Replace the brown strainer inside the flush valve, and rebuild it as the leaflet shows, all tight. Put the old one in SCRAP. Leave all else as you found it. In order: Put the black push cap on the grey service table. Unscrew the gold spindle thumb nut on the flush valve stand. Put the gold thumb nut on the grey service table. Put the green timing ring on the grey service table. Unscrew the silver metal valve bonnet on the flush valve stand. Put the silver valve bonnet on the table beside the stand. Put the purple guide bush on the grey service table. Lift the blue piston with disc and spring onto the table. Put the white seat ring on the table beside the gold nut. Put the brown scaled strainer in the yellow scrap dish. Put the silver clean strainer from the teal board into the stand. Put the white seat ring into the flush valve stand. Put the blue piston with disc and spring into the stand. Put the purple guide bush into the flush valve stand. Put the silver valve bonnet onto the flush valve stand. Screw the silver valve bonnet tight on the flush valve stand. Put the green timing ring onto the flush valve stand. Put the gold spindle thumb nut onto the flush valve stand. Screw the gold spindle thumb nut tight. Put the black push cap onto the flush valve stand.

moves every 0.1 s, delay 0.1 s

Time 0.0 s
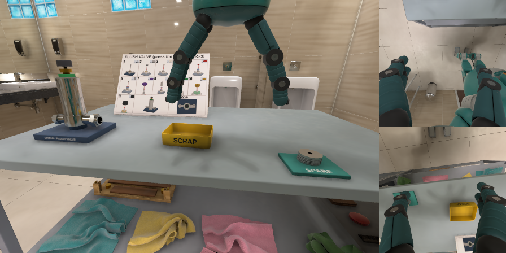C518 R512506311499600500402499520126t500425646i512574647m488574647e580466283 L411454297500600499598499479126t500575645i512426647m488426647e381415232 E512518

hold
R500495500e498501499 L500495499e491507506
R500485499501500500500e495498495 L500487497501500500500e480513515
R499478499502500500500e492492491 L499480497502500500500e478509517
R500481500e491491488 L499482499e487497511
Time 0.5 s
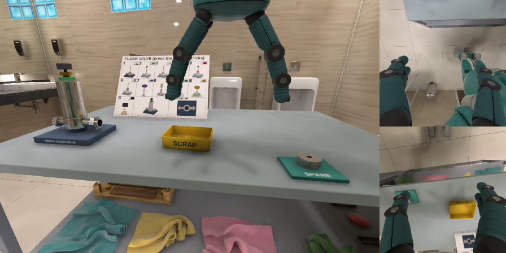C518 R512505310499600501402499520126t500425646i512574647m488574647e579469282 L411453295500600501598500479126t500575645i512426647m488426647e376422234 E512518

R500493500499500500500e491501490 L500492502499500500500e497491506
R501504500498500500500e494510496 L501501504497500500500e501495506
R501507501498500500500e497510500 L501504504
R500502501
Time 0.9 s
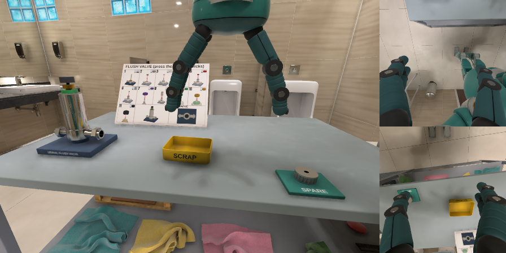C518 R512510310499600500402499520126t500425646i512574647m488574647e575476278 L411457296500600499598499480126t500575645i512426647m488426647e374426237 E512518

hold
hold
hold
hold
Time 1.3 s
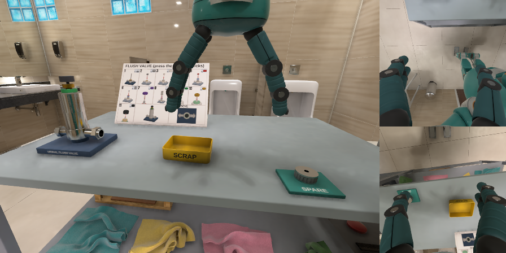C518 R512509310499600500402499520126t500425646i512574647m488574647e575476278 L411457296500600499598499479126t500575645i512426647m488426647e374427238 E512518

hold
hold
hold
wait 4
R507494500500499500500t500506500i500494500m500494500e507491499
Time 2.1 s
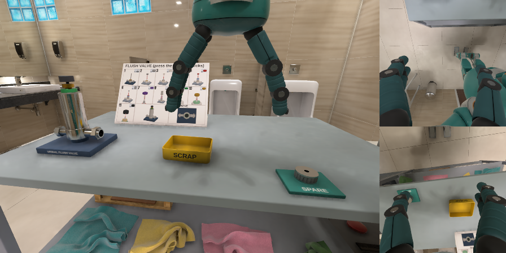C518 R512509310499600500402499520126t500425646i512574647m488574647e575476278 L411457296500600499598499479126t500575645i512426647m488426647e374427238 E512518

R515488501500498500500t500512500i500488500m500488500e515481497
R524481502500497500500t500511500i500489500m500489500e522472494
R530475502500496500500t500509499i500490499m500490499e527466490
R534472502500495500500t500507500i500489500m500489500e528460486
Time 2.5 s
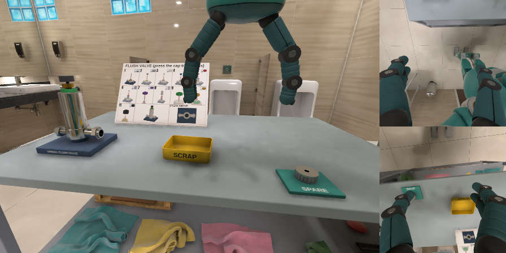C518 R518504310499600500402499517110t500436646i512563647m488563647e581469277 L411457296501600499598499479126t500575645i512426647m488426647e374427238 E512518

R535470502500494500500t500506500i500489500m500489500e527457482
R536470502500495499500t500506500i500488500m500488500e524458480
R536471502500495499500t500507500i500489498m500489498e521466481
R534473501499495500500t500507500i500489493m500489493e517476483
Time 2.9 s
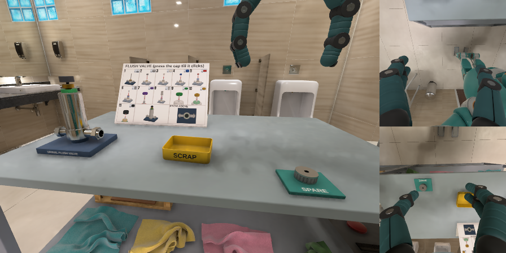C518 R533492311500600501400500510090t500444646i512550647m488550647e593451269 L411457296501600499598499479126t500575645i512426647m488426647e374427238 E512518

R531474501499496500500t500508500i500488487m500488487e514479483
R523479502500497500500t500509498i500489486m500489486e509483487
R515488501t500509494i500496493m500496493
R508495501500499499500t500509491i500497496m500497496
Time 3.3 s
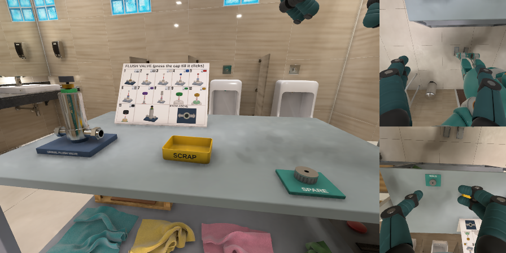C518 R546481312499600501400499503064t500453645i512534635m488534635e599442262 L411457296501600499598499479126t500575645i512426647m488426647e374427238 E512518

Rt500510487
R500500500t500511492i500498499m500498499
Rt500513499i500492497m500492497
Rt500498501i500500499m500500499
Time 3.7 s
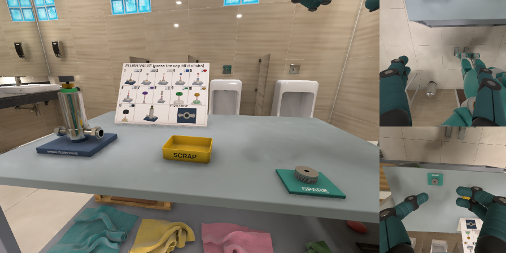C518 R548480312500600501400500502048t500466633i512531631m488531631e600441262 L411457296500600499598499479126t500575645i512426647m488426647e374427238 E512518

Rt500498497i500501500m500501500
B501502501
B502505502
Rt500500498i500501500m500501500 B503508502
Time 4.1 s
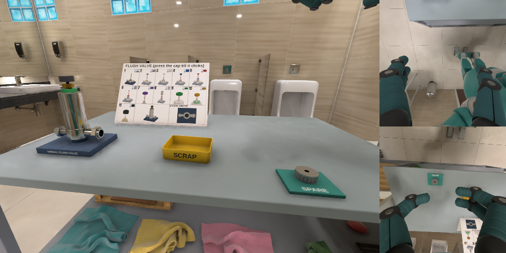C518 R548480312500600501400500502045t500468631i512530630m488530630e599441262 L411456296500600499598499479126t500575645i512426647m488426647e373427238 E512518

Rt500500499 B504511503
B505514504
B506517505
B508519506
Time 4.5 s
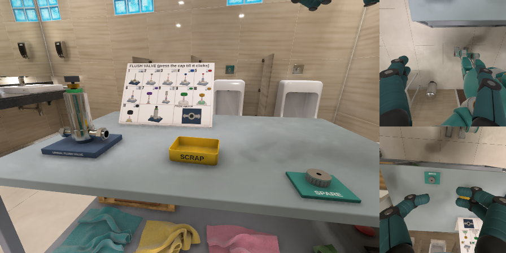C518 R548480312500600501400500502046t500468629i512531631m488531631e599441262 L411457296500600499598499479126t500575645i512426647m488426647e373427238 E512518

B509522507
B509524508
B510526508
B511529509
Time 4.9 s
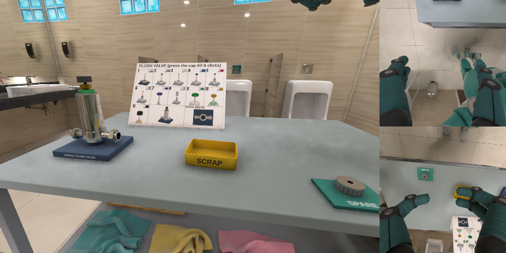C518 R548480312500600500400500502046t500468629i512531631m488531631e599441262 L411457296500600499598499479126t500575645i512426647m488426647e373427238 E512518

B512531510
B512533511
B513534511
B514535511
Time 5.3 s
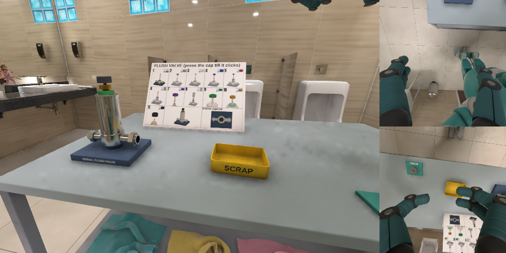C518 R548480312500600501400500502046t500468629i512531631m488531631e600441262 L411457296500600499598499479126t500575645i512426647m488426647e373427238 E512518

B514537511
B514538512
B515539512
B515540512
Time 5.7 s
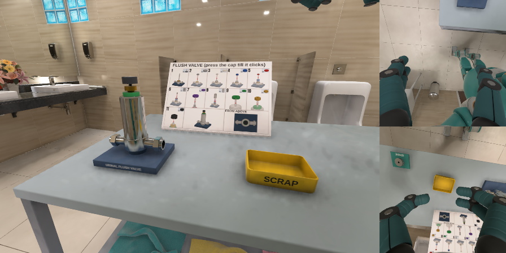C518 R548480312500600500400500502046t500468629i512531631m488531631e599441262 L411457296500600499598499479126t500575645i512426647m488426647e373427238 E512518

B515540512
B515540513
B515539513
B515539513
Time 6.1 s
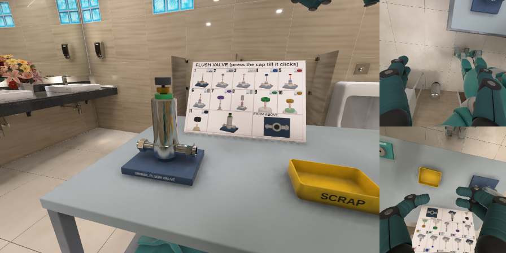C518 R548480312500600500400500502046t500468629i512531631m488531631e600441262 L411457296500600499598499479126t500575645i512426647m488426647e374427238 E512518

B515539512
B514538512
B514537511
B514536511
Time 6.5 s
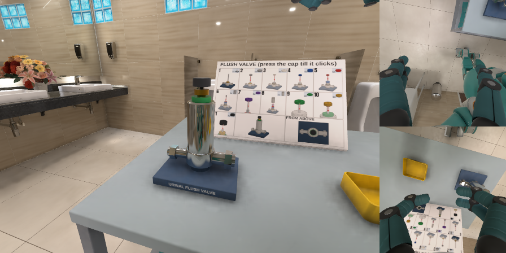C518 R548480312500600500400500502046t500468629i512531631m488531631e600441262 L411457296501600499598499479126t500575645i512426647m488426647e374427238 E512518

B513534511
B512532510
B512531510
B511529509
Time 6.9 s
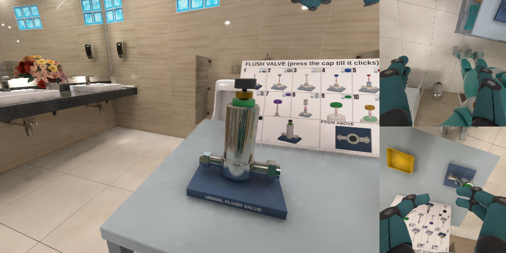C518 R548480312500600500400500502046t500468629i512531631m488531631e600441262 L411457296501600499598499479126t500575645i512426647m488426647e374427238 E512518

B510526508
B509524507
B508522507
B508519506
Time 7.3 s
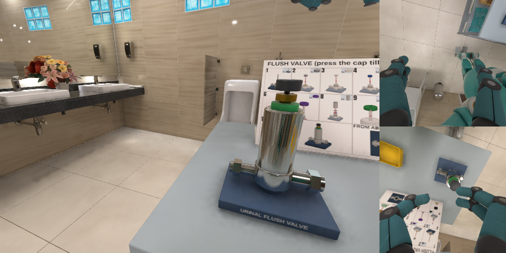C518 R548480312500600500400500502046t500468629i512531631m488531631e600441262 L411457296501600499598499479126t500575645i512426647m488426647e374427238 E512518

L500500500 B507516505
B505514505
B504511504
B503508503
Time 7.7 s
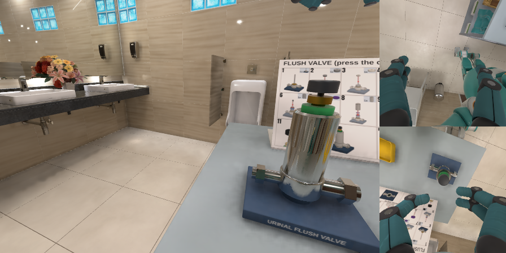C518 R548480312500600500400500502046t500468629i512531631m488531631e600441262 L411457296501600499598499479126t500575645i512426647m488426647e374426238 E512518

B502505501
R501500500
hold
hold
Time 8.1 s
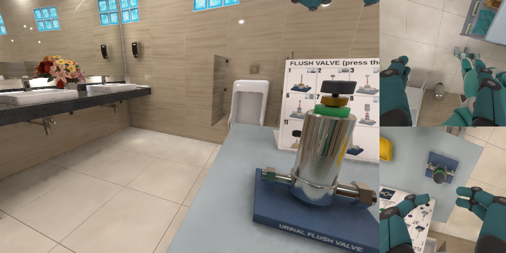C518 R548480312500600500400500502046t500468629i512531631m488531631e600441262 L411457296501600499598499479126t500575645i512426647m488426647e374426238 E512518

hold
hold
hold
hold
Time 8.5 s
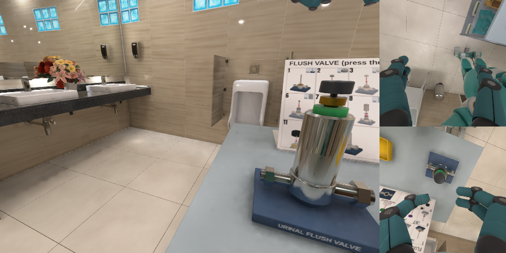C518 R548480312500600501400500502046t500468629i512531631m488531631e600441262 L411457296500600499598499479126t500575645i512426647m488426647e374426238 E512518

hold
E492499
E471494
E439488
E405482
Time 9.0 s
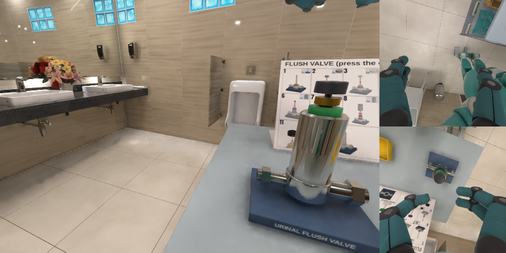C518 R545480314500600501400500499046t500468629i512531631m488531631e598441265 L409457293501600499599499483126t500575645i512426647m488426647e373427233 E510518

E380477
E367475
E368475
E384478
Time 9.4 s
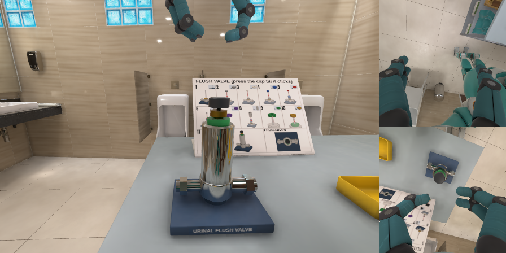C513 R502482324500600501411500455046t500468629i512531631m488531631e571443305 L389459245501600500596499528126t500575645i512426647m488426647e384429176 E483513

E412483
E448490
hold
hold
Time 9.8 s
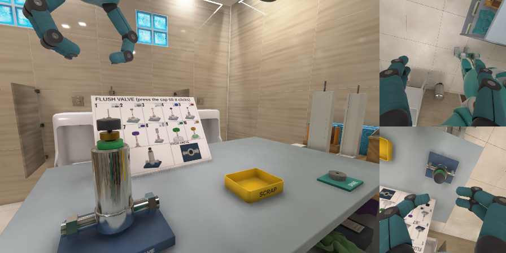C508 R462484316500600500438500422046t500468629i512531631m488531631e533445327 L392461198501600500575499566126t500575645i512426647m488426647e416430133 E459508

hold
hold
hold
hold
R502509501
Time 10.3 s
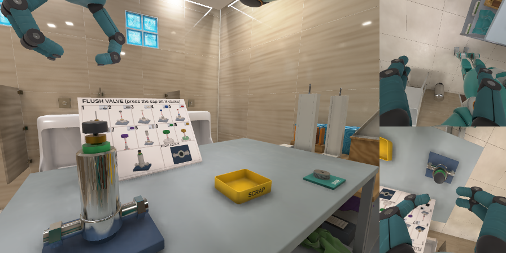C508 R459484315500600500440500420046t500468629i512531631m488531631e530445328 L393461194501600500573499568126t500575645i512426647m488426647e419431130 E457508

R504519501499500501500
R506527502498500501500
R506529503498500501500
R505525502498500501500
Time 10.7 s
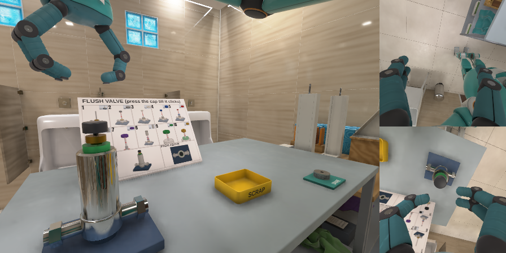C508 R461492316499600499440498420046t500468629i512531631m488531631e533449330 L393461194501600500573499568126t500575645i512426647m488426647e419431130 E457508

R503519501
R501514501
R501510500
R500507500
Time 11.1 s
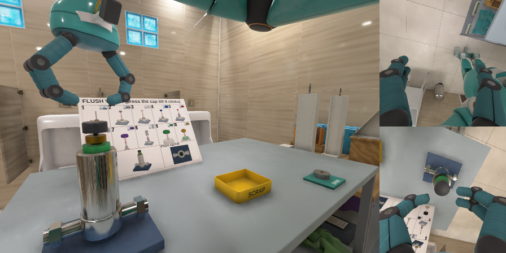C508 R462500316498600497440497420046t500468629i512531631m488531631e535454333 L393461194501600500573499568126t500575645i512426647m488426647e419431130 E457508

R500505500
hold
hold
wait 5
R500506501t500502500
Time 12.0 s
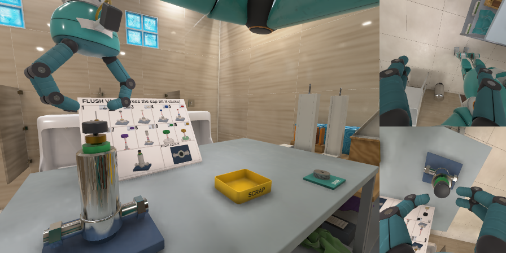C508 R462502316498600497440497420046t500468629i512531631m488531631e535455333 L393461194501600500573499568126t500575645i512426647m488426647e419431130 E457508

R501513501t500507498i500495499m500495499
R501517500t500504500i500497500m500497500e502505502
R500516500t500506499i500496499m500496499e502504501
R500514500t500511496i500491497m500491497
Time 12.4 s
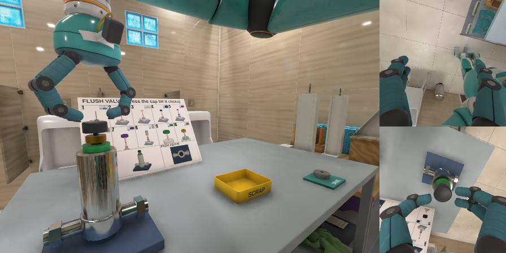C508 R462506316498600497440497420038t500473628i512528630m488528630e536457333 L393460194501600500573499568126t500575645i512426647m488426647e419431130 E457508

R500511500t500501500i500498500m500498500
Rt500504499i500495499m500495499
Rt500494503i500503502m500503502
R499501499t500494503i500503502m500503502
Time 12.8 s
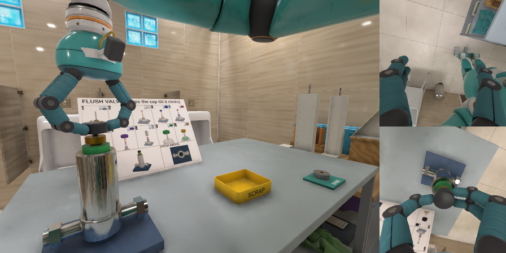C508 R462511317498600497440497420031t500476628i512524629m488524629e536459334 L393461194501600500573499568126t500575645i512426647m488426647e419430130 E457508

Ri500504502m500504502
Rt500504501i500496501m500496501
Rt500508500i500495500m500495500
R500500500500499500500t500507499i500494499m500494499
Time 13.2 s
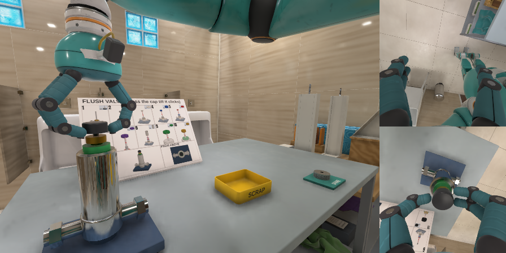C508 R462511316498600497440497420037t500472630i512526631m488526631e536459334 L393461194501600500573499568126t500575645i512426647m488426647e419430130 E457508

Rt500499499i500494499m500494499
Ri500499500m500499500
Rt500506496i500494497m500494497
Rt500516492i500489494m500489494
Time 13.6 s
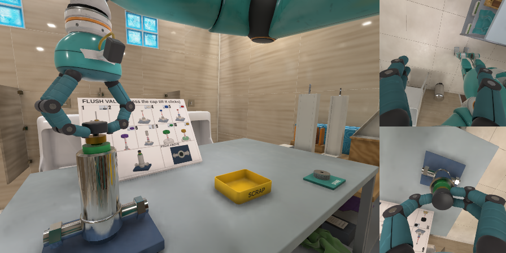C508 R462511316498600497441497419029t500475630i512521631m488521631e536459334 L393461194501600500573499568126t500575645i512426647m488426647e419430130 E457508

Rt500520489i500485492m500485492
hold
R500498500t500518490i500484493m500483493
hold
hold
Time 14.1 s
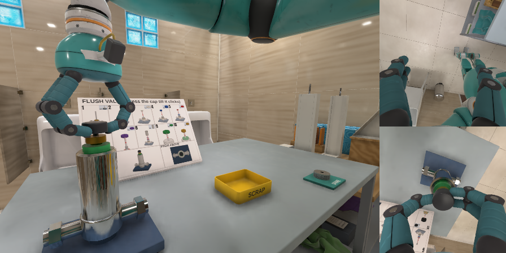C508 R462512316498600497441497419024t500478629i512519630m488520630e536459334 L393461194501600500573499568126t500575645i512426647m488426647e419430130 E457508

R500498500m500484492
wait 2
R500496500
R500493500500501500500
R500492500
R501495500
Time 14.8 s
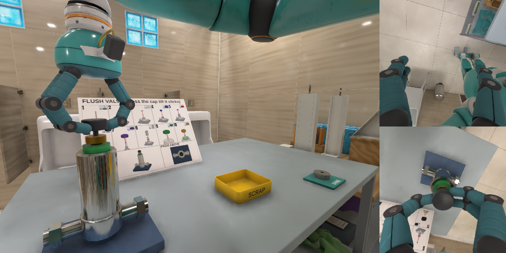C508 R462510316498600497440496420024t500478629i512519630m488520630e536458334 L393461194501600500573499568126t500575645i512426647m488426647e419431130 E457508

R500492500
R500488501
R498481503
R496477506
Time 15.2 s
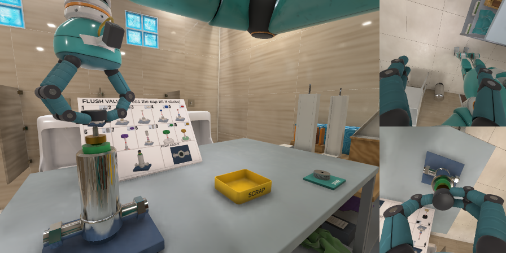C508 R462506316498600497440497420024t500478629i512519630m488520630e536457333 L393461194501600500573499568126t500575645i512426647m488426647e419430130 E457508

R490485514
R486498522
R483516526
R483531527e487514499
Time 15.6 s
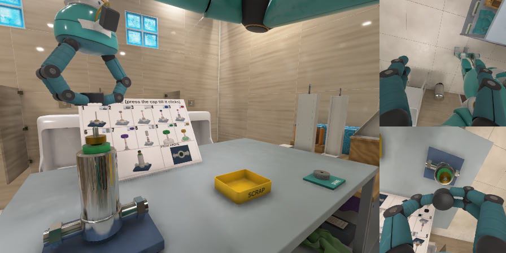C508 R458500322498600497440496420024t500478629i512519630m488520630e533455332 L393461194501600500573499568126t500575645i512426647m488426647e419430130 E457508

R484541525e488518500
R486544523e488521499
R487547522e487525498
R486545521e486524497
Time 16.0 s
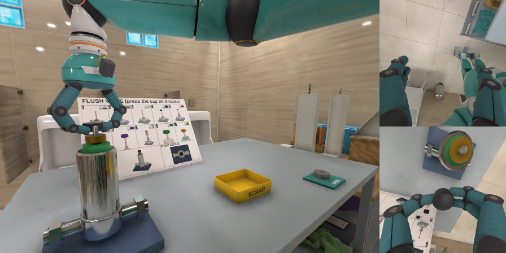C508 R451516333499600497440497420024t500478629i512519630m488520630e527463332 L393461194501600500573499568126t500575645i512426647m488426647e419431130 E457508

R487549520500500500500e483526495
R487548520e482526493
R487546519e481525490
R490548517e481527489
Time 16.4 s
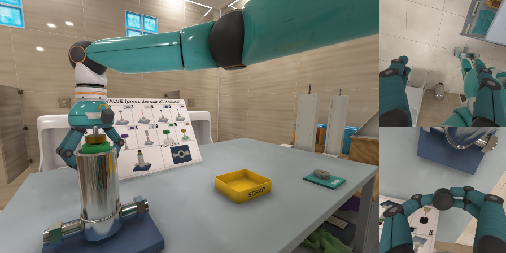C508 R445536343498600497440496420024t500478629i512519630m488520630e519474329 L393461194501600500573499568126t500575645i512426647m488426647e419431130 E457508

R493544511e486524490
R497539505
R499529501
R500518500
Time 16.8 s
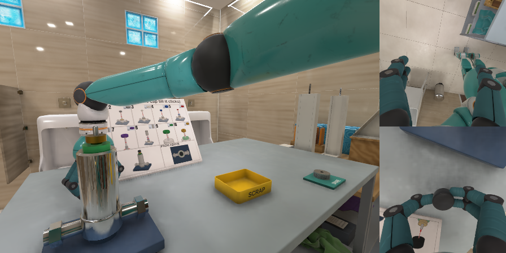C508 R442555348498600497440496420024t500478629i512519630m488520630e512484325 L393461194501600500573499568126t500575645i512426647m488426647e419431130 E457508

R500508500
R500503500
hold
hold
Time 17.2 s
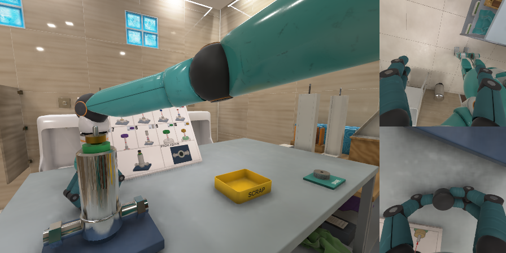C508 R442560348498600497440497420024t500478629i512519630m488520630e512487324 L393461194501600500573499568126t500575645i512426647m488426647e419431130 E457508

Rt500509496i500491496m500491496
Rt500500501i500499500m500499500
Rt500499500i500501500m500501500
Rt500498500i500502500m500502500
Rt500497500i500503500m500503500
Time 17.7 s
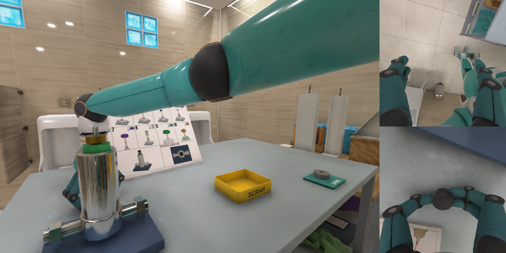C508 R442560348498600497440497420027t500477629i512521631m488521631e512487324 L393461194501600500573499568126t500575645i512426647m488426647e419431130 E457508

Rt500492500i500509500m500508500
Rt500489502i500512500m500511500
Rt500489502i500512500m500511500
Rt500491502i500509499m500508500
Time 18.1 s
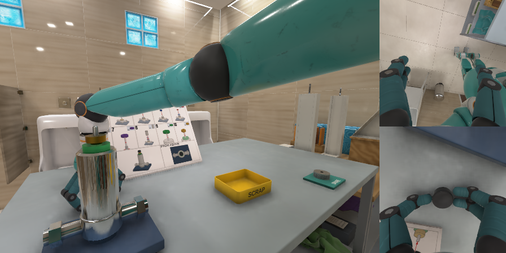C508 R442560348498600497440497420040t500470629i512528631m488528630e512487324 L393461194501600500573499568126t500575645i512426647m488426647e419431130 E457508

Ri500501500m500501500
R501496500i500497500m500498500
R501485500t500497501m500497500
R501473500t500502500
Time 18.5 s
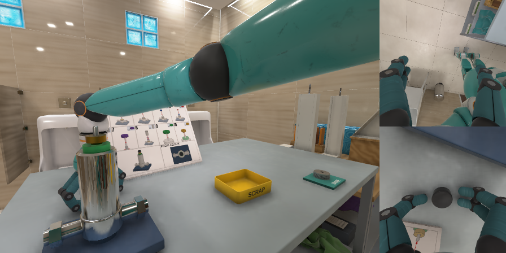C508 R442560348498600497440497420053t500463630i512533630m488533630e512487324 L393461194501600500573499568126t500575645i512426647m488426647e419431130 E457508

R501465498t500505499
R502469496500502500500t500505499
R502478496500505500500
R504483494500509499500
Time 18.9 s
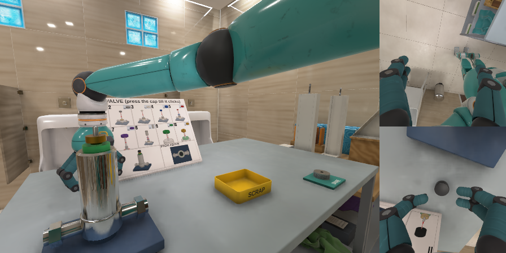C508 R442547347498600498439497421048t500466630i512531630m488532630e515480327 L393461194501600500573499568126t500575645i512426647m488426647e419431130 E457508

R506480490500514499500t500501500e510485506
R508476487500517500500e513482507
R509474486500518500500
R509472485500519500500
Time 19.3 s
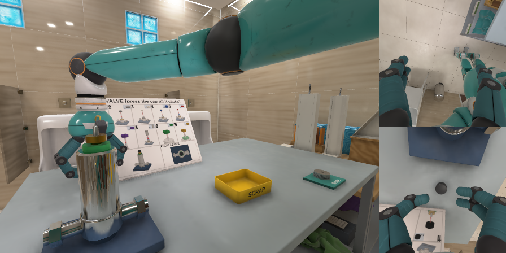C508 R445538343498600498425497434047t500468629i512531630m488531630e520474329 L393461194501600500573499568126t500575645i512426647m488426647e419431130 E457508

R510472485500519499500
R510472485500518499500
R509472485500518499500
R509472484500518499500
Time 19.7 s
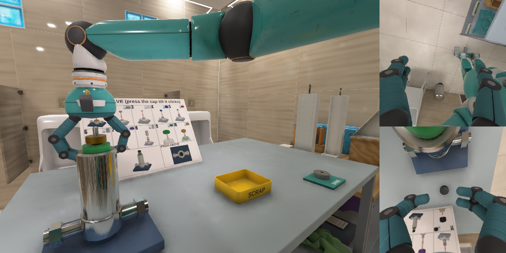C508 R450526336498600499410498457046t500468629i512531630m488531630e525468331 L393461194501600500573499568126t500575645i512426647m488426647e419430130 E457508

R509472485500518499500
R510473486500518500500e508482501
R509475486500518500500e508482500
R508477487500519499500
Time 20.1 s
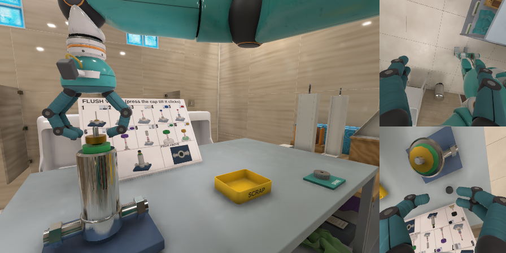C508 R454514329498600500402498483046t500468629i512531630m488531630e529461332 L393461194501600500573499568126t500575645i512426647m488426647e419431130 E457508

R507479488500519499500
R506483490500518500500
R506486491500516500500
R506485490500513499500
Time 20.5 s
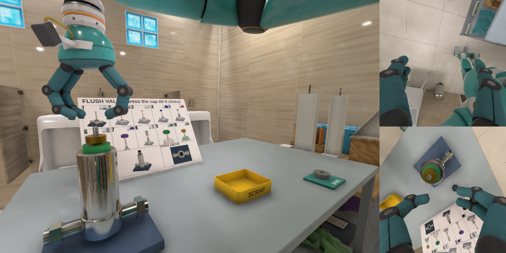C508 R457505324499600500401499511046t500468629i512531630m488531630e531455332 L393461194501600500573499568126t500575645i512426647m488426647e419431130 E457508

R508482487499508499500
R509485486500506500500
R508495488500506500500
R505506491500505500500
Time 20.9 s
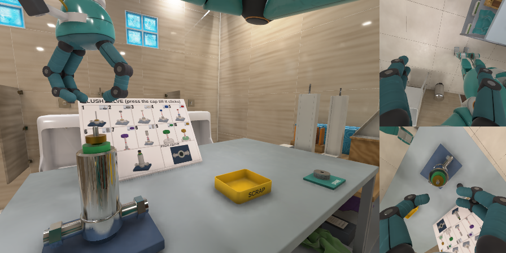C508 R460498319500600500403499525046t500468629i512531630m488531630e534451331 L393461194501600500573499568126t500575645i512426647m488426647e419431130 E457508

R503513494500503500500
R502515497e502503501
R501513499
R500509500
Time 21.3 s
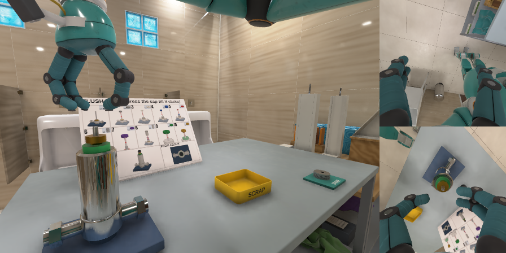C508 R462503316500600500405500530046t500468629i512531630m488531630e535452332 L393461194501600500573499568126t500575645i512426647m488426647e419431130 E457508

R500508500
R500505500
hold
hold
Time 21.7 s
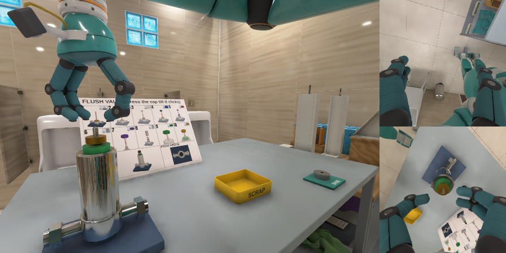C508 R462506316500600500405500530046t500468629i512531630m488531630e535454332 L393461194501600500573499568126t500575645i512426647m488426647e419430130 E457508

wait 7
R500501500
hold
hold
hold
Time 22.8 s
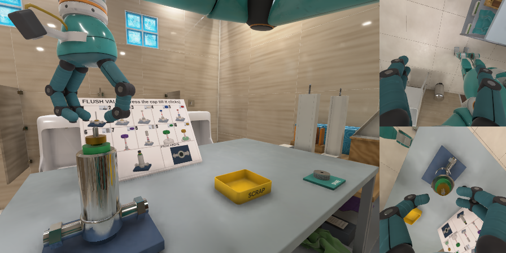C508 R462506316500600500405500530046t500468629i512531630m488531630e535454332 L393461194501600500573499568126t500575645i512426647m488426647e419430130 E457508

R499510500t500507500i500495500m500495500
R498519500
R499521500i500495500m500495500
R500517500t500503500i500495500m500495500
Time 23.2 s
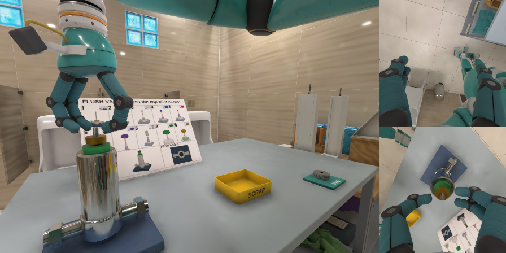C508 R462511316500600500405500530037t500473629i512527630m488528630e535456333 L393461194501600500573499568126t500575645i512426647m488426647e419430130 E457508

R500510500t500500499i500498499m500498499
Rt500499500i500498500m500498500
Rt500500499i500498499m500498499
Rt500505498i500495499m500495499
Rt500501500i500499500m500499500
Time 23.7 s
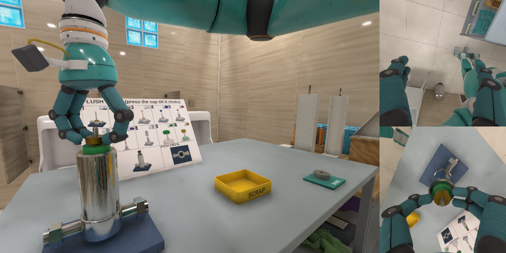C508 R462515316500600500405500530033t500474629i512524630m488524630e535458333 L393461194501600500573499568126t500575645i512426647m488426647e419430130 E457508

Rt500502501i500498501m500498501
R500500500500499500500t500498501i500496501m500496501
hold
Ri500495500m500495500
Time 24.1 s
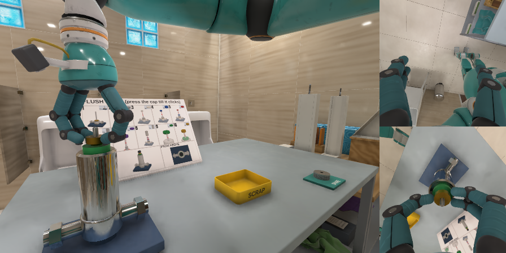C508 R462515316500600500405500530028t500476629i512521630m488521630e535458333 L393461194501600500573499568126t500575645i512426647m488426647e419430130 E457508

Ri500495500m500495500
Rt500505499i500498499m500498499
Rt500509497i500497498m500496498
R500500500500492500500t500512495i500495496m500493496
R500500500499479500500t500509496i500494497
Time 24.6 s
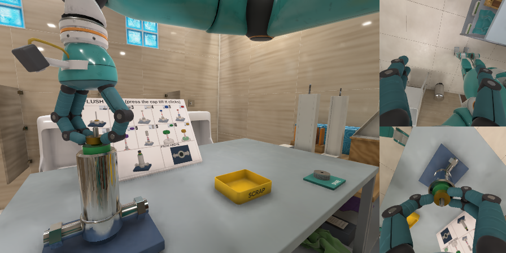C508 R462515316500600500404500529022t500477629i512516630m488517630e535459333 L393461194501600500573499568126t500575645i512426647m488426647e419430130 E457508

R500499500499466500500t500508497i500495498m500493497
R499499500500456500500t500507498i500495499e499500500
R499499500500451500500
R499499501500449499500i500495498
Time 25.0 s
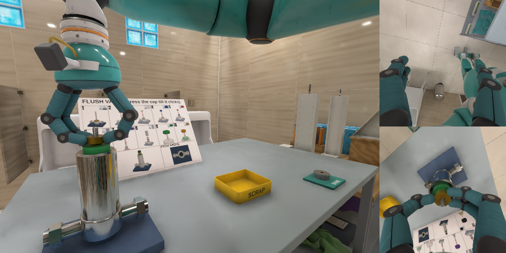C508 R462515316500600500401500483020t500478629i512515630m488516630e535459333 L393461194501600500573499568126t500575645i512426647m488426647e419430130 E457508

R499500501500449499500t500509496i500494497m500492497
R499500501499450500500t500511495i500493497
R499500501499449500500e499502500
R498500501500449500500m500492496
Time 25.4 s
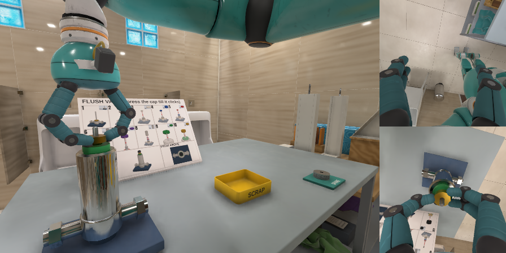C508 R462515316500600500440500420020t500478629i512514630m488516630e534462334 L393461194501600500573499568126t500575645i512426647m488426647e419431130 E457508

R498500500500449500500
R498500500499450499500
R497500500499450499500
R497500499500449500500e498501500
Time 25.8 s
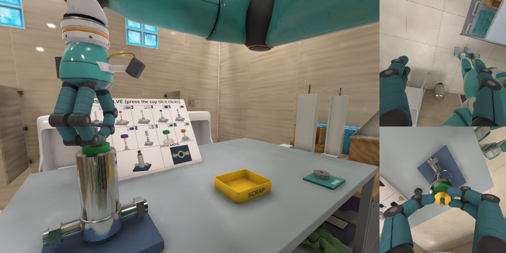C508 R462515316500600500511500401020t500479629i512515630m488516630e534463334 L393461194501600500573499568126t500575645i512426647m488426647e419431130 E457508

R497500499500449500500
R497500499499449500500
R497500499499449500500
R498500498500449500500e498501500
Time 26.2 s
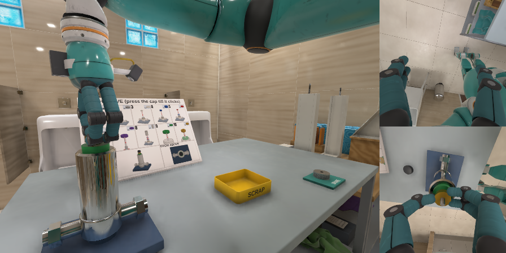C508 R462514317500600500577500436020t500479629i512515630m488517631e534464334 L393461194501600500573499568126t500575645i512426647m488426647e419431130 E457508

R498500498500455500500
R498500498500463499500
R498500498500477499500
R498500498500491500500
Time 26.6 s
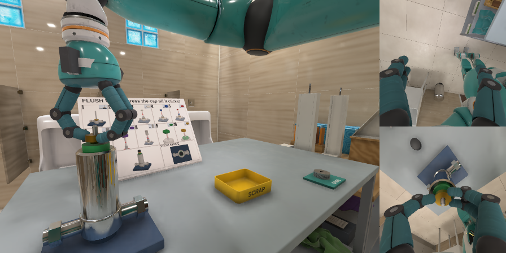C508 R462514317500600500600500497020t500480629i512515630m488517631e534465334 L393460194501600500573499568126t500575645i512426647m488426647e418431130 E457508

hold
hold
Rt500506497i500495497m500493497
R499500498500502500500t500501499i500499499m500498499
R499500498500503500500t500499500i500501500m500501500
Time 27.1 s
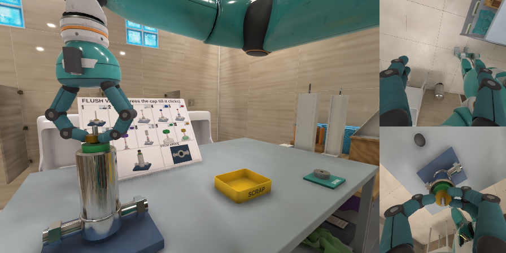C508 R462514317500600500600500505020t500480629i512516630m488517631e534465334 L393460194501600500573499568126t500575645i512426647m488426647e418431130 E457508

R499500498500506500500t500498500i500502500m500502500
R499500498500516500500t500497500i500503500m500503500
R499500498500528500500t500495500i500507500m500505500
R499500499500541500500t500492501i500512500m500509500e500495499
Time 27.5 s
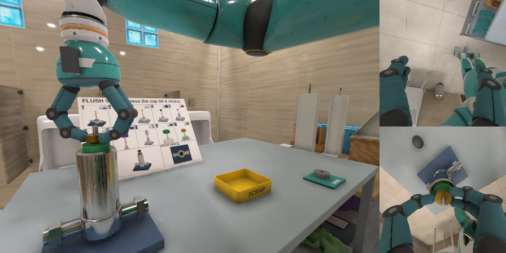C508 R462514316500600500600500493025t500477629i512518631m488520631e534465334 L393460194501600500573499568126t500575645i512426647m488426647e419431130 E457508

R500500500500550500500t500495500i500512499m500507499
R501500500501553500500t500497500i500506499
R501501500500553500500i500501500m500501500
R500500500500554501500i500498500e501495500
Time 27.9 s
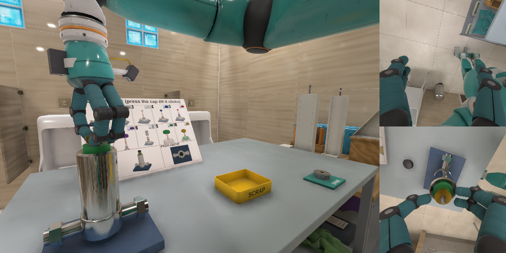C508 R462514316500600500572500431041t500471629i512530630m488528630e534464334 L393461194501600500573499568126t500575645i512426647m488426647e419431130 E457508

R499500500501554501500
R500500500501554500500
R500500500500554500500
R500500501500553500500e501494499
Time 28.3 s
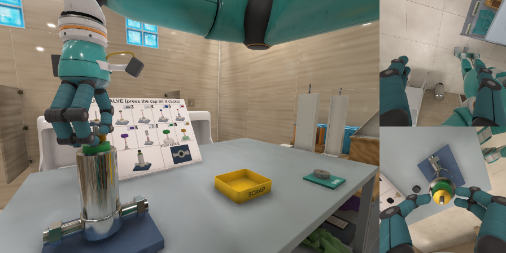C508 R462514316500600500500500400041t500471629i512528630m488528631e534462334 L393460194501600500573499568126t500575645i512426647m488426647e419431130 E457508

R500500501501553500500
R500499500501554500500
R500500499500554501500
R500500500500554501500e502494500
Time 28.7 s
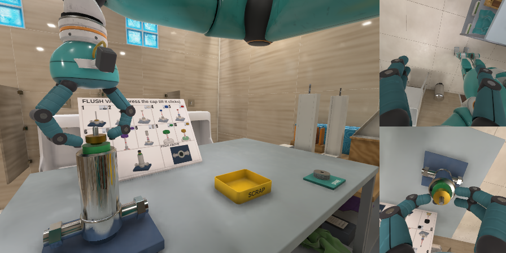C508 R462514316500600500428500430041t500471629i512528630m488528631e534461333 L393461194501600500573499568126t500575645i512426647m488426647e419431130 E457508

R501500500500554500500
R500500500501554500500
R500500500501553500500
R500500500500553500500e501494499
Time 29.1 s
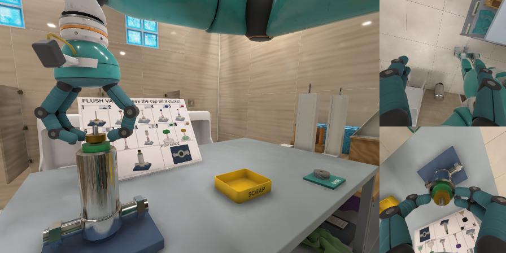C508 R462514316500600500400500504041t500471629i512528630m488528631e534458333 L393460194501600500573499568126t500575645i512426647m488426647e419431130 E457508

R500500500500554501500
R500500500501554501500
R500500500501554500500
R500500500500553500500e500493498
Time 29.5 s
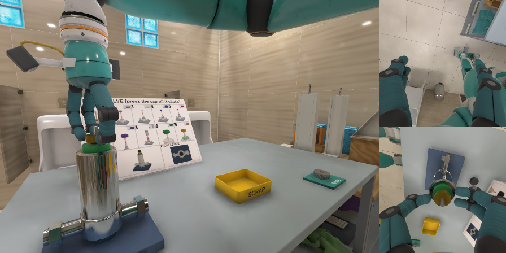C508 R462514316500600500433500575041t500471629i512528630m488528631e535456333 L393460194501600500573499568126t500575645i512426647m488426647e419431130 E457508

R500500500500553500500
R500500500501554501500
R500501500501554500500
R500500500501553500500e501494499
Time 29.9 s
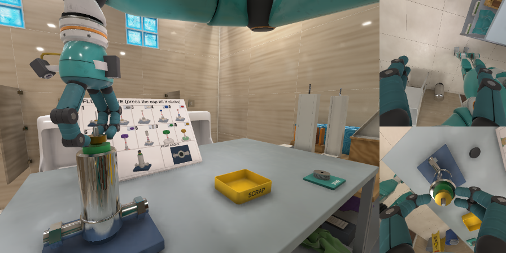C508 R462515316500600500508500600041t500471629i512528630m488528631e535454332 L393461194501600500573499568126t500575645i512426647m488426647e419430130 E457508

R500499500500552500500
R500500500500545501500
R500500500501535501500
R500500500501519500500e499494498
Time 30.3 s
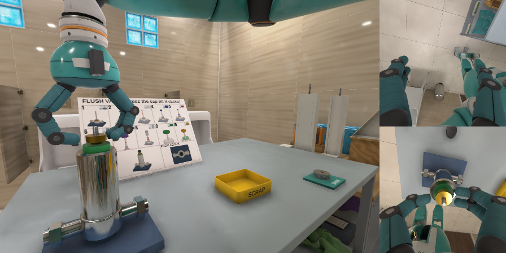C508 R462514316500600500574500568041t500471629i512528630m488528631e535452332 L393461194501600500573499568126t500575645i512426647m488426647e419431130 E457508

R500500500500506500500
hold
hold
Rt500504500i500496500m500496500
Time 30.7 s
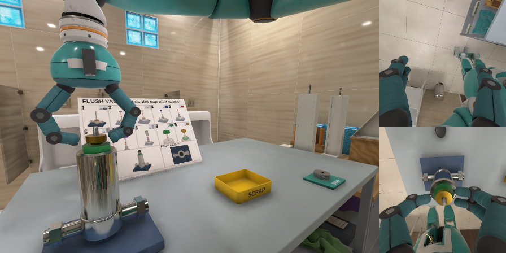C508 R462515316500600500584500554041t500471629i512528630m488528631e535451332 L393461194501600500573499568126t500575645i512426647m488426647e419431130 E457508

Rt500512500i500488500m500488500
Rm500488500
Rt500509500i500490500m500493500
Rt500503500i500500501m500499499
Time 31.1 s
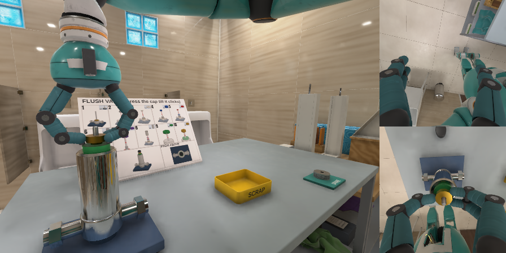C508 R462515316500600500584500554022t500480630i512519631m488519631e535451332 L393461194501600500573499568126t500575645i512426647m488426647e419431130 E457508

Rt500497498i500498498m500497497
Rt500500497i500496497m500494497
Rt500501497i500494497
R499499500500498500500t500503498
R499499499500487500500t500504498m500495498
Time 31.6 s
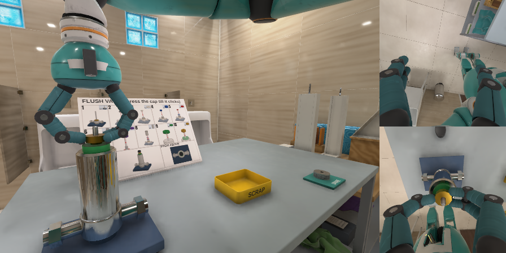C508 R462515316500600500584500554021t500479628i512518630m488518630e535451332 L393461194501600500573499568126t500575645i512426647m488426647e419431130 E457508

R499499499500473500500t500505498i500496498m500494498
R499499499499459500500t500505497i500495497m500494497
R499499499499450499500t500508497i500491497m500490497
R499499500500446499500
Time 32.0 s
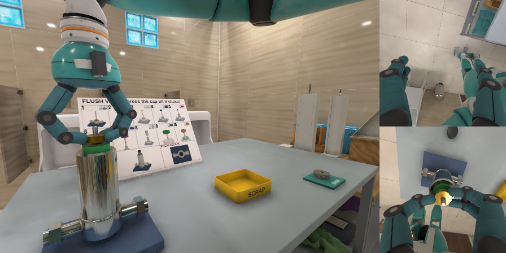C508 R462515316500600500559500581020t500480628i512517630m488517630e535453332 L393461194501600500573499568126t500575645i512426647m488426647e419431130 E457508

R499499499500445500500t500508497e499503501
R499499499499446500500
R499499499499445500500m500491496
R499499499499445500500
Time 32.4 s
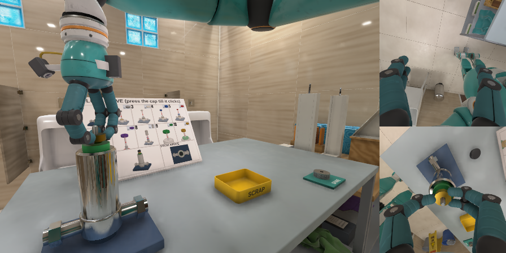C508 R462514316500600500483500599019t500480628i512516630m488516631e535455333 L393460194501600500573499568126t500575645i512426647m488426647e418431130 E457508

R499499499500445500500e499503500
R499500499500445500500
R499500499500445499500
R499500499499445499500
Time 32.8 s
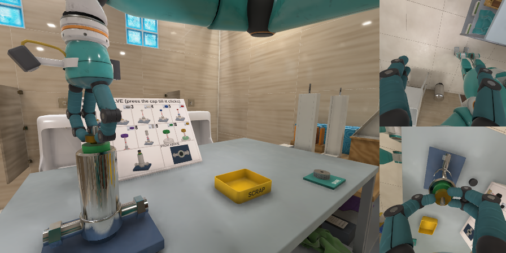C508 R462514316499600500417499555019t500480629i512516630m488516631e535457333 L393460194501600500573499568126t500575645i512426647m488426647e419431130 E457508

R499500499499445499500e499503500
R499500499499445500500
R499499499500445500500
R499500499500446500500
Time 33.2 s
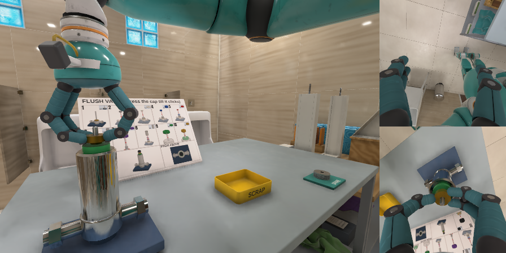C508 R462515316500600500403500477019t500479629i512515630m488516631e535459333 L393461194501600500573499568126t500575645i512426647m488426647e419430130 E457508

R499500499500446499500e498502500
R499499499500446499500
R499499499499446499500
R499500500499446500500
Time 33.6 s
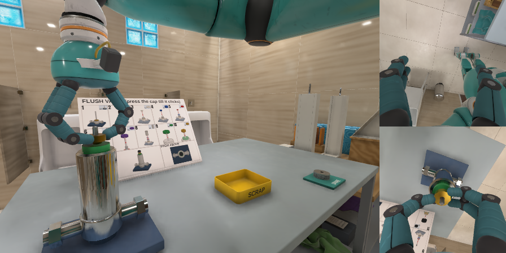C508 R462514316500600500449500414019t500479629i512515630m488515631e534461334 L393461194501600500573499568126t500575645i512426647m488426647e419431130 E457508

R499500500499446500500
R499499500500445500500e499501500
R499500500500446500500
R499500500500446500500
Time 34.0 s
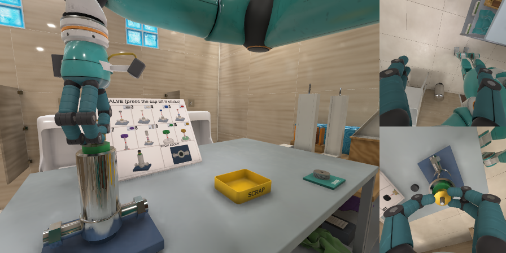C508 R462514316500600500528500404019t500479629i512515630m488515631e534463334 L393461194501600500573499568126t500575645i512426647m488426647e419431130 E457508

R499499500500445499500
R498499500500445499500e498501500
R498500500499447500500
R498500499499455500500
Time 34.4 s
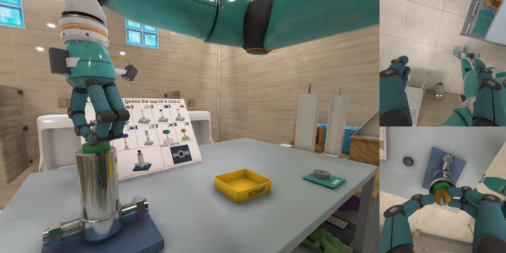C508 R462514316500600500589500454019t500480629i512516630m488516631e534464334 L393460194501600500573499568126t500575645i512426647m488426647e419431130 E457508

R499499499500466500500
R498500499500480500500
hold
hold
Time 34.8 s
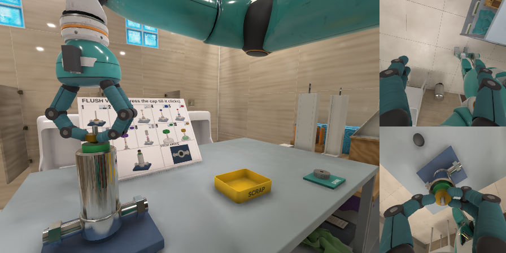C508 R462514316500600500600500504019t500480629i512516630m488516631e534465334 L393460194501600500573499568126t500575645i512426647m488426647e418431130 E457508

hold
Rt500504498i500496498m500496498
R499499499500502500500t500499500i500499500m500499500
R499500499500503500500t500498500i500501500m500501500
R499500499500506500500t500497500i500502500m500502500
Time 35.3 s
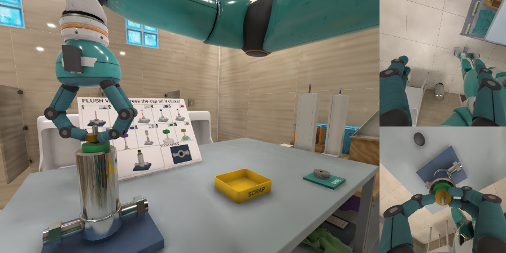C508 R462514316500600500600500504021t500479629i512517631m488517631e534465334 L393460194501600500573499568126t500575645i512426647m488426647e418431130 E457508

R499500499500516500500t500497500i500504500m500503500
R499500499501528500500t500493500i500509499m500509499e500496499
R499500500501541500500i500511499m500510499
R500500500501550500500
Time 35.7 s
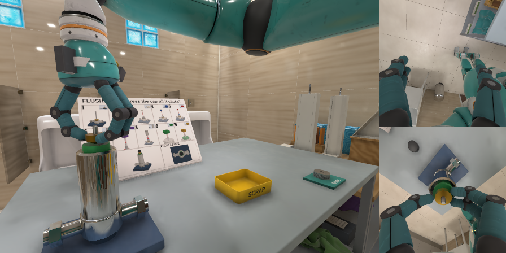C508 R462514316500600500596500473032t500474629i512523630m488523631e534465334 L393461194501600500573499568126t500575645i512426647m488426647e419431130 E457508

R500501500500553500500t500498501i500504500m500504500e501496500
R500500500500553501500i500500501m500501500
R500499500501554501500
R500500500501554500500
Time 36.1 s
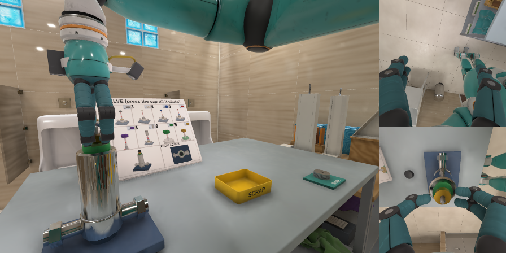C508 R462514316500600500549500413041t500470629i512529631m488528631e534463334 L393461194501600500573499568126t500575645i512426647m488426647e419431130 E457508

R500500500500553500500e500495499
R500500500500553500500
R500500501500554500500
R500501500500554500500e501496500
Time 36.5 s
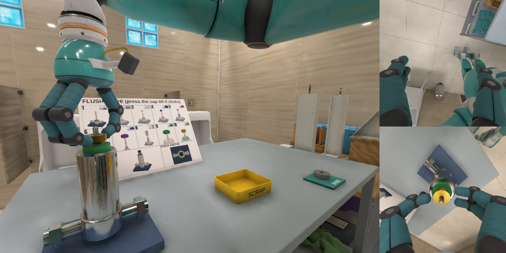C508 R462514316500600500471500404041t500470630i512528631m488528631e534462334 L393461194501600500573499568126t500575645i512426647m488426647e419431130 E457508

R500500500501554501500
R500499500501554501500
R501499500500554500500
R501500500500554500500e500494499
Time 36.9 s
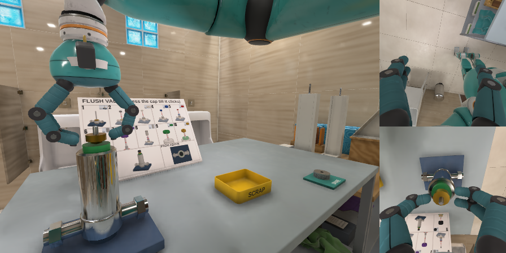C508 R462514316500600500411500455041t500470630i512528631m488528631e534460334 L393461194501600500573499568126t500575645i512426647m488426647e419431130 E457508

R500500500501554500500
R499500500501554500500
R500501500500553501500e501495499
R500500500500553501500
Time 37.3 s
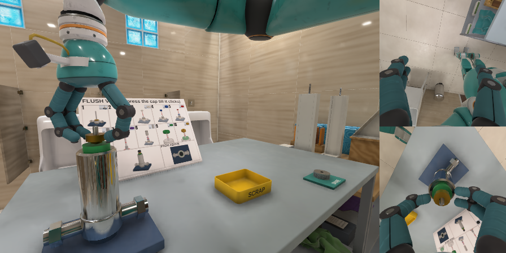C508 R462514316500600500406500533041t500470630i512528631m488528631e534458333 L393461194501600500573499568126t500575645i512426647m488426647e419431130 E457508

R500499500500553500500
R500501500501554500500
R500500500501554500500e501493499
R500499500501553501500
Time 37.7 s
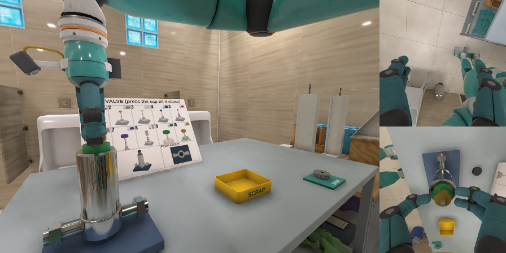C508 R462514316500600500458500591041t500470630i512528631m488528631e534457333 L393461194501600500573499568126t500575645i512426647m488426647e419430130 E457508

R500500500501554501500
R500500500500554501500e500493498
R500500500500554500500
R500499500500552500500
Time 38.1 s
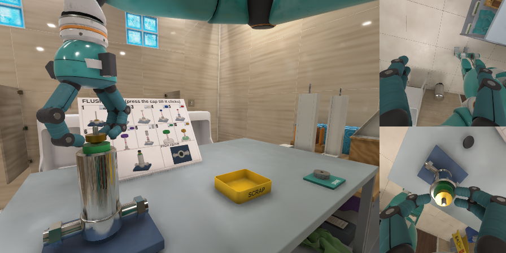C508 R462514316500600500537500593041t500470630i512528631m488528631e535454332 L393461194501600500573499568126t500575645i512426647m488426647e419431130 E457508

R500501500500545500500
R500500500501534500500
R500500500501519500500
R500500500500507500500
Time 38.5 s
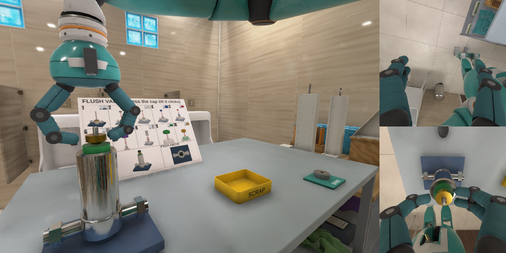C508 R462514316500600500583500556041t500470630i512528631m488528631e534452332 L393461194501600500573499568126t500575645i512426647m488426647e419430130 E457508

hold
hold
Rt500509500i500491500m500492500
Rt500513500i500488500m500488500
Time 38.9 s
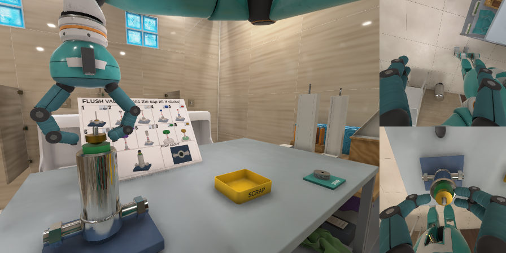C508 R462514316500600500584500554040t500471630i512528631m488528631e534452332 L393461194501600500573499568126t500575645i512426647m488426647e419430130 E457508

Ri500488500m500488500
Rt500508500i500494500m500495500
Rt500495499i500498498m500499499
Rt500499497i500495497m500497498
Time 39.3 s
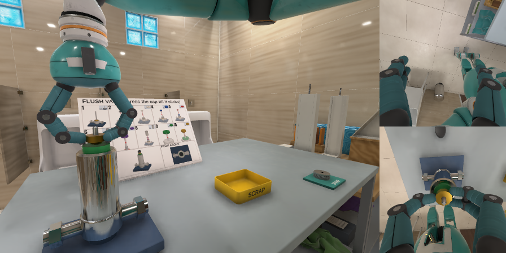C508 R462514316500600500584500554021t500481631i512519632m488519631e534452332 L393461194501600500573499568126t500575645i512426647m488426647e419431130 E457508

Rt500504495i500492495m500493496
Rt500507495i500491495m500492496
R499499499500492500500t500508497i500489496m500491497
R499499499500480500500t500508497e500498500
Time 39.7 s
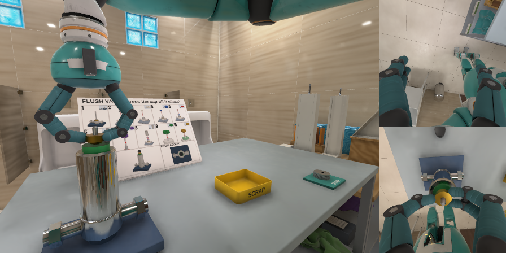C508 R462515316500600500583500555020t500480628i512518630m488517630e535452332 L393461194501600500573499568126t500575645i512426647m488426647e419430130 E457508

R499499499500466500500
R499499499499454500500m500492497
R499499499499447500500
R499499499499445500500t500508496
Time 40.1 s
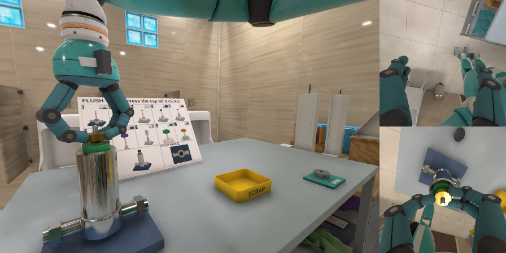C508 R462514316500600500542500591020t500480628i512517631m488516630e535453332 L393460194501600500573499568126t500575645i512426647m488426647e418431130 E457508

R499499499500445500500e499503500
R499499499500446500500
R499499499499446500500
R499500499499445500500
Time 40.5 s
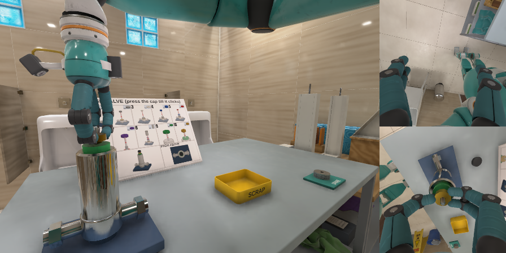C508 R462514316500600500463500593019t500480629i512516631m488516630e535455333 L393461194501600500573499568126t500575645i512426647m488426647e419431130 E457508

R499500499500445500500e499503501
R499499499500445499500
R499499499499446499500
R499499499499446500500
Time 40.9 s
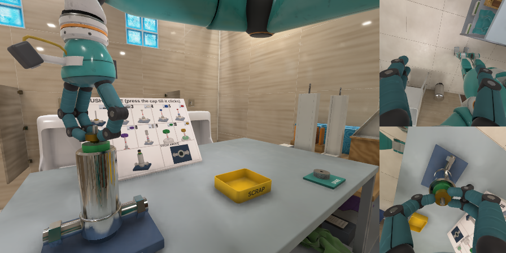C508 R462514316500600500407500537019t500479629i512516631m488515630e535457333 L393460194501600500573499568126t500575645i512426647m488426647e418431130 E457508

R499499499500446500500e499503500
R499500499500446499500
R499499500500445499500
R499499500499445500500
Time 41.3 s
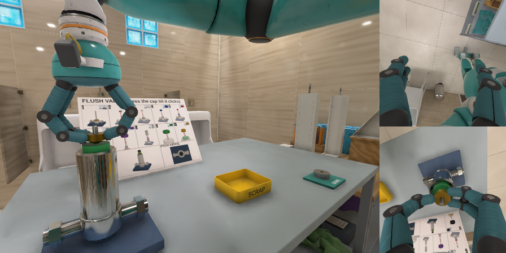C508 R462514316500600500409500458019t500479629i512515630m488515630e534459333 L393460194501600500573499568126t500575645i512426647m488426647e419431130 E457508

R499500500499446500500e500502500
R499499500500446500500
R499499500500446499500
R499500500500446499500
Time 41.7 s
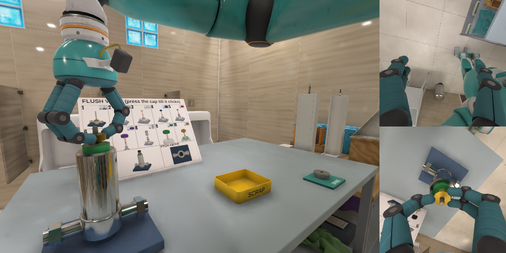C508 R462514316500600500468500405019t500479629i512515631m488515630e535461334 L393461194501600500573499568126t500575645i512426647m488426647e419431130 E457508

R499499500499446500500
R499499500499445500500e499502500
R498499500500446500500
R498499500500446500500
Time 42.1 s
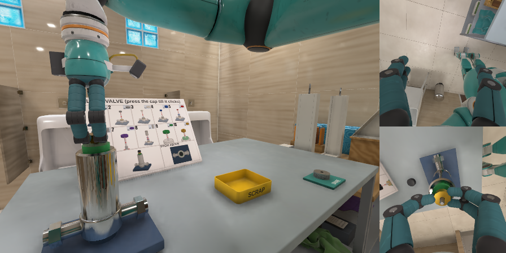C508 R462514316500600500547500412019t500479629i512516631m488515630e534463334 L393461194501600500573499568126t500575645i512426647m488426647e419431130 E457508

R498499500500446500500
R498499500500446500500e498501500
R498499499500450500500
R498499499500459500500
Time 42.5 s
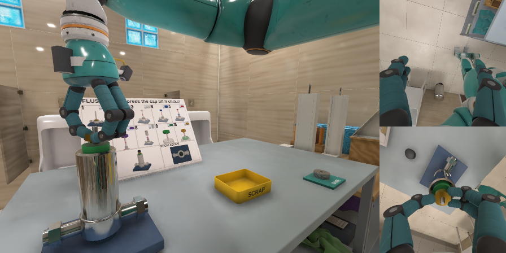C508 R462514316500600500596500472019t500479629i512516631m488515630e534464334 L393460194501600500573499568126t500575645i512426647m488426647e419430130 E457508

R498499499500472500500
hold
R498500499500497500500
hold
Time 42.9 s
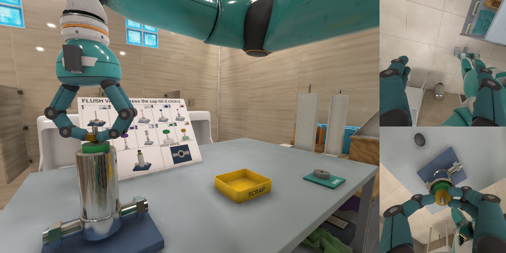C508 R462514316500600500600500505019t500479629i512516631m488515630e534465334 L393460194501600500573499568126t500575645i512426647m488426647e418431130 E457508

hold
R498499499500501500500t500504498i500496498m500496498
R498499499500502500500t500500501i500499500m500499500
R498500499500503500500t500498500i500501500m500501500
R498500499500506500500t500497500i500502500m500502500
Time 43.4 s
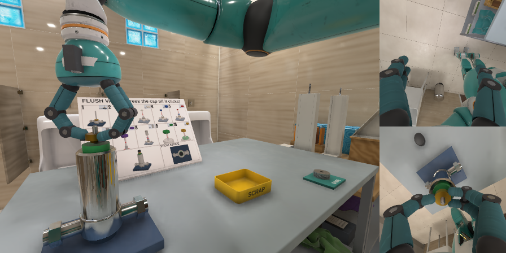C508 R462514316500600500600500504021t500479629i512517631m488516631e534465334 L393460194501600500573499568126t500575645i512426647m488426647e419431130 E457508

R499500499500517500500t500496499i500503499m500503499
R499500499500529500500t500493500i500509499m500509499e500496499
R499500500501541500500i500511499m500511500
R500500500501549500500i500508499m500508500
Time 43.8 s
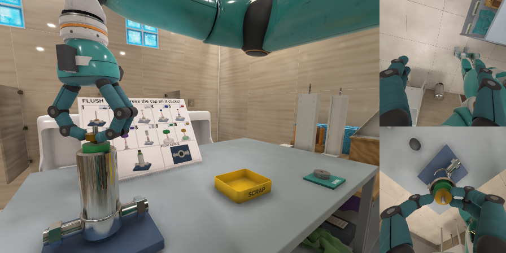C508 R462514316500600500598500481029t500474629i512521631m488520630e534465334 L393461194501600500573499568126t500575645i512426647m488426647e419431130 E457508

R501501500500553500500i500503500
R500500500500554500500m500501500e501495500
R500500500501554501500
R500500500501554501500i500499500
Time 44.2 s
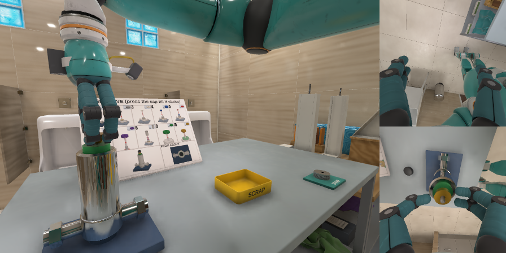C508 R462514316500600500557500418041t500470629i512529630m488528630e534464334 L393461194501600500573499568126t500575645i512426647m488426647e419430130 E457508

R500499500500554500500
R500500500500554500500e500494499
R500500500501554500500
R500500501501554500500
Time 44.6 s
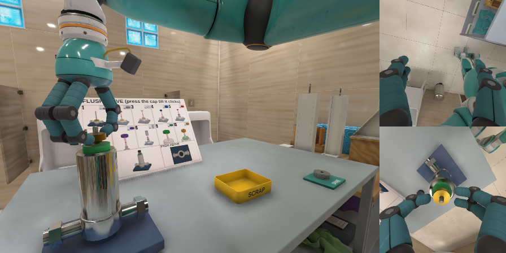C508 R462514316500600500480500402041t500470629i512528631m488528630e534462334 L393461194501600500573499568126t500575645i512426647m488426647e419431130 E457508

R500500500500554501500
R500500500500553501500e502494500
R500499500500553500500
R500500500500554500500
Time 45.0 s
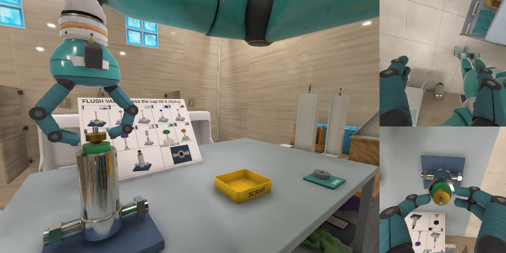C508 R462514316500600500416500446041t500470629i512528631m488528630e534460333 L393461194501600500573499568126t500575645i512426647m488426647e419431130 E457508

R500500500501554501500
R500500500501553500500e501493499
R500500500500553500500
R500500500500554500500
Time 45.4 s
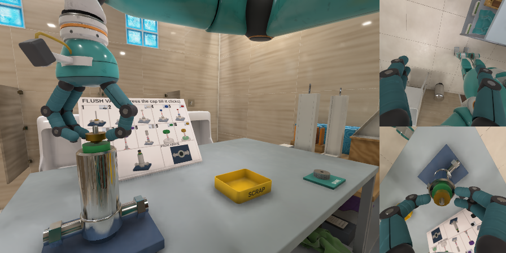C508 R462514316500600500403500523041t500470629i512528631m488528630e534458333 L393460194501600500573499568126t500575645i512426647m488426647e419431130 E457508

R500500500501554500500
R500500500501553501500e501493498
R500500500501553501500
R500499500500554500500
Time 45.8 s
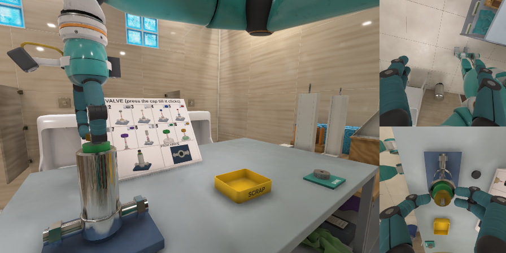C508 R462514316500600500449500586041t500470629i512528631m488528630e535456333 L393461194501600500573499568126t500575645i512426647m488426647e419431130 E457508

R500501500500554500500
R500500500501554501500e501492499
R500500500501554501500
R501500500500552500500
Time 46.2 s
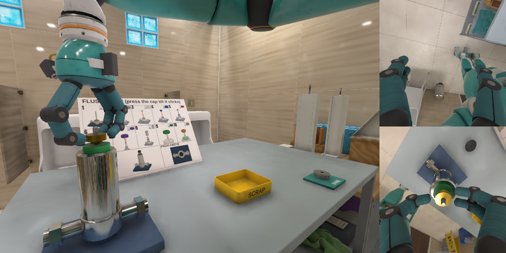C508 R462514316500600500527500596041t500470629i512528631m488528630e535453332 L393461194501600500573499568126t500575645i512426647m488426647e419430130 E457508

R500499500500544500500
R500500500500535500500
R500500500500520500500
hold
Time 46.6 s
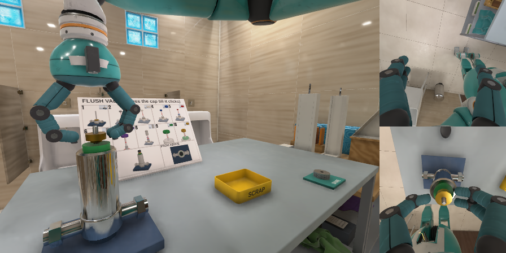C508 R462514316500600500581500559041t500470629i512528631m488528630e535452332 L393460194501600500573499568126t500575645i512426647m488426647e419431130 E457508

hold
Rt500504500i500496500m500496500
Rt500512500i500488500m500488500
Ri500488500
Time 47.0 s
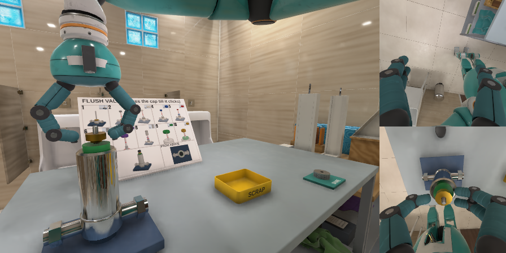C508 R462514316500600500584500554039t500471629i512527630m488527630e535452332 L393460194501600500573499568126t500575645i512426647m488426647e419431130 E457508

Rt500509500i500490500m500490500
Rt500495500i500499500m500499500
Rt500498498i500498498m500498498
Rt500503496i500495496m500495496
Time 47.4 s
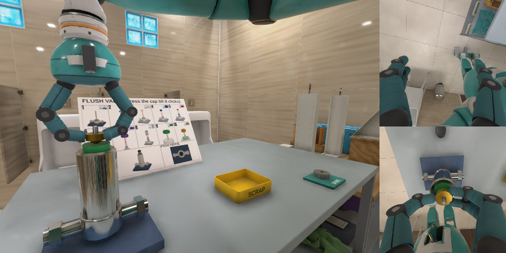C508 R462513316500600500584500554023t500479630i512518632m488519631e535452332 L393460194501600500573499568126t500575645i512426647m488426647e419431130 E457508

Rt500508496i500492496m500492496
R499499499500498500500m500493497
R499499499500487500500t500508497i500491497m500491497e499497499
R499499499500475500500t500508497i500490497m500491497
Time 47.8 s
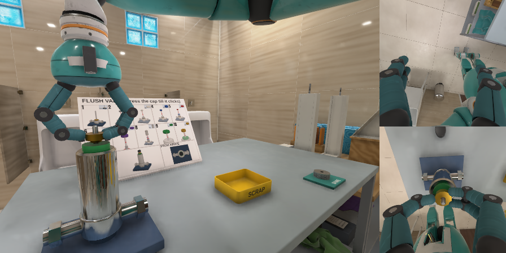C508 R462514316500600500583500555021t500479628i512517630m488517630e535452332 L393460194501600500573499568126t500575645i512426647m488426647e419431130 E457508

R499499499500462500500
R499499499500453500500
R499500499499450500500
R499500499499449500500e499504500
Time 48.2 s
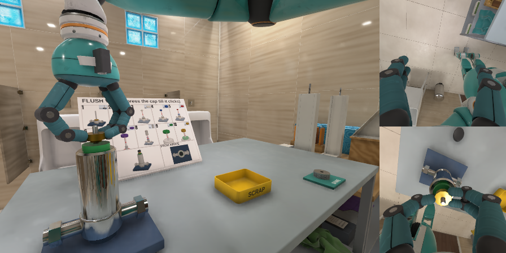C508 R462514316500600500545500589020t500479628i512516631m488517630e535453332 L393460194501600500573499568126t500575645i512426647m488426647e419431130 E457508

R499500499500448500500
R499500499500449500500
R499500499500449499500
R499500499500449499500
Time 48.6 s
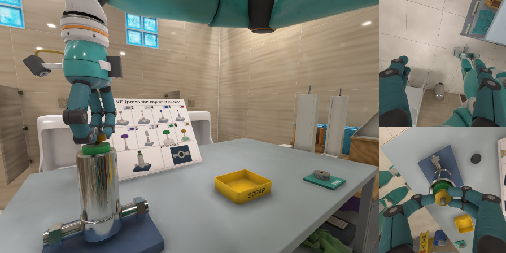C508 R462514316500600500472500596020t500479628i512516631m488517630e535456333 L393461194501600500573499568126t500575645i512426647m488426647e419430130 E457508

R499500499499449499500e499503501
R499500499499449500500
R499500499499448500500
R499500499500448499500
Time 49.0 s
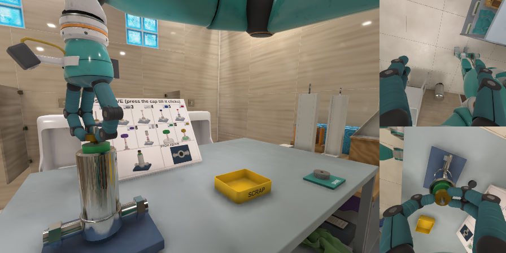C508 R462514316500600500414500551020t500478629i512516631m488516630e535457333 L393461194501600500573499568126t500575645i512426647m488426647e419431130 E457508

R499500499500449499500e498502500
R499500499499449500500
R499500500499448500500
R499500500500449500500
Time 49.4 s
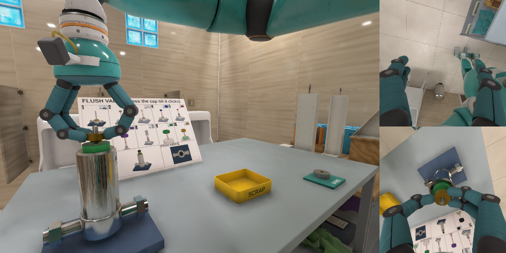C508 R462513316500600500403500478020t500478629i512515630m488516630e535459333 L393460194501600500573499568126t500575645i512426647m488426647e419431130 E457508

R499500500500449500500
R499500500500449499500e498501499
R499500500500449499500
R499500500500449500500
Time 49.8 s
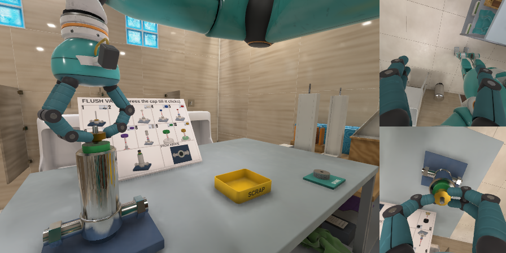C508 R462514316500600500445500416020t500478629i512515631m488515630e534461334 L393461194501600500573499568126t500575645i512426647m488426647e419431130 E457508

R499500500499449500500
R499500500500450499500
R499500500500458499500
R499500500500467500500e499499500
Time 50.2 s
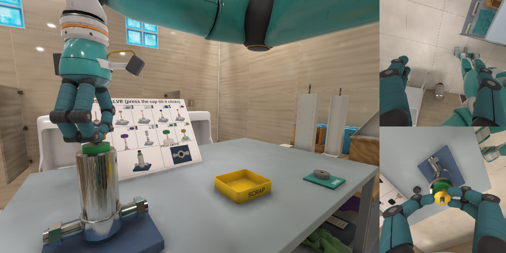C508 R462514316500600500517500401020t500478629i512515631m488515630e534463334 L393461194501600500573499568126t500575645i512426647m488426647e419430130 E457508

R499499500500481500500
R499498500
R498497500
R499497500
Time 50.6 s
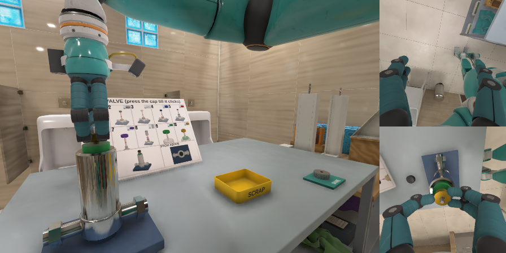C508 R462513316500600500546500411020t500478629i512515631m488515630e534463334 L393461194501600500573499568126t500575645i512426647m488426647e419431130 E457508

R499497500
hold
hold
hold
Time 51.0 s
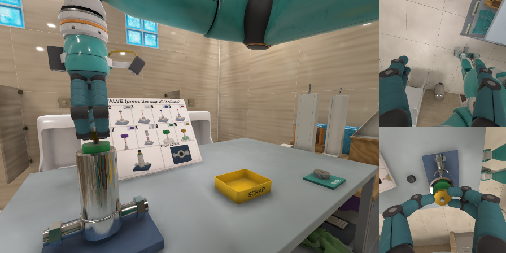C508 R462512316500600500546500411020t500478629i512515631m488515630e534462334 L393461194501600500573499568126t500575645i512426647m488426647e419431130 E457508

R499494500500501500500
R499487500500503500500
R499478500500507501500
R499471501500512501500
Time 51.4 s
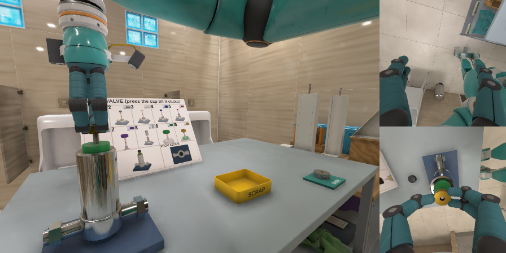C508 R462509316500600500544500410020t500478629i512515631m488515630e534461334 L393461194501600500573499568126t500575645i512426647m488426647e419431130 E457508

R503472506499514500500
R509479512499515499500
R516489521500516500500
R522499528500516500500
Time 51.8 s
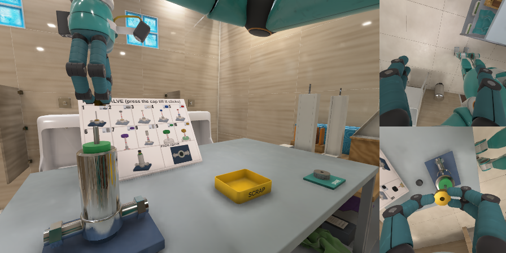C508 R464498320500600499524499403020t500478629i512515631m488516630e536456333 L393461194501600500573499568126t500575645i512426647m488426647e419431130 E457508

R523511529499514500500e526503505
R520518525500512500500e524505504
R516521520500514500500e519507503
R513522518500516500500
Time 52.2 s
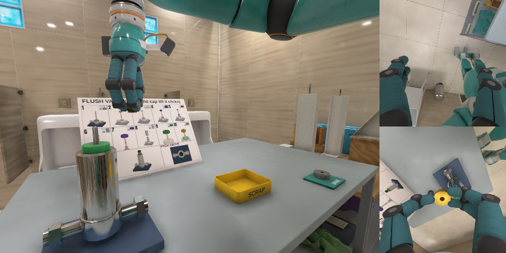C508 R473504331499600499503499400020t500478629i512515631m488516630e546457335 L393461194501600500573499568126t500575645i512426647m488426647e419431130 E457508

R513525518500518500500
R515528519500519500500
R516532520500519500500
R517535521500518500500
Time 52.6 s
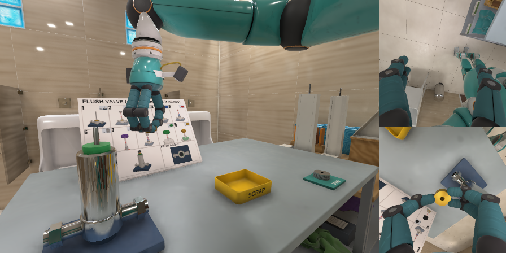C508 R479515340499600498475498403020t500478629i512515631m488516630e553462336 L393461194501600500573499568126t500575645i512426647m488426647e419430130 E457508

R517537522500518500500
R517536522500519500500
R517536521500519501500e513510500
R517535521500518501500
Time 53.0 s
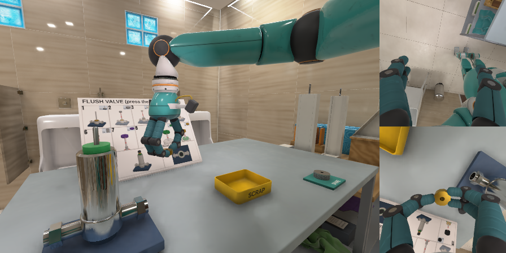C508 R486531349499600498449497414020t500478629i512515631m488516630e560468337 L393461194501600500573499568126t500575645i512426647m488426647e419430130 E457508

R515531519500517500500
R512527515500516500500
R508522510500511500500
R506520507500506500500
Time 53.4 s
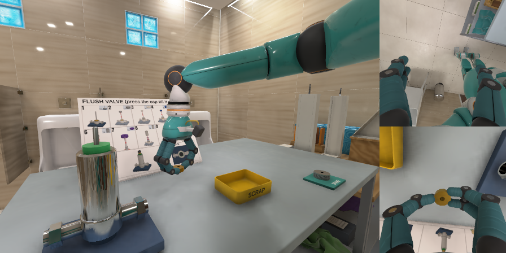C508 R492544357498600498430497429020t500478629i512515631m488516630e564473337 L393461194501600500573499568126t500575645i512426647m488426647e419431130 E457508

R504526505
R503532503500501500500
R501528501
R500519501
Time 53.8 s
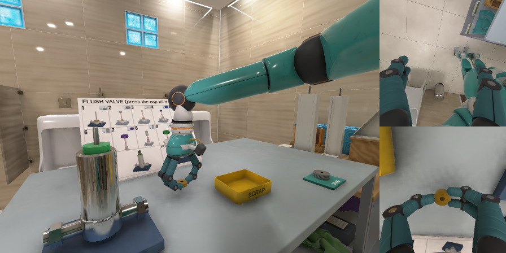C508 R494556359498600497427497432020t500478629i512515631m488516630e564478337 L393461194501600500573499568126t500575645i512426647m488426647e419430130 E457508

R500509500
hold
hold
R500500500t500505498i500496498m500497499
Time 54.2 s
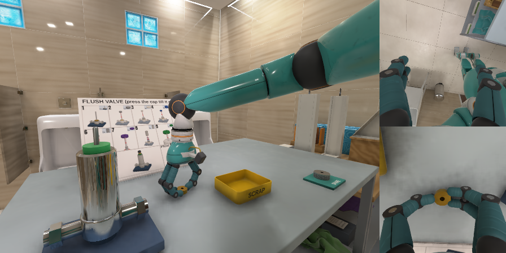C508 R494560359498600498427497432020t500478629i512515631m488516630e563481337 L393461194501600500573499568126t500575645i512426647m488426647e419430130 E457508

Rt500500499i500499500m500499500
Rt500498500i500501500m500501500
Rt500497500i500503500m500502500
Rt500497500i500504500m500504500
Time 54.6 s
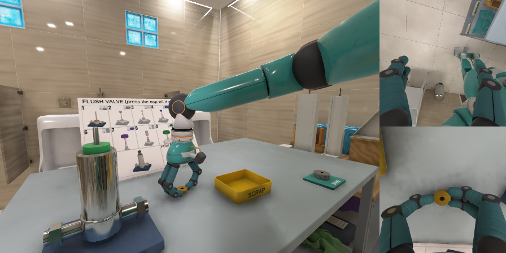C508 R494560359498600498427497432024t500476629i512517631m488517631e563481337 L393461194501600500573499568126t500575645i512426647m488426647e419430130 E457508

Rt500493500i500511499m500510499
Rt500491501i500514499m500514499
Rt500494501i500511500m500511500
Ri500506500
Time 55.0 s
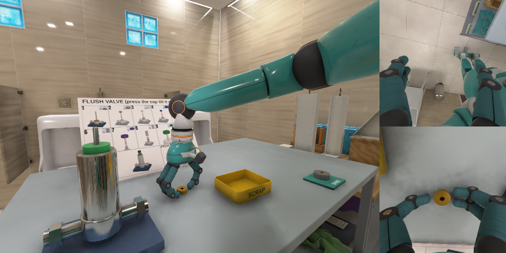C508 R494560359498600498427497432042t500468629i512528630m488528630e563481337 L393461194501600500573499568126t500575645i512426647m488426647e419430130 E457508

hold
R500495500
R500485500
R498472498e503484501
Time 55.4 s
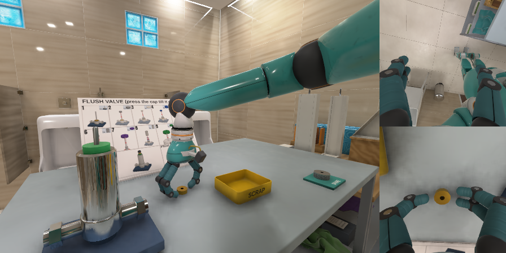C508 R494558359498600498427497432047t500467630i512531631m488531631e563481337 L393461194501600500573499568126t500575645i512426647m488426647e419430130 E457508

R495462494500499500500e502479501
R491457488500498500500
R485457481500497500500
R482459477500497500500
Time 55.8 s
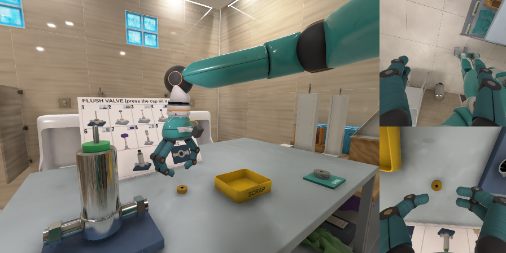C508 R491541355497600498429497430047t500467630i512531631m488531631e564473337 L393460194501600500573499568126t500575645i512426647m488426647e419431130 E457508

R481459476499497500500
R481459476499497500500
R481459476500497500500
R481460476500497500500e482482498
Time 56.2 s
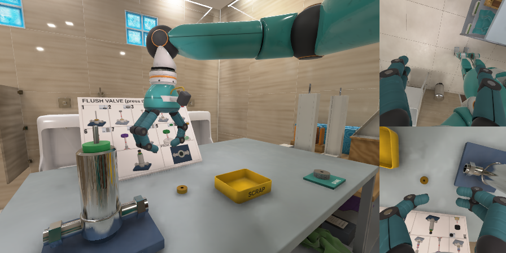C508 R483523344497600498432496427047t500467630i512531631m488531631e560466337 L393460194501600500573499568126t500575645i512426647m488426647e419431130 E457508

R481460475500496500500e481481497
R480462474500496500500e478483497
R479464473499496499500e475485497
R477470471499496499500
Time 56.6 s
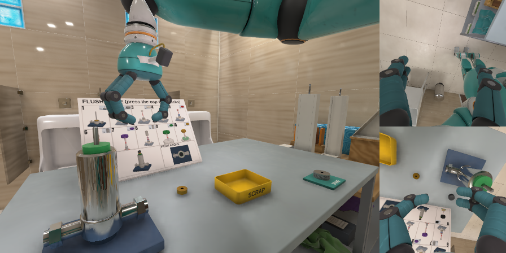C508 R475507333497600498436497423047t500467630i512531631m488531631e552459336 L393461194501600500573499568126t500575645i512426647m488426647e419430130 E457508

R475478468500497500500
R477490469500498501500
R481503473500498500500
R486514482
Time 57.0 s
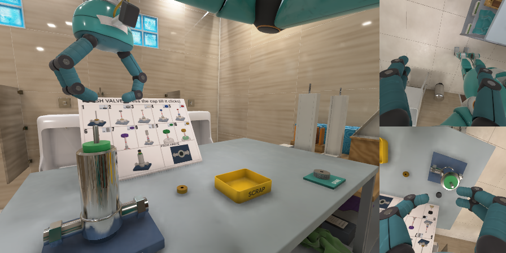C508 R465499320498600498440497420047t500467630i512531631m488531631e540455334 L393460194501600500573499568126t500575645i512426647m488426647e419431130 E457508

R493519492
R498518498
R500513500
R500510500
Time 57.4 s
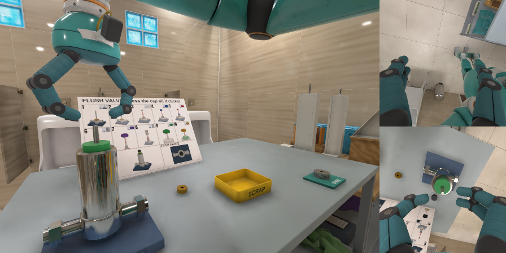C508 R462506316498600498440497420047t500467630i512531631m488531631e535458334 L393460194501600500573499568126t500575645i512426647m488426647e418431130 E457508

R500507500
R500504500
hold
hold
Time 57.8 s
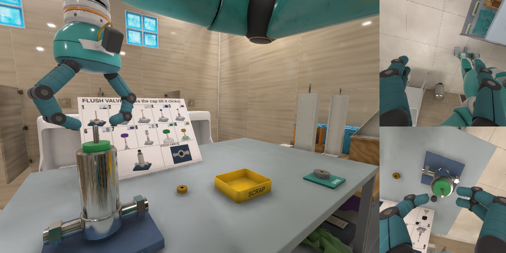C508 R462508316498600498440497420047t500467630i512531631m488531631e536459334 L393460194501600500573499568126t500575645i512426647m488426647e418431130 E457508

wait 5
R500510500e502502500
R500520500t500502500i500498500m500498500e502506501
R500522500t500503500i500497500m500497500
R500518500t500501500i500499500m500499500
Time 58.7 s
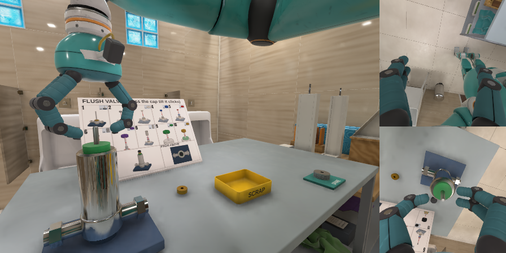C508 R462513316498600497440497420047t500467630i512531631m488531631e536461334 L393461194501600500573499568126t500575645i512426647m488426647e419431130 E457508

R500509500t500504499i500496499m500496499
Rt500502500i500499500m500499500
Rt500504499i500498499m500498499
Rt500505499i500497499m500497499
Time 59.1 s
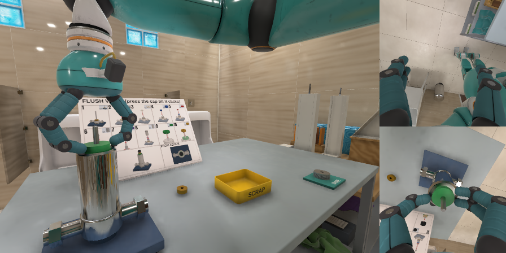C508 R462517316498600498440497420040t500471629i512528630m488528630e536463334 L393461194501600500573499568126t500575645i512426647m488426647e419431130 E457508

Rt500504499i500498499m500498499
R500500500500499500500t500504499i500497499m500497499
Rt500503500i500497500m500497500
Rt500502500i500498500m500498500
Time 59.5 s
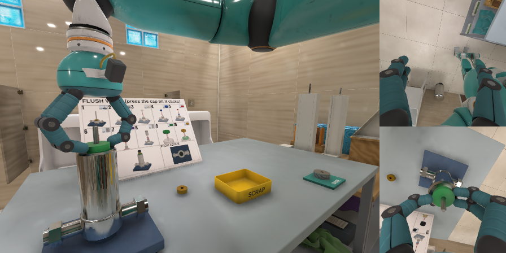C508 R462517316498600498441497420034t500475628i512526629m488526629e536463334 L393461194501600500573499568126t500575645i512426647m488426647e419431130 E457508

Rt500503500i500498500m500497500
Ri500498500
Rt500503499
Rt500504499i500497499m500496499
hold
hold
Ri500497499
Rm500496499
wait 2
R500491500
R500481500
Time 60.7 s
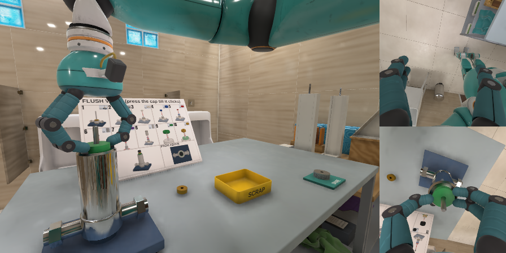C508 R462517316498600498441497419032t500476629i512524630m488525630e536463334 L393461194501600500573499568126t500575645i512426647m488426647e419431130 E457508

R499470500
R501464501499501500500
R506465507
R513473515500502500500
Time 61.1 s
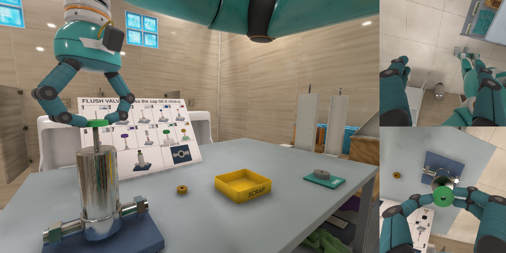C508 R462506316498600497440496420032t500476629i512524630m488525630e536458334 L393461194501600500573499568126t500575645i512426647m488426647e419431130 E457508

R520487524500503500500e523492502
R526501531500504500500
R530513535500505500500
R531520536500506499500
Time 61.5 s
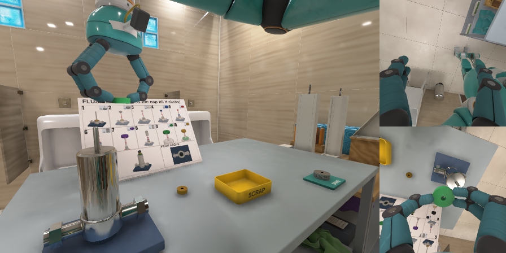C508 R470499326497600497437496422032t500476629i512524630m488525630e545455334 L393461194501600500573499568126t500575645i512426647m488426647e419431130 E457508

R531522536500506499500
R531524536500506500500
R530525535501506500500
R530526535501506500500e526505499
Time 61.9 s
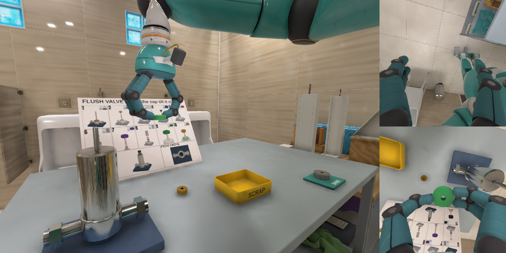C508 R484509342498600497430496428032t500476629i512524630m488525630e559460336 L393461194501600500573499568126t500575645i512426647m488426647e419431130 E457508

R530526534500505500500
R530525534500505500500
R530523535500505500500
R530525535500506500500
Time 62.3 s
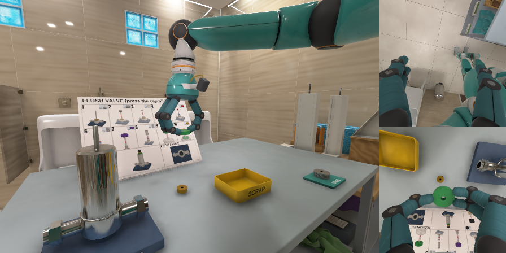C508 R497519357497600497425496434032t500476629i512524630m488525630e569462335 L393460194501600500573499568126t500575645i512426647m488426647e418431130 E457508

R530526534501506500500
R530526534501505500500
R530525534500505500500
R530525535500506500500e502508500
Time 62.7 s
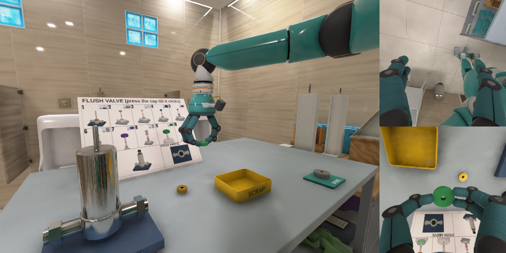C508 R510531372497600498420496441032t500476629i512524630m488525630e575467335 L393460194501600500573499568126t500575645i512426647m488426647e418431130 E457508

R529525535501506499500
R529525534501505499500
R528529531500505500500
R524530528500505500500
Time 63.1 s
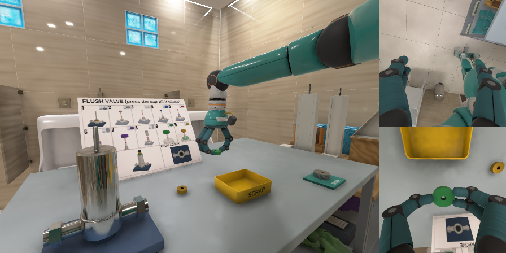C508 R522542388497600498415496448032t500476629i512524630m488525630e574472335 L393461194501600500573499568126t500575645i512426647m488426647e419431130 E457508

R515532517
R506532507t500505498i500497500
R501526502
R500518500
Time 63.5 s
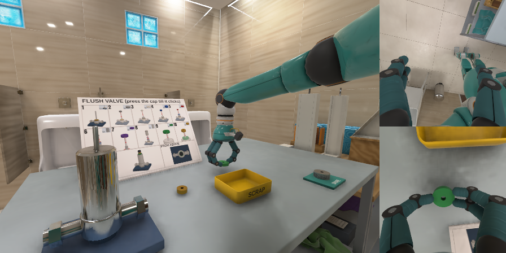C508 R530555396497600498413496451032t500476629i512524630m488525630e570480336 L393461194501600500573499568126t500575645i512426647m488426647e419431130 E457508

R500508500
hold
R500500500
hold
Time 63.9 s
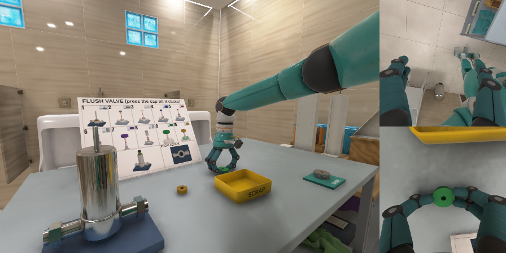C508 R530560396497600498413497452032t500476629i512524630m488525630e569483336 L393461194501600500573499568126t500575645i512426647m488426647e419431130 E457508

Rt500503499
Rt500501500i500499500m500499500
R500499500t500499500i500501500m500501500
R500498500t500498500i500502500m500502500
R500496500t500497500i500504500m500503500
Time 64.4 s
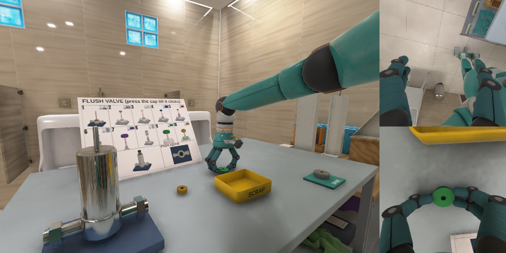C508 R530560396497600498413497451034t500475629i512525631m488526630e569483336 L393461194501600500573499568126t500575645i512426647m488426647e419431130 E457508

R500488500t500496501i500505500m500504500
R500479500t500494500i500505500m500505500
R500475500m500503500e504484500
R499478500m500502500
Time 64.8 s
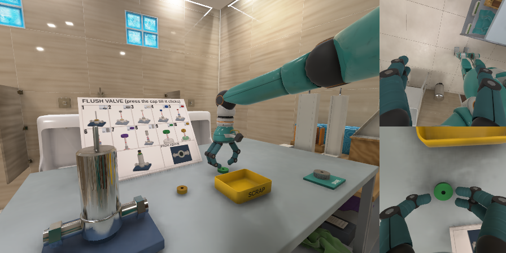C508 R530554396497600498413497451043t500470629i512530631m488530630e570480336 L393461194501600500573499568126t500575645i512426647m488426647e419431130 E457508

R500487500
hold
hold
hold
Rt500495506i500505505m500505505
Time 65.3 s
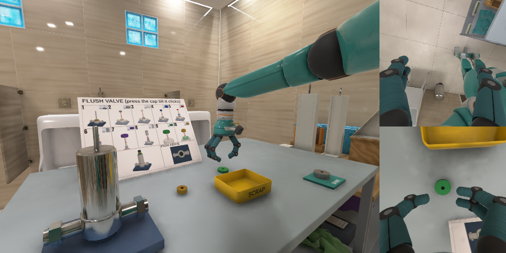C508 R530549396497600498413497451046t500468629i512531631m488531630e571476336 L393460194501600500573499568126t500575645i512426647m488426647e419431130 E457508

Rt500486514i500518514m500518514
Rt500467517i500533516m500533516
Rt500467511i500535510m500535510
Rt500476503
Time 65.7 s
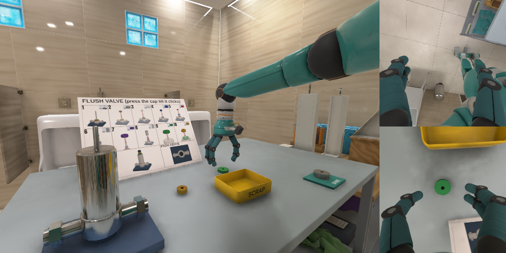C508 R530549396497600498413497451096t500445646i512557646m488557646e571476336 L393461194501600500573499568126t500575645i512426647m488426647e419431130 E457508

Rt500487498i500511499m500511499
hold
Ri500501500m500501500
R499499499t500504500i500496500m500495500
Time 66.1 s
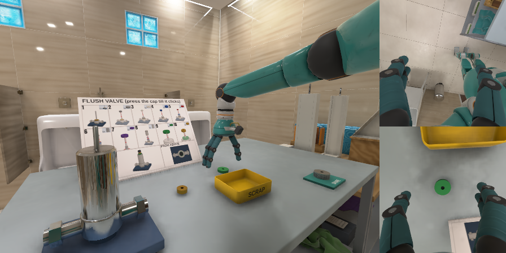C508 R530549396497600498413497451126t500426645i512574647m488574646e571476336 L393461194501600500573499568126t500575645i512426647m488426647e419431130 E457508

R494494493500502500500t500513500i500488500m500487500
R487488486501505500500i500488500
R480480477501508500500t500510500i500489500m500489500
R474476470500509500500t500506500i500489500m500488500
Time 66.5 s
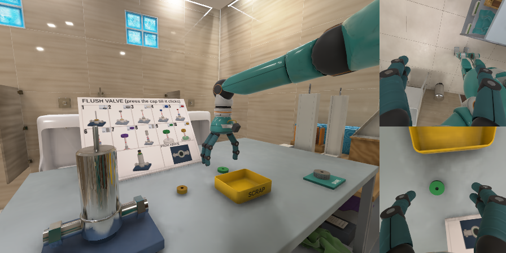C508 R526545392497600499410497456107t500438646i512562647m488562647e573474335 L393460194501600500573499568126t500575645i512426647m488426647e419431130 E457508

R472474467500510499500t500505500i500489500m500488500
R470473466500510499500t500505500i500489500m500488500
R470472465500510500500t500506500i500489500m500490500e498485499
R471472465499511500500t500507500i500496500m500495500e494485500
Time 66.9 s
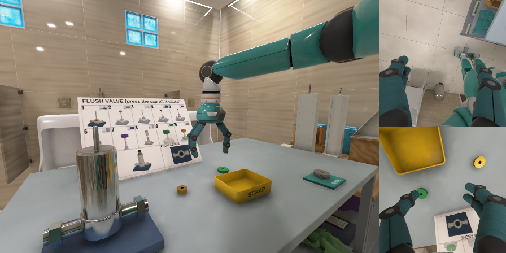C508 R513534377498600500405498469087t500444646i512549647m488548647e575468334 L393461194501600500573499568126t500575645i512426647m488426647e419431130 E457508

R471472465499511500500t500508500i500496500m500496500
R470474465500510500500t500509500i500497500
R469472466500510500500t500499500m500497500
R469473466499511499500t500499500m500499500
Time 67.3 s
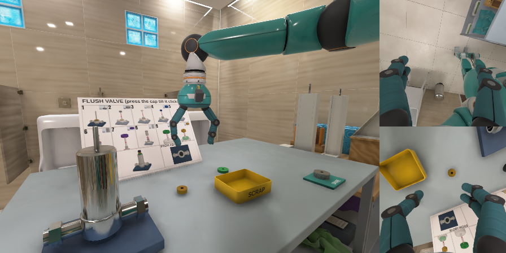C508 R501522362498600500401498485073t500454646i512544647m488543647e572463335 L393461194501600500573499568126t500575645i512426647m488426647e419430130 E457508

R470473465499511499500t500503500
R470473465500510500500
R470472466500510500500t500503500i500497500m500498500e476487500
R470473466500511500500t500502500i500499500m500501500e472485499
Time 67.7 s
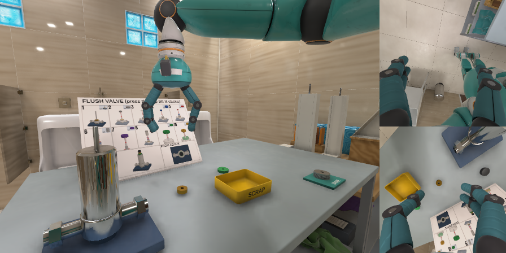C508 R488510346499600500400499500070t500455646i512543647m488542647e563459335 L393461194501600500573499568126t500575645i512426647m488426647e419430130 E457508

R470473465500513500500t500502500i500498500m500498500
R470475465500514499500t500501500i500501500m500501500
R470477464500511500500
R469481464500508500500
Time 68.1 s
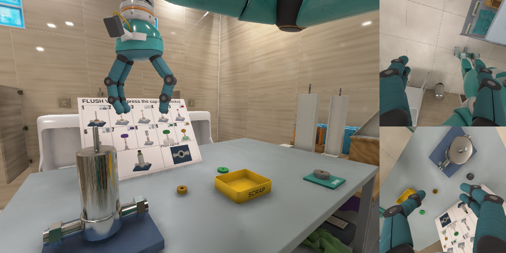C508 R475499331500600500402500519068t500457646i512542647m488542647e550454335 L393461194501600500573499568126t500575645i512426647m488426647e419430130 E457508

R472491467500507500500
R475503472500507500500e473496494
R484519481500505500500
R492529490
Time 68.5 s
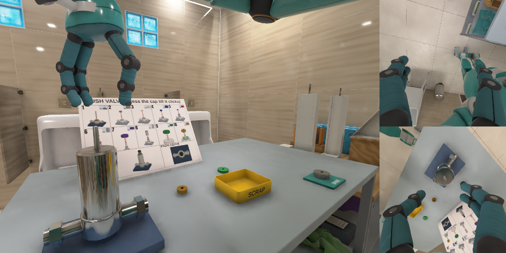C508 R463497318500600501404500529069t500457646i512542647m488542647e537451332 L393461194501600500573499568126t500575645i512426647m488426647e419430130 E457508

R497531496
R499525499
R500518500
R500513500
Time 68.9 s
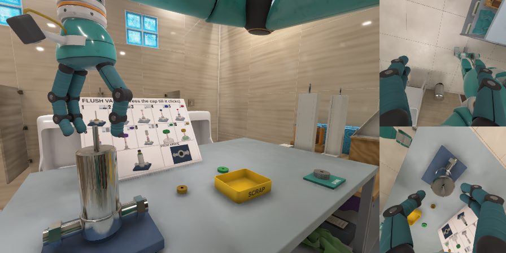C508 R462508316500600500405500530069t500457646i512542647m488542647e534456333 L393460194501600500573499568126t500575645i512426647m488426647e419431130 E457508

R500509500
R501506500
R501503500
R500501501
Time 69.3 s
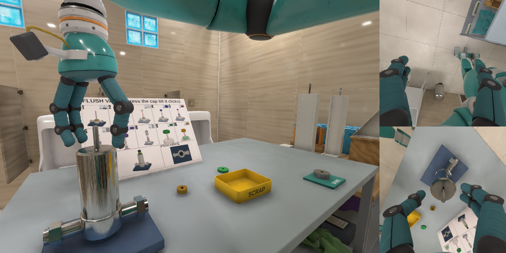C508 R462512316500600500405500530069t500457646i512542647m488542647e535458333 L393460194501600500573499568126t500575645i512426647m488426647e419431130 E457508

hold
hold
hold
R500510500
R499519500
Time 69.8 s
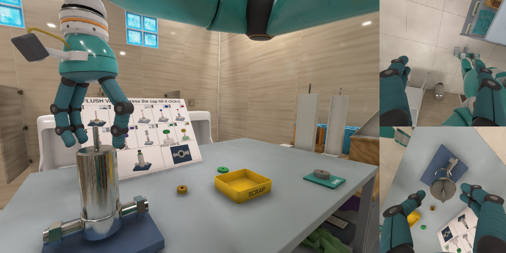C508 R462512316500600500405500530069t500457646i512542647m488542647e535458333 L393460194501600500573499568126t500575645i512426647m488426647e419431130 E457508

R499521500
R500516500
R500509500
hold
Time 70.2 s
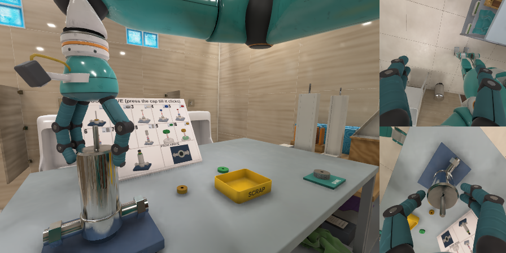C508 R462520316500600500405500530069t500457646i512542647m488542647e534462334 L393460194501600500573499568126t500575645i512426647m488426647e419431130 E457508

hold
hold
Rt500508500i500492500m500492500
Rt500511500i500488500m500488500
Rt500512500i500488500m500488500
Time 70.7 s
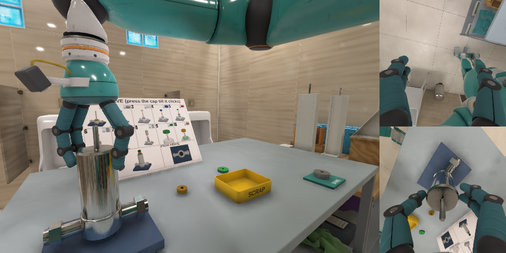C508 R462521316500600500405500530062t500460646i512539647m488539647e534463334 L393460194501600500573499568126t500575645i512426647m488426647e419431130 E457508

Rt500505499i500496499m500496499
Rt500513496i500492498m500491498
Rt500525492i500484495m500482495
R500500500t500530489i500479494m500477494
Rt500529490
R500499500500493500500t500531489i500477494m500475493
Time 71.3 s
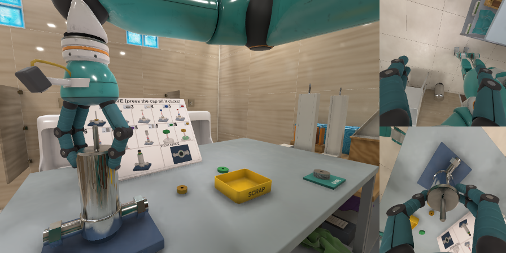C508 R462521316500600500405500530049t500466645i512532646m488533646e534463334 L393460194501600500573499568126t500575645i512426647m488426647e419431130 E457508

R500499501499481500500e500498499
R499499501499468500500
R499499501500457500500
R499499501500450500500
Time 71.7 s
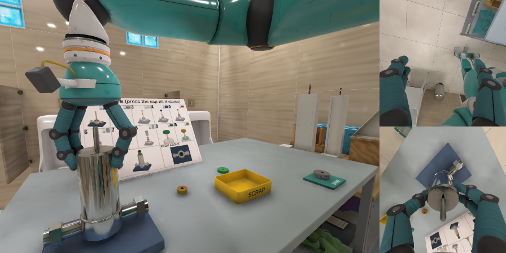C508 R462521316500600500400500505049t500466645i512532646m488533646e535463334 L393461194501600500573499568126t500575645i512426647m488426647e419430130 E457508

R499499501500448499500
R499499501500449499500e498500500
R498499501499448500500
R498499501499448500500
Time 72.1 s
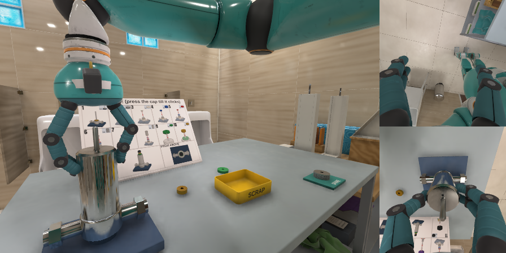C508 R462521316500600500423500436049t500467645i512532646m488533646e535464334 L393461194501600500573499568126t500575645i512426647m488426647e419430130 E457508

R498499500500449500500
R498499500500449500500
R497499500500449500500e498500499
R497499499500449500500
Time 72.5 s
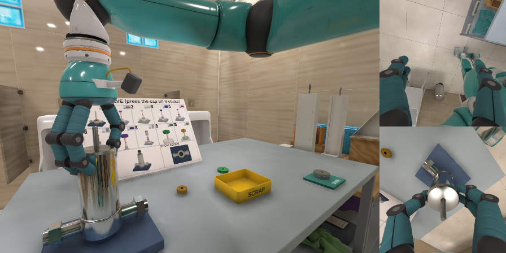C508 R462521317500600500489500401049t500467645i512532646m488533646e535466334 L393460194501600500573499568126t500575645i512426647m488426647e419431130 E457508

R497499499500448500500
R497499499499449500500
R497499498499449500500
R498499498500448500500e498499500
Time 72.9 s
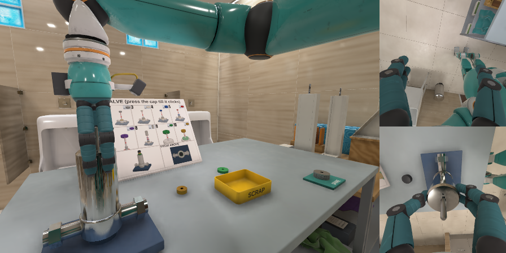C508 R462521317500600500560500420049t500467645i512532646m488533646e534467334 L393461194501600500573499568126t500575645i512426647m488426647e419430130 E457508

R498499498500448500500
R498499498499453500500
R498499498499461500500
R499499498500474500500
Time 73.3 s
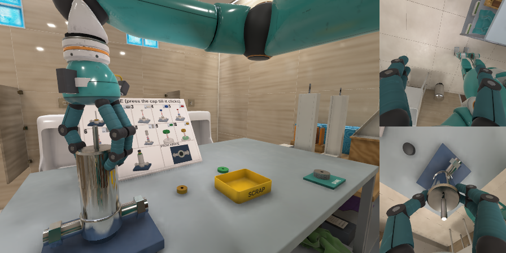C508 R462521317500600500598500481049t500467645i512532646m488533646e534467334 L393460194501600500573499568126t500575645i512426647m488426647e419431130 E457508

R499499498500488500500
hold
hold
R499499498500501500500t500523494i500482496m500480496
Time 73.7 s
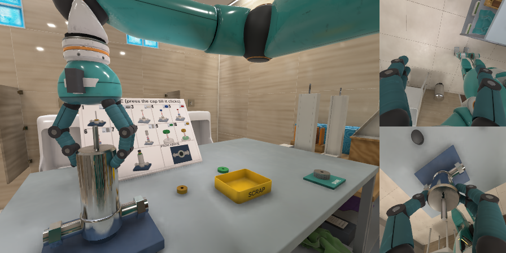C508 R462521317500600500600500505049t500467645i512532646m488534646e534468334 L393460194501600500573499568126t500575645i512426647m488426647e419431130 E457508

Rt500508498i500494499m500493499
R499499498500502500500t500499500i500501500m500501500
R499500498500506500500t500498500i500502500m500502500
R499500498500516500500t500497500i500503500m500503500
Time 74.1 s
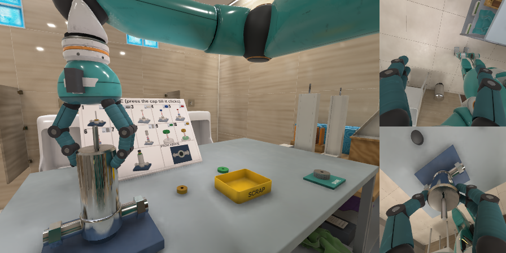C508 R462521317500600500600500503051t500466645i512534647m488535646e534468334 L393461194501600500573499568126t500575645i512426647m488426647e419431130 E457508

R499500499500528500500t500496500i500503500m500503500e499496499
R500500500500541500500t500492500i500508500m500507500
R500499500501549500500i500508500m500505500
R501501500501553500500i500505500
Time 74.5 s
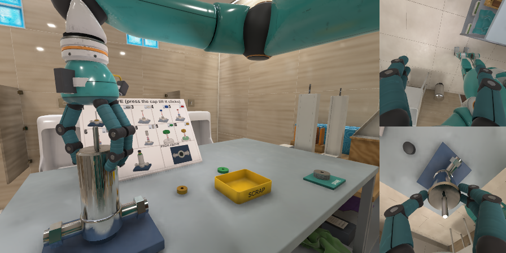C508 R461521316500600500593500464060t500461645i512538647m488539646e534467334 L393461194501600500573499568126t500575645i512426647m488426647e419430130 E457508

R500500501501554500500i500501500e501496500
R501500501500554501500m500501500
R501500500500554501500
R500500500500554500500t500500501e500496500
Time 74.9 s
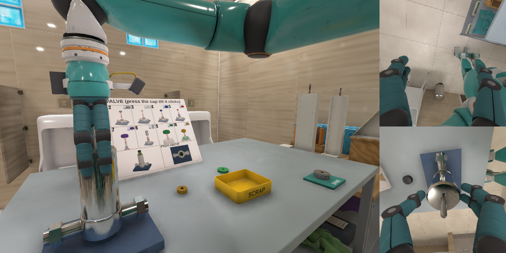C508 R462521317500600500540500408069t500457645i512543647m488542646e534466334 L393461194501600500573499568126t500575645i512426647m488426647e419430130 E457508

R500499500500554500500
R500499500501553500500
R501500500501553500500
R501500500500554500500e501496499
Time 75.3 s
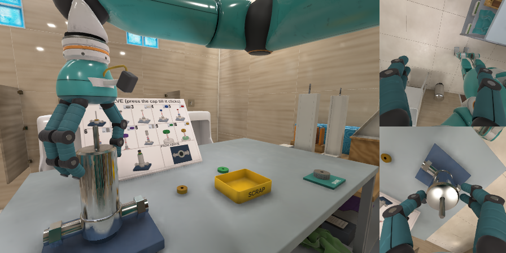C508 R462520316500600500461500408069t500457646i512543647m488542646e534465334 L393461194501600500573499568126t500575645i512426647m488426647e419431130 E457508

R500500500500554501500
R500500500501554501500
R501502499500554500500e500496500
R500500499500553500500
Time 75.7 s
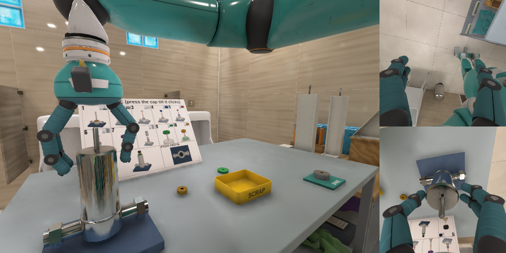C508 R462521316500600500407500464069t500457646i512543647m488542646e535464334 L393461194501600500573499568126t500575645i512426647m488426647e419430130 E457508

R499499500501553500500
R500500500501554500500
R500500500500554501500e501495500
R500499499500553501500
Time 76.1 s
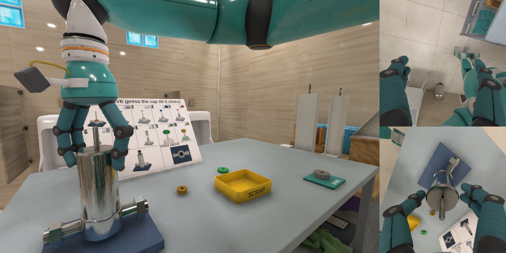C508 R462521316500600500409500542069t500457646i512543647m488542646e534462334 L393461194501600500573499568126t500575645i512426647m488426647e419430130 E457508

R500499499501553500500
R500500500501554500500
R499500500500554501500e500495499
R499500500500554501500
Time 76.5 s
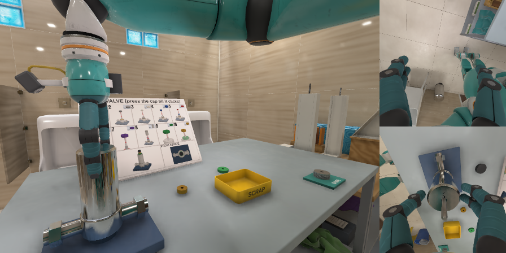C508 R462520316500600500467500595069t500457646i512543647m488542646e534460334 L393460194501600500573499568126t500575645i512426647m488426647e419431130 E457508

R500500500501553500500
R500501500501554500500
R499500500500552500500e499494499
R499500500500545501500
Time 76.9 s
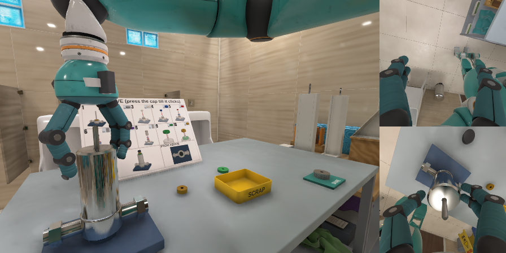C508 R462521316500600500546499589069t500457646i512543647m488542646e534459333 L393461194501600500573499568126t500575645i512426647m488426647e419431130 E457508

R500499500501534500500
R500499500500519500500
R500500500500507500500
hold
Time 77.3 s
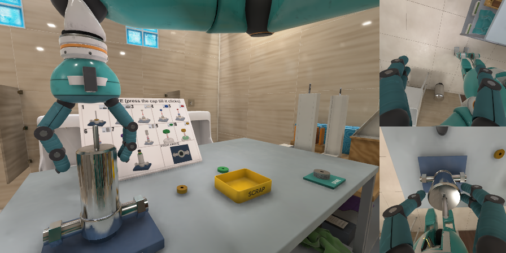C508 R461520316500600500583500555069t500457646i512543647m488542646e534457333 L393460194501600500573499568126t500575645i512426647m488426647e418431130 E457508

hold
Rt500504500i500496500m500496500
Rt500512500i500488500m500488500
Ri500488500m500488500
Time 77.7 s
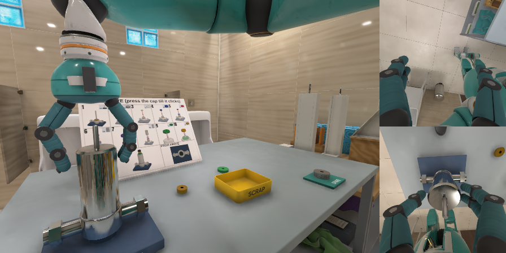C508 R462520316500600500584500554065t500459646i512541647m488541646e534457333 L393460194501600500573499568126t500575645i512426647m488426647e418431130 E457508

Rt500503499i500498500m500498500
Rt500510497i500492498m500492498
Rt500522493i500483496m500483496
R500500500500498500500t500529490i500477494m500477494
R500500500500486500500t500527491
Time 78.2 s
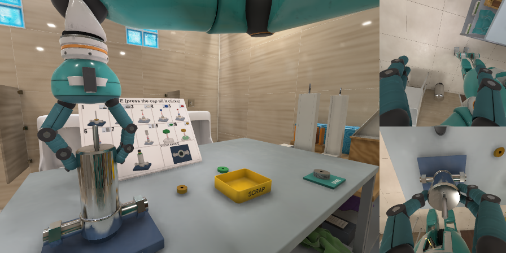C508 R462520316500600500584500554050t500467645i512535646m488534646e534457333 L393460194501600500573499568126t500575645i512426647m488426647e418431130 E457508

R500499500499473500500t500529490i500474494m500475494
R500499500499460500500
R500499500500451500500e500502500
R499499500500446500500i500475494
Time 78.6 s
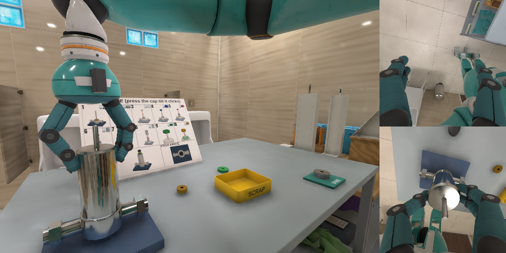C508 R462520316500600500559500581049t500468645i512534646m488533646e534458333 L393460194501600500573499568126t500575645i512426647m488426647e418431130 E457508

R499500500499446500500
R499500500499446500500
R499499500499446500500e500502500
R499499500499446500500
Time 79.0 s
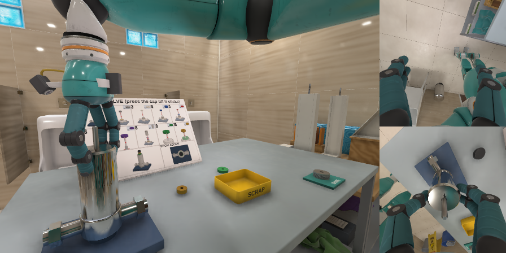C508 R462521316500600500482500598049t500467645i512534646m488533646e534460334 L393460194501600500573499568126t500575645i512426647m488426647e419431130 E457508

R499500500499445500500
R499500500499445499500
R498500500499446499500e498502500
R498500500499446499500
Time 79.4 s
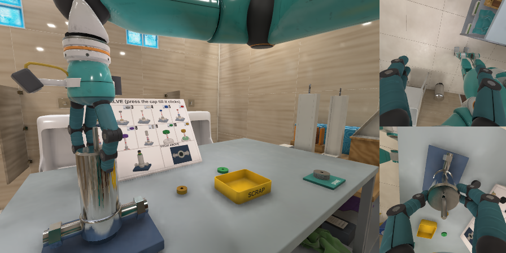C508 R462521316500600501416499555049t500467645i512534646m488533646e535462334 L393461194501600500573499568126t500575645i512426647m488426647e419430130 E457508

R499500499499446499500
R499500499499446499500
R499500499499445499500
R498500499499446499500e498501500
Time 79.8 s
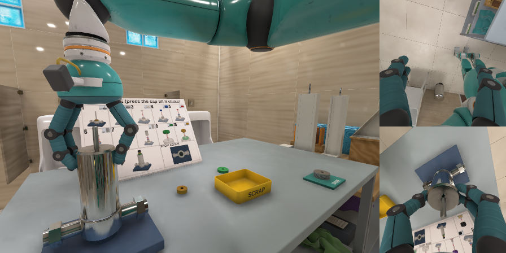C508 R462520316499600500403500477049t500467645i512533646m488532646e535463334 L393461194501600500573499568126t500575645i512426647m488426647e419430130 E457508

R498500499500446499500
R499500499500446499500
R499500499500446499500
R499500499500445499500
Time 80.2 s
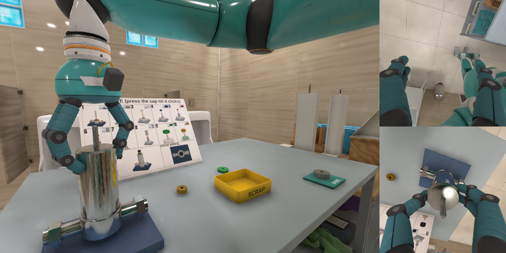C508 R462520317499600500449500414049t500467645i512533646m488532646e535465334 L393460194501600500573499568126t500575645i512426647m488426647e419431130 E457508

R499500499500445499500e497500499
R499500499500446499500
R499500499500446500500
R499500499500446500500
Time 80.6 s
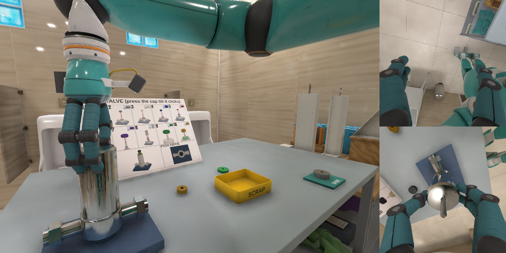C508 R462520317500600500528500404049t500467645i512533646m488532646e534466334 L393461194501600500573499568126t500575645i512426647m488426647e419431130 E457508

R499500499500446500500
R499500499500445500500e498500499
R499500499500447500500
R499500499500455500500
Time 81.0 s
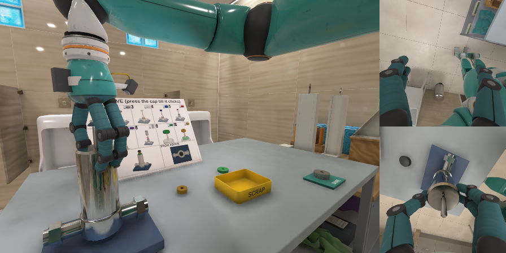C508 R462520316500600500589500454049t500467645i512533646m488533646e534467334 L393461194501600500573499568126t500575645i512426647m488426647e419431130 E457508

R499500499500465500500
R499500499500480500500
R499500499500493500500
hold
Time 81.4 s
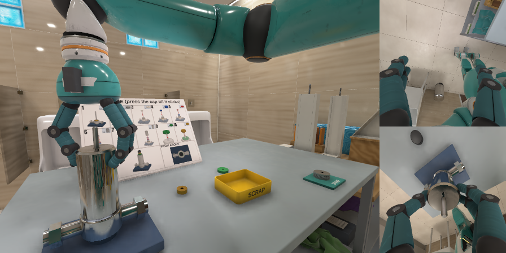C508 R462520316500600500600500504049t500467645i512534646m488533646e534468334 L393461194501600500573499568126t500575645i512426647m488426647e419430130 E457508

hold
R499500500500501500500t500516497i500487498m500488498
R499500500500502500500t500499500i500499500m500499500
R499500500500503500500t500498500i500501500m500501500
R499500500500506501500t500497500i500502500m500502500
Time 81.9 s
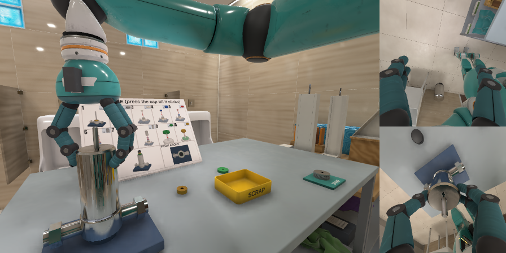C508 R462520316501600500600499504051t500466645i512535647m488534647e534468334 L393461194501600500573499568126t500575645i512426647m488426647e419430130 E457508

R500500500500517501500t500497500i500503500m500503500
R500501500500528500500t500492500i500507500m500507500e500496500
R500501500501540500500m500507500
R500500500501550500500i500504500m500505500
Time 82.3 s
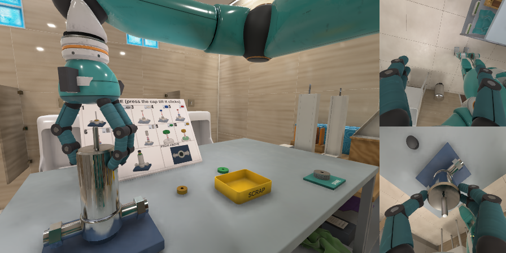C508 R461520316500600500598500481059t500462645i512539647m488538647e534467334 L393461194501600500573499568126t500575645i512426647m488426647e419430130 E457508

R501500500500553500500m500502500
R501500501500553500500
R501500501501554500500e501495500
R500500500501554500500
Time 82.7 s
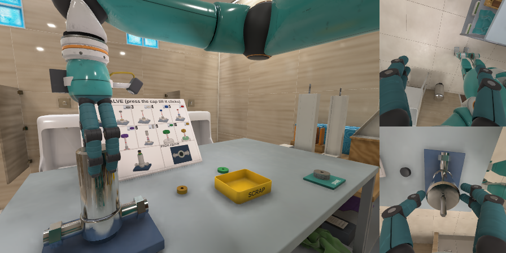C508 R462520316500600500558500418068t500457645i512542647m488543647e534467334 L393461194501600500573499568126t500575645i512426647m488426647e419431130 E457508

R500500499500554501500
R500500500500554501500e501496500
R501500500500553500500
R501499500501553500500
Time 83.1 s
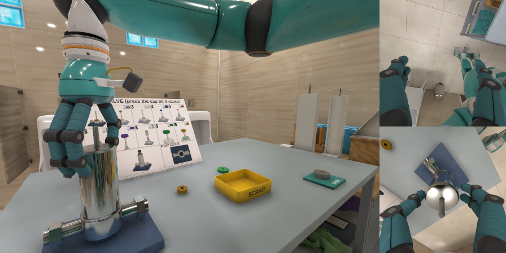C508 R462520316500600500480500402068t500457645i512542647m488543647e534465334 L393461194501600500573499568126t500575645i512426647m488426647e419431130 E457508

R501500500501554500500
R500500500500554500500e501495499
R500500500500554501500
R500499500501554501500
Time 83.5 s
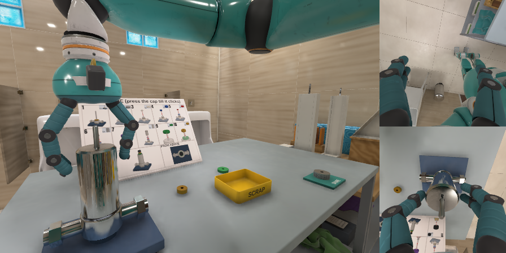C508 R462520316500600500416500446068t500457645i512542647m488543647e534464334 L393461194501600500573499568126t500575645i512426647m488426647e419431130 E457508

R500501499500553500500
R500500500500554500500e499495500
R500500500501554500500
R500500500501554500500
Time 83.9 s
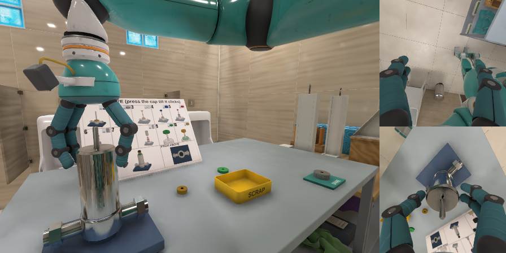C508 R462520316500600500403500523068t500457645i512542647m488543647e535462334 L393461194501600500573499568126t500575645i512426647m488426647e419430130 E457508

R499499499501553501500
R500500499500554501500e500495499
R500500500500553501500
R499500500500554500500
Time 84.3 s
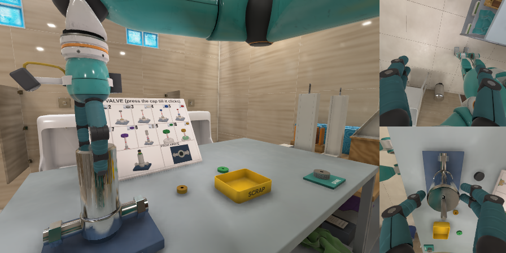C508 R462520316500600500449500586068t500457645i512542647m488543647e534460334 L393460194501600500573499568126t500575645i512426647m488426647e419431130 E457508

R499500500500554500500
R500500500501554500500e499493498
R500500500501553500500
R500500500501552501500
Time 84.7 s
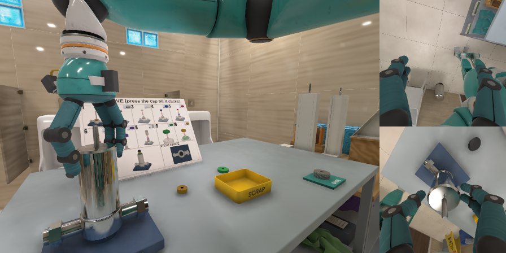C508 R462520316500600500527500596068t500457645i512542647m488543647e534459333 L393461194501600500573499568126t500575645i512426647m488426647e419431130 E457508

R500501500500545500500
R500500501500535500500
R499500500500519500500
hold
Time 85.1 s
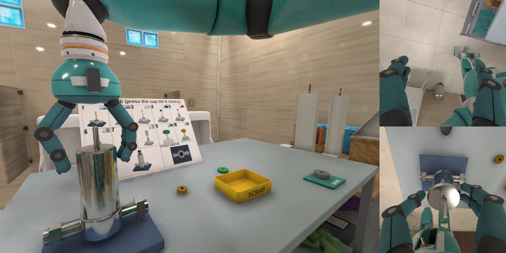C508 R462520316500600500581500559068t500457645i512542647m488543647e534458333 L393461194501600500573499568126t500575645i512426647m488426647e419430130 E457508

R500499500500501500500
hold
R500500500
Rt500504501i500496500m500496500
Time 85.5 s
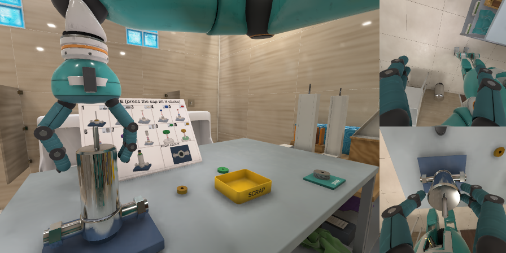C508 R462520316500600500584500554068t500457645i512542647m488543647e534458333 L393461194501600500573499568126t500575645i512426647m488426647e419430130 E457508

Rt500512501i500488500m500488500
Rt500512500m500488500
Rt500503500i500498500m500498500
Rt500509497i500492498m500493498
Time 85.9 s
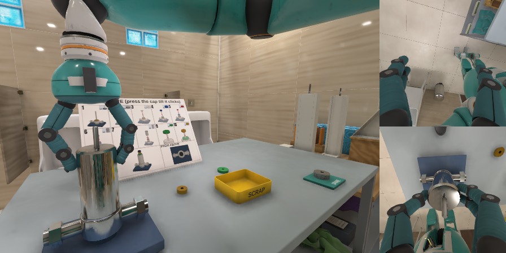C508 R462520316500600500584500554052t500466646i512535647m488535647e534458333 L393461194501600500573499568126t500575645i512426647m488426647e419430130 E457508

Rt500521494i500484496m500484496
R500500500500498500500t500529490i500477494m500477494
R500499499500486500500t500527491e500497500
R500499499500473500500t500530490i500474494m500475494
R500499500500460500500t500529490
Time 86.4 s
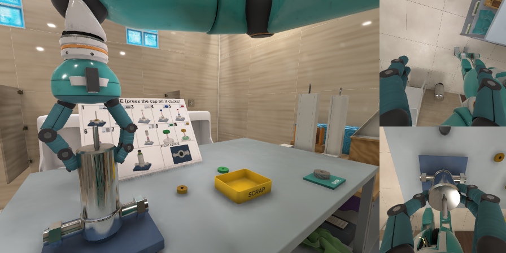C508 R462520316500600500576500566049t500468645i512534646m488534646e534457333 L393460194501600500573499568126t500575645i512426647m488426647e419430130 E457508

R500499500499450500500
R500499500499446500500i500475493
R500499500500446500500e501502500
R500499500500446500500
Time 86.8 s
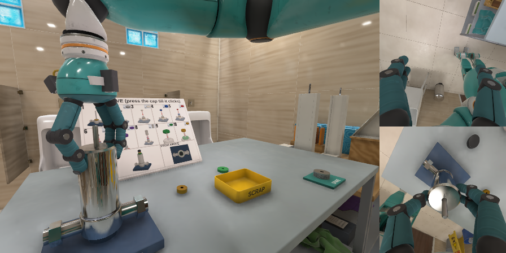C508 R462520316500600500512500599048t500468645i512534646m488534646e534459334 L393460194501600500573499568126t500575645i512426647m488426647e418431130 E457508

R499499500499446500500
R499499500499446499500
R499499500499446500500e500502500
R499499500499446500500
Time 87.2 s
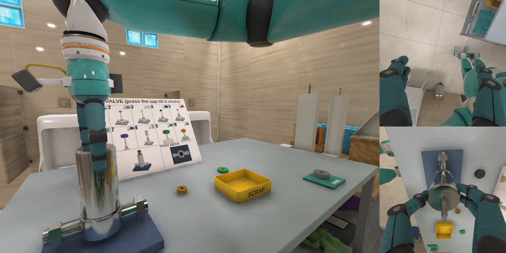C508 R462520316500600501437500577048t500468645i512533646m488533646e534461334 L393461194501600500573499568126t500575645i512426647m488426647e419431130 E457508

R499499500499445500500
R498499500499445499500
R498499500499446499500e498502500
R498499499499446499500
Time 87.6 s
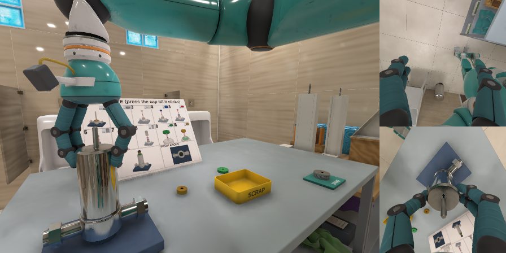C508 R462520316500600500400500507048t500467645i512533646m488533646e535463334 L393461194501600500573499568126t500575645i512426647m488426647e419430130 E457508

R498499499500446500500
R498500499499446500500
R499500499499446499500e498501500
R498499499500446499500
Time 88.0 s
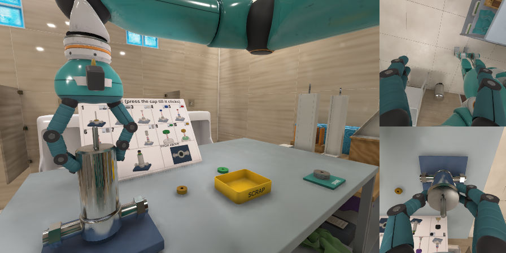C508 R462520316499600500426499433048t500467645i512533646m488532646e535464334 L393461194501600500573499568126t500575645i512426647m488426647e419430130 E457508

R498499499500445499500
R499500499500445499500
R499500499500446500500
R499500499500446500500e499500499
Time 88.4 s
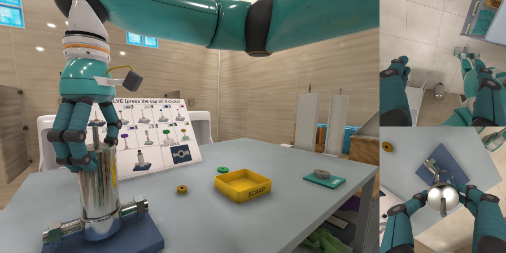C508 R462520317500600500498500400048t500467645i512533646m488532646e534465334 L393460194501600500573499568126t500575645i512426647m488426647e419431130 E457508

R498500499500446499500
R499500499500445499500
R499500499499446500500
R499500498499446500500
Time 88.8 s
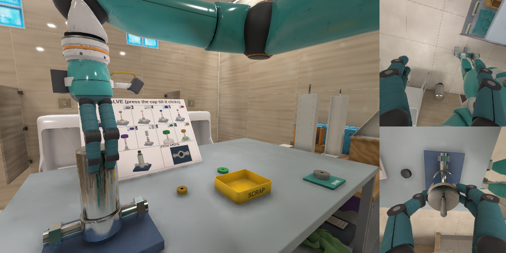C508 R462520317500600500571500430048t500467645i512533646m488533646e534467334 L393461194501600500573499568126t500575645i512426647m488426647e419430130 E457508

R499500498500447500500e498500500
R499500499500454500500
R499500499500465500500
R499500499500481500500
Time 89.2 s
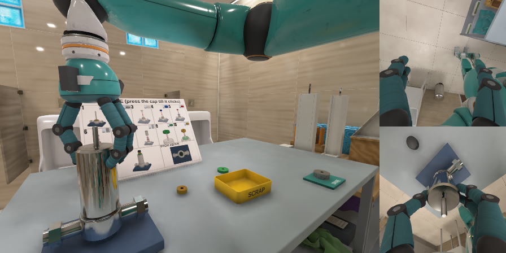C508 R462520316500600500600500494048t500467645i512533646m488533646e534467334 L393461194501600500573499568126t500575645i512426647m488426647e419430130 E457508

R499500499500493500500
hold
hold
R499500499500501500500t500524493i500482496m500482496
R499500499500502500500t500508498i500494499m500494499
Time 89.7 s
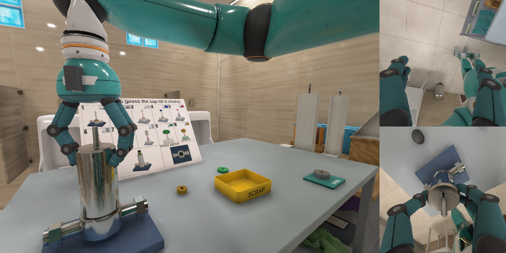C508 R462520316500600500600500505048t500467645i512533646m488533646e534468334 L393461194501600500573499568126t500575645i512426647m488426647e419431130 E457508

R499500499500503500500t500499500i500501500m500501500
R499500499500506500500t500498500i500502500m500502500
R500500499500517500500t500497500i500502500m500502500
R500500500500529500500t500496500i500503500m500503500
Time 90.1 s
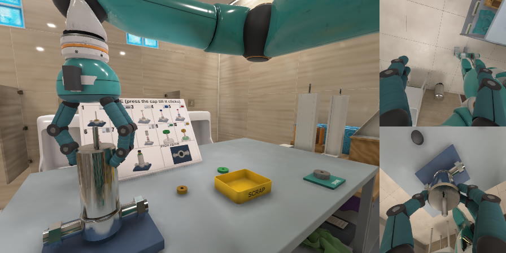C508 R461520316500600500600500501053t500466645i512536646m488536646e534468334 L393461194501600500573499568126t500575645i512426647m488426647e419431130 E457508

R500500500501541500500t500491500i500507500m500507500e500496500
R500500501501549500500i500507500m500506500
R500500501500553500500t500495500i500504500
R501500501500554500500e501496500
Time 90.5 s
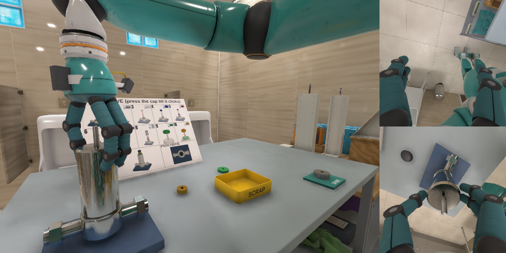C508 R461520316500600500585500447066t500458645i512542647m488541646e534467334 L393461194501600500573499568126t500575645i512426647m488426647e419431130 E457508

R501500500501554500500
R501500500501553500500
R500500500500553501500
R500500500500554501500e501496500
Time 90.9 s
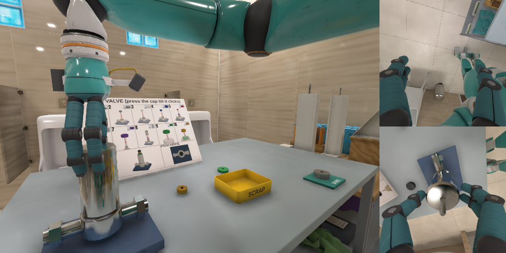C508 R462520316500600500521500402069t500457645i512543647m488542646e534465334 L393460194501600500573499568126t500575645i512426647m488426647e419431130 E457508

R501500500501554500500
R501500500501554500500
R500500500500554500500
R500500500500554501500e501495499
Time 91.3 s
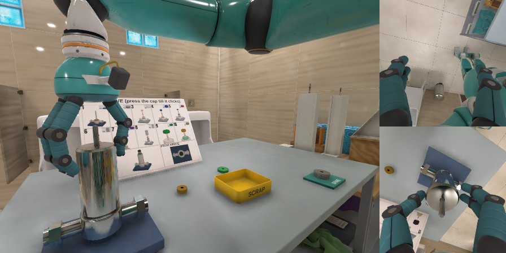C508 R462520316500600500444500417069t500457645i512543647m488542646e534464334 L393460194501600500573499568126t500575645i512426647m488426647e419431130 E457508

R500500500500553501500
R500499500501554500500
R500501499500554500500
R500500499500554500500e500494500
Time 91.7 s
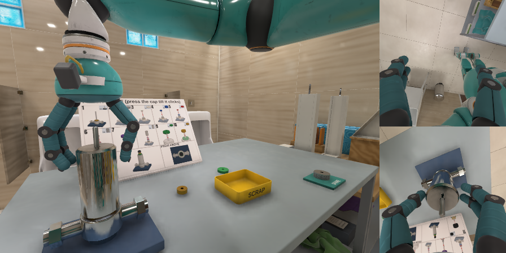C508 R462520316500600500401500483069t500457645i512543647m488542646e534463334 L393461194501600500573499568126t500575645i512426647m488426647e419430130 E457508

R500500500500553500500
R500500500501553500500
R500499499501554501500
R500500499501554501500e501495499
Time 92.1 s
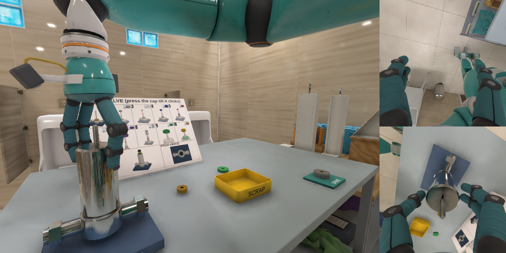C508 R462519316500600500420500559069t500457645i512543647m488542646e534461334 L393460194501600500573499568126t500575645i512426647m488426647e419431130 E457508

R500500500500554500500
R499500500500553500500
R499501500501553500500e499495499
R499500500501554501500
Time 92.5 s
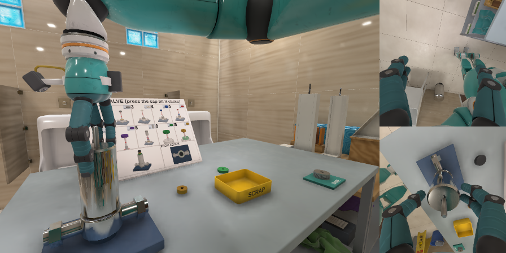C508 R462520316500600500487500599069t500457645i512543647m488542646e534460334 L393461194501600500573499568126t500575645i512426647m488426647e419431130 E457508

R500499500501554501500
R500500500500552500500
R500500500500544500500e500494498
R500500500500535500500
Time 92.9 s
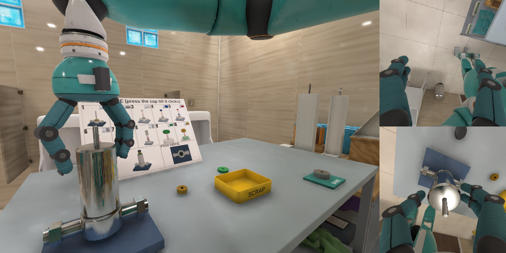C508 R462520316500600500562500579069t500457645i512543647m488542646e534458333 L393460194501600500573499568126t500575645i512426647m488426647e419431130 E457508

R500499500500520500500
R500502500500507500500
hold
hold
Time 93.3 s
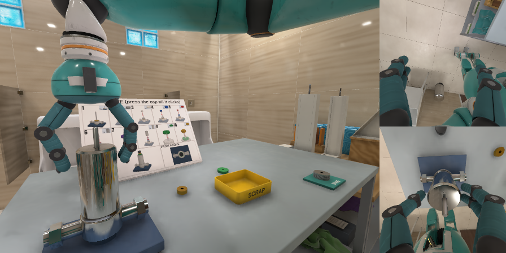C508 R462520316500600500584500554069t500457645i512543647m488542646e534457333 L393461194501600500573499568126t500575645i512426647m488426647e419430130 E457508

Rt500504500i500496500m500496500
Rt500512500i500488500m500488500
Rt500512500i500488500m500488500
Rt500503500i500498500m500498500
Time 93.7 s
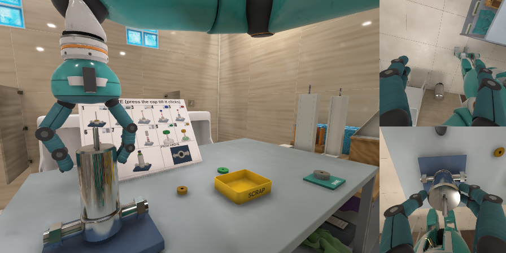C508 R462520316500600500584500554056t500464645i512537647m488536647e534457333 L393461194501600500573499568126t500575645i512426647m488426647e419430130 E457508

Rt500509498i500493499m500492499
Rt500521494i500484496m500484496
R500500500500498500500t500528490i500478494m500477494
R500499500500487500500t500526491
R500499499500474500500t500530490i500475494m500474494
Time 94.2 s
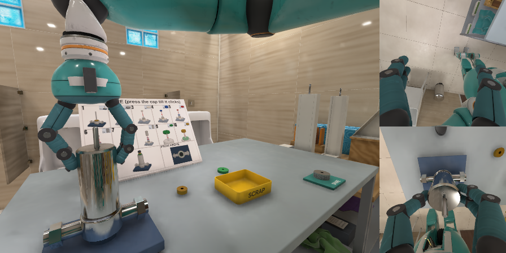C508 R462520316500600500583500555050t500467645i512534646m488534646e534457333 L393461194501600500573499568126t500575645i512426647m488426647e419430130 E457508

R500499499500462500500t500529490
R500499500499454500500
R500499500499451500500e500502501
R500499500500450500500
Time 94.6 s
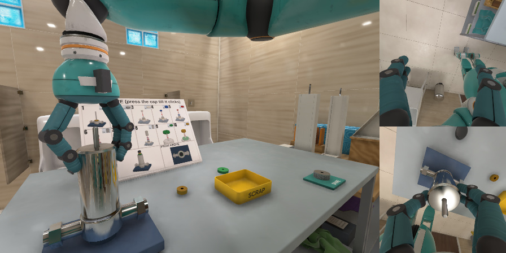C508 R462520316500600500545500589049t500468645i512534646m488534646e534459333 L393461194501600500573499568126t500575645i512426647m488426647e419430130 E457508

R500499500500449500500
R500499500499449500500
R499499500499449499500
R499499500499449499500e499501500
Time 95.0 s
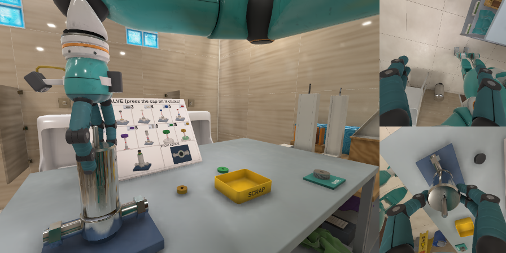C508 R462520316500600500471500596049t500467645i512534646m488534646e535460334 L393460194501600500573499568126t500575645i512426647m488426647e419431130 E457508

R499499500499450500500
R499499500499450500500
R499499500499450500500
R499499500499449499500
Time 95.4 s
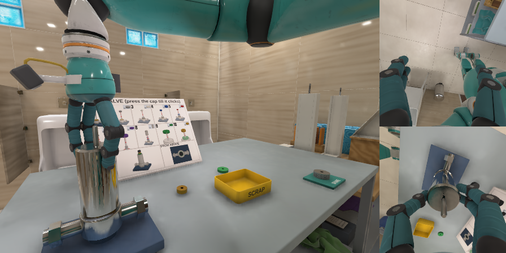C508 R462520316500600500414500550049t500467645i512533646m488534646e535461334 L393460194501600500573499568126t500575645i512426647m488426647e419431130 E457508

R499499500499449499500e498501499
R498499499499449499500
R499499499500449500500
R499499499500450500500
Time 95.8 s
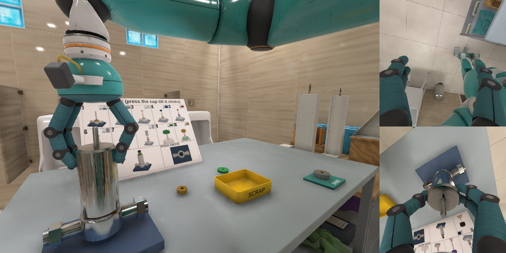C508 R462520316500600500403500477049t500466645i512533646m488533646e535463334 L393461194501600500573499568126t500575645i512426647m488426647e419430130 E457508

R499499499500450499500
R498499499500449498500e497500500
R498500499500449499500
R499499499499450499500
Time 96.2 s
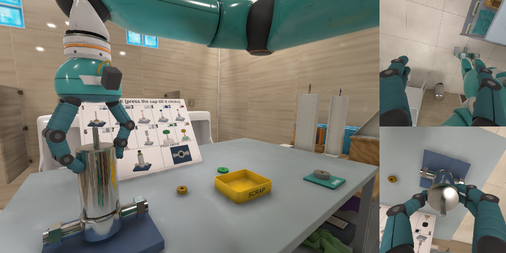C508 R462520316500600500445500416049t500466645i512533646m488533646e535464334 L393461194501600500573499568126t500575645i512426647m488426647e419430130 E457508

R499499499500449499500
R499500499500451499500
R500500500500458500500e499499499
R500500500500468500500
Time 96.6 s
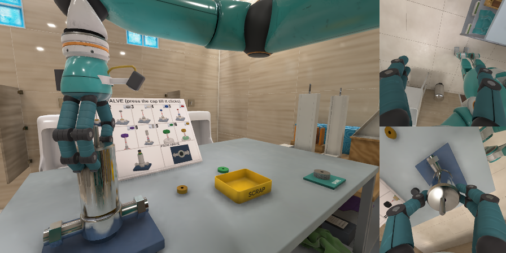C508 R462519316500600500517500401049t500466645i512533646m488533646e534466334 L393460194501600500573499568126t500575645i512426647m488426647e419431130 E457508

R500498500500482500500
R500497500500494500500
R500495500500499500500
R500493500
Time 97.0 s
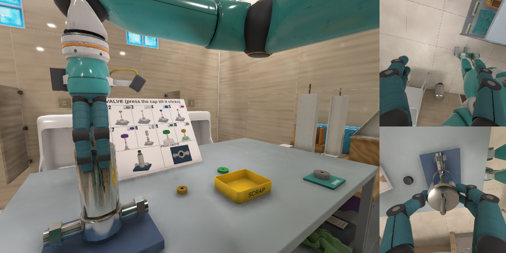C508 R462519316500600500546500411049t500466645i512533646m488533647e534466334 L393461194501600500573499568126t500575645i512426647m488426647e419430130 E457508

hold
hold
hold
R500494499
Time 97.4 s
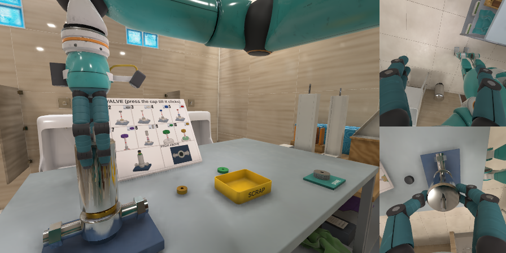C508 R462518316500600500546500411049t500466645i512533646m488533646e534465334 L393461194501600500573499568126t500575645i512426647m488426647e419430130 E457508

R500488499500502500500
R499478500500505500500
R499470500500509500500
R499462499500512500500
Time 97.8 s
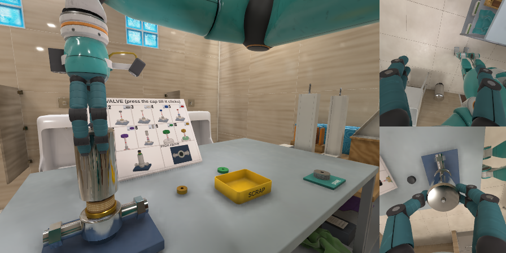C508 R462511316500600500542500409049t500466645i512533646m488533646e534463334 L393461194501600500573499568126t500575645i512426647m488426647e419430130 E457508

R500458500500513499500
R500456500501514500500
R500456500501514500500e498474493
R501458500500513500500e499468491
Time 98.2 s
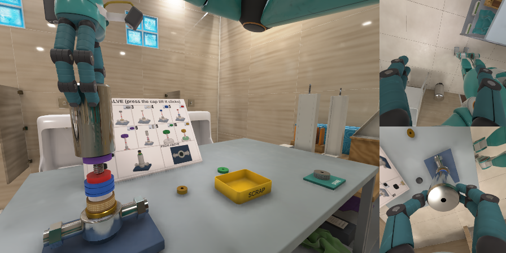C508 R462493316500600500522500403049t500467645i512533646m488533647e533455332 L393461194501600500573499568126t500575645i512426647m488426647e419430130 E457508

R501461500500512500500e501469490
R503470501500511500500e503474491
R507480502500509500500e508480494
R516489504500509500500e516488499
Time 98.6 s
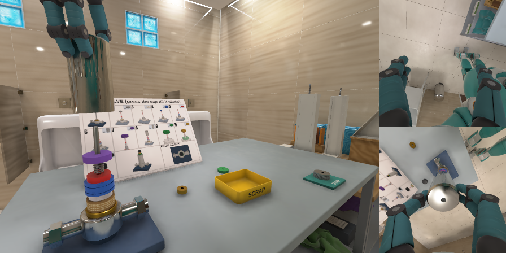C508 R463479317500600500505500400049t500467645i512533646m488533647e533442328 L393461194501600500573499568126t500575645i512426647m488426647e419431130 E457508

R525495506500509500500e524496504
R528506507500509500500e528501506
R527519506500508499500
R523523505500511500500
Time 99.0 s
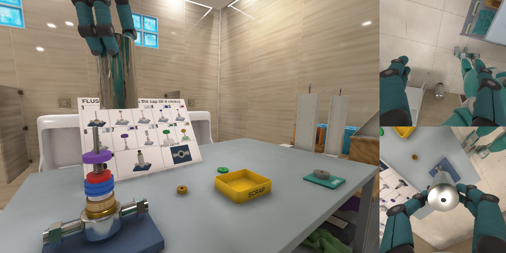C508 R473479319500600500491500400049t500467645i512533646m488533647e543439329 L393461194501600500573499568126t500575645i512426647m488426647e419431130 E457508

R520526505500514500500
R521532505500516500500
R524539505500517500500
R525543506500517500500
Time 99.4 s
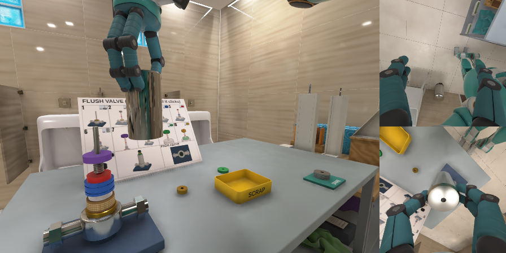C508 R482493321500600500470500404049t500467645i512533646m488533647e554444332 L393461194501600500573499568126t500575645i512426647m488426647e419431130 E457508

R525543506500517500500
R525544506500516500500
R524543505500516500500
R520537504500515500500
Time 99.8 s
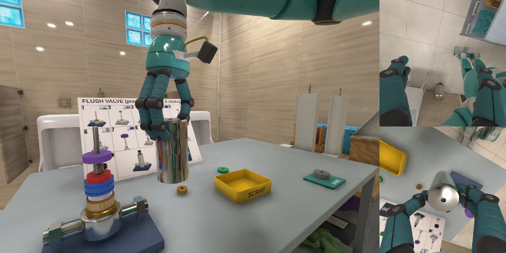C508 R493512324500600500448500415049t500467645i512533646m488533647e566451333 L393461194501600500573499568126t500575645i512426647m488426647e419431130 E457508

R516529503500512500500
R512524502500508500500
R509523502500505500500
R505527501
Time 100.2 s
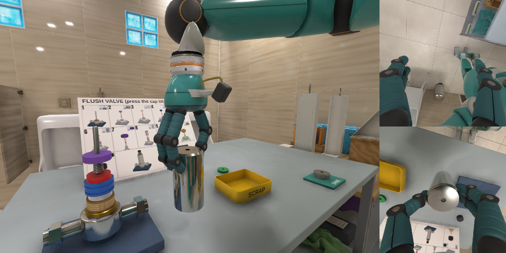C508 R500525325500600500434500425049t500467645i512533646m488533647e573456333 L393461194501600500573499568126t500575645i512426647m488426647e419431130 E457508

R502530501
R501525500
R500516500e497503501
R500507500
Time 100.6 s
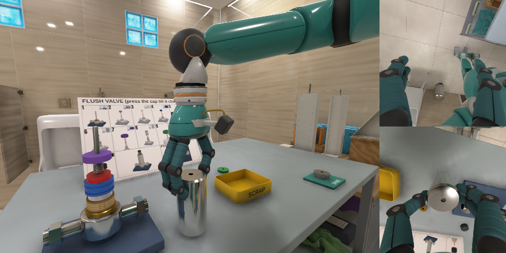C508 R501537326500600500434500425049t500467645i512533646m488533647e573461334 L393461194501600500573499568126t500575645i512426647m488426647e419430130 E457508

R500501500
hold
hold
R499501500t500527492i500482496m500481496
Rt500521496i500489499m500484498
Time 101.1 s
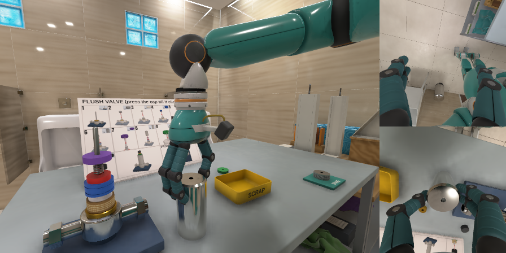C508 R501538326500600500434500425049t500467645i512533646m488533647e572461334 L393461194501600500573499568126t500575645i512426647m488426647e419430130 E457508

Rt500500504i500504503m500501502
Rt500475505i500525504m500527503
R500502500t500462501i500533501m500535501
Rt500466497i500534497m500531498
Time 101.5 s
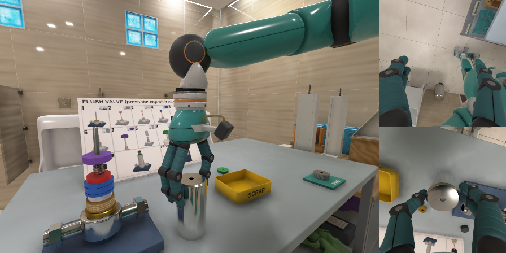C508 R500538326500600500434500425076t500454650i512547651m488547650e572461334 L393461194501600500573499568126t500575645i512426647m488426647e419430130 E457508

Rt500480495m500517497
Rt500491497m500509497
R500500500t500497499
Rt500498499m500503499
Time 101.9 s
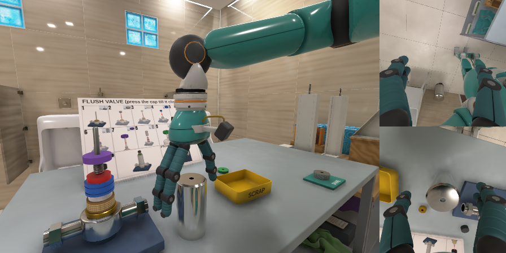C508 R501538326500600500434500425126t500426646i512573647m488572647e572461334 L393461194501600500573499568126t500575645i512426647m488426647e419430130 E457508

R500497500t500506500i500495500m500495500
R500487500t500512500i500488500m500488500
R499475500t500512500
R496463499t500509499i500490499m500490499
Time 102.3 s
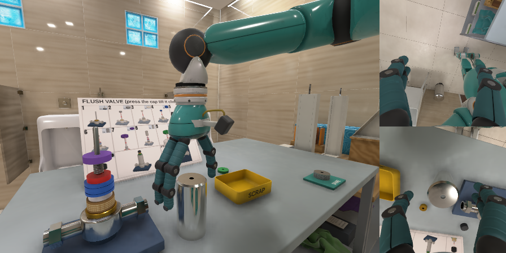C508 R500534326500600500434500425113t500434646i512565647m488564647e573460334 L393461194501600500573499568126t500575645i512426647m488426647e419430130 E457508

R490456498t500506499i500490499m500489499
R479458495499499500500t500505500i500489500m500489500
R468462492499497500500t500506500i500488500m500488500
R462464491499497501500t500507500i500488497m500487495
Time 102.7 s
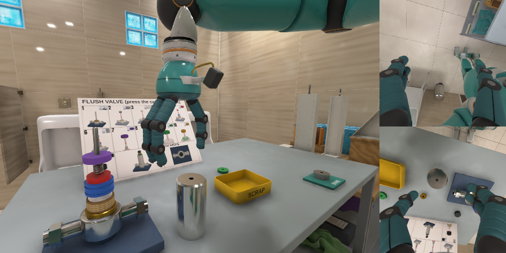C508 R494517324500600499435499424092t500442646i512552647m488552646e570455333 L393461194501600500573499568126t500575645i512426647m488426647e419430130 E457508

R461466490499497501500t500508500i500488493m500488492e462487500
R460469490499497501500t500508500i500487487m500487486e460486498
R459474490499497500500t500508497i500495493m500495493
R459484490499498500500t500509494i500496493m500496493
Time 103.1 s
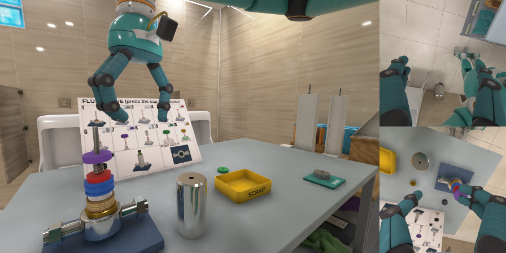C508 R477502320498600498438497421066t500452646i512535637m488534636e553449334 L393461194501600500573500568126t500575645i512426647m488426647e419430130 E457508

R463495491500498501500t500509490i500498495
R474512494t500509490
R485523497t500504494i500499498
R494526499t500503496
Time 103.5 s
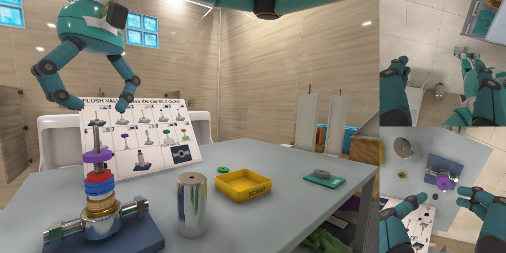C508 R463503316499600497440497420052t500464635i512533631m488532632e538449332 L393460194501600500573499568126t500575645i512426647m488426647e419431130 E457508

R499522500t500502497i500499500
R500517499t500504501i500496499m500496499
R500512499t500500501i500499500m500500499e501501500
R500508500t500499499i500501500m500501500e501500500
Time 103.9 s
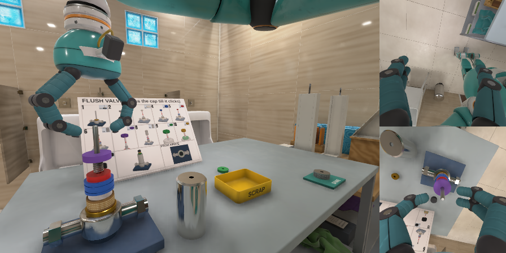C508 R462511316498600497440497420047t500467633i512531631m488531631e536454333 L393460194501600500573499568126t500575645i512426647m488426647e419431130 E457508

R500504500t500500497
hold
R500500500
hold
hold
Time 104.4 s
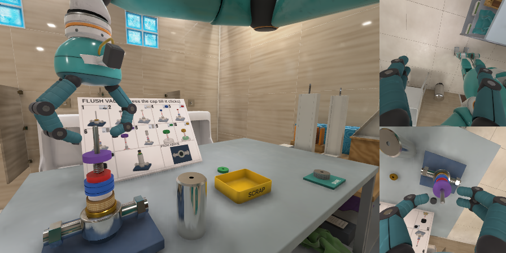C508 R462513316498600497440497420048t500467630i512532631m488532631e536454333 L393461194501600500573499568126t500575645i512426647m488426647e419431130 E457508

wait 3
R500510500
R500519501t500502500i500498500m500498500
R500521501t500503499i500497499m500497499
R501516500t500501500i500499500m500499500
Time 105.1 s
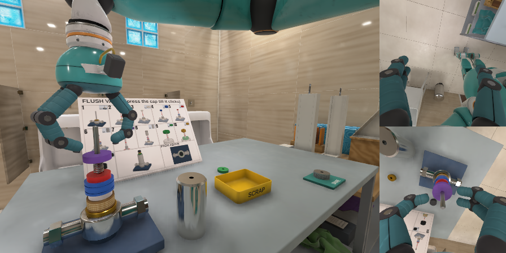C508 R462517316498600497440497420048t500467630i512532631m488532631e536456333 L393461194501600500573499568126t500575645i512426647m488426647e419431130 E457508

R500509499t500503498i500497499m500497499
R500503500t500501500i500499500m500499500
hold
hold
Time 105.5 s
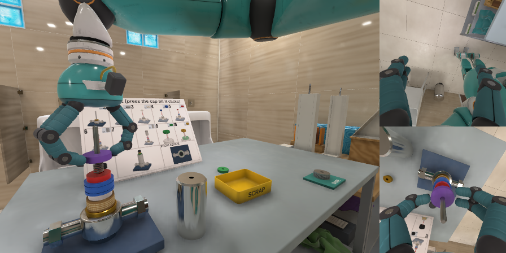C508 R462522316498600497440497420042t500470629i512529630m488530630e536459334 L393461194501600500573499568126t500575645i512426647m488426647e419431130 E457508

R500500500500499500500t500504500i500496500m500496500
Rt500505500i500495500m500495500
R500500500500499500500i500495500m500495500
Rt500501500i500495500m500495500
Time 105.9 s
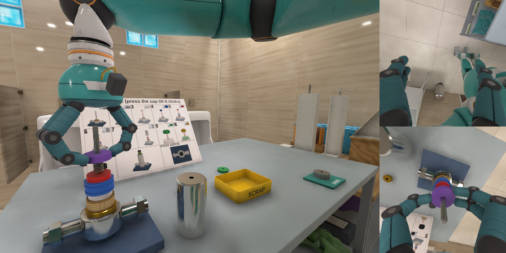C508 R462522316498600497441497419036t500473630i512526631m488526631e536459334 L393461194501600500573499568126t500575645i512426647m488426647e419431130 E457508

Rt500500499i500499499m500499499
Rt500502498i500499499m500498499
R500498500t500504497i500498498m500497498
R500491500t500504498i500498499m500497499
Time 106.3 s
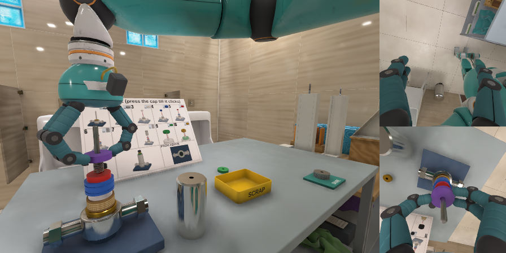C508 R462522316498600497441497419035t500473629i512525630m488525630e536459334 L393461194501600500573499568126t500575645i512426647m488426647e419431130 E457508

R500482500500501500500t500505499i500496499m500495499
R500471500
R500463500e502481496
R501460502i500496499e503479495
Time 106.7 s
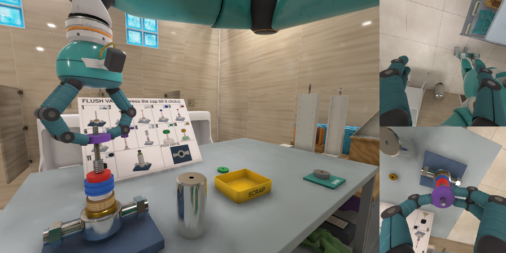C508 R462512316498600497441497420034t500474629i512524630m488525631e537455333 L393461194501600500573499568126t500575645i512426647m488426647e419431130 E457508

R504462506500501500500
R509474513
R515489521499502500500
R520505529499503500500
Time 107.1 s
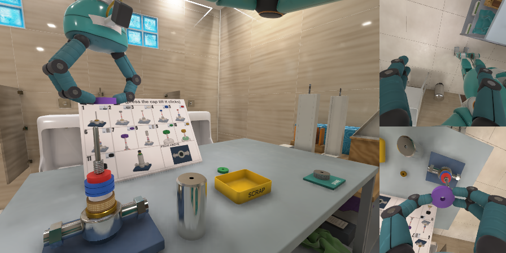C508 R465499320498600497440497420034t500474629i512524630m488525631e539449332 L393461194501600500573499568126t500575645i512426647m488426647e419430130 E457508

R524517534500504500500
R526525535501505499500
R525528535501505499500e525510504
R524529534500505500500e524509503
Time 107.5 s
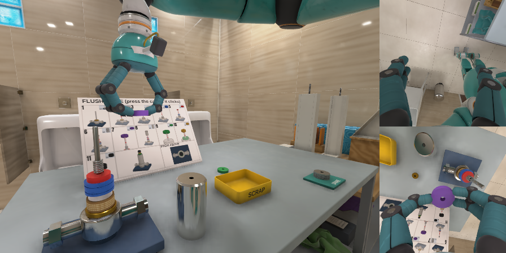C508 R475507335498600497435497424034t500474629i512524630m488525631e550453334 L393461194501600500573499568126t500575645i512426647m488426647e419431130 E457508

R525529535500505500500
R525529534500505500500
R524530535500505500500
R524531535500505500500
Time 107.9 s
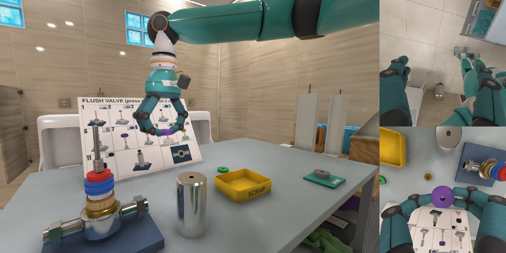C508 R486519350497600497429496430034t500474629i512524630m488525631e559457336 L393460194501600500573499568126t500575645i512426647m488426647e418431130 E457508

R524530534501505500500
R525529534501505500500
R525529533500504500500e508510500
R524530534500504500500e505510500
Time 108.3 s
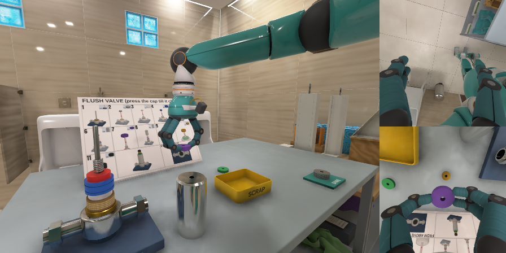C508 R496532365497600497424496435034t500474629i512524630m488525631e565463336 L393460194501600500573499568126t500575645i512426647m488426647e418431130 E457508

R524530534501505500500
R523533531501505500500
R520533527500504500500
R512535517
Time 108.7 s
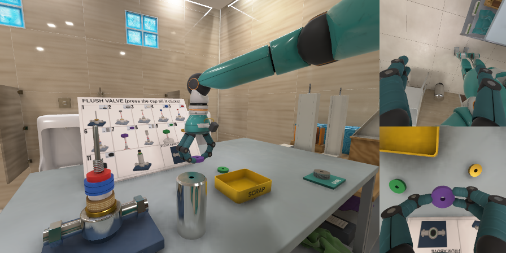C508 R506546380497600498420496440034t500474629i512524630m488525631e566469336 L393460194501600500573499568126t500575645i512426647m488426647e419431130 E457508

R505534507
R501526502501500500500
R500517500
R500508500
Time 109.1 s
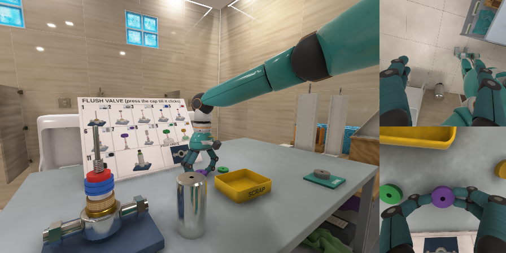C508 R509559383497600498419496441034t500474629i512524630m488525631e563477337 L393460194501600500573499568126t500575645i512426647m488426647e419431130 E457508

R500503500
hold
hold
Rt500502499i500498500m500498499
R500499500t500500501i500499500m500499500
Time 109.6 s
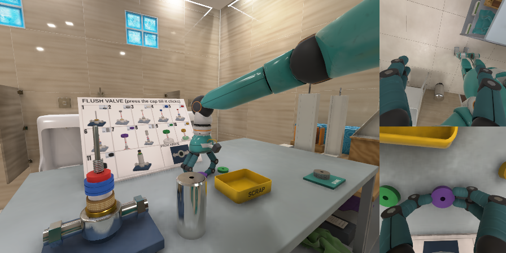C508 R509560383497600498419497441034t500474629i512524630m488525631e563478337 L393460194501600500573499568126t500575645i512426647m488426647e419431130 E457508

R500498500t500498500i500501500m500502500
R500497500t500497500i500503500m500503500
R500489500t500496500i500504500m500504500
R499478499t500494501i500508502m500507502e504486499
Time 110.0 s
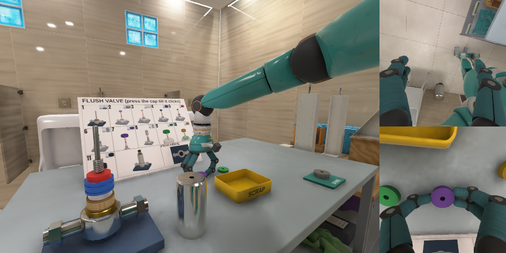C508 R509559383497600498419496441037t500472630i512525631m488526631e563478337 L393460194501600500573499568126t500575645i512426647m488426647e419431130 E457508

R497467493501499501500t500495502e509478498
R494461485502498502500
R491464476502497502500
R487471467502497503500
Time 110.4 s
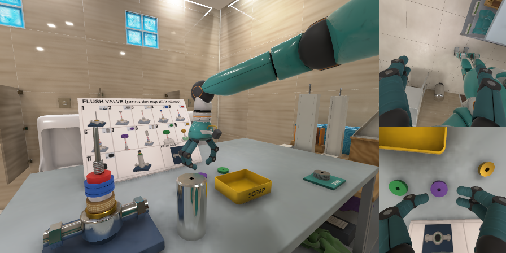C508 R507547380495600500420496440050t500466631i512533632m488533633e568470336 L393461194501600500573499568126t500575645i512426647m488426647e419430130 E457508

R484478460503496504500
R483482456505495505500
R482485454505494505500
R482487454504495505500
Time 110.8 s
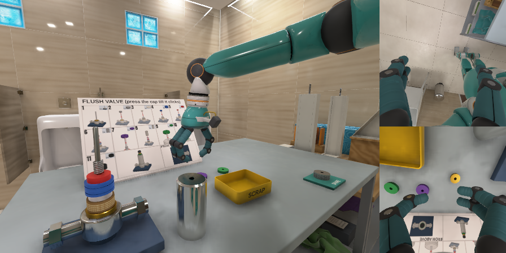C508 R501536363490599505424495435051t500465632i512533632m488533633e575463334 L393461194501600500573499568126t500575645i512426647m488426647e419430130 E457508

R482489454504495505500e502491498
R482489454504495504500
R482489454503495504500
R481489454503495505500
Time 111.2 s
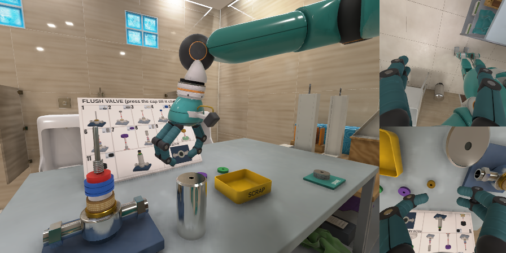C508 R493531343483598511430495429051t500465632i512533632m488533633e576460333 L393461194501600500573499568126t500575645i512426647m488426647e419430130 E457508

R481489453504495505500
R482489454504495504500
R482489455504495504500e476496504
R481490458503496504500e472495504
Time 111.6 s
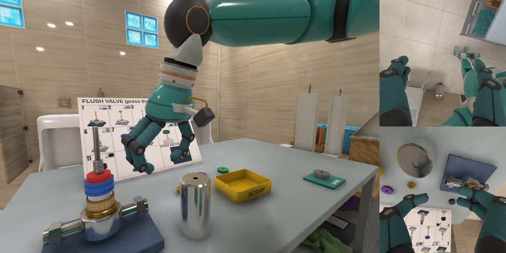C508 R485526323475596515435495424051t500465632i512533632m488533633e570459334 L393461194501600500573499568126t500575645i512426647m488426647e419430130 E457508

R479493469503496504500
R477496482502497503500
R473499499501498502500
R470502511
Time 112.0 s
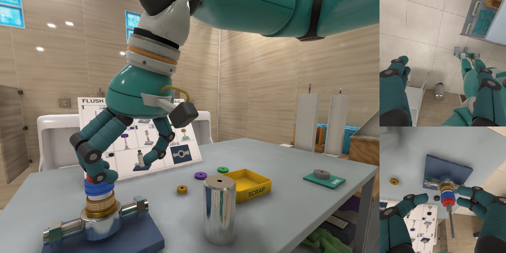C508 R476523309469593518440496420051t500465632i512533632m488533633e558458336 L393460194501600500573499568126t500575645i512426647m488426647e419430130 E457508

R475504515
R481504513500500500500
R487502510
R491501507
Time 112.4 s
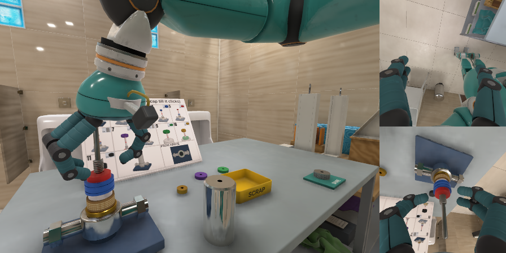C508 R465524314469593518441496420051t500465632i512533632m488533633e550460336 L393460194501600500573499568126t500575645i512426647m488426647e419430130 E457508

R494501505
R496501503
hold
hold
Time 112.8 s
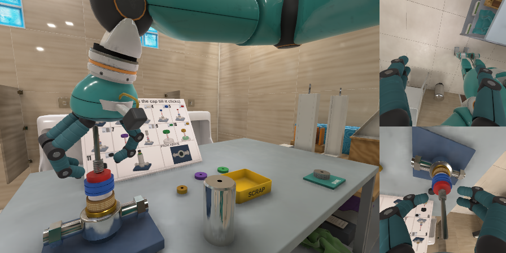C508 R462524316469593518440496420051t500465632i512533632m488533633e548461336 L393460194501600500573499568126t500575645i512426647m488426647e419431130 E457508

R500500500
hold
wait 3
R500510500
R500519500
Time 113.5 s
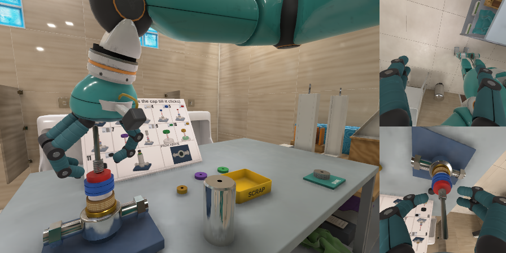C508 R462525316468593518441496420051t500465632i512533632m488533633e548461336 L393460194501600500573499568126t500575645i512426647m488426647e419431130 E457508

R500521500
R500516501
R501510500
hold
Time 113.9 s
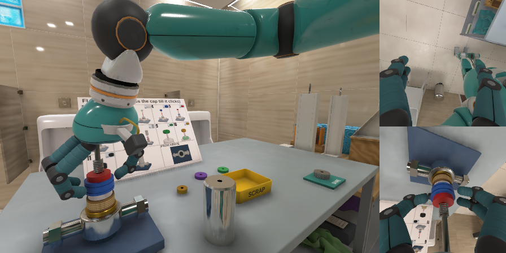C508 R462533317469593518440496420051t500465632i512533632m488533633e547466337 L393460194501600500573499568126t500575645i512426647m488426647e419431130 E457508

hold
hold
Rt500509498i500492498m500492498
R500500501500499500500t500502499i500499500m500499500
Rt500502499i500499500m500499500
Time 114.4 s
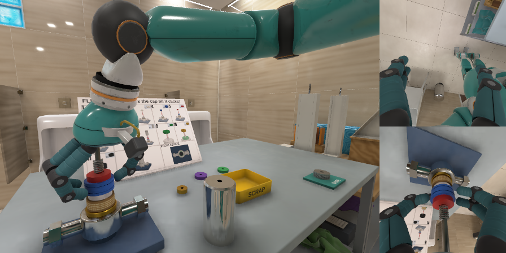C508 R462533316469593518441496420043t500469631i512530632m488530632e547466337 L393460194501600500573499568126t500575645i512426647m488426647e419431130 E457508

R500500500t500503499i500496499m500496499
Rt500504500i500495499m500495499
Rt500502499i500497498m500497498
Rt500504498i500497498m500496498
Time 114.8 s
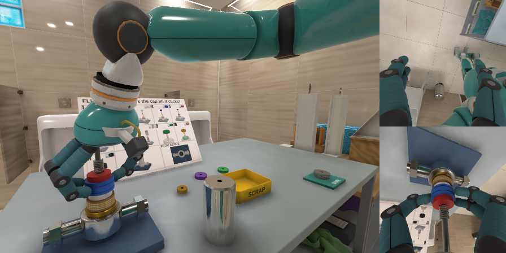C508 R462533317468593518441496419038t500472630i512527631m488528632e548466337 L393460194501600500573499568126t500575645i512426647m488426647e419431130 E457508

Rt500505497i500496498
Rt500505498m500496498
Rm500495499
hold
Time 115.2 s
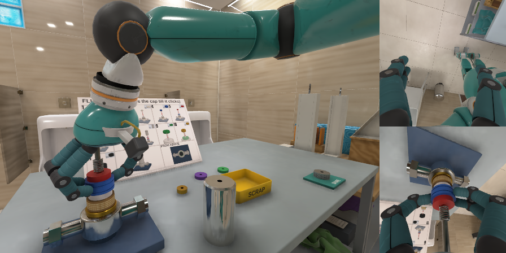C508 R462533317468593518441496419036t500473629i512525630m488527631e548466337 L393460194501600500573499568126t500575645i512426647m488426647e419431130 E457508

Rt500505499
Ri500497499m500495498
hold
hold
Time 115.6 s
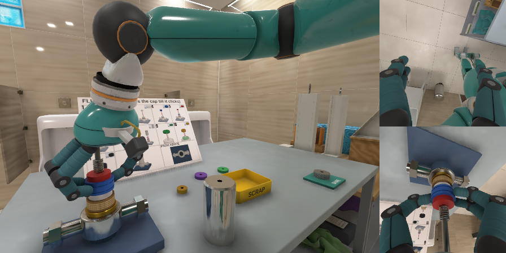C508 R462533317468593518441496419036t500473629i512525630m488527631e548466337 L393460194501600500573499568126t500575645i512426647m488426647e419431130 E457508

R500491500e500491499
R500480500500501500500
R500469500
R500462500
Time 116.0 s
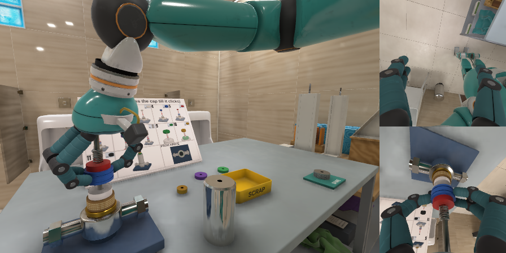C508 R462527317469593518441496420036t500473629i512525630m488527631e548463336 L393460194501600500573499568126t500575645i512426647m488426647e419431130 E457508

R500457500
R500455501
R500456501
R499459503
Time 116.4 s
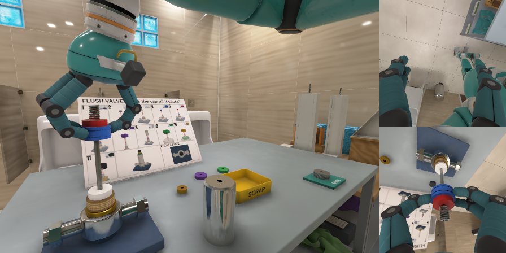C508 R462508317468593518441496420036t500473629i512525630m488527631e550455335 L393460194501600500573499568126t500575645i512426647m488426647e419431130 E457508

R499469513e504486496
R499481525500501499500e506492498
R499499534e506502501
R498514539500501500500e506510503
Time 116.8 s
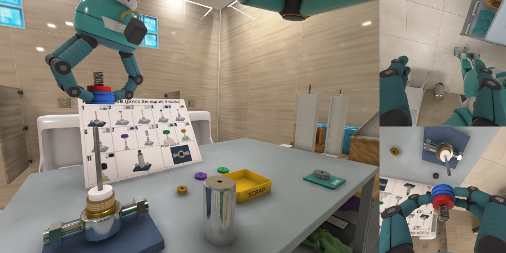C508 R462497324469593518440496420036t500473629i512525630m488527631e551449334 L393461194501600500573499568126t500575645i512426647m488426647e419430130 E457508

R498526539
R499535537500501500500
R499542534500501500500
R498542532501501500500
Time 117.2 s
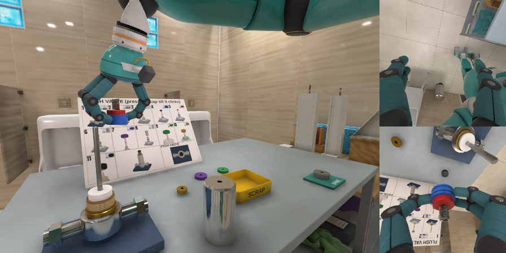C508 R461510341470594518439496421036t500473629i512525630m488527631e553455335 L393461194501600500573499568126t500575645i512426647m488426647e419430130 E457508

R499542530501501500500
R499543529
R499543530500501501500e495519502
R499544530500502501500
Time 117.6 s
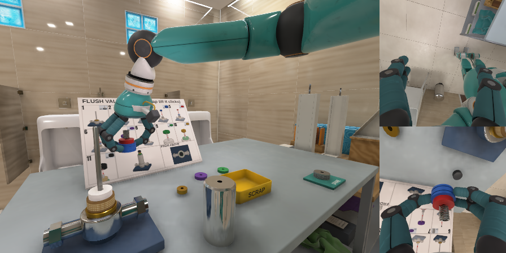C508 R460529354470593519438496422036t500473629i512525630m488527631e552465337 L393461194501600500573499568126t500575645i512426647m488426647e419430130 E457508

R499544528
R499545525500501500500
R499542516
R500537507
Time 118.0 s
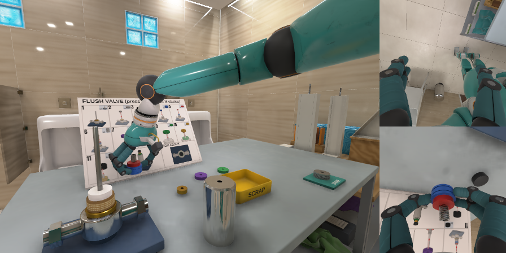C508 R459548366470593519436495423036t500473629i512525630m488527631e548475337 L393461194501600500573499568126t500575645i512426647m488426647e419431130 E457508

R500527501
R500518500
R500509500
hold
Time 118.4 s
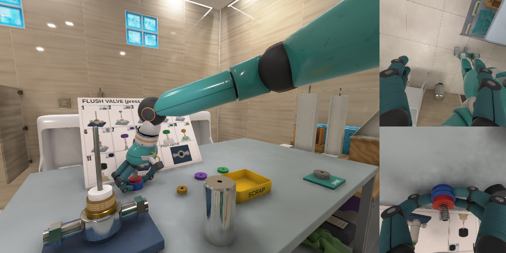C508 R459559367470593519436495423035t500474629i512525630m488527631e546482336 L393461194501600500573499568126t500575645i512426647m488426647e419431130 E457508

hold
Rt500504499m500496499
Rt500501500i500499500m500499500
Rt500499500i500501500m500501500
Rt500498500i500502500m500502500
Rt500497500i500504500m500503500
Rt500495501i500505500m500504501
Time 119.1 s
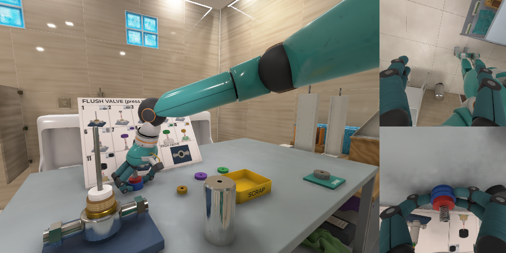C508 R459559367470593519436495423039t500472629i512527630m488529631e546482336 L393461194501600500573499568126t500575645i512426647m488426647e419430130 E457508

Rt500494503i500506503m500505502
hold
Rm500502501
Rt500499500i500503502
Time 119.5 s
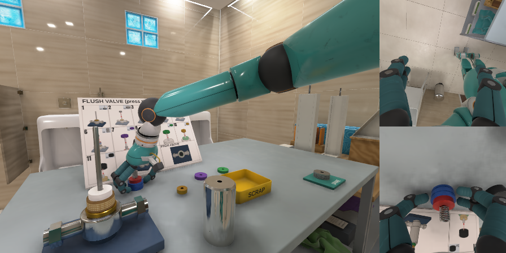C508 R459559367470593519436495423049t500466632i512532632m488533633e546482336 L393461194501600500573499568126t500575645i512426647m488426647e419430130 E457508

R500499500
R500491500
R500479500i500503501e502486501
R499465500i500501500e504478502
R500456498i500500499
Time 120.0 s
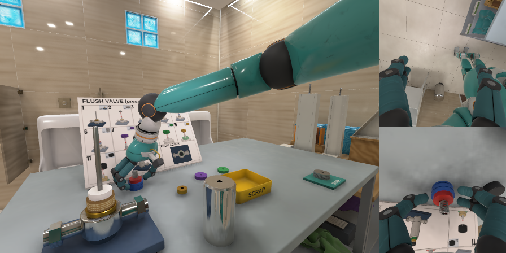C508 R459554367470593519436495423051t500465631i512534633m488533633e547480337 L393461194501600500573499568126t500575645i512426647m488426647e419430130 E457508

R501454491
R500453483i500499500
R501457475500499500500
R501460471
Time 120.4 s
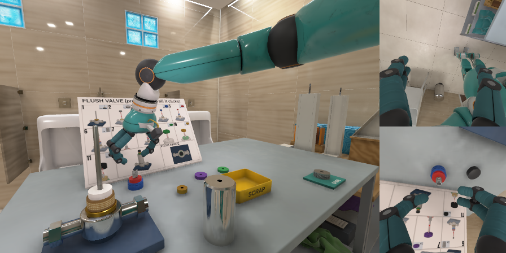C508 R460534363469593520436495423051t500465631i512534633m488533633e550469337 L393460194501600500573499568126t500575645i512426647m488426647e419431130 E457508

R501460469499499500500e506477497
R501461468499499500500
R501460468499499500500
R501463467499498500500
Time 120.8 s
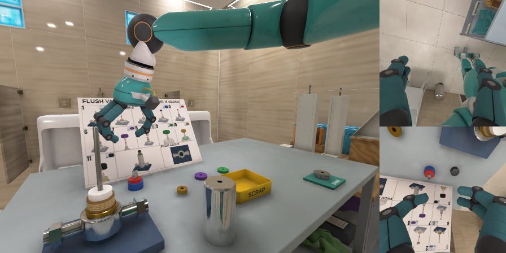C508 R460517349468593519438495422051t500465631i512534633m488533633e553460336 L393461194501600500573499568126t500575645i512426647m488426647e419430130 E457508

R501463466
R502466463499499500500
R502475461499499500500
R502485461
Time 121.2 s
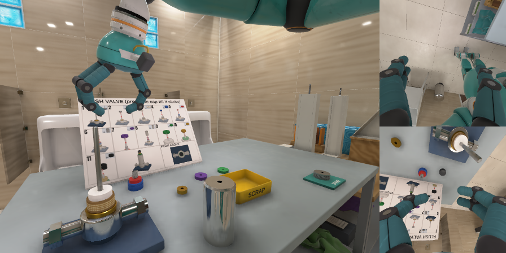C508 R461501334468593518439494421051t500465631i512534633m488533633e554453335 L393461194501600500573499568126t500575645i512426647m488426647e419430130 E457508

R501500464499499500500e495492498
R501514470
R501530482
R500540492
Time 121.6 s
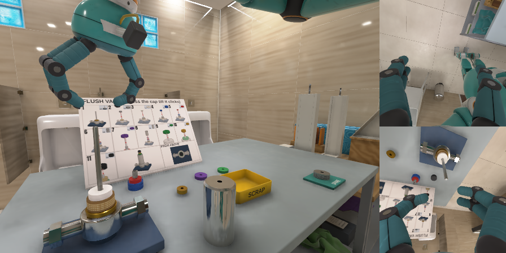C508 R462501319468593517440493420051t500465631i512534633m488533633e551450334 L393461194501600500573499568126t500575645i512426647m488426647e419430130 E457508

R500545498
R500542500
R501534500
R500524499
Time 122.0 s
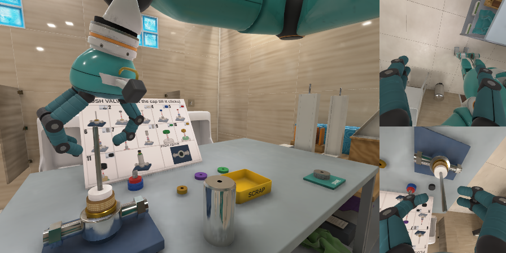C508 R462518317468593516440493420051t500465631i512534633m488533633e550458336 L393461194501600500573499568126t500575645i512426647m488426647e419430130 E457508

R500516499
R500512500
R500508501
R500506501
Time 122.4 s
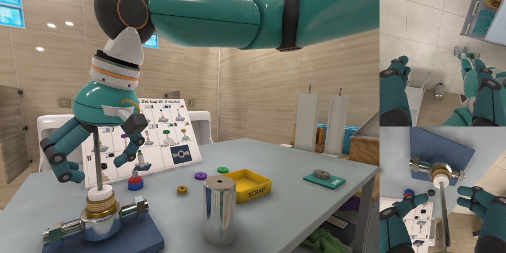C508 R462527316468593516440493420051t500465631i512534633m488533633e549463336 L393461194501600500573499568126t500575645i512426647m488426647e419431130 E457508

hold
hold
hold
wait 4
R500510499t500505498i500495498m500495498
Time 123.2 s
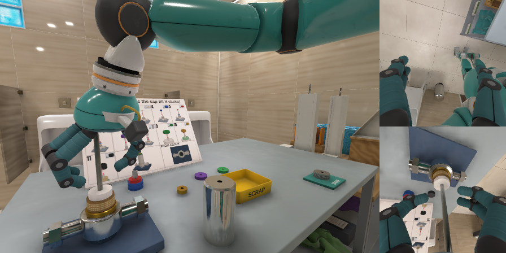C508 R462528317468593516440493420051t500465631i512534633m488533633e549464336 L393461194501600500573499568126t500575645i512426647m488426647e419430130 E457508

R501519499e499507501
R501520499i500496498e498507501
R500515500i500497499m500496499
R500510500t500503500i500499500m500499500
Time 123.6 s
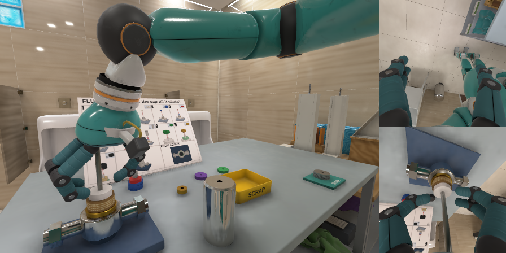C508 R462534316468593516440493420042t500470630i512529631m488529631e548466337 L393461194501600500573499568126t500575645i512426647m488426647e419430130 E457508

Rt500502500i500498500m500498500
hold
hold
R500500500500499500500t500507500i500495500m500495500
Rt500510500i500495500m500495500
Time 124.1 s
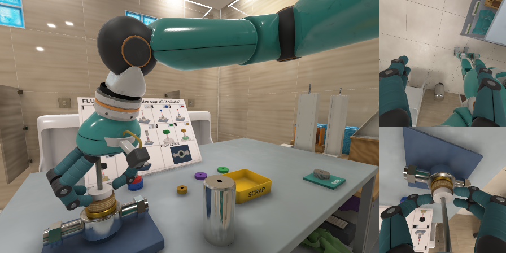C508 R462536316468593516440493420038t500472629i512527631m488527631e548467337 L393460194501600500573499568126t500575645i512426647m488426647e419431130 E457508

R500499500500499500500i500495500m500495500
Rt500496500i500495500m500495500
Ri500495500m500499500
Rt500499498i500499499m500499499
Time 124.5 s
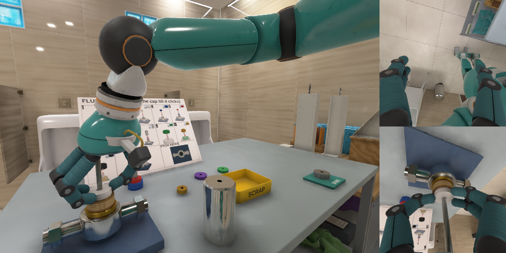C508 R462536316468593516441493419027t500478630i512522631m488523631e548467337 L393460194501600500573499568126t500575645i512426647m488426647e419431130 E457508

R500499500t500505498i500498499m500497498
R500492501t500507498i500497498m500495498
R500482501500501500500
R500470500
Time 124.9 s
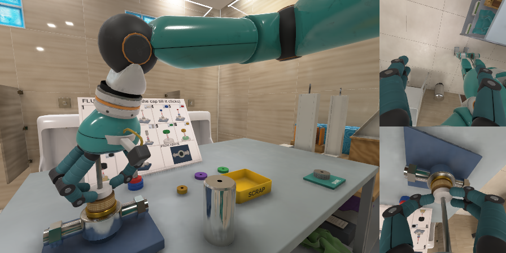C508 R462535316468593516441493419026t500477629i512520630m488521630e548466337 L393461194501600500573499568126t500575645i512426647m488426647e419431130 E457508

R499461500
R500458500t500503499i500497499
R499456501
R499456501t500504498e503477495
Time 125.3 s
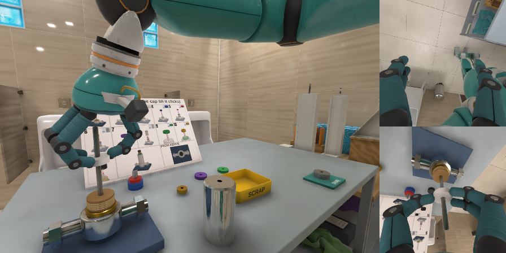C508 R462520316467593516441493420026t500477629i512519630m488521631e550459336 L393460194501600500573499568126t500575645i512426647m488426647e419431130 E457508

R500457502t500505498i500497499m500495498
R502463508500501500500
R506474516t500504498
R510486529500502500500t500503498i500498499m500496498
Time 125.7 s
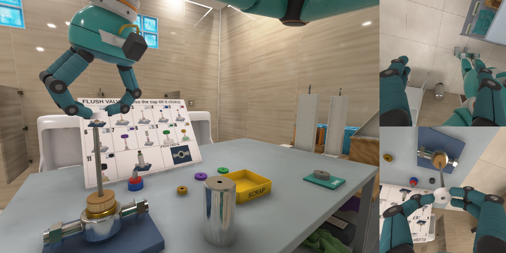C508 R463502318468593516440493420026t500477629i512519630m488521631e552451334 L393461194501600500573499568126t500575645i512426647m488426647e419430130 E457508

R515499539500503500500
R517514542500503500500
R516524542501503500500t500503499i500498500
R515531539501503500500e518511501
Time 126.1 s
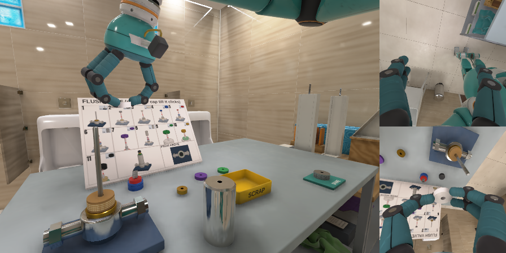C508 R468501333468593517438493422026t500477629i512519630m488521631e561452334 L393461194501600500573499568126t500575645i512426647m488426647e419430130 E457508

R514536536500504500500e514511501
R513538533500504500500
R513538533501503500500
R513539532500503500500
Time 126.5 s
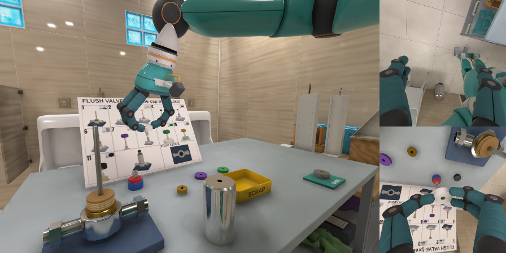C508 R474516349469593519434493426026t500477629i512519631m488521631e567458335 L393460194501600500573499568126t500575645i512426647m488426647e419431130 E457508

R513540532500503500500
R512540532500503500500
R512539532501503500500t500504499i500497499m500495498
R512540530501503500500
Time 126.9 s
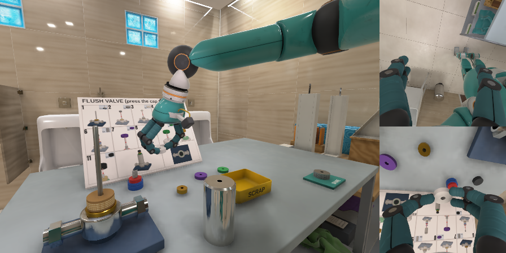C508 R480533363470593520430493429026t500477629i512519631m488521631e569465336 L393460194501600500573499568126t500575645i512426647m488426647e419431130 E457508

R510541526500503500500t500505499m500494498e497517501
R507541517t500506498e495516501
R503536507m500494497e494515501
R501528501
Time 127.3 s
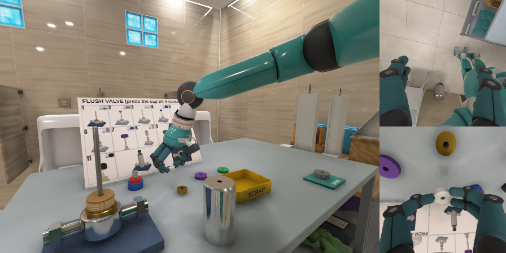C508 R484550374471593521428493431026t500477630i512519631m488521631e567473336 L393461194501600500573499568126t500575645i512426647m488426647e419431130 E457508

R499517500t500504498i500498499m500495498
R500509500
hold
hold
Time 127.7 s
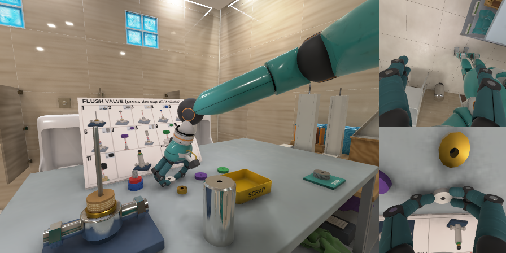C508 R484559375471593521428493431026t500477630i512519631m488521631e565477337 L393461194501600500573499568126t500575645i512426647m488426647e419430130 E457508

Rt500502499i500499500m500497499
R500500500t500500501i500500501m500499500
R500499500t500498500i500502500m500502500
R500497500t500497500i500503500m500503500
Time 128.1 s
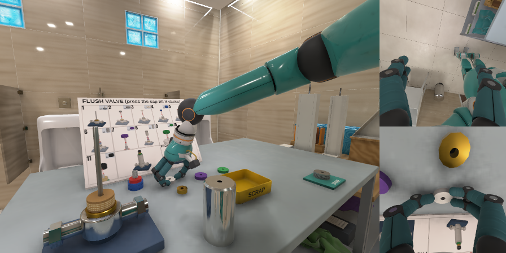C508 R484559375471593521428493431026t500477630i512519631m488521631e565477337 L393461194501600500573499568126t500575645i512426647m488426647e419430130 E457508

R500488500t500496500i500505500m500505500
R501478498t500491501i500511500m500509500
R503470490t500489506i500518510m500516510
R505467479501499500500t500486512i500518514m500517514
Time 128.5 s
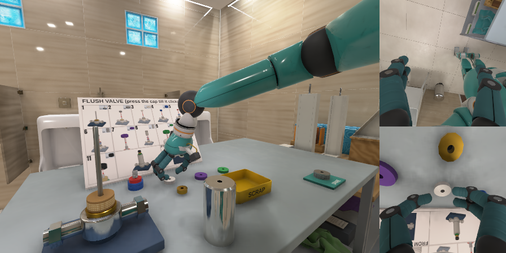C508 R484552374471593522428493431040t500470631i512526631m488528632e567475336 L393461194501600500573499568126t500575645i512426647m488426647e419430130 E457508

R508469468501497500500t500488512
R511472460501497499500i500506506
R511473458500497499500
R511473457500497499500t500499501
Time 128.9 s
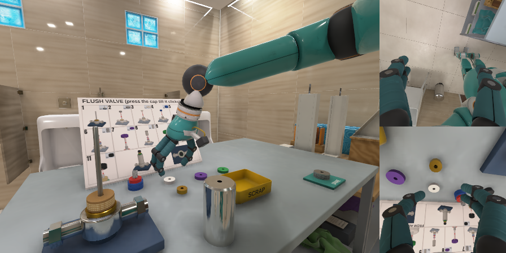C508 R488539359471593522430495429070t500456644i512543645m488543645e575467334 L393461194501600500573499568126t500575645i512426647m488426647e419430130 E457508

R511474457500497499500e516481492
R511474457501497499500
R509475455501497499500
R505478454500497499500
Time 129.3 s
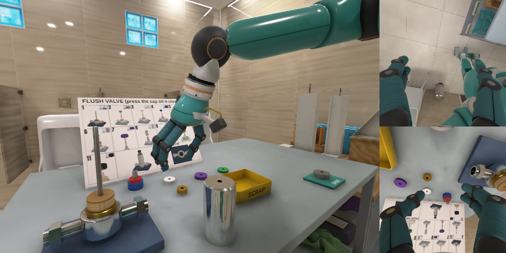C508 R493528340471593522433497426070t500456644i512543646m488543645e583459331 L393461194501600500573499568126t500575645i512426647m488426647e419430130 E457508

R498482453500496499500
R491488453500496499500
R481498455500497499500
R472507459500497499500e449506514
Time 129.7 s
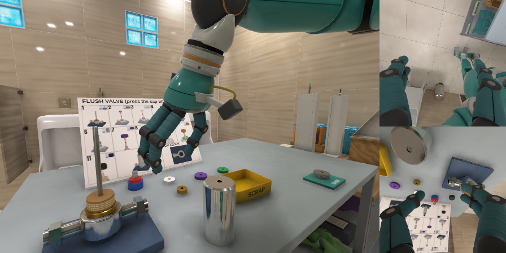C508 R492521320471593522437498422070t500456644i512543646m488543645e580456331 L393461194501600500573499568126t500575645i512426647m488426647e419430130 E457508

R465511468501497499500
R462512479501497499500
R462511496
R465509511
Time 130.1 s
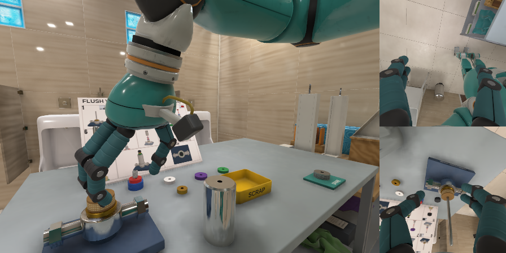C508 R477526308472593522440501420070t500456644i512543646m488543645e557460336 L393461194501600500573499568126t500575645i512426647m488426647e419430130 E457508

R472506516
R480504514
R486502511
R490502507
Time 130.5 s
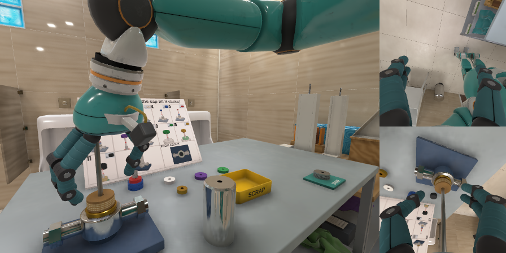C508 R466528314472594521440500420070t500456644i512543646m488543645e548464336 L393461194501600500573499568126t500575645i512426647m488426647e419430130 E457508

R494501505
R496501503
hold
R499500501
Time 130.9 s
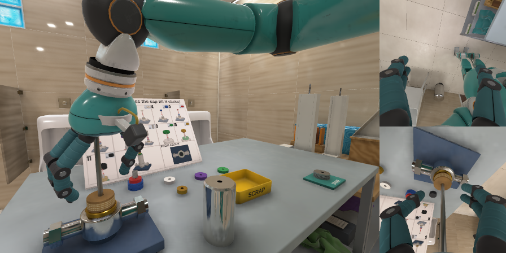C508 R463529316471593521441500420070t500456644i512543646m488543645e546465336 L393461194501600500573499568126t500575645i512426647m488426647e419430130 E457508

hold
hold
hold
R500509500
R500519500
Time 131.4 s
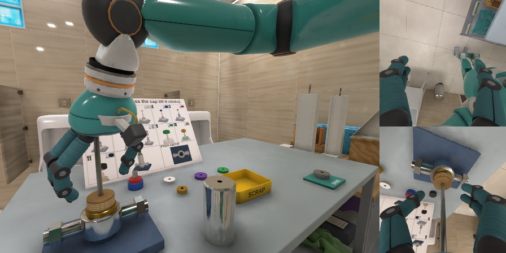C508 R463529316471593521441500420070t500456644i512543646m488543645e546465336 L393461194501600500573499568126t500575645i512426647m488426647e419430130 E457508

R500521500
R500516500
R500509500
hold
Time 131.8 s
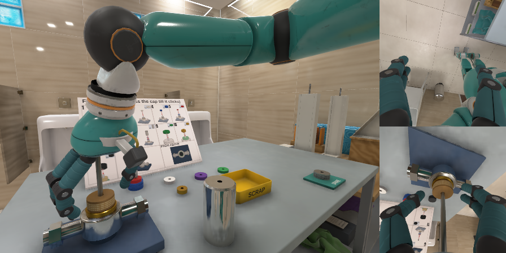C508 R463536316471593522440500420070t500456644i512543646m488543645e545469336 L393461194501600500573499568126t500575645i512426647m488426647e419430130 E457508

hold
hold
Rt500506501i500496501m500496501
Rt500505501m500497501
Rt500505501i500496501m500497501
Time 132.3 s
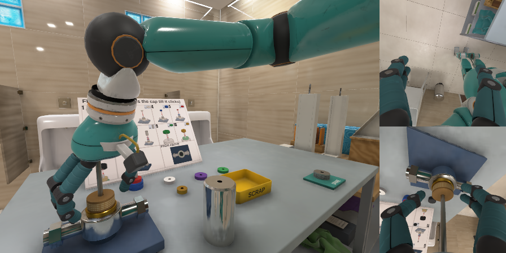C508 R463537316471593521440500420066t500458645i512542646m488542646e545470337 L393461194501600500573499568126t500575645i512426647m488426647e419430130 E457508

Rt500505501i500496501m500496501
Rt500505501i500495501m500496501
Rt500506501i500495501m500496501
Rt500506500i500495500m500495500
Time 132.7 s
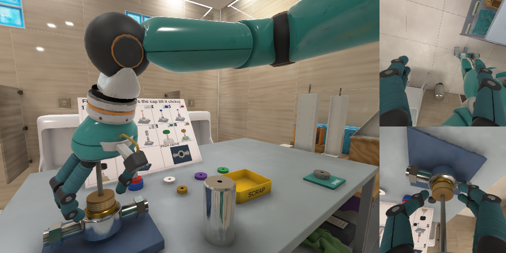C508 R463537316471593521441500420056t500465646i512537647m488538647e545470337 L393461194501600500573499568126t500575645i512426647m488426647e419430130 E457508

Rt500507500i500494500m500495500
Rt500507500i500494500m500495500
Rt500506500i500495500m500495500
Rt500506500i500495500m500495500
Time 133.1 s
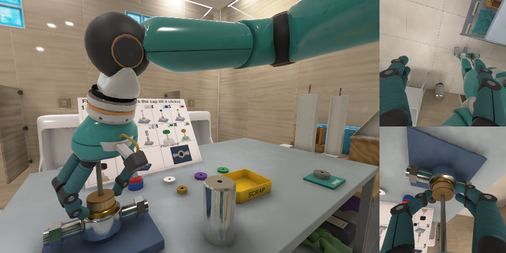C508 R463537316471593521441500420042t500472646i512530647m488532647e545470337 L393461194501600500573499568126t500575645i512426647m488426647e419430130 E457508

Rt500507499i500495499m500495500
Rt500508499i500495500m500495500
Rt500509498i500495499m500495500
Rt500509498m500495500
Rt500510496i500495499
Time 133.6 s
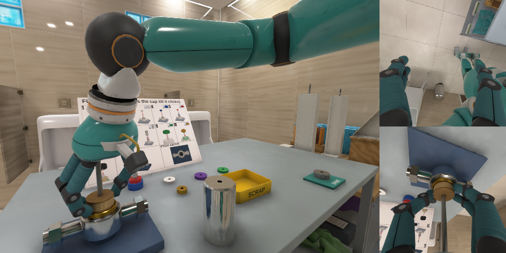C508 R463537316471593522440500420034t500476646i512527647m488527648e545470337 L393461194501600500573499568126t500575645i512426647m488426647e419430130 E457508

hold
hold
R500499499t500510497
R500491499
R499481499e501486499
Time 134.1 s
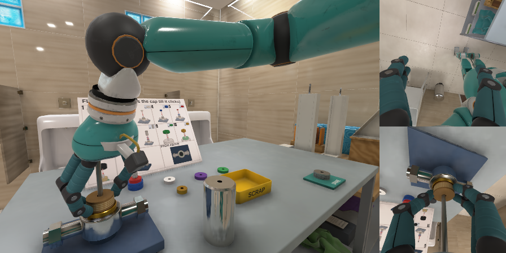C508 R463537316471593521440500420034t500476646i512527647m488527648e545470337 L393461194501600500573499568126t500575645i512426647m488426647e419430130 E457508

R499468499
R499459499
R499455499
R499454499
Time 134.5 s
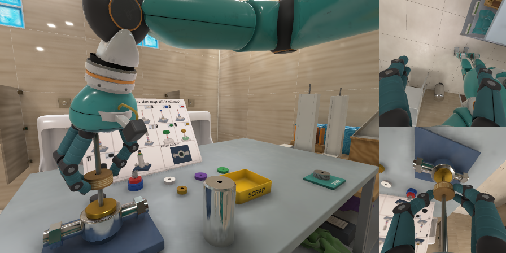C508 R463525316471593522440500420034t500476646i512527647m488527648e547462336 L393461194501600500573499568126t500575645i512426647m488426647e419430130 E457508

R499453499
R500453499
R502454501
R507459504500501500500e509479495
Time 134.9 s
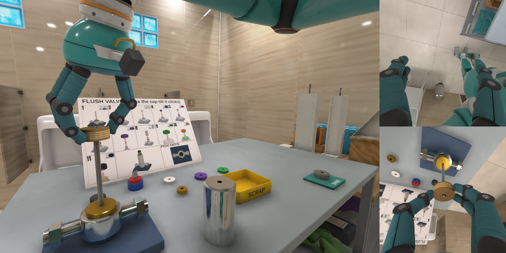C508 R463506316471593522441500420034t500476646i512527648m488527648e548453334 L393461194501600500573499568126t500575645i512426647m488426647e419430130 E457508

R517472510500503500500
R527487516500504500500
R535501522500505500500
R540513525500506499500
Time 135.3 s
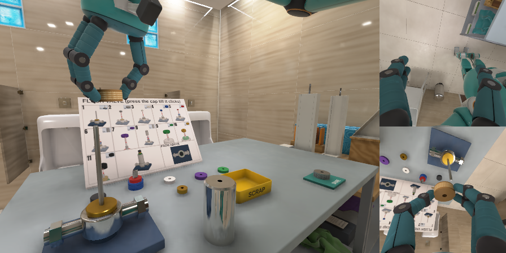C508 R470493320472593522438500422034t500477645i512528648m488528648e556447333 L393461194501600500573499568126t500575645i512426647m488426647e419431130 E457508

R542520525500507499500
R542523524500508500500
R542524524500508500500
R541525525500508500500
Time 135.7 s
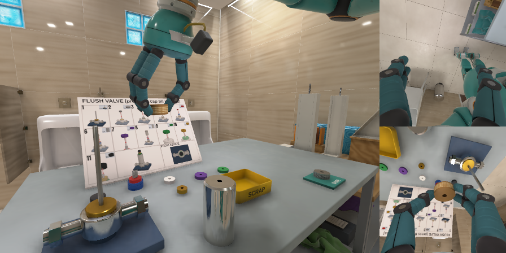C508 R488501331474593525430500428034t500477645i512528648m488528648e576451331 L393461194501600500573499568126t500575645i512426647m488426647e419431130 E457508

R541525524500507499500
R541525524500507499500
R541525524500507500500
R541525525500507500500
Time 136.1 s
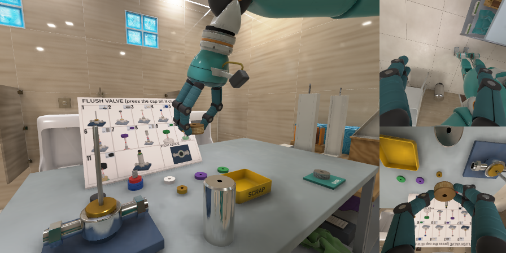C508 R505512342478593528423500437034t500477645i512528648m488528648e593452324 L393460194501600500573499568126t500575645i512426647m488426647e419431130 E457508

R541525524500507500500
R541525524500507500500
R539524523500507499500
R536523521500507499500
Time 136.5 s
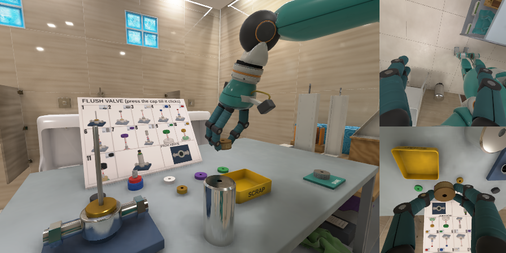C508 R523523353480593530416500445034t500477645i512528648m488528648e605451316 L393460194501600500573499568126t500575645i512426647m488426647e419431130 E457508

R527522515500505500500
R516519509
R507515505
R502512501
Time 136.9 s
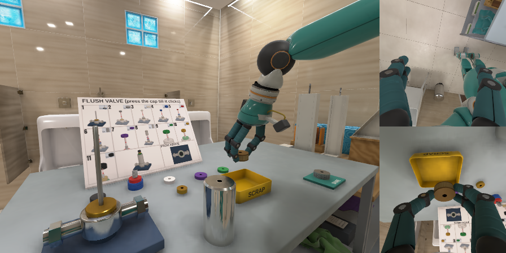C508 R535532360482593531413500451034t500477645i512528648m488528648e608450312 L393460194501600500573499568126t500575645i512426647m488426647e419431130 E457508

R500509500
R500506500
hold
hold
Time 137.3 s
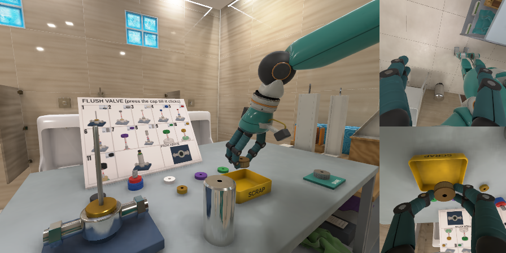C508 R536536360483593531413500451034t500477645i512528648m488528648e608451313 L393460194501600500573499568126t500575645i512426647m488426647e419431130 E457508

hold
R501508502
R503517503
R504524503
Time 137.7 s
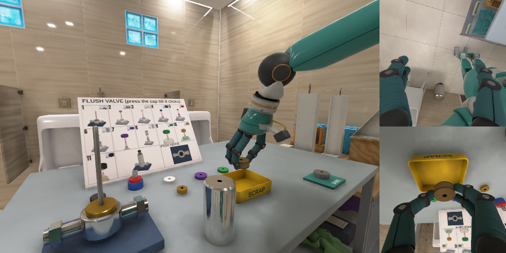C508 R536538360483593531413500451034t500477645i512528648m488528648e607452314 L393461194501600500573499568126t500575645i512426647m488426647e419431130 E457508

R503526503
R501525502
R500522500
R500517499
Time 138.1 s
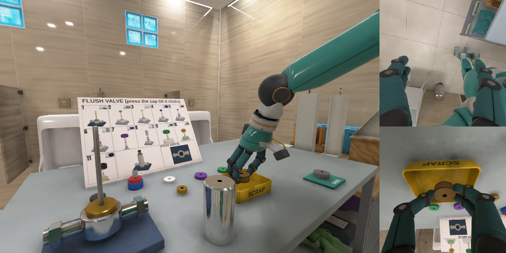C508 R537549362483594531413500451034t500477645i512528648m488528648e605455317 L393460194501600500573499568126t500575645i512426647m488426647e419431130 E457508

R501512500
R500506500
hold
Ri500497499
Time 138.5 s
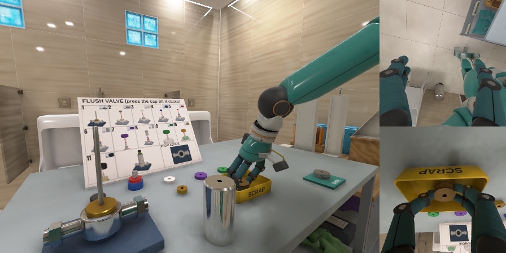C508 R537554362482593531413500451034t500477645i512528647m488528648e604457319 L393460194501600500573499568126t500575645i512426647m488426647e419431130 E457508

hold
Rt500494500i500505500m500505500
Rt500495500i500507501m500506500
Rm500506500
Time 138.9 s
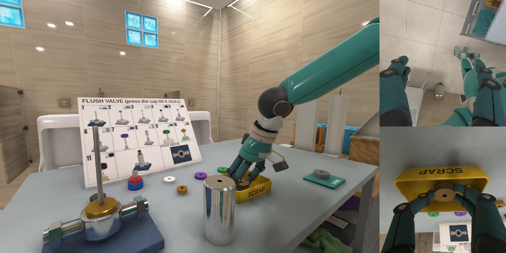C508 R537554362482593531413500451035t500476645i512529647m488529648e604457319 L393461194501600500573499568126t500575645i512426647m488426647e419431130 E457508

Rt500495500i500507501m500506500
R500502500t500494500i500507501m500503500
Ri500507501m500501500
Rt500498500i500507501
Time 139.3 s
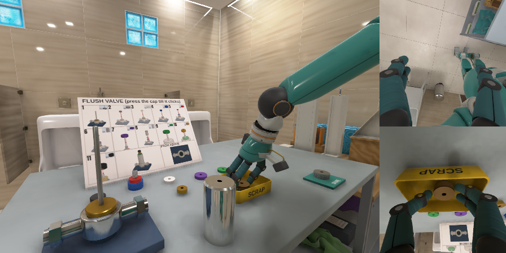C508 R537554362482593531413500451047t500470646i512531647m488535648e604457319 L393461194501600500573499568126t500575645i512426647m488426647e419431130 E457508

R500502499i500507501m500499500
hold
hold
R500491499
R500480499
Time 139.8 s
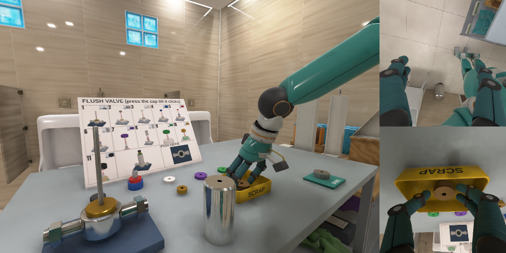C508 R537554362482593531413500451050t500467645i512535647m488535648e604457319 L393461194501600500573499568126t500575645i512426647m488426647e419431130 E457508

R501467501i500501500
R503460501500501500500i500498499m500501499
R508464502500504500500i500498499
R515472503500507500500
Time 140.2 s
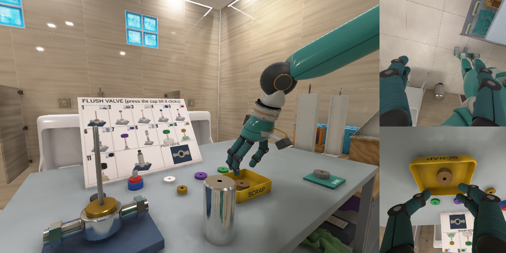C508 R538539362483593532412500452051t500467645i512537647m488535648e607452314 L393460194501600500573499568126t500575645i512426647m488426647e419431130 E457508

R526476506500511500500m500501499
R536478508500514501500
R539483509500515501500
R538490508500515500500
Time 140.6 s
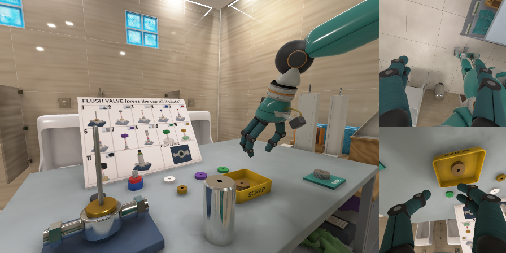C508 R550529365488593534405499469051t500467645i512536647m488536647e613446306 L393460194501600500573499568126t500575645i512426647m488426647e419431130 E457508

R537495508500516500500
R538497509500517501500e508495486
R542498510500517501500e507496487
R543499510500517500500e505496488
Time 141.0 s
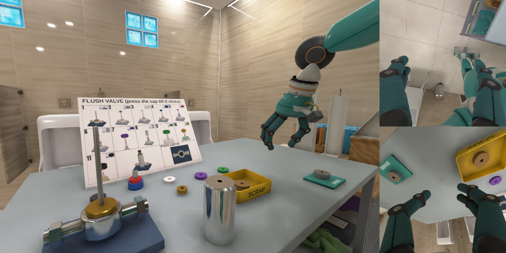C508 R567527369495593536400498492051t500467645i512536647m488536647e616443298 L393461194501600500573499568126t500575645i512426647m488426647e419431130 E457508

R543502509500518500500e503496491
R540503509501518500500e502497494
R538503508501516500500
R536507508500514501500
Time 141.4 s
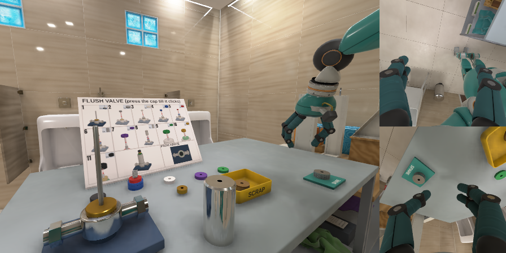C508 R586527373504593536402497519051t500467645i512536647m488536647e618441294 L393460194501600500573499568126t500575645i512426647m488426647e419431130 E457508

R538513508500515501500
R537518509500515500500
R529519507500513500500
R519517504500510500500
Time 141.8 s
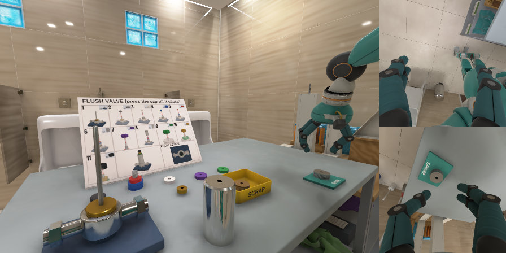C508 R601533377511593534408496540051t500467645i512536647m488536647e618441295 L393460194501600500573499568126t500575645i512426647m488426647e419431130 E457508

R512517502
R508517502
R503515501
R501511500
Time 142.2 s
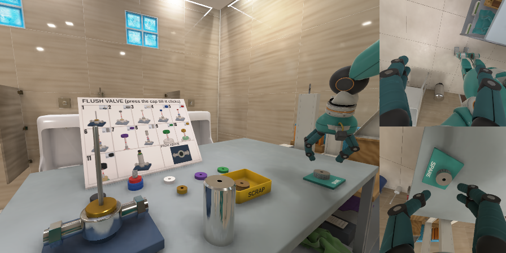C508 R606541378513593533411496545051t500467645i512536647m488536647e616443299 L393460194501600500573499568126t500575645i512426647m488426647e419431130 E457508

R500508499
R500506500
hold
hold
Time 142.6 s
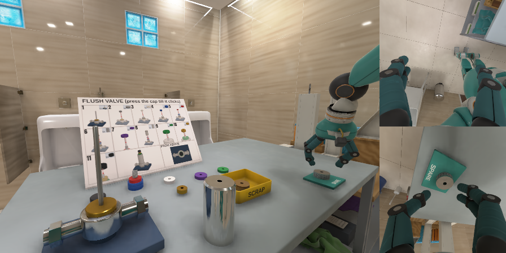C508 R606544378513593534411496545051t500467645i512536647m488536647e616444301 L393460194501600500573499568126t500575645i512426647m488426647e419431130 E457508

hold
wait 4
R499508502t500494494i500500489m500499489
R498517504t500498488i500497485m500497485
R498523504t500500491i500503497m500503497
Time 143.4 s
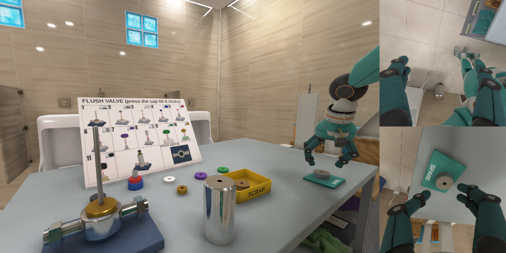C508 R606545378513593534411496545051t500467644i512535645m488535644e615445302 L393461194501600500573499568126t500575645i512426647m488426647e419431130 E457508

R499524504t500500499i500503502m500503502
R499521502t500497499i500499496m500500496
R500515501t500498497i500497493m500497493
R501508500t500501494i500498494m500498494
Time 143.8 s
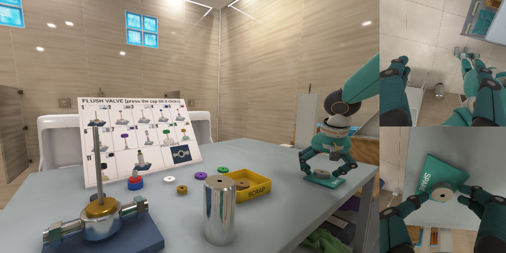C508 R605555379513593533411496545053t500465637i512535638m488535638e613449307 L393460194501600500573499568126t500575645i512426647m488426647e419431130 E457508

Rt500502498i500501501m500500501
Rt500504499i500498501m500498501
Rt500505499i500497501m500496500
Rt500502499i500498500m500498499
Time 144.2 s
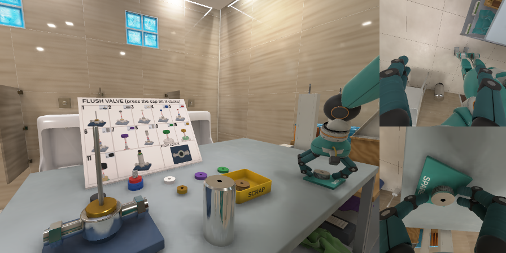C508 R606557380513593534411496545049t500467633i512533633m488533634e612450308 L393461194501600500573499568126t500575645i512426647m488426647e419431130 E457508

R500501500t500502499i500497500m500497499
R500500500t500502499i500497499m500498499
R500500500500499500500t500502499m500498499
Rt500505496i500495496m500495496
Rt500505497i500494497m500495497
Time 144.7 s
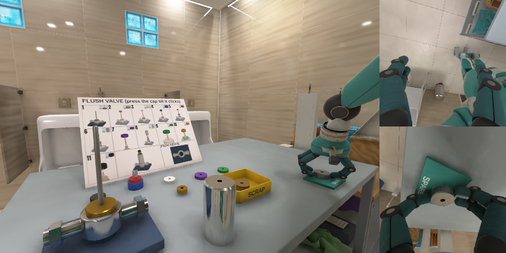C508 R605557380512593534411496545041t500471631i512529632m488529632e612450308 L393461194501600500573499568126t500575645i512426647m488426647e419431130 E457508

Rt500505498i500494498m500494498
Rt500498501i500496501m500500501
Ri500501501
Rt500500499i500501500m500499500
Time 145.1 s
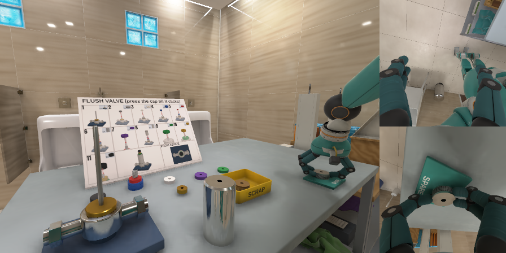C508 R606557380512593534411496545034t500474629i512524630m488526630e612450308 L393460194501600500573499568126t500575645i512426647m488426647e419431130 E457508

Rt500503499i500499499m500497499
Rt500506498i500496498m500494498
Rt500505499i500496499
Ri500496499
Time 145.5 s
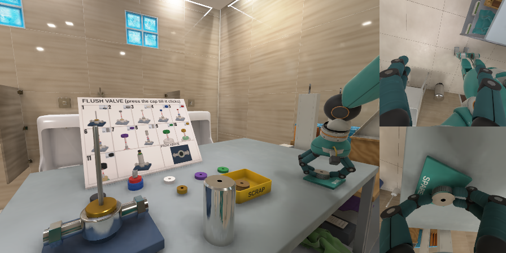C508 R606557380512593534411496545033t500474628i512524630m488525630e612450308 L393460194501600500573499568126t500575645i512426647m488426647e419431130 E457508

Rt500505499
Rt500504499m500496499
R500499500i500498500m500497499
R500491500500501500500t500503499
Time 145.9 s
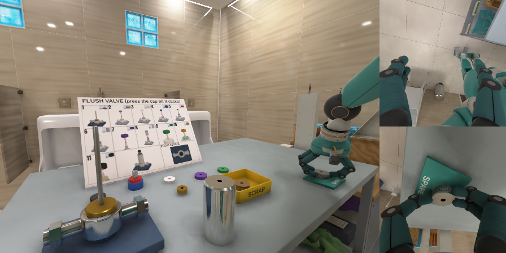C508 R606557380512593534411496545033t500474629i512523630m488525630e612450308 L393461194501600500573499568126t500575645i512426647m488426647e419431130 E457508

R499481500
R495474498500501500500
R491473496500500500500
R488480494500497500500
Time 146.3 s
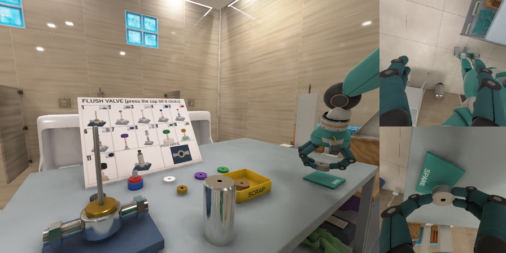C508 R604548379513593534411496546033t500474629i512523630m488525631e614447305 L393460194501600500573499568126t500575645i512426647m488426647e419431130 E457508

R485487493500494500500e505496490
R477489491500492500500e505497491
R468487487500490500500e504496491
R461484483500489500500
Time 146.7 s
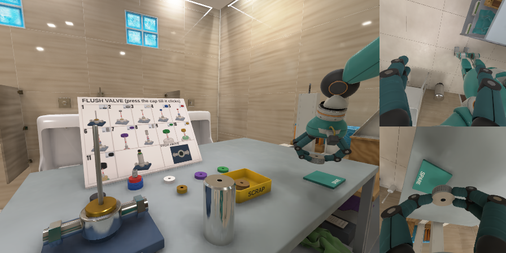C508 R595541375510593535407496537033t500474629i512523630m488525631e616444300 L393460194501600500573499568126t500575645i512426647m488426647e418431130 E457508

R457483481500488500500
R455481481500487500500
R455482481499487500500
R455482481499487500500t500504498i500497498
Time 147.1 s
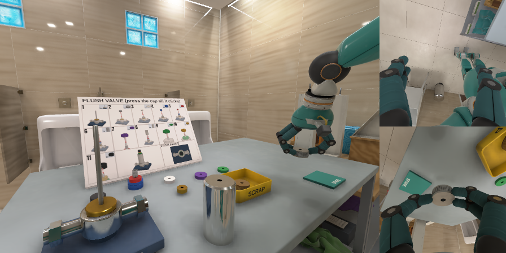C508 R577534367503593536402496519033t500474629i512523630m488525631e617442297 L393460194501600500573499568126t500575645i512426647m488426647e418431130 E457508

R455483481500487501500t500505498m500496499
R455482481500487501500
R456482481499488500500t500504498i500497499
R456482481499488500500
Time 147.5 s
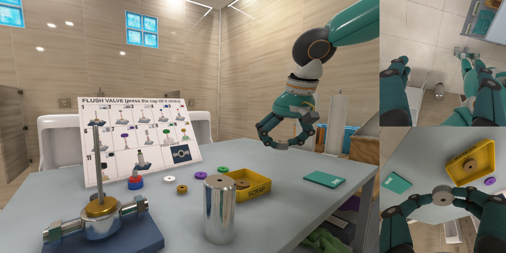C508 R557526358496593536400496500033t500474629i512523630m488525631e616442298 L393460194501600500573499568126t500575645i512426647m488426647e418431130 E457508

R455483481500487500500
R455483481500487500500
R454482481500487501500
R454482481499487501500
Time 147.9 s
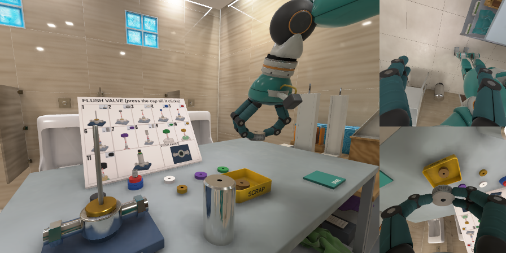C508 R537518350490593535402496480033t500474629i512523630m488525631e613444304 L393460194501600500573499568126t500575645i512426647m488426647e418431130 E457508

R455482481499487500500
R455482481500487500500
R455482481500487500500e471509528
R455482480500487501500e466508527
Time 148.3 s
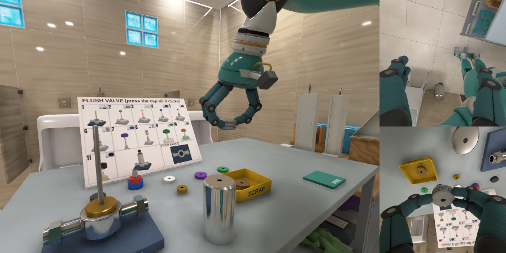C508 R518510341483593532408496462033t500474629i512523630m488525631e604450316 L393460194501600500573499568126t500575645i512426647m488426647e418431130 E457508

R454481481500487501500e462507526
R455484481499487500500e458505524
R455483481500486500500e457504521
R460486483500485500500e462504516
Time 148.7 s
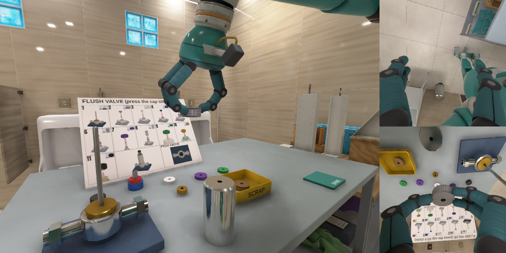C508 R498502332477593527417496444033t500474629i512523630m488525631e588453327 L393461194501600500573500568126t500575645i512426647m488426647e419430130 E457508

R464487485500485500500
R463488484500488501500
R460491482500492501500
R457494482500493500500
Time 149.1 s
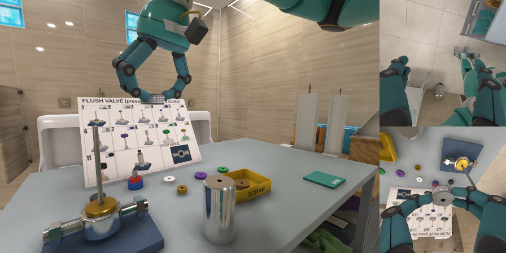C508 R481497325472593522430496429033t500474629i512523630m488525631e571454333 L393460194501600500573499568126t500575645i512426647m488426647e418431130 E457508

R459498483500492500500
R468501486500492501500
R478502490500493501500
R486503494
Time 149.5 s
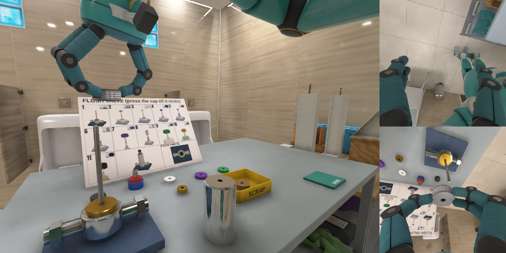C508 R466496318469593519438496421033t500474629i512523630m488525631e553455335 L393460194501600500573499568126t500575645i512426647m488426647e419430130 E457508

R491504496500498500500e491499499
R495504498
R498504499
hold
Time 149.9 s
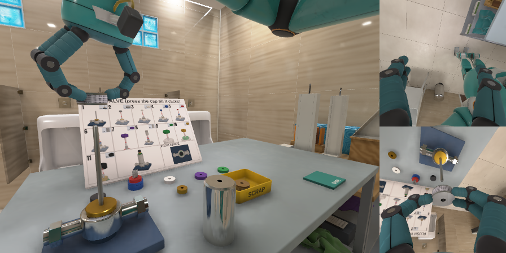C508 R462498317469593518441496420033t500474629i512523630m488525631e548456335 L393460194501600500573499568126t500575645i512426647m488426647e419431130 E457508

R501501500
hold
hold
R500500500
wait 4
R500510500499500499500
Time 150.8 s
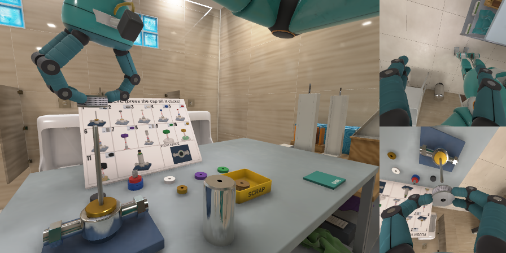C508 R462498316469593518441496420033t500474629i512523630m488525631e548456335 L393460194501600500573499568126t500575645i512426647m488426647e419431130 E457508

R501519499498500498500
R501520499498500498500
R500516500
R500515500
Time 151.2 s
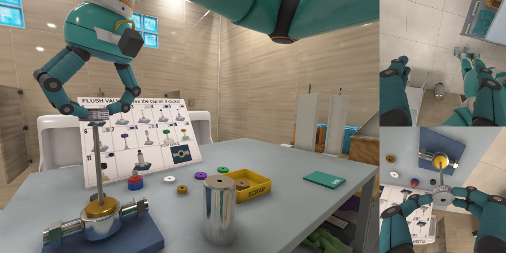C508 R463504316471594516440495420033t500474629i512523630m488525631e548459336 L393460194501600500573499568126t500575645i512426647m488426647e419431130 E457508

R500517499
R500526500
R500537500
R500543500
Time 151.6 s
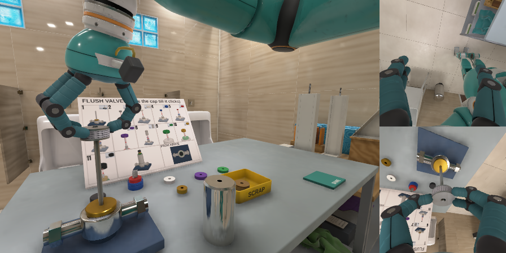C508 R462513316471594516440495420033t500474629i512523630m488525631e548464336 L393460194501600500573499568126t500575645i512426647m488426647e419431130 E457508

R500543500
R500541499e498518500
R500536499m500497500
R500526500
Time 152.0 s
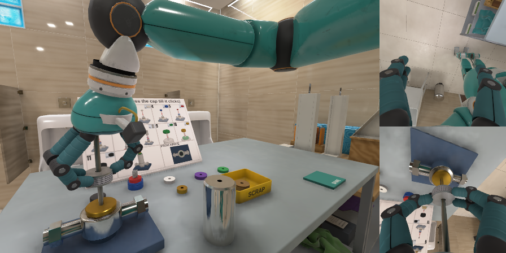C508 R462531316471594516440495420033t500474629i512523630m488525631e547473337 L393460194501600500573499568126t500575645i512426647m488426647e419431130 E457508

R500518500
R500508500
hold
hold
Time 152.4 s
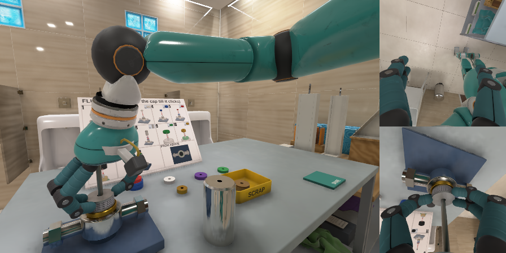C508 R462540316471594516440495420033t500474629i512523630m488525631e547477337 L393461194501600500573499568126t500575645i512426647m488426647e419431130 E457508

Rt500502499i500499499m500498499
R500499500t500499500i500499500m500499500
Rt500498500i500502500m500502500
R500497500t500497500i500503500m500503500
R500488500t500496500i500505500m500505500
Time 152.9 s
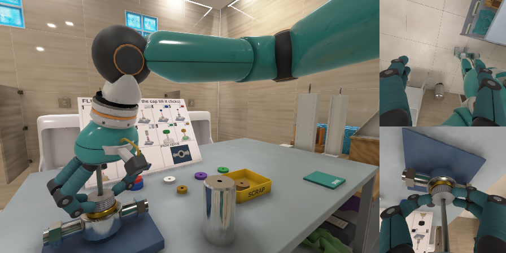C508 R462540316471594516440495420034t500473629i512523630m488526631e547477337 L393461194501600500573499568126t500575645i512426647m488426647e419431130 E457508

R500476500t500494502i500508502m500507501
R500463500i500507502
R500453500
R499447500m500501500
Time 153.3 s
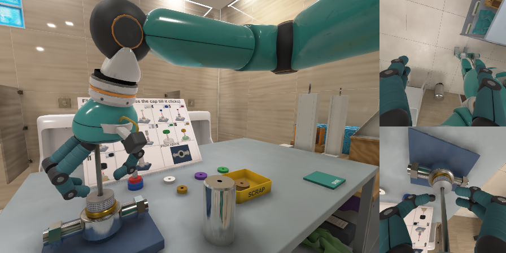C508 R462530316471594516440495420047t500467630i512530631m488532632e548472337 L393461194501600500573499568126t500575645i512426647m488426647e419430130 E457508

R499447501500500499500
R500450503i500501500e500473497
R502456506e503476497
R507469517500501500500
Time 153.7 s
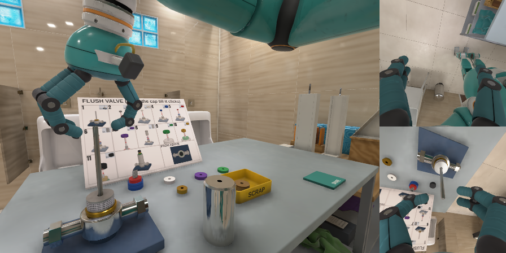C508 R462507317471594516440496420049t500466631i512532632m488533632e548460336 L393460194501600500573499568126t500575645i512426647m488426647e419430130 E457508

R511483530500502500500
R515499541500503501500
R517512545500503501500
R516523544500503501500
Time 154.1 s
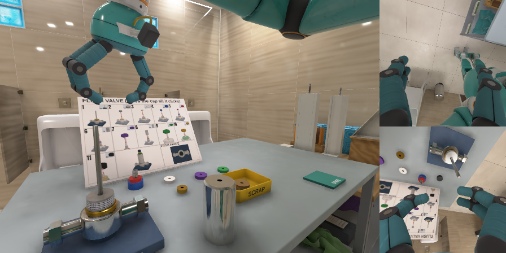C508 R467499328471594517438495421049t500466631i512533632m488533632e555457336 L393460194501600500573499568126t500575645i512426647m488426647e418431130 E457508

R515530541500504501500
R514535538501504500500
R514537536501504501500
R513539535500503501500e513512499
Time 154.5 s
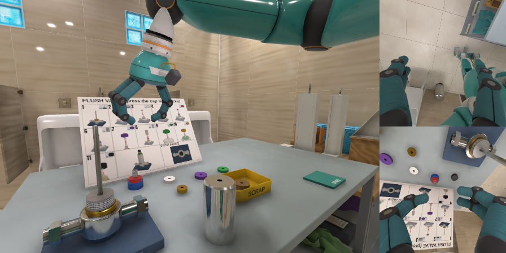C508 R473511347471594518434495425050t500466631i512533632m488533632e564463336 L393460194501600500573499568126t500575645i512426647m488426647e418431130 E457508

R513540535500503501500
R513539535501504501500
R514540534501504501500
R512537532500503501500
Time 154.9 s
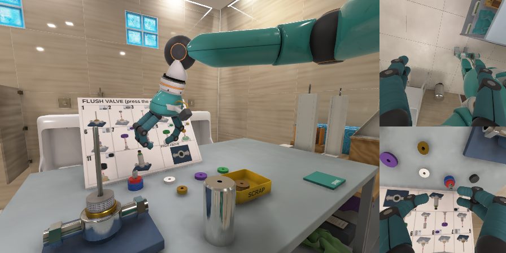C508 R479528362471594520430494428050t500466631i512533632m488533632e569470336 L393461194501600500573499568126t500575645i512426647m488426647e419431130 E457508

R511536529500503501500
R508531520
R504525511
R501517504
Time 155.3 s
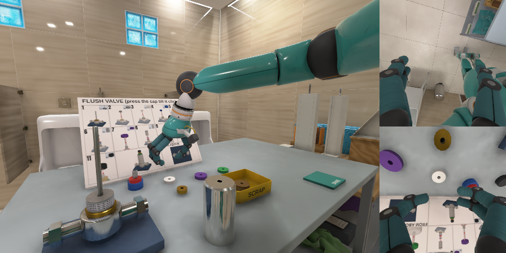C508 R483544374471593521428493431050t500466631i512533632m488533632e569477336 L393461194501600500573499568126t500575645i512426647m488426647e419431130 E457508

R501513500
R500508499
R500506500
hold
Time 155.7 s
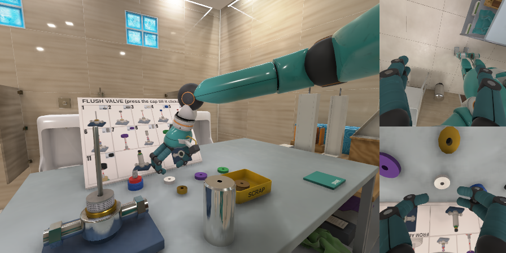C508 R484549375470593521428493431050t500466631i512533632m488533632e569480336 L393461194501600500573499568126t500575645i512426647m488426647e419431130 E457508

R500501500
hold
hold
R499510500t500505499i500495499m500495499
R499520499e495506501
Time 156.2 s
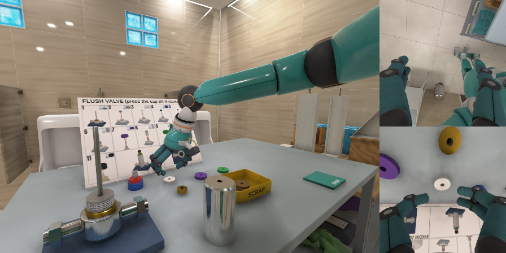C508 R484550375470593521428493431050t500466631i512533632m488533632e569480336 L393461194501600500573499568126t500575645i512426647m488426647e419430130 E457508

R499523499t500504499m500496499
R499517500t500503499i500497499m500497499
R500510500
Rt500501500
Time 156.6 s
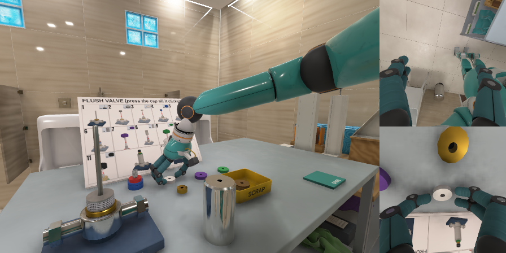C508 R483558375470593521428493431040t500471630i512528631m488528631e567483336 L393460194501600500573499568126t500575645i512426647m488426647e419431130 E457508

hold
R501501500
Rt500503500i500496501m500496500
Rt500509500i500490501m500495500
R501500500500499500500t500509500i500494501m500495500
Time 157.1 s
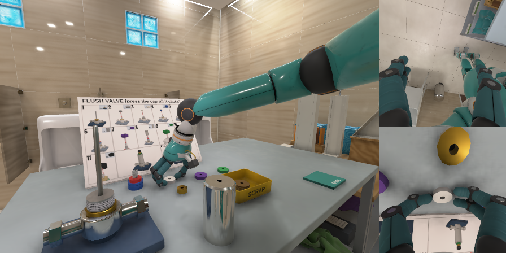C508 R483559375470593521428493431035t500474630i512526630m488526631e567483336 L393460194501600500573499568126t500575645i512426647m488426647e419431130 E457508

Rt500502500i500495501m500495500
Rt500496500i500499500m500499500
R500501501t500498499i500498499m500498499
Rt500501498i500497499m500497498
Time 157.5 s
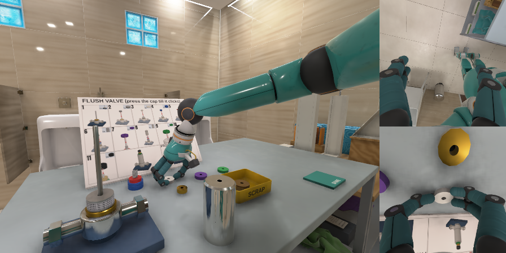C508 R483559375470593521428492431028t500476630i512520631m488522631e567483336 L393460194501600500573499568126t500575645i512426647m488426647e419431130 E457508

Rt500505497i500495498m500495498
R500494500t500504498i500496499m500496499
R500484500501501500500t500503499i500497500
R498471496
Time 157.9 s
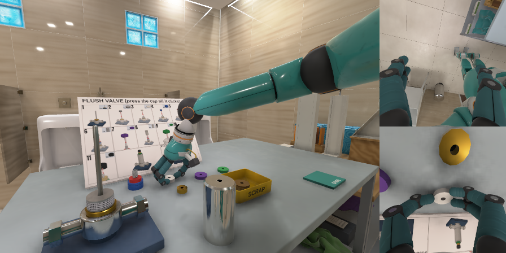C508 R483557375470593521428493431026t500477629i512519630m488521630e567483336 L393460194501600500573499568126t500575645i512426647m488426647e419431130 E457508

R495461490500499500500i500497499
R492456481
R489457472500498500500
R488458468500497500500
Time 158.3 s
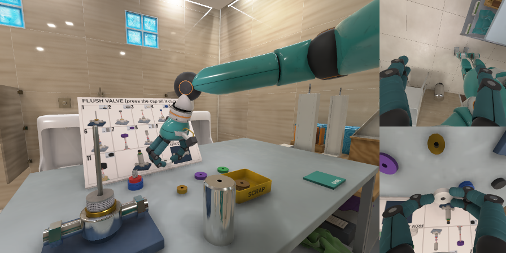C508 R481541369470593521429493430026t500477629i512519630m488521631e570476336 L393460194501600500573499568126t500575645i512426647m488426647e419431130 E457508

R487459467499496499500t500504498i500497498
R487459467499496499500t500505498i500496498m500496498e494481500
R487459467500497500500e492481500
R488459467500497500500t500503499i500497499m500497499e491483500
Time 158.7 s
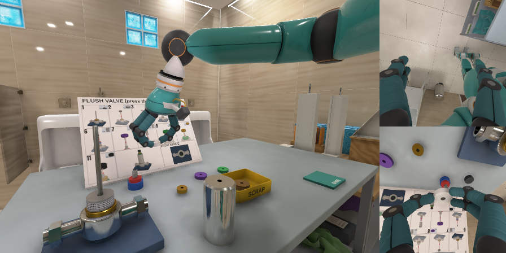C508 R476522354469593520433493426026t500477629i512519630m488521631e568468336 L393460194501600500573499568126t500575645i512426647m488426647e419430130 E457508

R487460465499496500500e488484500
R486462465499496500500
R485464463500497500500
R485471459500497500500
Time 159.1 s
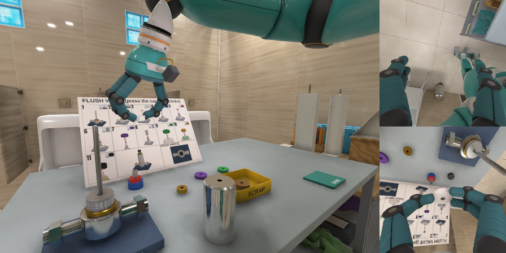C508 R470505339468593518437493423026t500477629i512519630m488521631e564461336 L393460194501600500573499568126t500575645i512426647m488426647e419431130 E457508

R484479457500497500500
R486489462499497500500
R489496470
R492501479500499500500
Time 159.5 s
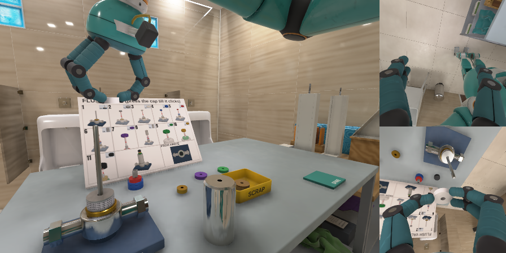C508 R464498322467593516440493420026t500477629i512519630m488521631e554457336 L393460194501600500573499568126t500575645i512426647m488426647e419430131 E457508

R495503486500499500500
R497504493
R498505497
R500504499
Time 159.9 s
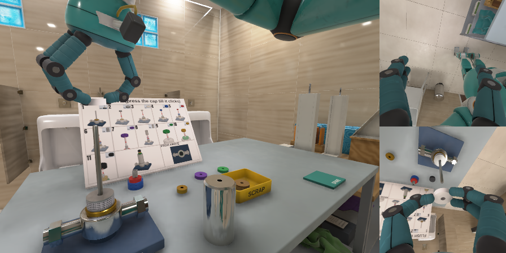C508 R462499317467593516440493420026t500477629i512519630m488521631e549457336 L393460194501600500573499568126t500575645i512426647m488426647e419431130 E457508

hold
hold
hold
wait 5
R500510499499500499500
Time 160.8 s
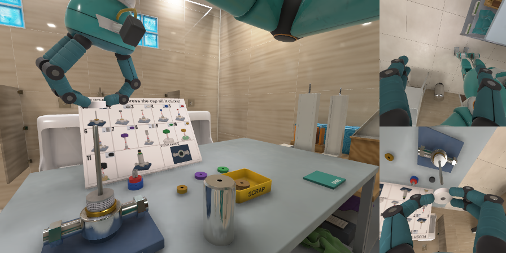C508 R462500316467593516440493420026t500477629i512519630m488521631e549458336 L393460194501600500573499568126t500575645i512426647m488426647e419431130 E457508

R500518499497500499500
R501519499497500499500
R501514500e502504500
R500512500e501502500
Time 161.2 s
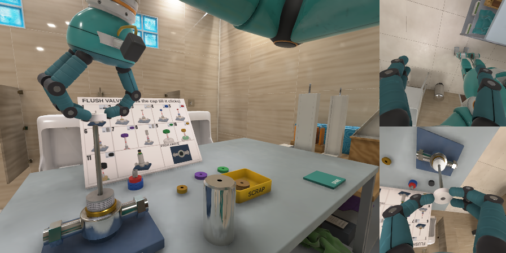C508 R463505316469594513440491420026t500477629i512519630m488521631e549461336 L393460194501600500573499568126t500575645i512426647m488426647e419431130 E457508

R500514499
R500524500
R499530501
R500537500
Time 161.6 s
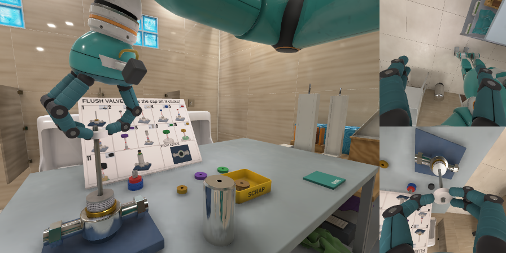C508 R463513316469594513440491420026t500477629i512518630m488521631e550464337 L393461194501600500573499568126t500575645i512426647m488426647e419431130 E457508

R500540499
R500537499
R500532500
R500523500
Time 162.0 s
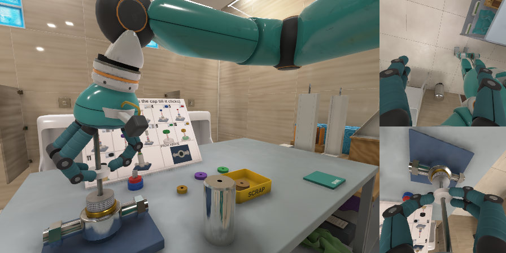C508 R462529316469594513440491420026t500477629i512518630m488521631e550472337 L393460194501600500573499568126t500575645i512426647m488426647e419431130 E457508

R500516500
R500507500
hold
hold
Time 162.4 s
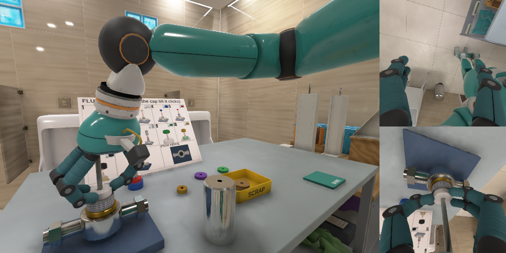C508 R462536316469594513440491420026t500477629i512518630m488521631e549476337 L393460194501600500573499568126t500575645i512426647m488426647e419431130 E457508

Rt500502499i500498499m500498499
R500499500t500499500i500499500m500499500
Rt500498500i500502500m500502500
R500497500t500497500i500503500m500503500
R500488500t500496500i500505500m500505500
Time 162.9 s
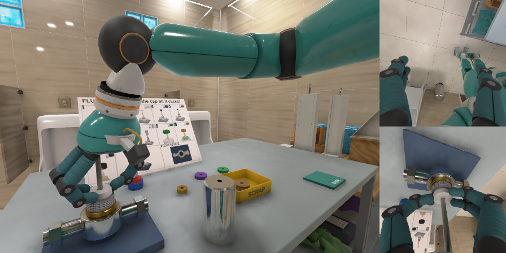C508 R463536316469594513440491420028t500475630i512519630m488522631e550476337 L393460194501600500573499568126t500575645i512426647m488426647e419431130 E457508

R500477500t500491501i500511500m500509500
R499464500t500491502i500513502m500510502e500478499
R499454500t500494502e499473499
R500449501e500473498
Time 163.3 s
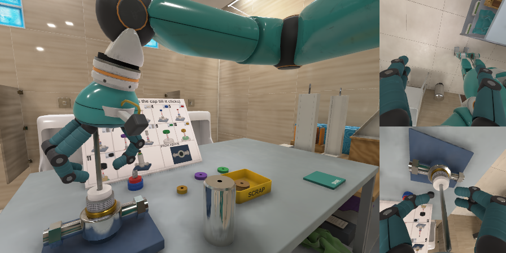C508 R462524316468594513440491420047t500467631i512530631m488531632e550471337 L393461194501600500573499568126t500575645i512426647m488426647e419431130 E457508

R500450501499500499500i500502501e499476497
R499451505e499476496
R500460510
R499474522
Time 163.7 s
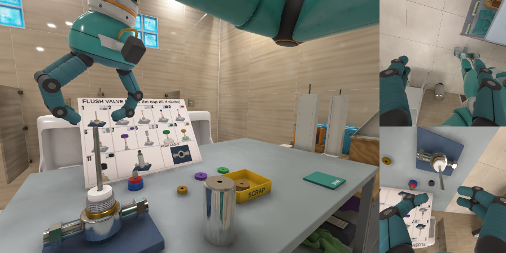C508 R462503317469594513440491420051t500465632i512534633m488533633e550460336 L393461194501600500573499568126t500575645i512426647m488426647e419430130 E457508

R498486533501501500500
R498504540
R498519542502501500500
R498530541502501500500
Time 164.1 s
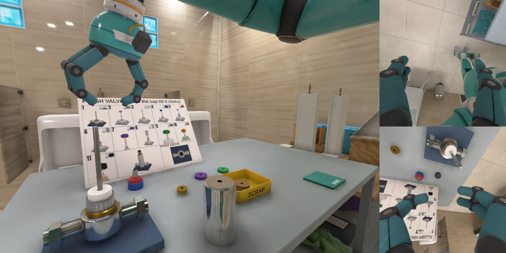C508 R461500332469594514440492421051t500465632i512534633m488533633e552458336 L393461194501600500573499568126t500575645i512426647m488426647e419430130 E457508

R498536539502502500500
R498539536
R498540534502501500500
R498540534
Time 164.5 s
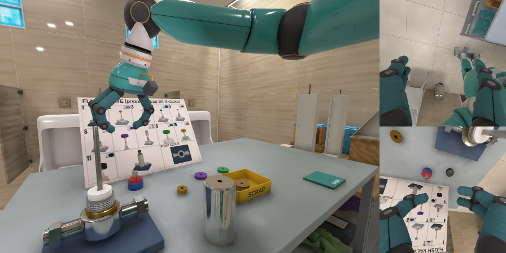C508 R460515349470594516438493422051t500465632i512534633m488533633e553466337 L393461194501600500573499568126t500575645i512426647m488426647e419431130 E457508

R498539533502501501500e497516501
R499539531
R499537527502501500500
R499530518
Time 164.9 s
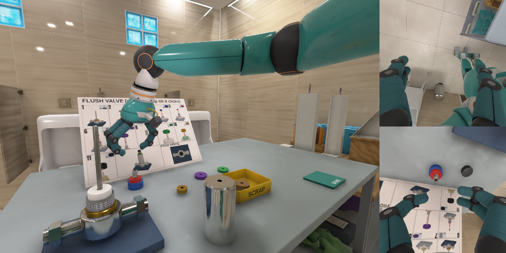C508 R460532363470593518437495422051t500465632i512534633m488533633e551474337 L393460194501600500573499568126t500575645i512426647m488426647e419431130 E457508

R500524510
R500517504
R500513500
R500508500
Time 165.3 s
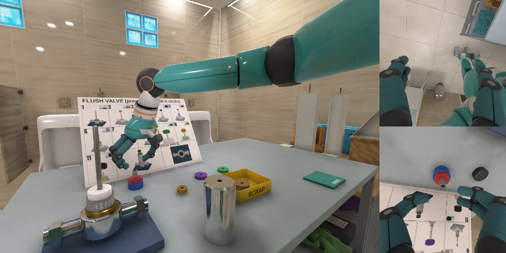C508 R459542367470593519437496423051t500465632i512534633m488533633e549480337 L393460194501600500573499568126t500575645i512426647m488426647e419431130 E457508

R500506500
hold
hold
hold
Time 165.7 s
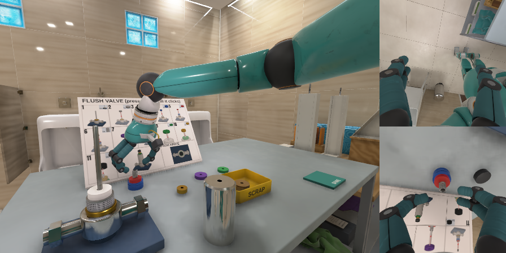C508 R459544367470593520437496423051t500465632i512534633m488533633e549481337 L393460194501600500573499568126t500575645i512426647m488426647e419431130 E457508

R500509500
R500519500
R500526499
R500526500
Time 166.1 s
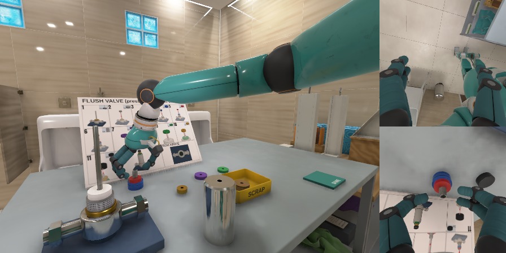C508 R459549367470593520437496423051t500465632i512534633m488533633e549483337 L393460194501600500573499568126t500575645i512426647m488426647e419431130 E457508

R500523500
R500516500
R500509499
hold
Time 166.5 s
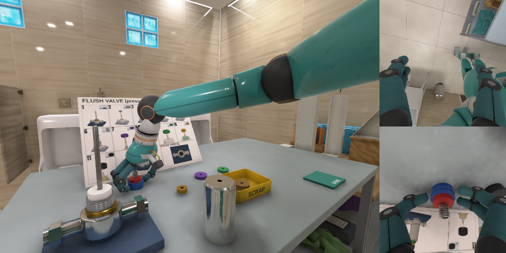C508 R459558367470593520437496423051t500465632i512534633m488533633e548488336 L393460194501600500573499568126t500575645i512426647m488426647e419431130 E457508

hold
Rt500505498i500496498m500496498
R500500500500499500500t500512498i500488498m500489498
Rt500502499i500499500m500499500
Rt500506497i500494498m500495498
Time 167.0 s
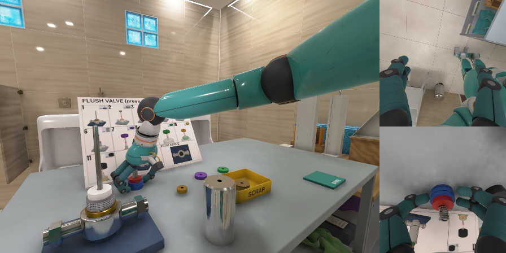C508 R459558367470593519437496422042t500470630i512529631m488529631e548488336 L393460194501600500573499568126t500575645i512426647m488426647e419431130 E457508

Rt500506497i500495498m500494497
Rt500507498
hold
Rm500495499
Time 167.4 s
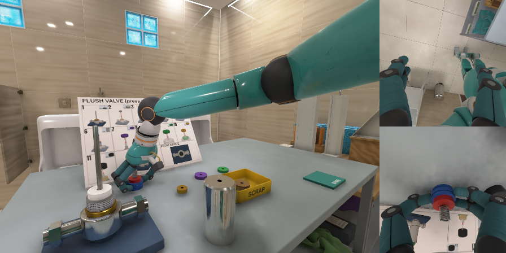C508 R459558367470593519437496422036t500474629i512526630m488527630e548488336 L393460194501600500573499568126t500575645i512426647m488426647e419431130 E457508

R500498500
R500492500500501500500e500492501
R500482500
R500469497
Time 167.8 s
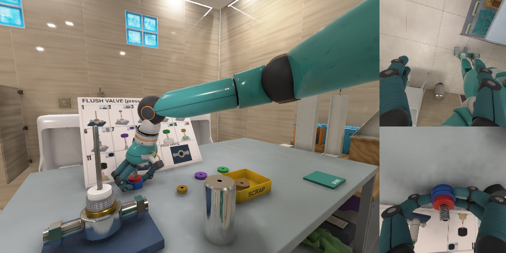C508 R459557367470593520437496423035t500474629i512526631m488527631e548487336 L393460194501600500573499568126t500575645i512426647m488426647e419431130 E457508

R500461491
R500457483
R501457476500499500500
R501457472
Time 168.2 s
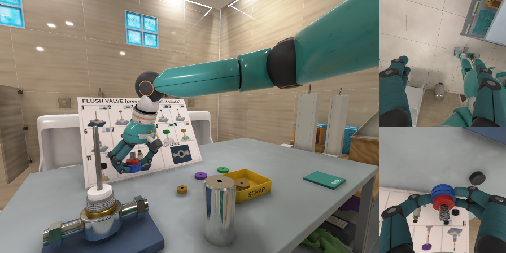C508 R459541363470593520437496423035t500474629i512526631m488527631e550479337 L393460194501600500573499568126t500575645i512426647m488426647e419430130 E457508

R502457471
R502457471499499500500e503476499
R501458471
R501458471500499500500
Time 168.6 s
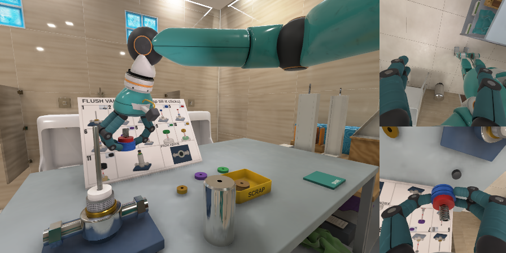C508 R460523350469593519438496422035t500474629i512526631m488527631e553470337 L393461194501600500573499568126t500575645i512426647m488426647e419430130 E457508

R501460470
R501459469500499500500
R502463466
R502471464499499499500
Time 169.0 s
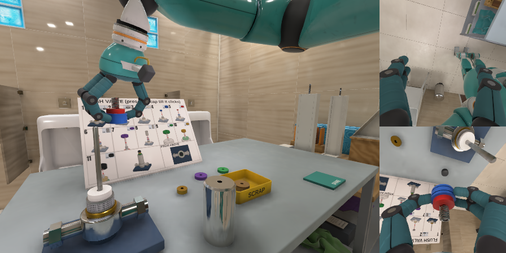C508 R461505337468593519439496421035t500474629i512526631m488527631e553462336 L393461194501600500573499568126t500575645i512426647m488426647e419430130 E457508

R501480464
R501490469500499500500
R501497476500499500500e495493499
R501501484
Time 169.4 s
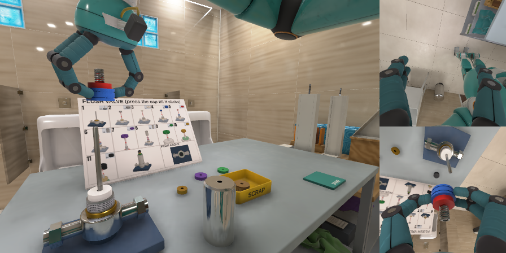C508 R462496322469593519440496420035t500474629i512526631m488527631e549457335 L393461194501600500573499568126t500575645i512426647m488426647e419430130 E457508

R501503490
R500503495
R500504498
R500503500
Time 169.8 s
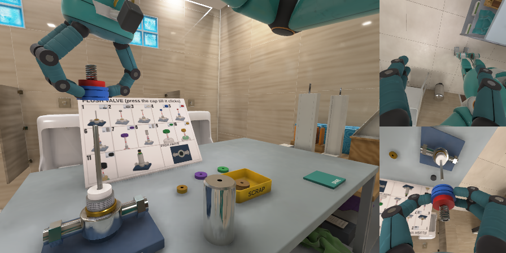C508 R462496317469593518440496420035t500474629i512526631m488527631e548455335 L393460194501600500573499568126t500575645i512426647m488426647e418431130 E457508

hold
hold
hold
R500500500
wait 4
R500510500
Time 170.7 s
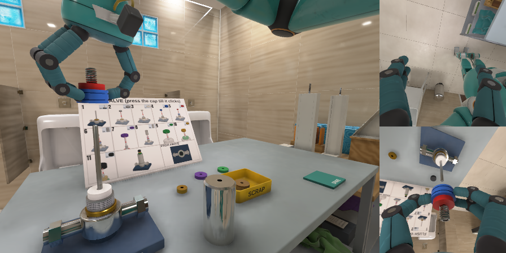C508 R462497317469593518440496420035t500474629i512526631m488527631e548456335 L393460194501600500573499568126t500575645i512426647m488426647e418431130 E457508

R500520500499500499500
R500522500499500498500
R499518499
R499514499
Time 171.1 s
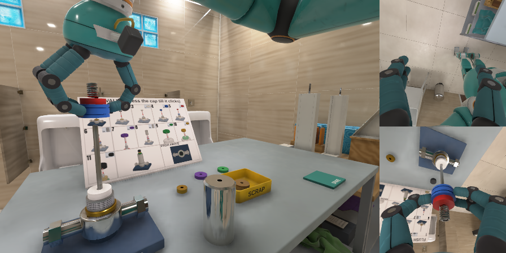C508 R462504317470594517440496420035t500474629i512526631m488527631e548459336 L393460194501600500573499568126t500575645i512426647m488426647e418431130 E457508

R500512500
R500512500
R500513500
R500513500
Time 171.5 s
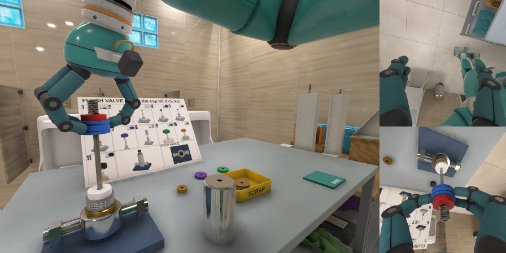C508 R462510316471594517440496420035t500474629i512526631m488527631e547462336 L393460194501600500573499568126t500575645i512426647m488426647e418431130 E457508

R500515500
R500523500
R500531499
R500535499
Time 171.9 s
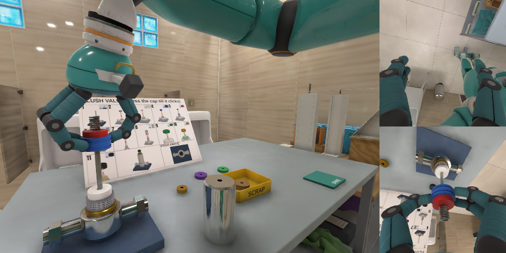C508 R462517317471594518440496420035t500474629i512526631m488527631e547466337 L393460194501600500573499568126t500575645i512426647m488426647e418431130 E457508

R500534500
R500526500e500511500
R500517499
R500508499
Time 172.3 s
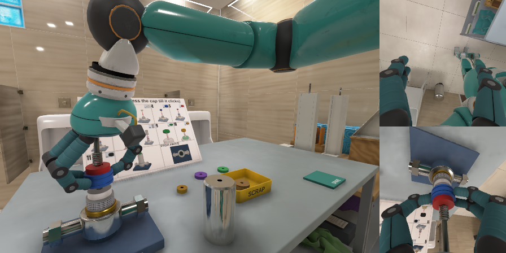C508 R462531316471594517440496420035t500474629i512526631m488527631e547473337 L393460194501600500573499568126t500575645i512426647m488426647e418431130 E457508

R500503500
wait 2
Rt500503499i500498499m500498500
R500499500t500501500i500499500m500499500
Rt500498500i500502500m500501500
R499497500t500497500i500503500m500503500
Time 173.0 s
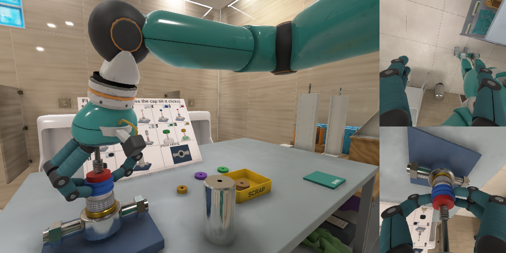C508 R462533316471594517440496420036t500473630i512526631m488527631e547474337 L393460194501600500573499568126t500575645i512426647m488426647e419430130 E457508

R500488500t500496500i500505500m500504499
R501480499t500494502i500507502m500506502
R508480494m500504502
R517485488
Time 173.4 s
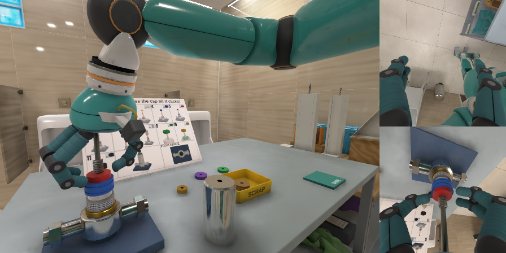C508 R462527316470594518440496420047t500468631i512531632m488532632e547471337 L393460194501600500573499568126t500575645i512426647m488426647e419431130 E457508

R526491484m500501500
R531495486499500500500
R530500498498501498500
R526504514497503497500
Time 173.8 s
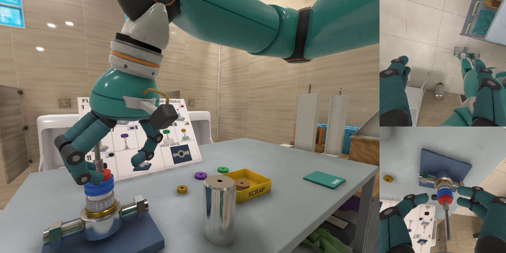C508 R474524310471594517440496420051t500466632i512534633m488534633e555468337 L393460194501600500573499568126t500575645i512426647m488426647e419431130 E457508

R523509530496504496500
R521511541496505495500
R520512546496505495500e525496495
R520513547496505496500
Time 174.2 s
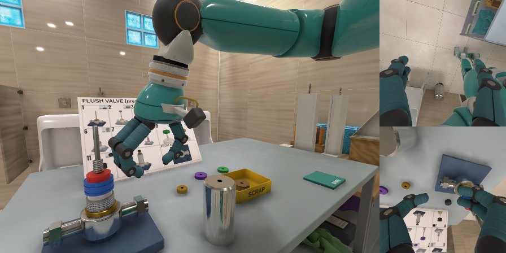C508 R484528324478597513435495424051t500466632i512534633m488534633e568467336 L393460194501600500573499568126t500575645i512426647m488426647e419431130 E457508

R520513547496505496500
R520514547496505495500
R520512547496505495500
R520512547496505495500
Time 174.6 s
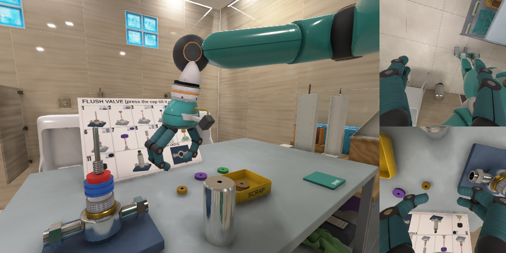C508 R492534345484598508429495430051t500466632i512534633m488534633e575467334 L393461194501600500573499568126t500575645i512426647m488426647e419430130 E457508

R521513547496505496500
R520513546496505496500
R520512546496505496500
R519512545496505495500e486507504
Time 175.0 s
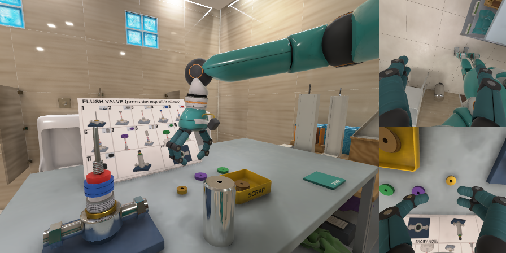C508 R501539365491600502424495436051t500466632i512534633m488534633e575470335 L393461194501600500573499568126t500575645i512426647m488426647e419430130 E457508

R516512538497505495500e483506504
R512512530498504496500
R509513521499503498500
R506517513
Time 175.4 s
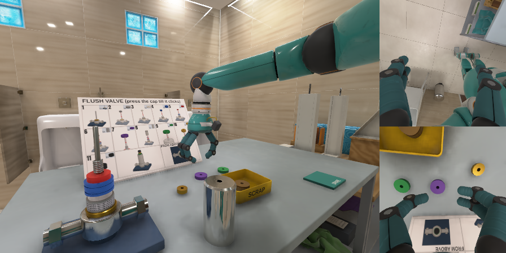C508 R508544381497600498419496441051t500466632i512534633m488534633e569474336 L393461194501600500573499568126t500575645i512426647m488426647e419431130 E457508

R503515507
R500512502
R500508500
R500505500
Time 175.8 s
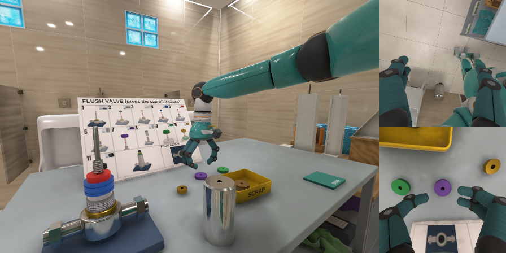C508 R509550383497600498419496441051t500466632i512534633m488534633e566477336 L393461194501600500573499568126t500575645i512426647m488426647e419430130 E457508

hold
R500501500
hold
hold
R500506500t500504498i500496498m500496498
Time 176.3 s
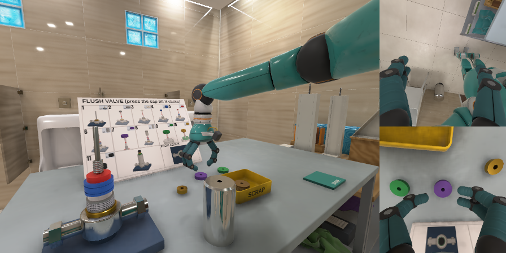C508 R509551383497600498419496442051t500466632i512534633m488534633e566478336 L393461194501600500573499568126t500575645i512426647m488426647e419430130 E457508

R499513500t500502499i500498500m500498500
R499517500t500503498i500497498m500497498
R499517500t500499500i500501500m500500499
R500514500t500502499i500498499m500498499
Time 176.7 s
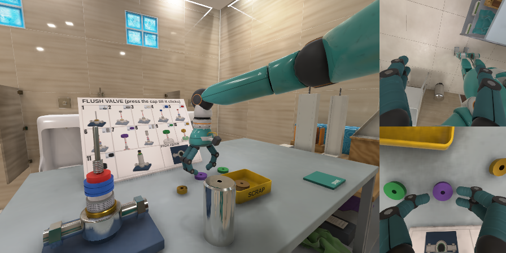C508 R509556383497600498419496442046t500468630i512531632m488531632e565480336 L393461194501600500573499568126t500575645i512426647m488426647e419430130 E457508

R500511499t500501500
R500506500t500500501i500498499
Rt500501500
hold
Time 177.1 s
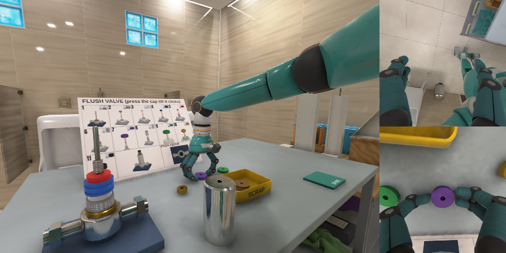C508 R508560383497600498419496442043t500469629i512530631m488530631e564483336 L393461194501600500573499568126t500575645i512426647m488426647e419430130 E457508

hold
R500500500500499500500t500505500i500495500m500495500
hold
Rm500495500
Rt500498500i500501500m500499500
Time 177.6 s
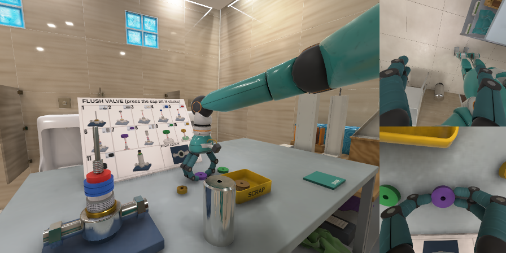C508 R509560383497600498419497441036t500473629i512526630m488527631e564483336 L393461194501600500573499568126t500575645i512426647m488426647e419430130 E457508

Rt500500499i500499500m500498499
R500500500t500502498i500498499m500497498
Rt500504499i500497499
Rt500501500i500499500m500499500
Rt500502500i500498500m500498500
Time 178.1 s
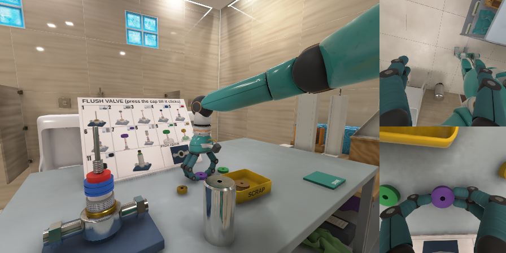C508 R508560383497600498419497441035t500473629i512525630m488525630e564483336 L393461194501600500573499568126t500575645i512426647m488426647e419430130 E457508

Rt500503500
Rt500503499i500497499m500497499
hold
Rt500504499i500497499m500496499
R500498500
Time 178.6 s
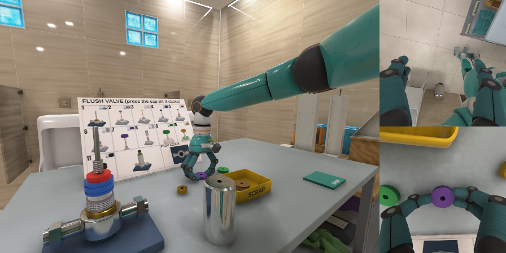C508 R508560383497600498419497441034t500473629i512524630m488525631e564483336 L393461194501600500573499568126t500575645i512426647m488426647e419430130 E457508

R500490500
R499480499i500497499m500496499
R495470494
R491464488t500504498i500496499e505480500
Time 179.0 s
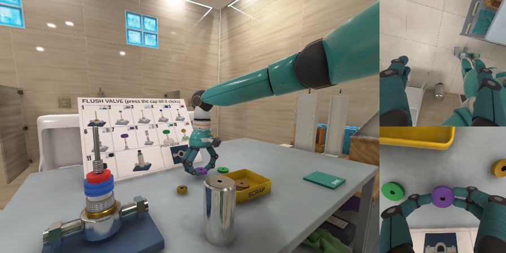C508 R508554383497600498419497441034t500474629i512524630m488525631e565481336 L393461194501600500573499568126t500575645i512426647m488426647e419430130 E457508

R485462479500498500500e504479500
R479464471499495500500e501483500
R476466468499495500500e498485500
R477466468500496500500t500505499m500495499e496485500
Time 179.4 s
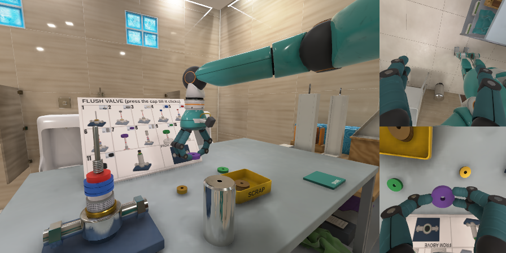C508 R501538372497600498422496437034t500474629i512524630m488525631e567472336 L393460194501600500573499568126t500575645i512426647m488426647e419430130 E457508

R477466468500495500500e493486500
R476466467499495500500
R476467467499496500500t500505498
R476466467500496500500
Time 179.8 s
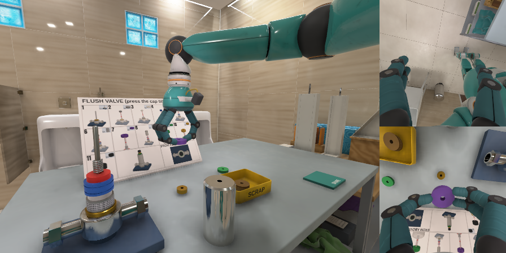C508 R491523358497600498427496432033t500474629i512524630m488525631e564466336 L393460194501600500573499568126t500575645i512426647m488426647e419430130 E457508

R476467468500495500500
R476467468499495500500
R476466467499496500500
R476466467500496500500e476484497
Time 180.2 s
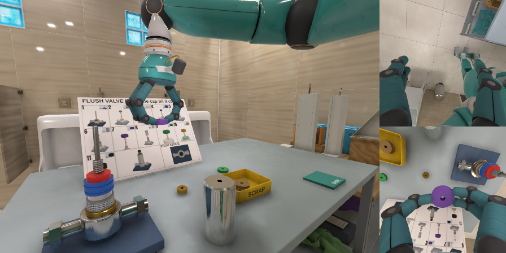C508 R481509344497600498431496427033t500474629i512524630m488525631e557461336 L393460194501600500573499568126t500575645i512426647m488426647e419430130 E457508

R476467467500494500500e474483496
R476469467500494500500e472484495
R476473467499495500500e472487494
R477476469
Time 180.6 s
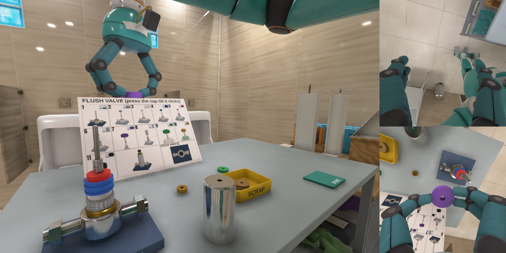C508 R470495329498600498437497422033t500474629i512524630m488525631e546454335 L393460194501600500573499568126t500575645i512426647m488426647e419430131 E457508

R481486474500498500500
R486496480500498500500
R490502486
R493503491
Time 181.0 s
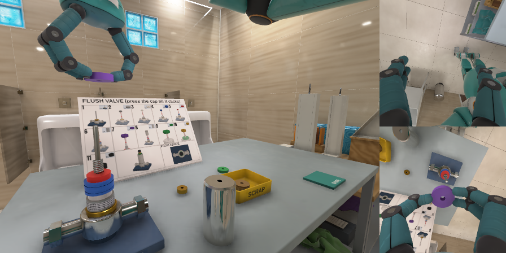C508 R463490319498600497440497420033t500474629i512524630m488525631e536451332 L393460194501600500573499568126t500575645i512426647m488426647e419430130 E457508

R497504496
R499505499
hold
hold
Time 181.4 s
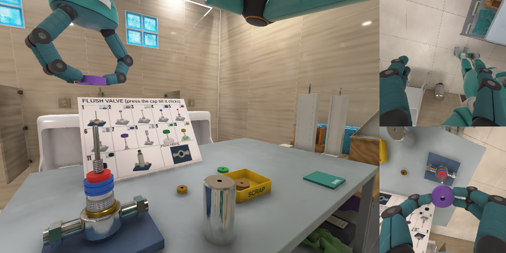C508 R462492317498600497440496420033t500474629i512524630m488525631e534452332 L393460194501600500573499568126t500575645i512426647m488426647e419431130 E457508

R500500500500499500500
hold
hold
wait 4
R501509500
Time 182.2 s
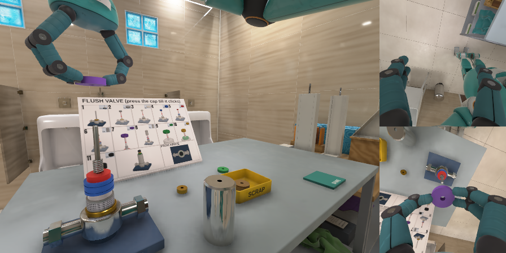C508 R462492317498600497441496420033t500474629i512524630m488525631e534452332 L393460194501600500573499568126t500575645i512426647m488426647e419431130 E457508

R501518499
R501524499
R501525499
R501525499
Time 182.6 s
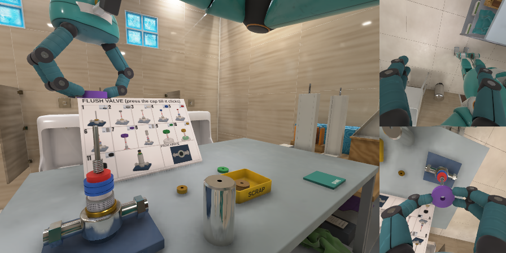C508 R462498317498600497441496419033t500474629i512524630m488525631e535455333 L393460194501600500573499568126t500575645i512426647m488426647e419431130 E457508

R500522499e503507502
R500516499
R501511500
R500513500
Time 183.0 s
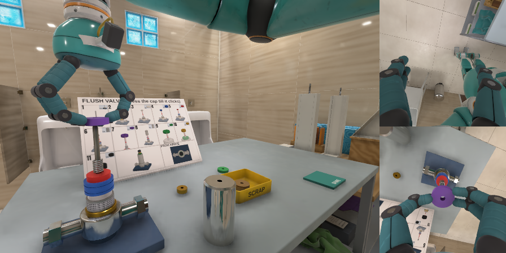C508 R462508316498600497441497420033t500474629i512524630m488525631e536459334 L393460194501600500573499568126t500575645i512426647m488426647e419431130 E457508

R500518500
R500522500
R500524500
R500520500
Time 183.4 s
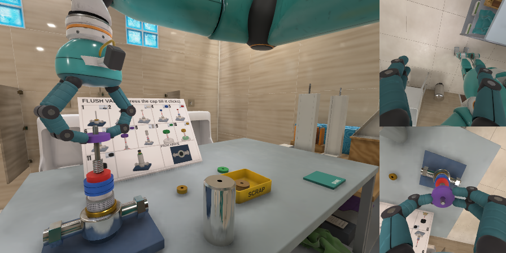C508 R462515316498600497441496420033t500474629i512524630m488525631e536463334 L393460194501600500573499568126t500575645i512426647m488426647e419431130 E457508

R500514500
hold
R500502500
hold
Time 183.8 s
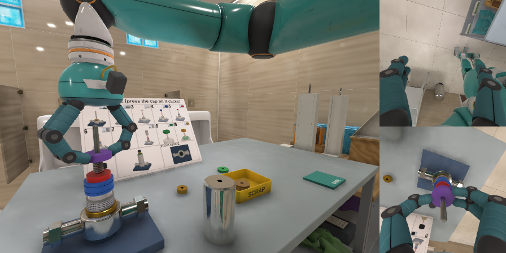C508 R462521316498600497441496420033t500474629i512524630m488525631e536466335 L393460194501600500573499568126t500575645i512426647m488426647e419431130 E457508

hold
Rt500503501i500498501m500497500
Rt500494509i500509510m500508509
Rt500475517i500529517m500528517
Rt500457515i500539515m500539515
Ri500535507m500535507
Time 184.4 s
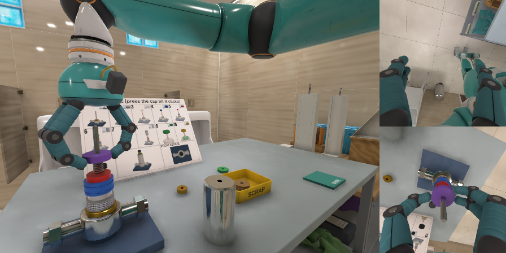C508 R462521316498600497441496420052t500466639i512535641m488535641e536466335 L393460194501600500573499568126t500575645i512426647m488426647e419431130 E457508

hold
Rt500489498i500510499m500510499
Ri500506498m500506498
Rt500495498i500504499m500504499
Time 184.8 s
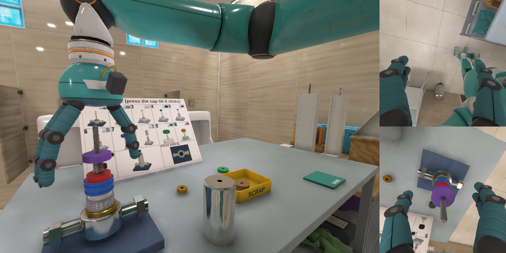C508 R462521316498600497441496420124t500429647i512570648m488570648e536466335 L393460194501600500573499568126t500575645i512426647m488426647e419431130 E457508

R500494500t500510499i500493499m500493499
R500483500t500512500i500489500m500489500
R500469500t500512500i500489500m500489500
R500457500t500509499i500490499m500490499
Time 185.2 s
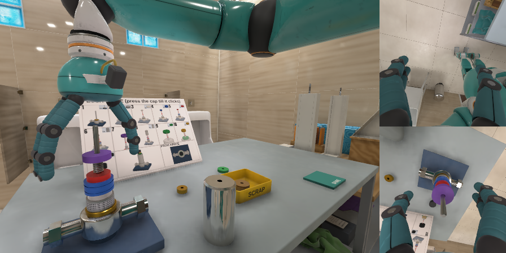C508 R462518316498600497441496420115t500434646i512566647m488566647e536465335 L393460194501600500573499568126t500575645i512426647m488426647e419430130 E457508

R502453501i500489499m500490499e500475496
R506457501t500505500i500489500m500489500e503476496
R515469504500501499500t500505500i500488500m500488500
R528485507500502499500t500507500i500494500m500489500
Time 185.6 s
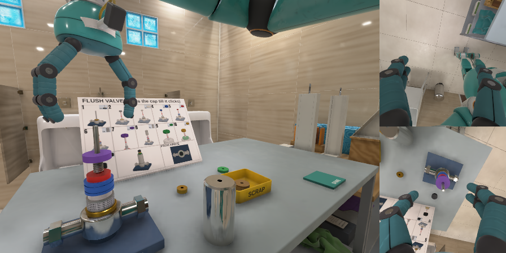C508 R463499317498600497441496420093t500443645i512553646m488553646e537455333 L393460194501600500573499568126t500575645i512426647m488426647e419431130 E457508

R538503509501502499500t500508500i500495500m500495500
R543518510501503499500t500508500i500496500m500497500
R544527510501503499500t500498500i500498500
R542531510501503499500t500501500i500495500m500495500
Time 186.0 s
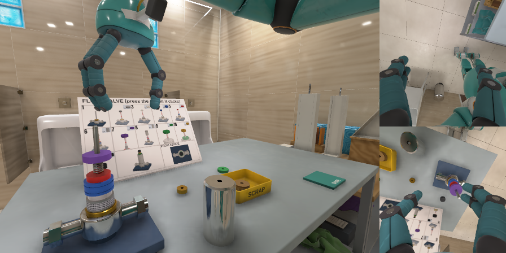C508 R478499320499600498438498422076t500451646i512545647m488544647e551455335 L393460194501600500573499568126t500575645i512426647m488426647e419431130 E457508

R540532509501503499500t500503500i500498500m500499500
R537532508500503499500t500506500i500499500e540504495
R530530507500502499500t500501500i500499500m500501500
R519526504t500503500i500497500m500497500
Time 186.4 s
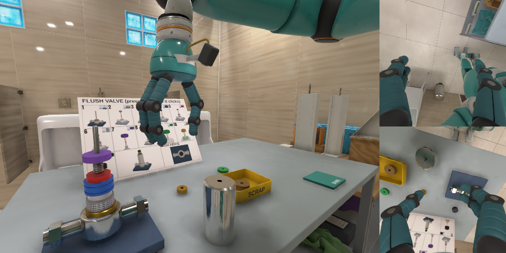C508 R496513324500600500434500425071t500454646i512542647m488542647e570459334 L393460194501600500573499568126t500575645i512426647m488426647e419431130 E457508

R509521502t500502500i500501500m500501500
R503516501i500501500m500501500
R500511501
R499507500
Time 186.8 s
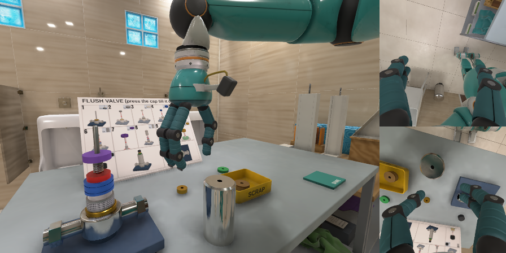C508 R501522325500600500434500425069t500456646i512542647m488542647e575461334 L393460194501600500573499568126t500575645i512426647m488426647e419431130 E457508

R500504500
hold
hold
hold
R509500497
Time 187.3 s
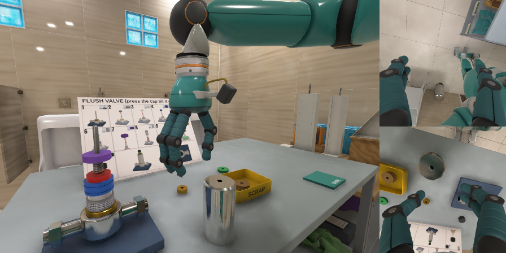C508 R501525325500600500434500425069t500456646i512542647m488542647e575462334 L393460194501600500573499568126t500575645i512426647m488426647e419431130 E457508

R518500494
R522500493
R520500494
R516500496
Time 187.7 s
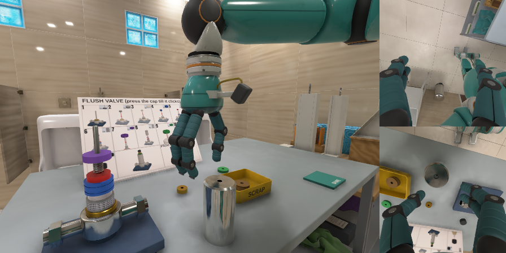C508 R507525323500600500434500425069t500456646i512542647m488542647e581460332 L393460194501600500573499568126t500575645i512426647m488426647e419431130 E457508

R511500497500500500500
R507500498
R505500498
R503500499
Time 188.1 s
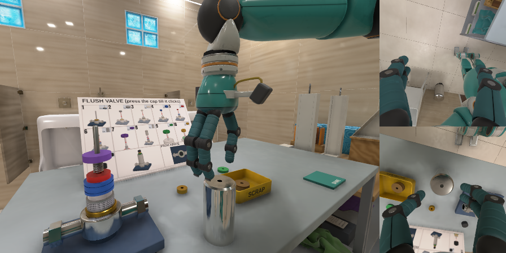C508 R513525322500600500434500425069t500456646i512542647m488542647e587459329 L393460194501600500573499568126t500575645i512426647m488426647e419431130 E457508

hold
hold
R500508500
R501517499
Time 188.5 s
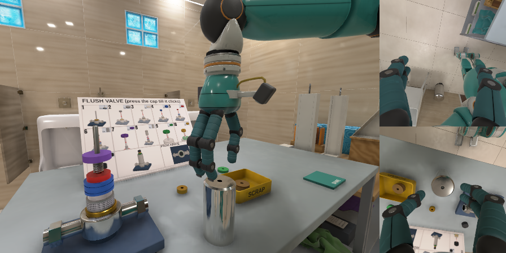C508 R513525322500600500434500425069t500456646i512542647m488542647e587458329 L393460194501600500573499568126t500575645i512426647m488426647e419431130 E457508

R501523499
R501524499
R501520499
R501514499
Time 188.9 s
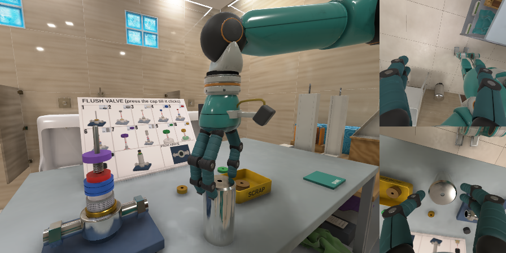C508 R514533321500600500434500425069t500456646i512542647m488542647e587462330 L393460194501600500573499568126t500575645i512426647m488426647e419431130 E457508

R500508500
hold
hold
hold
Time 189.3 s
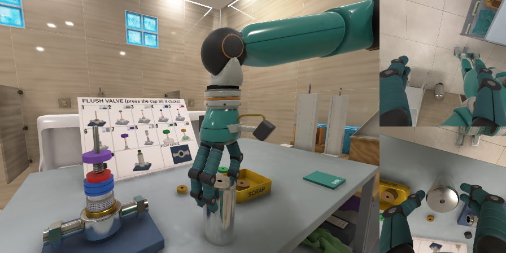C508 R514538321500600500434500425069t500456646i512542647m488542647e586464330 L393460194501600500573499568126t500575645i512426647m488426647e419431130 E457508

Rt500508500i500492500m500492500
R500499500500499500500t500512500i500488500m500488500
Rt500512500i500488500m500488500
Rt500504500i500497500m500497500
Rt500512497i500493498m500492498
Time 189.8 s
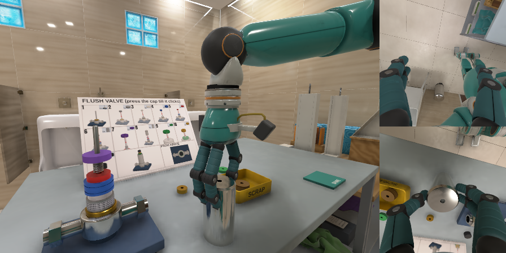C508 R514537321500600500434500425052t500464646i512532647m488534647e586463330 L393460194501600500573499568126t500575645i512426647m488426647e419431130 E457508

Rt500524493i500485496m500483496
Rt500530489i500480494m500478494
Rt500528490m500478494
R500498500t500530490i500477494m500474493
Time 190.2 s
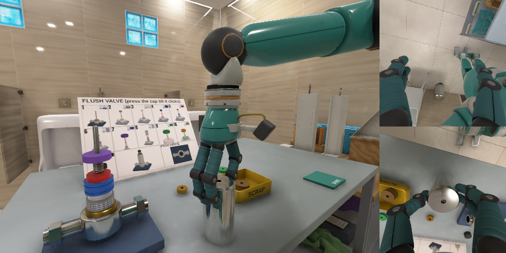C508 R514537321500600500434500425049t500467645i512532646m488534646e586463330 L393460194501600500573499568126t500575645i512426647m488426647e419431130 E457508

R500491500t500530490m500473493
R499482500500501500500
R497473500
R494468499
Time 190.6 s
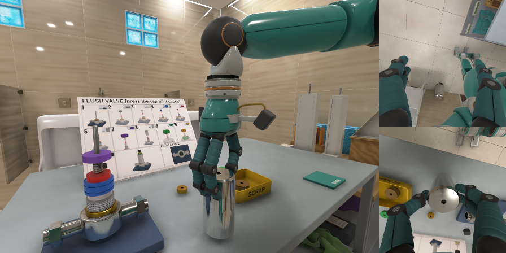C508 R514532321500600500434500425048t500467645i512531646m488534646e587462330 L393460194501600500573499568126t500575645i512426647m488426647e419431130 E457508

R492473499500497500500
R491481499500493500500e492493502
R486481498500489500500
R481476497500486500500
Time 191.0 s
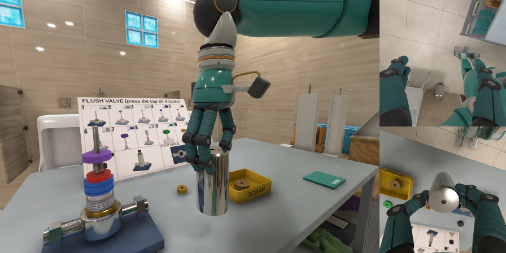C508 R510522321500600500439500421048t500467645i512531646m488534646e585459330 L393460194501600500573499568126t500575645i512426647m488426647e419430130 E457508

R476471497500484500500
R473468497500482500500
R472467496500482500500
R472467495500482500500
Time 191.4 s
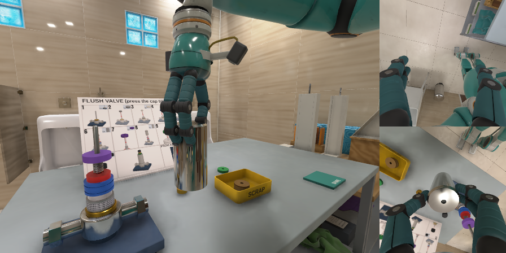C508 R499509319500600500461500408048t500467645i512531646m488534646e575457333 L393460194501600500573499568126t500575645i512426647m488426647e419430130 E457508

R472467496500482500500
R472467496500483500500
R473468496500483500500e468488499
R474470496500482500500e470486497
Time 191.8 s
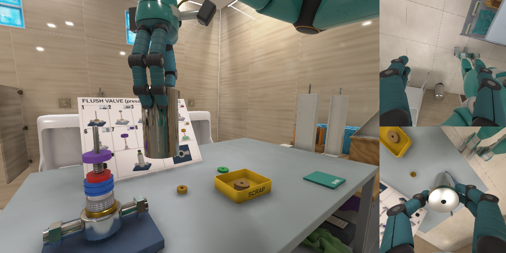C508 R487495318500600500486500401048t500467645i512531646m488534646e560454335 L393461194501600500573499568126t500575645i512426647m488426647e419430130 E457508

R476473496500482500500e473483495
R477477496500483500500e476483494
R478479497500484500500e478483493
R477481497500485500500e478484492
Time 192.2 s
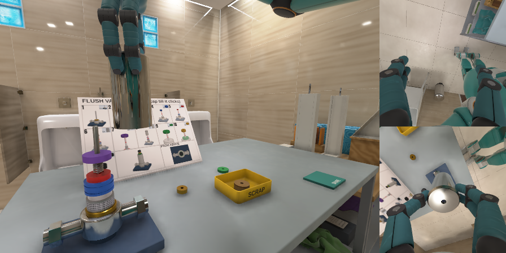C508 R477484316500600500513500401048t500467645i512531646m488534646e548448333 L393461194501600500573499568126t500575645i512426647m488426647e419430130 E457508

R470483496500486500500e472483489
R463483494500486500500e466482485
R463490494500486500500e466489486
R468498495500487501500
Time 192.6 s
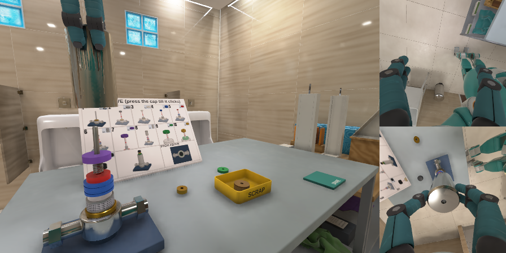C508 R463477314501600499534499406048t500467645i512531646m488534646e535441328 L393461194501600500573500568126t500575645i512426647m488426647e419431130 E457508

R478503497500490501500
R486503498501494501500
R493506499
R497508499
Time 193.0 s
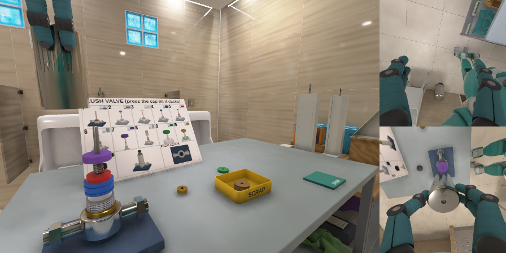C508 R454478313500600500546500411048t500467645i512531646m488534646e526441325 L393461194501600500573499568126t500575645i512426647m488426647e419430130 E457508

R500507500
R501505500
hold
R500500500
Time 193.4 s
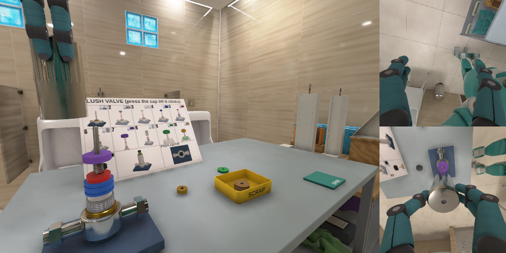C508 R454481312500600500546500411048t500467645i512531646m488534647e525442325 L393461194501600500573499568126t500575645i512426647m488426647e419430130 E457508

hold
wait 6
R508501504499500500500
R517503509
R521507511498500501500
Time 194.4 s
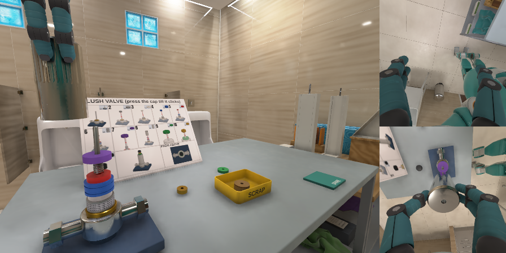C508 R455482313500600500546500411048t500467645i512531646m488534646e527443326 L393461194501600500573499568126t500575645i512426647m488426647e419430130 E457508

R519513509
R511522505e515508507
R503529502e508511506
R500533500e503514506
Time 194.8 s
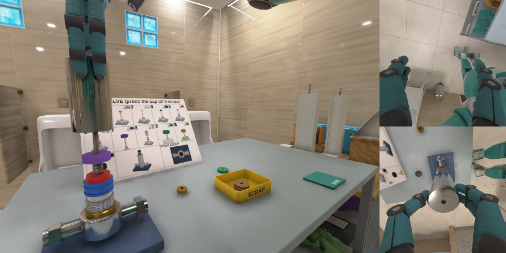C508 R463488317499600498546499411048t500467645i512531646m488534647e535446330 L393461194501600500573499568126t500575645i512426647m488426647e419430130 E457508

R500535500e502516506
R500533500e502514504
R500530500e502513503
R500523499e502511503
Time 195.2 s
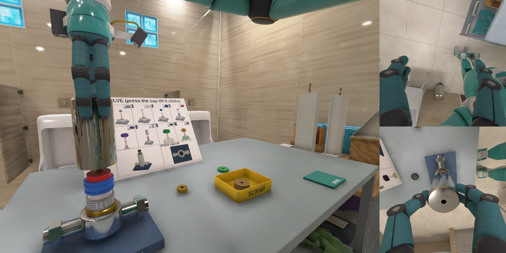C508 R463502317499600498546499411048t500467645i512531646m488534646e536452332 L393460194501600500573499568126t500575645i512426647m488426647e419431130 E457508

R501517499e500508502
R500511500e500505501
R500510500e501504501
R500516499e500507502
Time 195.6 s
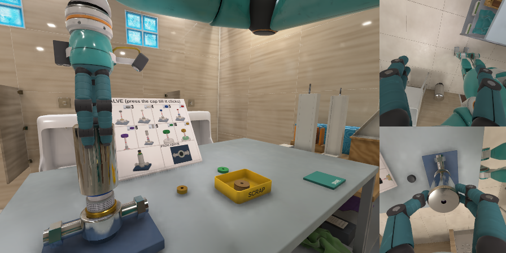C508 R463511317499600498546499411048t500467645i512531646m488534646e536456333 L393461194501600500573499568126t500575645i512426647m488426647e419430130 E457508

R500519500
R500517500
R500512499
R500506499
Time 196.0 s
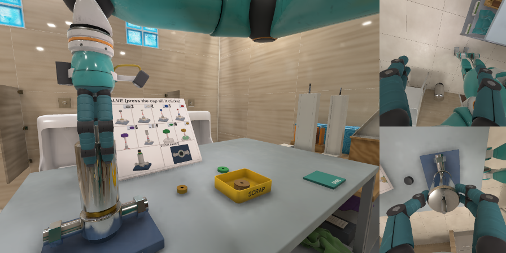C508 R463518317499600498546499411048t500467645i512531646m488534647e536459334 L393460194501600500573499568126t500575645i512426647m488426647e419431130 E457508

hold
hold
R498501498501499499500
R497501497502501499500
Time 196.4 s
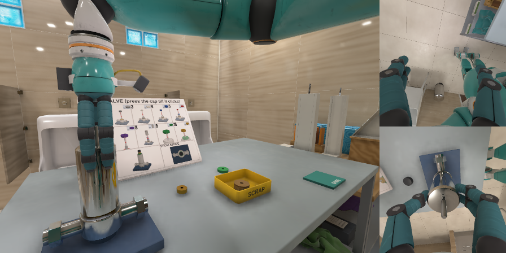C508 R463519317499600498546499411048t500467645i512531646m488534646e536460334 L393460194501600500573499568126t500575645i512426647m488426647e419431130 E457508

R497501497501512499500
R498501498500525500500
R498501498501538501500e499496499
R498501498501547501500
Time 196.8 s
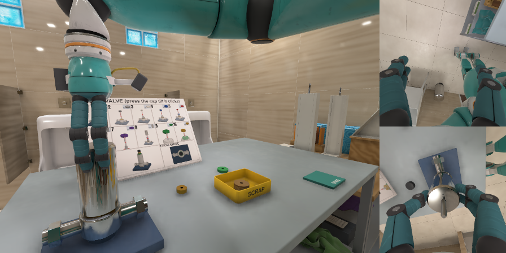C508 R463519317500600499529499404048t500467645i512531646m488534646e535460334 L393460194501600500573499568126t500575645i512426647m488426647e418431130 E457508

R498501498501550501500
R497501499501551500500e500495499
R497501500501552500500
R498501500501551501500
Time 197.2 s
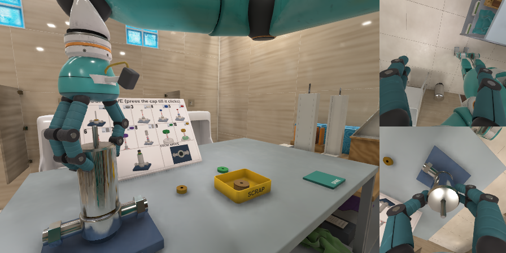C508 R463519316500600500459500409048t500467645i512531646m488533646e535458333 L393460194501600500573499568126t500575645i512426647m488426647e418431130 E457508

R498501501501551501500e498494498
R498501501501551500500
R498501501501552500500
R499501502501552500500e499495499
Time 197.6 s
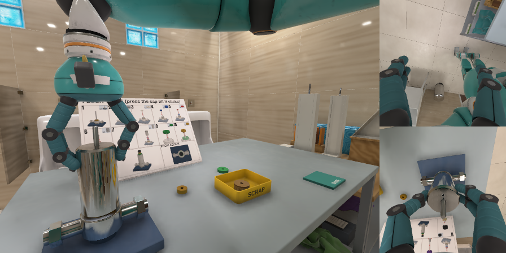C508 R463520316500600500408499461048t500467645i512531646m488533646e535456333 L393461194501600500573499568126t500575645i512426647m488426647e419430130 E457508

R500501502501551500500
R500501502500551500500
R500501502500551500500e499494498
R501501502500552499500
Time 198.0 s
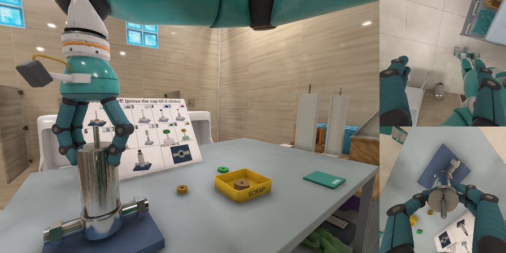C508 R462519316499600500406499535048t500467645i512531646m488533646e535454333 L393460194501600500573499568126t500575645i512426647m488426647e419431131 E457508

R502501502501552499500
R502501501501551499500e499493498
R502501501500551500500
R503501501500552500500m500473492
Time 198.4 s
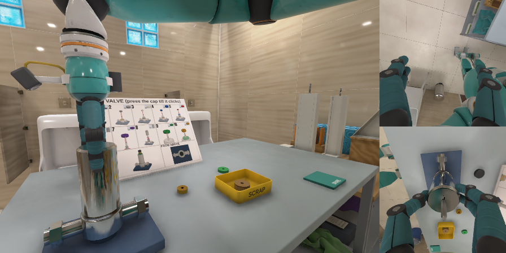C508 R462520316500600501456499590048t500467645i512531646m488534647e534451332 L393460194501600500573499568126t500575645i512426647m488426647e419430130 E457508

R503501500500552500500e500493498
R503501499500551499500
R503501499500551499500
R503501498500550500500
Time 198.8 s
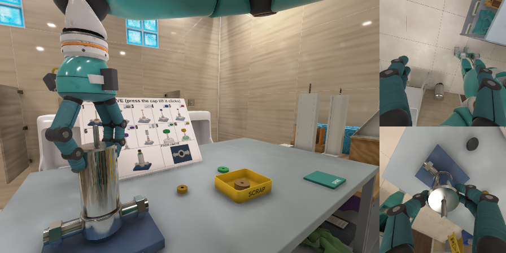C508 R461519316499600500530500595048t500467645i512531646m488534646e534448331 L393460194501600500573499568126t500575645i512426647m488426647e419431130 E457508

R503501498500543500500e500493497
R503501497500533499500
R503501497500519499500
hold
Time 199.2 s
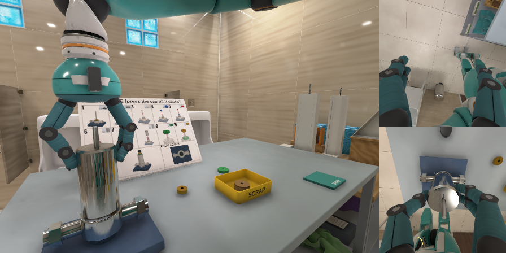C508 R461520317500600501580500559048t500467645i512531646m488534646e534447330 L393461194501600500573499568126t500575645i512426647m488426647e419430130 E457508

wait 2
R502501496t500515497i500488498m500486497
R502501496499499499500t500501500i500499500m500499500
R502501496499497499500t500498500i500501500m500501500
R502502497499494499500t500497500i500502500m500502500
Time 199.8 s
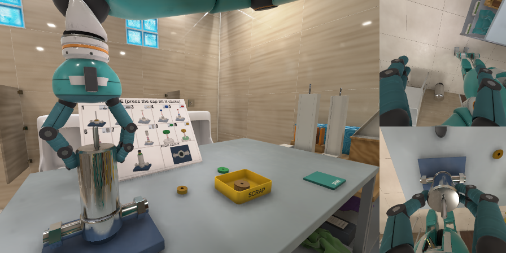C508 R461520317500600500584500555050t500466645i512532647m488534647e534447330 L393461194501600500573499568126t500575645i512426647m488426647e419430130 E457508

R502501497500484500500t500497500i500503500m500503500
R501500498500472500500t500493500i500508500m500507500
R500500500500460500500t500493500i500509500
R500501500499451499500i500507500e500504502
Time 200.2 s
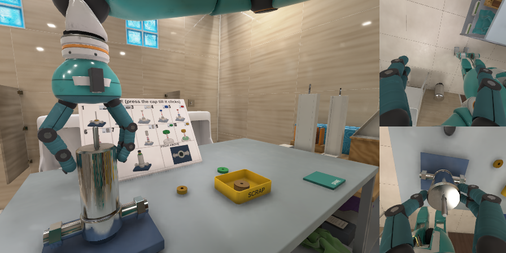C508 R462520316500600500568500573059t500462645i512537647m488538647e534448330 L393461194501600500573499568126t500575645i512426647m488426647e419430130 E457508

R501500500499447499500i500502500
R501500500499447500500
R500498501500447500500
R501500501500446500500e501505501
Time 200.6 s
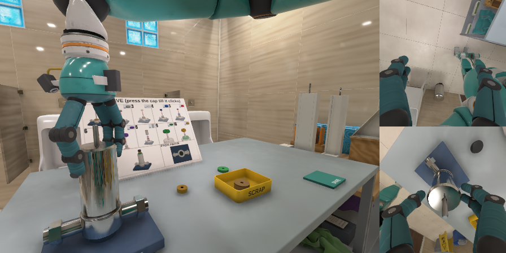C508 R462520316500600500498500600069t500457645i512543647m488542647e534450331 L393460194501600500573499568126t500575645i512426647m488426647e419431130 E457508

R500500500499446499500
R500500500499447499500
R500502500499446500500e501505502
R501500501500446500500
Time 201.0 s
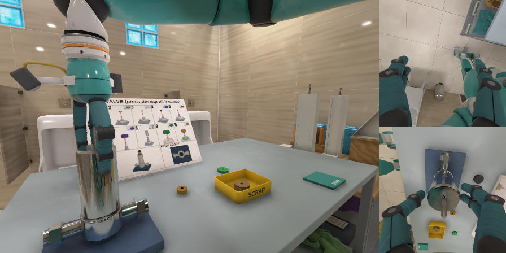C508 R462520316500600500427500568069t500457645i512543647m488542647e534453332 L393461194501600500573499568126t500575645i512426647m488426647e419430130 E457508

R500499501500446500500
R500500500499446500500
R500501500499446499500e500504501
R500500501500447499500
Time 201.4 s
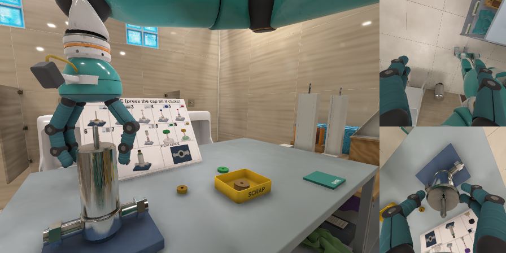C508 R462520316499600500400499494069t500457645i512543647m488542647e535455333 L393460194501600500573499568126t500575645i512426647m488426647e419431130 E457508

R499499500500447500500
R500500500499446500500
R500501500499446500500e500504501
R500500501500447500500
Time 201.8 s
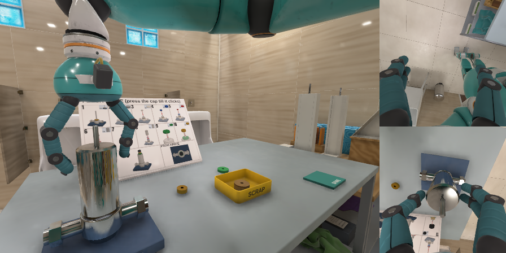C508 R462520316500600500435500424069t500457645i512543647m488542647e535457333 L393460194501600500573499568126t500575645i512426647m488426647e419431130 E457508

R500499500500446500500
R499500500500446499500
R499501500500447499500e498503500
R500500500500446500500
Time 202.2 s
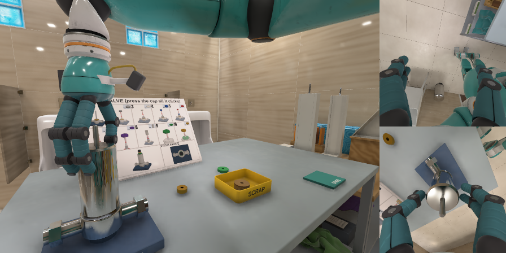C508 R462519316500600500509500400069t500457645i512543647m488542647e535459334 L393460194501600500573499568126t500575645i512426647m488426647e419431130 E457508

R499499499499446500500
R500500499499446499500e499503500
R500501500500446500500
R500500500500448500500
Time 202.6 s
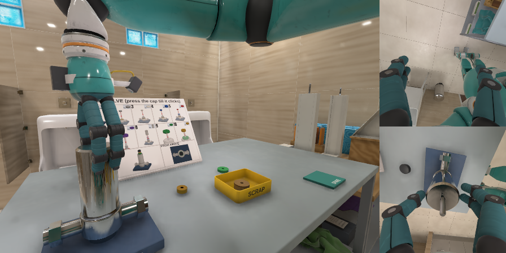C508 R462520316500600500578500438069t500457645i512543647m488542647e534461334 L393460194501600500573499568126t500575645i512426647m488426647e419431130 E457508

R500500500500456499500
R499500500500466500500
R500500500499480500500e500499500
hold
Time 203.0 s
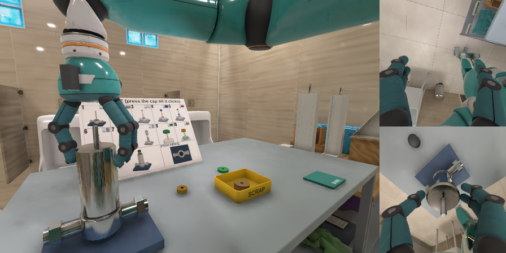C508 R462520316500600500600500499069t500457645i512543647m488542647e534463334 L393460194501600500573499568126t500575645i512426647m488426647e419431130 E457508

hold
hold
Rt500509500i500492500m500492500
Rt500512500i500488500m500488500
Rt500512500i500488500m500488500
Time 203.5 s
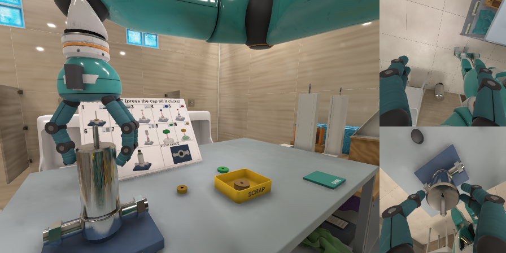C508 R462520316500600500600500505066t500458645i512542647m488541647e534462334 L393460194501600500573499568126t500575645i512426647m488426647e419431130 E457508

Rt500503500i500497500m500497500
Rt500512497i500493498m500492498
Rt500524493i500484496m500484496
Rt500530490i500479494m500479494
R500500500
R500500500500507500500t500531489i500476494m500476494
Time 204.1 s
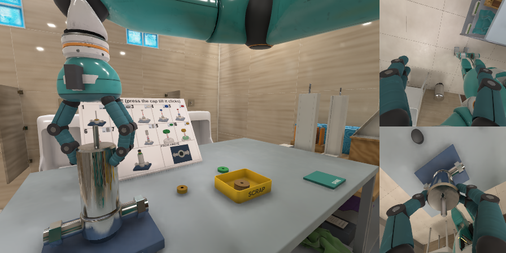C508 R462520316500600500600500505049t500467645i512533646m488532646e534462334 L393460194501600500573499568126t500575645i512426647m488426647e419431130 E457508

R500500500501520500500
R500500500501534500500
R501500500500545500500e501495499
R501500500500552501500
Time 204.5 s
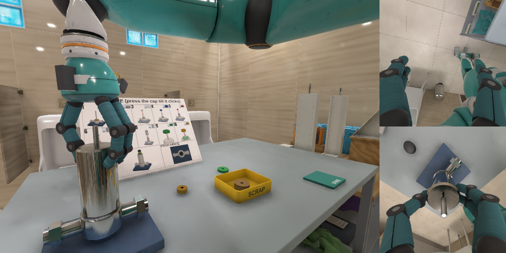C508 R462520316500600500595500468049t500467645i512533646m488532646e534462334 L393460194501600500573499568126t500575645i512426647m488426647e419431130 E457508

R501500500501554501500
R501500500501554500500
R501500500500554500500e500494499
R501500500501554500500
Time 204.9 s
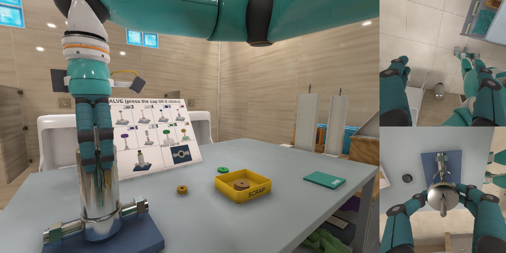C508 R462520317500600500543500410049t500467645i512533646m488532646e535461334 L393461194501600500573499568126t500575645i512426647m488426647e419430130 E457508

R501500499501554500500
R501500499501554501500
R501500499501554501500e501493499
R501500499501554500500
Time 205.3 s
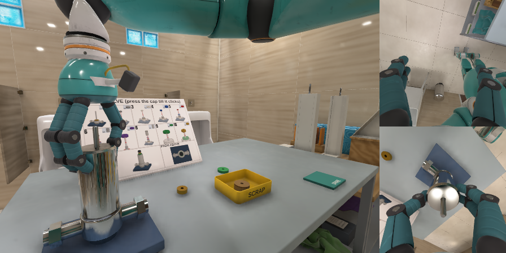C508 R462520317499600500464499407049t500467645i512532646m488532646e535459333 L393461194501600500573499568126t500575645i512426647m488426647e419430130 E457508

R501500499501554500500
R501500498501555500500e499494499
R501500498501555500500
R501500498500554500500
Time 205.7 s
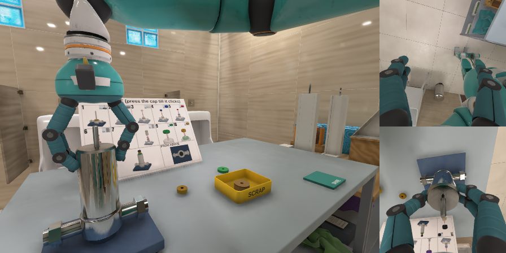C508 R462520317499600500407499462049t500467645i512533646m488532646e535456333 L393460194501600500573499568126t500575645i512426647m488426647e419430130 E457508

R500500498500553499500e498493498
R500500498501554499500
R500500498501554500500
R500500498500554500500
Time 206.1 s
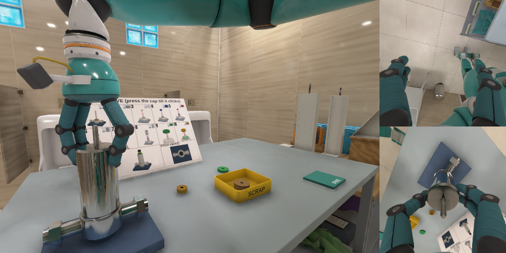C508 R462520316500600501409499541049t500467645i512533646m488532646e535454333 L393460194501600500573499568126t500575645i512426647m488426647e419431130 E457508

R500500498500554500500e498493497
R499500498500554500500
R499500499500554500500
R499500499500554500500e498493498
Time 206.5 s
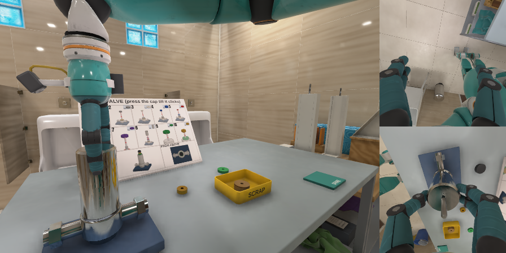C508 R462520316500600501466499594049t500467645i512533646m488533646e535452332 L393461194501600500573499568126t500575645i512426647m488426647e419430130 E457508

R499499499500554500500
R499499499500554500500
R499500500500554501500e499493497
R500500500500550501500
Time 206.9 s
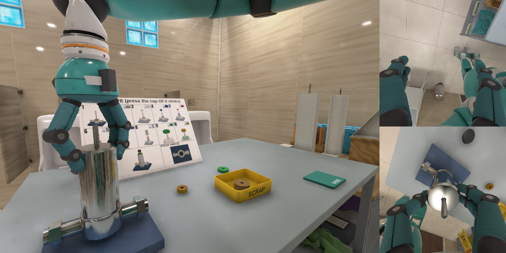C508 R462520316500600500545500589048t500467645i512533646m488533646e534449331 L393460194501600500573499568126t500575645i512426647m488426647e419431130 E457508

R500499500500541500500
R500500500500527500500
R500499500500512500500
hold
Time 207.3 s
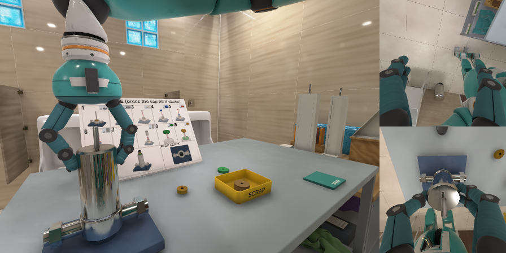C508 R462521316500600500583500555049t500467645i512533646m488533646e534447330 L393461194501600500573499568126t500575645i512426647m488426647e419430130 E457508

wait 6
Rt500516497i500488498m500487498
R501499500500499500500t500501500i500499500m500499500
R501499500500497500500t500499500i500501500m500501500
R500499499500494500500t500498500i500503500m500503500
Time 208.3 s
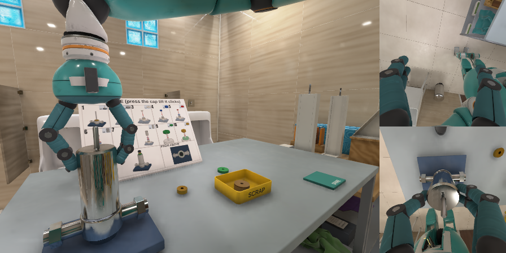C508 R462520316500600500583500555051t500465645i512534647m488533647e534447330 L393461194501600500573499568126t500575645i512426647m488426647e419430130 E457508

R500499499500484500500t500497500i500504500m500504500
R500500500500472500500t500493500i500508500m500508500
R500501500499460500500t500493500i500507500m500508500e501503502
R500500500499451500500i500505500m500505500
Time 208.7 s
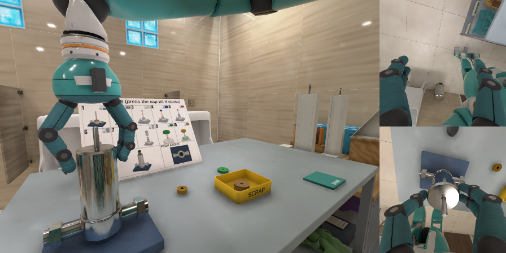C508 R462520316500600500562500578062t500460645i512540647m488539647e534448330 L393461194501600500573499568126t500575645i512426647m488426647e419430130 E457508

R501500500500447500500
R501499500500447500500
R501500500500447499500e500505501
R500500500499446499500
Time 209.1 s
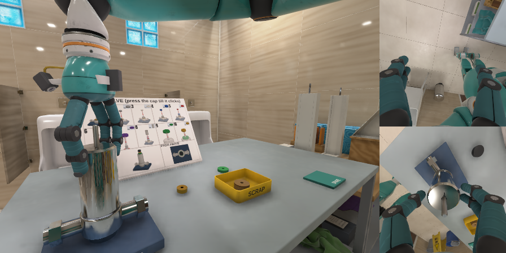C508 R462520316500600500489500599068t500457645i512543647m488542647e535450332 L393460194501600500573499568126t500575645i512426647m488426647e418431130 E457508

R500500500499446500500
R501502500499447500500e501505502
R500500501500447500500
R500499500500446500500
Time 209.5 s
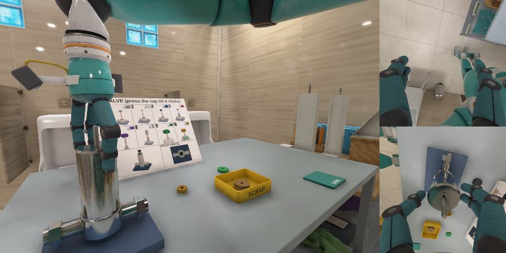C508 R462520316500600500421500561069t500457645i512543647m488542647e535453332 L393460194501600500573499568126t500575645i512426647m488426647e419430130 E457508

R500500500500446499500
R500500500500446499500e500504500
R500500501499446500500
R500500501499447500500
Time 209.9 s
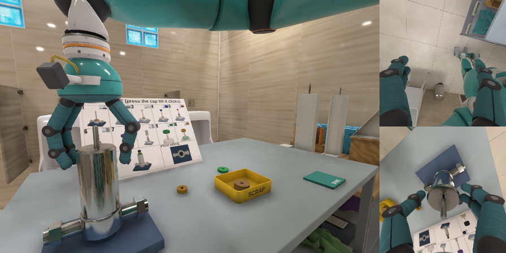C508 R462520316500600500401500484069t500457645i512543647m488542647e535456333 L393461194501600500573499568126t500575645i512426647m488426647e419431130 E457508

R500502501500447499500e499504501
R499500500500446500500
R499499500500446500500
R500500500500447499500
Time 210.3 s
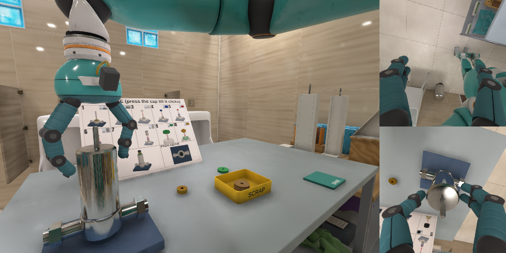C508 R462520316499600500443500418069t500457645i512543647m488542647e535457333 L393461194501600500573499568126t500575645i512426647m488426647e419430130 E457508

R500500500500447499500e499502500
R500500500499446500500
R499499500499446500500
R500500500500446499500
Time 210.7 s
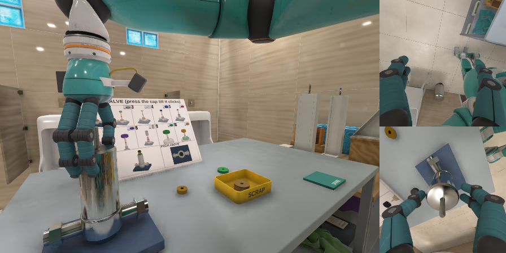C508 R462520316500600500519500402069t500457645i512543647m488542647e535459334 L393461194501600500573499568126t500575645i512426647m488426647e419430130 E457508

R500500500500447499500e499502500
R499501500499446500500
R499500499499446500500
R500500499500448500500
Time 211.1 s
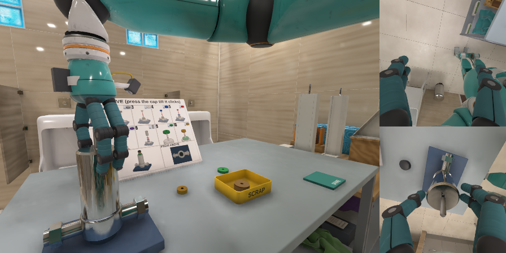C508 R462520316500600499584500446069t500457645i512543647m488542647e535461334 L393461194501600500573499568126t500575645i512426647m488426647e419430130 E457508

R500500500500456500500e500500500
R500500500500466500500
R500499500500480500500
hold
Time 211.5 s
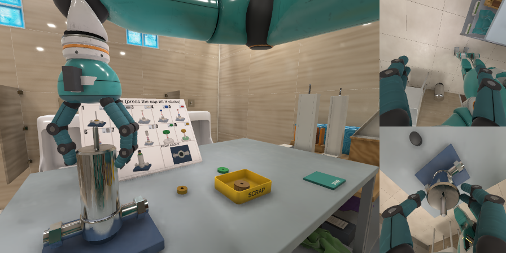C508 R462520316500600500600500503069t500457645i512543647m488542647e535462334 L393461194501600500573499568126t500575645i512426647m488426647e419430130 E457508

hold
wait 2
R500501500
hold
R500501500
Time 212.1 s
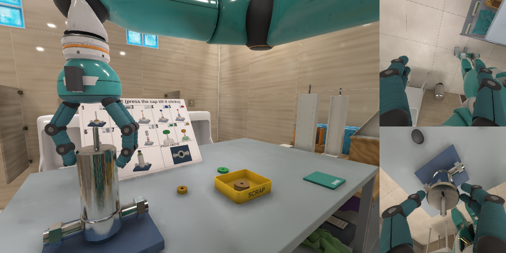C508 R462520316500600500600500505069t500457645i512543647m488542647e535463334 L393461194501600500573499568126t500575645i512426647m488426647e419430130 E457508

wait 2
Rt500509500i500492500m500492500
Rt500512500i500488500m500488500
Rt500512500i500488500m500488500
Rt500503500i500498500m500497500
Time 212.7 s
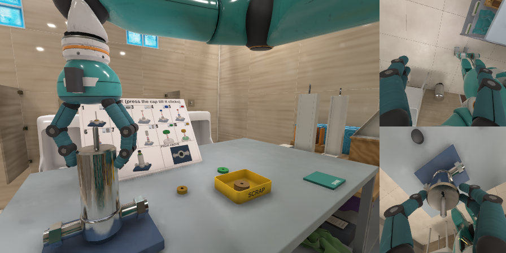C508 R462520316500600500600500505056t500463645i512537647m488537647e535463334 L393461194501600500573499568126t500575645i512426647m488426647e419430130 E457508

Rt500512497i500492498m500493498
Rt500524493i500483496m500484496
Rt500530490i500478494m500479494
hold
R500500500500507500500t500531489i500475494m500476494
R500500500500520500500
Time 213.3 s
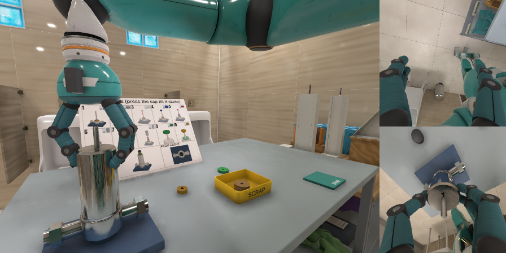C508 R462521316500600500600500504049t500467645i512534646m488533646e535463334 L393461194501600500573499568126t500575645i512426647m488426647e419430130 E457508

R501500500500534500500
R501500500500546500500e501495500
R501500500500552500500
R501499500501554500500
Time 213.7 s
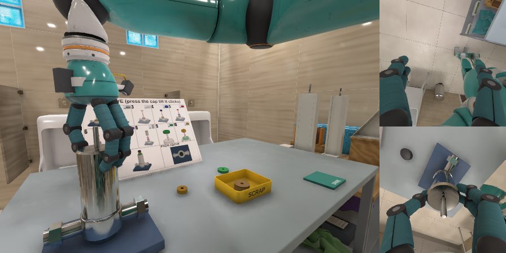C508 R462520316500600500587500450049t500467645i512533646m488532646e535462334 L393461194501600500573499568126t500575645i512426647m488426647e419430130 E457508

R501499500501554500500
R501500500501554500500e501494499
R501500500501555501500
R502499499501554501500
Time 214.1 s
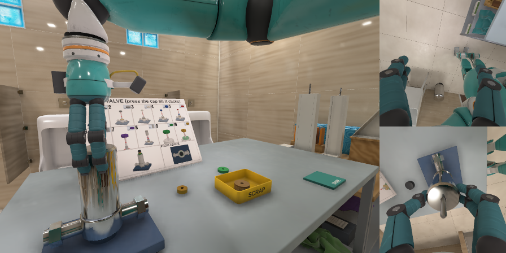C508 R462521317500600500524500403049t500467645i512533646m488532646e535460334 L393461194501600500573499568126t500575645i512426647m488426647e419431130 E457508

R502500499500554500500e501494500
R501500499500554500500
R501499499501554500500
R501499498501554500500
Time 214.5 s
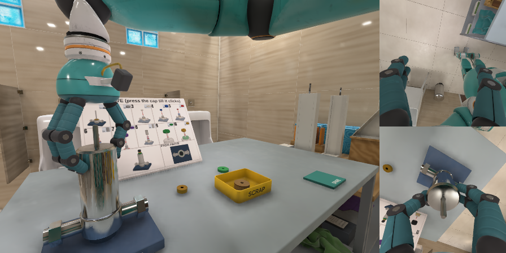C508 R462520317500600499446499416049t500467645i512533646m488532646e535458334 L393460194501600500573499568126t500575645i512426647m488426647e419430130 E457508

R501500498501554500500e500493498
R501499498501554500500
R501499498501554500500
R500499498500555500500e498493498
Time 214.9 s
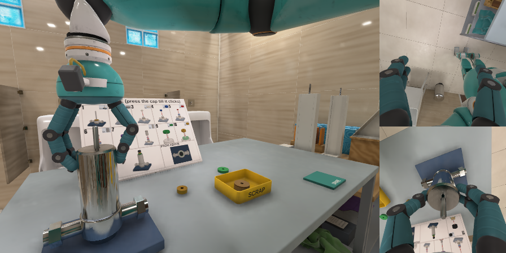C508 R462521317499600500402499481049t500467645i512533646m488532646e535456333 L393461194501600500573499568126t500575645i512426647m488426647e419430130 E457508

R500499498500555500500
R500499498501554500500
R500499498501554500500e497493498
R499499498500554500500
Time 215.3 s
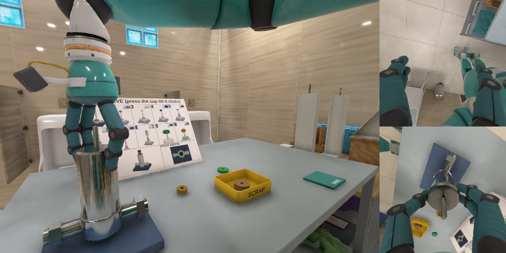C508 R462521316499600501419499558049t500467645i512533646m488532646e535454333 L393460194501600500573499568126t500575645i512426647m488426647e419430130 E457508

R499499498500554500500
R499499499500554500500e498493497
R499499499500554500500
R499499499500554500500
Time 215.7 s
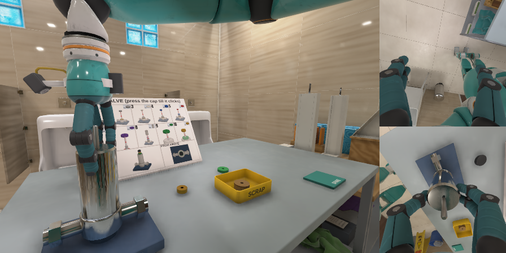C508 R462521316500600500486500599049t500467645i512533646m488532647e534452332 L393460194501600500573499568126t500575645i512426647m488426647e419431130 E457508

R499499499500555500500e499493498
R499499500501554501500
R499499500501549501500
R500499500500541500500e499494498
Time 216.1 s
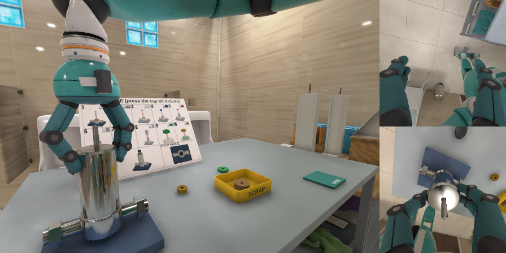C508 R462521316500600500561500579049t500467645i512534647m488533647e534449331 L393460194501600500573499568126t500575645i512426647m488426647e419430130 E457508

R500499500500528500500
R500499500500513500500
hold
hold
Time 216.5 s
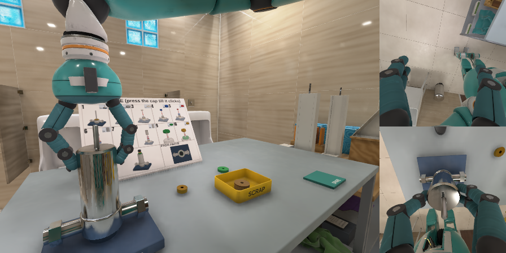C508 R462520316500600500584500554049t500467645i512534647m488533647e534447330 L393460194501600500573499568126t500575645i512426647m488426647e419431130 E457508

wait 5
R501498500500499500500t500516496i500487497m500488497
R501498500500498500500t500499500i500499500m500499500
R500498500500497500500t500499500i500501500m500502500
R500499500500495500500t500498500i500503500m500503500
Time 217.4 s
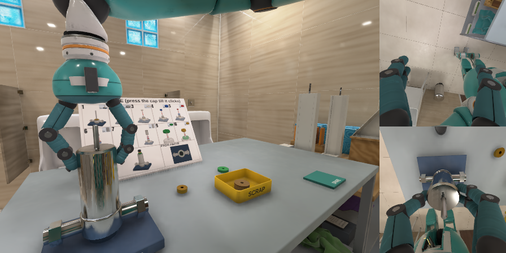C508 R462520316500600500583500555050t500466645i512534647m488533647e534447330 L393460194501600500573499568126t500575645i512426647m488426647e419431130 E457508

R500499499500484500500t500498500i500504500m500504500
R500500500500472500500t500493500i500508500m500508500
R501501500499460500500t500492500i500506500
R501501500499451499500t500494500e501504501
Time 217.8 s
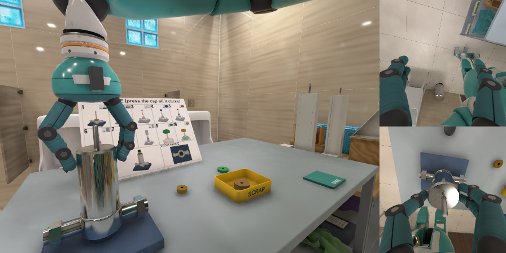C508 R462520316500600500568500573059t500462645i512539647m488538647e534448331 L393460194501600500573499568126t500575645i512426647m488426647e419431130 E457508

R501500500500448499500
R500500499500447500500
R500502500499446500500
R500500501499446500500e501505502
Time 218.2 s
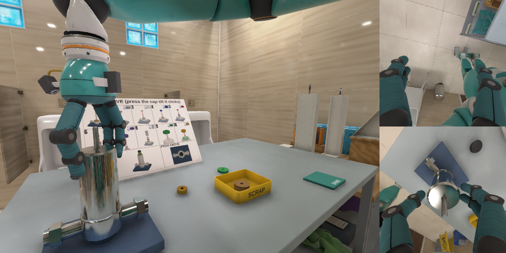C508 R462521316500600500499500600069t500456645i512542647m488542647e534451331 L393461194501600500573499568126t500575645i512426647m488426647e419430130 E457508

R501499501500446500500
R501499500500446500500
R500500500500447499500
R500501500499447499500e499504501
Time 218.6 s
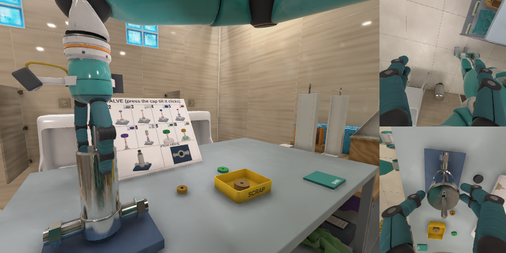C508 R462520316499600500427499568069t500456645i512542647m488542647e535453332 L393460194501600500573499568126t500575645i512426647m488426647e419430130 E457508

R500500500499446499500
R500499500500446500500
R500499500500446500500
R500500501499447499500e500503500
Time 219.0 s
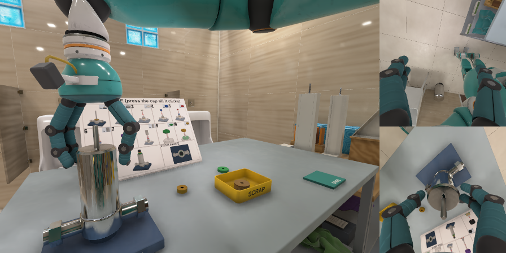C508 R462520316500600500400500494069t500456645i512542647m488542647e535455333 L393460194501600500573499568126t500575645i512426647m488426647e419431130 E457508

R499500501499447499500
R500501500500446500500
R500502500499446500500
R500499501499447500500e500503501
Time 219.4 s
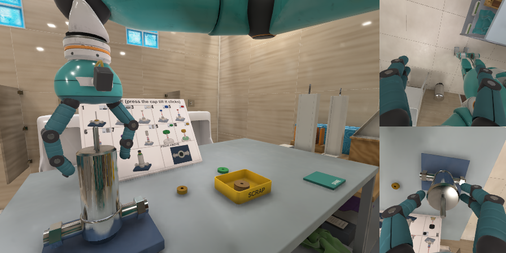C508 R462521316500600500435500424069t500456645i512542647m488542647e535458333 L393461194501600500573499568126t500575645i512426647m488426647e419430130 E457508

R499500500500446500500
R499500500500446500500
R500500500500446499500e499503500
R500500500500447499500
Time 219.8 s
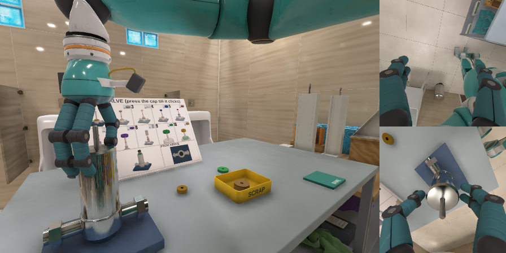C508 R462520316500600500509500400069t500456645i512542647m488542647e535460334 L393460194501600500573499568126t500575645i512426647m488426647e419430130 E457508

R499500499499447500500
R499500499499446500500
R500500500500446500500e500501500
R500500500500448500500
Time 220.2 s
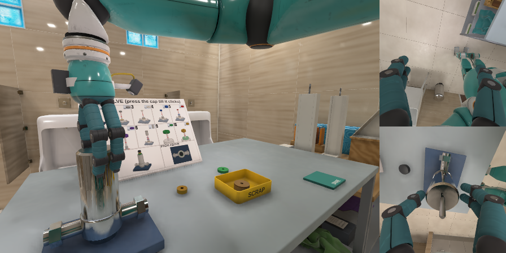C508 R462520316500600499578500438069t500456645i512542647m488542647e535462334 L393461194501600500573499568126t500575645i512426647m488426647e419430130 E457508

R500500500500455500500
R500500500500465500500
R500500500500481500500
R500500500500494500500
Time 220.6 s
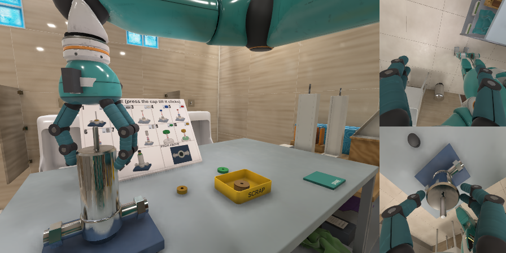C508 R462521316500600500600500499069t500456645i512542647m488542647e535463334 L393461194501600500573499568126t500575645i512426647m488426647e419430130 E457508

hold
hold
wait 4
Rt500509500i500492500m500492500
R500501500t500512500i500488500m500488500
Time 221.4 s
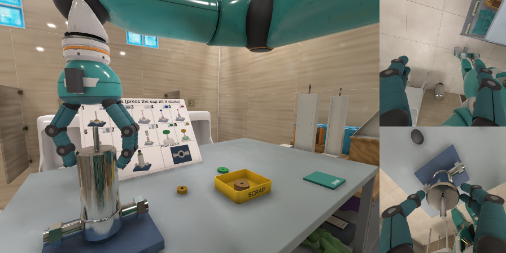C508 R462521316500600500600500505068t500457645i512542647m488542647e535463334 L393461194501600500573499568126t500575645i512426647m488426647e419430130 E457508

Rt500512500i500488500m500488500
Rt500504500i500497500m500497500
R500500500t500512497i500492498m500492498
Rt500524493i500484496m500483496
Rt500530490i500478494m500478494
hold
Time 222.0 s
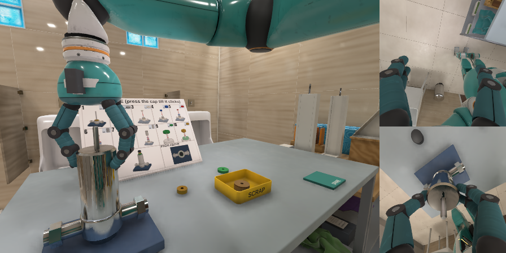C508 R462521316500600500600500505050t500466645i512533646m488533646e535463334 L393461194501600500573499568126t500575645i512426647m488426647e419430130 E457508

R500499500500507500500t500531489i500476493m500476493
R500499500500519500500
R501500500500532500500e500495500
R501499500500544500500
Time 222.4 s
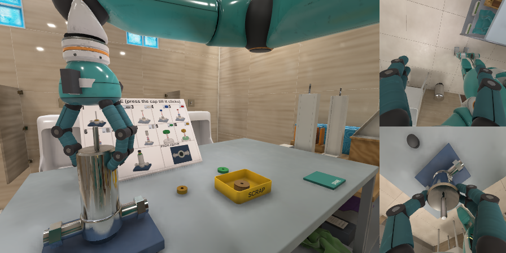C508 R462521316500600500599500485049t500467645i512533646m488533646e535463334 L393461194501600500573499568126t500575645i512426647m488426647e419430130 E457508

R501499500500551500500
R501499500501553500500e501495499
R501499500501552500500
R501499500500552500500
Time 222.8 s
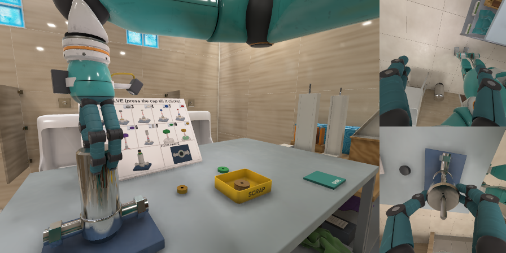C508 R462521316500600500562500422049t500466645i512533646m488533646e535461334 L393460194501600500573499568126t500575645i512426647m488426647e419431130 E457508

R501500500500553501500e501495500
R501499499501553501500
R501499499501552500500
R501499499500552500500
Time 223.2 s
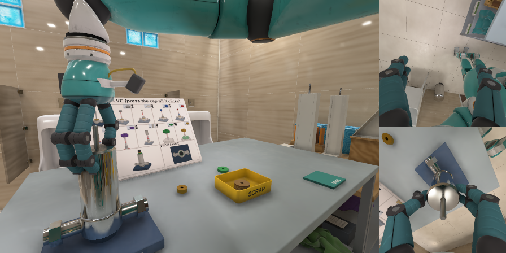C508 R462520317500600500489500401049t500466645i512532646m488533646e535459334 L393460194501600500573499568126t500575645i512426647m488426647e419430130 E457508

R501499499500548500500e501495499
R501499499501540500500
R501499499501531500500
R501499499501525500500
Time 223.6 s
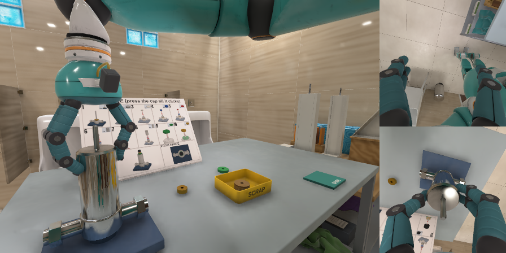C508 R462521317500600500431500428049t500466645i512532646m488533646e535458333 L393460194501600500573499568126t500575645i512426647m488426647e419431130 E457508

R501499499500522500500
R501499499500521500500e499495499
R501499499500521500500
R501499499501521499500
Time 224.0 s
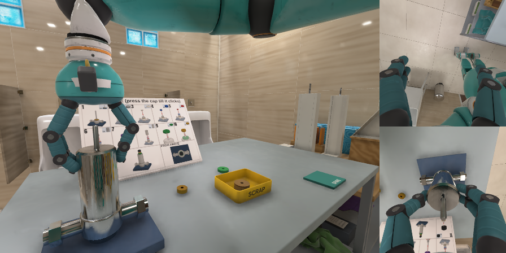C508 R462521316499600500411499454049t500467645i512532646m488533646e535457333 L393460194501600500573499568126t500575645i512426647m488426647e419430130 E457508

R501499499501517499500
hold
R500499500500503500500
hold
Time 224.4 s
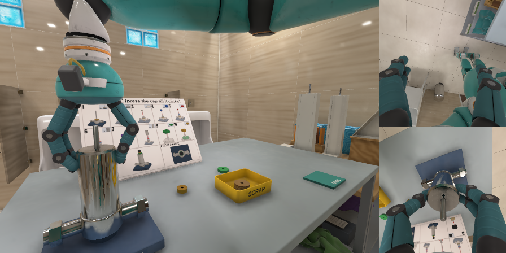C508 R462521316500600500405500470049t500467645i512532646m488533646e535456333 L393460194501600500573499568126t500575645i512426647m488426647e419431130 E457508

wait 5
Rt500527492i500480496m500479496
Rt500509501i500495502m500493502
Rt500487506i500513504m500517505
R500499500t500468503i500532502m500530502
Rt500462499i500535499m500535498
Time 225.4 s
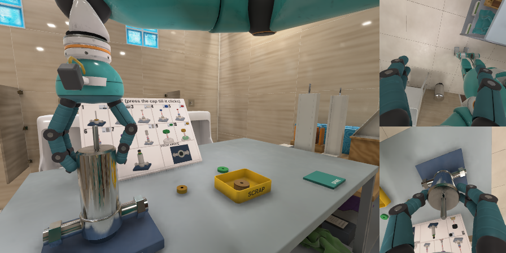C508 R462520316500600500404500471061t500461649i512538649m488541650e535456333 L393460194501600500573499568126t500575645i512426647m488426647e418431130 E457508

Ri500526497
Rt500487497i500514497m500515497
Rt500494498i500508498m500507498
Rt500495498
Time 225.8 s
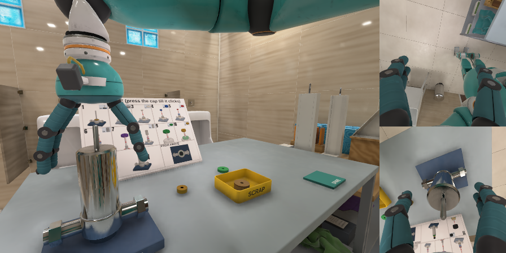C508 R462520316500600500404500472126t500428647i512571647m488572647e535456333 L393460194501600500573499568126t500575645i512426647m488426647e419431130 E457508

Rt500499499i500501499m500500499
R500493500t500509500i500491500m500491500
R500482500t500512500i500488500m500488500
R500468500t500511500i500489500m500489500
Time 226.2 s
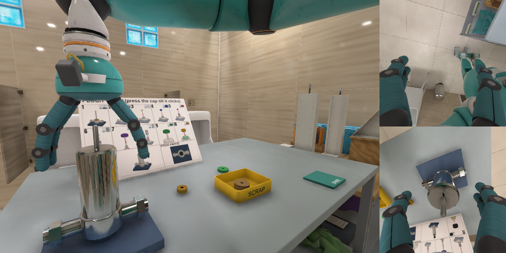C508 R462518316500600500404500472120t500431646i512568647m488568647e535456333 L393460194501600500573499568126t500575645i512426647m488426647e419431130 E457508

R500457500t500508499i500489499m500489499
R501454503t500506500i500489500m500489500e503477494
R505458506t500506500i500489500m500489500
R512470513t500506500i500488499m500488499
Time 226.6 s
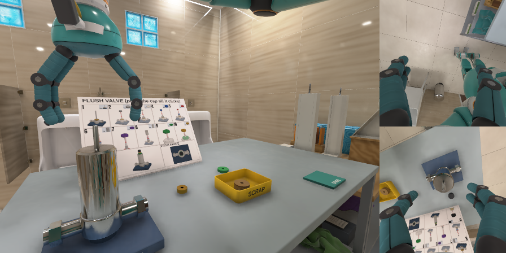C508 R463500317500600500404500472095t500442646i512554647m488554647e536448331 L393460194501600500573499568126t500575645i512426647m488426647e419431130 E457508

R520484523500499500500t500507499i500488495m500488495
R526500532500498500500t500508500i500488490m500488490
R530512536499497500500t500508500i500488486m500487486
R532519537499497500500t500509496i500496493m500496493e534509505
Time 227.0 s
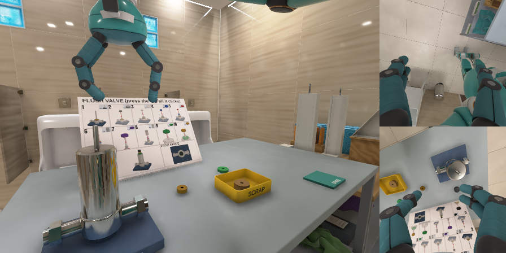C508 R472496328499600500405499470070t500450646i512537640m488538640e544446332 L393460194501600500573499568126t500575645i512426647m488426647e418431130 E457508

R532523536500497500500t500509492i500497493m500496493
R531524535500497500500t500509489i500498497
R531526536500497500500t500506492m500498497
R530525536500497501500t500504494i500499499
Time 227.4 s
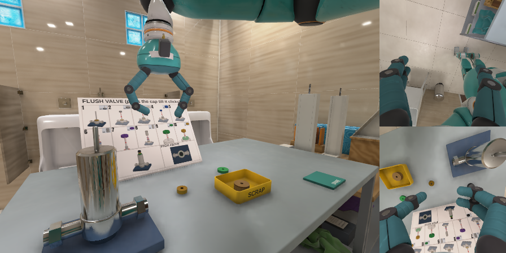C508 R486506344499600499406499465053t500462637i512532631m488532631e558451334 L393461194501600500573499568126t500575645i512426647m488426647e419430130 E457508

R531526536500497500500t500503495
R531526535500497500500t500503496
R531525535500497500500t500503501i500497499m500497499e518507498
R530525535500497501500t500500501i500501500m500501500e515506498
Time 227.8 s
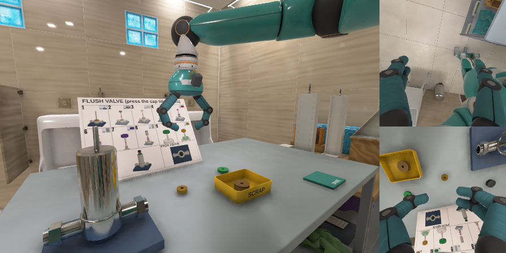C508 R499517359498600499408498461048t500466630i512531631m488531630e569457334 L393461194501600500573499568126t500575645i512426647m488426647e419431130 E457508

R530525535500497501500t500501499i500501500m500501500
R530526535500497500500
R530526535501497500500
R530525535501497500500
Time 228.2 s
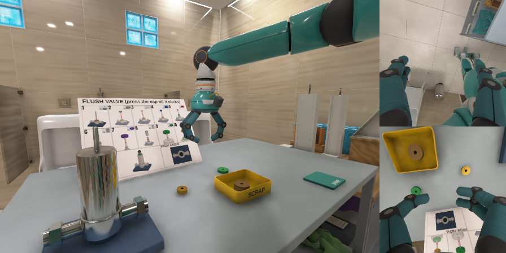C508 R512528375497600498410497457047t500468630i512532630m488532630e574461334 L393461194501600500573499568126t500575645i512426647m488426647e419430130 E457508

R530525535500497500500
R529525534500497501500
R527525532500497501500
R521524524e491512503
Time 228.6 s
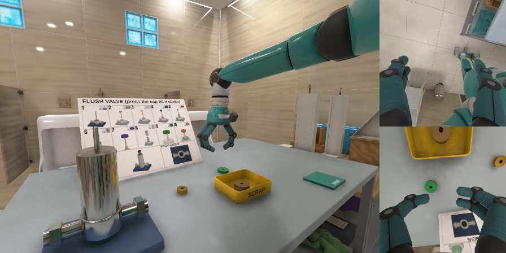C508 R525539390497600498412496453047t500468630i512532630m488532630e574467335 L393461194501600500573499568126t500575645i512426647m488426647e419430130 E457508

R512522514
R505517507
R502514502
R500510500
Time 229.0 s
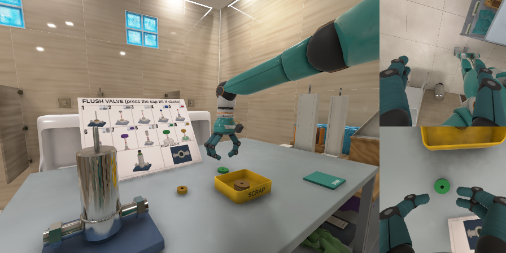C508 R530548396496600498412496452047t500468630i512532630m488532630e571472336 L393461194501600500573499568126t500575645i512426647m488426647e419430130 E457508

R500507500
R500504500
hold
hold
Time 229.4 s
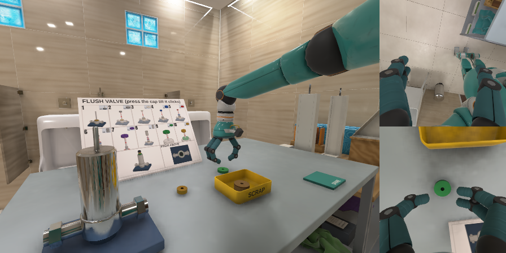C508 R529551396497600498412496452047t500468630i512532630m488532630e570474336 L393461194501600500573499568126t500575645i512426647m488426647e419430130 E457508

R500501500i500499500m500499500
R500506500
R500512500t500502500i500498500m500498500
R500517500t500499500i500500501m500500501
R500518500t500501500i500498500m500498500
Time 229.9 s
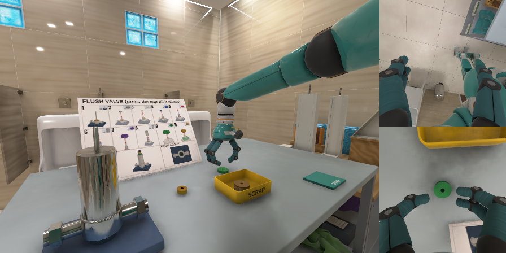C508 R530553396497600498412496452046t500468630i512531630m488531630e570475336 L393461194501600500573499568126t500575645i512426647m488426647e419430130 E457508

R499515500t500503500i500497500m500497500
R500511500t500504499i500498499m500499499
R500506500t500506498i500497499m500497499
Rt500501500i500499500m500499500
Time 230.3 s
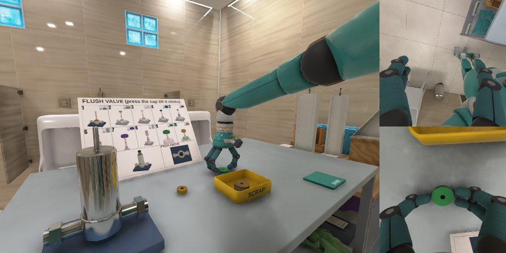C508 R529560396497600498412496452041t500470630i512529630m488529630e568479336 L393461194501600500573499568126t500575645i512426647m488426647e419430130 E457508

Rt500502500i500498500m500498500
Rt500498501i500500501m500500501
hold
hold
Rt500498501
R500501500
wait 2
R500501500500499500500t500505501i500495500m500495500
hold
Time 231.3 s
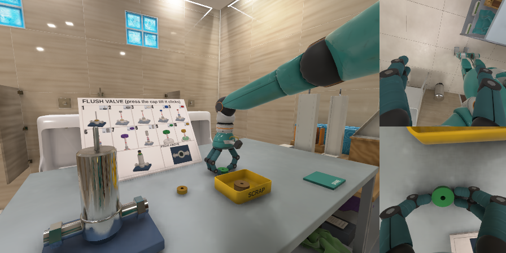C508 R529560396497600498412496452039t500472629i512528631m488528631e568479336 L393461194501600500573499568126t500575645i512426647m488426647e419430130 E457508

Rt500504500i500495500m500495500
R500501500t500499499i500499499m500499499
Rt500501499i500498499m500498499
Rt500503498i500497498m500497498
R500499500t500504499
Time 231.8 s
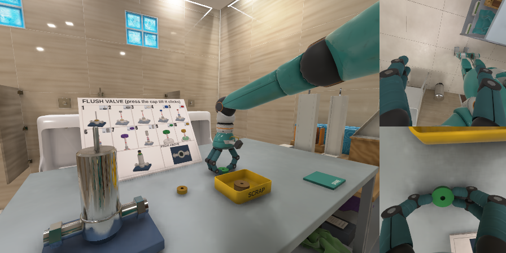C508 R530560396497600498413497451033t500474629i512524631m488524630e568479336 L393461194501600500573499568126t500575645i512426647m488426647e419430130 E457508

R500491500t500505499i500495499m500496499
R499481500m500496499
R496472496500501500500
R491467490500500500500m500496499
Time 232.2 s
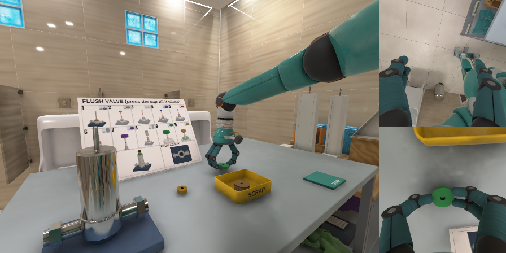C508 R529555396497600498413496451032t500475629i512523631m488524630e569477336 L393461194501600500573499568126t500575645i512426647m488426647e419430130 E457508

R483467481500497500500t500505498e509476498
R476470472500495500500
R472471468499494500500
R471471468499494500500
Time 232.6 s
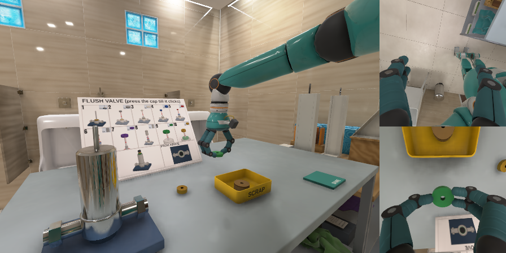C508 R521541386497600499415497447031t500475629i512523631m488523630e573468335 L393460194501600500573499568126t500575645i512426647m488426647e419430130 E457508

R471472468500495500500
R472472468500495500500
R472472467499495500500
R471473467499495500500e491488500
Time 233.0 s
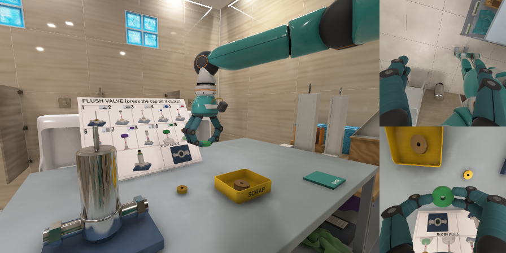C508 R509529372497600498420497440031t500475629i512523631m488523630e574462334 L393460194501600500573499568126t500575645i512426647m488426647e419430130 E457508

R471472467500495500500e489487500
R471472467500495500500e486489501
R471473468499495500500e484490501
R471473468499494500500
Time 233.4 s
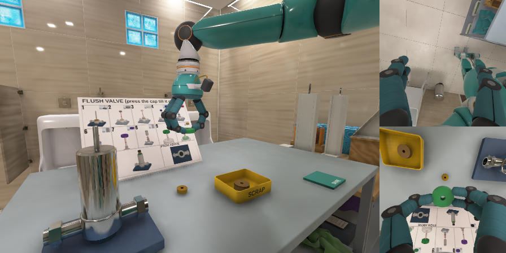C508 R496516357497600498424497435031t500475629i512523631m488523630e570457334 L393460194501600500573499568126t500575645i512426647m488426647e419430130 E457508

R472471468500495500500
R472473467499495500500
R471473467499494500500
R471473467500494500500
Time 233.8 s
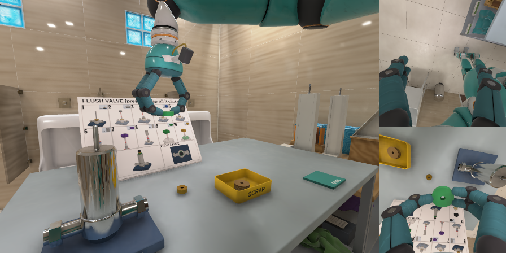C508 R484504343497600498430496429031t500475629i512523631m488523630e561453334 L393460194501600500573499568126t500575645i512426647m488426647e419430130 E457508

R470474466500494500500e471486496
R470476466500494500500e470485494
R472480467499495500500
R474486470499497500500
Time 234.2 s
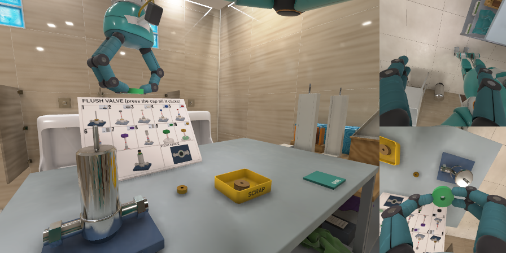C508 R472493328498600498437497423031t500475629i512523631m488523630e548447333 L393460194501600500573499568126t500575645i512426647m488426647e419431130 E457508

R478494476500497500500
R484499482500497501500
R489502487
R493503492
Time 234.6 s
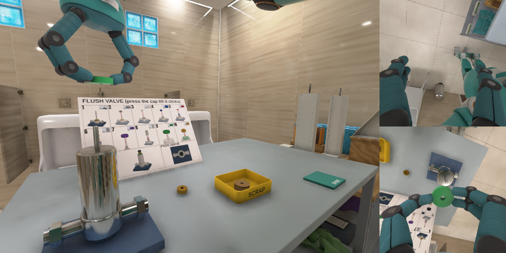C508 R463491318498600497440496420031t500475629i512523631m488523630e538446331 L393461194501600500573499568126t500575645i512426647m488426647e419430130 E457508

R497504496
R499505499
hold
hold
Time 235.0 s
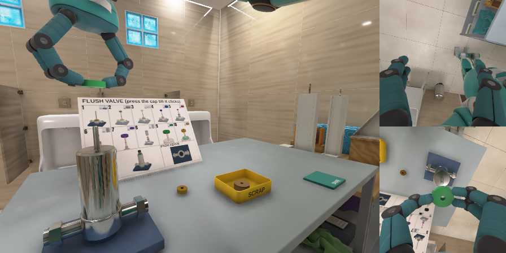C508 R462493317498600497440496420031t500475629i512523631m488523630e536446331 L393461194501600500573499568126t500575645i512426647m488426647e419430130 E457508

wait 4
Ri500495498
hold
hold
R501510500500500499500
R501519499
R501526499499500499500e500509503
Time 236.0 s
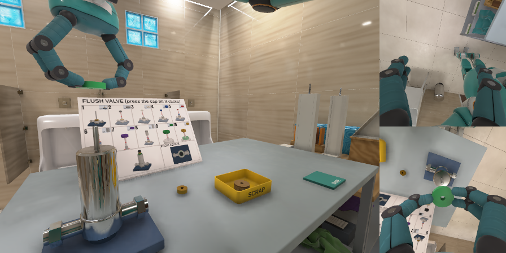C508 R462494317498600497440496420031t500475629i512523631m488523630e536447331 L393461194501600500573499568126t500575645i512426647m488426647e419430130 E457508

R500526499499500499500e499508502
R501524499
R500519499500499499500
R500514500
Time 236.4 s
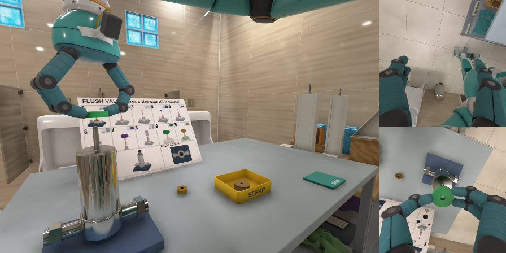C508 R462505316499600496440496420031t500475629i512523631m488523630e536451332 L393461194501600500573499568126t500575645i512426647m488426647e419430130 E457508

R500511500
R500514500
R500519500
R501519500
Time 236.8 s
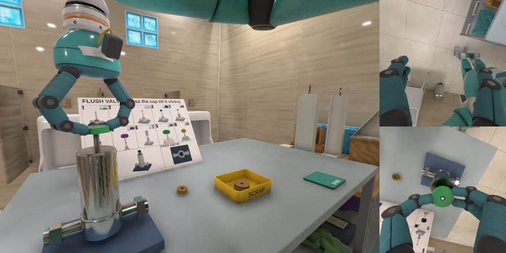C508 R462511316500600496440497420031t500475629i512523631m488523630e535454333 L393461194501600500573499568126t500575645i512426647m488426647e419430130 E457508

R500513500
R500507500
hold
hold
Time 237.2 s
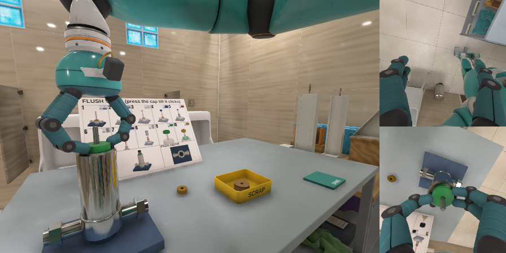C508 R462517316500600496441497420031t500475629i512523631m488523630e535457333 L393461194501600500573499568126t500575645i512426647m488426647e419430130 E457508

R500500500t500502500i500497499m500498500
R500499500t500499500i500499500m500499500
Rt500498500i500502500m500502500
R500497500t500497500i500503500m500503500
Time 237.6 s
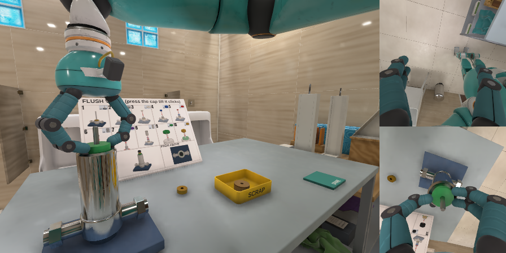C508 R462517316500600496441497420033t500473629i512523631m488524631e535457333 L393461194501600500573499568126t500575645i512426647m488426647e419430130 E457508

R500488500t500497500i500504500m500504500
R500477501t500494500i500507500m500506500
R500467502t500496500e501483496
R503462503m500504500e503480496
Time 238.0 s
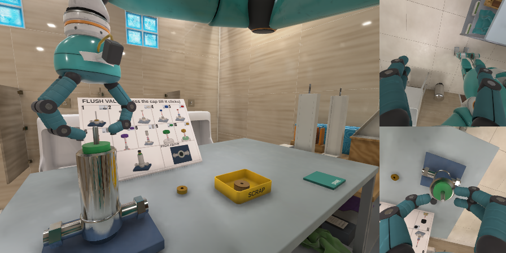C508 R462510316500600496440497420043t500469629i512529631m488529631e536455333 L393461194501600500573499568126t500575645i512426647m488426647e419430130 E457508

R509468511500501500500
R515481520500502500500
R521494528500503500500
R525509533500503500500
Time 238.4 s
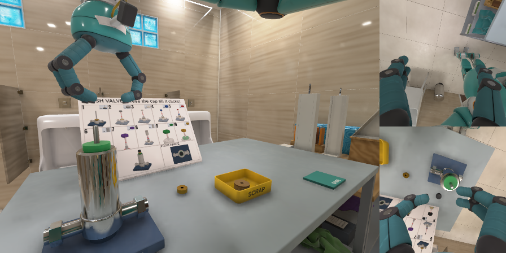C508 R467498322499600496439497421047t500467629i512531631m488531631e540449332 L393460194501600500573499568126t500575645i512426647m488426647e419431130 E457508

R525523533500503500500
R524532531500504500500e526512505
R522537529501504500500e523512504
R521539527501504501500
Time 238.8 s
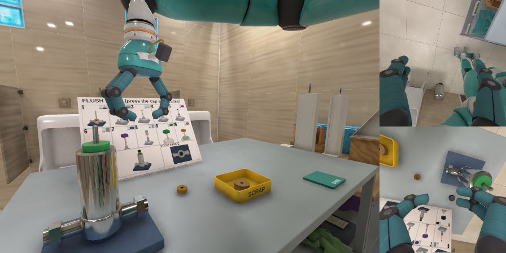C508 R477509337499600496435497424047t500467629i512532631m488531631e551453335 L393460194501600500573499568126t500575645i512426647m488426647e419431130 E457508

R520540526501504501500
R520540526500503501500
R520541526500503500500
R520540525501504500500
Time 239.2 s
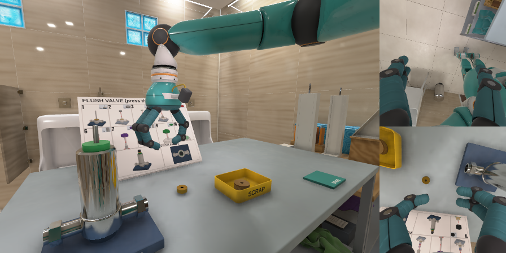C508 R486526348498600496431496428047t500467629i512532631m488531631e559460336 L393460194501600500573499568126t500575645i512426647m488426647e418431130 E457508

R518538523501504501500
R515535520501503501500e507511500
R511530514
R505523507
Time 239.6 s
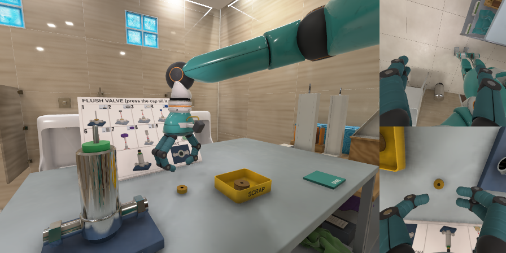C508 R493543358497600498427496432047t500467629i512532631m488531631e564467337 L393460194501600500573499568126t500575645i512426647m488426647e419431130 E457508

R502518502
R500512500500500500500
R500508500
R500505500
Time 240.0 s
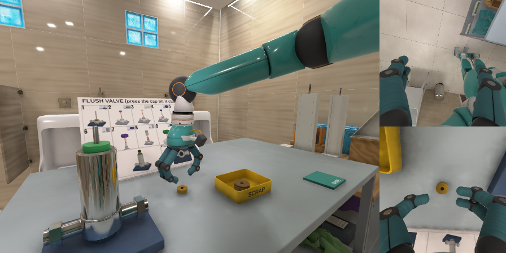C508 R494550359497600498427496432047t500467629i512532631m488531631e564470337 L393461194501600500573499568126t500575645i512426647m488426647e419430130 E457508

hold
hold
hold
R500507500t500504500i500496500m500495500
R500514500
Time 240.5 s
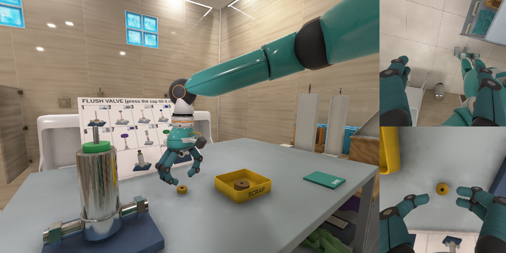C508 R494551359497600498427496432047t500467629i512532631m488531631e563471337 L393460194501600500573499568126t500575645i512426647m488426647e419430130 E457508

R500517499t500505500i500495500m500495500
R500517499t500505500i500495500m500495500
R500515500t500502499i500498499m500498499
R500512500t500501500i500497500m500498500
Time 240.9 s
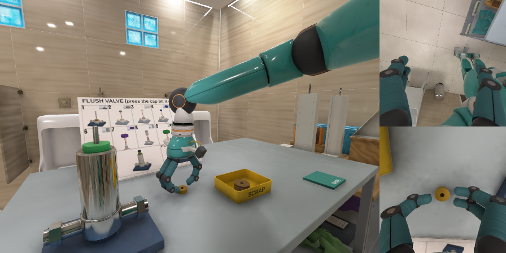C508 R494557359497600498427496432036t500473629i512526631m488526631e562474337 L393461194501600500573499568126t500575645i512426647m488426647e419430130 E457508

R500506500i500497499m500498499
Rt500504498i500494498m500495498
R500501500t500500501i500499500m500499500
Rt500504499i500496499m500496499
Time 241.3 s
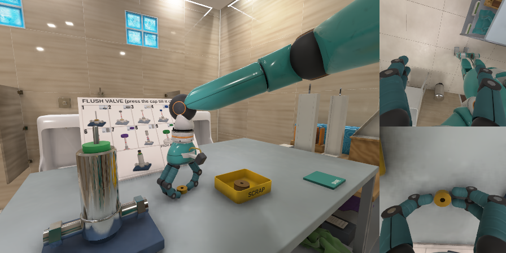C508 R494560359497600498427496432031t500475629i512523630m488523630e562476337 L393461194501600500573499568126t500575645i512426647m488426647e419430130 E457508

Rt500502501i500497501m500498501
Rt500509501i500496501m500496501
R500500500500499500500t500503501i500496501m500497501
Rt500498501i500500501m500499501
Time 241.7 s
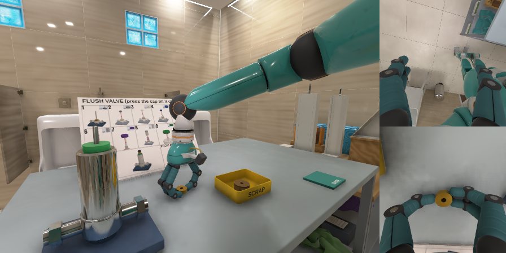C508 R494560359497600498427497432023t500480629i512519631m488520630e562476337 L393461194501600500573499568126t500575645i512426647m488426647e419430130 E457508

Rt500500498i500497498m500497498
Rt500505497i500494497m500494497
R500501500t500510495i500492496m500492496
R500499500t500509496m500494497
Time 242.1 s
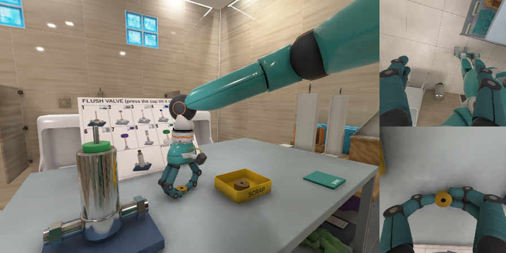C508 R494560359497600498428497431022t500479628i512517630m488518630e562476337 L393461194501600500573499568126t500575645i512426647m488426647e419430130 E457508

R500491500t500510496i500492497m500492497
R499481500500501500500t500508498i500494498m500493498
R497471498t500506498i500495498m500494498e501484500
R496468495e502482499
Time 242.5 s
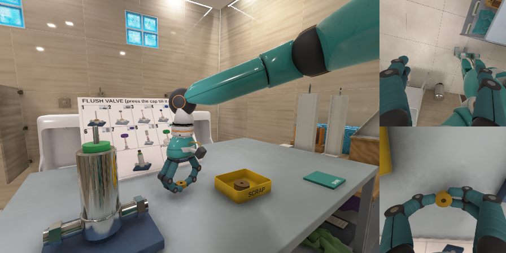C508 R494555359497600498427496432020t500480629i512517630m488518630e562474337 L393460194501600500573499568126t500575645i512426647m488426647e419430130 E457508

R495474493500496500500
R495482493500492500500
R492482489499487500500
R488476485499483500500
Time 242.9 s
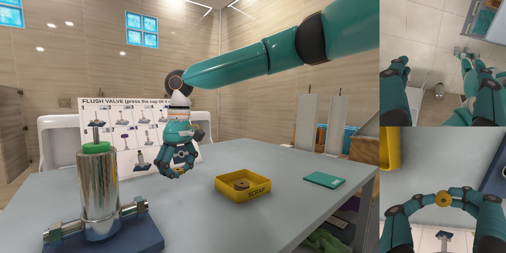C508 R492545355497600498433497426020t500480629i512517630m488518630e563469337 L393461194501600500573499568126t500575645i512426647m488426647e419430130 E457508

R485471482500482500500
R484470480500482499500
R484470479500481499500
R484470480499481500500
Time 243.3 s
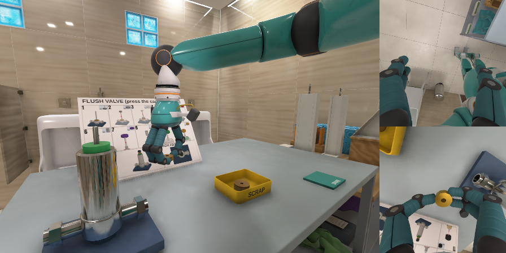C508 R485532347499600497456497410020t500480629i512517630m488518630e560465337 L393461194501600500573499568126t500575645i512426647m488426647e419430130 E457508

R484470480499482500500e487487499
R484469480500482500500e485485498
R484469479500481500500
R483469480499481500500
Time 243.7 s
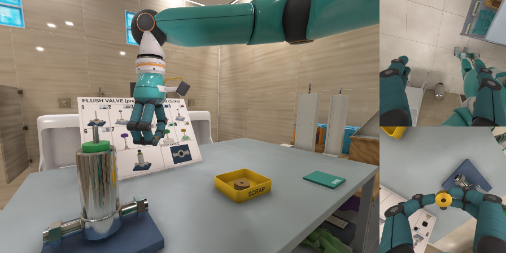C508 R479519338499600497482497402020t500480629i512517630m488518630e554459336 L393460194501600500573499568126t500575645i512426647m488426647e419431130 E457508

R485472480499482499500
R485472481500482500500
R486474483500481500500
R488478485499481500500
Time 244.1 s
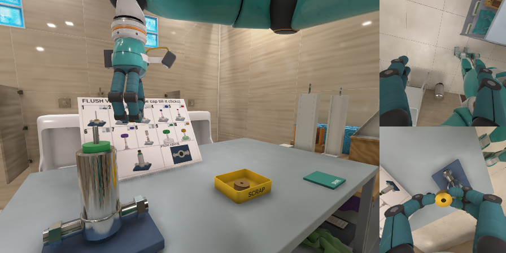C508 R472506330500600497511497401020t500480629i512517630m488518630e547455335 L393461194501600500573499568126t500575645i512426647m488426647e419430130 E457508

R490482487499483500500
R491485488500485500500
R488483485500489500500e487490495
R485482482500492500500e483488493
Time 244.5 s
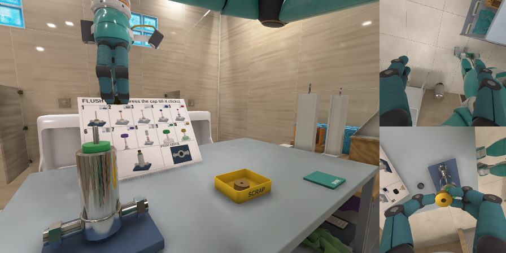C508 R468499324501600497535496406020t500480629i512517630m488518630e541452333 L393460194501600500573499568126t500575645i512426647m488426647e419430130 E457508

R486487483500493500500
R489495486500494500500
R494502491500495500500
R496504494500497500500
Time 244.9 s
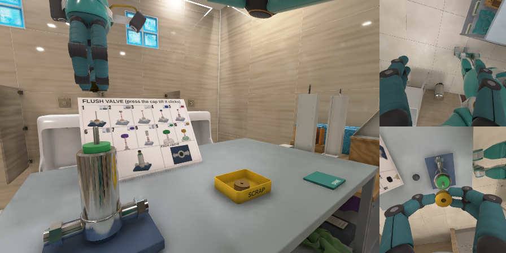C508 R462495317502600497544496410020t500480629i512517630m488518630e535449331 L393461194501600500573499568126t500575645i512426647m488426647e419430130 E457508

R498505497
R499505499
hold
hold
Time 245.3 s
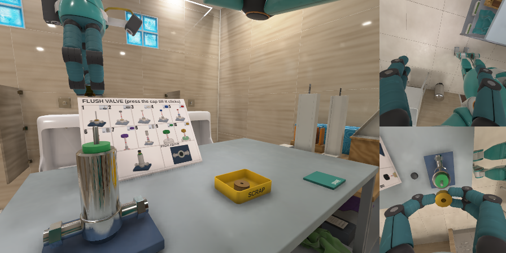C508 R462496316502600497546496411020t500480629i512517630m488518630e533450331 L393461194501600500573499568126t500575645i512426647m488426647e419430130 E457508

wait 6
R500500500
hold
hold
R501509500
R501519501501499501500
R501525502
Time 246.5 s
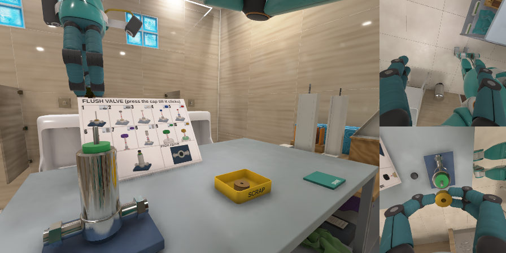C508 R462498316502600497545496411020t500480629i512517630m488518630e533451331 L393461194501600500573499568126t500575645i512426647m488426647e419430130 E457508

R502524502501500501500
R501518501
R501513500500500501500
R500512500i500496499
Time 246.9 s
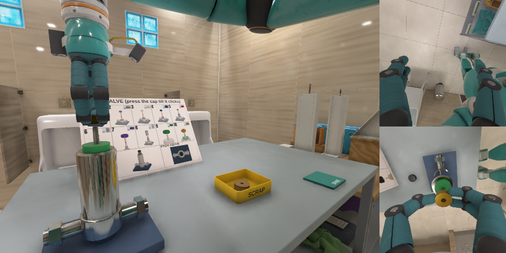C508 R462508317501600498546498411020t500480629i512517630m488518630e535455333 L393461194501600500573499568126t500575645i512426647m488426647e419430130 E457508

R500513500e501503501
R500513500
R500511500
R500507500
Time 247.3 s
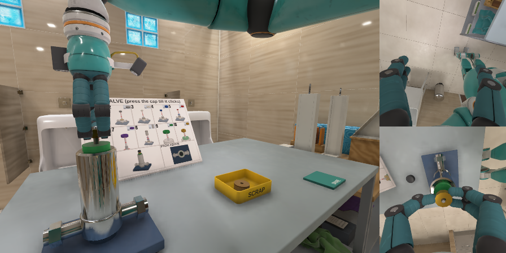C508 R462513317500600498546498411021t500480629i512517631m488518630e535457333 L393461194501600500573499568126t500575645i512426647m488426647e419430130 E457508

hold
Rt500507497i500494498m500493497
Rt500508496i500493497m500492496
Rt500509496m500491496
R500501499501500500500
R500501498502502500500
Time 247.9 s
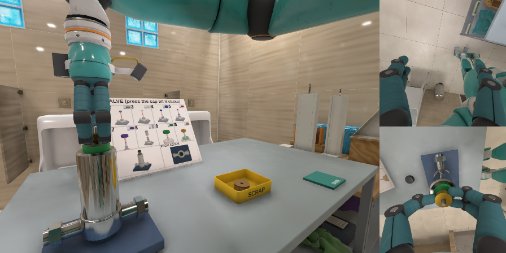C508 R462514317500600498546498411020t500480628i512517630m488518630e535458333 L393461194501600500573499568126t500575645i512426647m488426647e419430130 E457508

R500501498502513500500m500492497
R500501498501525500500
R500501498500537500500
R499501498500546500500e499494499
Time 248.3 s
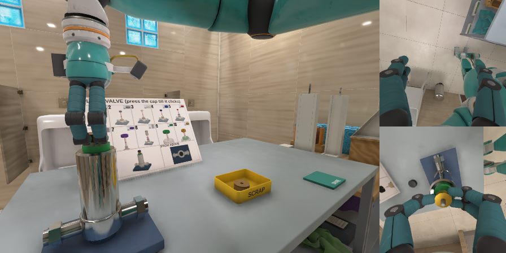C508 R462514317500600500528500404020t500480629i512516630m488518630e535458333 L393461194501600500573499568126t500575645i512426647m488426647e419430130 E457508

R499501498500551500500
R499501499500551500500
R499501499500551500500e500494498
R499501499501551500500
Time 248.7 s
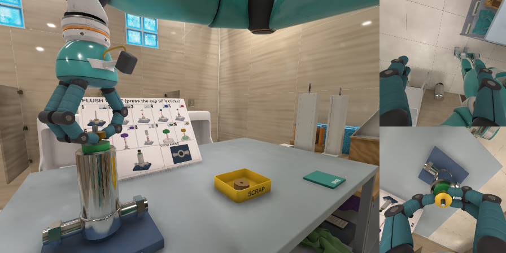C508 R462514316500600500459500409020t500480629i512516630m488518630e535455333 L393460194501600500573499568126t500575645i512426647m488426647e418431130 E457508

R499501499501551500500
R499501500500551500500
R499501500500551500500e500493498
R499501500501552500500
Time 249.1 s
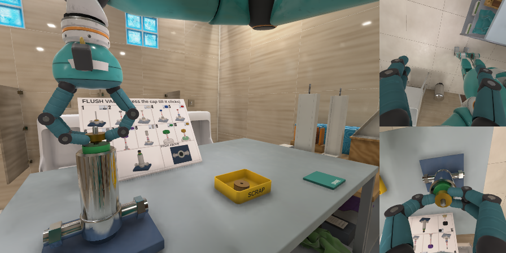C508 R462515316500600500408500462020t500480629i512516630m488518630e535454332 L393461194501600500573499568126t500575645i512426647m488426647e419430130 E457508

R499501500501552500500
R499501500500551500500
R500501501500551501500e499492498
R500501501501551501500
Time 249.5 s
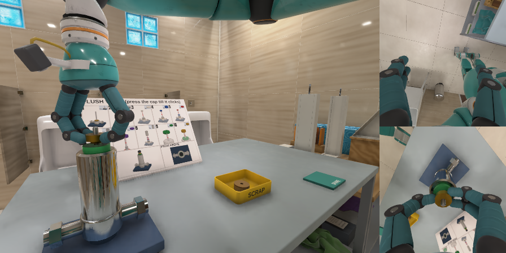C508 R462515316500600500407500536020t500480629i512516630m488518630e535452332 L393461194501600500573499568126t500575645i512426647m488426647e419430130 E457508

R500501501501551500500
R500501501500551500500
R501501501500551500500e499493497
R501501501500550500500
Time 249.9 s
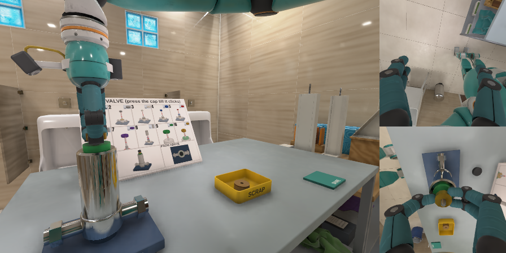C508 R462514316500600500457500591020t500480629i512516630m488518630e535448331 L393460194501600500573499568126t500575645i512426647m488426647e419430130 E457508

R501501500501550500500
R501501500500551500500e500493498
R501501500500551500500
R502501500500549500500
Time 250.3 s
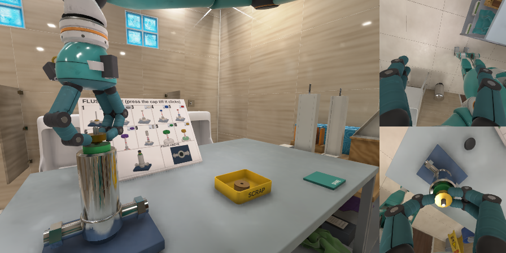C508 R462515316500600500531500595020t500480629i512516630m488518630e534445330 L393461194501600500573499568126t500575645i512426647m488426647e419430130 E457508

R502501500501542500500
R502501499501533500500e500493497
R502501499500518500500
R502501499500506500500
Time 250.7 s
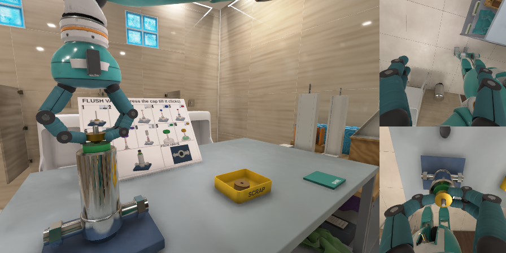C508 R462515317500600500581500559020t500480629i512516630m488518630e534443329 L393461194501600500573499568126t500575645i512426647m488426647e419430130 E457508

hold
hold
Rt500507496i500496498m500494497
R502501499500498500500t500503499i500498500m500498500
R502501499500496500500t500499500i500501500m500501500
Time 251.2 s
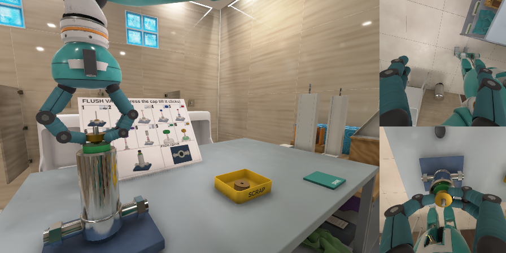C508 R462515317500600500584500554020t500480629i512516630m488518630e534442328 L393461194501600500573499568126t500575645i512426647m488426647e419430130 E457508

R501501499499493500500t500498500i500502500m500502500
R501501499499483499500t500497500i500503500m500503500
R501501499500472500500t500496500i500504500m500505500
R500500500500460500500t500492501i500511500m500508500
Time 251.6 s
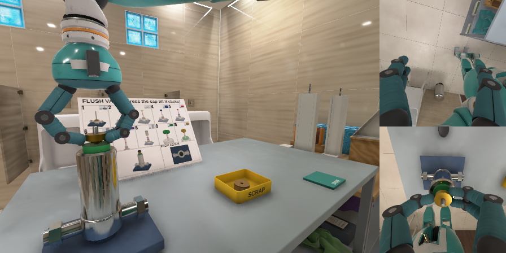C508 R462515316500600500577500564025t500477629i512519630m488520630e534443329 L393461194501600500573499568126t500575645i512426647m488426647e419430130 E457508

R500499500500451500500t500494501i500510500e501505502
R500499500500447500500t500497500i500506500
R500499500499446500500
R500500500499446499500e500506502
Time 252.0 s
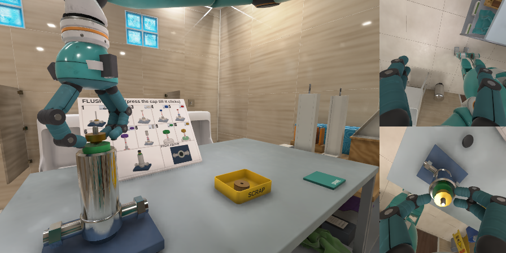C508 R462515316500600501519500598040t500471630i512528631m488527630e535446330 L393461194501600500573499568126t500575645i512426647m488426647e419430130 E457508

R500500500500446499500
R500500500500446500500
R500500500499446500500
R500500500499446499500e500505502
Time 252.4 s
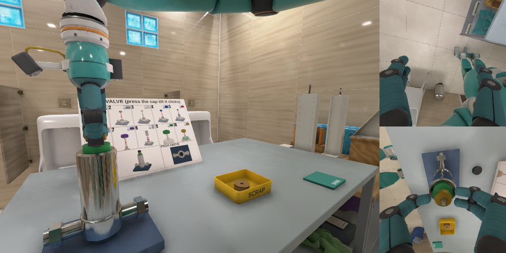C508 R462515316500600501442500582040t500471629i512528631m488528630e535449331 L393461194501600500573499568126t500575645i512426647m488426647e419430130 E457508

R500500500500447499500
R500500500500447500500
R500499500499447500500
R500499500499446499500e500504501
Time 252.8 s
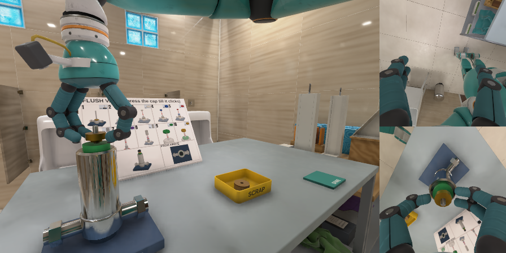C508 R462514316500600500401500515040t500471629i512528631m488528630e535451332 L393460194501600500573499568126t500575645i512426647m488426647e419430130 E457508

R500500500500446499500
R499500500500446500500
R500500500499446500500e500505501
R500499500499447499500
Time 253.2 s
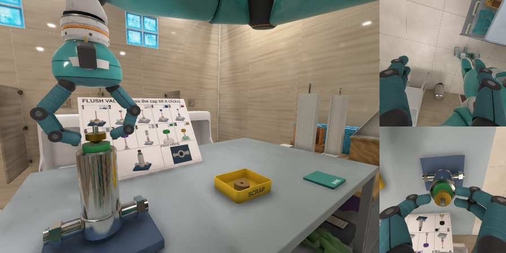C508 R462514316500600500421500439040t500471629i512528631m488528630e535454333 L393460194501600500573499568126t500575645i512426647m488426647e419431130 E457508

R500500500500447499500
R500501500500446500500e500504501
R500499500499446500500
R500499500499446500500
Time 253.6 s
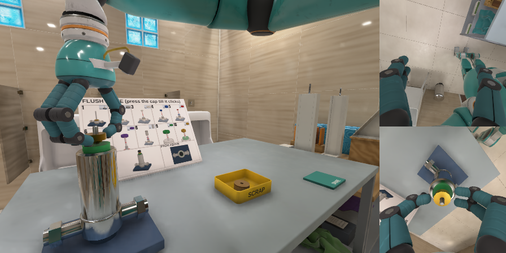C508 R462514316500600500489500401040t500471629i512528631m488528630e535456333 L393461194501600500573499568126t500575645i512426647m488426647e419430130 E457508

R500500500500446500500
R500500500500446500500e499503500
R500500500500447499500
R500499500500447499500
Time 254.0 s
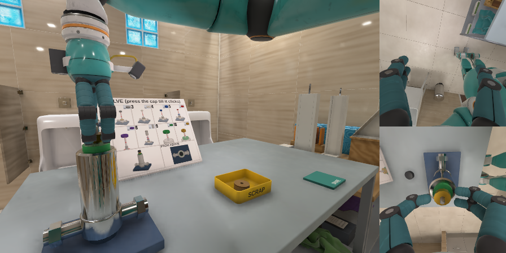C508 R462514316500600500564500424040t500471629i512528631m488528630e535458333 L393461194501600500573499568126t500575645i512426647m488426647e419430130 E457508

R500500500499447500500
R500500500499455500500e500502501
R500500500500466500500
R500499500500481500500
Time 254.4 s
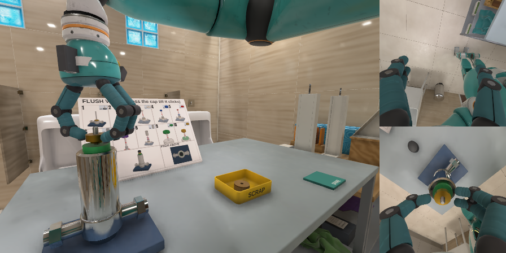C508 R462514316500600499599500488040t500471629i512528631m488528630e535460334 L393461194501600500573499568126t500575645i512426647m488426647e419430130 E457508

R500499500500493500500
hold
hold
Rt500505501i500496500m500496501
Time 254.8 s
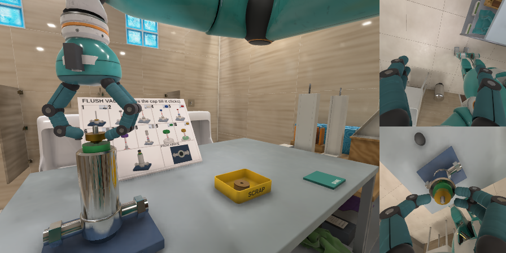C508 R462513316500600500600500505040t500471629i512528631m488528630e535460334 L393460194501600500573499568126t500575645i512426647m488426647e419431130 E457508

Rt500513501i500488500m500489501
Rt500512500i500488500m500488500
Rt500509500i500490500m500493500
Rt500494499i500498500m500494500
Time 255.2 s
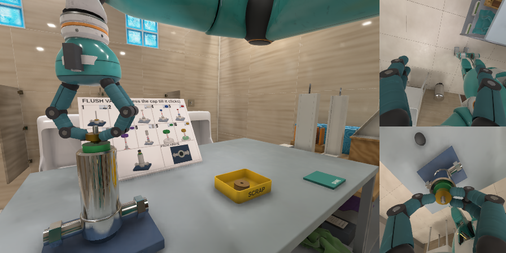C508 R462513316500600500600500505022t500480631i512519631m488518631e535460334 L393460194501600500573499568126t500575645i512426647m488426647e419430130 E457508

Rt500498498i500497498m500498499
Rt500503495i500494496m500495497
Rt500509495i500492496m500493496
R499500500500502500500t500508496
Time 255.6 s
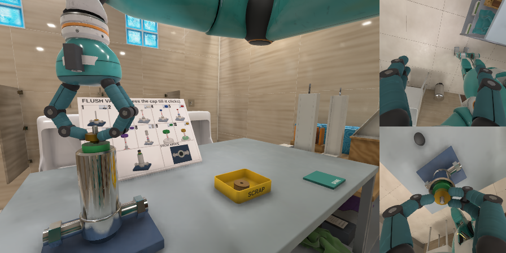C508 R462513316500600500600500505022t500478628i512517630m488516630e535460334 L393460194501600500573499568126t500575645i512426647m488426647e419430130 E457508

R499500500500513500500t500510497i500490497m500491497
R499500500500527500500m500491496
R500500500501541500500e500495499
R500500500501550500500m500490495
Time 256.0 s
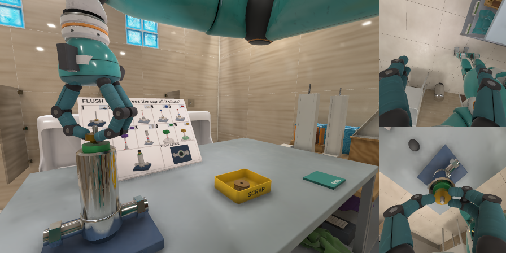C508 R462513316500600500597500477021t500479629i512517631m488516631e535460334 L393460194501600500573499568126t500575645i512426647m488426647e419431130 E457508

R500500500501553500500
R500501500500554501500e501495499
R500501500500554501500
R500501501501554500500
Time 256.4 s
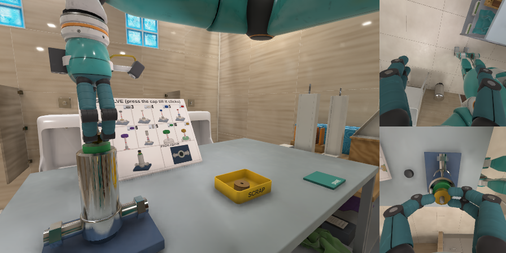C508 R462514316500600500552500415021t500478630i512517631m488516631e535458333 L393461194501600500573499568126t500575645i512426647m488426647e419431130 E457508

R500501501501555500500e500494499
R501501501501555500500
R501501501500554501500
R501501500500554501500e501494499
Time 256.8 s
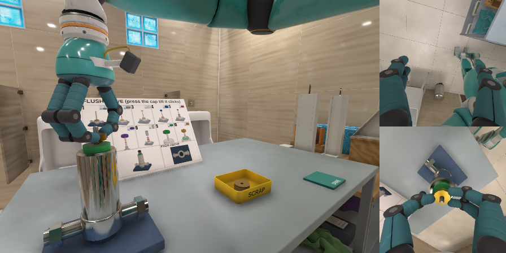C508 R462514316500600500473500404021t500478630i512517631m488515631e535456333 L393461194501600500573499568126t500575645i512426647m488426647e419430130 E457508

R501501500501554500500
R501501500501554500500
R502501500500554500500e501494499
R502501500500555500500
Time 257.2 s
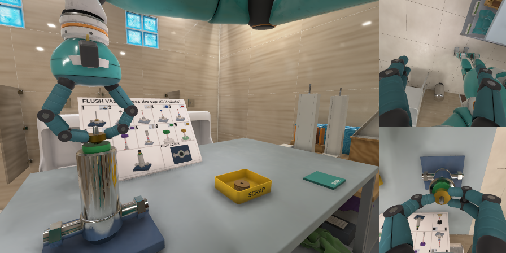C508 R462514316499600500412500453021t500478630i512517631m488515631e535454332 L393461194501600500573499568126t500575645i512426647m488426647e419430130 E457508

R502501499501554500500
R502501499501554500500e500493498
R501501499500554500500
R501501499500554500500
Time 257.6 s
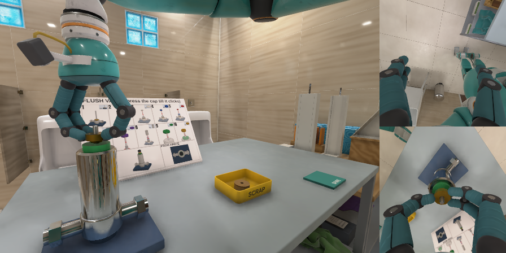C508 R462513317499600500405499531021t500478630i512517631m488516631e535451332 L393460194501600500573499568126t500575645i512426647m488426647e419430130 E457508

R501501498500554500500e498492497
R501501498500554500500
R501501498500555500500
R500501498501554500500
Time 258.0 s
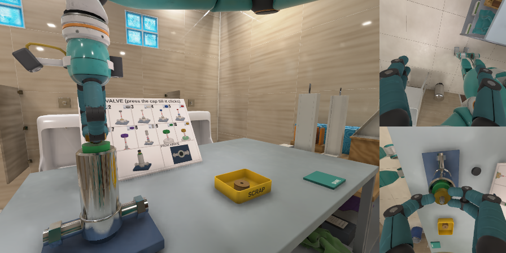C508 R462514317499600500457500590021t500478630i512517631m488516631e535448331 L393460194501600500573499568126t500575645i512426647m488426647e419430130 E457508

R500501498501554500500e498492497
R500501498500554500500
R500501498500554500500
R500501499500552500500e498491496
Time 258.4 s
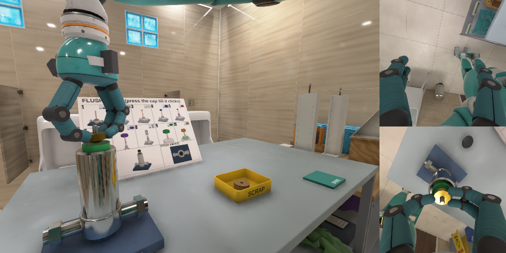C508 R462513317500600500537500593021t500478629i512517631m488516631e535445330 L393460194501600500573499568126t500575645i512426647m488426647e418430130 E457508

R499501499500545500500
R499501499500535500500
R499501499500520500500
hold
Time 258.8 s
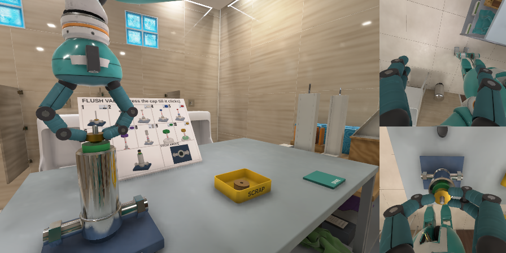C508 R462513317500600500583500556021t500478629i512517631m488516631e534442329 L393460194501600500573499568126t500575645i512426647m488426647e418431130 E457508

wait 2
Rt500505498i500495498m500495498
R499500499500498500500t500501500i500499500m500499500
R499500499500496500500t500498500i500501500m500502500
R499501499500493500500t500497500i500503500m500503500
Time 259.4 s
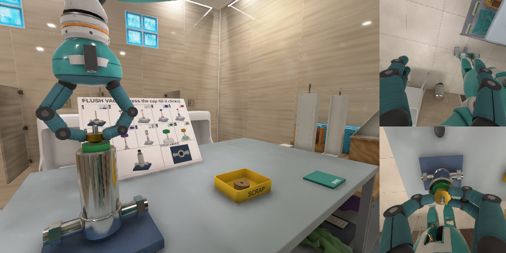C508 R462513316500600500584500554021t500478630i512517631m488516631e534442329 L393460194501600500573499568126t500575645i512426647m488426647e418431130 E457508

R500501500500484500500t500496500i500504500m500504500
R500500500500472500500t500493500i500509499m500510499
R500500500500460500500t500495500i500510499m500510499e501505502
R500500500499451500500i500506500
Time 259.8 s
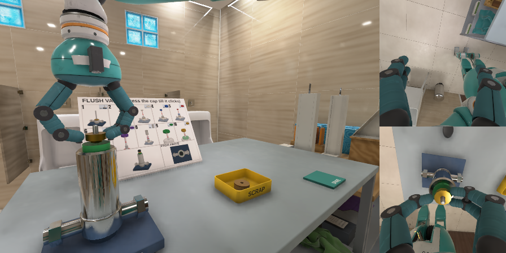C508 R462513316500600500568500573031t500474630i512522631m488521631e535443329 L393460194501600500573499568126t500575645i512426647m488426647e419431130 E457508

R500500500499447499500i500502500
R500500501500447500500e500506502
R500500500500446500500
R500500500499446500500
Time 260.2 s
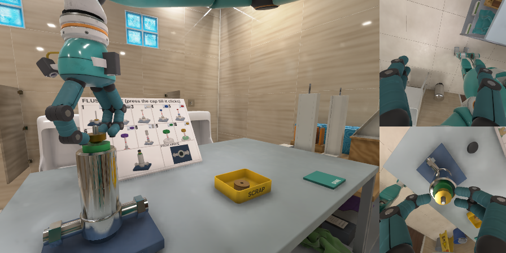C508 R462514316500600500499500600041t500471630i512528631m488528630e535446330 L393460194501600500573499568126t500575645i512426647m488426647e419430130 E457508

R500501500499446499500e499507502
R500500500500447499500
R500500500500447500500
R500501500499446500500e500506502
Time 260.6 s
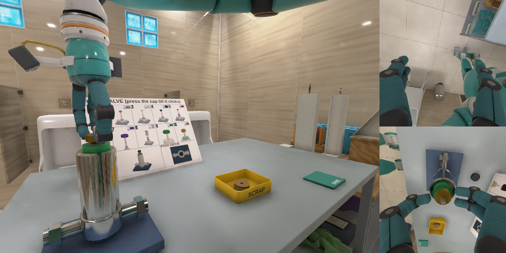C508 R462514316500600500427500569041t500470630i512528631m488528630e535449331 L393461194501600500573499568126t500575645i512426647m488426647e419430130 E457508

R500500500499446500500
R500500500500447499500
R500500500500446499500
R499500500499446500500e499504501
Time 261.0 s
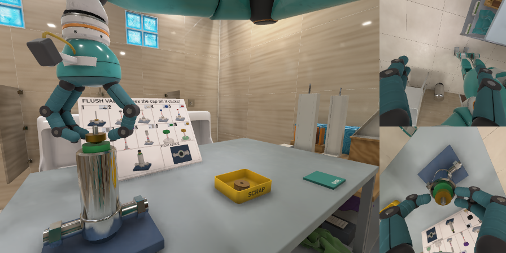C508 R462514316500600500400500495041t500470630i512528631m488528630e535452332 L393460194501600500573499568126t500575645i512426647m488426647e419430130 E457508

R500501500499446500500
R500500500500447500500
R500500500500446499500
R500500500500446499500e499504500
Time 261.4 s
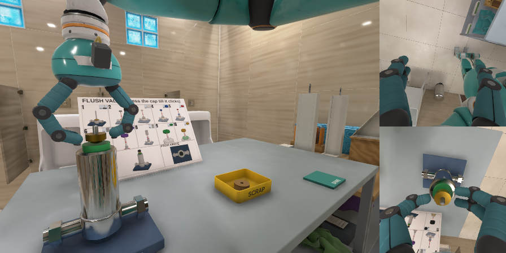C508 R462514316499600500434500425041t500470630i512528631m488528630e535454333 L393460194501600500573499568126t500575645i512426647m488426647e419431130 E457508

R500500500499447500500
R500500500499447500500
R500502500500446499500e499505501
R500500500500446500500
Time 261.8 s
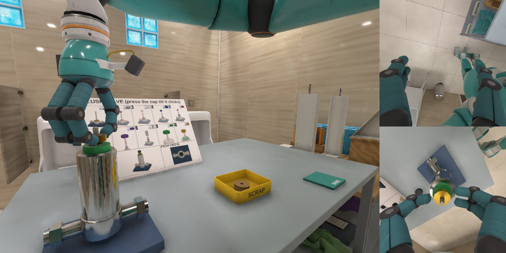C508 R462514316500600499509499400041t500470630i512528631m488528630e535457333 L393461194501600500573499568126t500575645i512426647m488426647e419430130 E457508

R500499500499446500500
R500500500499446500500e500503501
R500500500500447500500
R500500500500448500500
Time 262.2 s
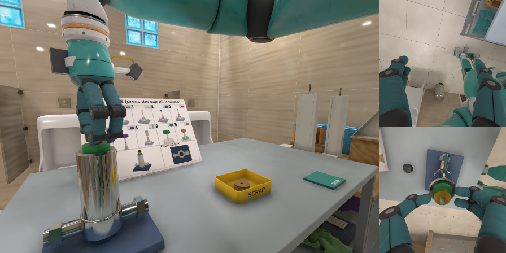C508 R462514316500600499578500438041t500470630i512528631m488528630e535459333 L393461194501600500573499568126t500575645i512426647m488426647e419430130 E457508

R500500500500455500500
R500500500500466500500
R500500500500481499500
hold
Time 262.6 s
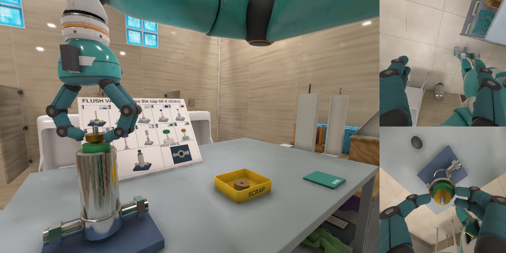C508 R462514316500600500600500499041t500470630i512528631m488528630e535461334 L393460194501600500573499568126t500575645i512426647m488426647e419431130 E457508

R500500500500499500500
R500500500
Rt500506500i500496500m500496500
Rt500514500i500488500m500488500
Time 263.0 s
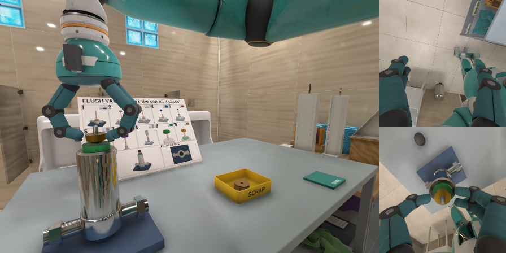C508 R462514316500600500600500505041t500470630i512528631m488528630e535461334 L393460194501600500573499568126t500575645i512426647m488426647e419430130 E457508

Ri500488500
Ri500493500m500490500
Rt500494499i500494499m500495500
Rt500497498i500497498m500498499
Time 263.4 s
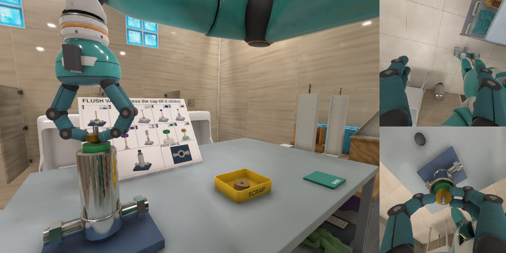C508 R462514316500600500600500505021t500480631i512519631m488519631e535461334 L393460194501600500573499568126t500575645i512426647m488426647e419430130 E457508

Rt500503496i500494497m500496497
Rt500508496i500495497m500496497
R499500500500502500500
R499499500500514500500t500507498i500494498m500494498e500495499
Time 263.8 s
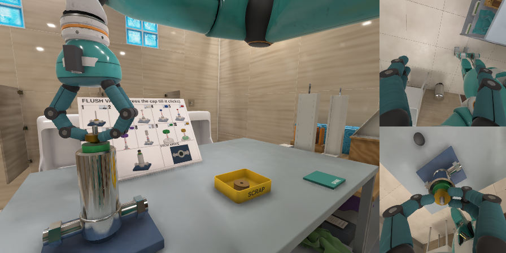C508 R462514316500600500600500505021t500478629i512516630m488517630e535461334 L393460194501600500573499568126t500575645i512426647m488426647e419430130 E457508

R500499500500527500500
R500499500501540501500i500493498
R500500500501549500500t500507497m500493497
R500500500500554500500e500494499
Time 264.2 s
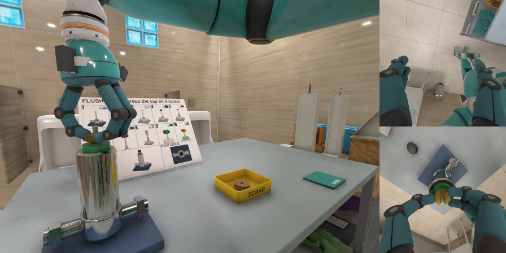C508 R462514316500600500595500468020t500479629i512516631m488516630e535460334 L393460194501600500573499568126t500575645i512426647m488426647e419430130 E457508

R500500500500555500500t500508497i500492497m500492497
R500500500501554501500t500509496i500491496
R500500500501554500500t500510495m500491496e501494499
R500500500500554500500m500492496
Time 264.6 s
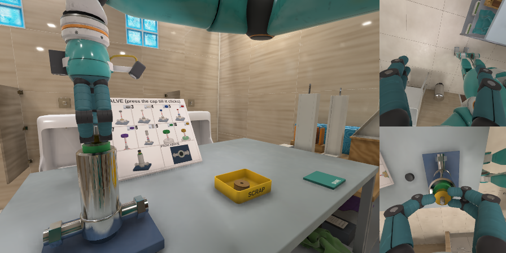C508 R462514316500600500543500410019t500479629i512516631m488516630e535458333 L393460194501600500573499568126t500575645i512426647m488426647e419430130 E457508

R500500500500555500500
R500500500501554501500e501494499
R501500500501554500500
R501500500500555500500
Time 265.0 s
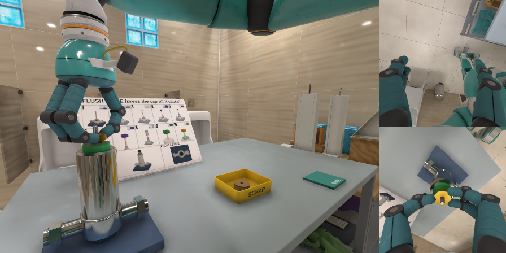C508 R462514316500600500464500407019t500479629i512515631m488515630e535455333 L393460194501600500573499568126t500575645i512426647m488426647e419430130 E457508

R501500500500555500500e501494499
R501500500501554500500
R501500499501554500500
R501500499501554501500e501493498
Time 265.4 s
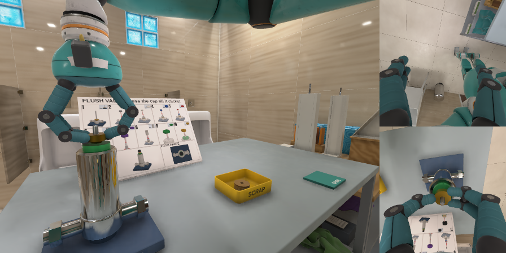C508 R462514316500600500408500462019t500480629i512515631m488515630e535453332 L393460194501600500573499568126t500575645i512426647m488426647e419430130 E457508

R501500499501554501500
R501500499500554500500
R500500499500554500500e499493498
R500500499500555500500
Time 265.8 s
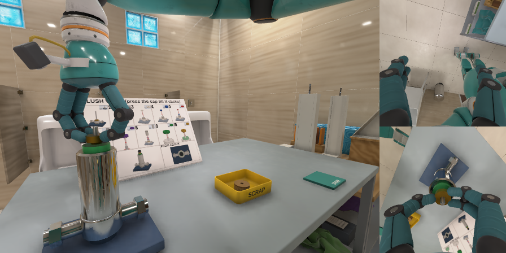C508 R462514316500600500409500540019t500480629i512516631m488516630e535451332 L393461194501600500573499568126t500575645i512426647m488426647e419430130 E457508

R501500499501554500500
R500500499501554500500e500492497
R500500499501554501500
R500500499501554501500t500509496i500491496m500491495
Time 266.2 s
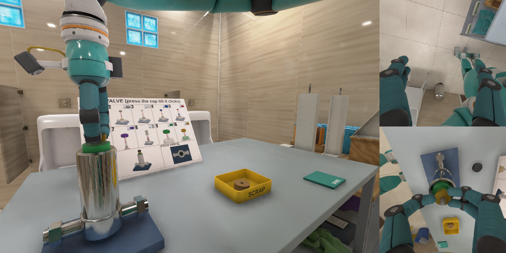C508 R462514316500600500467500594019t500480629i512516631m488515630e535448331 L393461194501600500573499568126t500575645i512426647m488426647e419430130 E457508

R500500499500554500500e499492497
R500500499500555500500
R500500499501553500500
R500500499501545500500
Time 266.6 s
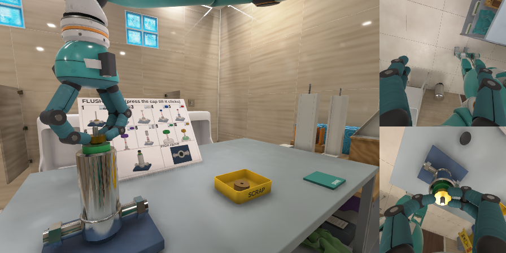C508 R462514316500600500546500589019t500480629i512516631m488515630e535445329 L393461194501600500573499568126t500575645i512426647m488426647e419430130 E457508

R500500499500535500500
R500499499500519500500e500494498
hold
R500500499501501500500
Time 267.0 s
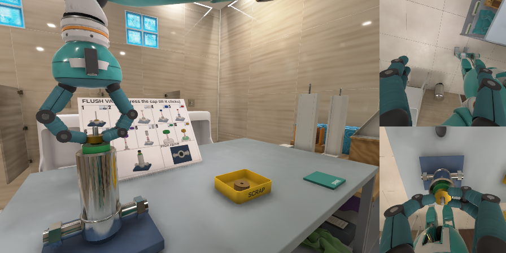C508 R462514316500600500584500555019t500480629i512516631m488515630e534443329 L393461194501600500573499568126t500575645i512426647m488426647e419430130 E457508

hold
hold
R500499499500499500500t500507498i500493497m500493497
R500499499500498500500t500502499i500497499m500498499
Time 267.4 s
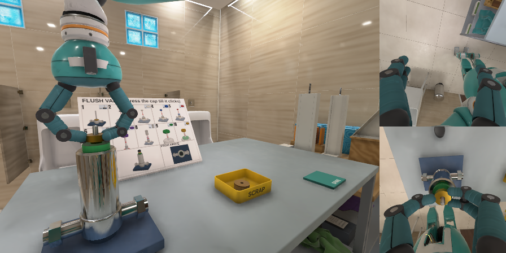C508 R462514316500600500584500554019t500480629i512516631m488515630e534442328 L393460194501600500573499568126t500575645i512426647m488426647e419430130 E457508

R500500500500496500500t500499500i500501500m500501500
R500500500500494500500t500498500i500502500m500502500
R500500500500484500500t500497500i500503500m500503500
R500500500500472500500t500496500i500504500m500504500
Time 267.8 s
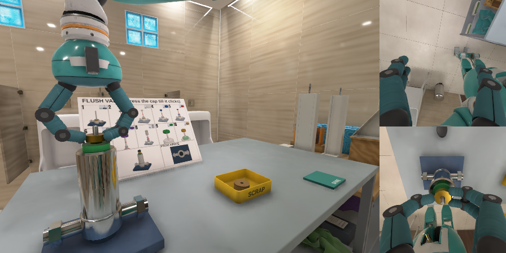C508 R462514316500600500580500560023t500477630i512518631m488517631e535442329 L393460194501600500573499568126t500575645i512426647m488426647e419430130 E457508

R500500500500460500500t500491499i500511499m500512499
R500500500499451499500t500494500
R500500500499447499500t500497500i500506500m500507500e499506502
R500500500500446500500i500502500
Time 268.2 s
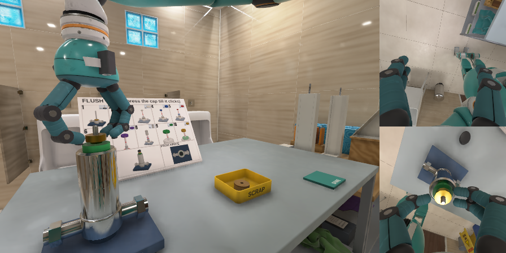C508 R462514316500600500529500596040t500470629i512527630m488527630e535445330 L393460194501600500573499568126t500575645i512426647m488426647e419430130 E457508

R499500500500446500500
R500500500499447499500e500506502
R500501500499447499500
R500500500499446500500
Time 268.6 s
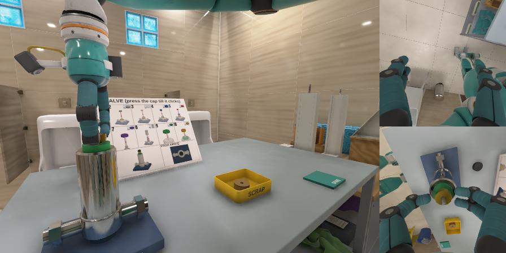C508 R462514316500600500451500587041t500470629i512528631m488529631e535448331 L393460194501600500573499568126t500575645i512426647m488426647e419431130 E457508

R500500500499446500500e501506502
R500500500500446500500
R500500500500446500500
R500501500500447499500e500505501
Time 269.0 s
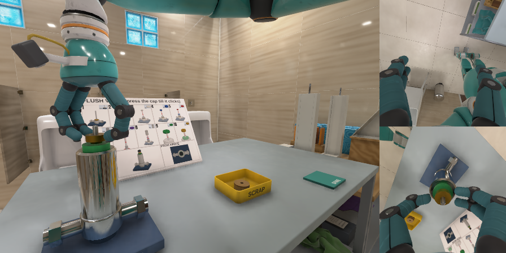C508 R462514316500600500403500525041t500471629i512528631m488529631e535451332 L393460194501600500573499568126t500575645i512426647m488426647e419431130 E457508

R500500500499447499500
R500500500499446500500
R500501500499446500500
R500500501500446500500e500503501
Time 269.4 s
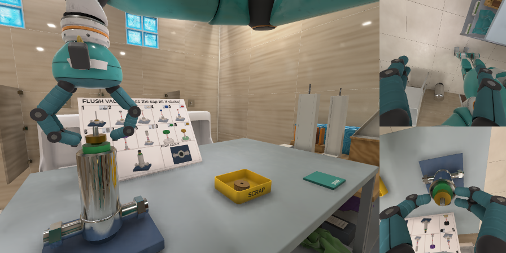C508 R462514316500600500415500447041t500471629i512528631m488529631e535454332 L393461194501600500573499568126t500575645i512426647m488426647e419430130 E457508

R500500500500446500500
R500499500500447500500
R500500500500447499500
R500500500500446499500e499503500
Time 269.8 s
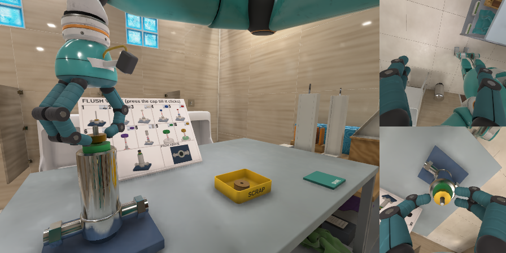C508 R462514316500600500479500402041t500471629i512528631m488529631e535456333 L393460194501600500573499568126t500575645i512426647m488426647e419430130 E457508

R500500500499446500500
R500500500499447500500
R500501500500447499500
R500500500500446500500e499502500
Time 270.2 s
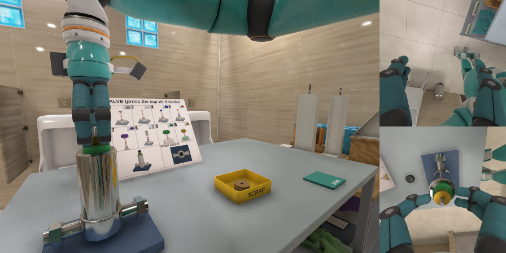C508 R462514316500600500555500417041t500471629i512528631m488529631e535459333 L393461194501600500573499568126t500575645i512426647m488426647e419430130 E457508

R500500500499446500500
R500500500500448500500
R500500500500455500500
R500500500500465499500
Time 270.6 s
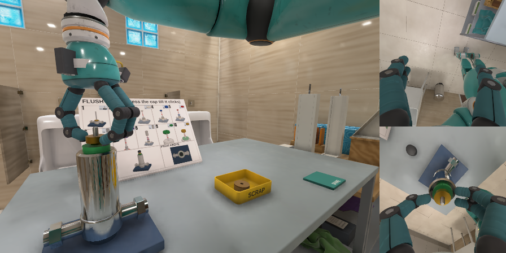C508 R462515316500600500598500480041t500471629i512528631m488529631e535460334 L393461194501600500573499568126t500575645i512426647m488426647e419430130 E457508

R500500500500480500500
hold
R500500500
hold
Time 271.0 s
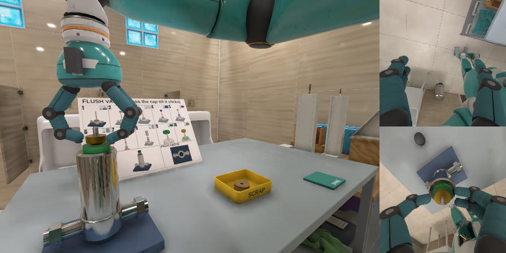C508 R462514316500600500600500505041t500471629i512528631m488529631e535462334 L393461194501600500573499568126t500575645i512426647m488426647e419430130 E457508

Rt500505500i500496500m500496500
Rt500513500i500488500m500488500
Ri500488500m500488500
Rt500509500i500490500m500489500
Rt500494500m500495500
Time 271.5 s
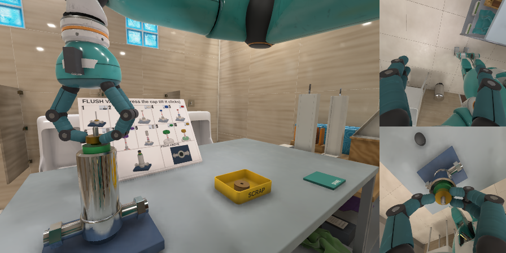C508 R462514316500600500600500505022t500479630i512519631m488519631e535462334 L393461194501600500573499568126t500575645i512426647m488426647e419430130 E457508

Rt500497498i500498498m500498498
Rt500502496i500496497m500496497
Rt500509495i500495496m500495496
R499500500500502500500t500509496i500494497m500495497
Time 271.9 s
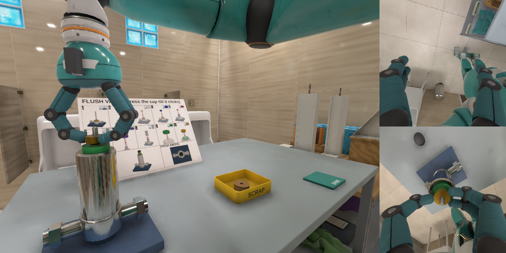C508 R462515316500600500600500505022t500477628i512516630m488517630e535462334 L393461194501600500573499568126t500575645i512426647m488426647e419430130 E457508

R500499500500513500500t500510496i500492497m500492497e499495500
R500499500500526500500m500491497
R500499500500538500500i500492497
R500499500500547500500
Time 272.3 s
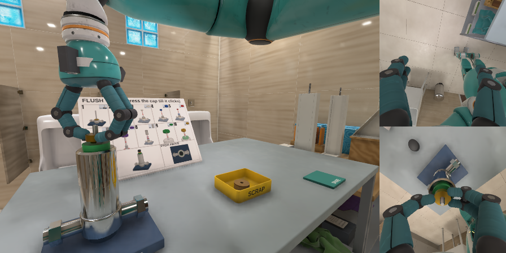C508 R462514316500600500598500478020t500479628i512515630m488516630e535460334 L393460194501600500573499568126t500575645i512426647m488426647e418430130 E457508

R500499500501551500500e500493498
R500499500501551500500
R500499500501551501500
R500500500500552501500e500495499
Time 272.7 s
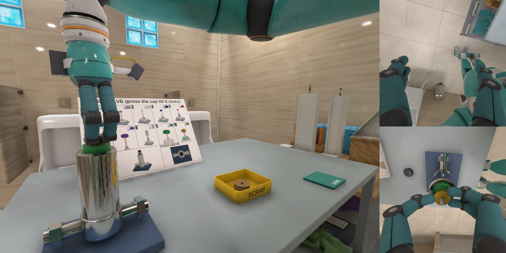C508 R462514316500600500556500417020t500479629i512515630m488516630e535459333 L393461194501600500573499568126t500575645i512426647m488426647e419430130 E457508

R500500500500552500500
R500500500500551500500
R500500500501551500500e500494499
R500500500501552500500
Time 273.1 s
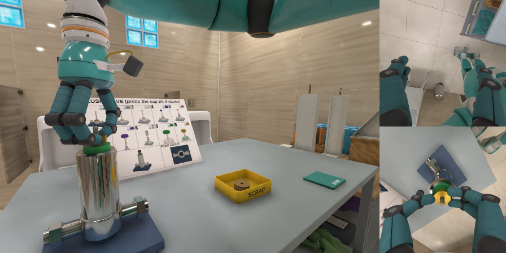C508 R462515316500600500483500402020t500478629i512515630m488516630e535457333 L393461194501600500573499568126t500575645i512426647m488426647e419430130 E457508

R501500500500552500500
R501500500500551501500e501494499
R501500500501552501500
R501500500501552500500
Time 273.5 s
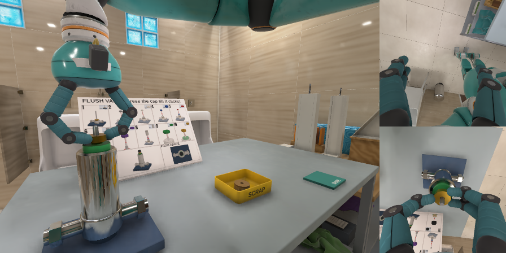C508 R462514316500600500419500442020t500479629i512515630m488516630e535454333 L393460194501600500573499568126t500575645i512426647m488426647e419430130 E457508

R501500500500551500500
R501500499500550500500e500493498
R501500499500543500500
R501500499501535500500
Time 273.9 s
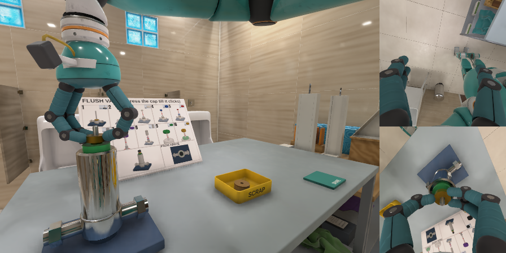C508 R462514316500600500401500512020t500479629i512515630m488516630e535452332 L393461194501600500573499568126t500575645i512426647m488426647e419431130 E457508

R501500499500528500500
R501499499500523500500
R501499500500521500500
R501500500500521500500e500495499
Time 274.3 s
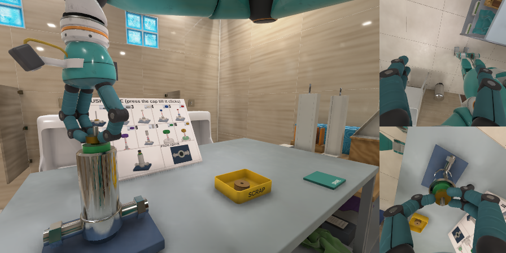C508 R462514316500600500414500550019t500479628i512514630m488516631e535451332 L393461194501600500573499568126t500575645i512426647m488426647e419430130 E457508

R501499500500521500500t500508497m500490495
R501499499501520500500
R501499500501512500500
R501500500500504500500
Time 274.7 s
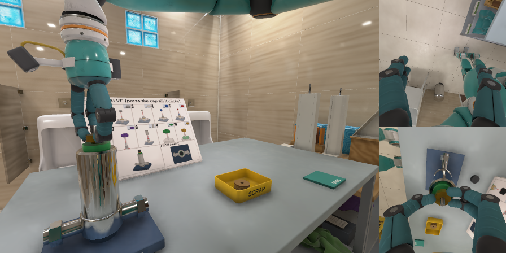C508 R462514316500600500432500573019t500480629i512514630m488516630e535449331 L393460194501600500573499568126t500575645i512426647m488426647e419431130 E457508

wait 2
Rt500506498i500495498m500492497
Rt500502499i500498499m500497499
Rt500499500i500501500m500501500
Rt500498500i500502500m500502500
R501500500t500497500i500504500m500503500
Rt500496500i500504500m500504500
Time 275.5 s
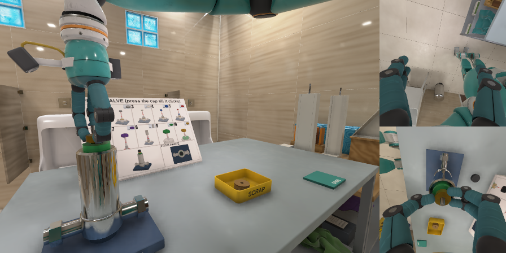C508 R462514316500600500433500574022t500478629i512516631m488518631e535449331 L393460194501600500573499568126t500575645i512426647m488426647e419431130 E457508

Rt500489500i500515499m500513499
Rt500492500i500517499
Ri500512500m500508500
Rt500498501i500504500m500503500
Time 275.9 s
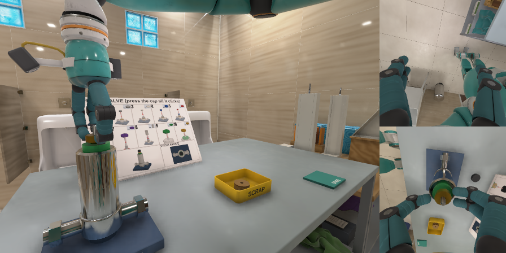C508 R462514316500600500433500574042t500469629i512528630m488528631e535449331 L393460194501600500573499568126t500575645i512426647m488426647e419430130 E457508

R500498500
R500489500i500499500
R500478500
R500470500t500501500
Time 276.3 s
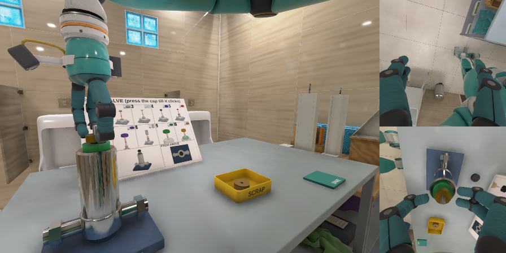C508 R462512316500600500433500574047t500467630i512532630m488531631e535448331 L393460194501600500573499568126t500575645i512426647m488426647e419430130 E457508

R499468501
R497474504500497500500
R495484506500493500500
R493498510500492500500
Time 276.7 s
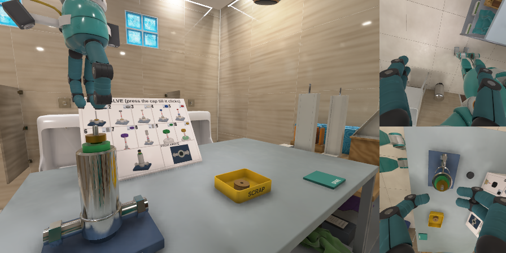C508 R462500317500600500431500573046t500468630i512532630m488531631e535444330 L393460194501600500573499568126t500575645i512426647m488426647e419431130 E457508

R492507514500492500500e494504500
R493512513500491500500e494505500
R494512510500489500500
R495512508500486501500
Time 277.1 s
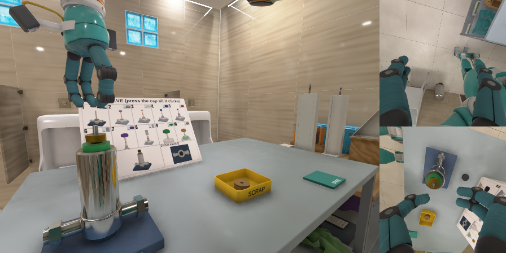C508 R459501322500600500423500563046t500468630i512532630m488531631e533445329 L393460194501600500573499568126t500575645i512426647m488426647e419430130 E457508

R495512507500484501500
R495511507500482501500
R495511508500482500500
R496513508500482500500
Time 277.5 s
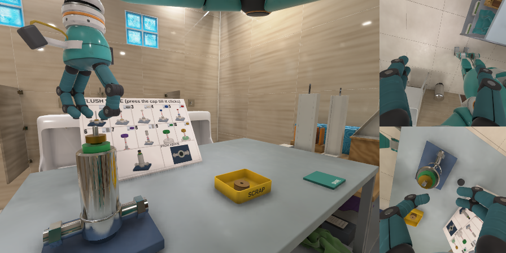C508 R456506325499600500410499543046t500468630i512532630m488531631e531449330 L393461194501600500573499568126t500575645i512426647m488426647e419430130 E457508

R495514508500482500500
R494516509500482501500
R493516510500482501500
R494517511500482500500
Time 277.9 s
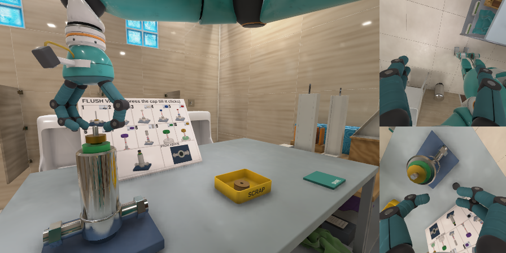C508 R454513329498600500402499517046t500468630i512532630m488531631e529454331 L393461194501600500573499568126t500575645i512426647m488426647e419430130 E457508

R494518510500482500500e493509500
R494519510500482500500e494509500
R493518511500482501500e493511499
R493518511500482501500e493512499
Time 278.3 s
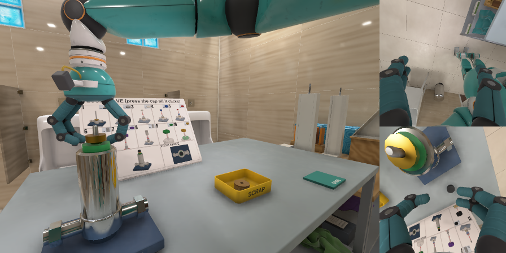C508 R451520334498600499401498490046t500468630i512532630m488531631e527458331 L393460194501600500573499568126t500575645i512426647m488426647e419430130 E457508

R493518511500482501500
R494521510499482500500
R493518510500482500500
R493518511500482500500
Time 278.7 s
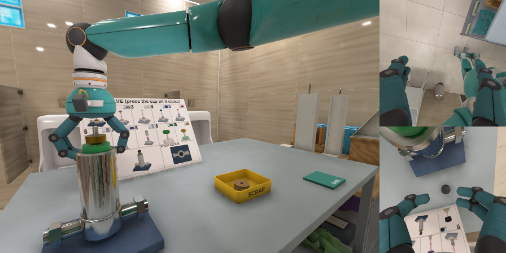C508 R448528338498600498407497464046t500468630i512532630m488531631e523465330 L393461194501600500573499568126t500575645i512426647m488426647e419430130 E457508

R494518511500482501500
R494518510500482501500
R494518510500482501500
R494515508500482500500
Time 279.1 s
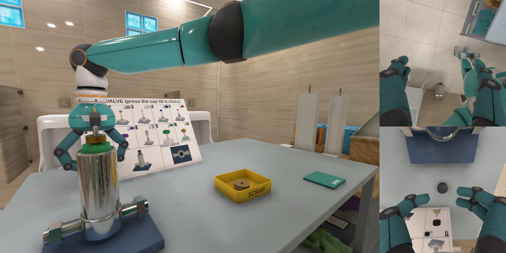C508 R445536343498600497420497440046t500468630i512532630m488531631e519470329 L393461194501600500573499568126t500575645i512426647m488426647e419430130 E457508

R496512507500483500500
R496511505500487501500
R497512505500491501500
R497516504
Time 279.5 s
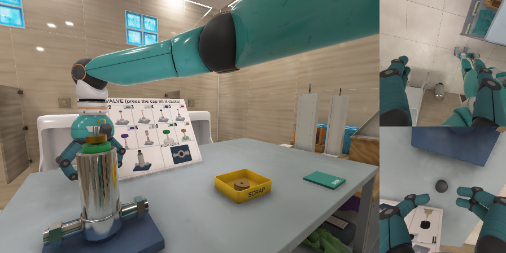C508 R443542346498600497437496423046t500468630i512532630m488531631e516475327 L393461194501600500573499568126t500575645i512426647m488426647e419430130 E457508

R498519504
R498517503
R500513501
R500508500
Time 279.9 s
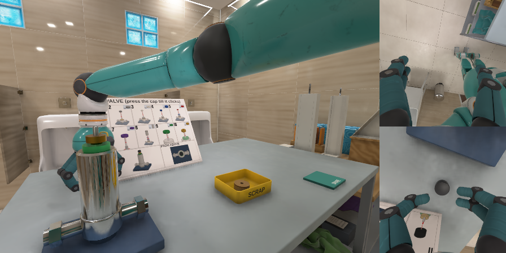C508 R442549348498600497440496420046t500468630i512532630m488531631e513479326 L393461194501600500573499568126t500575645i512426647m488426647e419430130 E457508

R500505500e498499499
R500503500e498497499
Re499499500
hold
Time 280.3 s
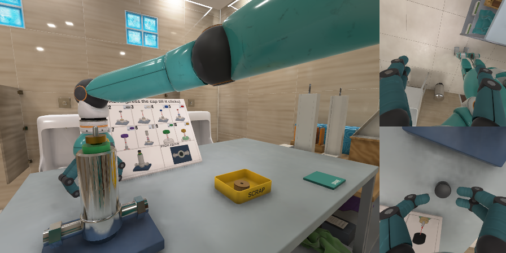C508 R442552348498600497440496420046t500468630i512532630m488531631e513480325 L393461194501600500573499568126t500575645i512426647m488426647e419430130 E457508

R500500500
hold
hold
R500510500t500502500i500496501m500496500
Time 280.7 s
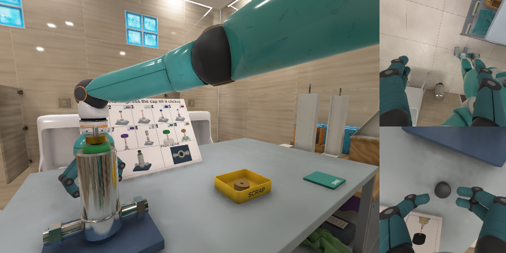C508 R442552348497600497440496420046t500468630i512532630m488531631e513480325 L393461194501600500573499568126t500575645i512426647m488426647e419430130 E457508

R500520500t500503500i500495501
R500522499t500504499m500496500
R500516500i500499500m500499500
R500509500t500505498i500498499m500498499
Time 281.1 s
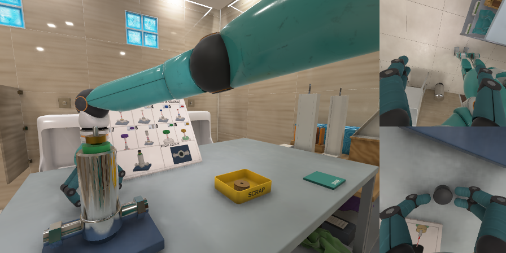C508 R442559348498600497440496420040t500471630i512528631m488528631e512484324 L393461194501600500573499568126t500575645i512426647m488426647e419430130 E457508

Rt500500499m500499500
Rt500501500i500497499m500497499
Rt500503500i500495499m500496499
Rt500504500m500496499
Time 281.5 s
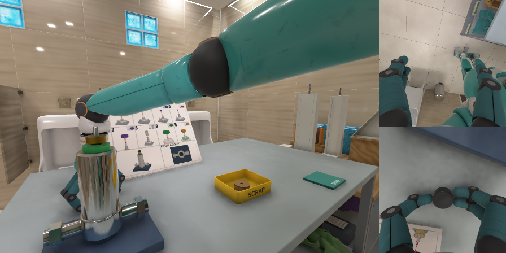C508 R442561348497600497440496420036t500473628i512526630m488526630e511485324 L393461194501600500573499568126t500575645i512426647m488426647e419430130 E457508

R500501500500499500500t500504500i500496499m500496499
R500500500500498500500t500504500i500496500m500496500
Ri500496499
Rt500504499i500496499m500496499
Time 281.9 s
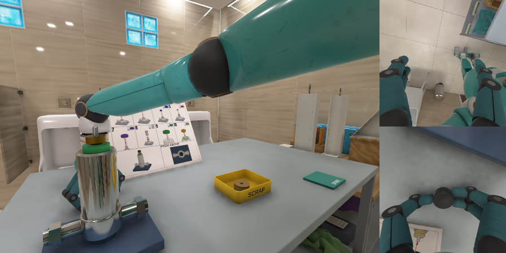C508 R442561348497600497441496419030t500476628i512523630m488523629e511485324 L393461194501600500573499568126t500575645i512426647m488426647e419430130 E457508

Rt500505499i500495499m500496499
hold
Rm500495499
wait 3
R500491500500501500500
R500479499
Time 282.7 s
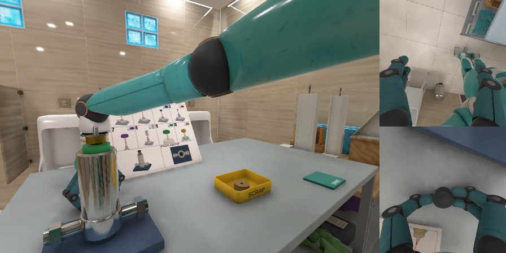C508 R442560348498600497441496419029t500476628i512522630m488522630e512485324 L393461194501600500573499568126t500575645i512426647m488426647e419430130 E457508

R502465496500501500500
R506457491
R509453486e519468512
R512452481e520467511
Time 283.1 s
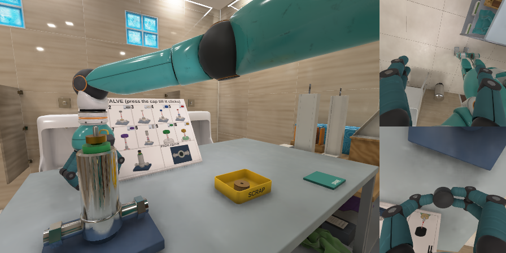C508 R444544345497600497440496420029t500476629i512522631m488522631e516478327 L393461194501600500573499568126t500575645i512426647m488426647e419430130 E457508

R514453478e520471508
R513452478e519472505
R513453477e516474503
R514454478e515475501
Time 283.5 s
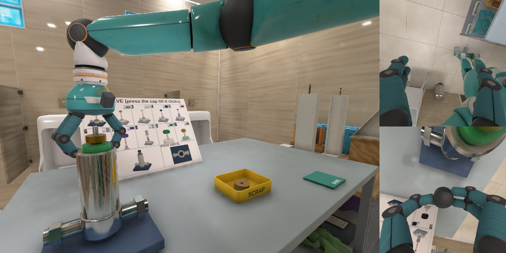C508 R450524336497600497440496420029t500476629i512522631m488522631e525464331 L393460194501600500573499568126t500575645i512426647m488426647e419430130 E457508

R514453478e514475500
R514454478e512475498
R514458478
R512459479500500500500
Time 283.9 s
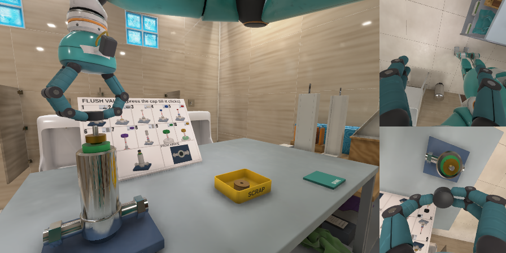C508 R456504326498600497440496420029t500476629i512522631m488522631e531453331 L393461194501600500573499568126t500575645i512426647m488426647e419431130 E457508

R511473482
R509483485
R507494489
R505502492
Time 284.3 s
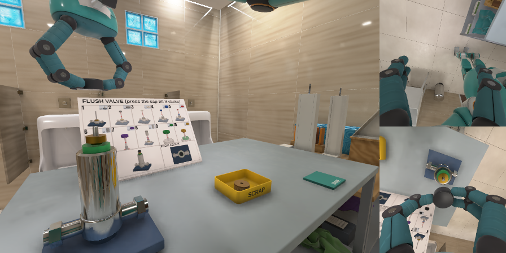C508 R461493318498600497440497420029t500476629i512522631m488522631e535447330 L393461194501600500573499568126t500575645i512426647m488426647e419430130 E457508

R502505495
R500505499
hold
hold
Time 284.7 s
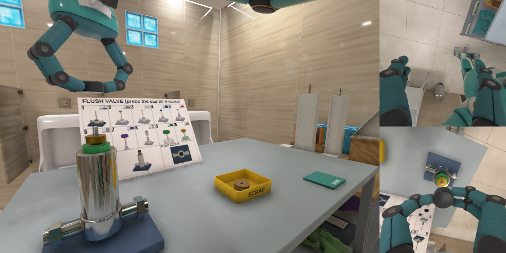C508 R462495317498600497440496420029t500476629i512522631m488522631e536447331 L393461194501600500573499568126t500575645i512426647m488426647e419430130 E457508

hold
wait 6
R501508499
R501517499
R501522499
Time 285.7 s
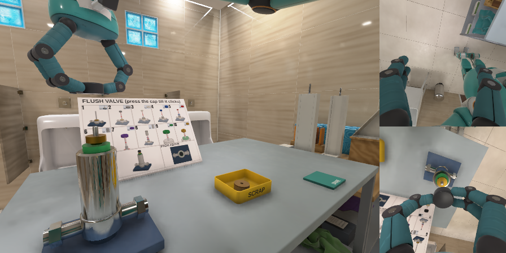C508 R462496317498600497440496420029t500476629i512522631m488522631e536448331 L393461194501600500573499568126t500575645i512426647m488426647e419430130 E457508

R501523499e502507503
R501521499
R501516500
R500511500
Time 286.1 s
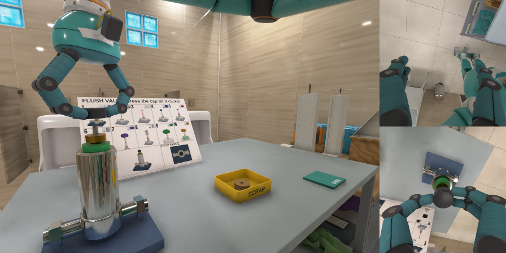C508 R462506316498600497440496420029t500476629i512522631m488522631e536451332 L393460194501600500573499568126t500575645i512426647m488426647e419430130 E457508

R500508500
R500504500
hold
hold
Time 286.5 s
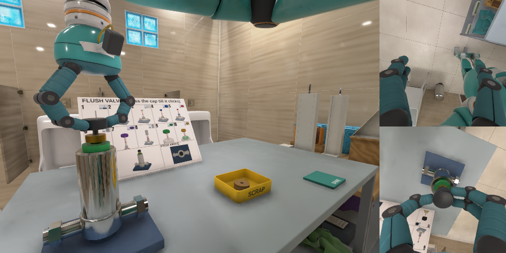C508 R462509316498600497440496420028t500476629i512522631m488522631e537453333 L393460194501600500573499568126t500575645i512426647m488426647e419431130 E457508

Rt500507497i500494497m500494497
R500501500t500513494i500489495m500489495
R500503500t500519490i500484492m500484492
R500505500
R500507499t500517492i500483491m500483491
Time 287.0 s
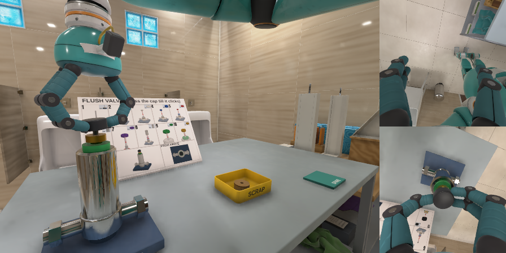C508 R462510316498600497440496420026t500478627i512521630m488522630e537453333 L393460194501600500573499568126t500575645i512426647m488426647e419430130 E457508

R500508499t500516493
Rt500516494i500483492
hold
hold
R500501499
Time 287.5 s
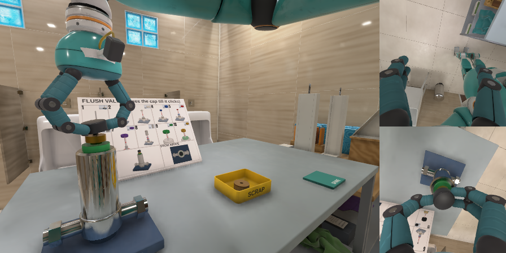C508 R462511317497600497440496420025t500479626i512521630m488521630e537454333 L393460194501600500573499568126t500575645i512426647m488426647e419430130 E457508

R500496499
R500496499
hold
hold
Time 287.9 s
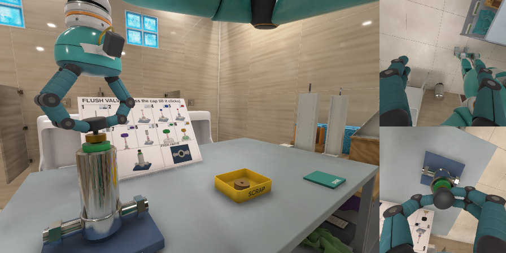C508 R462510316498600497440496420025t500479627i512521630m488521630e537453333 L393460194501600500573499568126t500575645i512426647m488426647e419430130 E457508

R500496500
R500493500
R500497500
R500505500
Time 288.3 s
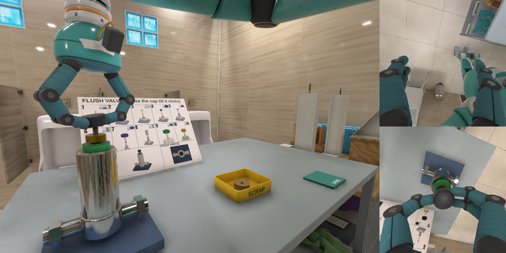C508 R462508316498600497440496420025t500479627i512521631m488522630e537453333 L393460194501600500573499568126t500575645i512426647m488426647e419431130 E457508

R500509500
R500510500
R500510499
R500511499
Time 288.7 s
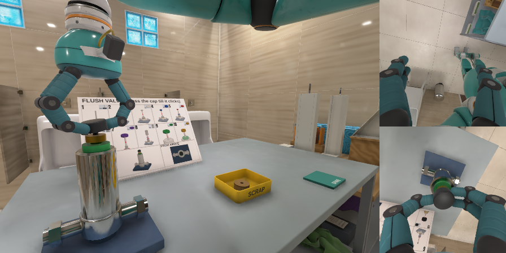C508 R462511316497600497440496420025t500479627i512521630m488521630e537454333 L393460194501600500573499568126t500575645i512426647m488426647e419431130 E457508

R500511499
hold
R500508499t500517493m500485494
hold
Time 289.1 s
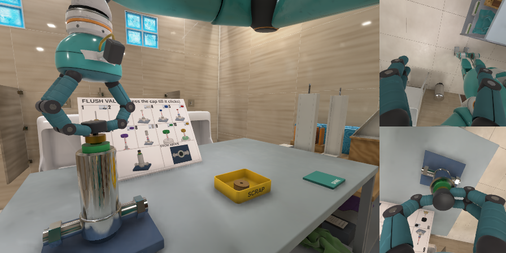C508 R462512317497600497440496420024t500479626i512520628m488520628e537455333 L393461194501600500573499568126t500575645i512426647m488426647e418430131 E457508

hold
R500505499
R500502499
R500499499
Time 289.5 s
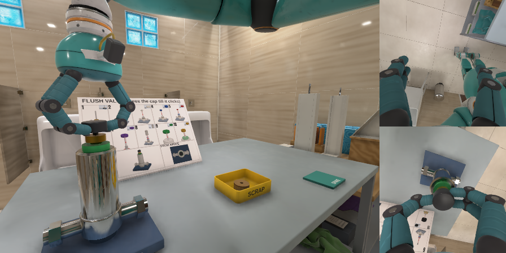C508 R462511317497600497440496420024t500479627i512520628m488520628e537454333 L393460194501600500573499568126t500575645i512426647m488426647e418430131 E457508

R500497499
R500497499
hold
hold
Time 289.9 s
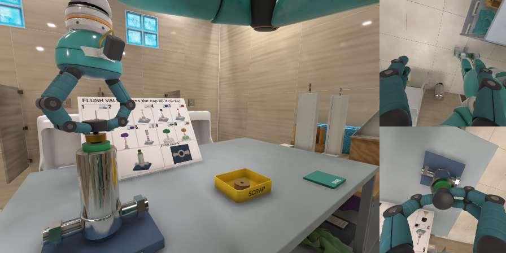C508 R462511316498600497440496420025t500478628i512520629m488520629e537454333 L393460194501600500573499568126t500575645i512426647m488426647e419430130 E457508

Rt500514492i500489495m500489495
R500499499t500505498i500496499m500496499
R500500499t500499500i500501500m500501500
R500501500t500498500i500502500m500502500e500497499
R500502500t500498499i500503499m500503499
R500501500t500497500i500504500m500504500
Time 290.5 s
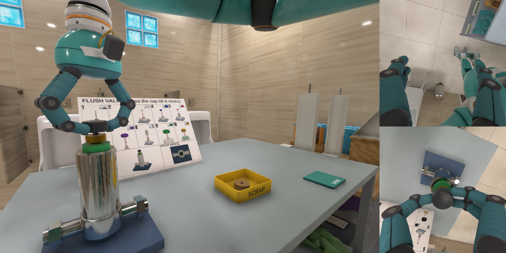C508 R462511316498600497440496420029t500475629i512521630m488521630e537454333 L393460194501600500573499568126t500575645i512426647m488426647e419430130 E457508

R500492500t500490502i500513504m500513504
R501480499t500485509i500520515m500520516
R505467497t500484515i500516515
R511460494i500509509m500509509
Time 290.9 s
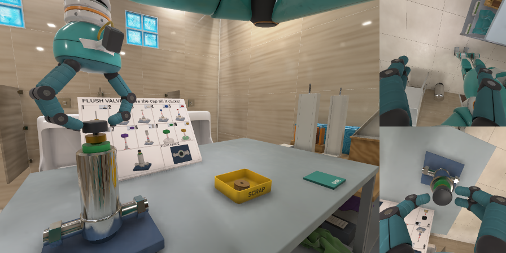C508 R462507316498600497440496420050t500466632i512533636m488534636e537452332 L393460194501600500573499568126t500575645i512426647m488426647e419430130 E457508

R520461488t500496506i500502503m500502503
R527466482e522480497
R530469480
R529472481
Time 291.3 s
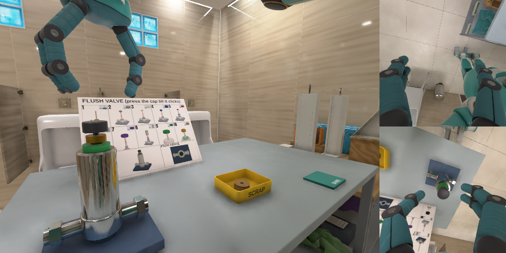C508 R470490311497600497440496420070t500456645i512543645m488543645e543444331 L393460194501600500573499568126t500575645i512426647m488426647e419430130 E457508

R523479485
R516486490
R507493495
hold
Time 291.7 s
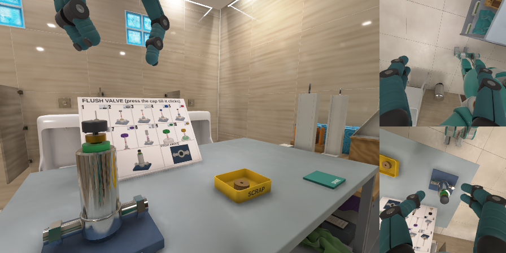C508 R481481304497600497440496420070t500456644i512543645m488543645e551439330 L393460194501600500573499568126t500575645i512426647m488426647e418431130 E457508

R500500500
hold
R499501501t500503496i500496494m500496494
R493506505t500508492i500488485m500488485
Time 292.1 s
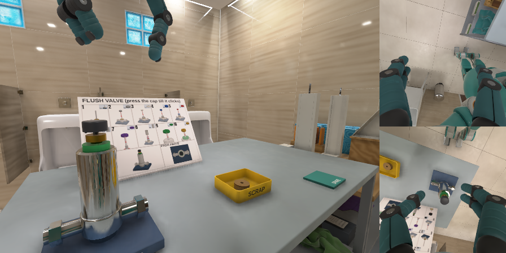C508 R481480304498600497440496420069t500457644i512543645m488543645e551439330 L393460194501600500573499568126t500575645i512426647m488426647e419431130 E457508

R485513510t500511486
R477521515t500512493i500498501m500498501
R471526519t500497501i500500497m500500497e480511502
R470527519t500496501i500499497m500499497
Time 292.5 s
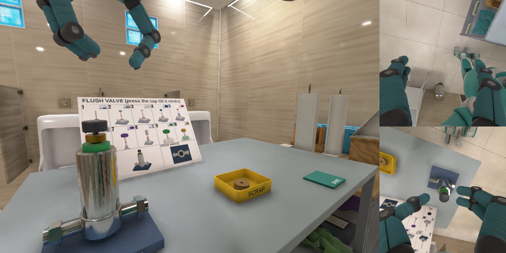C508 R473487309498600497440496420047t500469633i512533636m488534636e546442331 L393460194501600500573499568126t500575645i512426647m488426647e419431130 E457508

R474525517t500497498
R481523513t500504495i500501500m500500499
R487517509t500511495i500493497m500493497
R494513504t500502498i500500499m500500499
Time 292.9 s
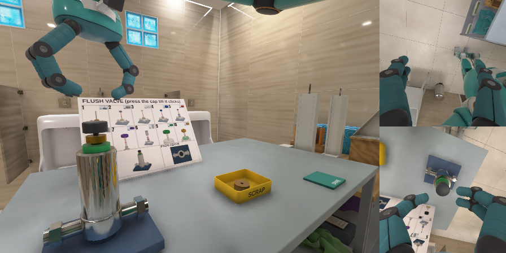C508 R463497316498600497440496420047t500467631i512531631m488531631e538447331 L393461194501600500573499568126t500575645i512426647m488426647e419430130 E457508

R498510501t500502500i500496499m500496499
R500508500t500496500i500503501m500503501
R500506500
hold
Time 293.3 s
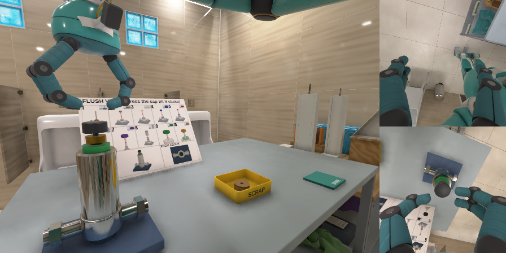C508 R462502316498600497440496420042t500469630i512529630m488529630e536450332 L393461194501600500573499568126t500575645i512426647m488426647e419430130 E457508

hold
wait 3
R500510500t500503500i500496500m500496500
R500519500
R500521500t500504500
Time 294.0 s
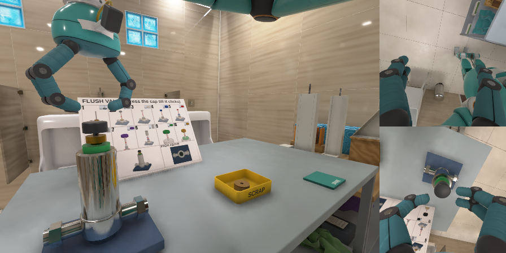C508 R462503316498600497440496420045t500468630i512530630m488530630e537451332 L393461194501600500573499568126t500575645i512426647m488426647e419430130 E457508

R500516500t500505499
R500509500t500502500
Rt500503499i500497499m500497499
Rt500499500i500500501m500499500
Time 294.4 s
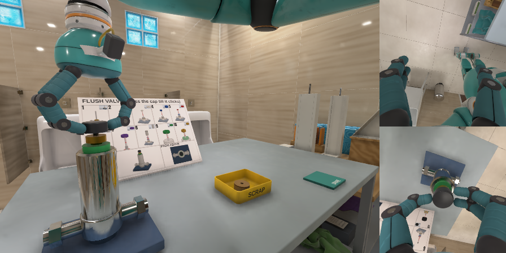C508 R462510316498600497440496420036t500473629i512527630m488527630e537454333 L393461194501600500573499568126t500575645i512426647m488426647e419430130 E457508

Ri500501500
Rt500502501i500496501m500497501
Rt500509501i500495500m500496501
Rt500505500i500495500m500495500
Rt500498500i500495500m500495500
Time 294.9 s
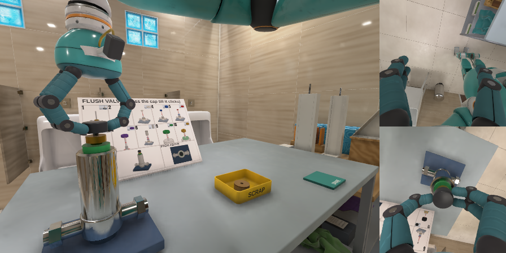C508 R462510316498600497440496420030t500476630i512523631m488523631e537454333 L393461194501600500573499568126t500575645i512426647m488426647e419430130 E457508

Rt500502497i500496498m500497498
Rt500511494i500491496m500491496
Rt500519490i500487493m500487493
Rt500520489i500485492m500485492
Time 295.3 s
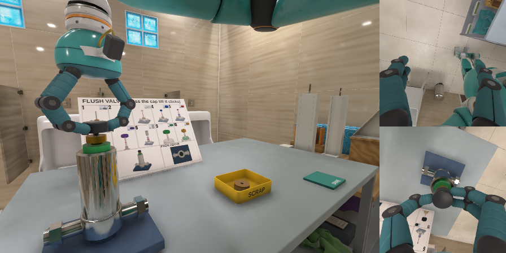C508 R462510316498600497440496420028t500476629i512521630m488521630e537454333 L393461194501600500573499568126t500575645i512426647m488426647e419430130 E457508

Rt500520489i500484492m500484492
Rt500519490m500484493
R500498499
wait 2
R500496499e500494499
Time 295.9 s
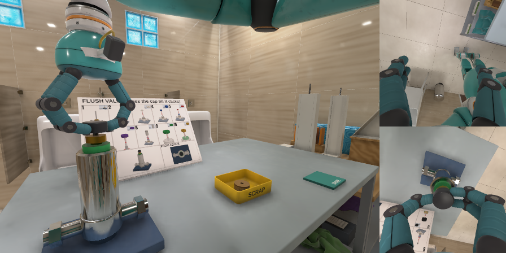C508 R462511316498600497440496420025t500478629i512520630m488520630e537454333 L393461194501600500573499568126t500575645i512426647m488426647e419430130 E457508

R500494499
hold
hold
hold
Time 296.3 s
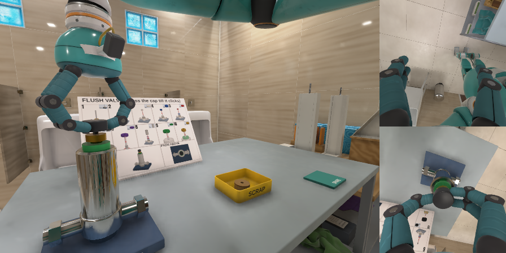C508 R462510316498600497440496420025t500478630i512520630m488520630e537453333 L393460194501600500573499568126t500575645i512426647m488426647e419430130 E457508

hold
Rt500515491i500487494m500488494
R500496499t500505497i500495498m500496498
R500497499t500499500i500501500m500501500
R500498499t500498500i500502500m500502500
R500499500t500498499i500503499m500503499
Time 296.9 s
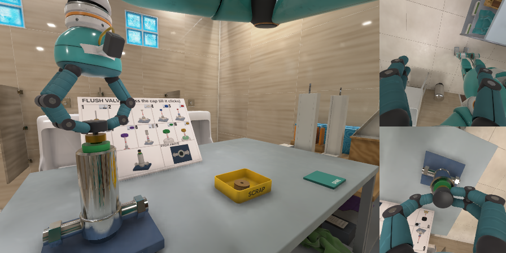C508 R462510316498600497440496420029t500475630i512522631m488522631e537453333 L393460194501600500573499568126t500575645i512426647m488426647e419431130 E457508

R500500500t500497499i500504499m500504499
R501492500t500490501i500512502m500511502
R501480500t500484509i500519514m500518514
R505468497t500483514i500513513m500513513
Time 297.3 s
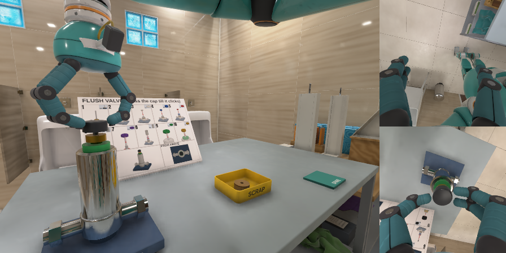C508 R462507316498600497440496420044t500468631i512529632m488529632e537452333 L393460194501600500573499568126t500575645i512426647m488426647e419430130 E457508

R511461493t500490511
R520460487i500503504m500504504
R528465482i500503502m500503502e522479496
R531469480t500501500
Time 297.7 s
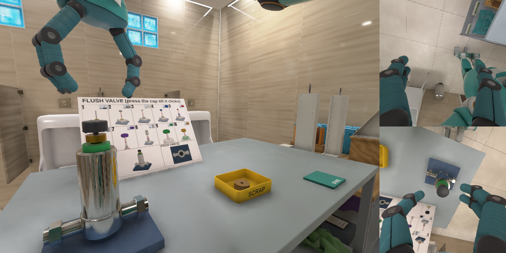C508 R469491312498600497440496420070t500455645i512542645m488542645e540446331 L393460194501600500573499568126t500575645i512426647m488426647e419430130 E457508

R529472481
R523480485
R515485490
R508492495
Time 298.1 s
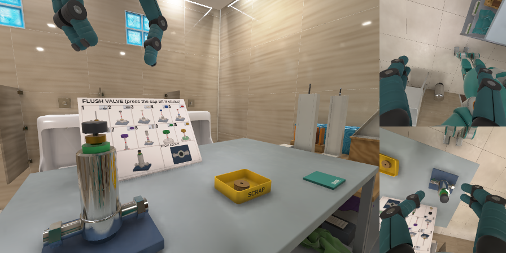C508 R480480305497600497440496420070t500456644i512543646m488543645e550439330 L393461194501600500573499568126t500575645i512426647m488426647e419430130 E457508

hold
hold
hold
hold
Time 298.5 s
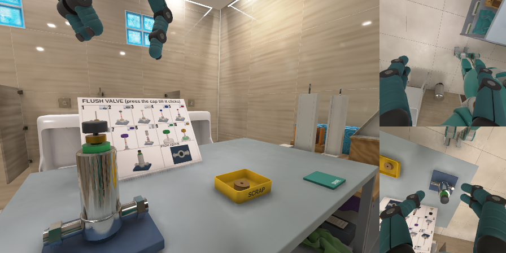C508 R481479304498600497440496420070t500456644i512543646m488543645e551438329 L393461194501600500573499568126t500575645i512426647m488426647e419430130 E457508

hold
hold
hold
hold
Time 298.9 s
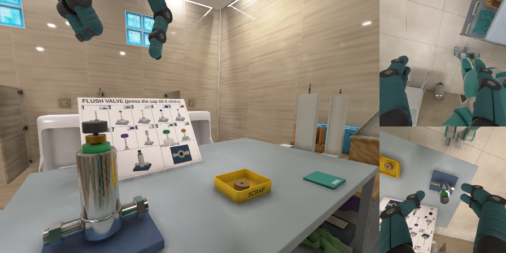C508 R481479304498600497440496420070t500456644i512543646m488543645e551438329 L393461194501600500573499568126t500575645i512426647m488426647e419430130 E457508

hold
hold
hold
hold
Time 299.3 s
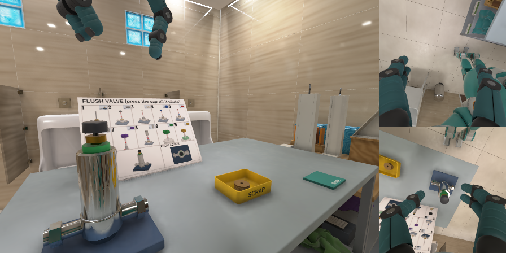C508 R481479304498600497440496420070t500456644i512543646m488543645e551438329 L393461194501600500573499568126t500575645i512426647m488426647e419430130 E457508

done
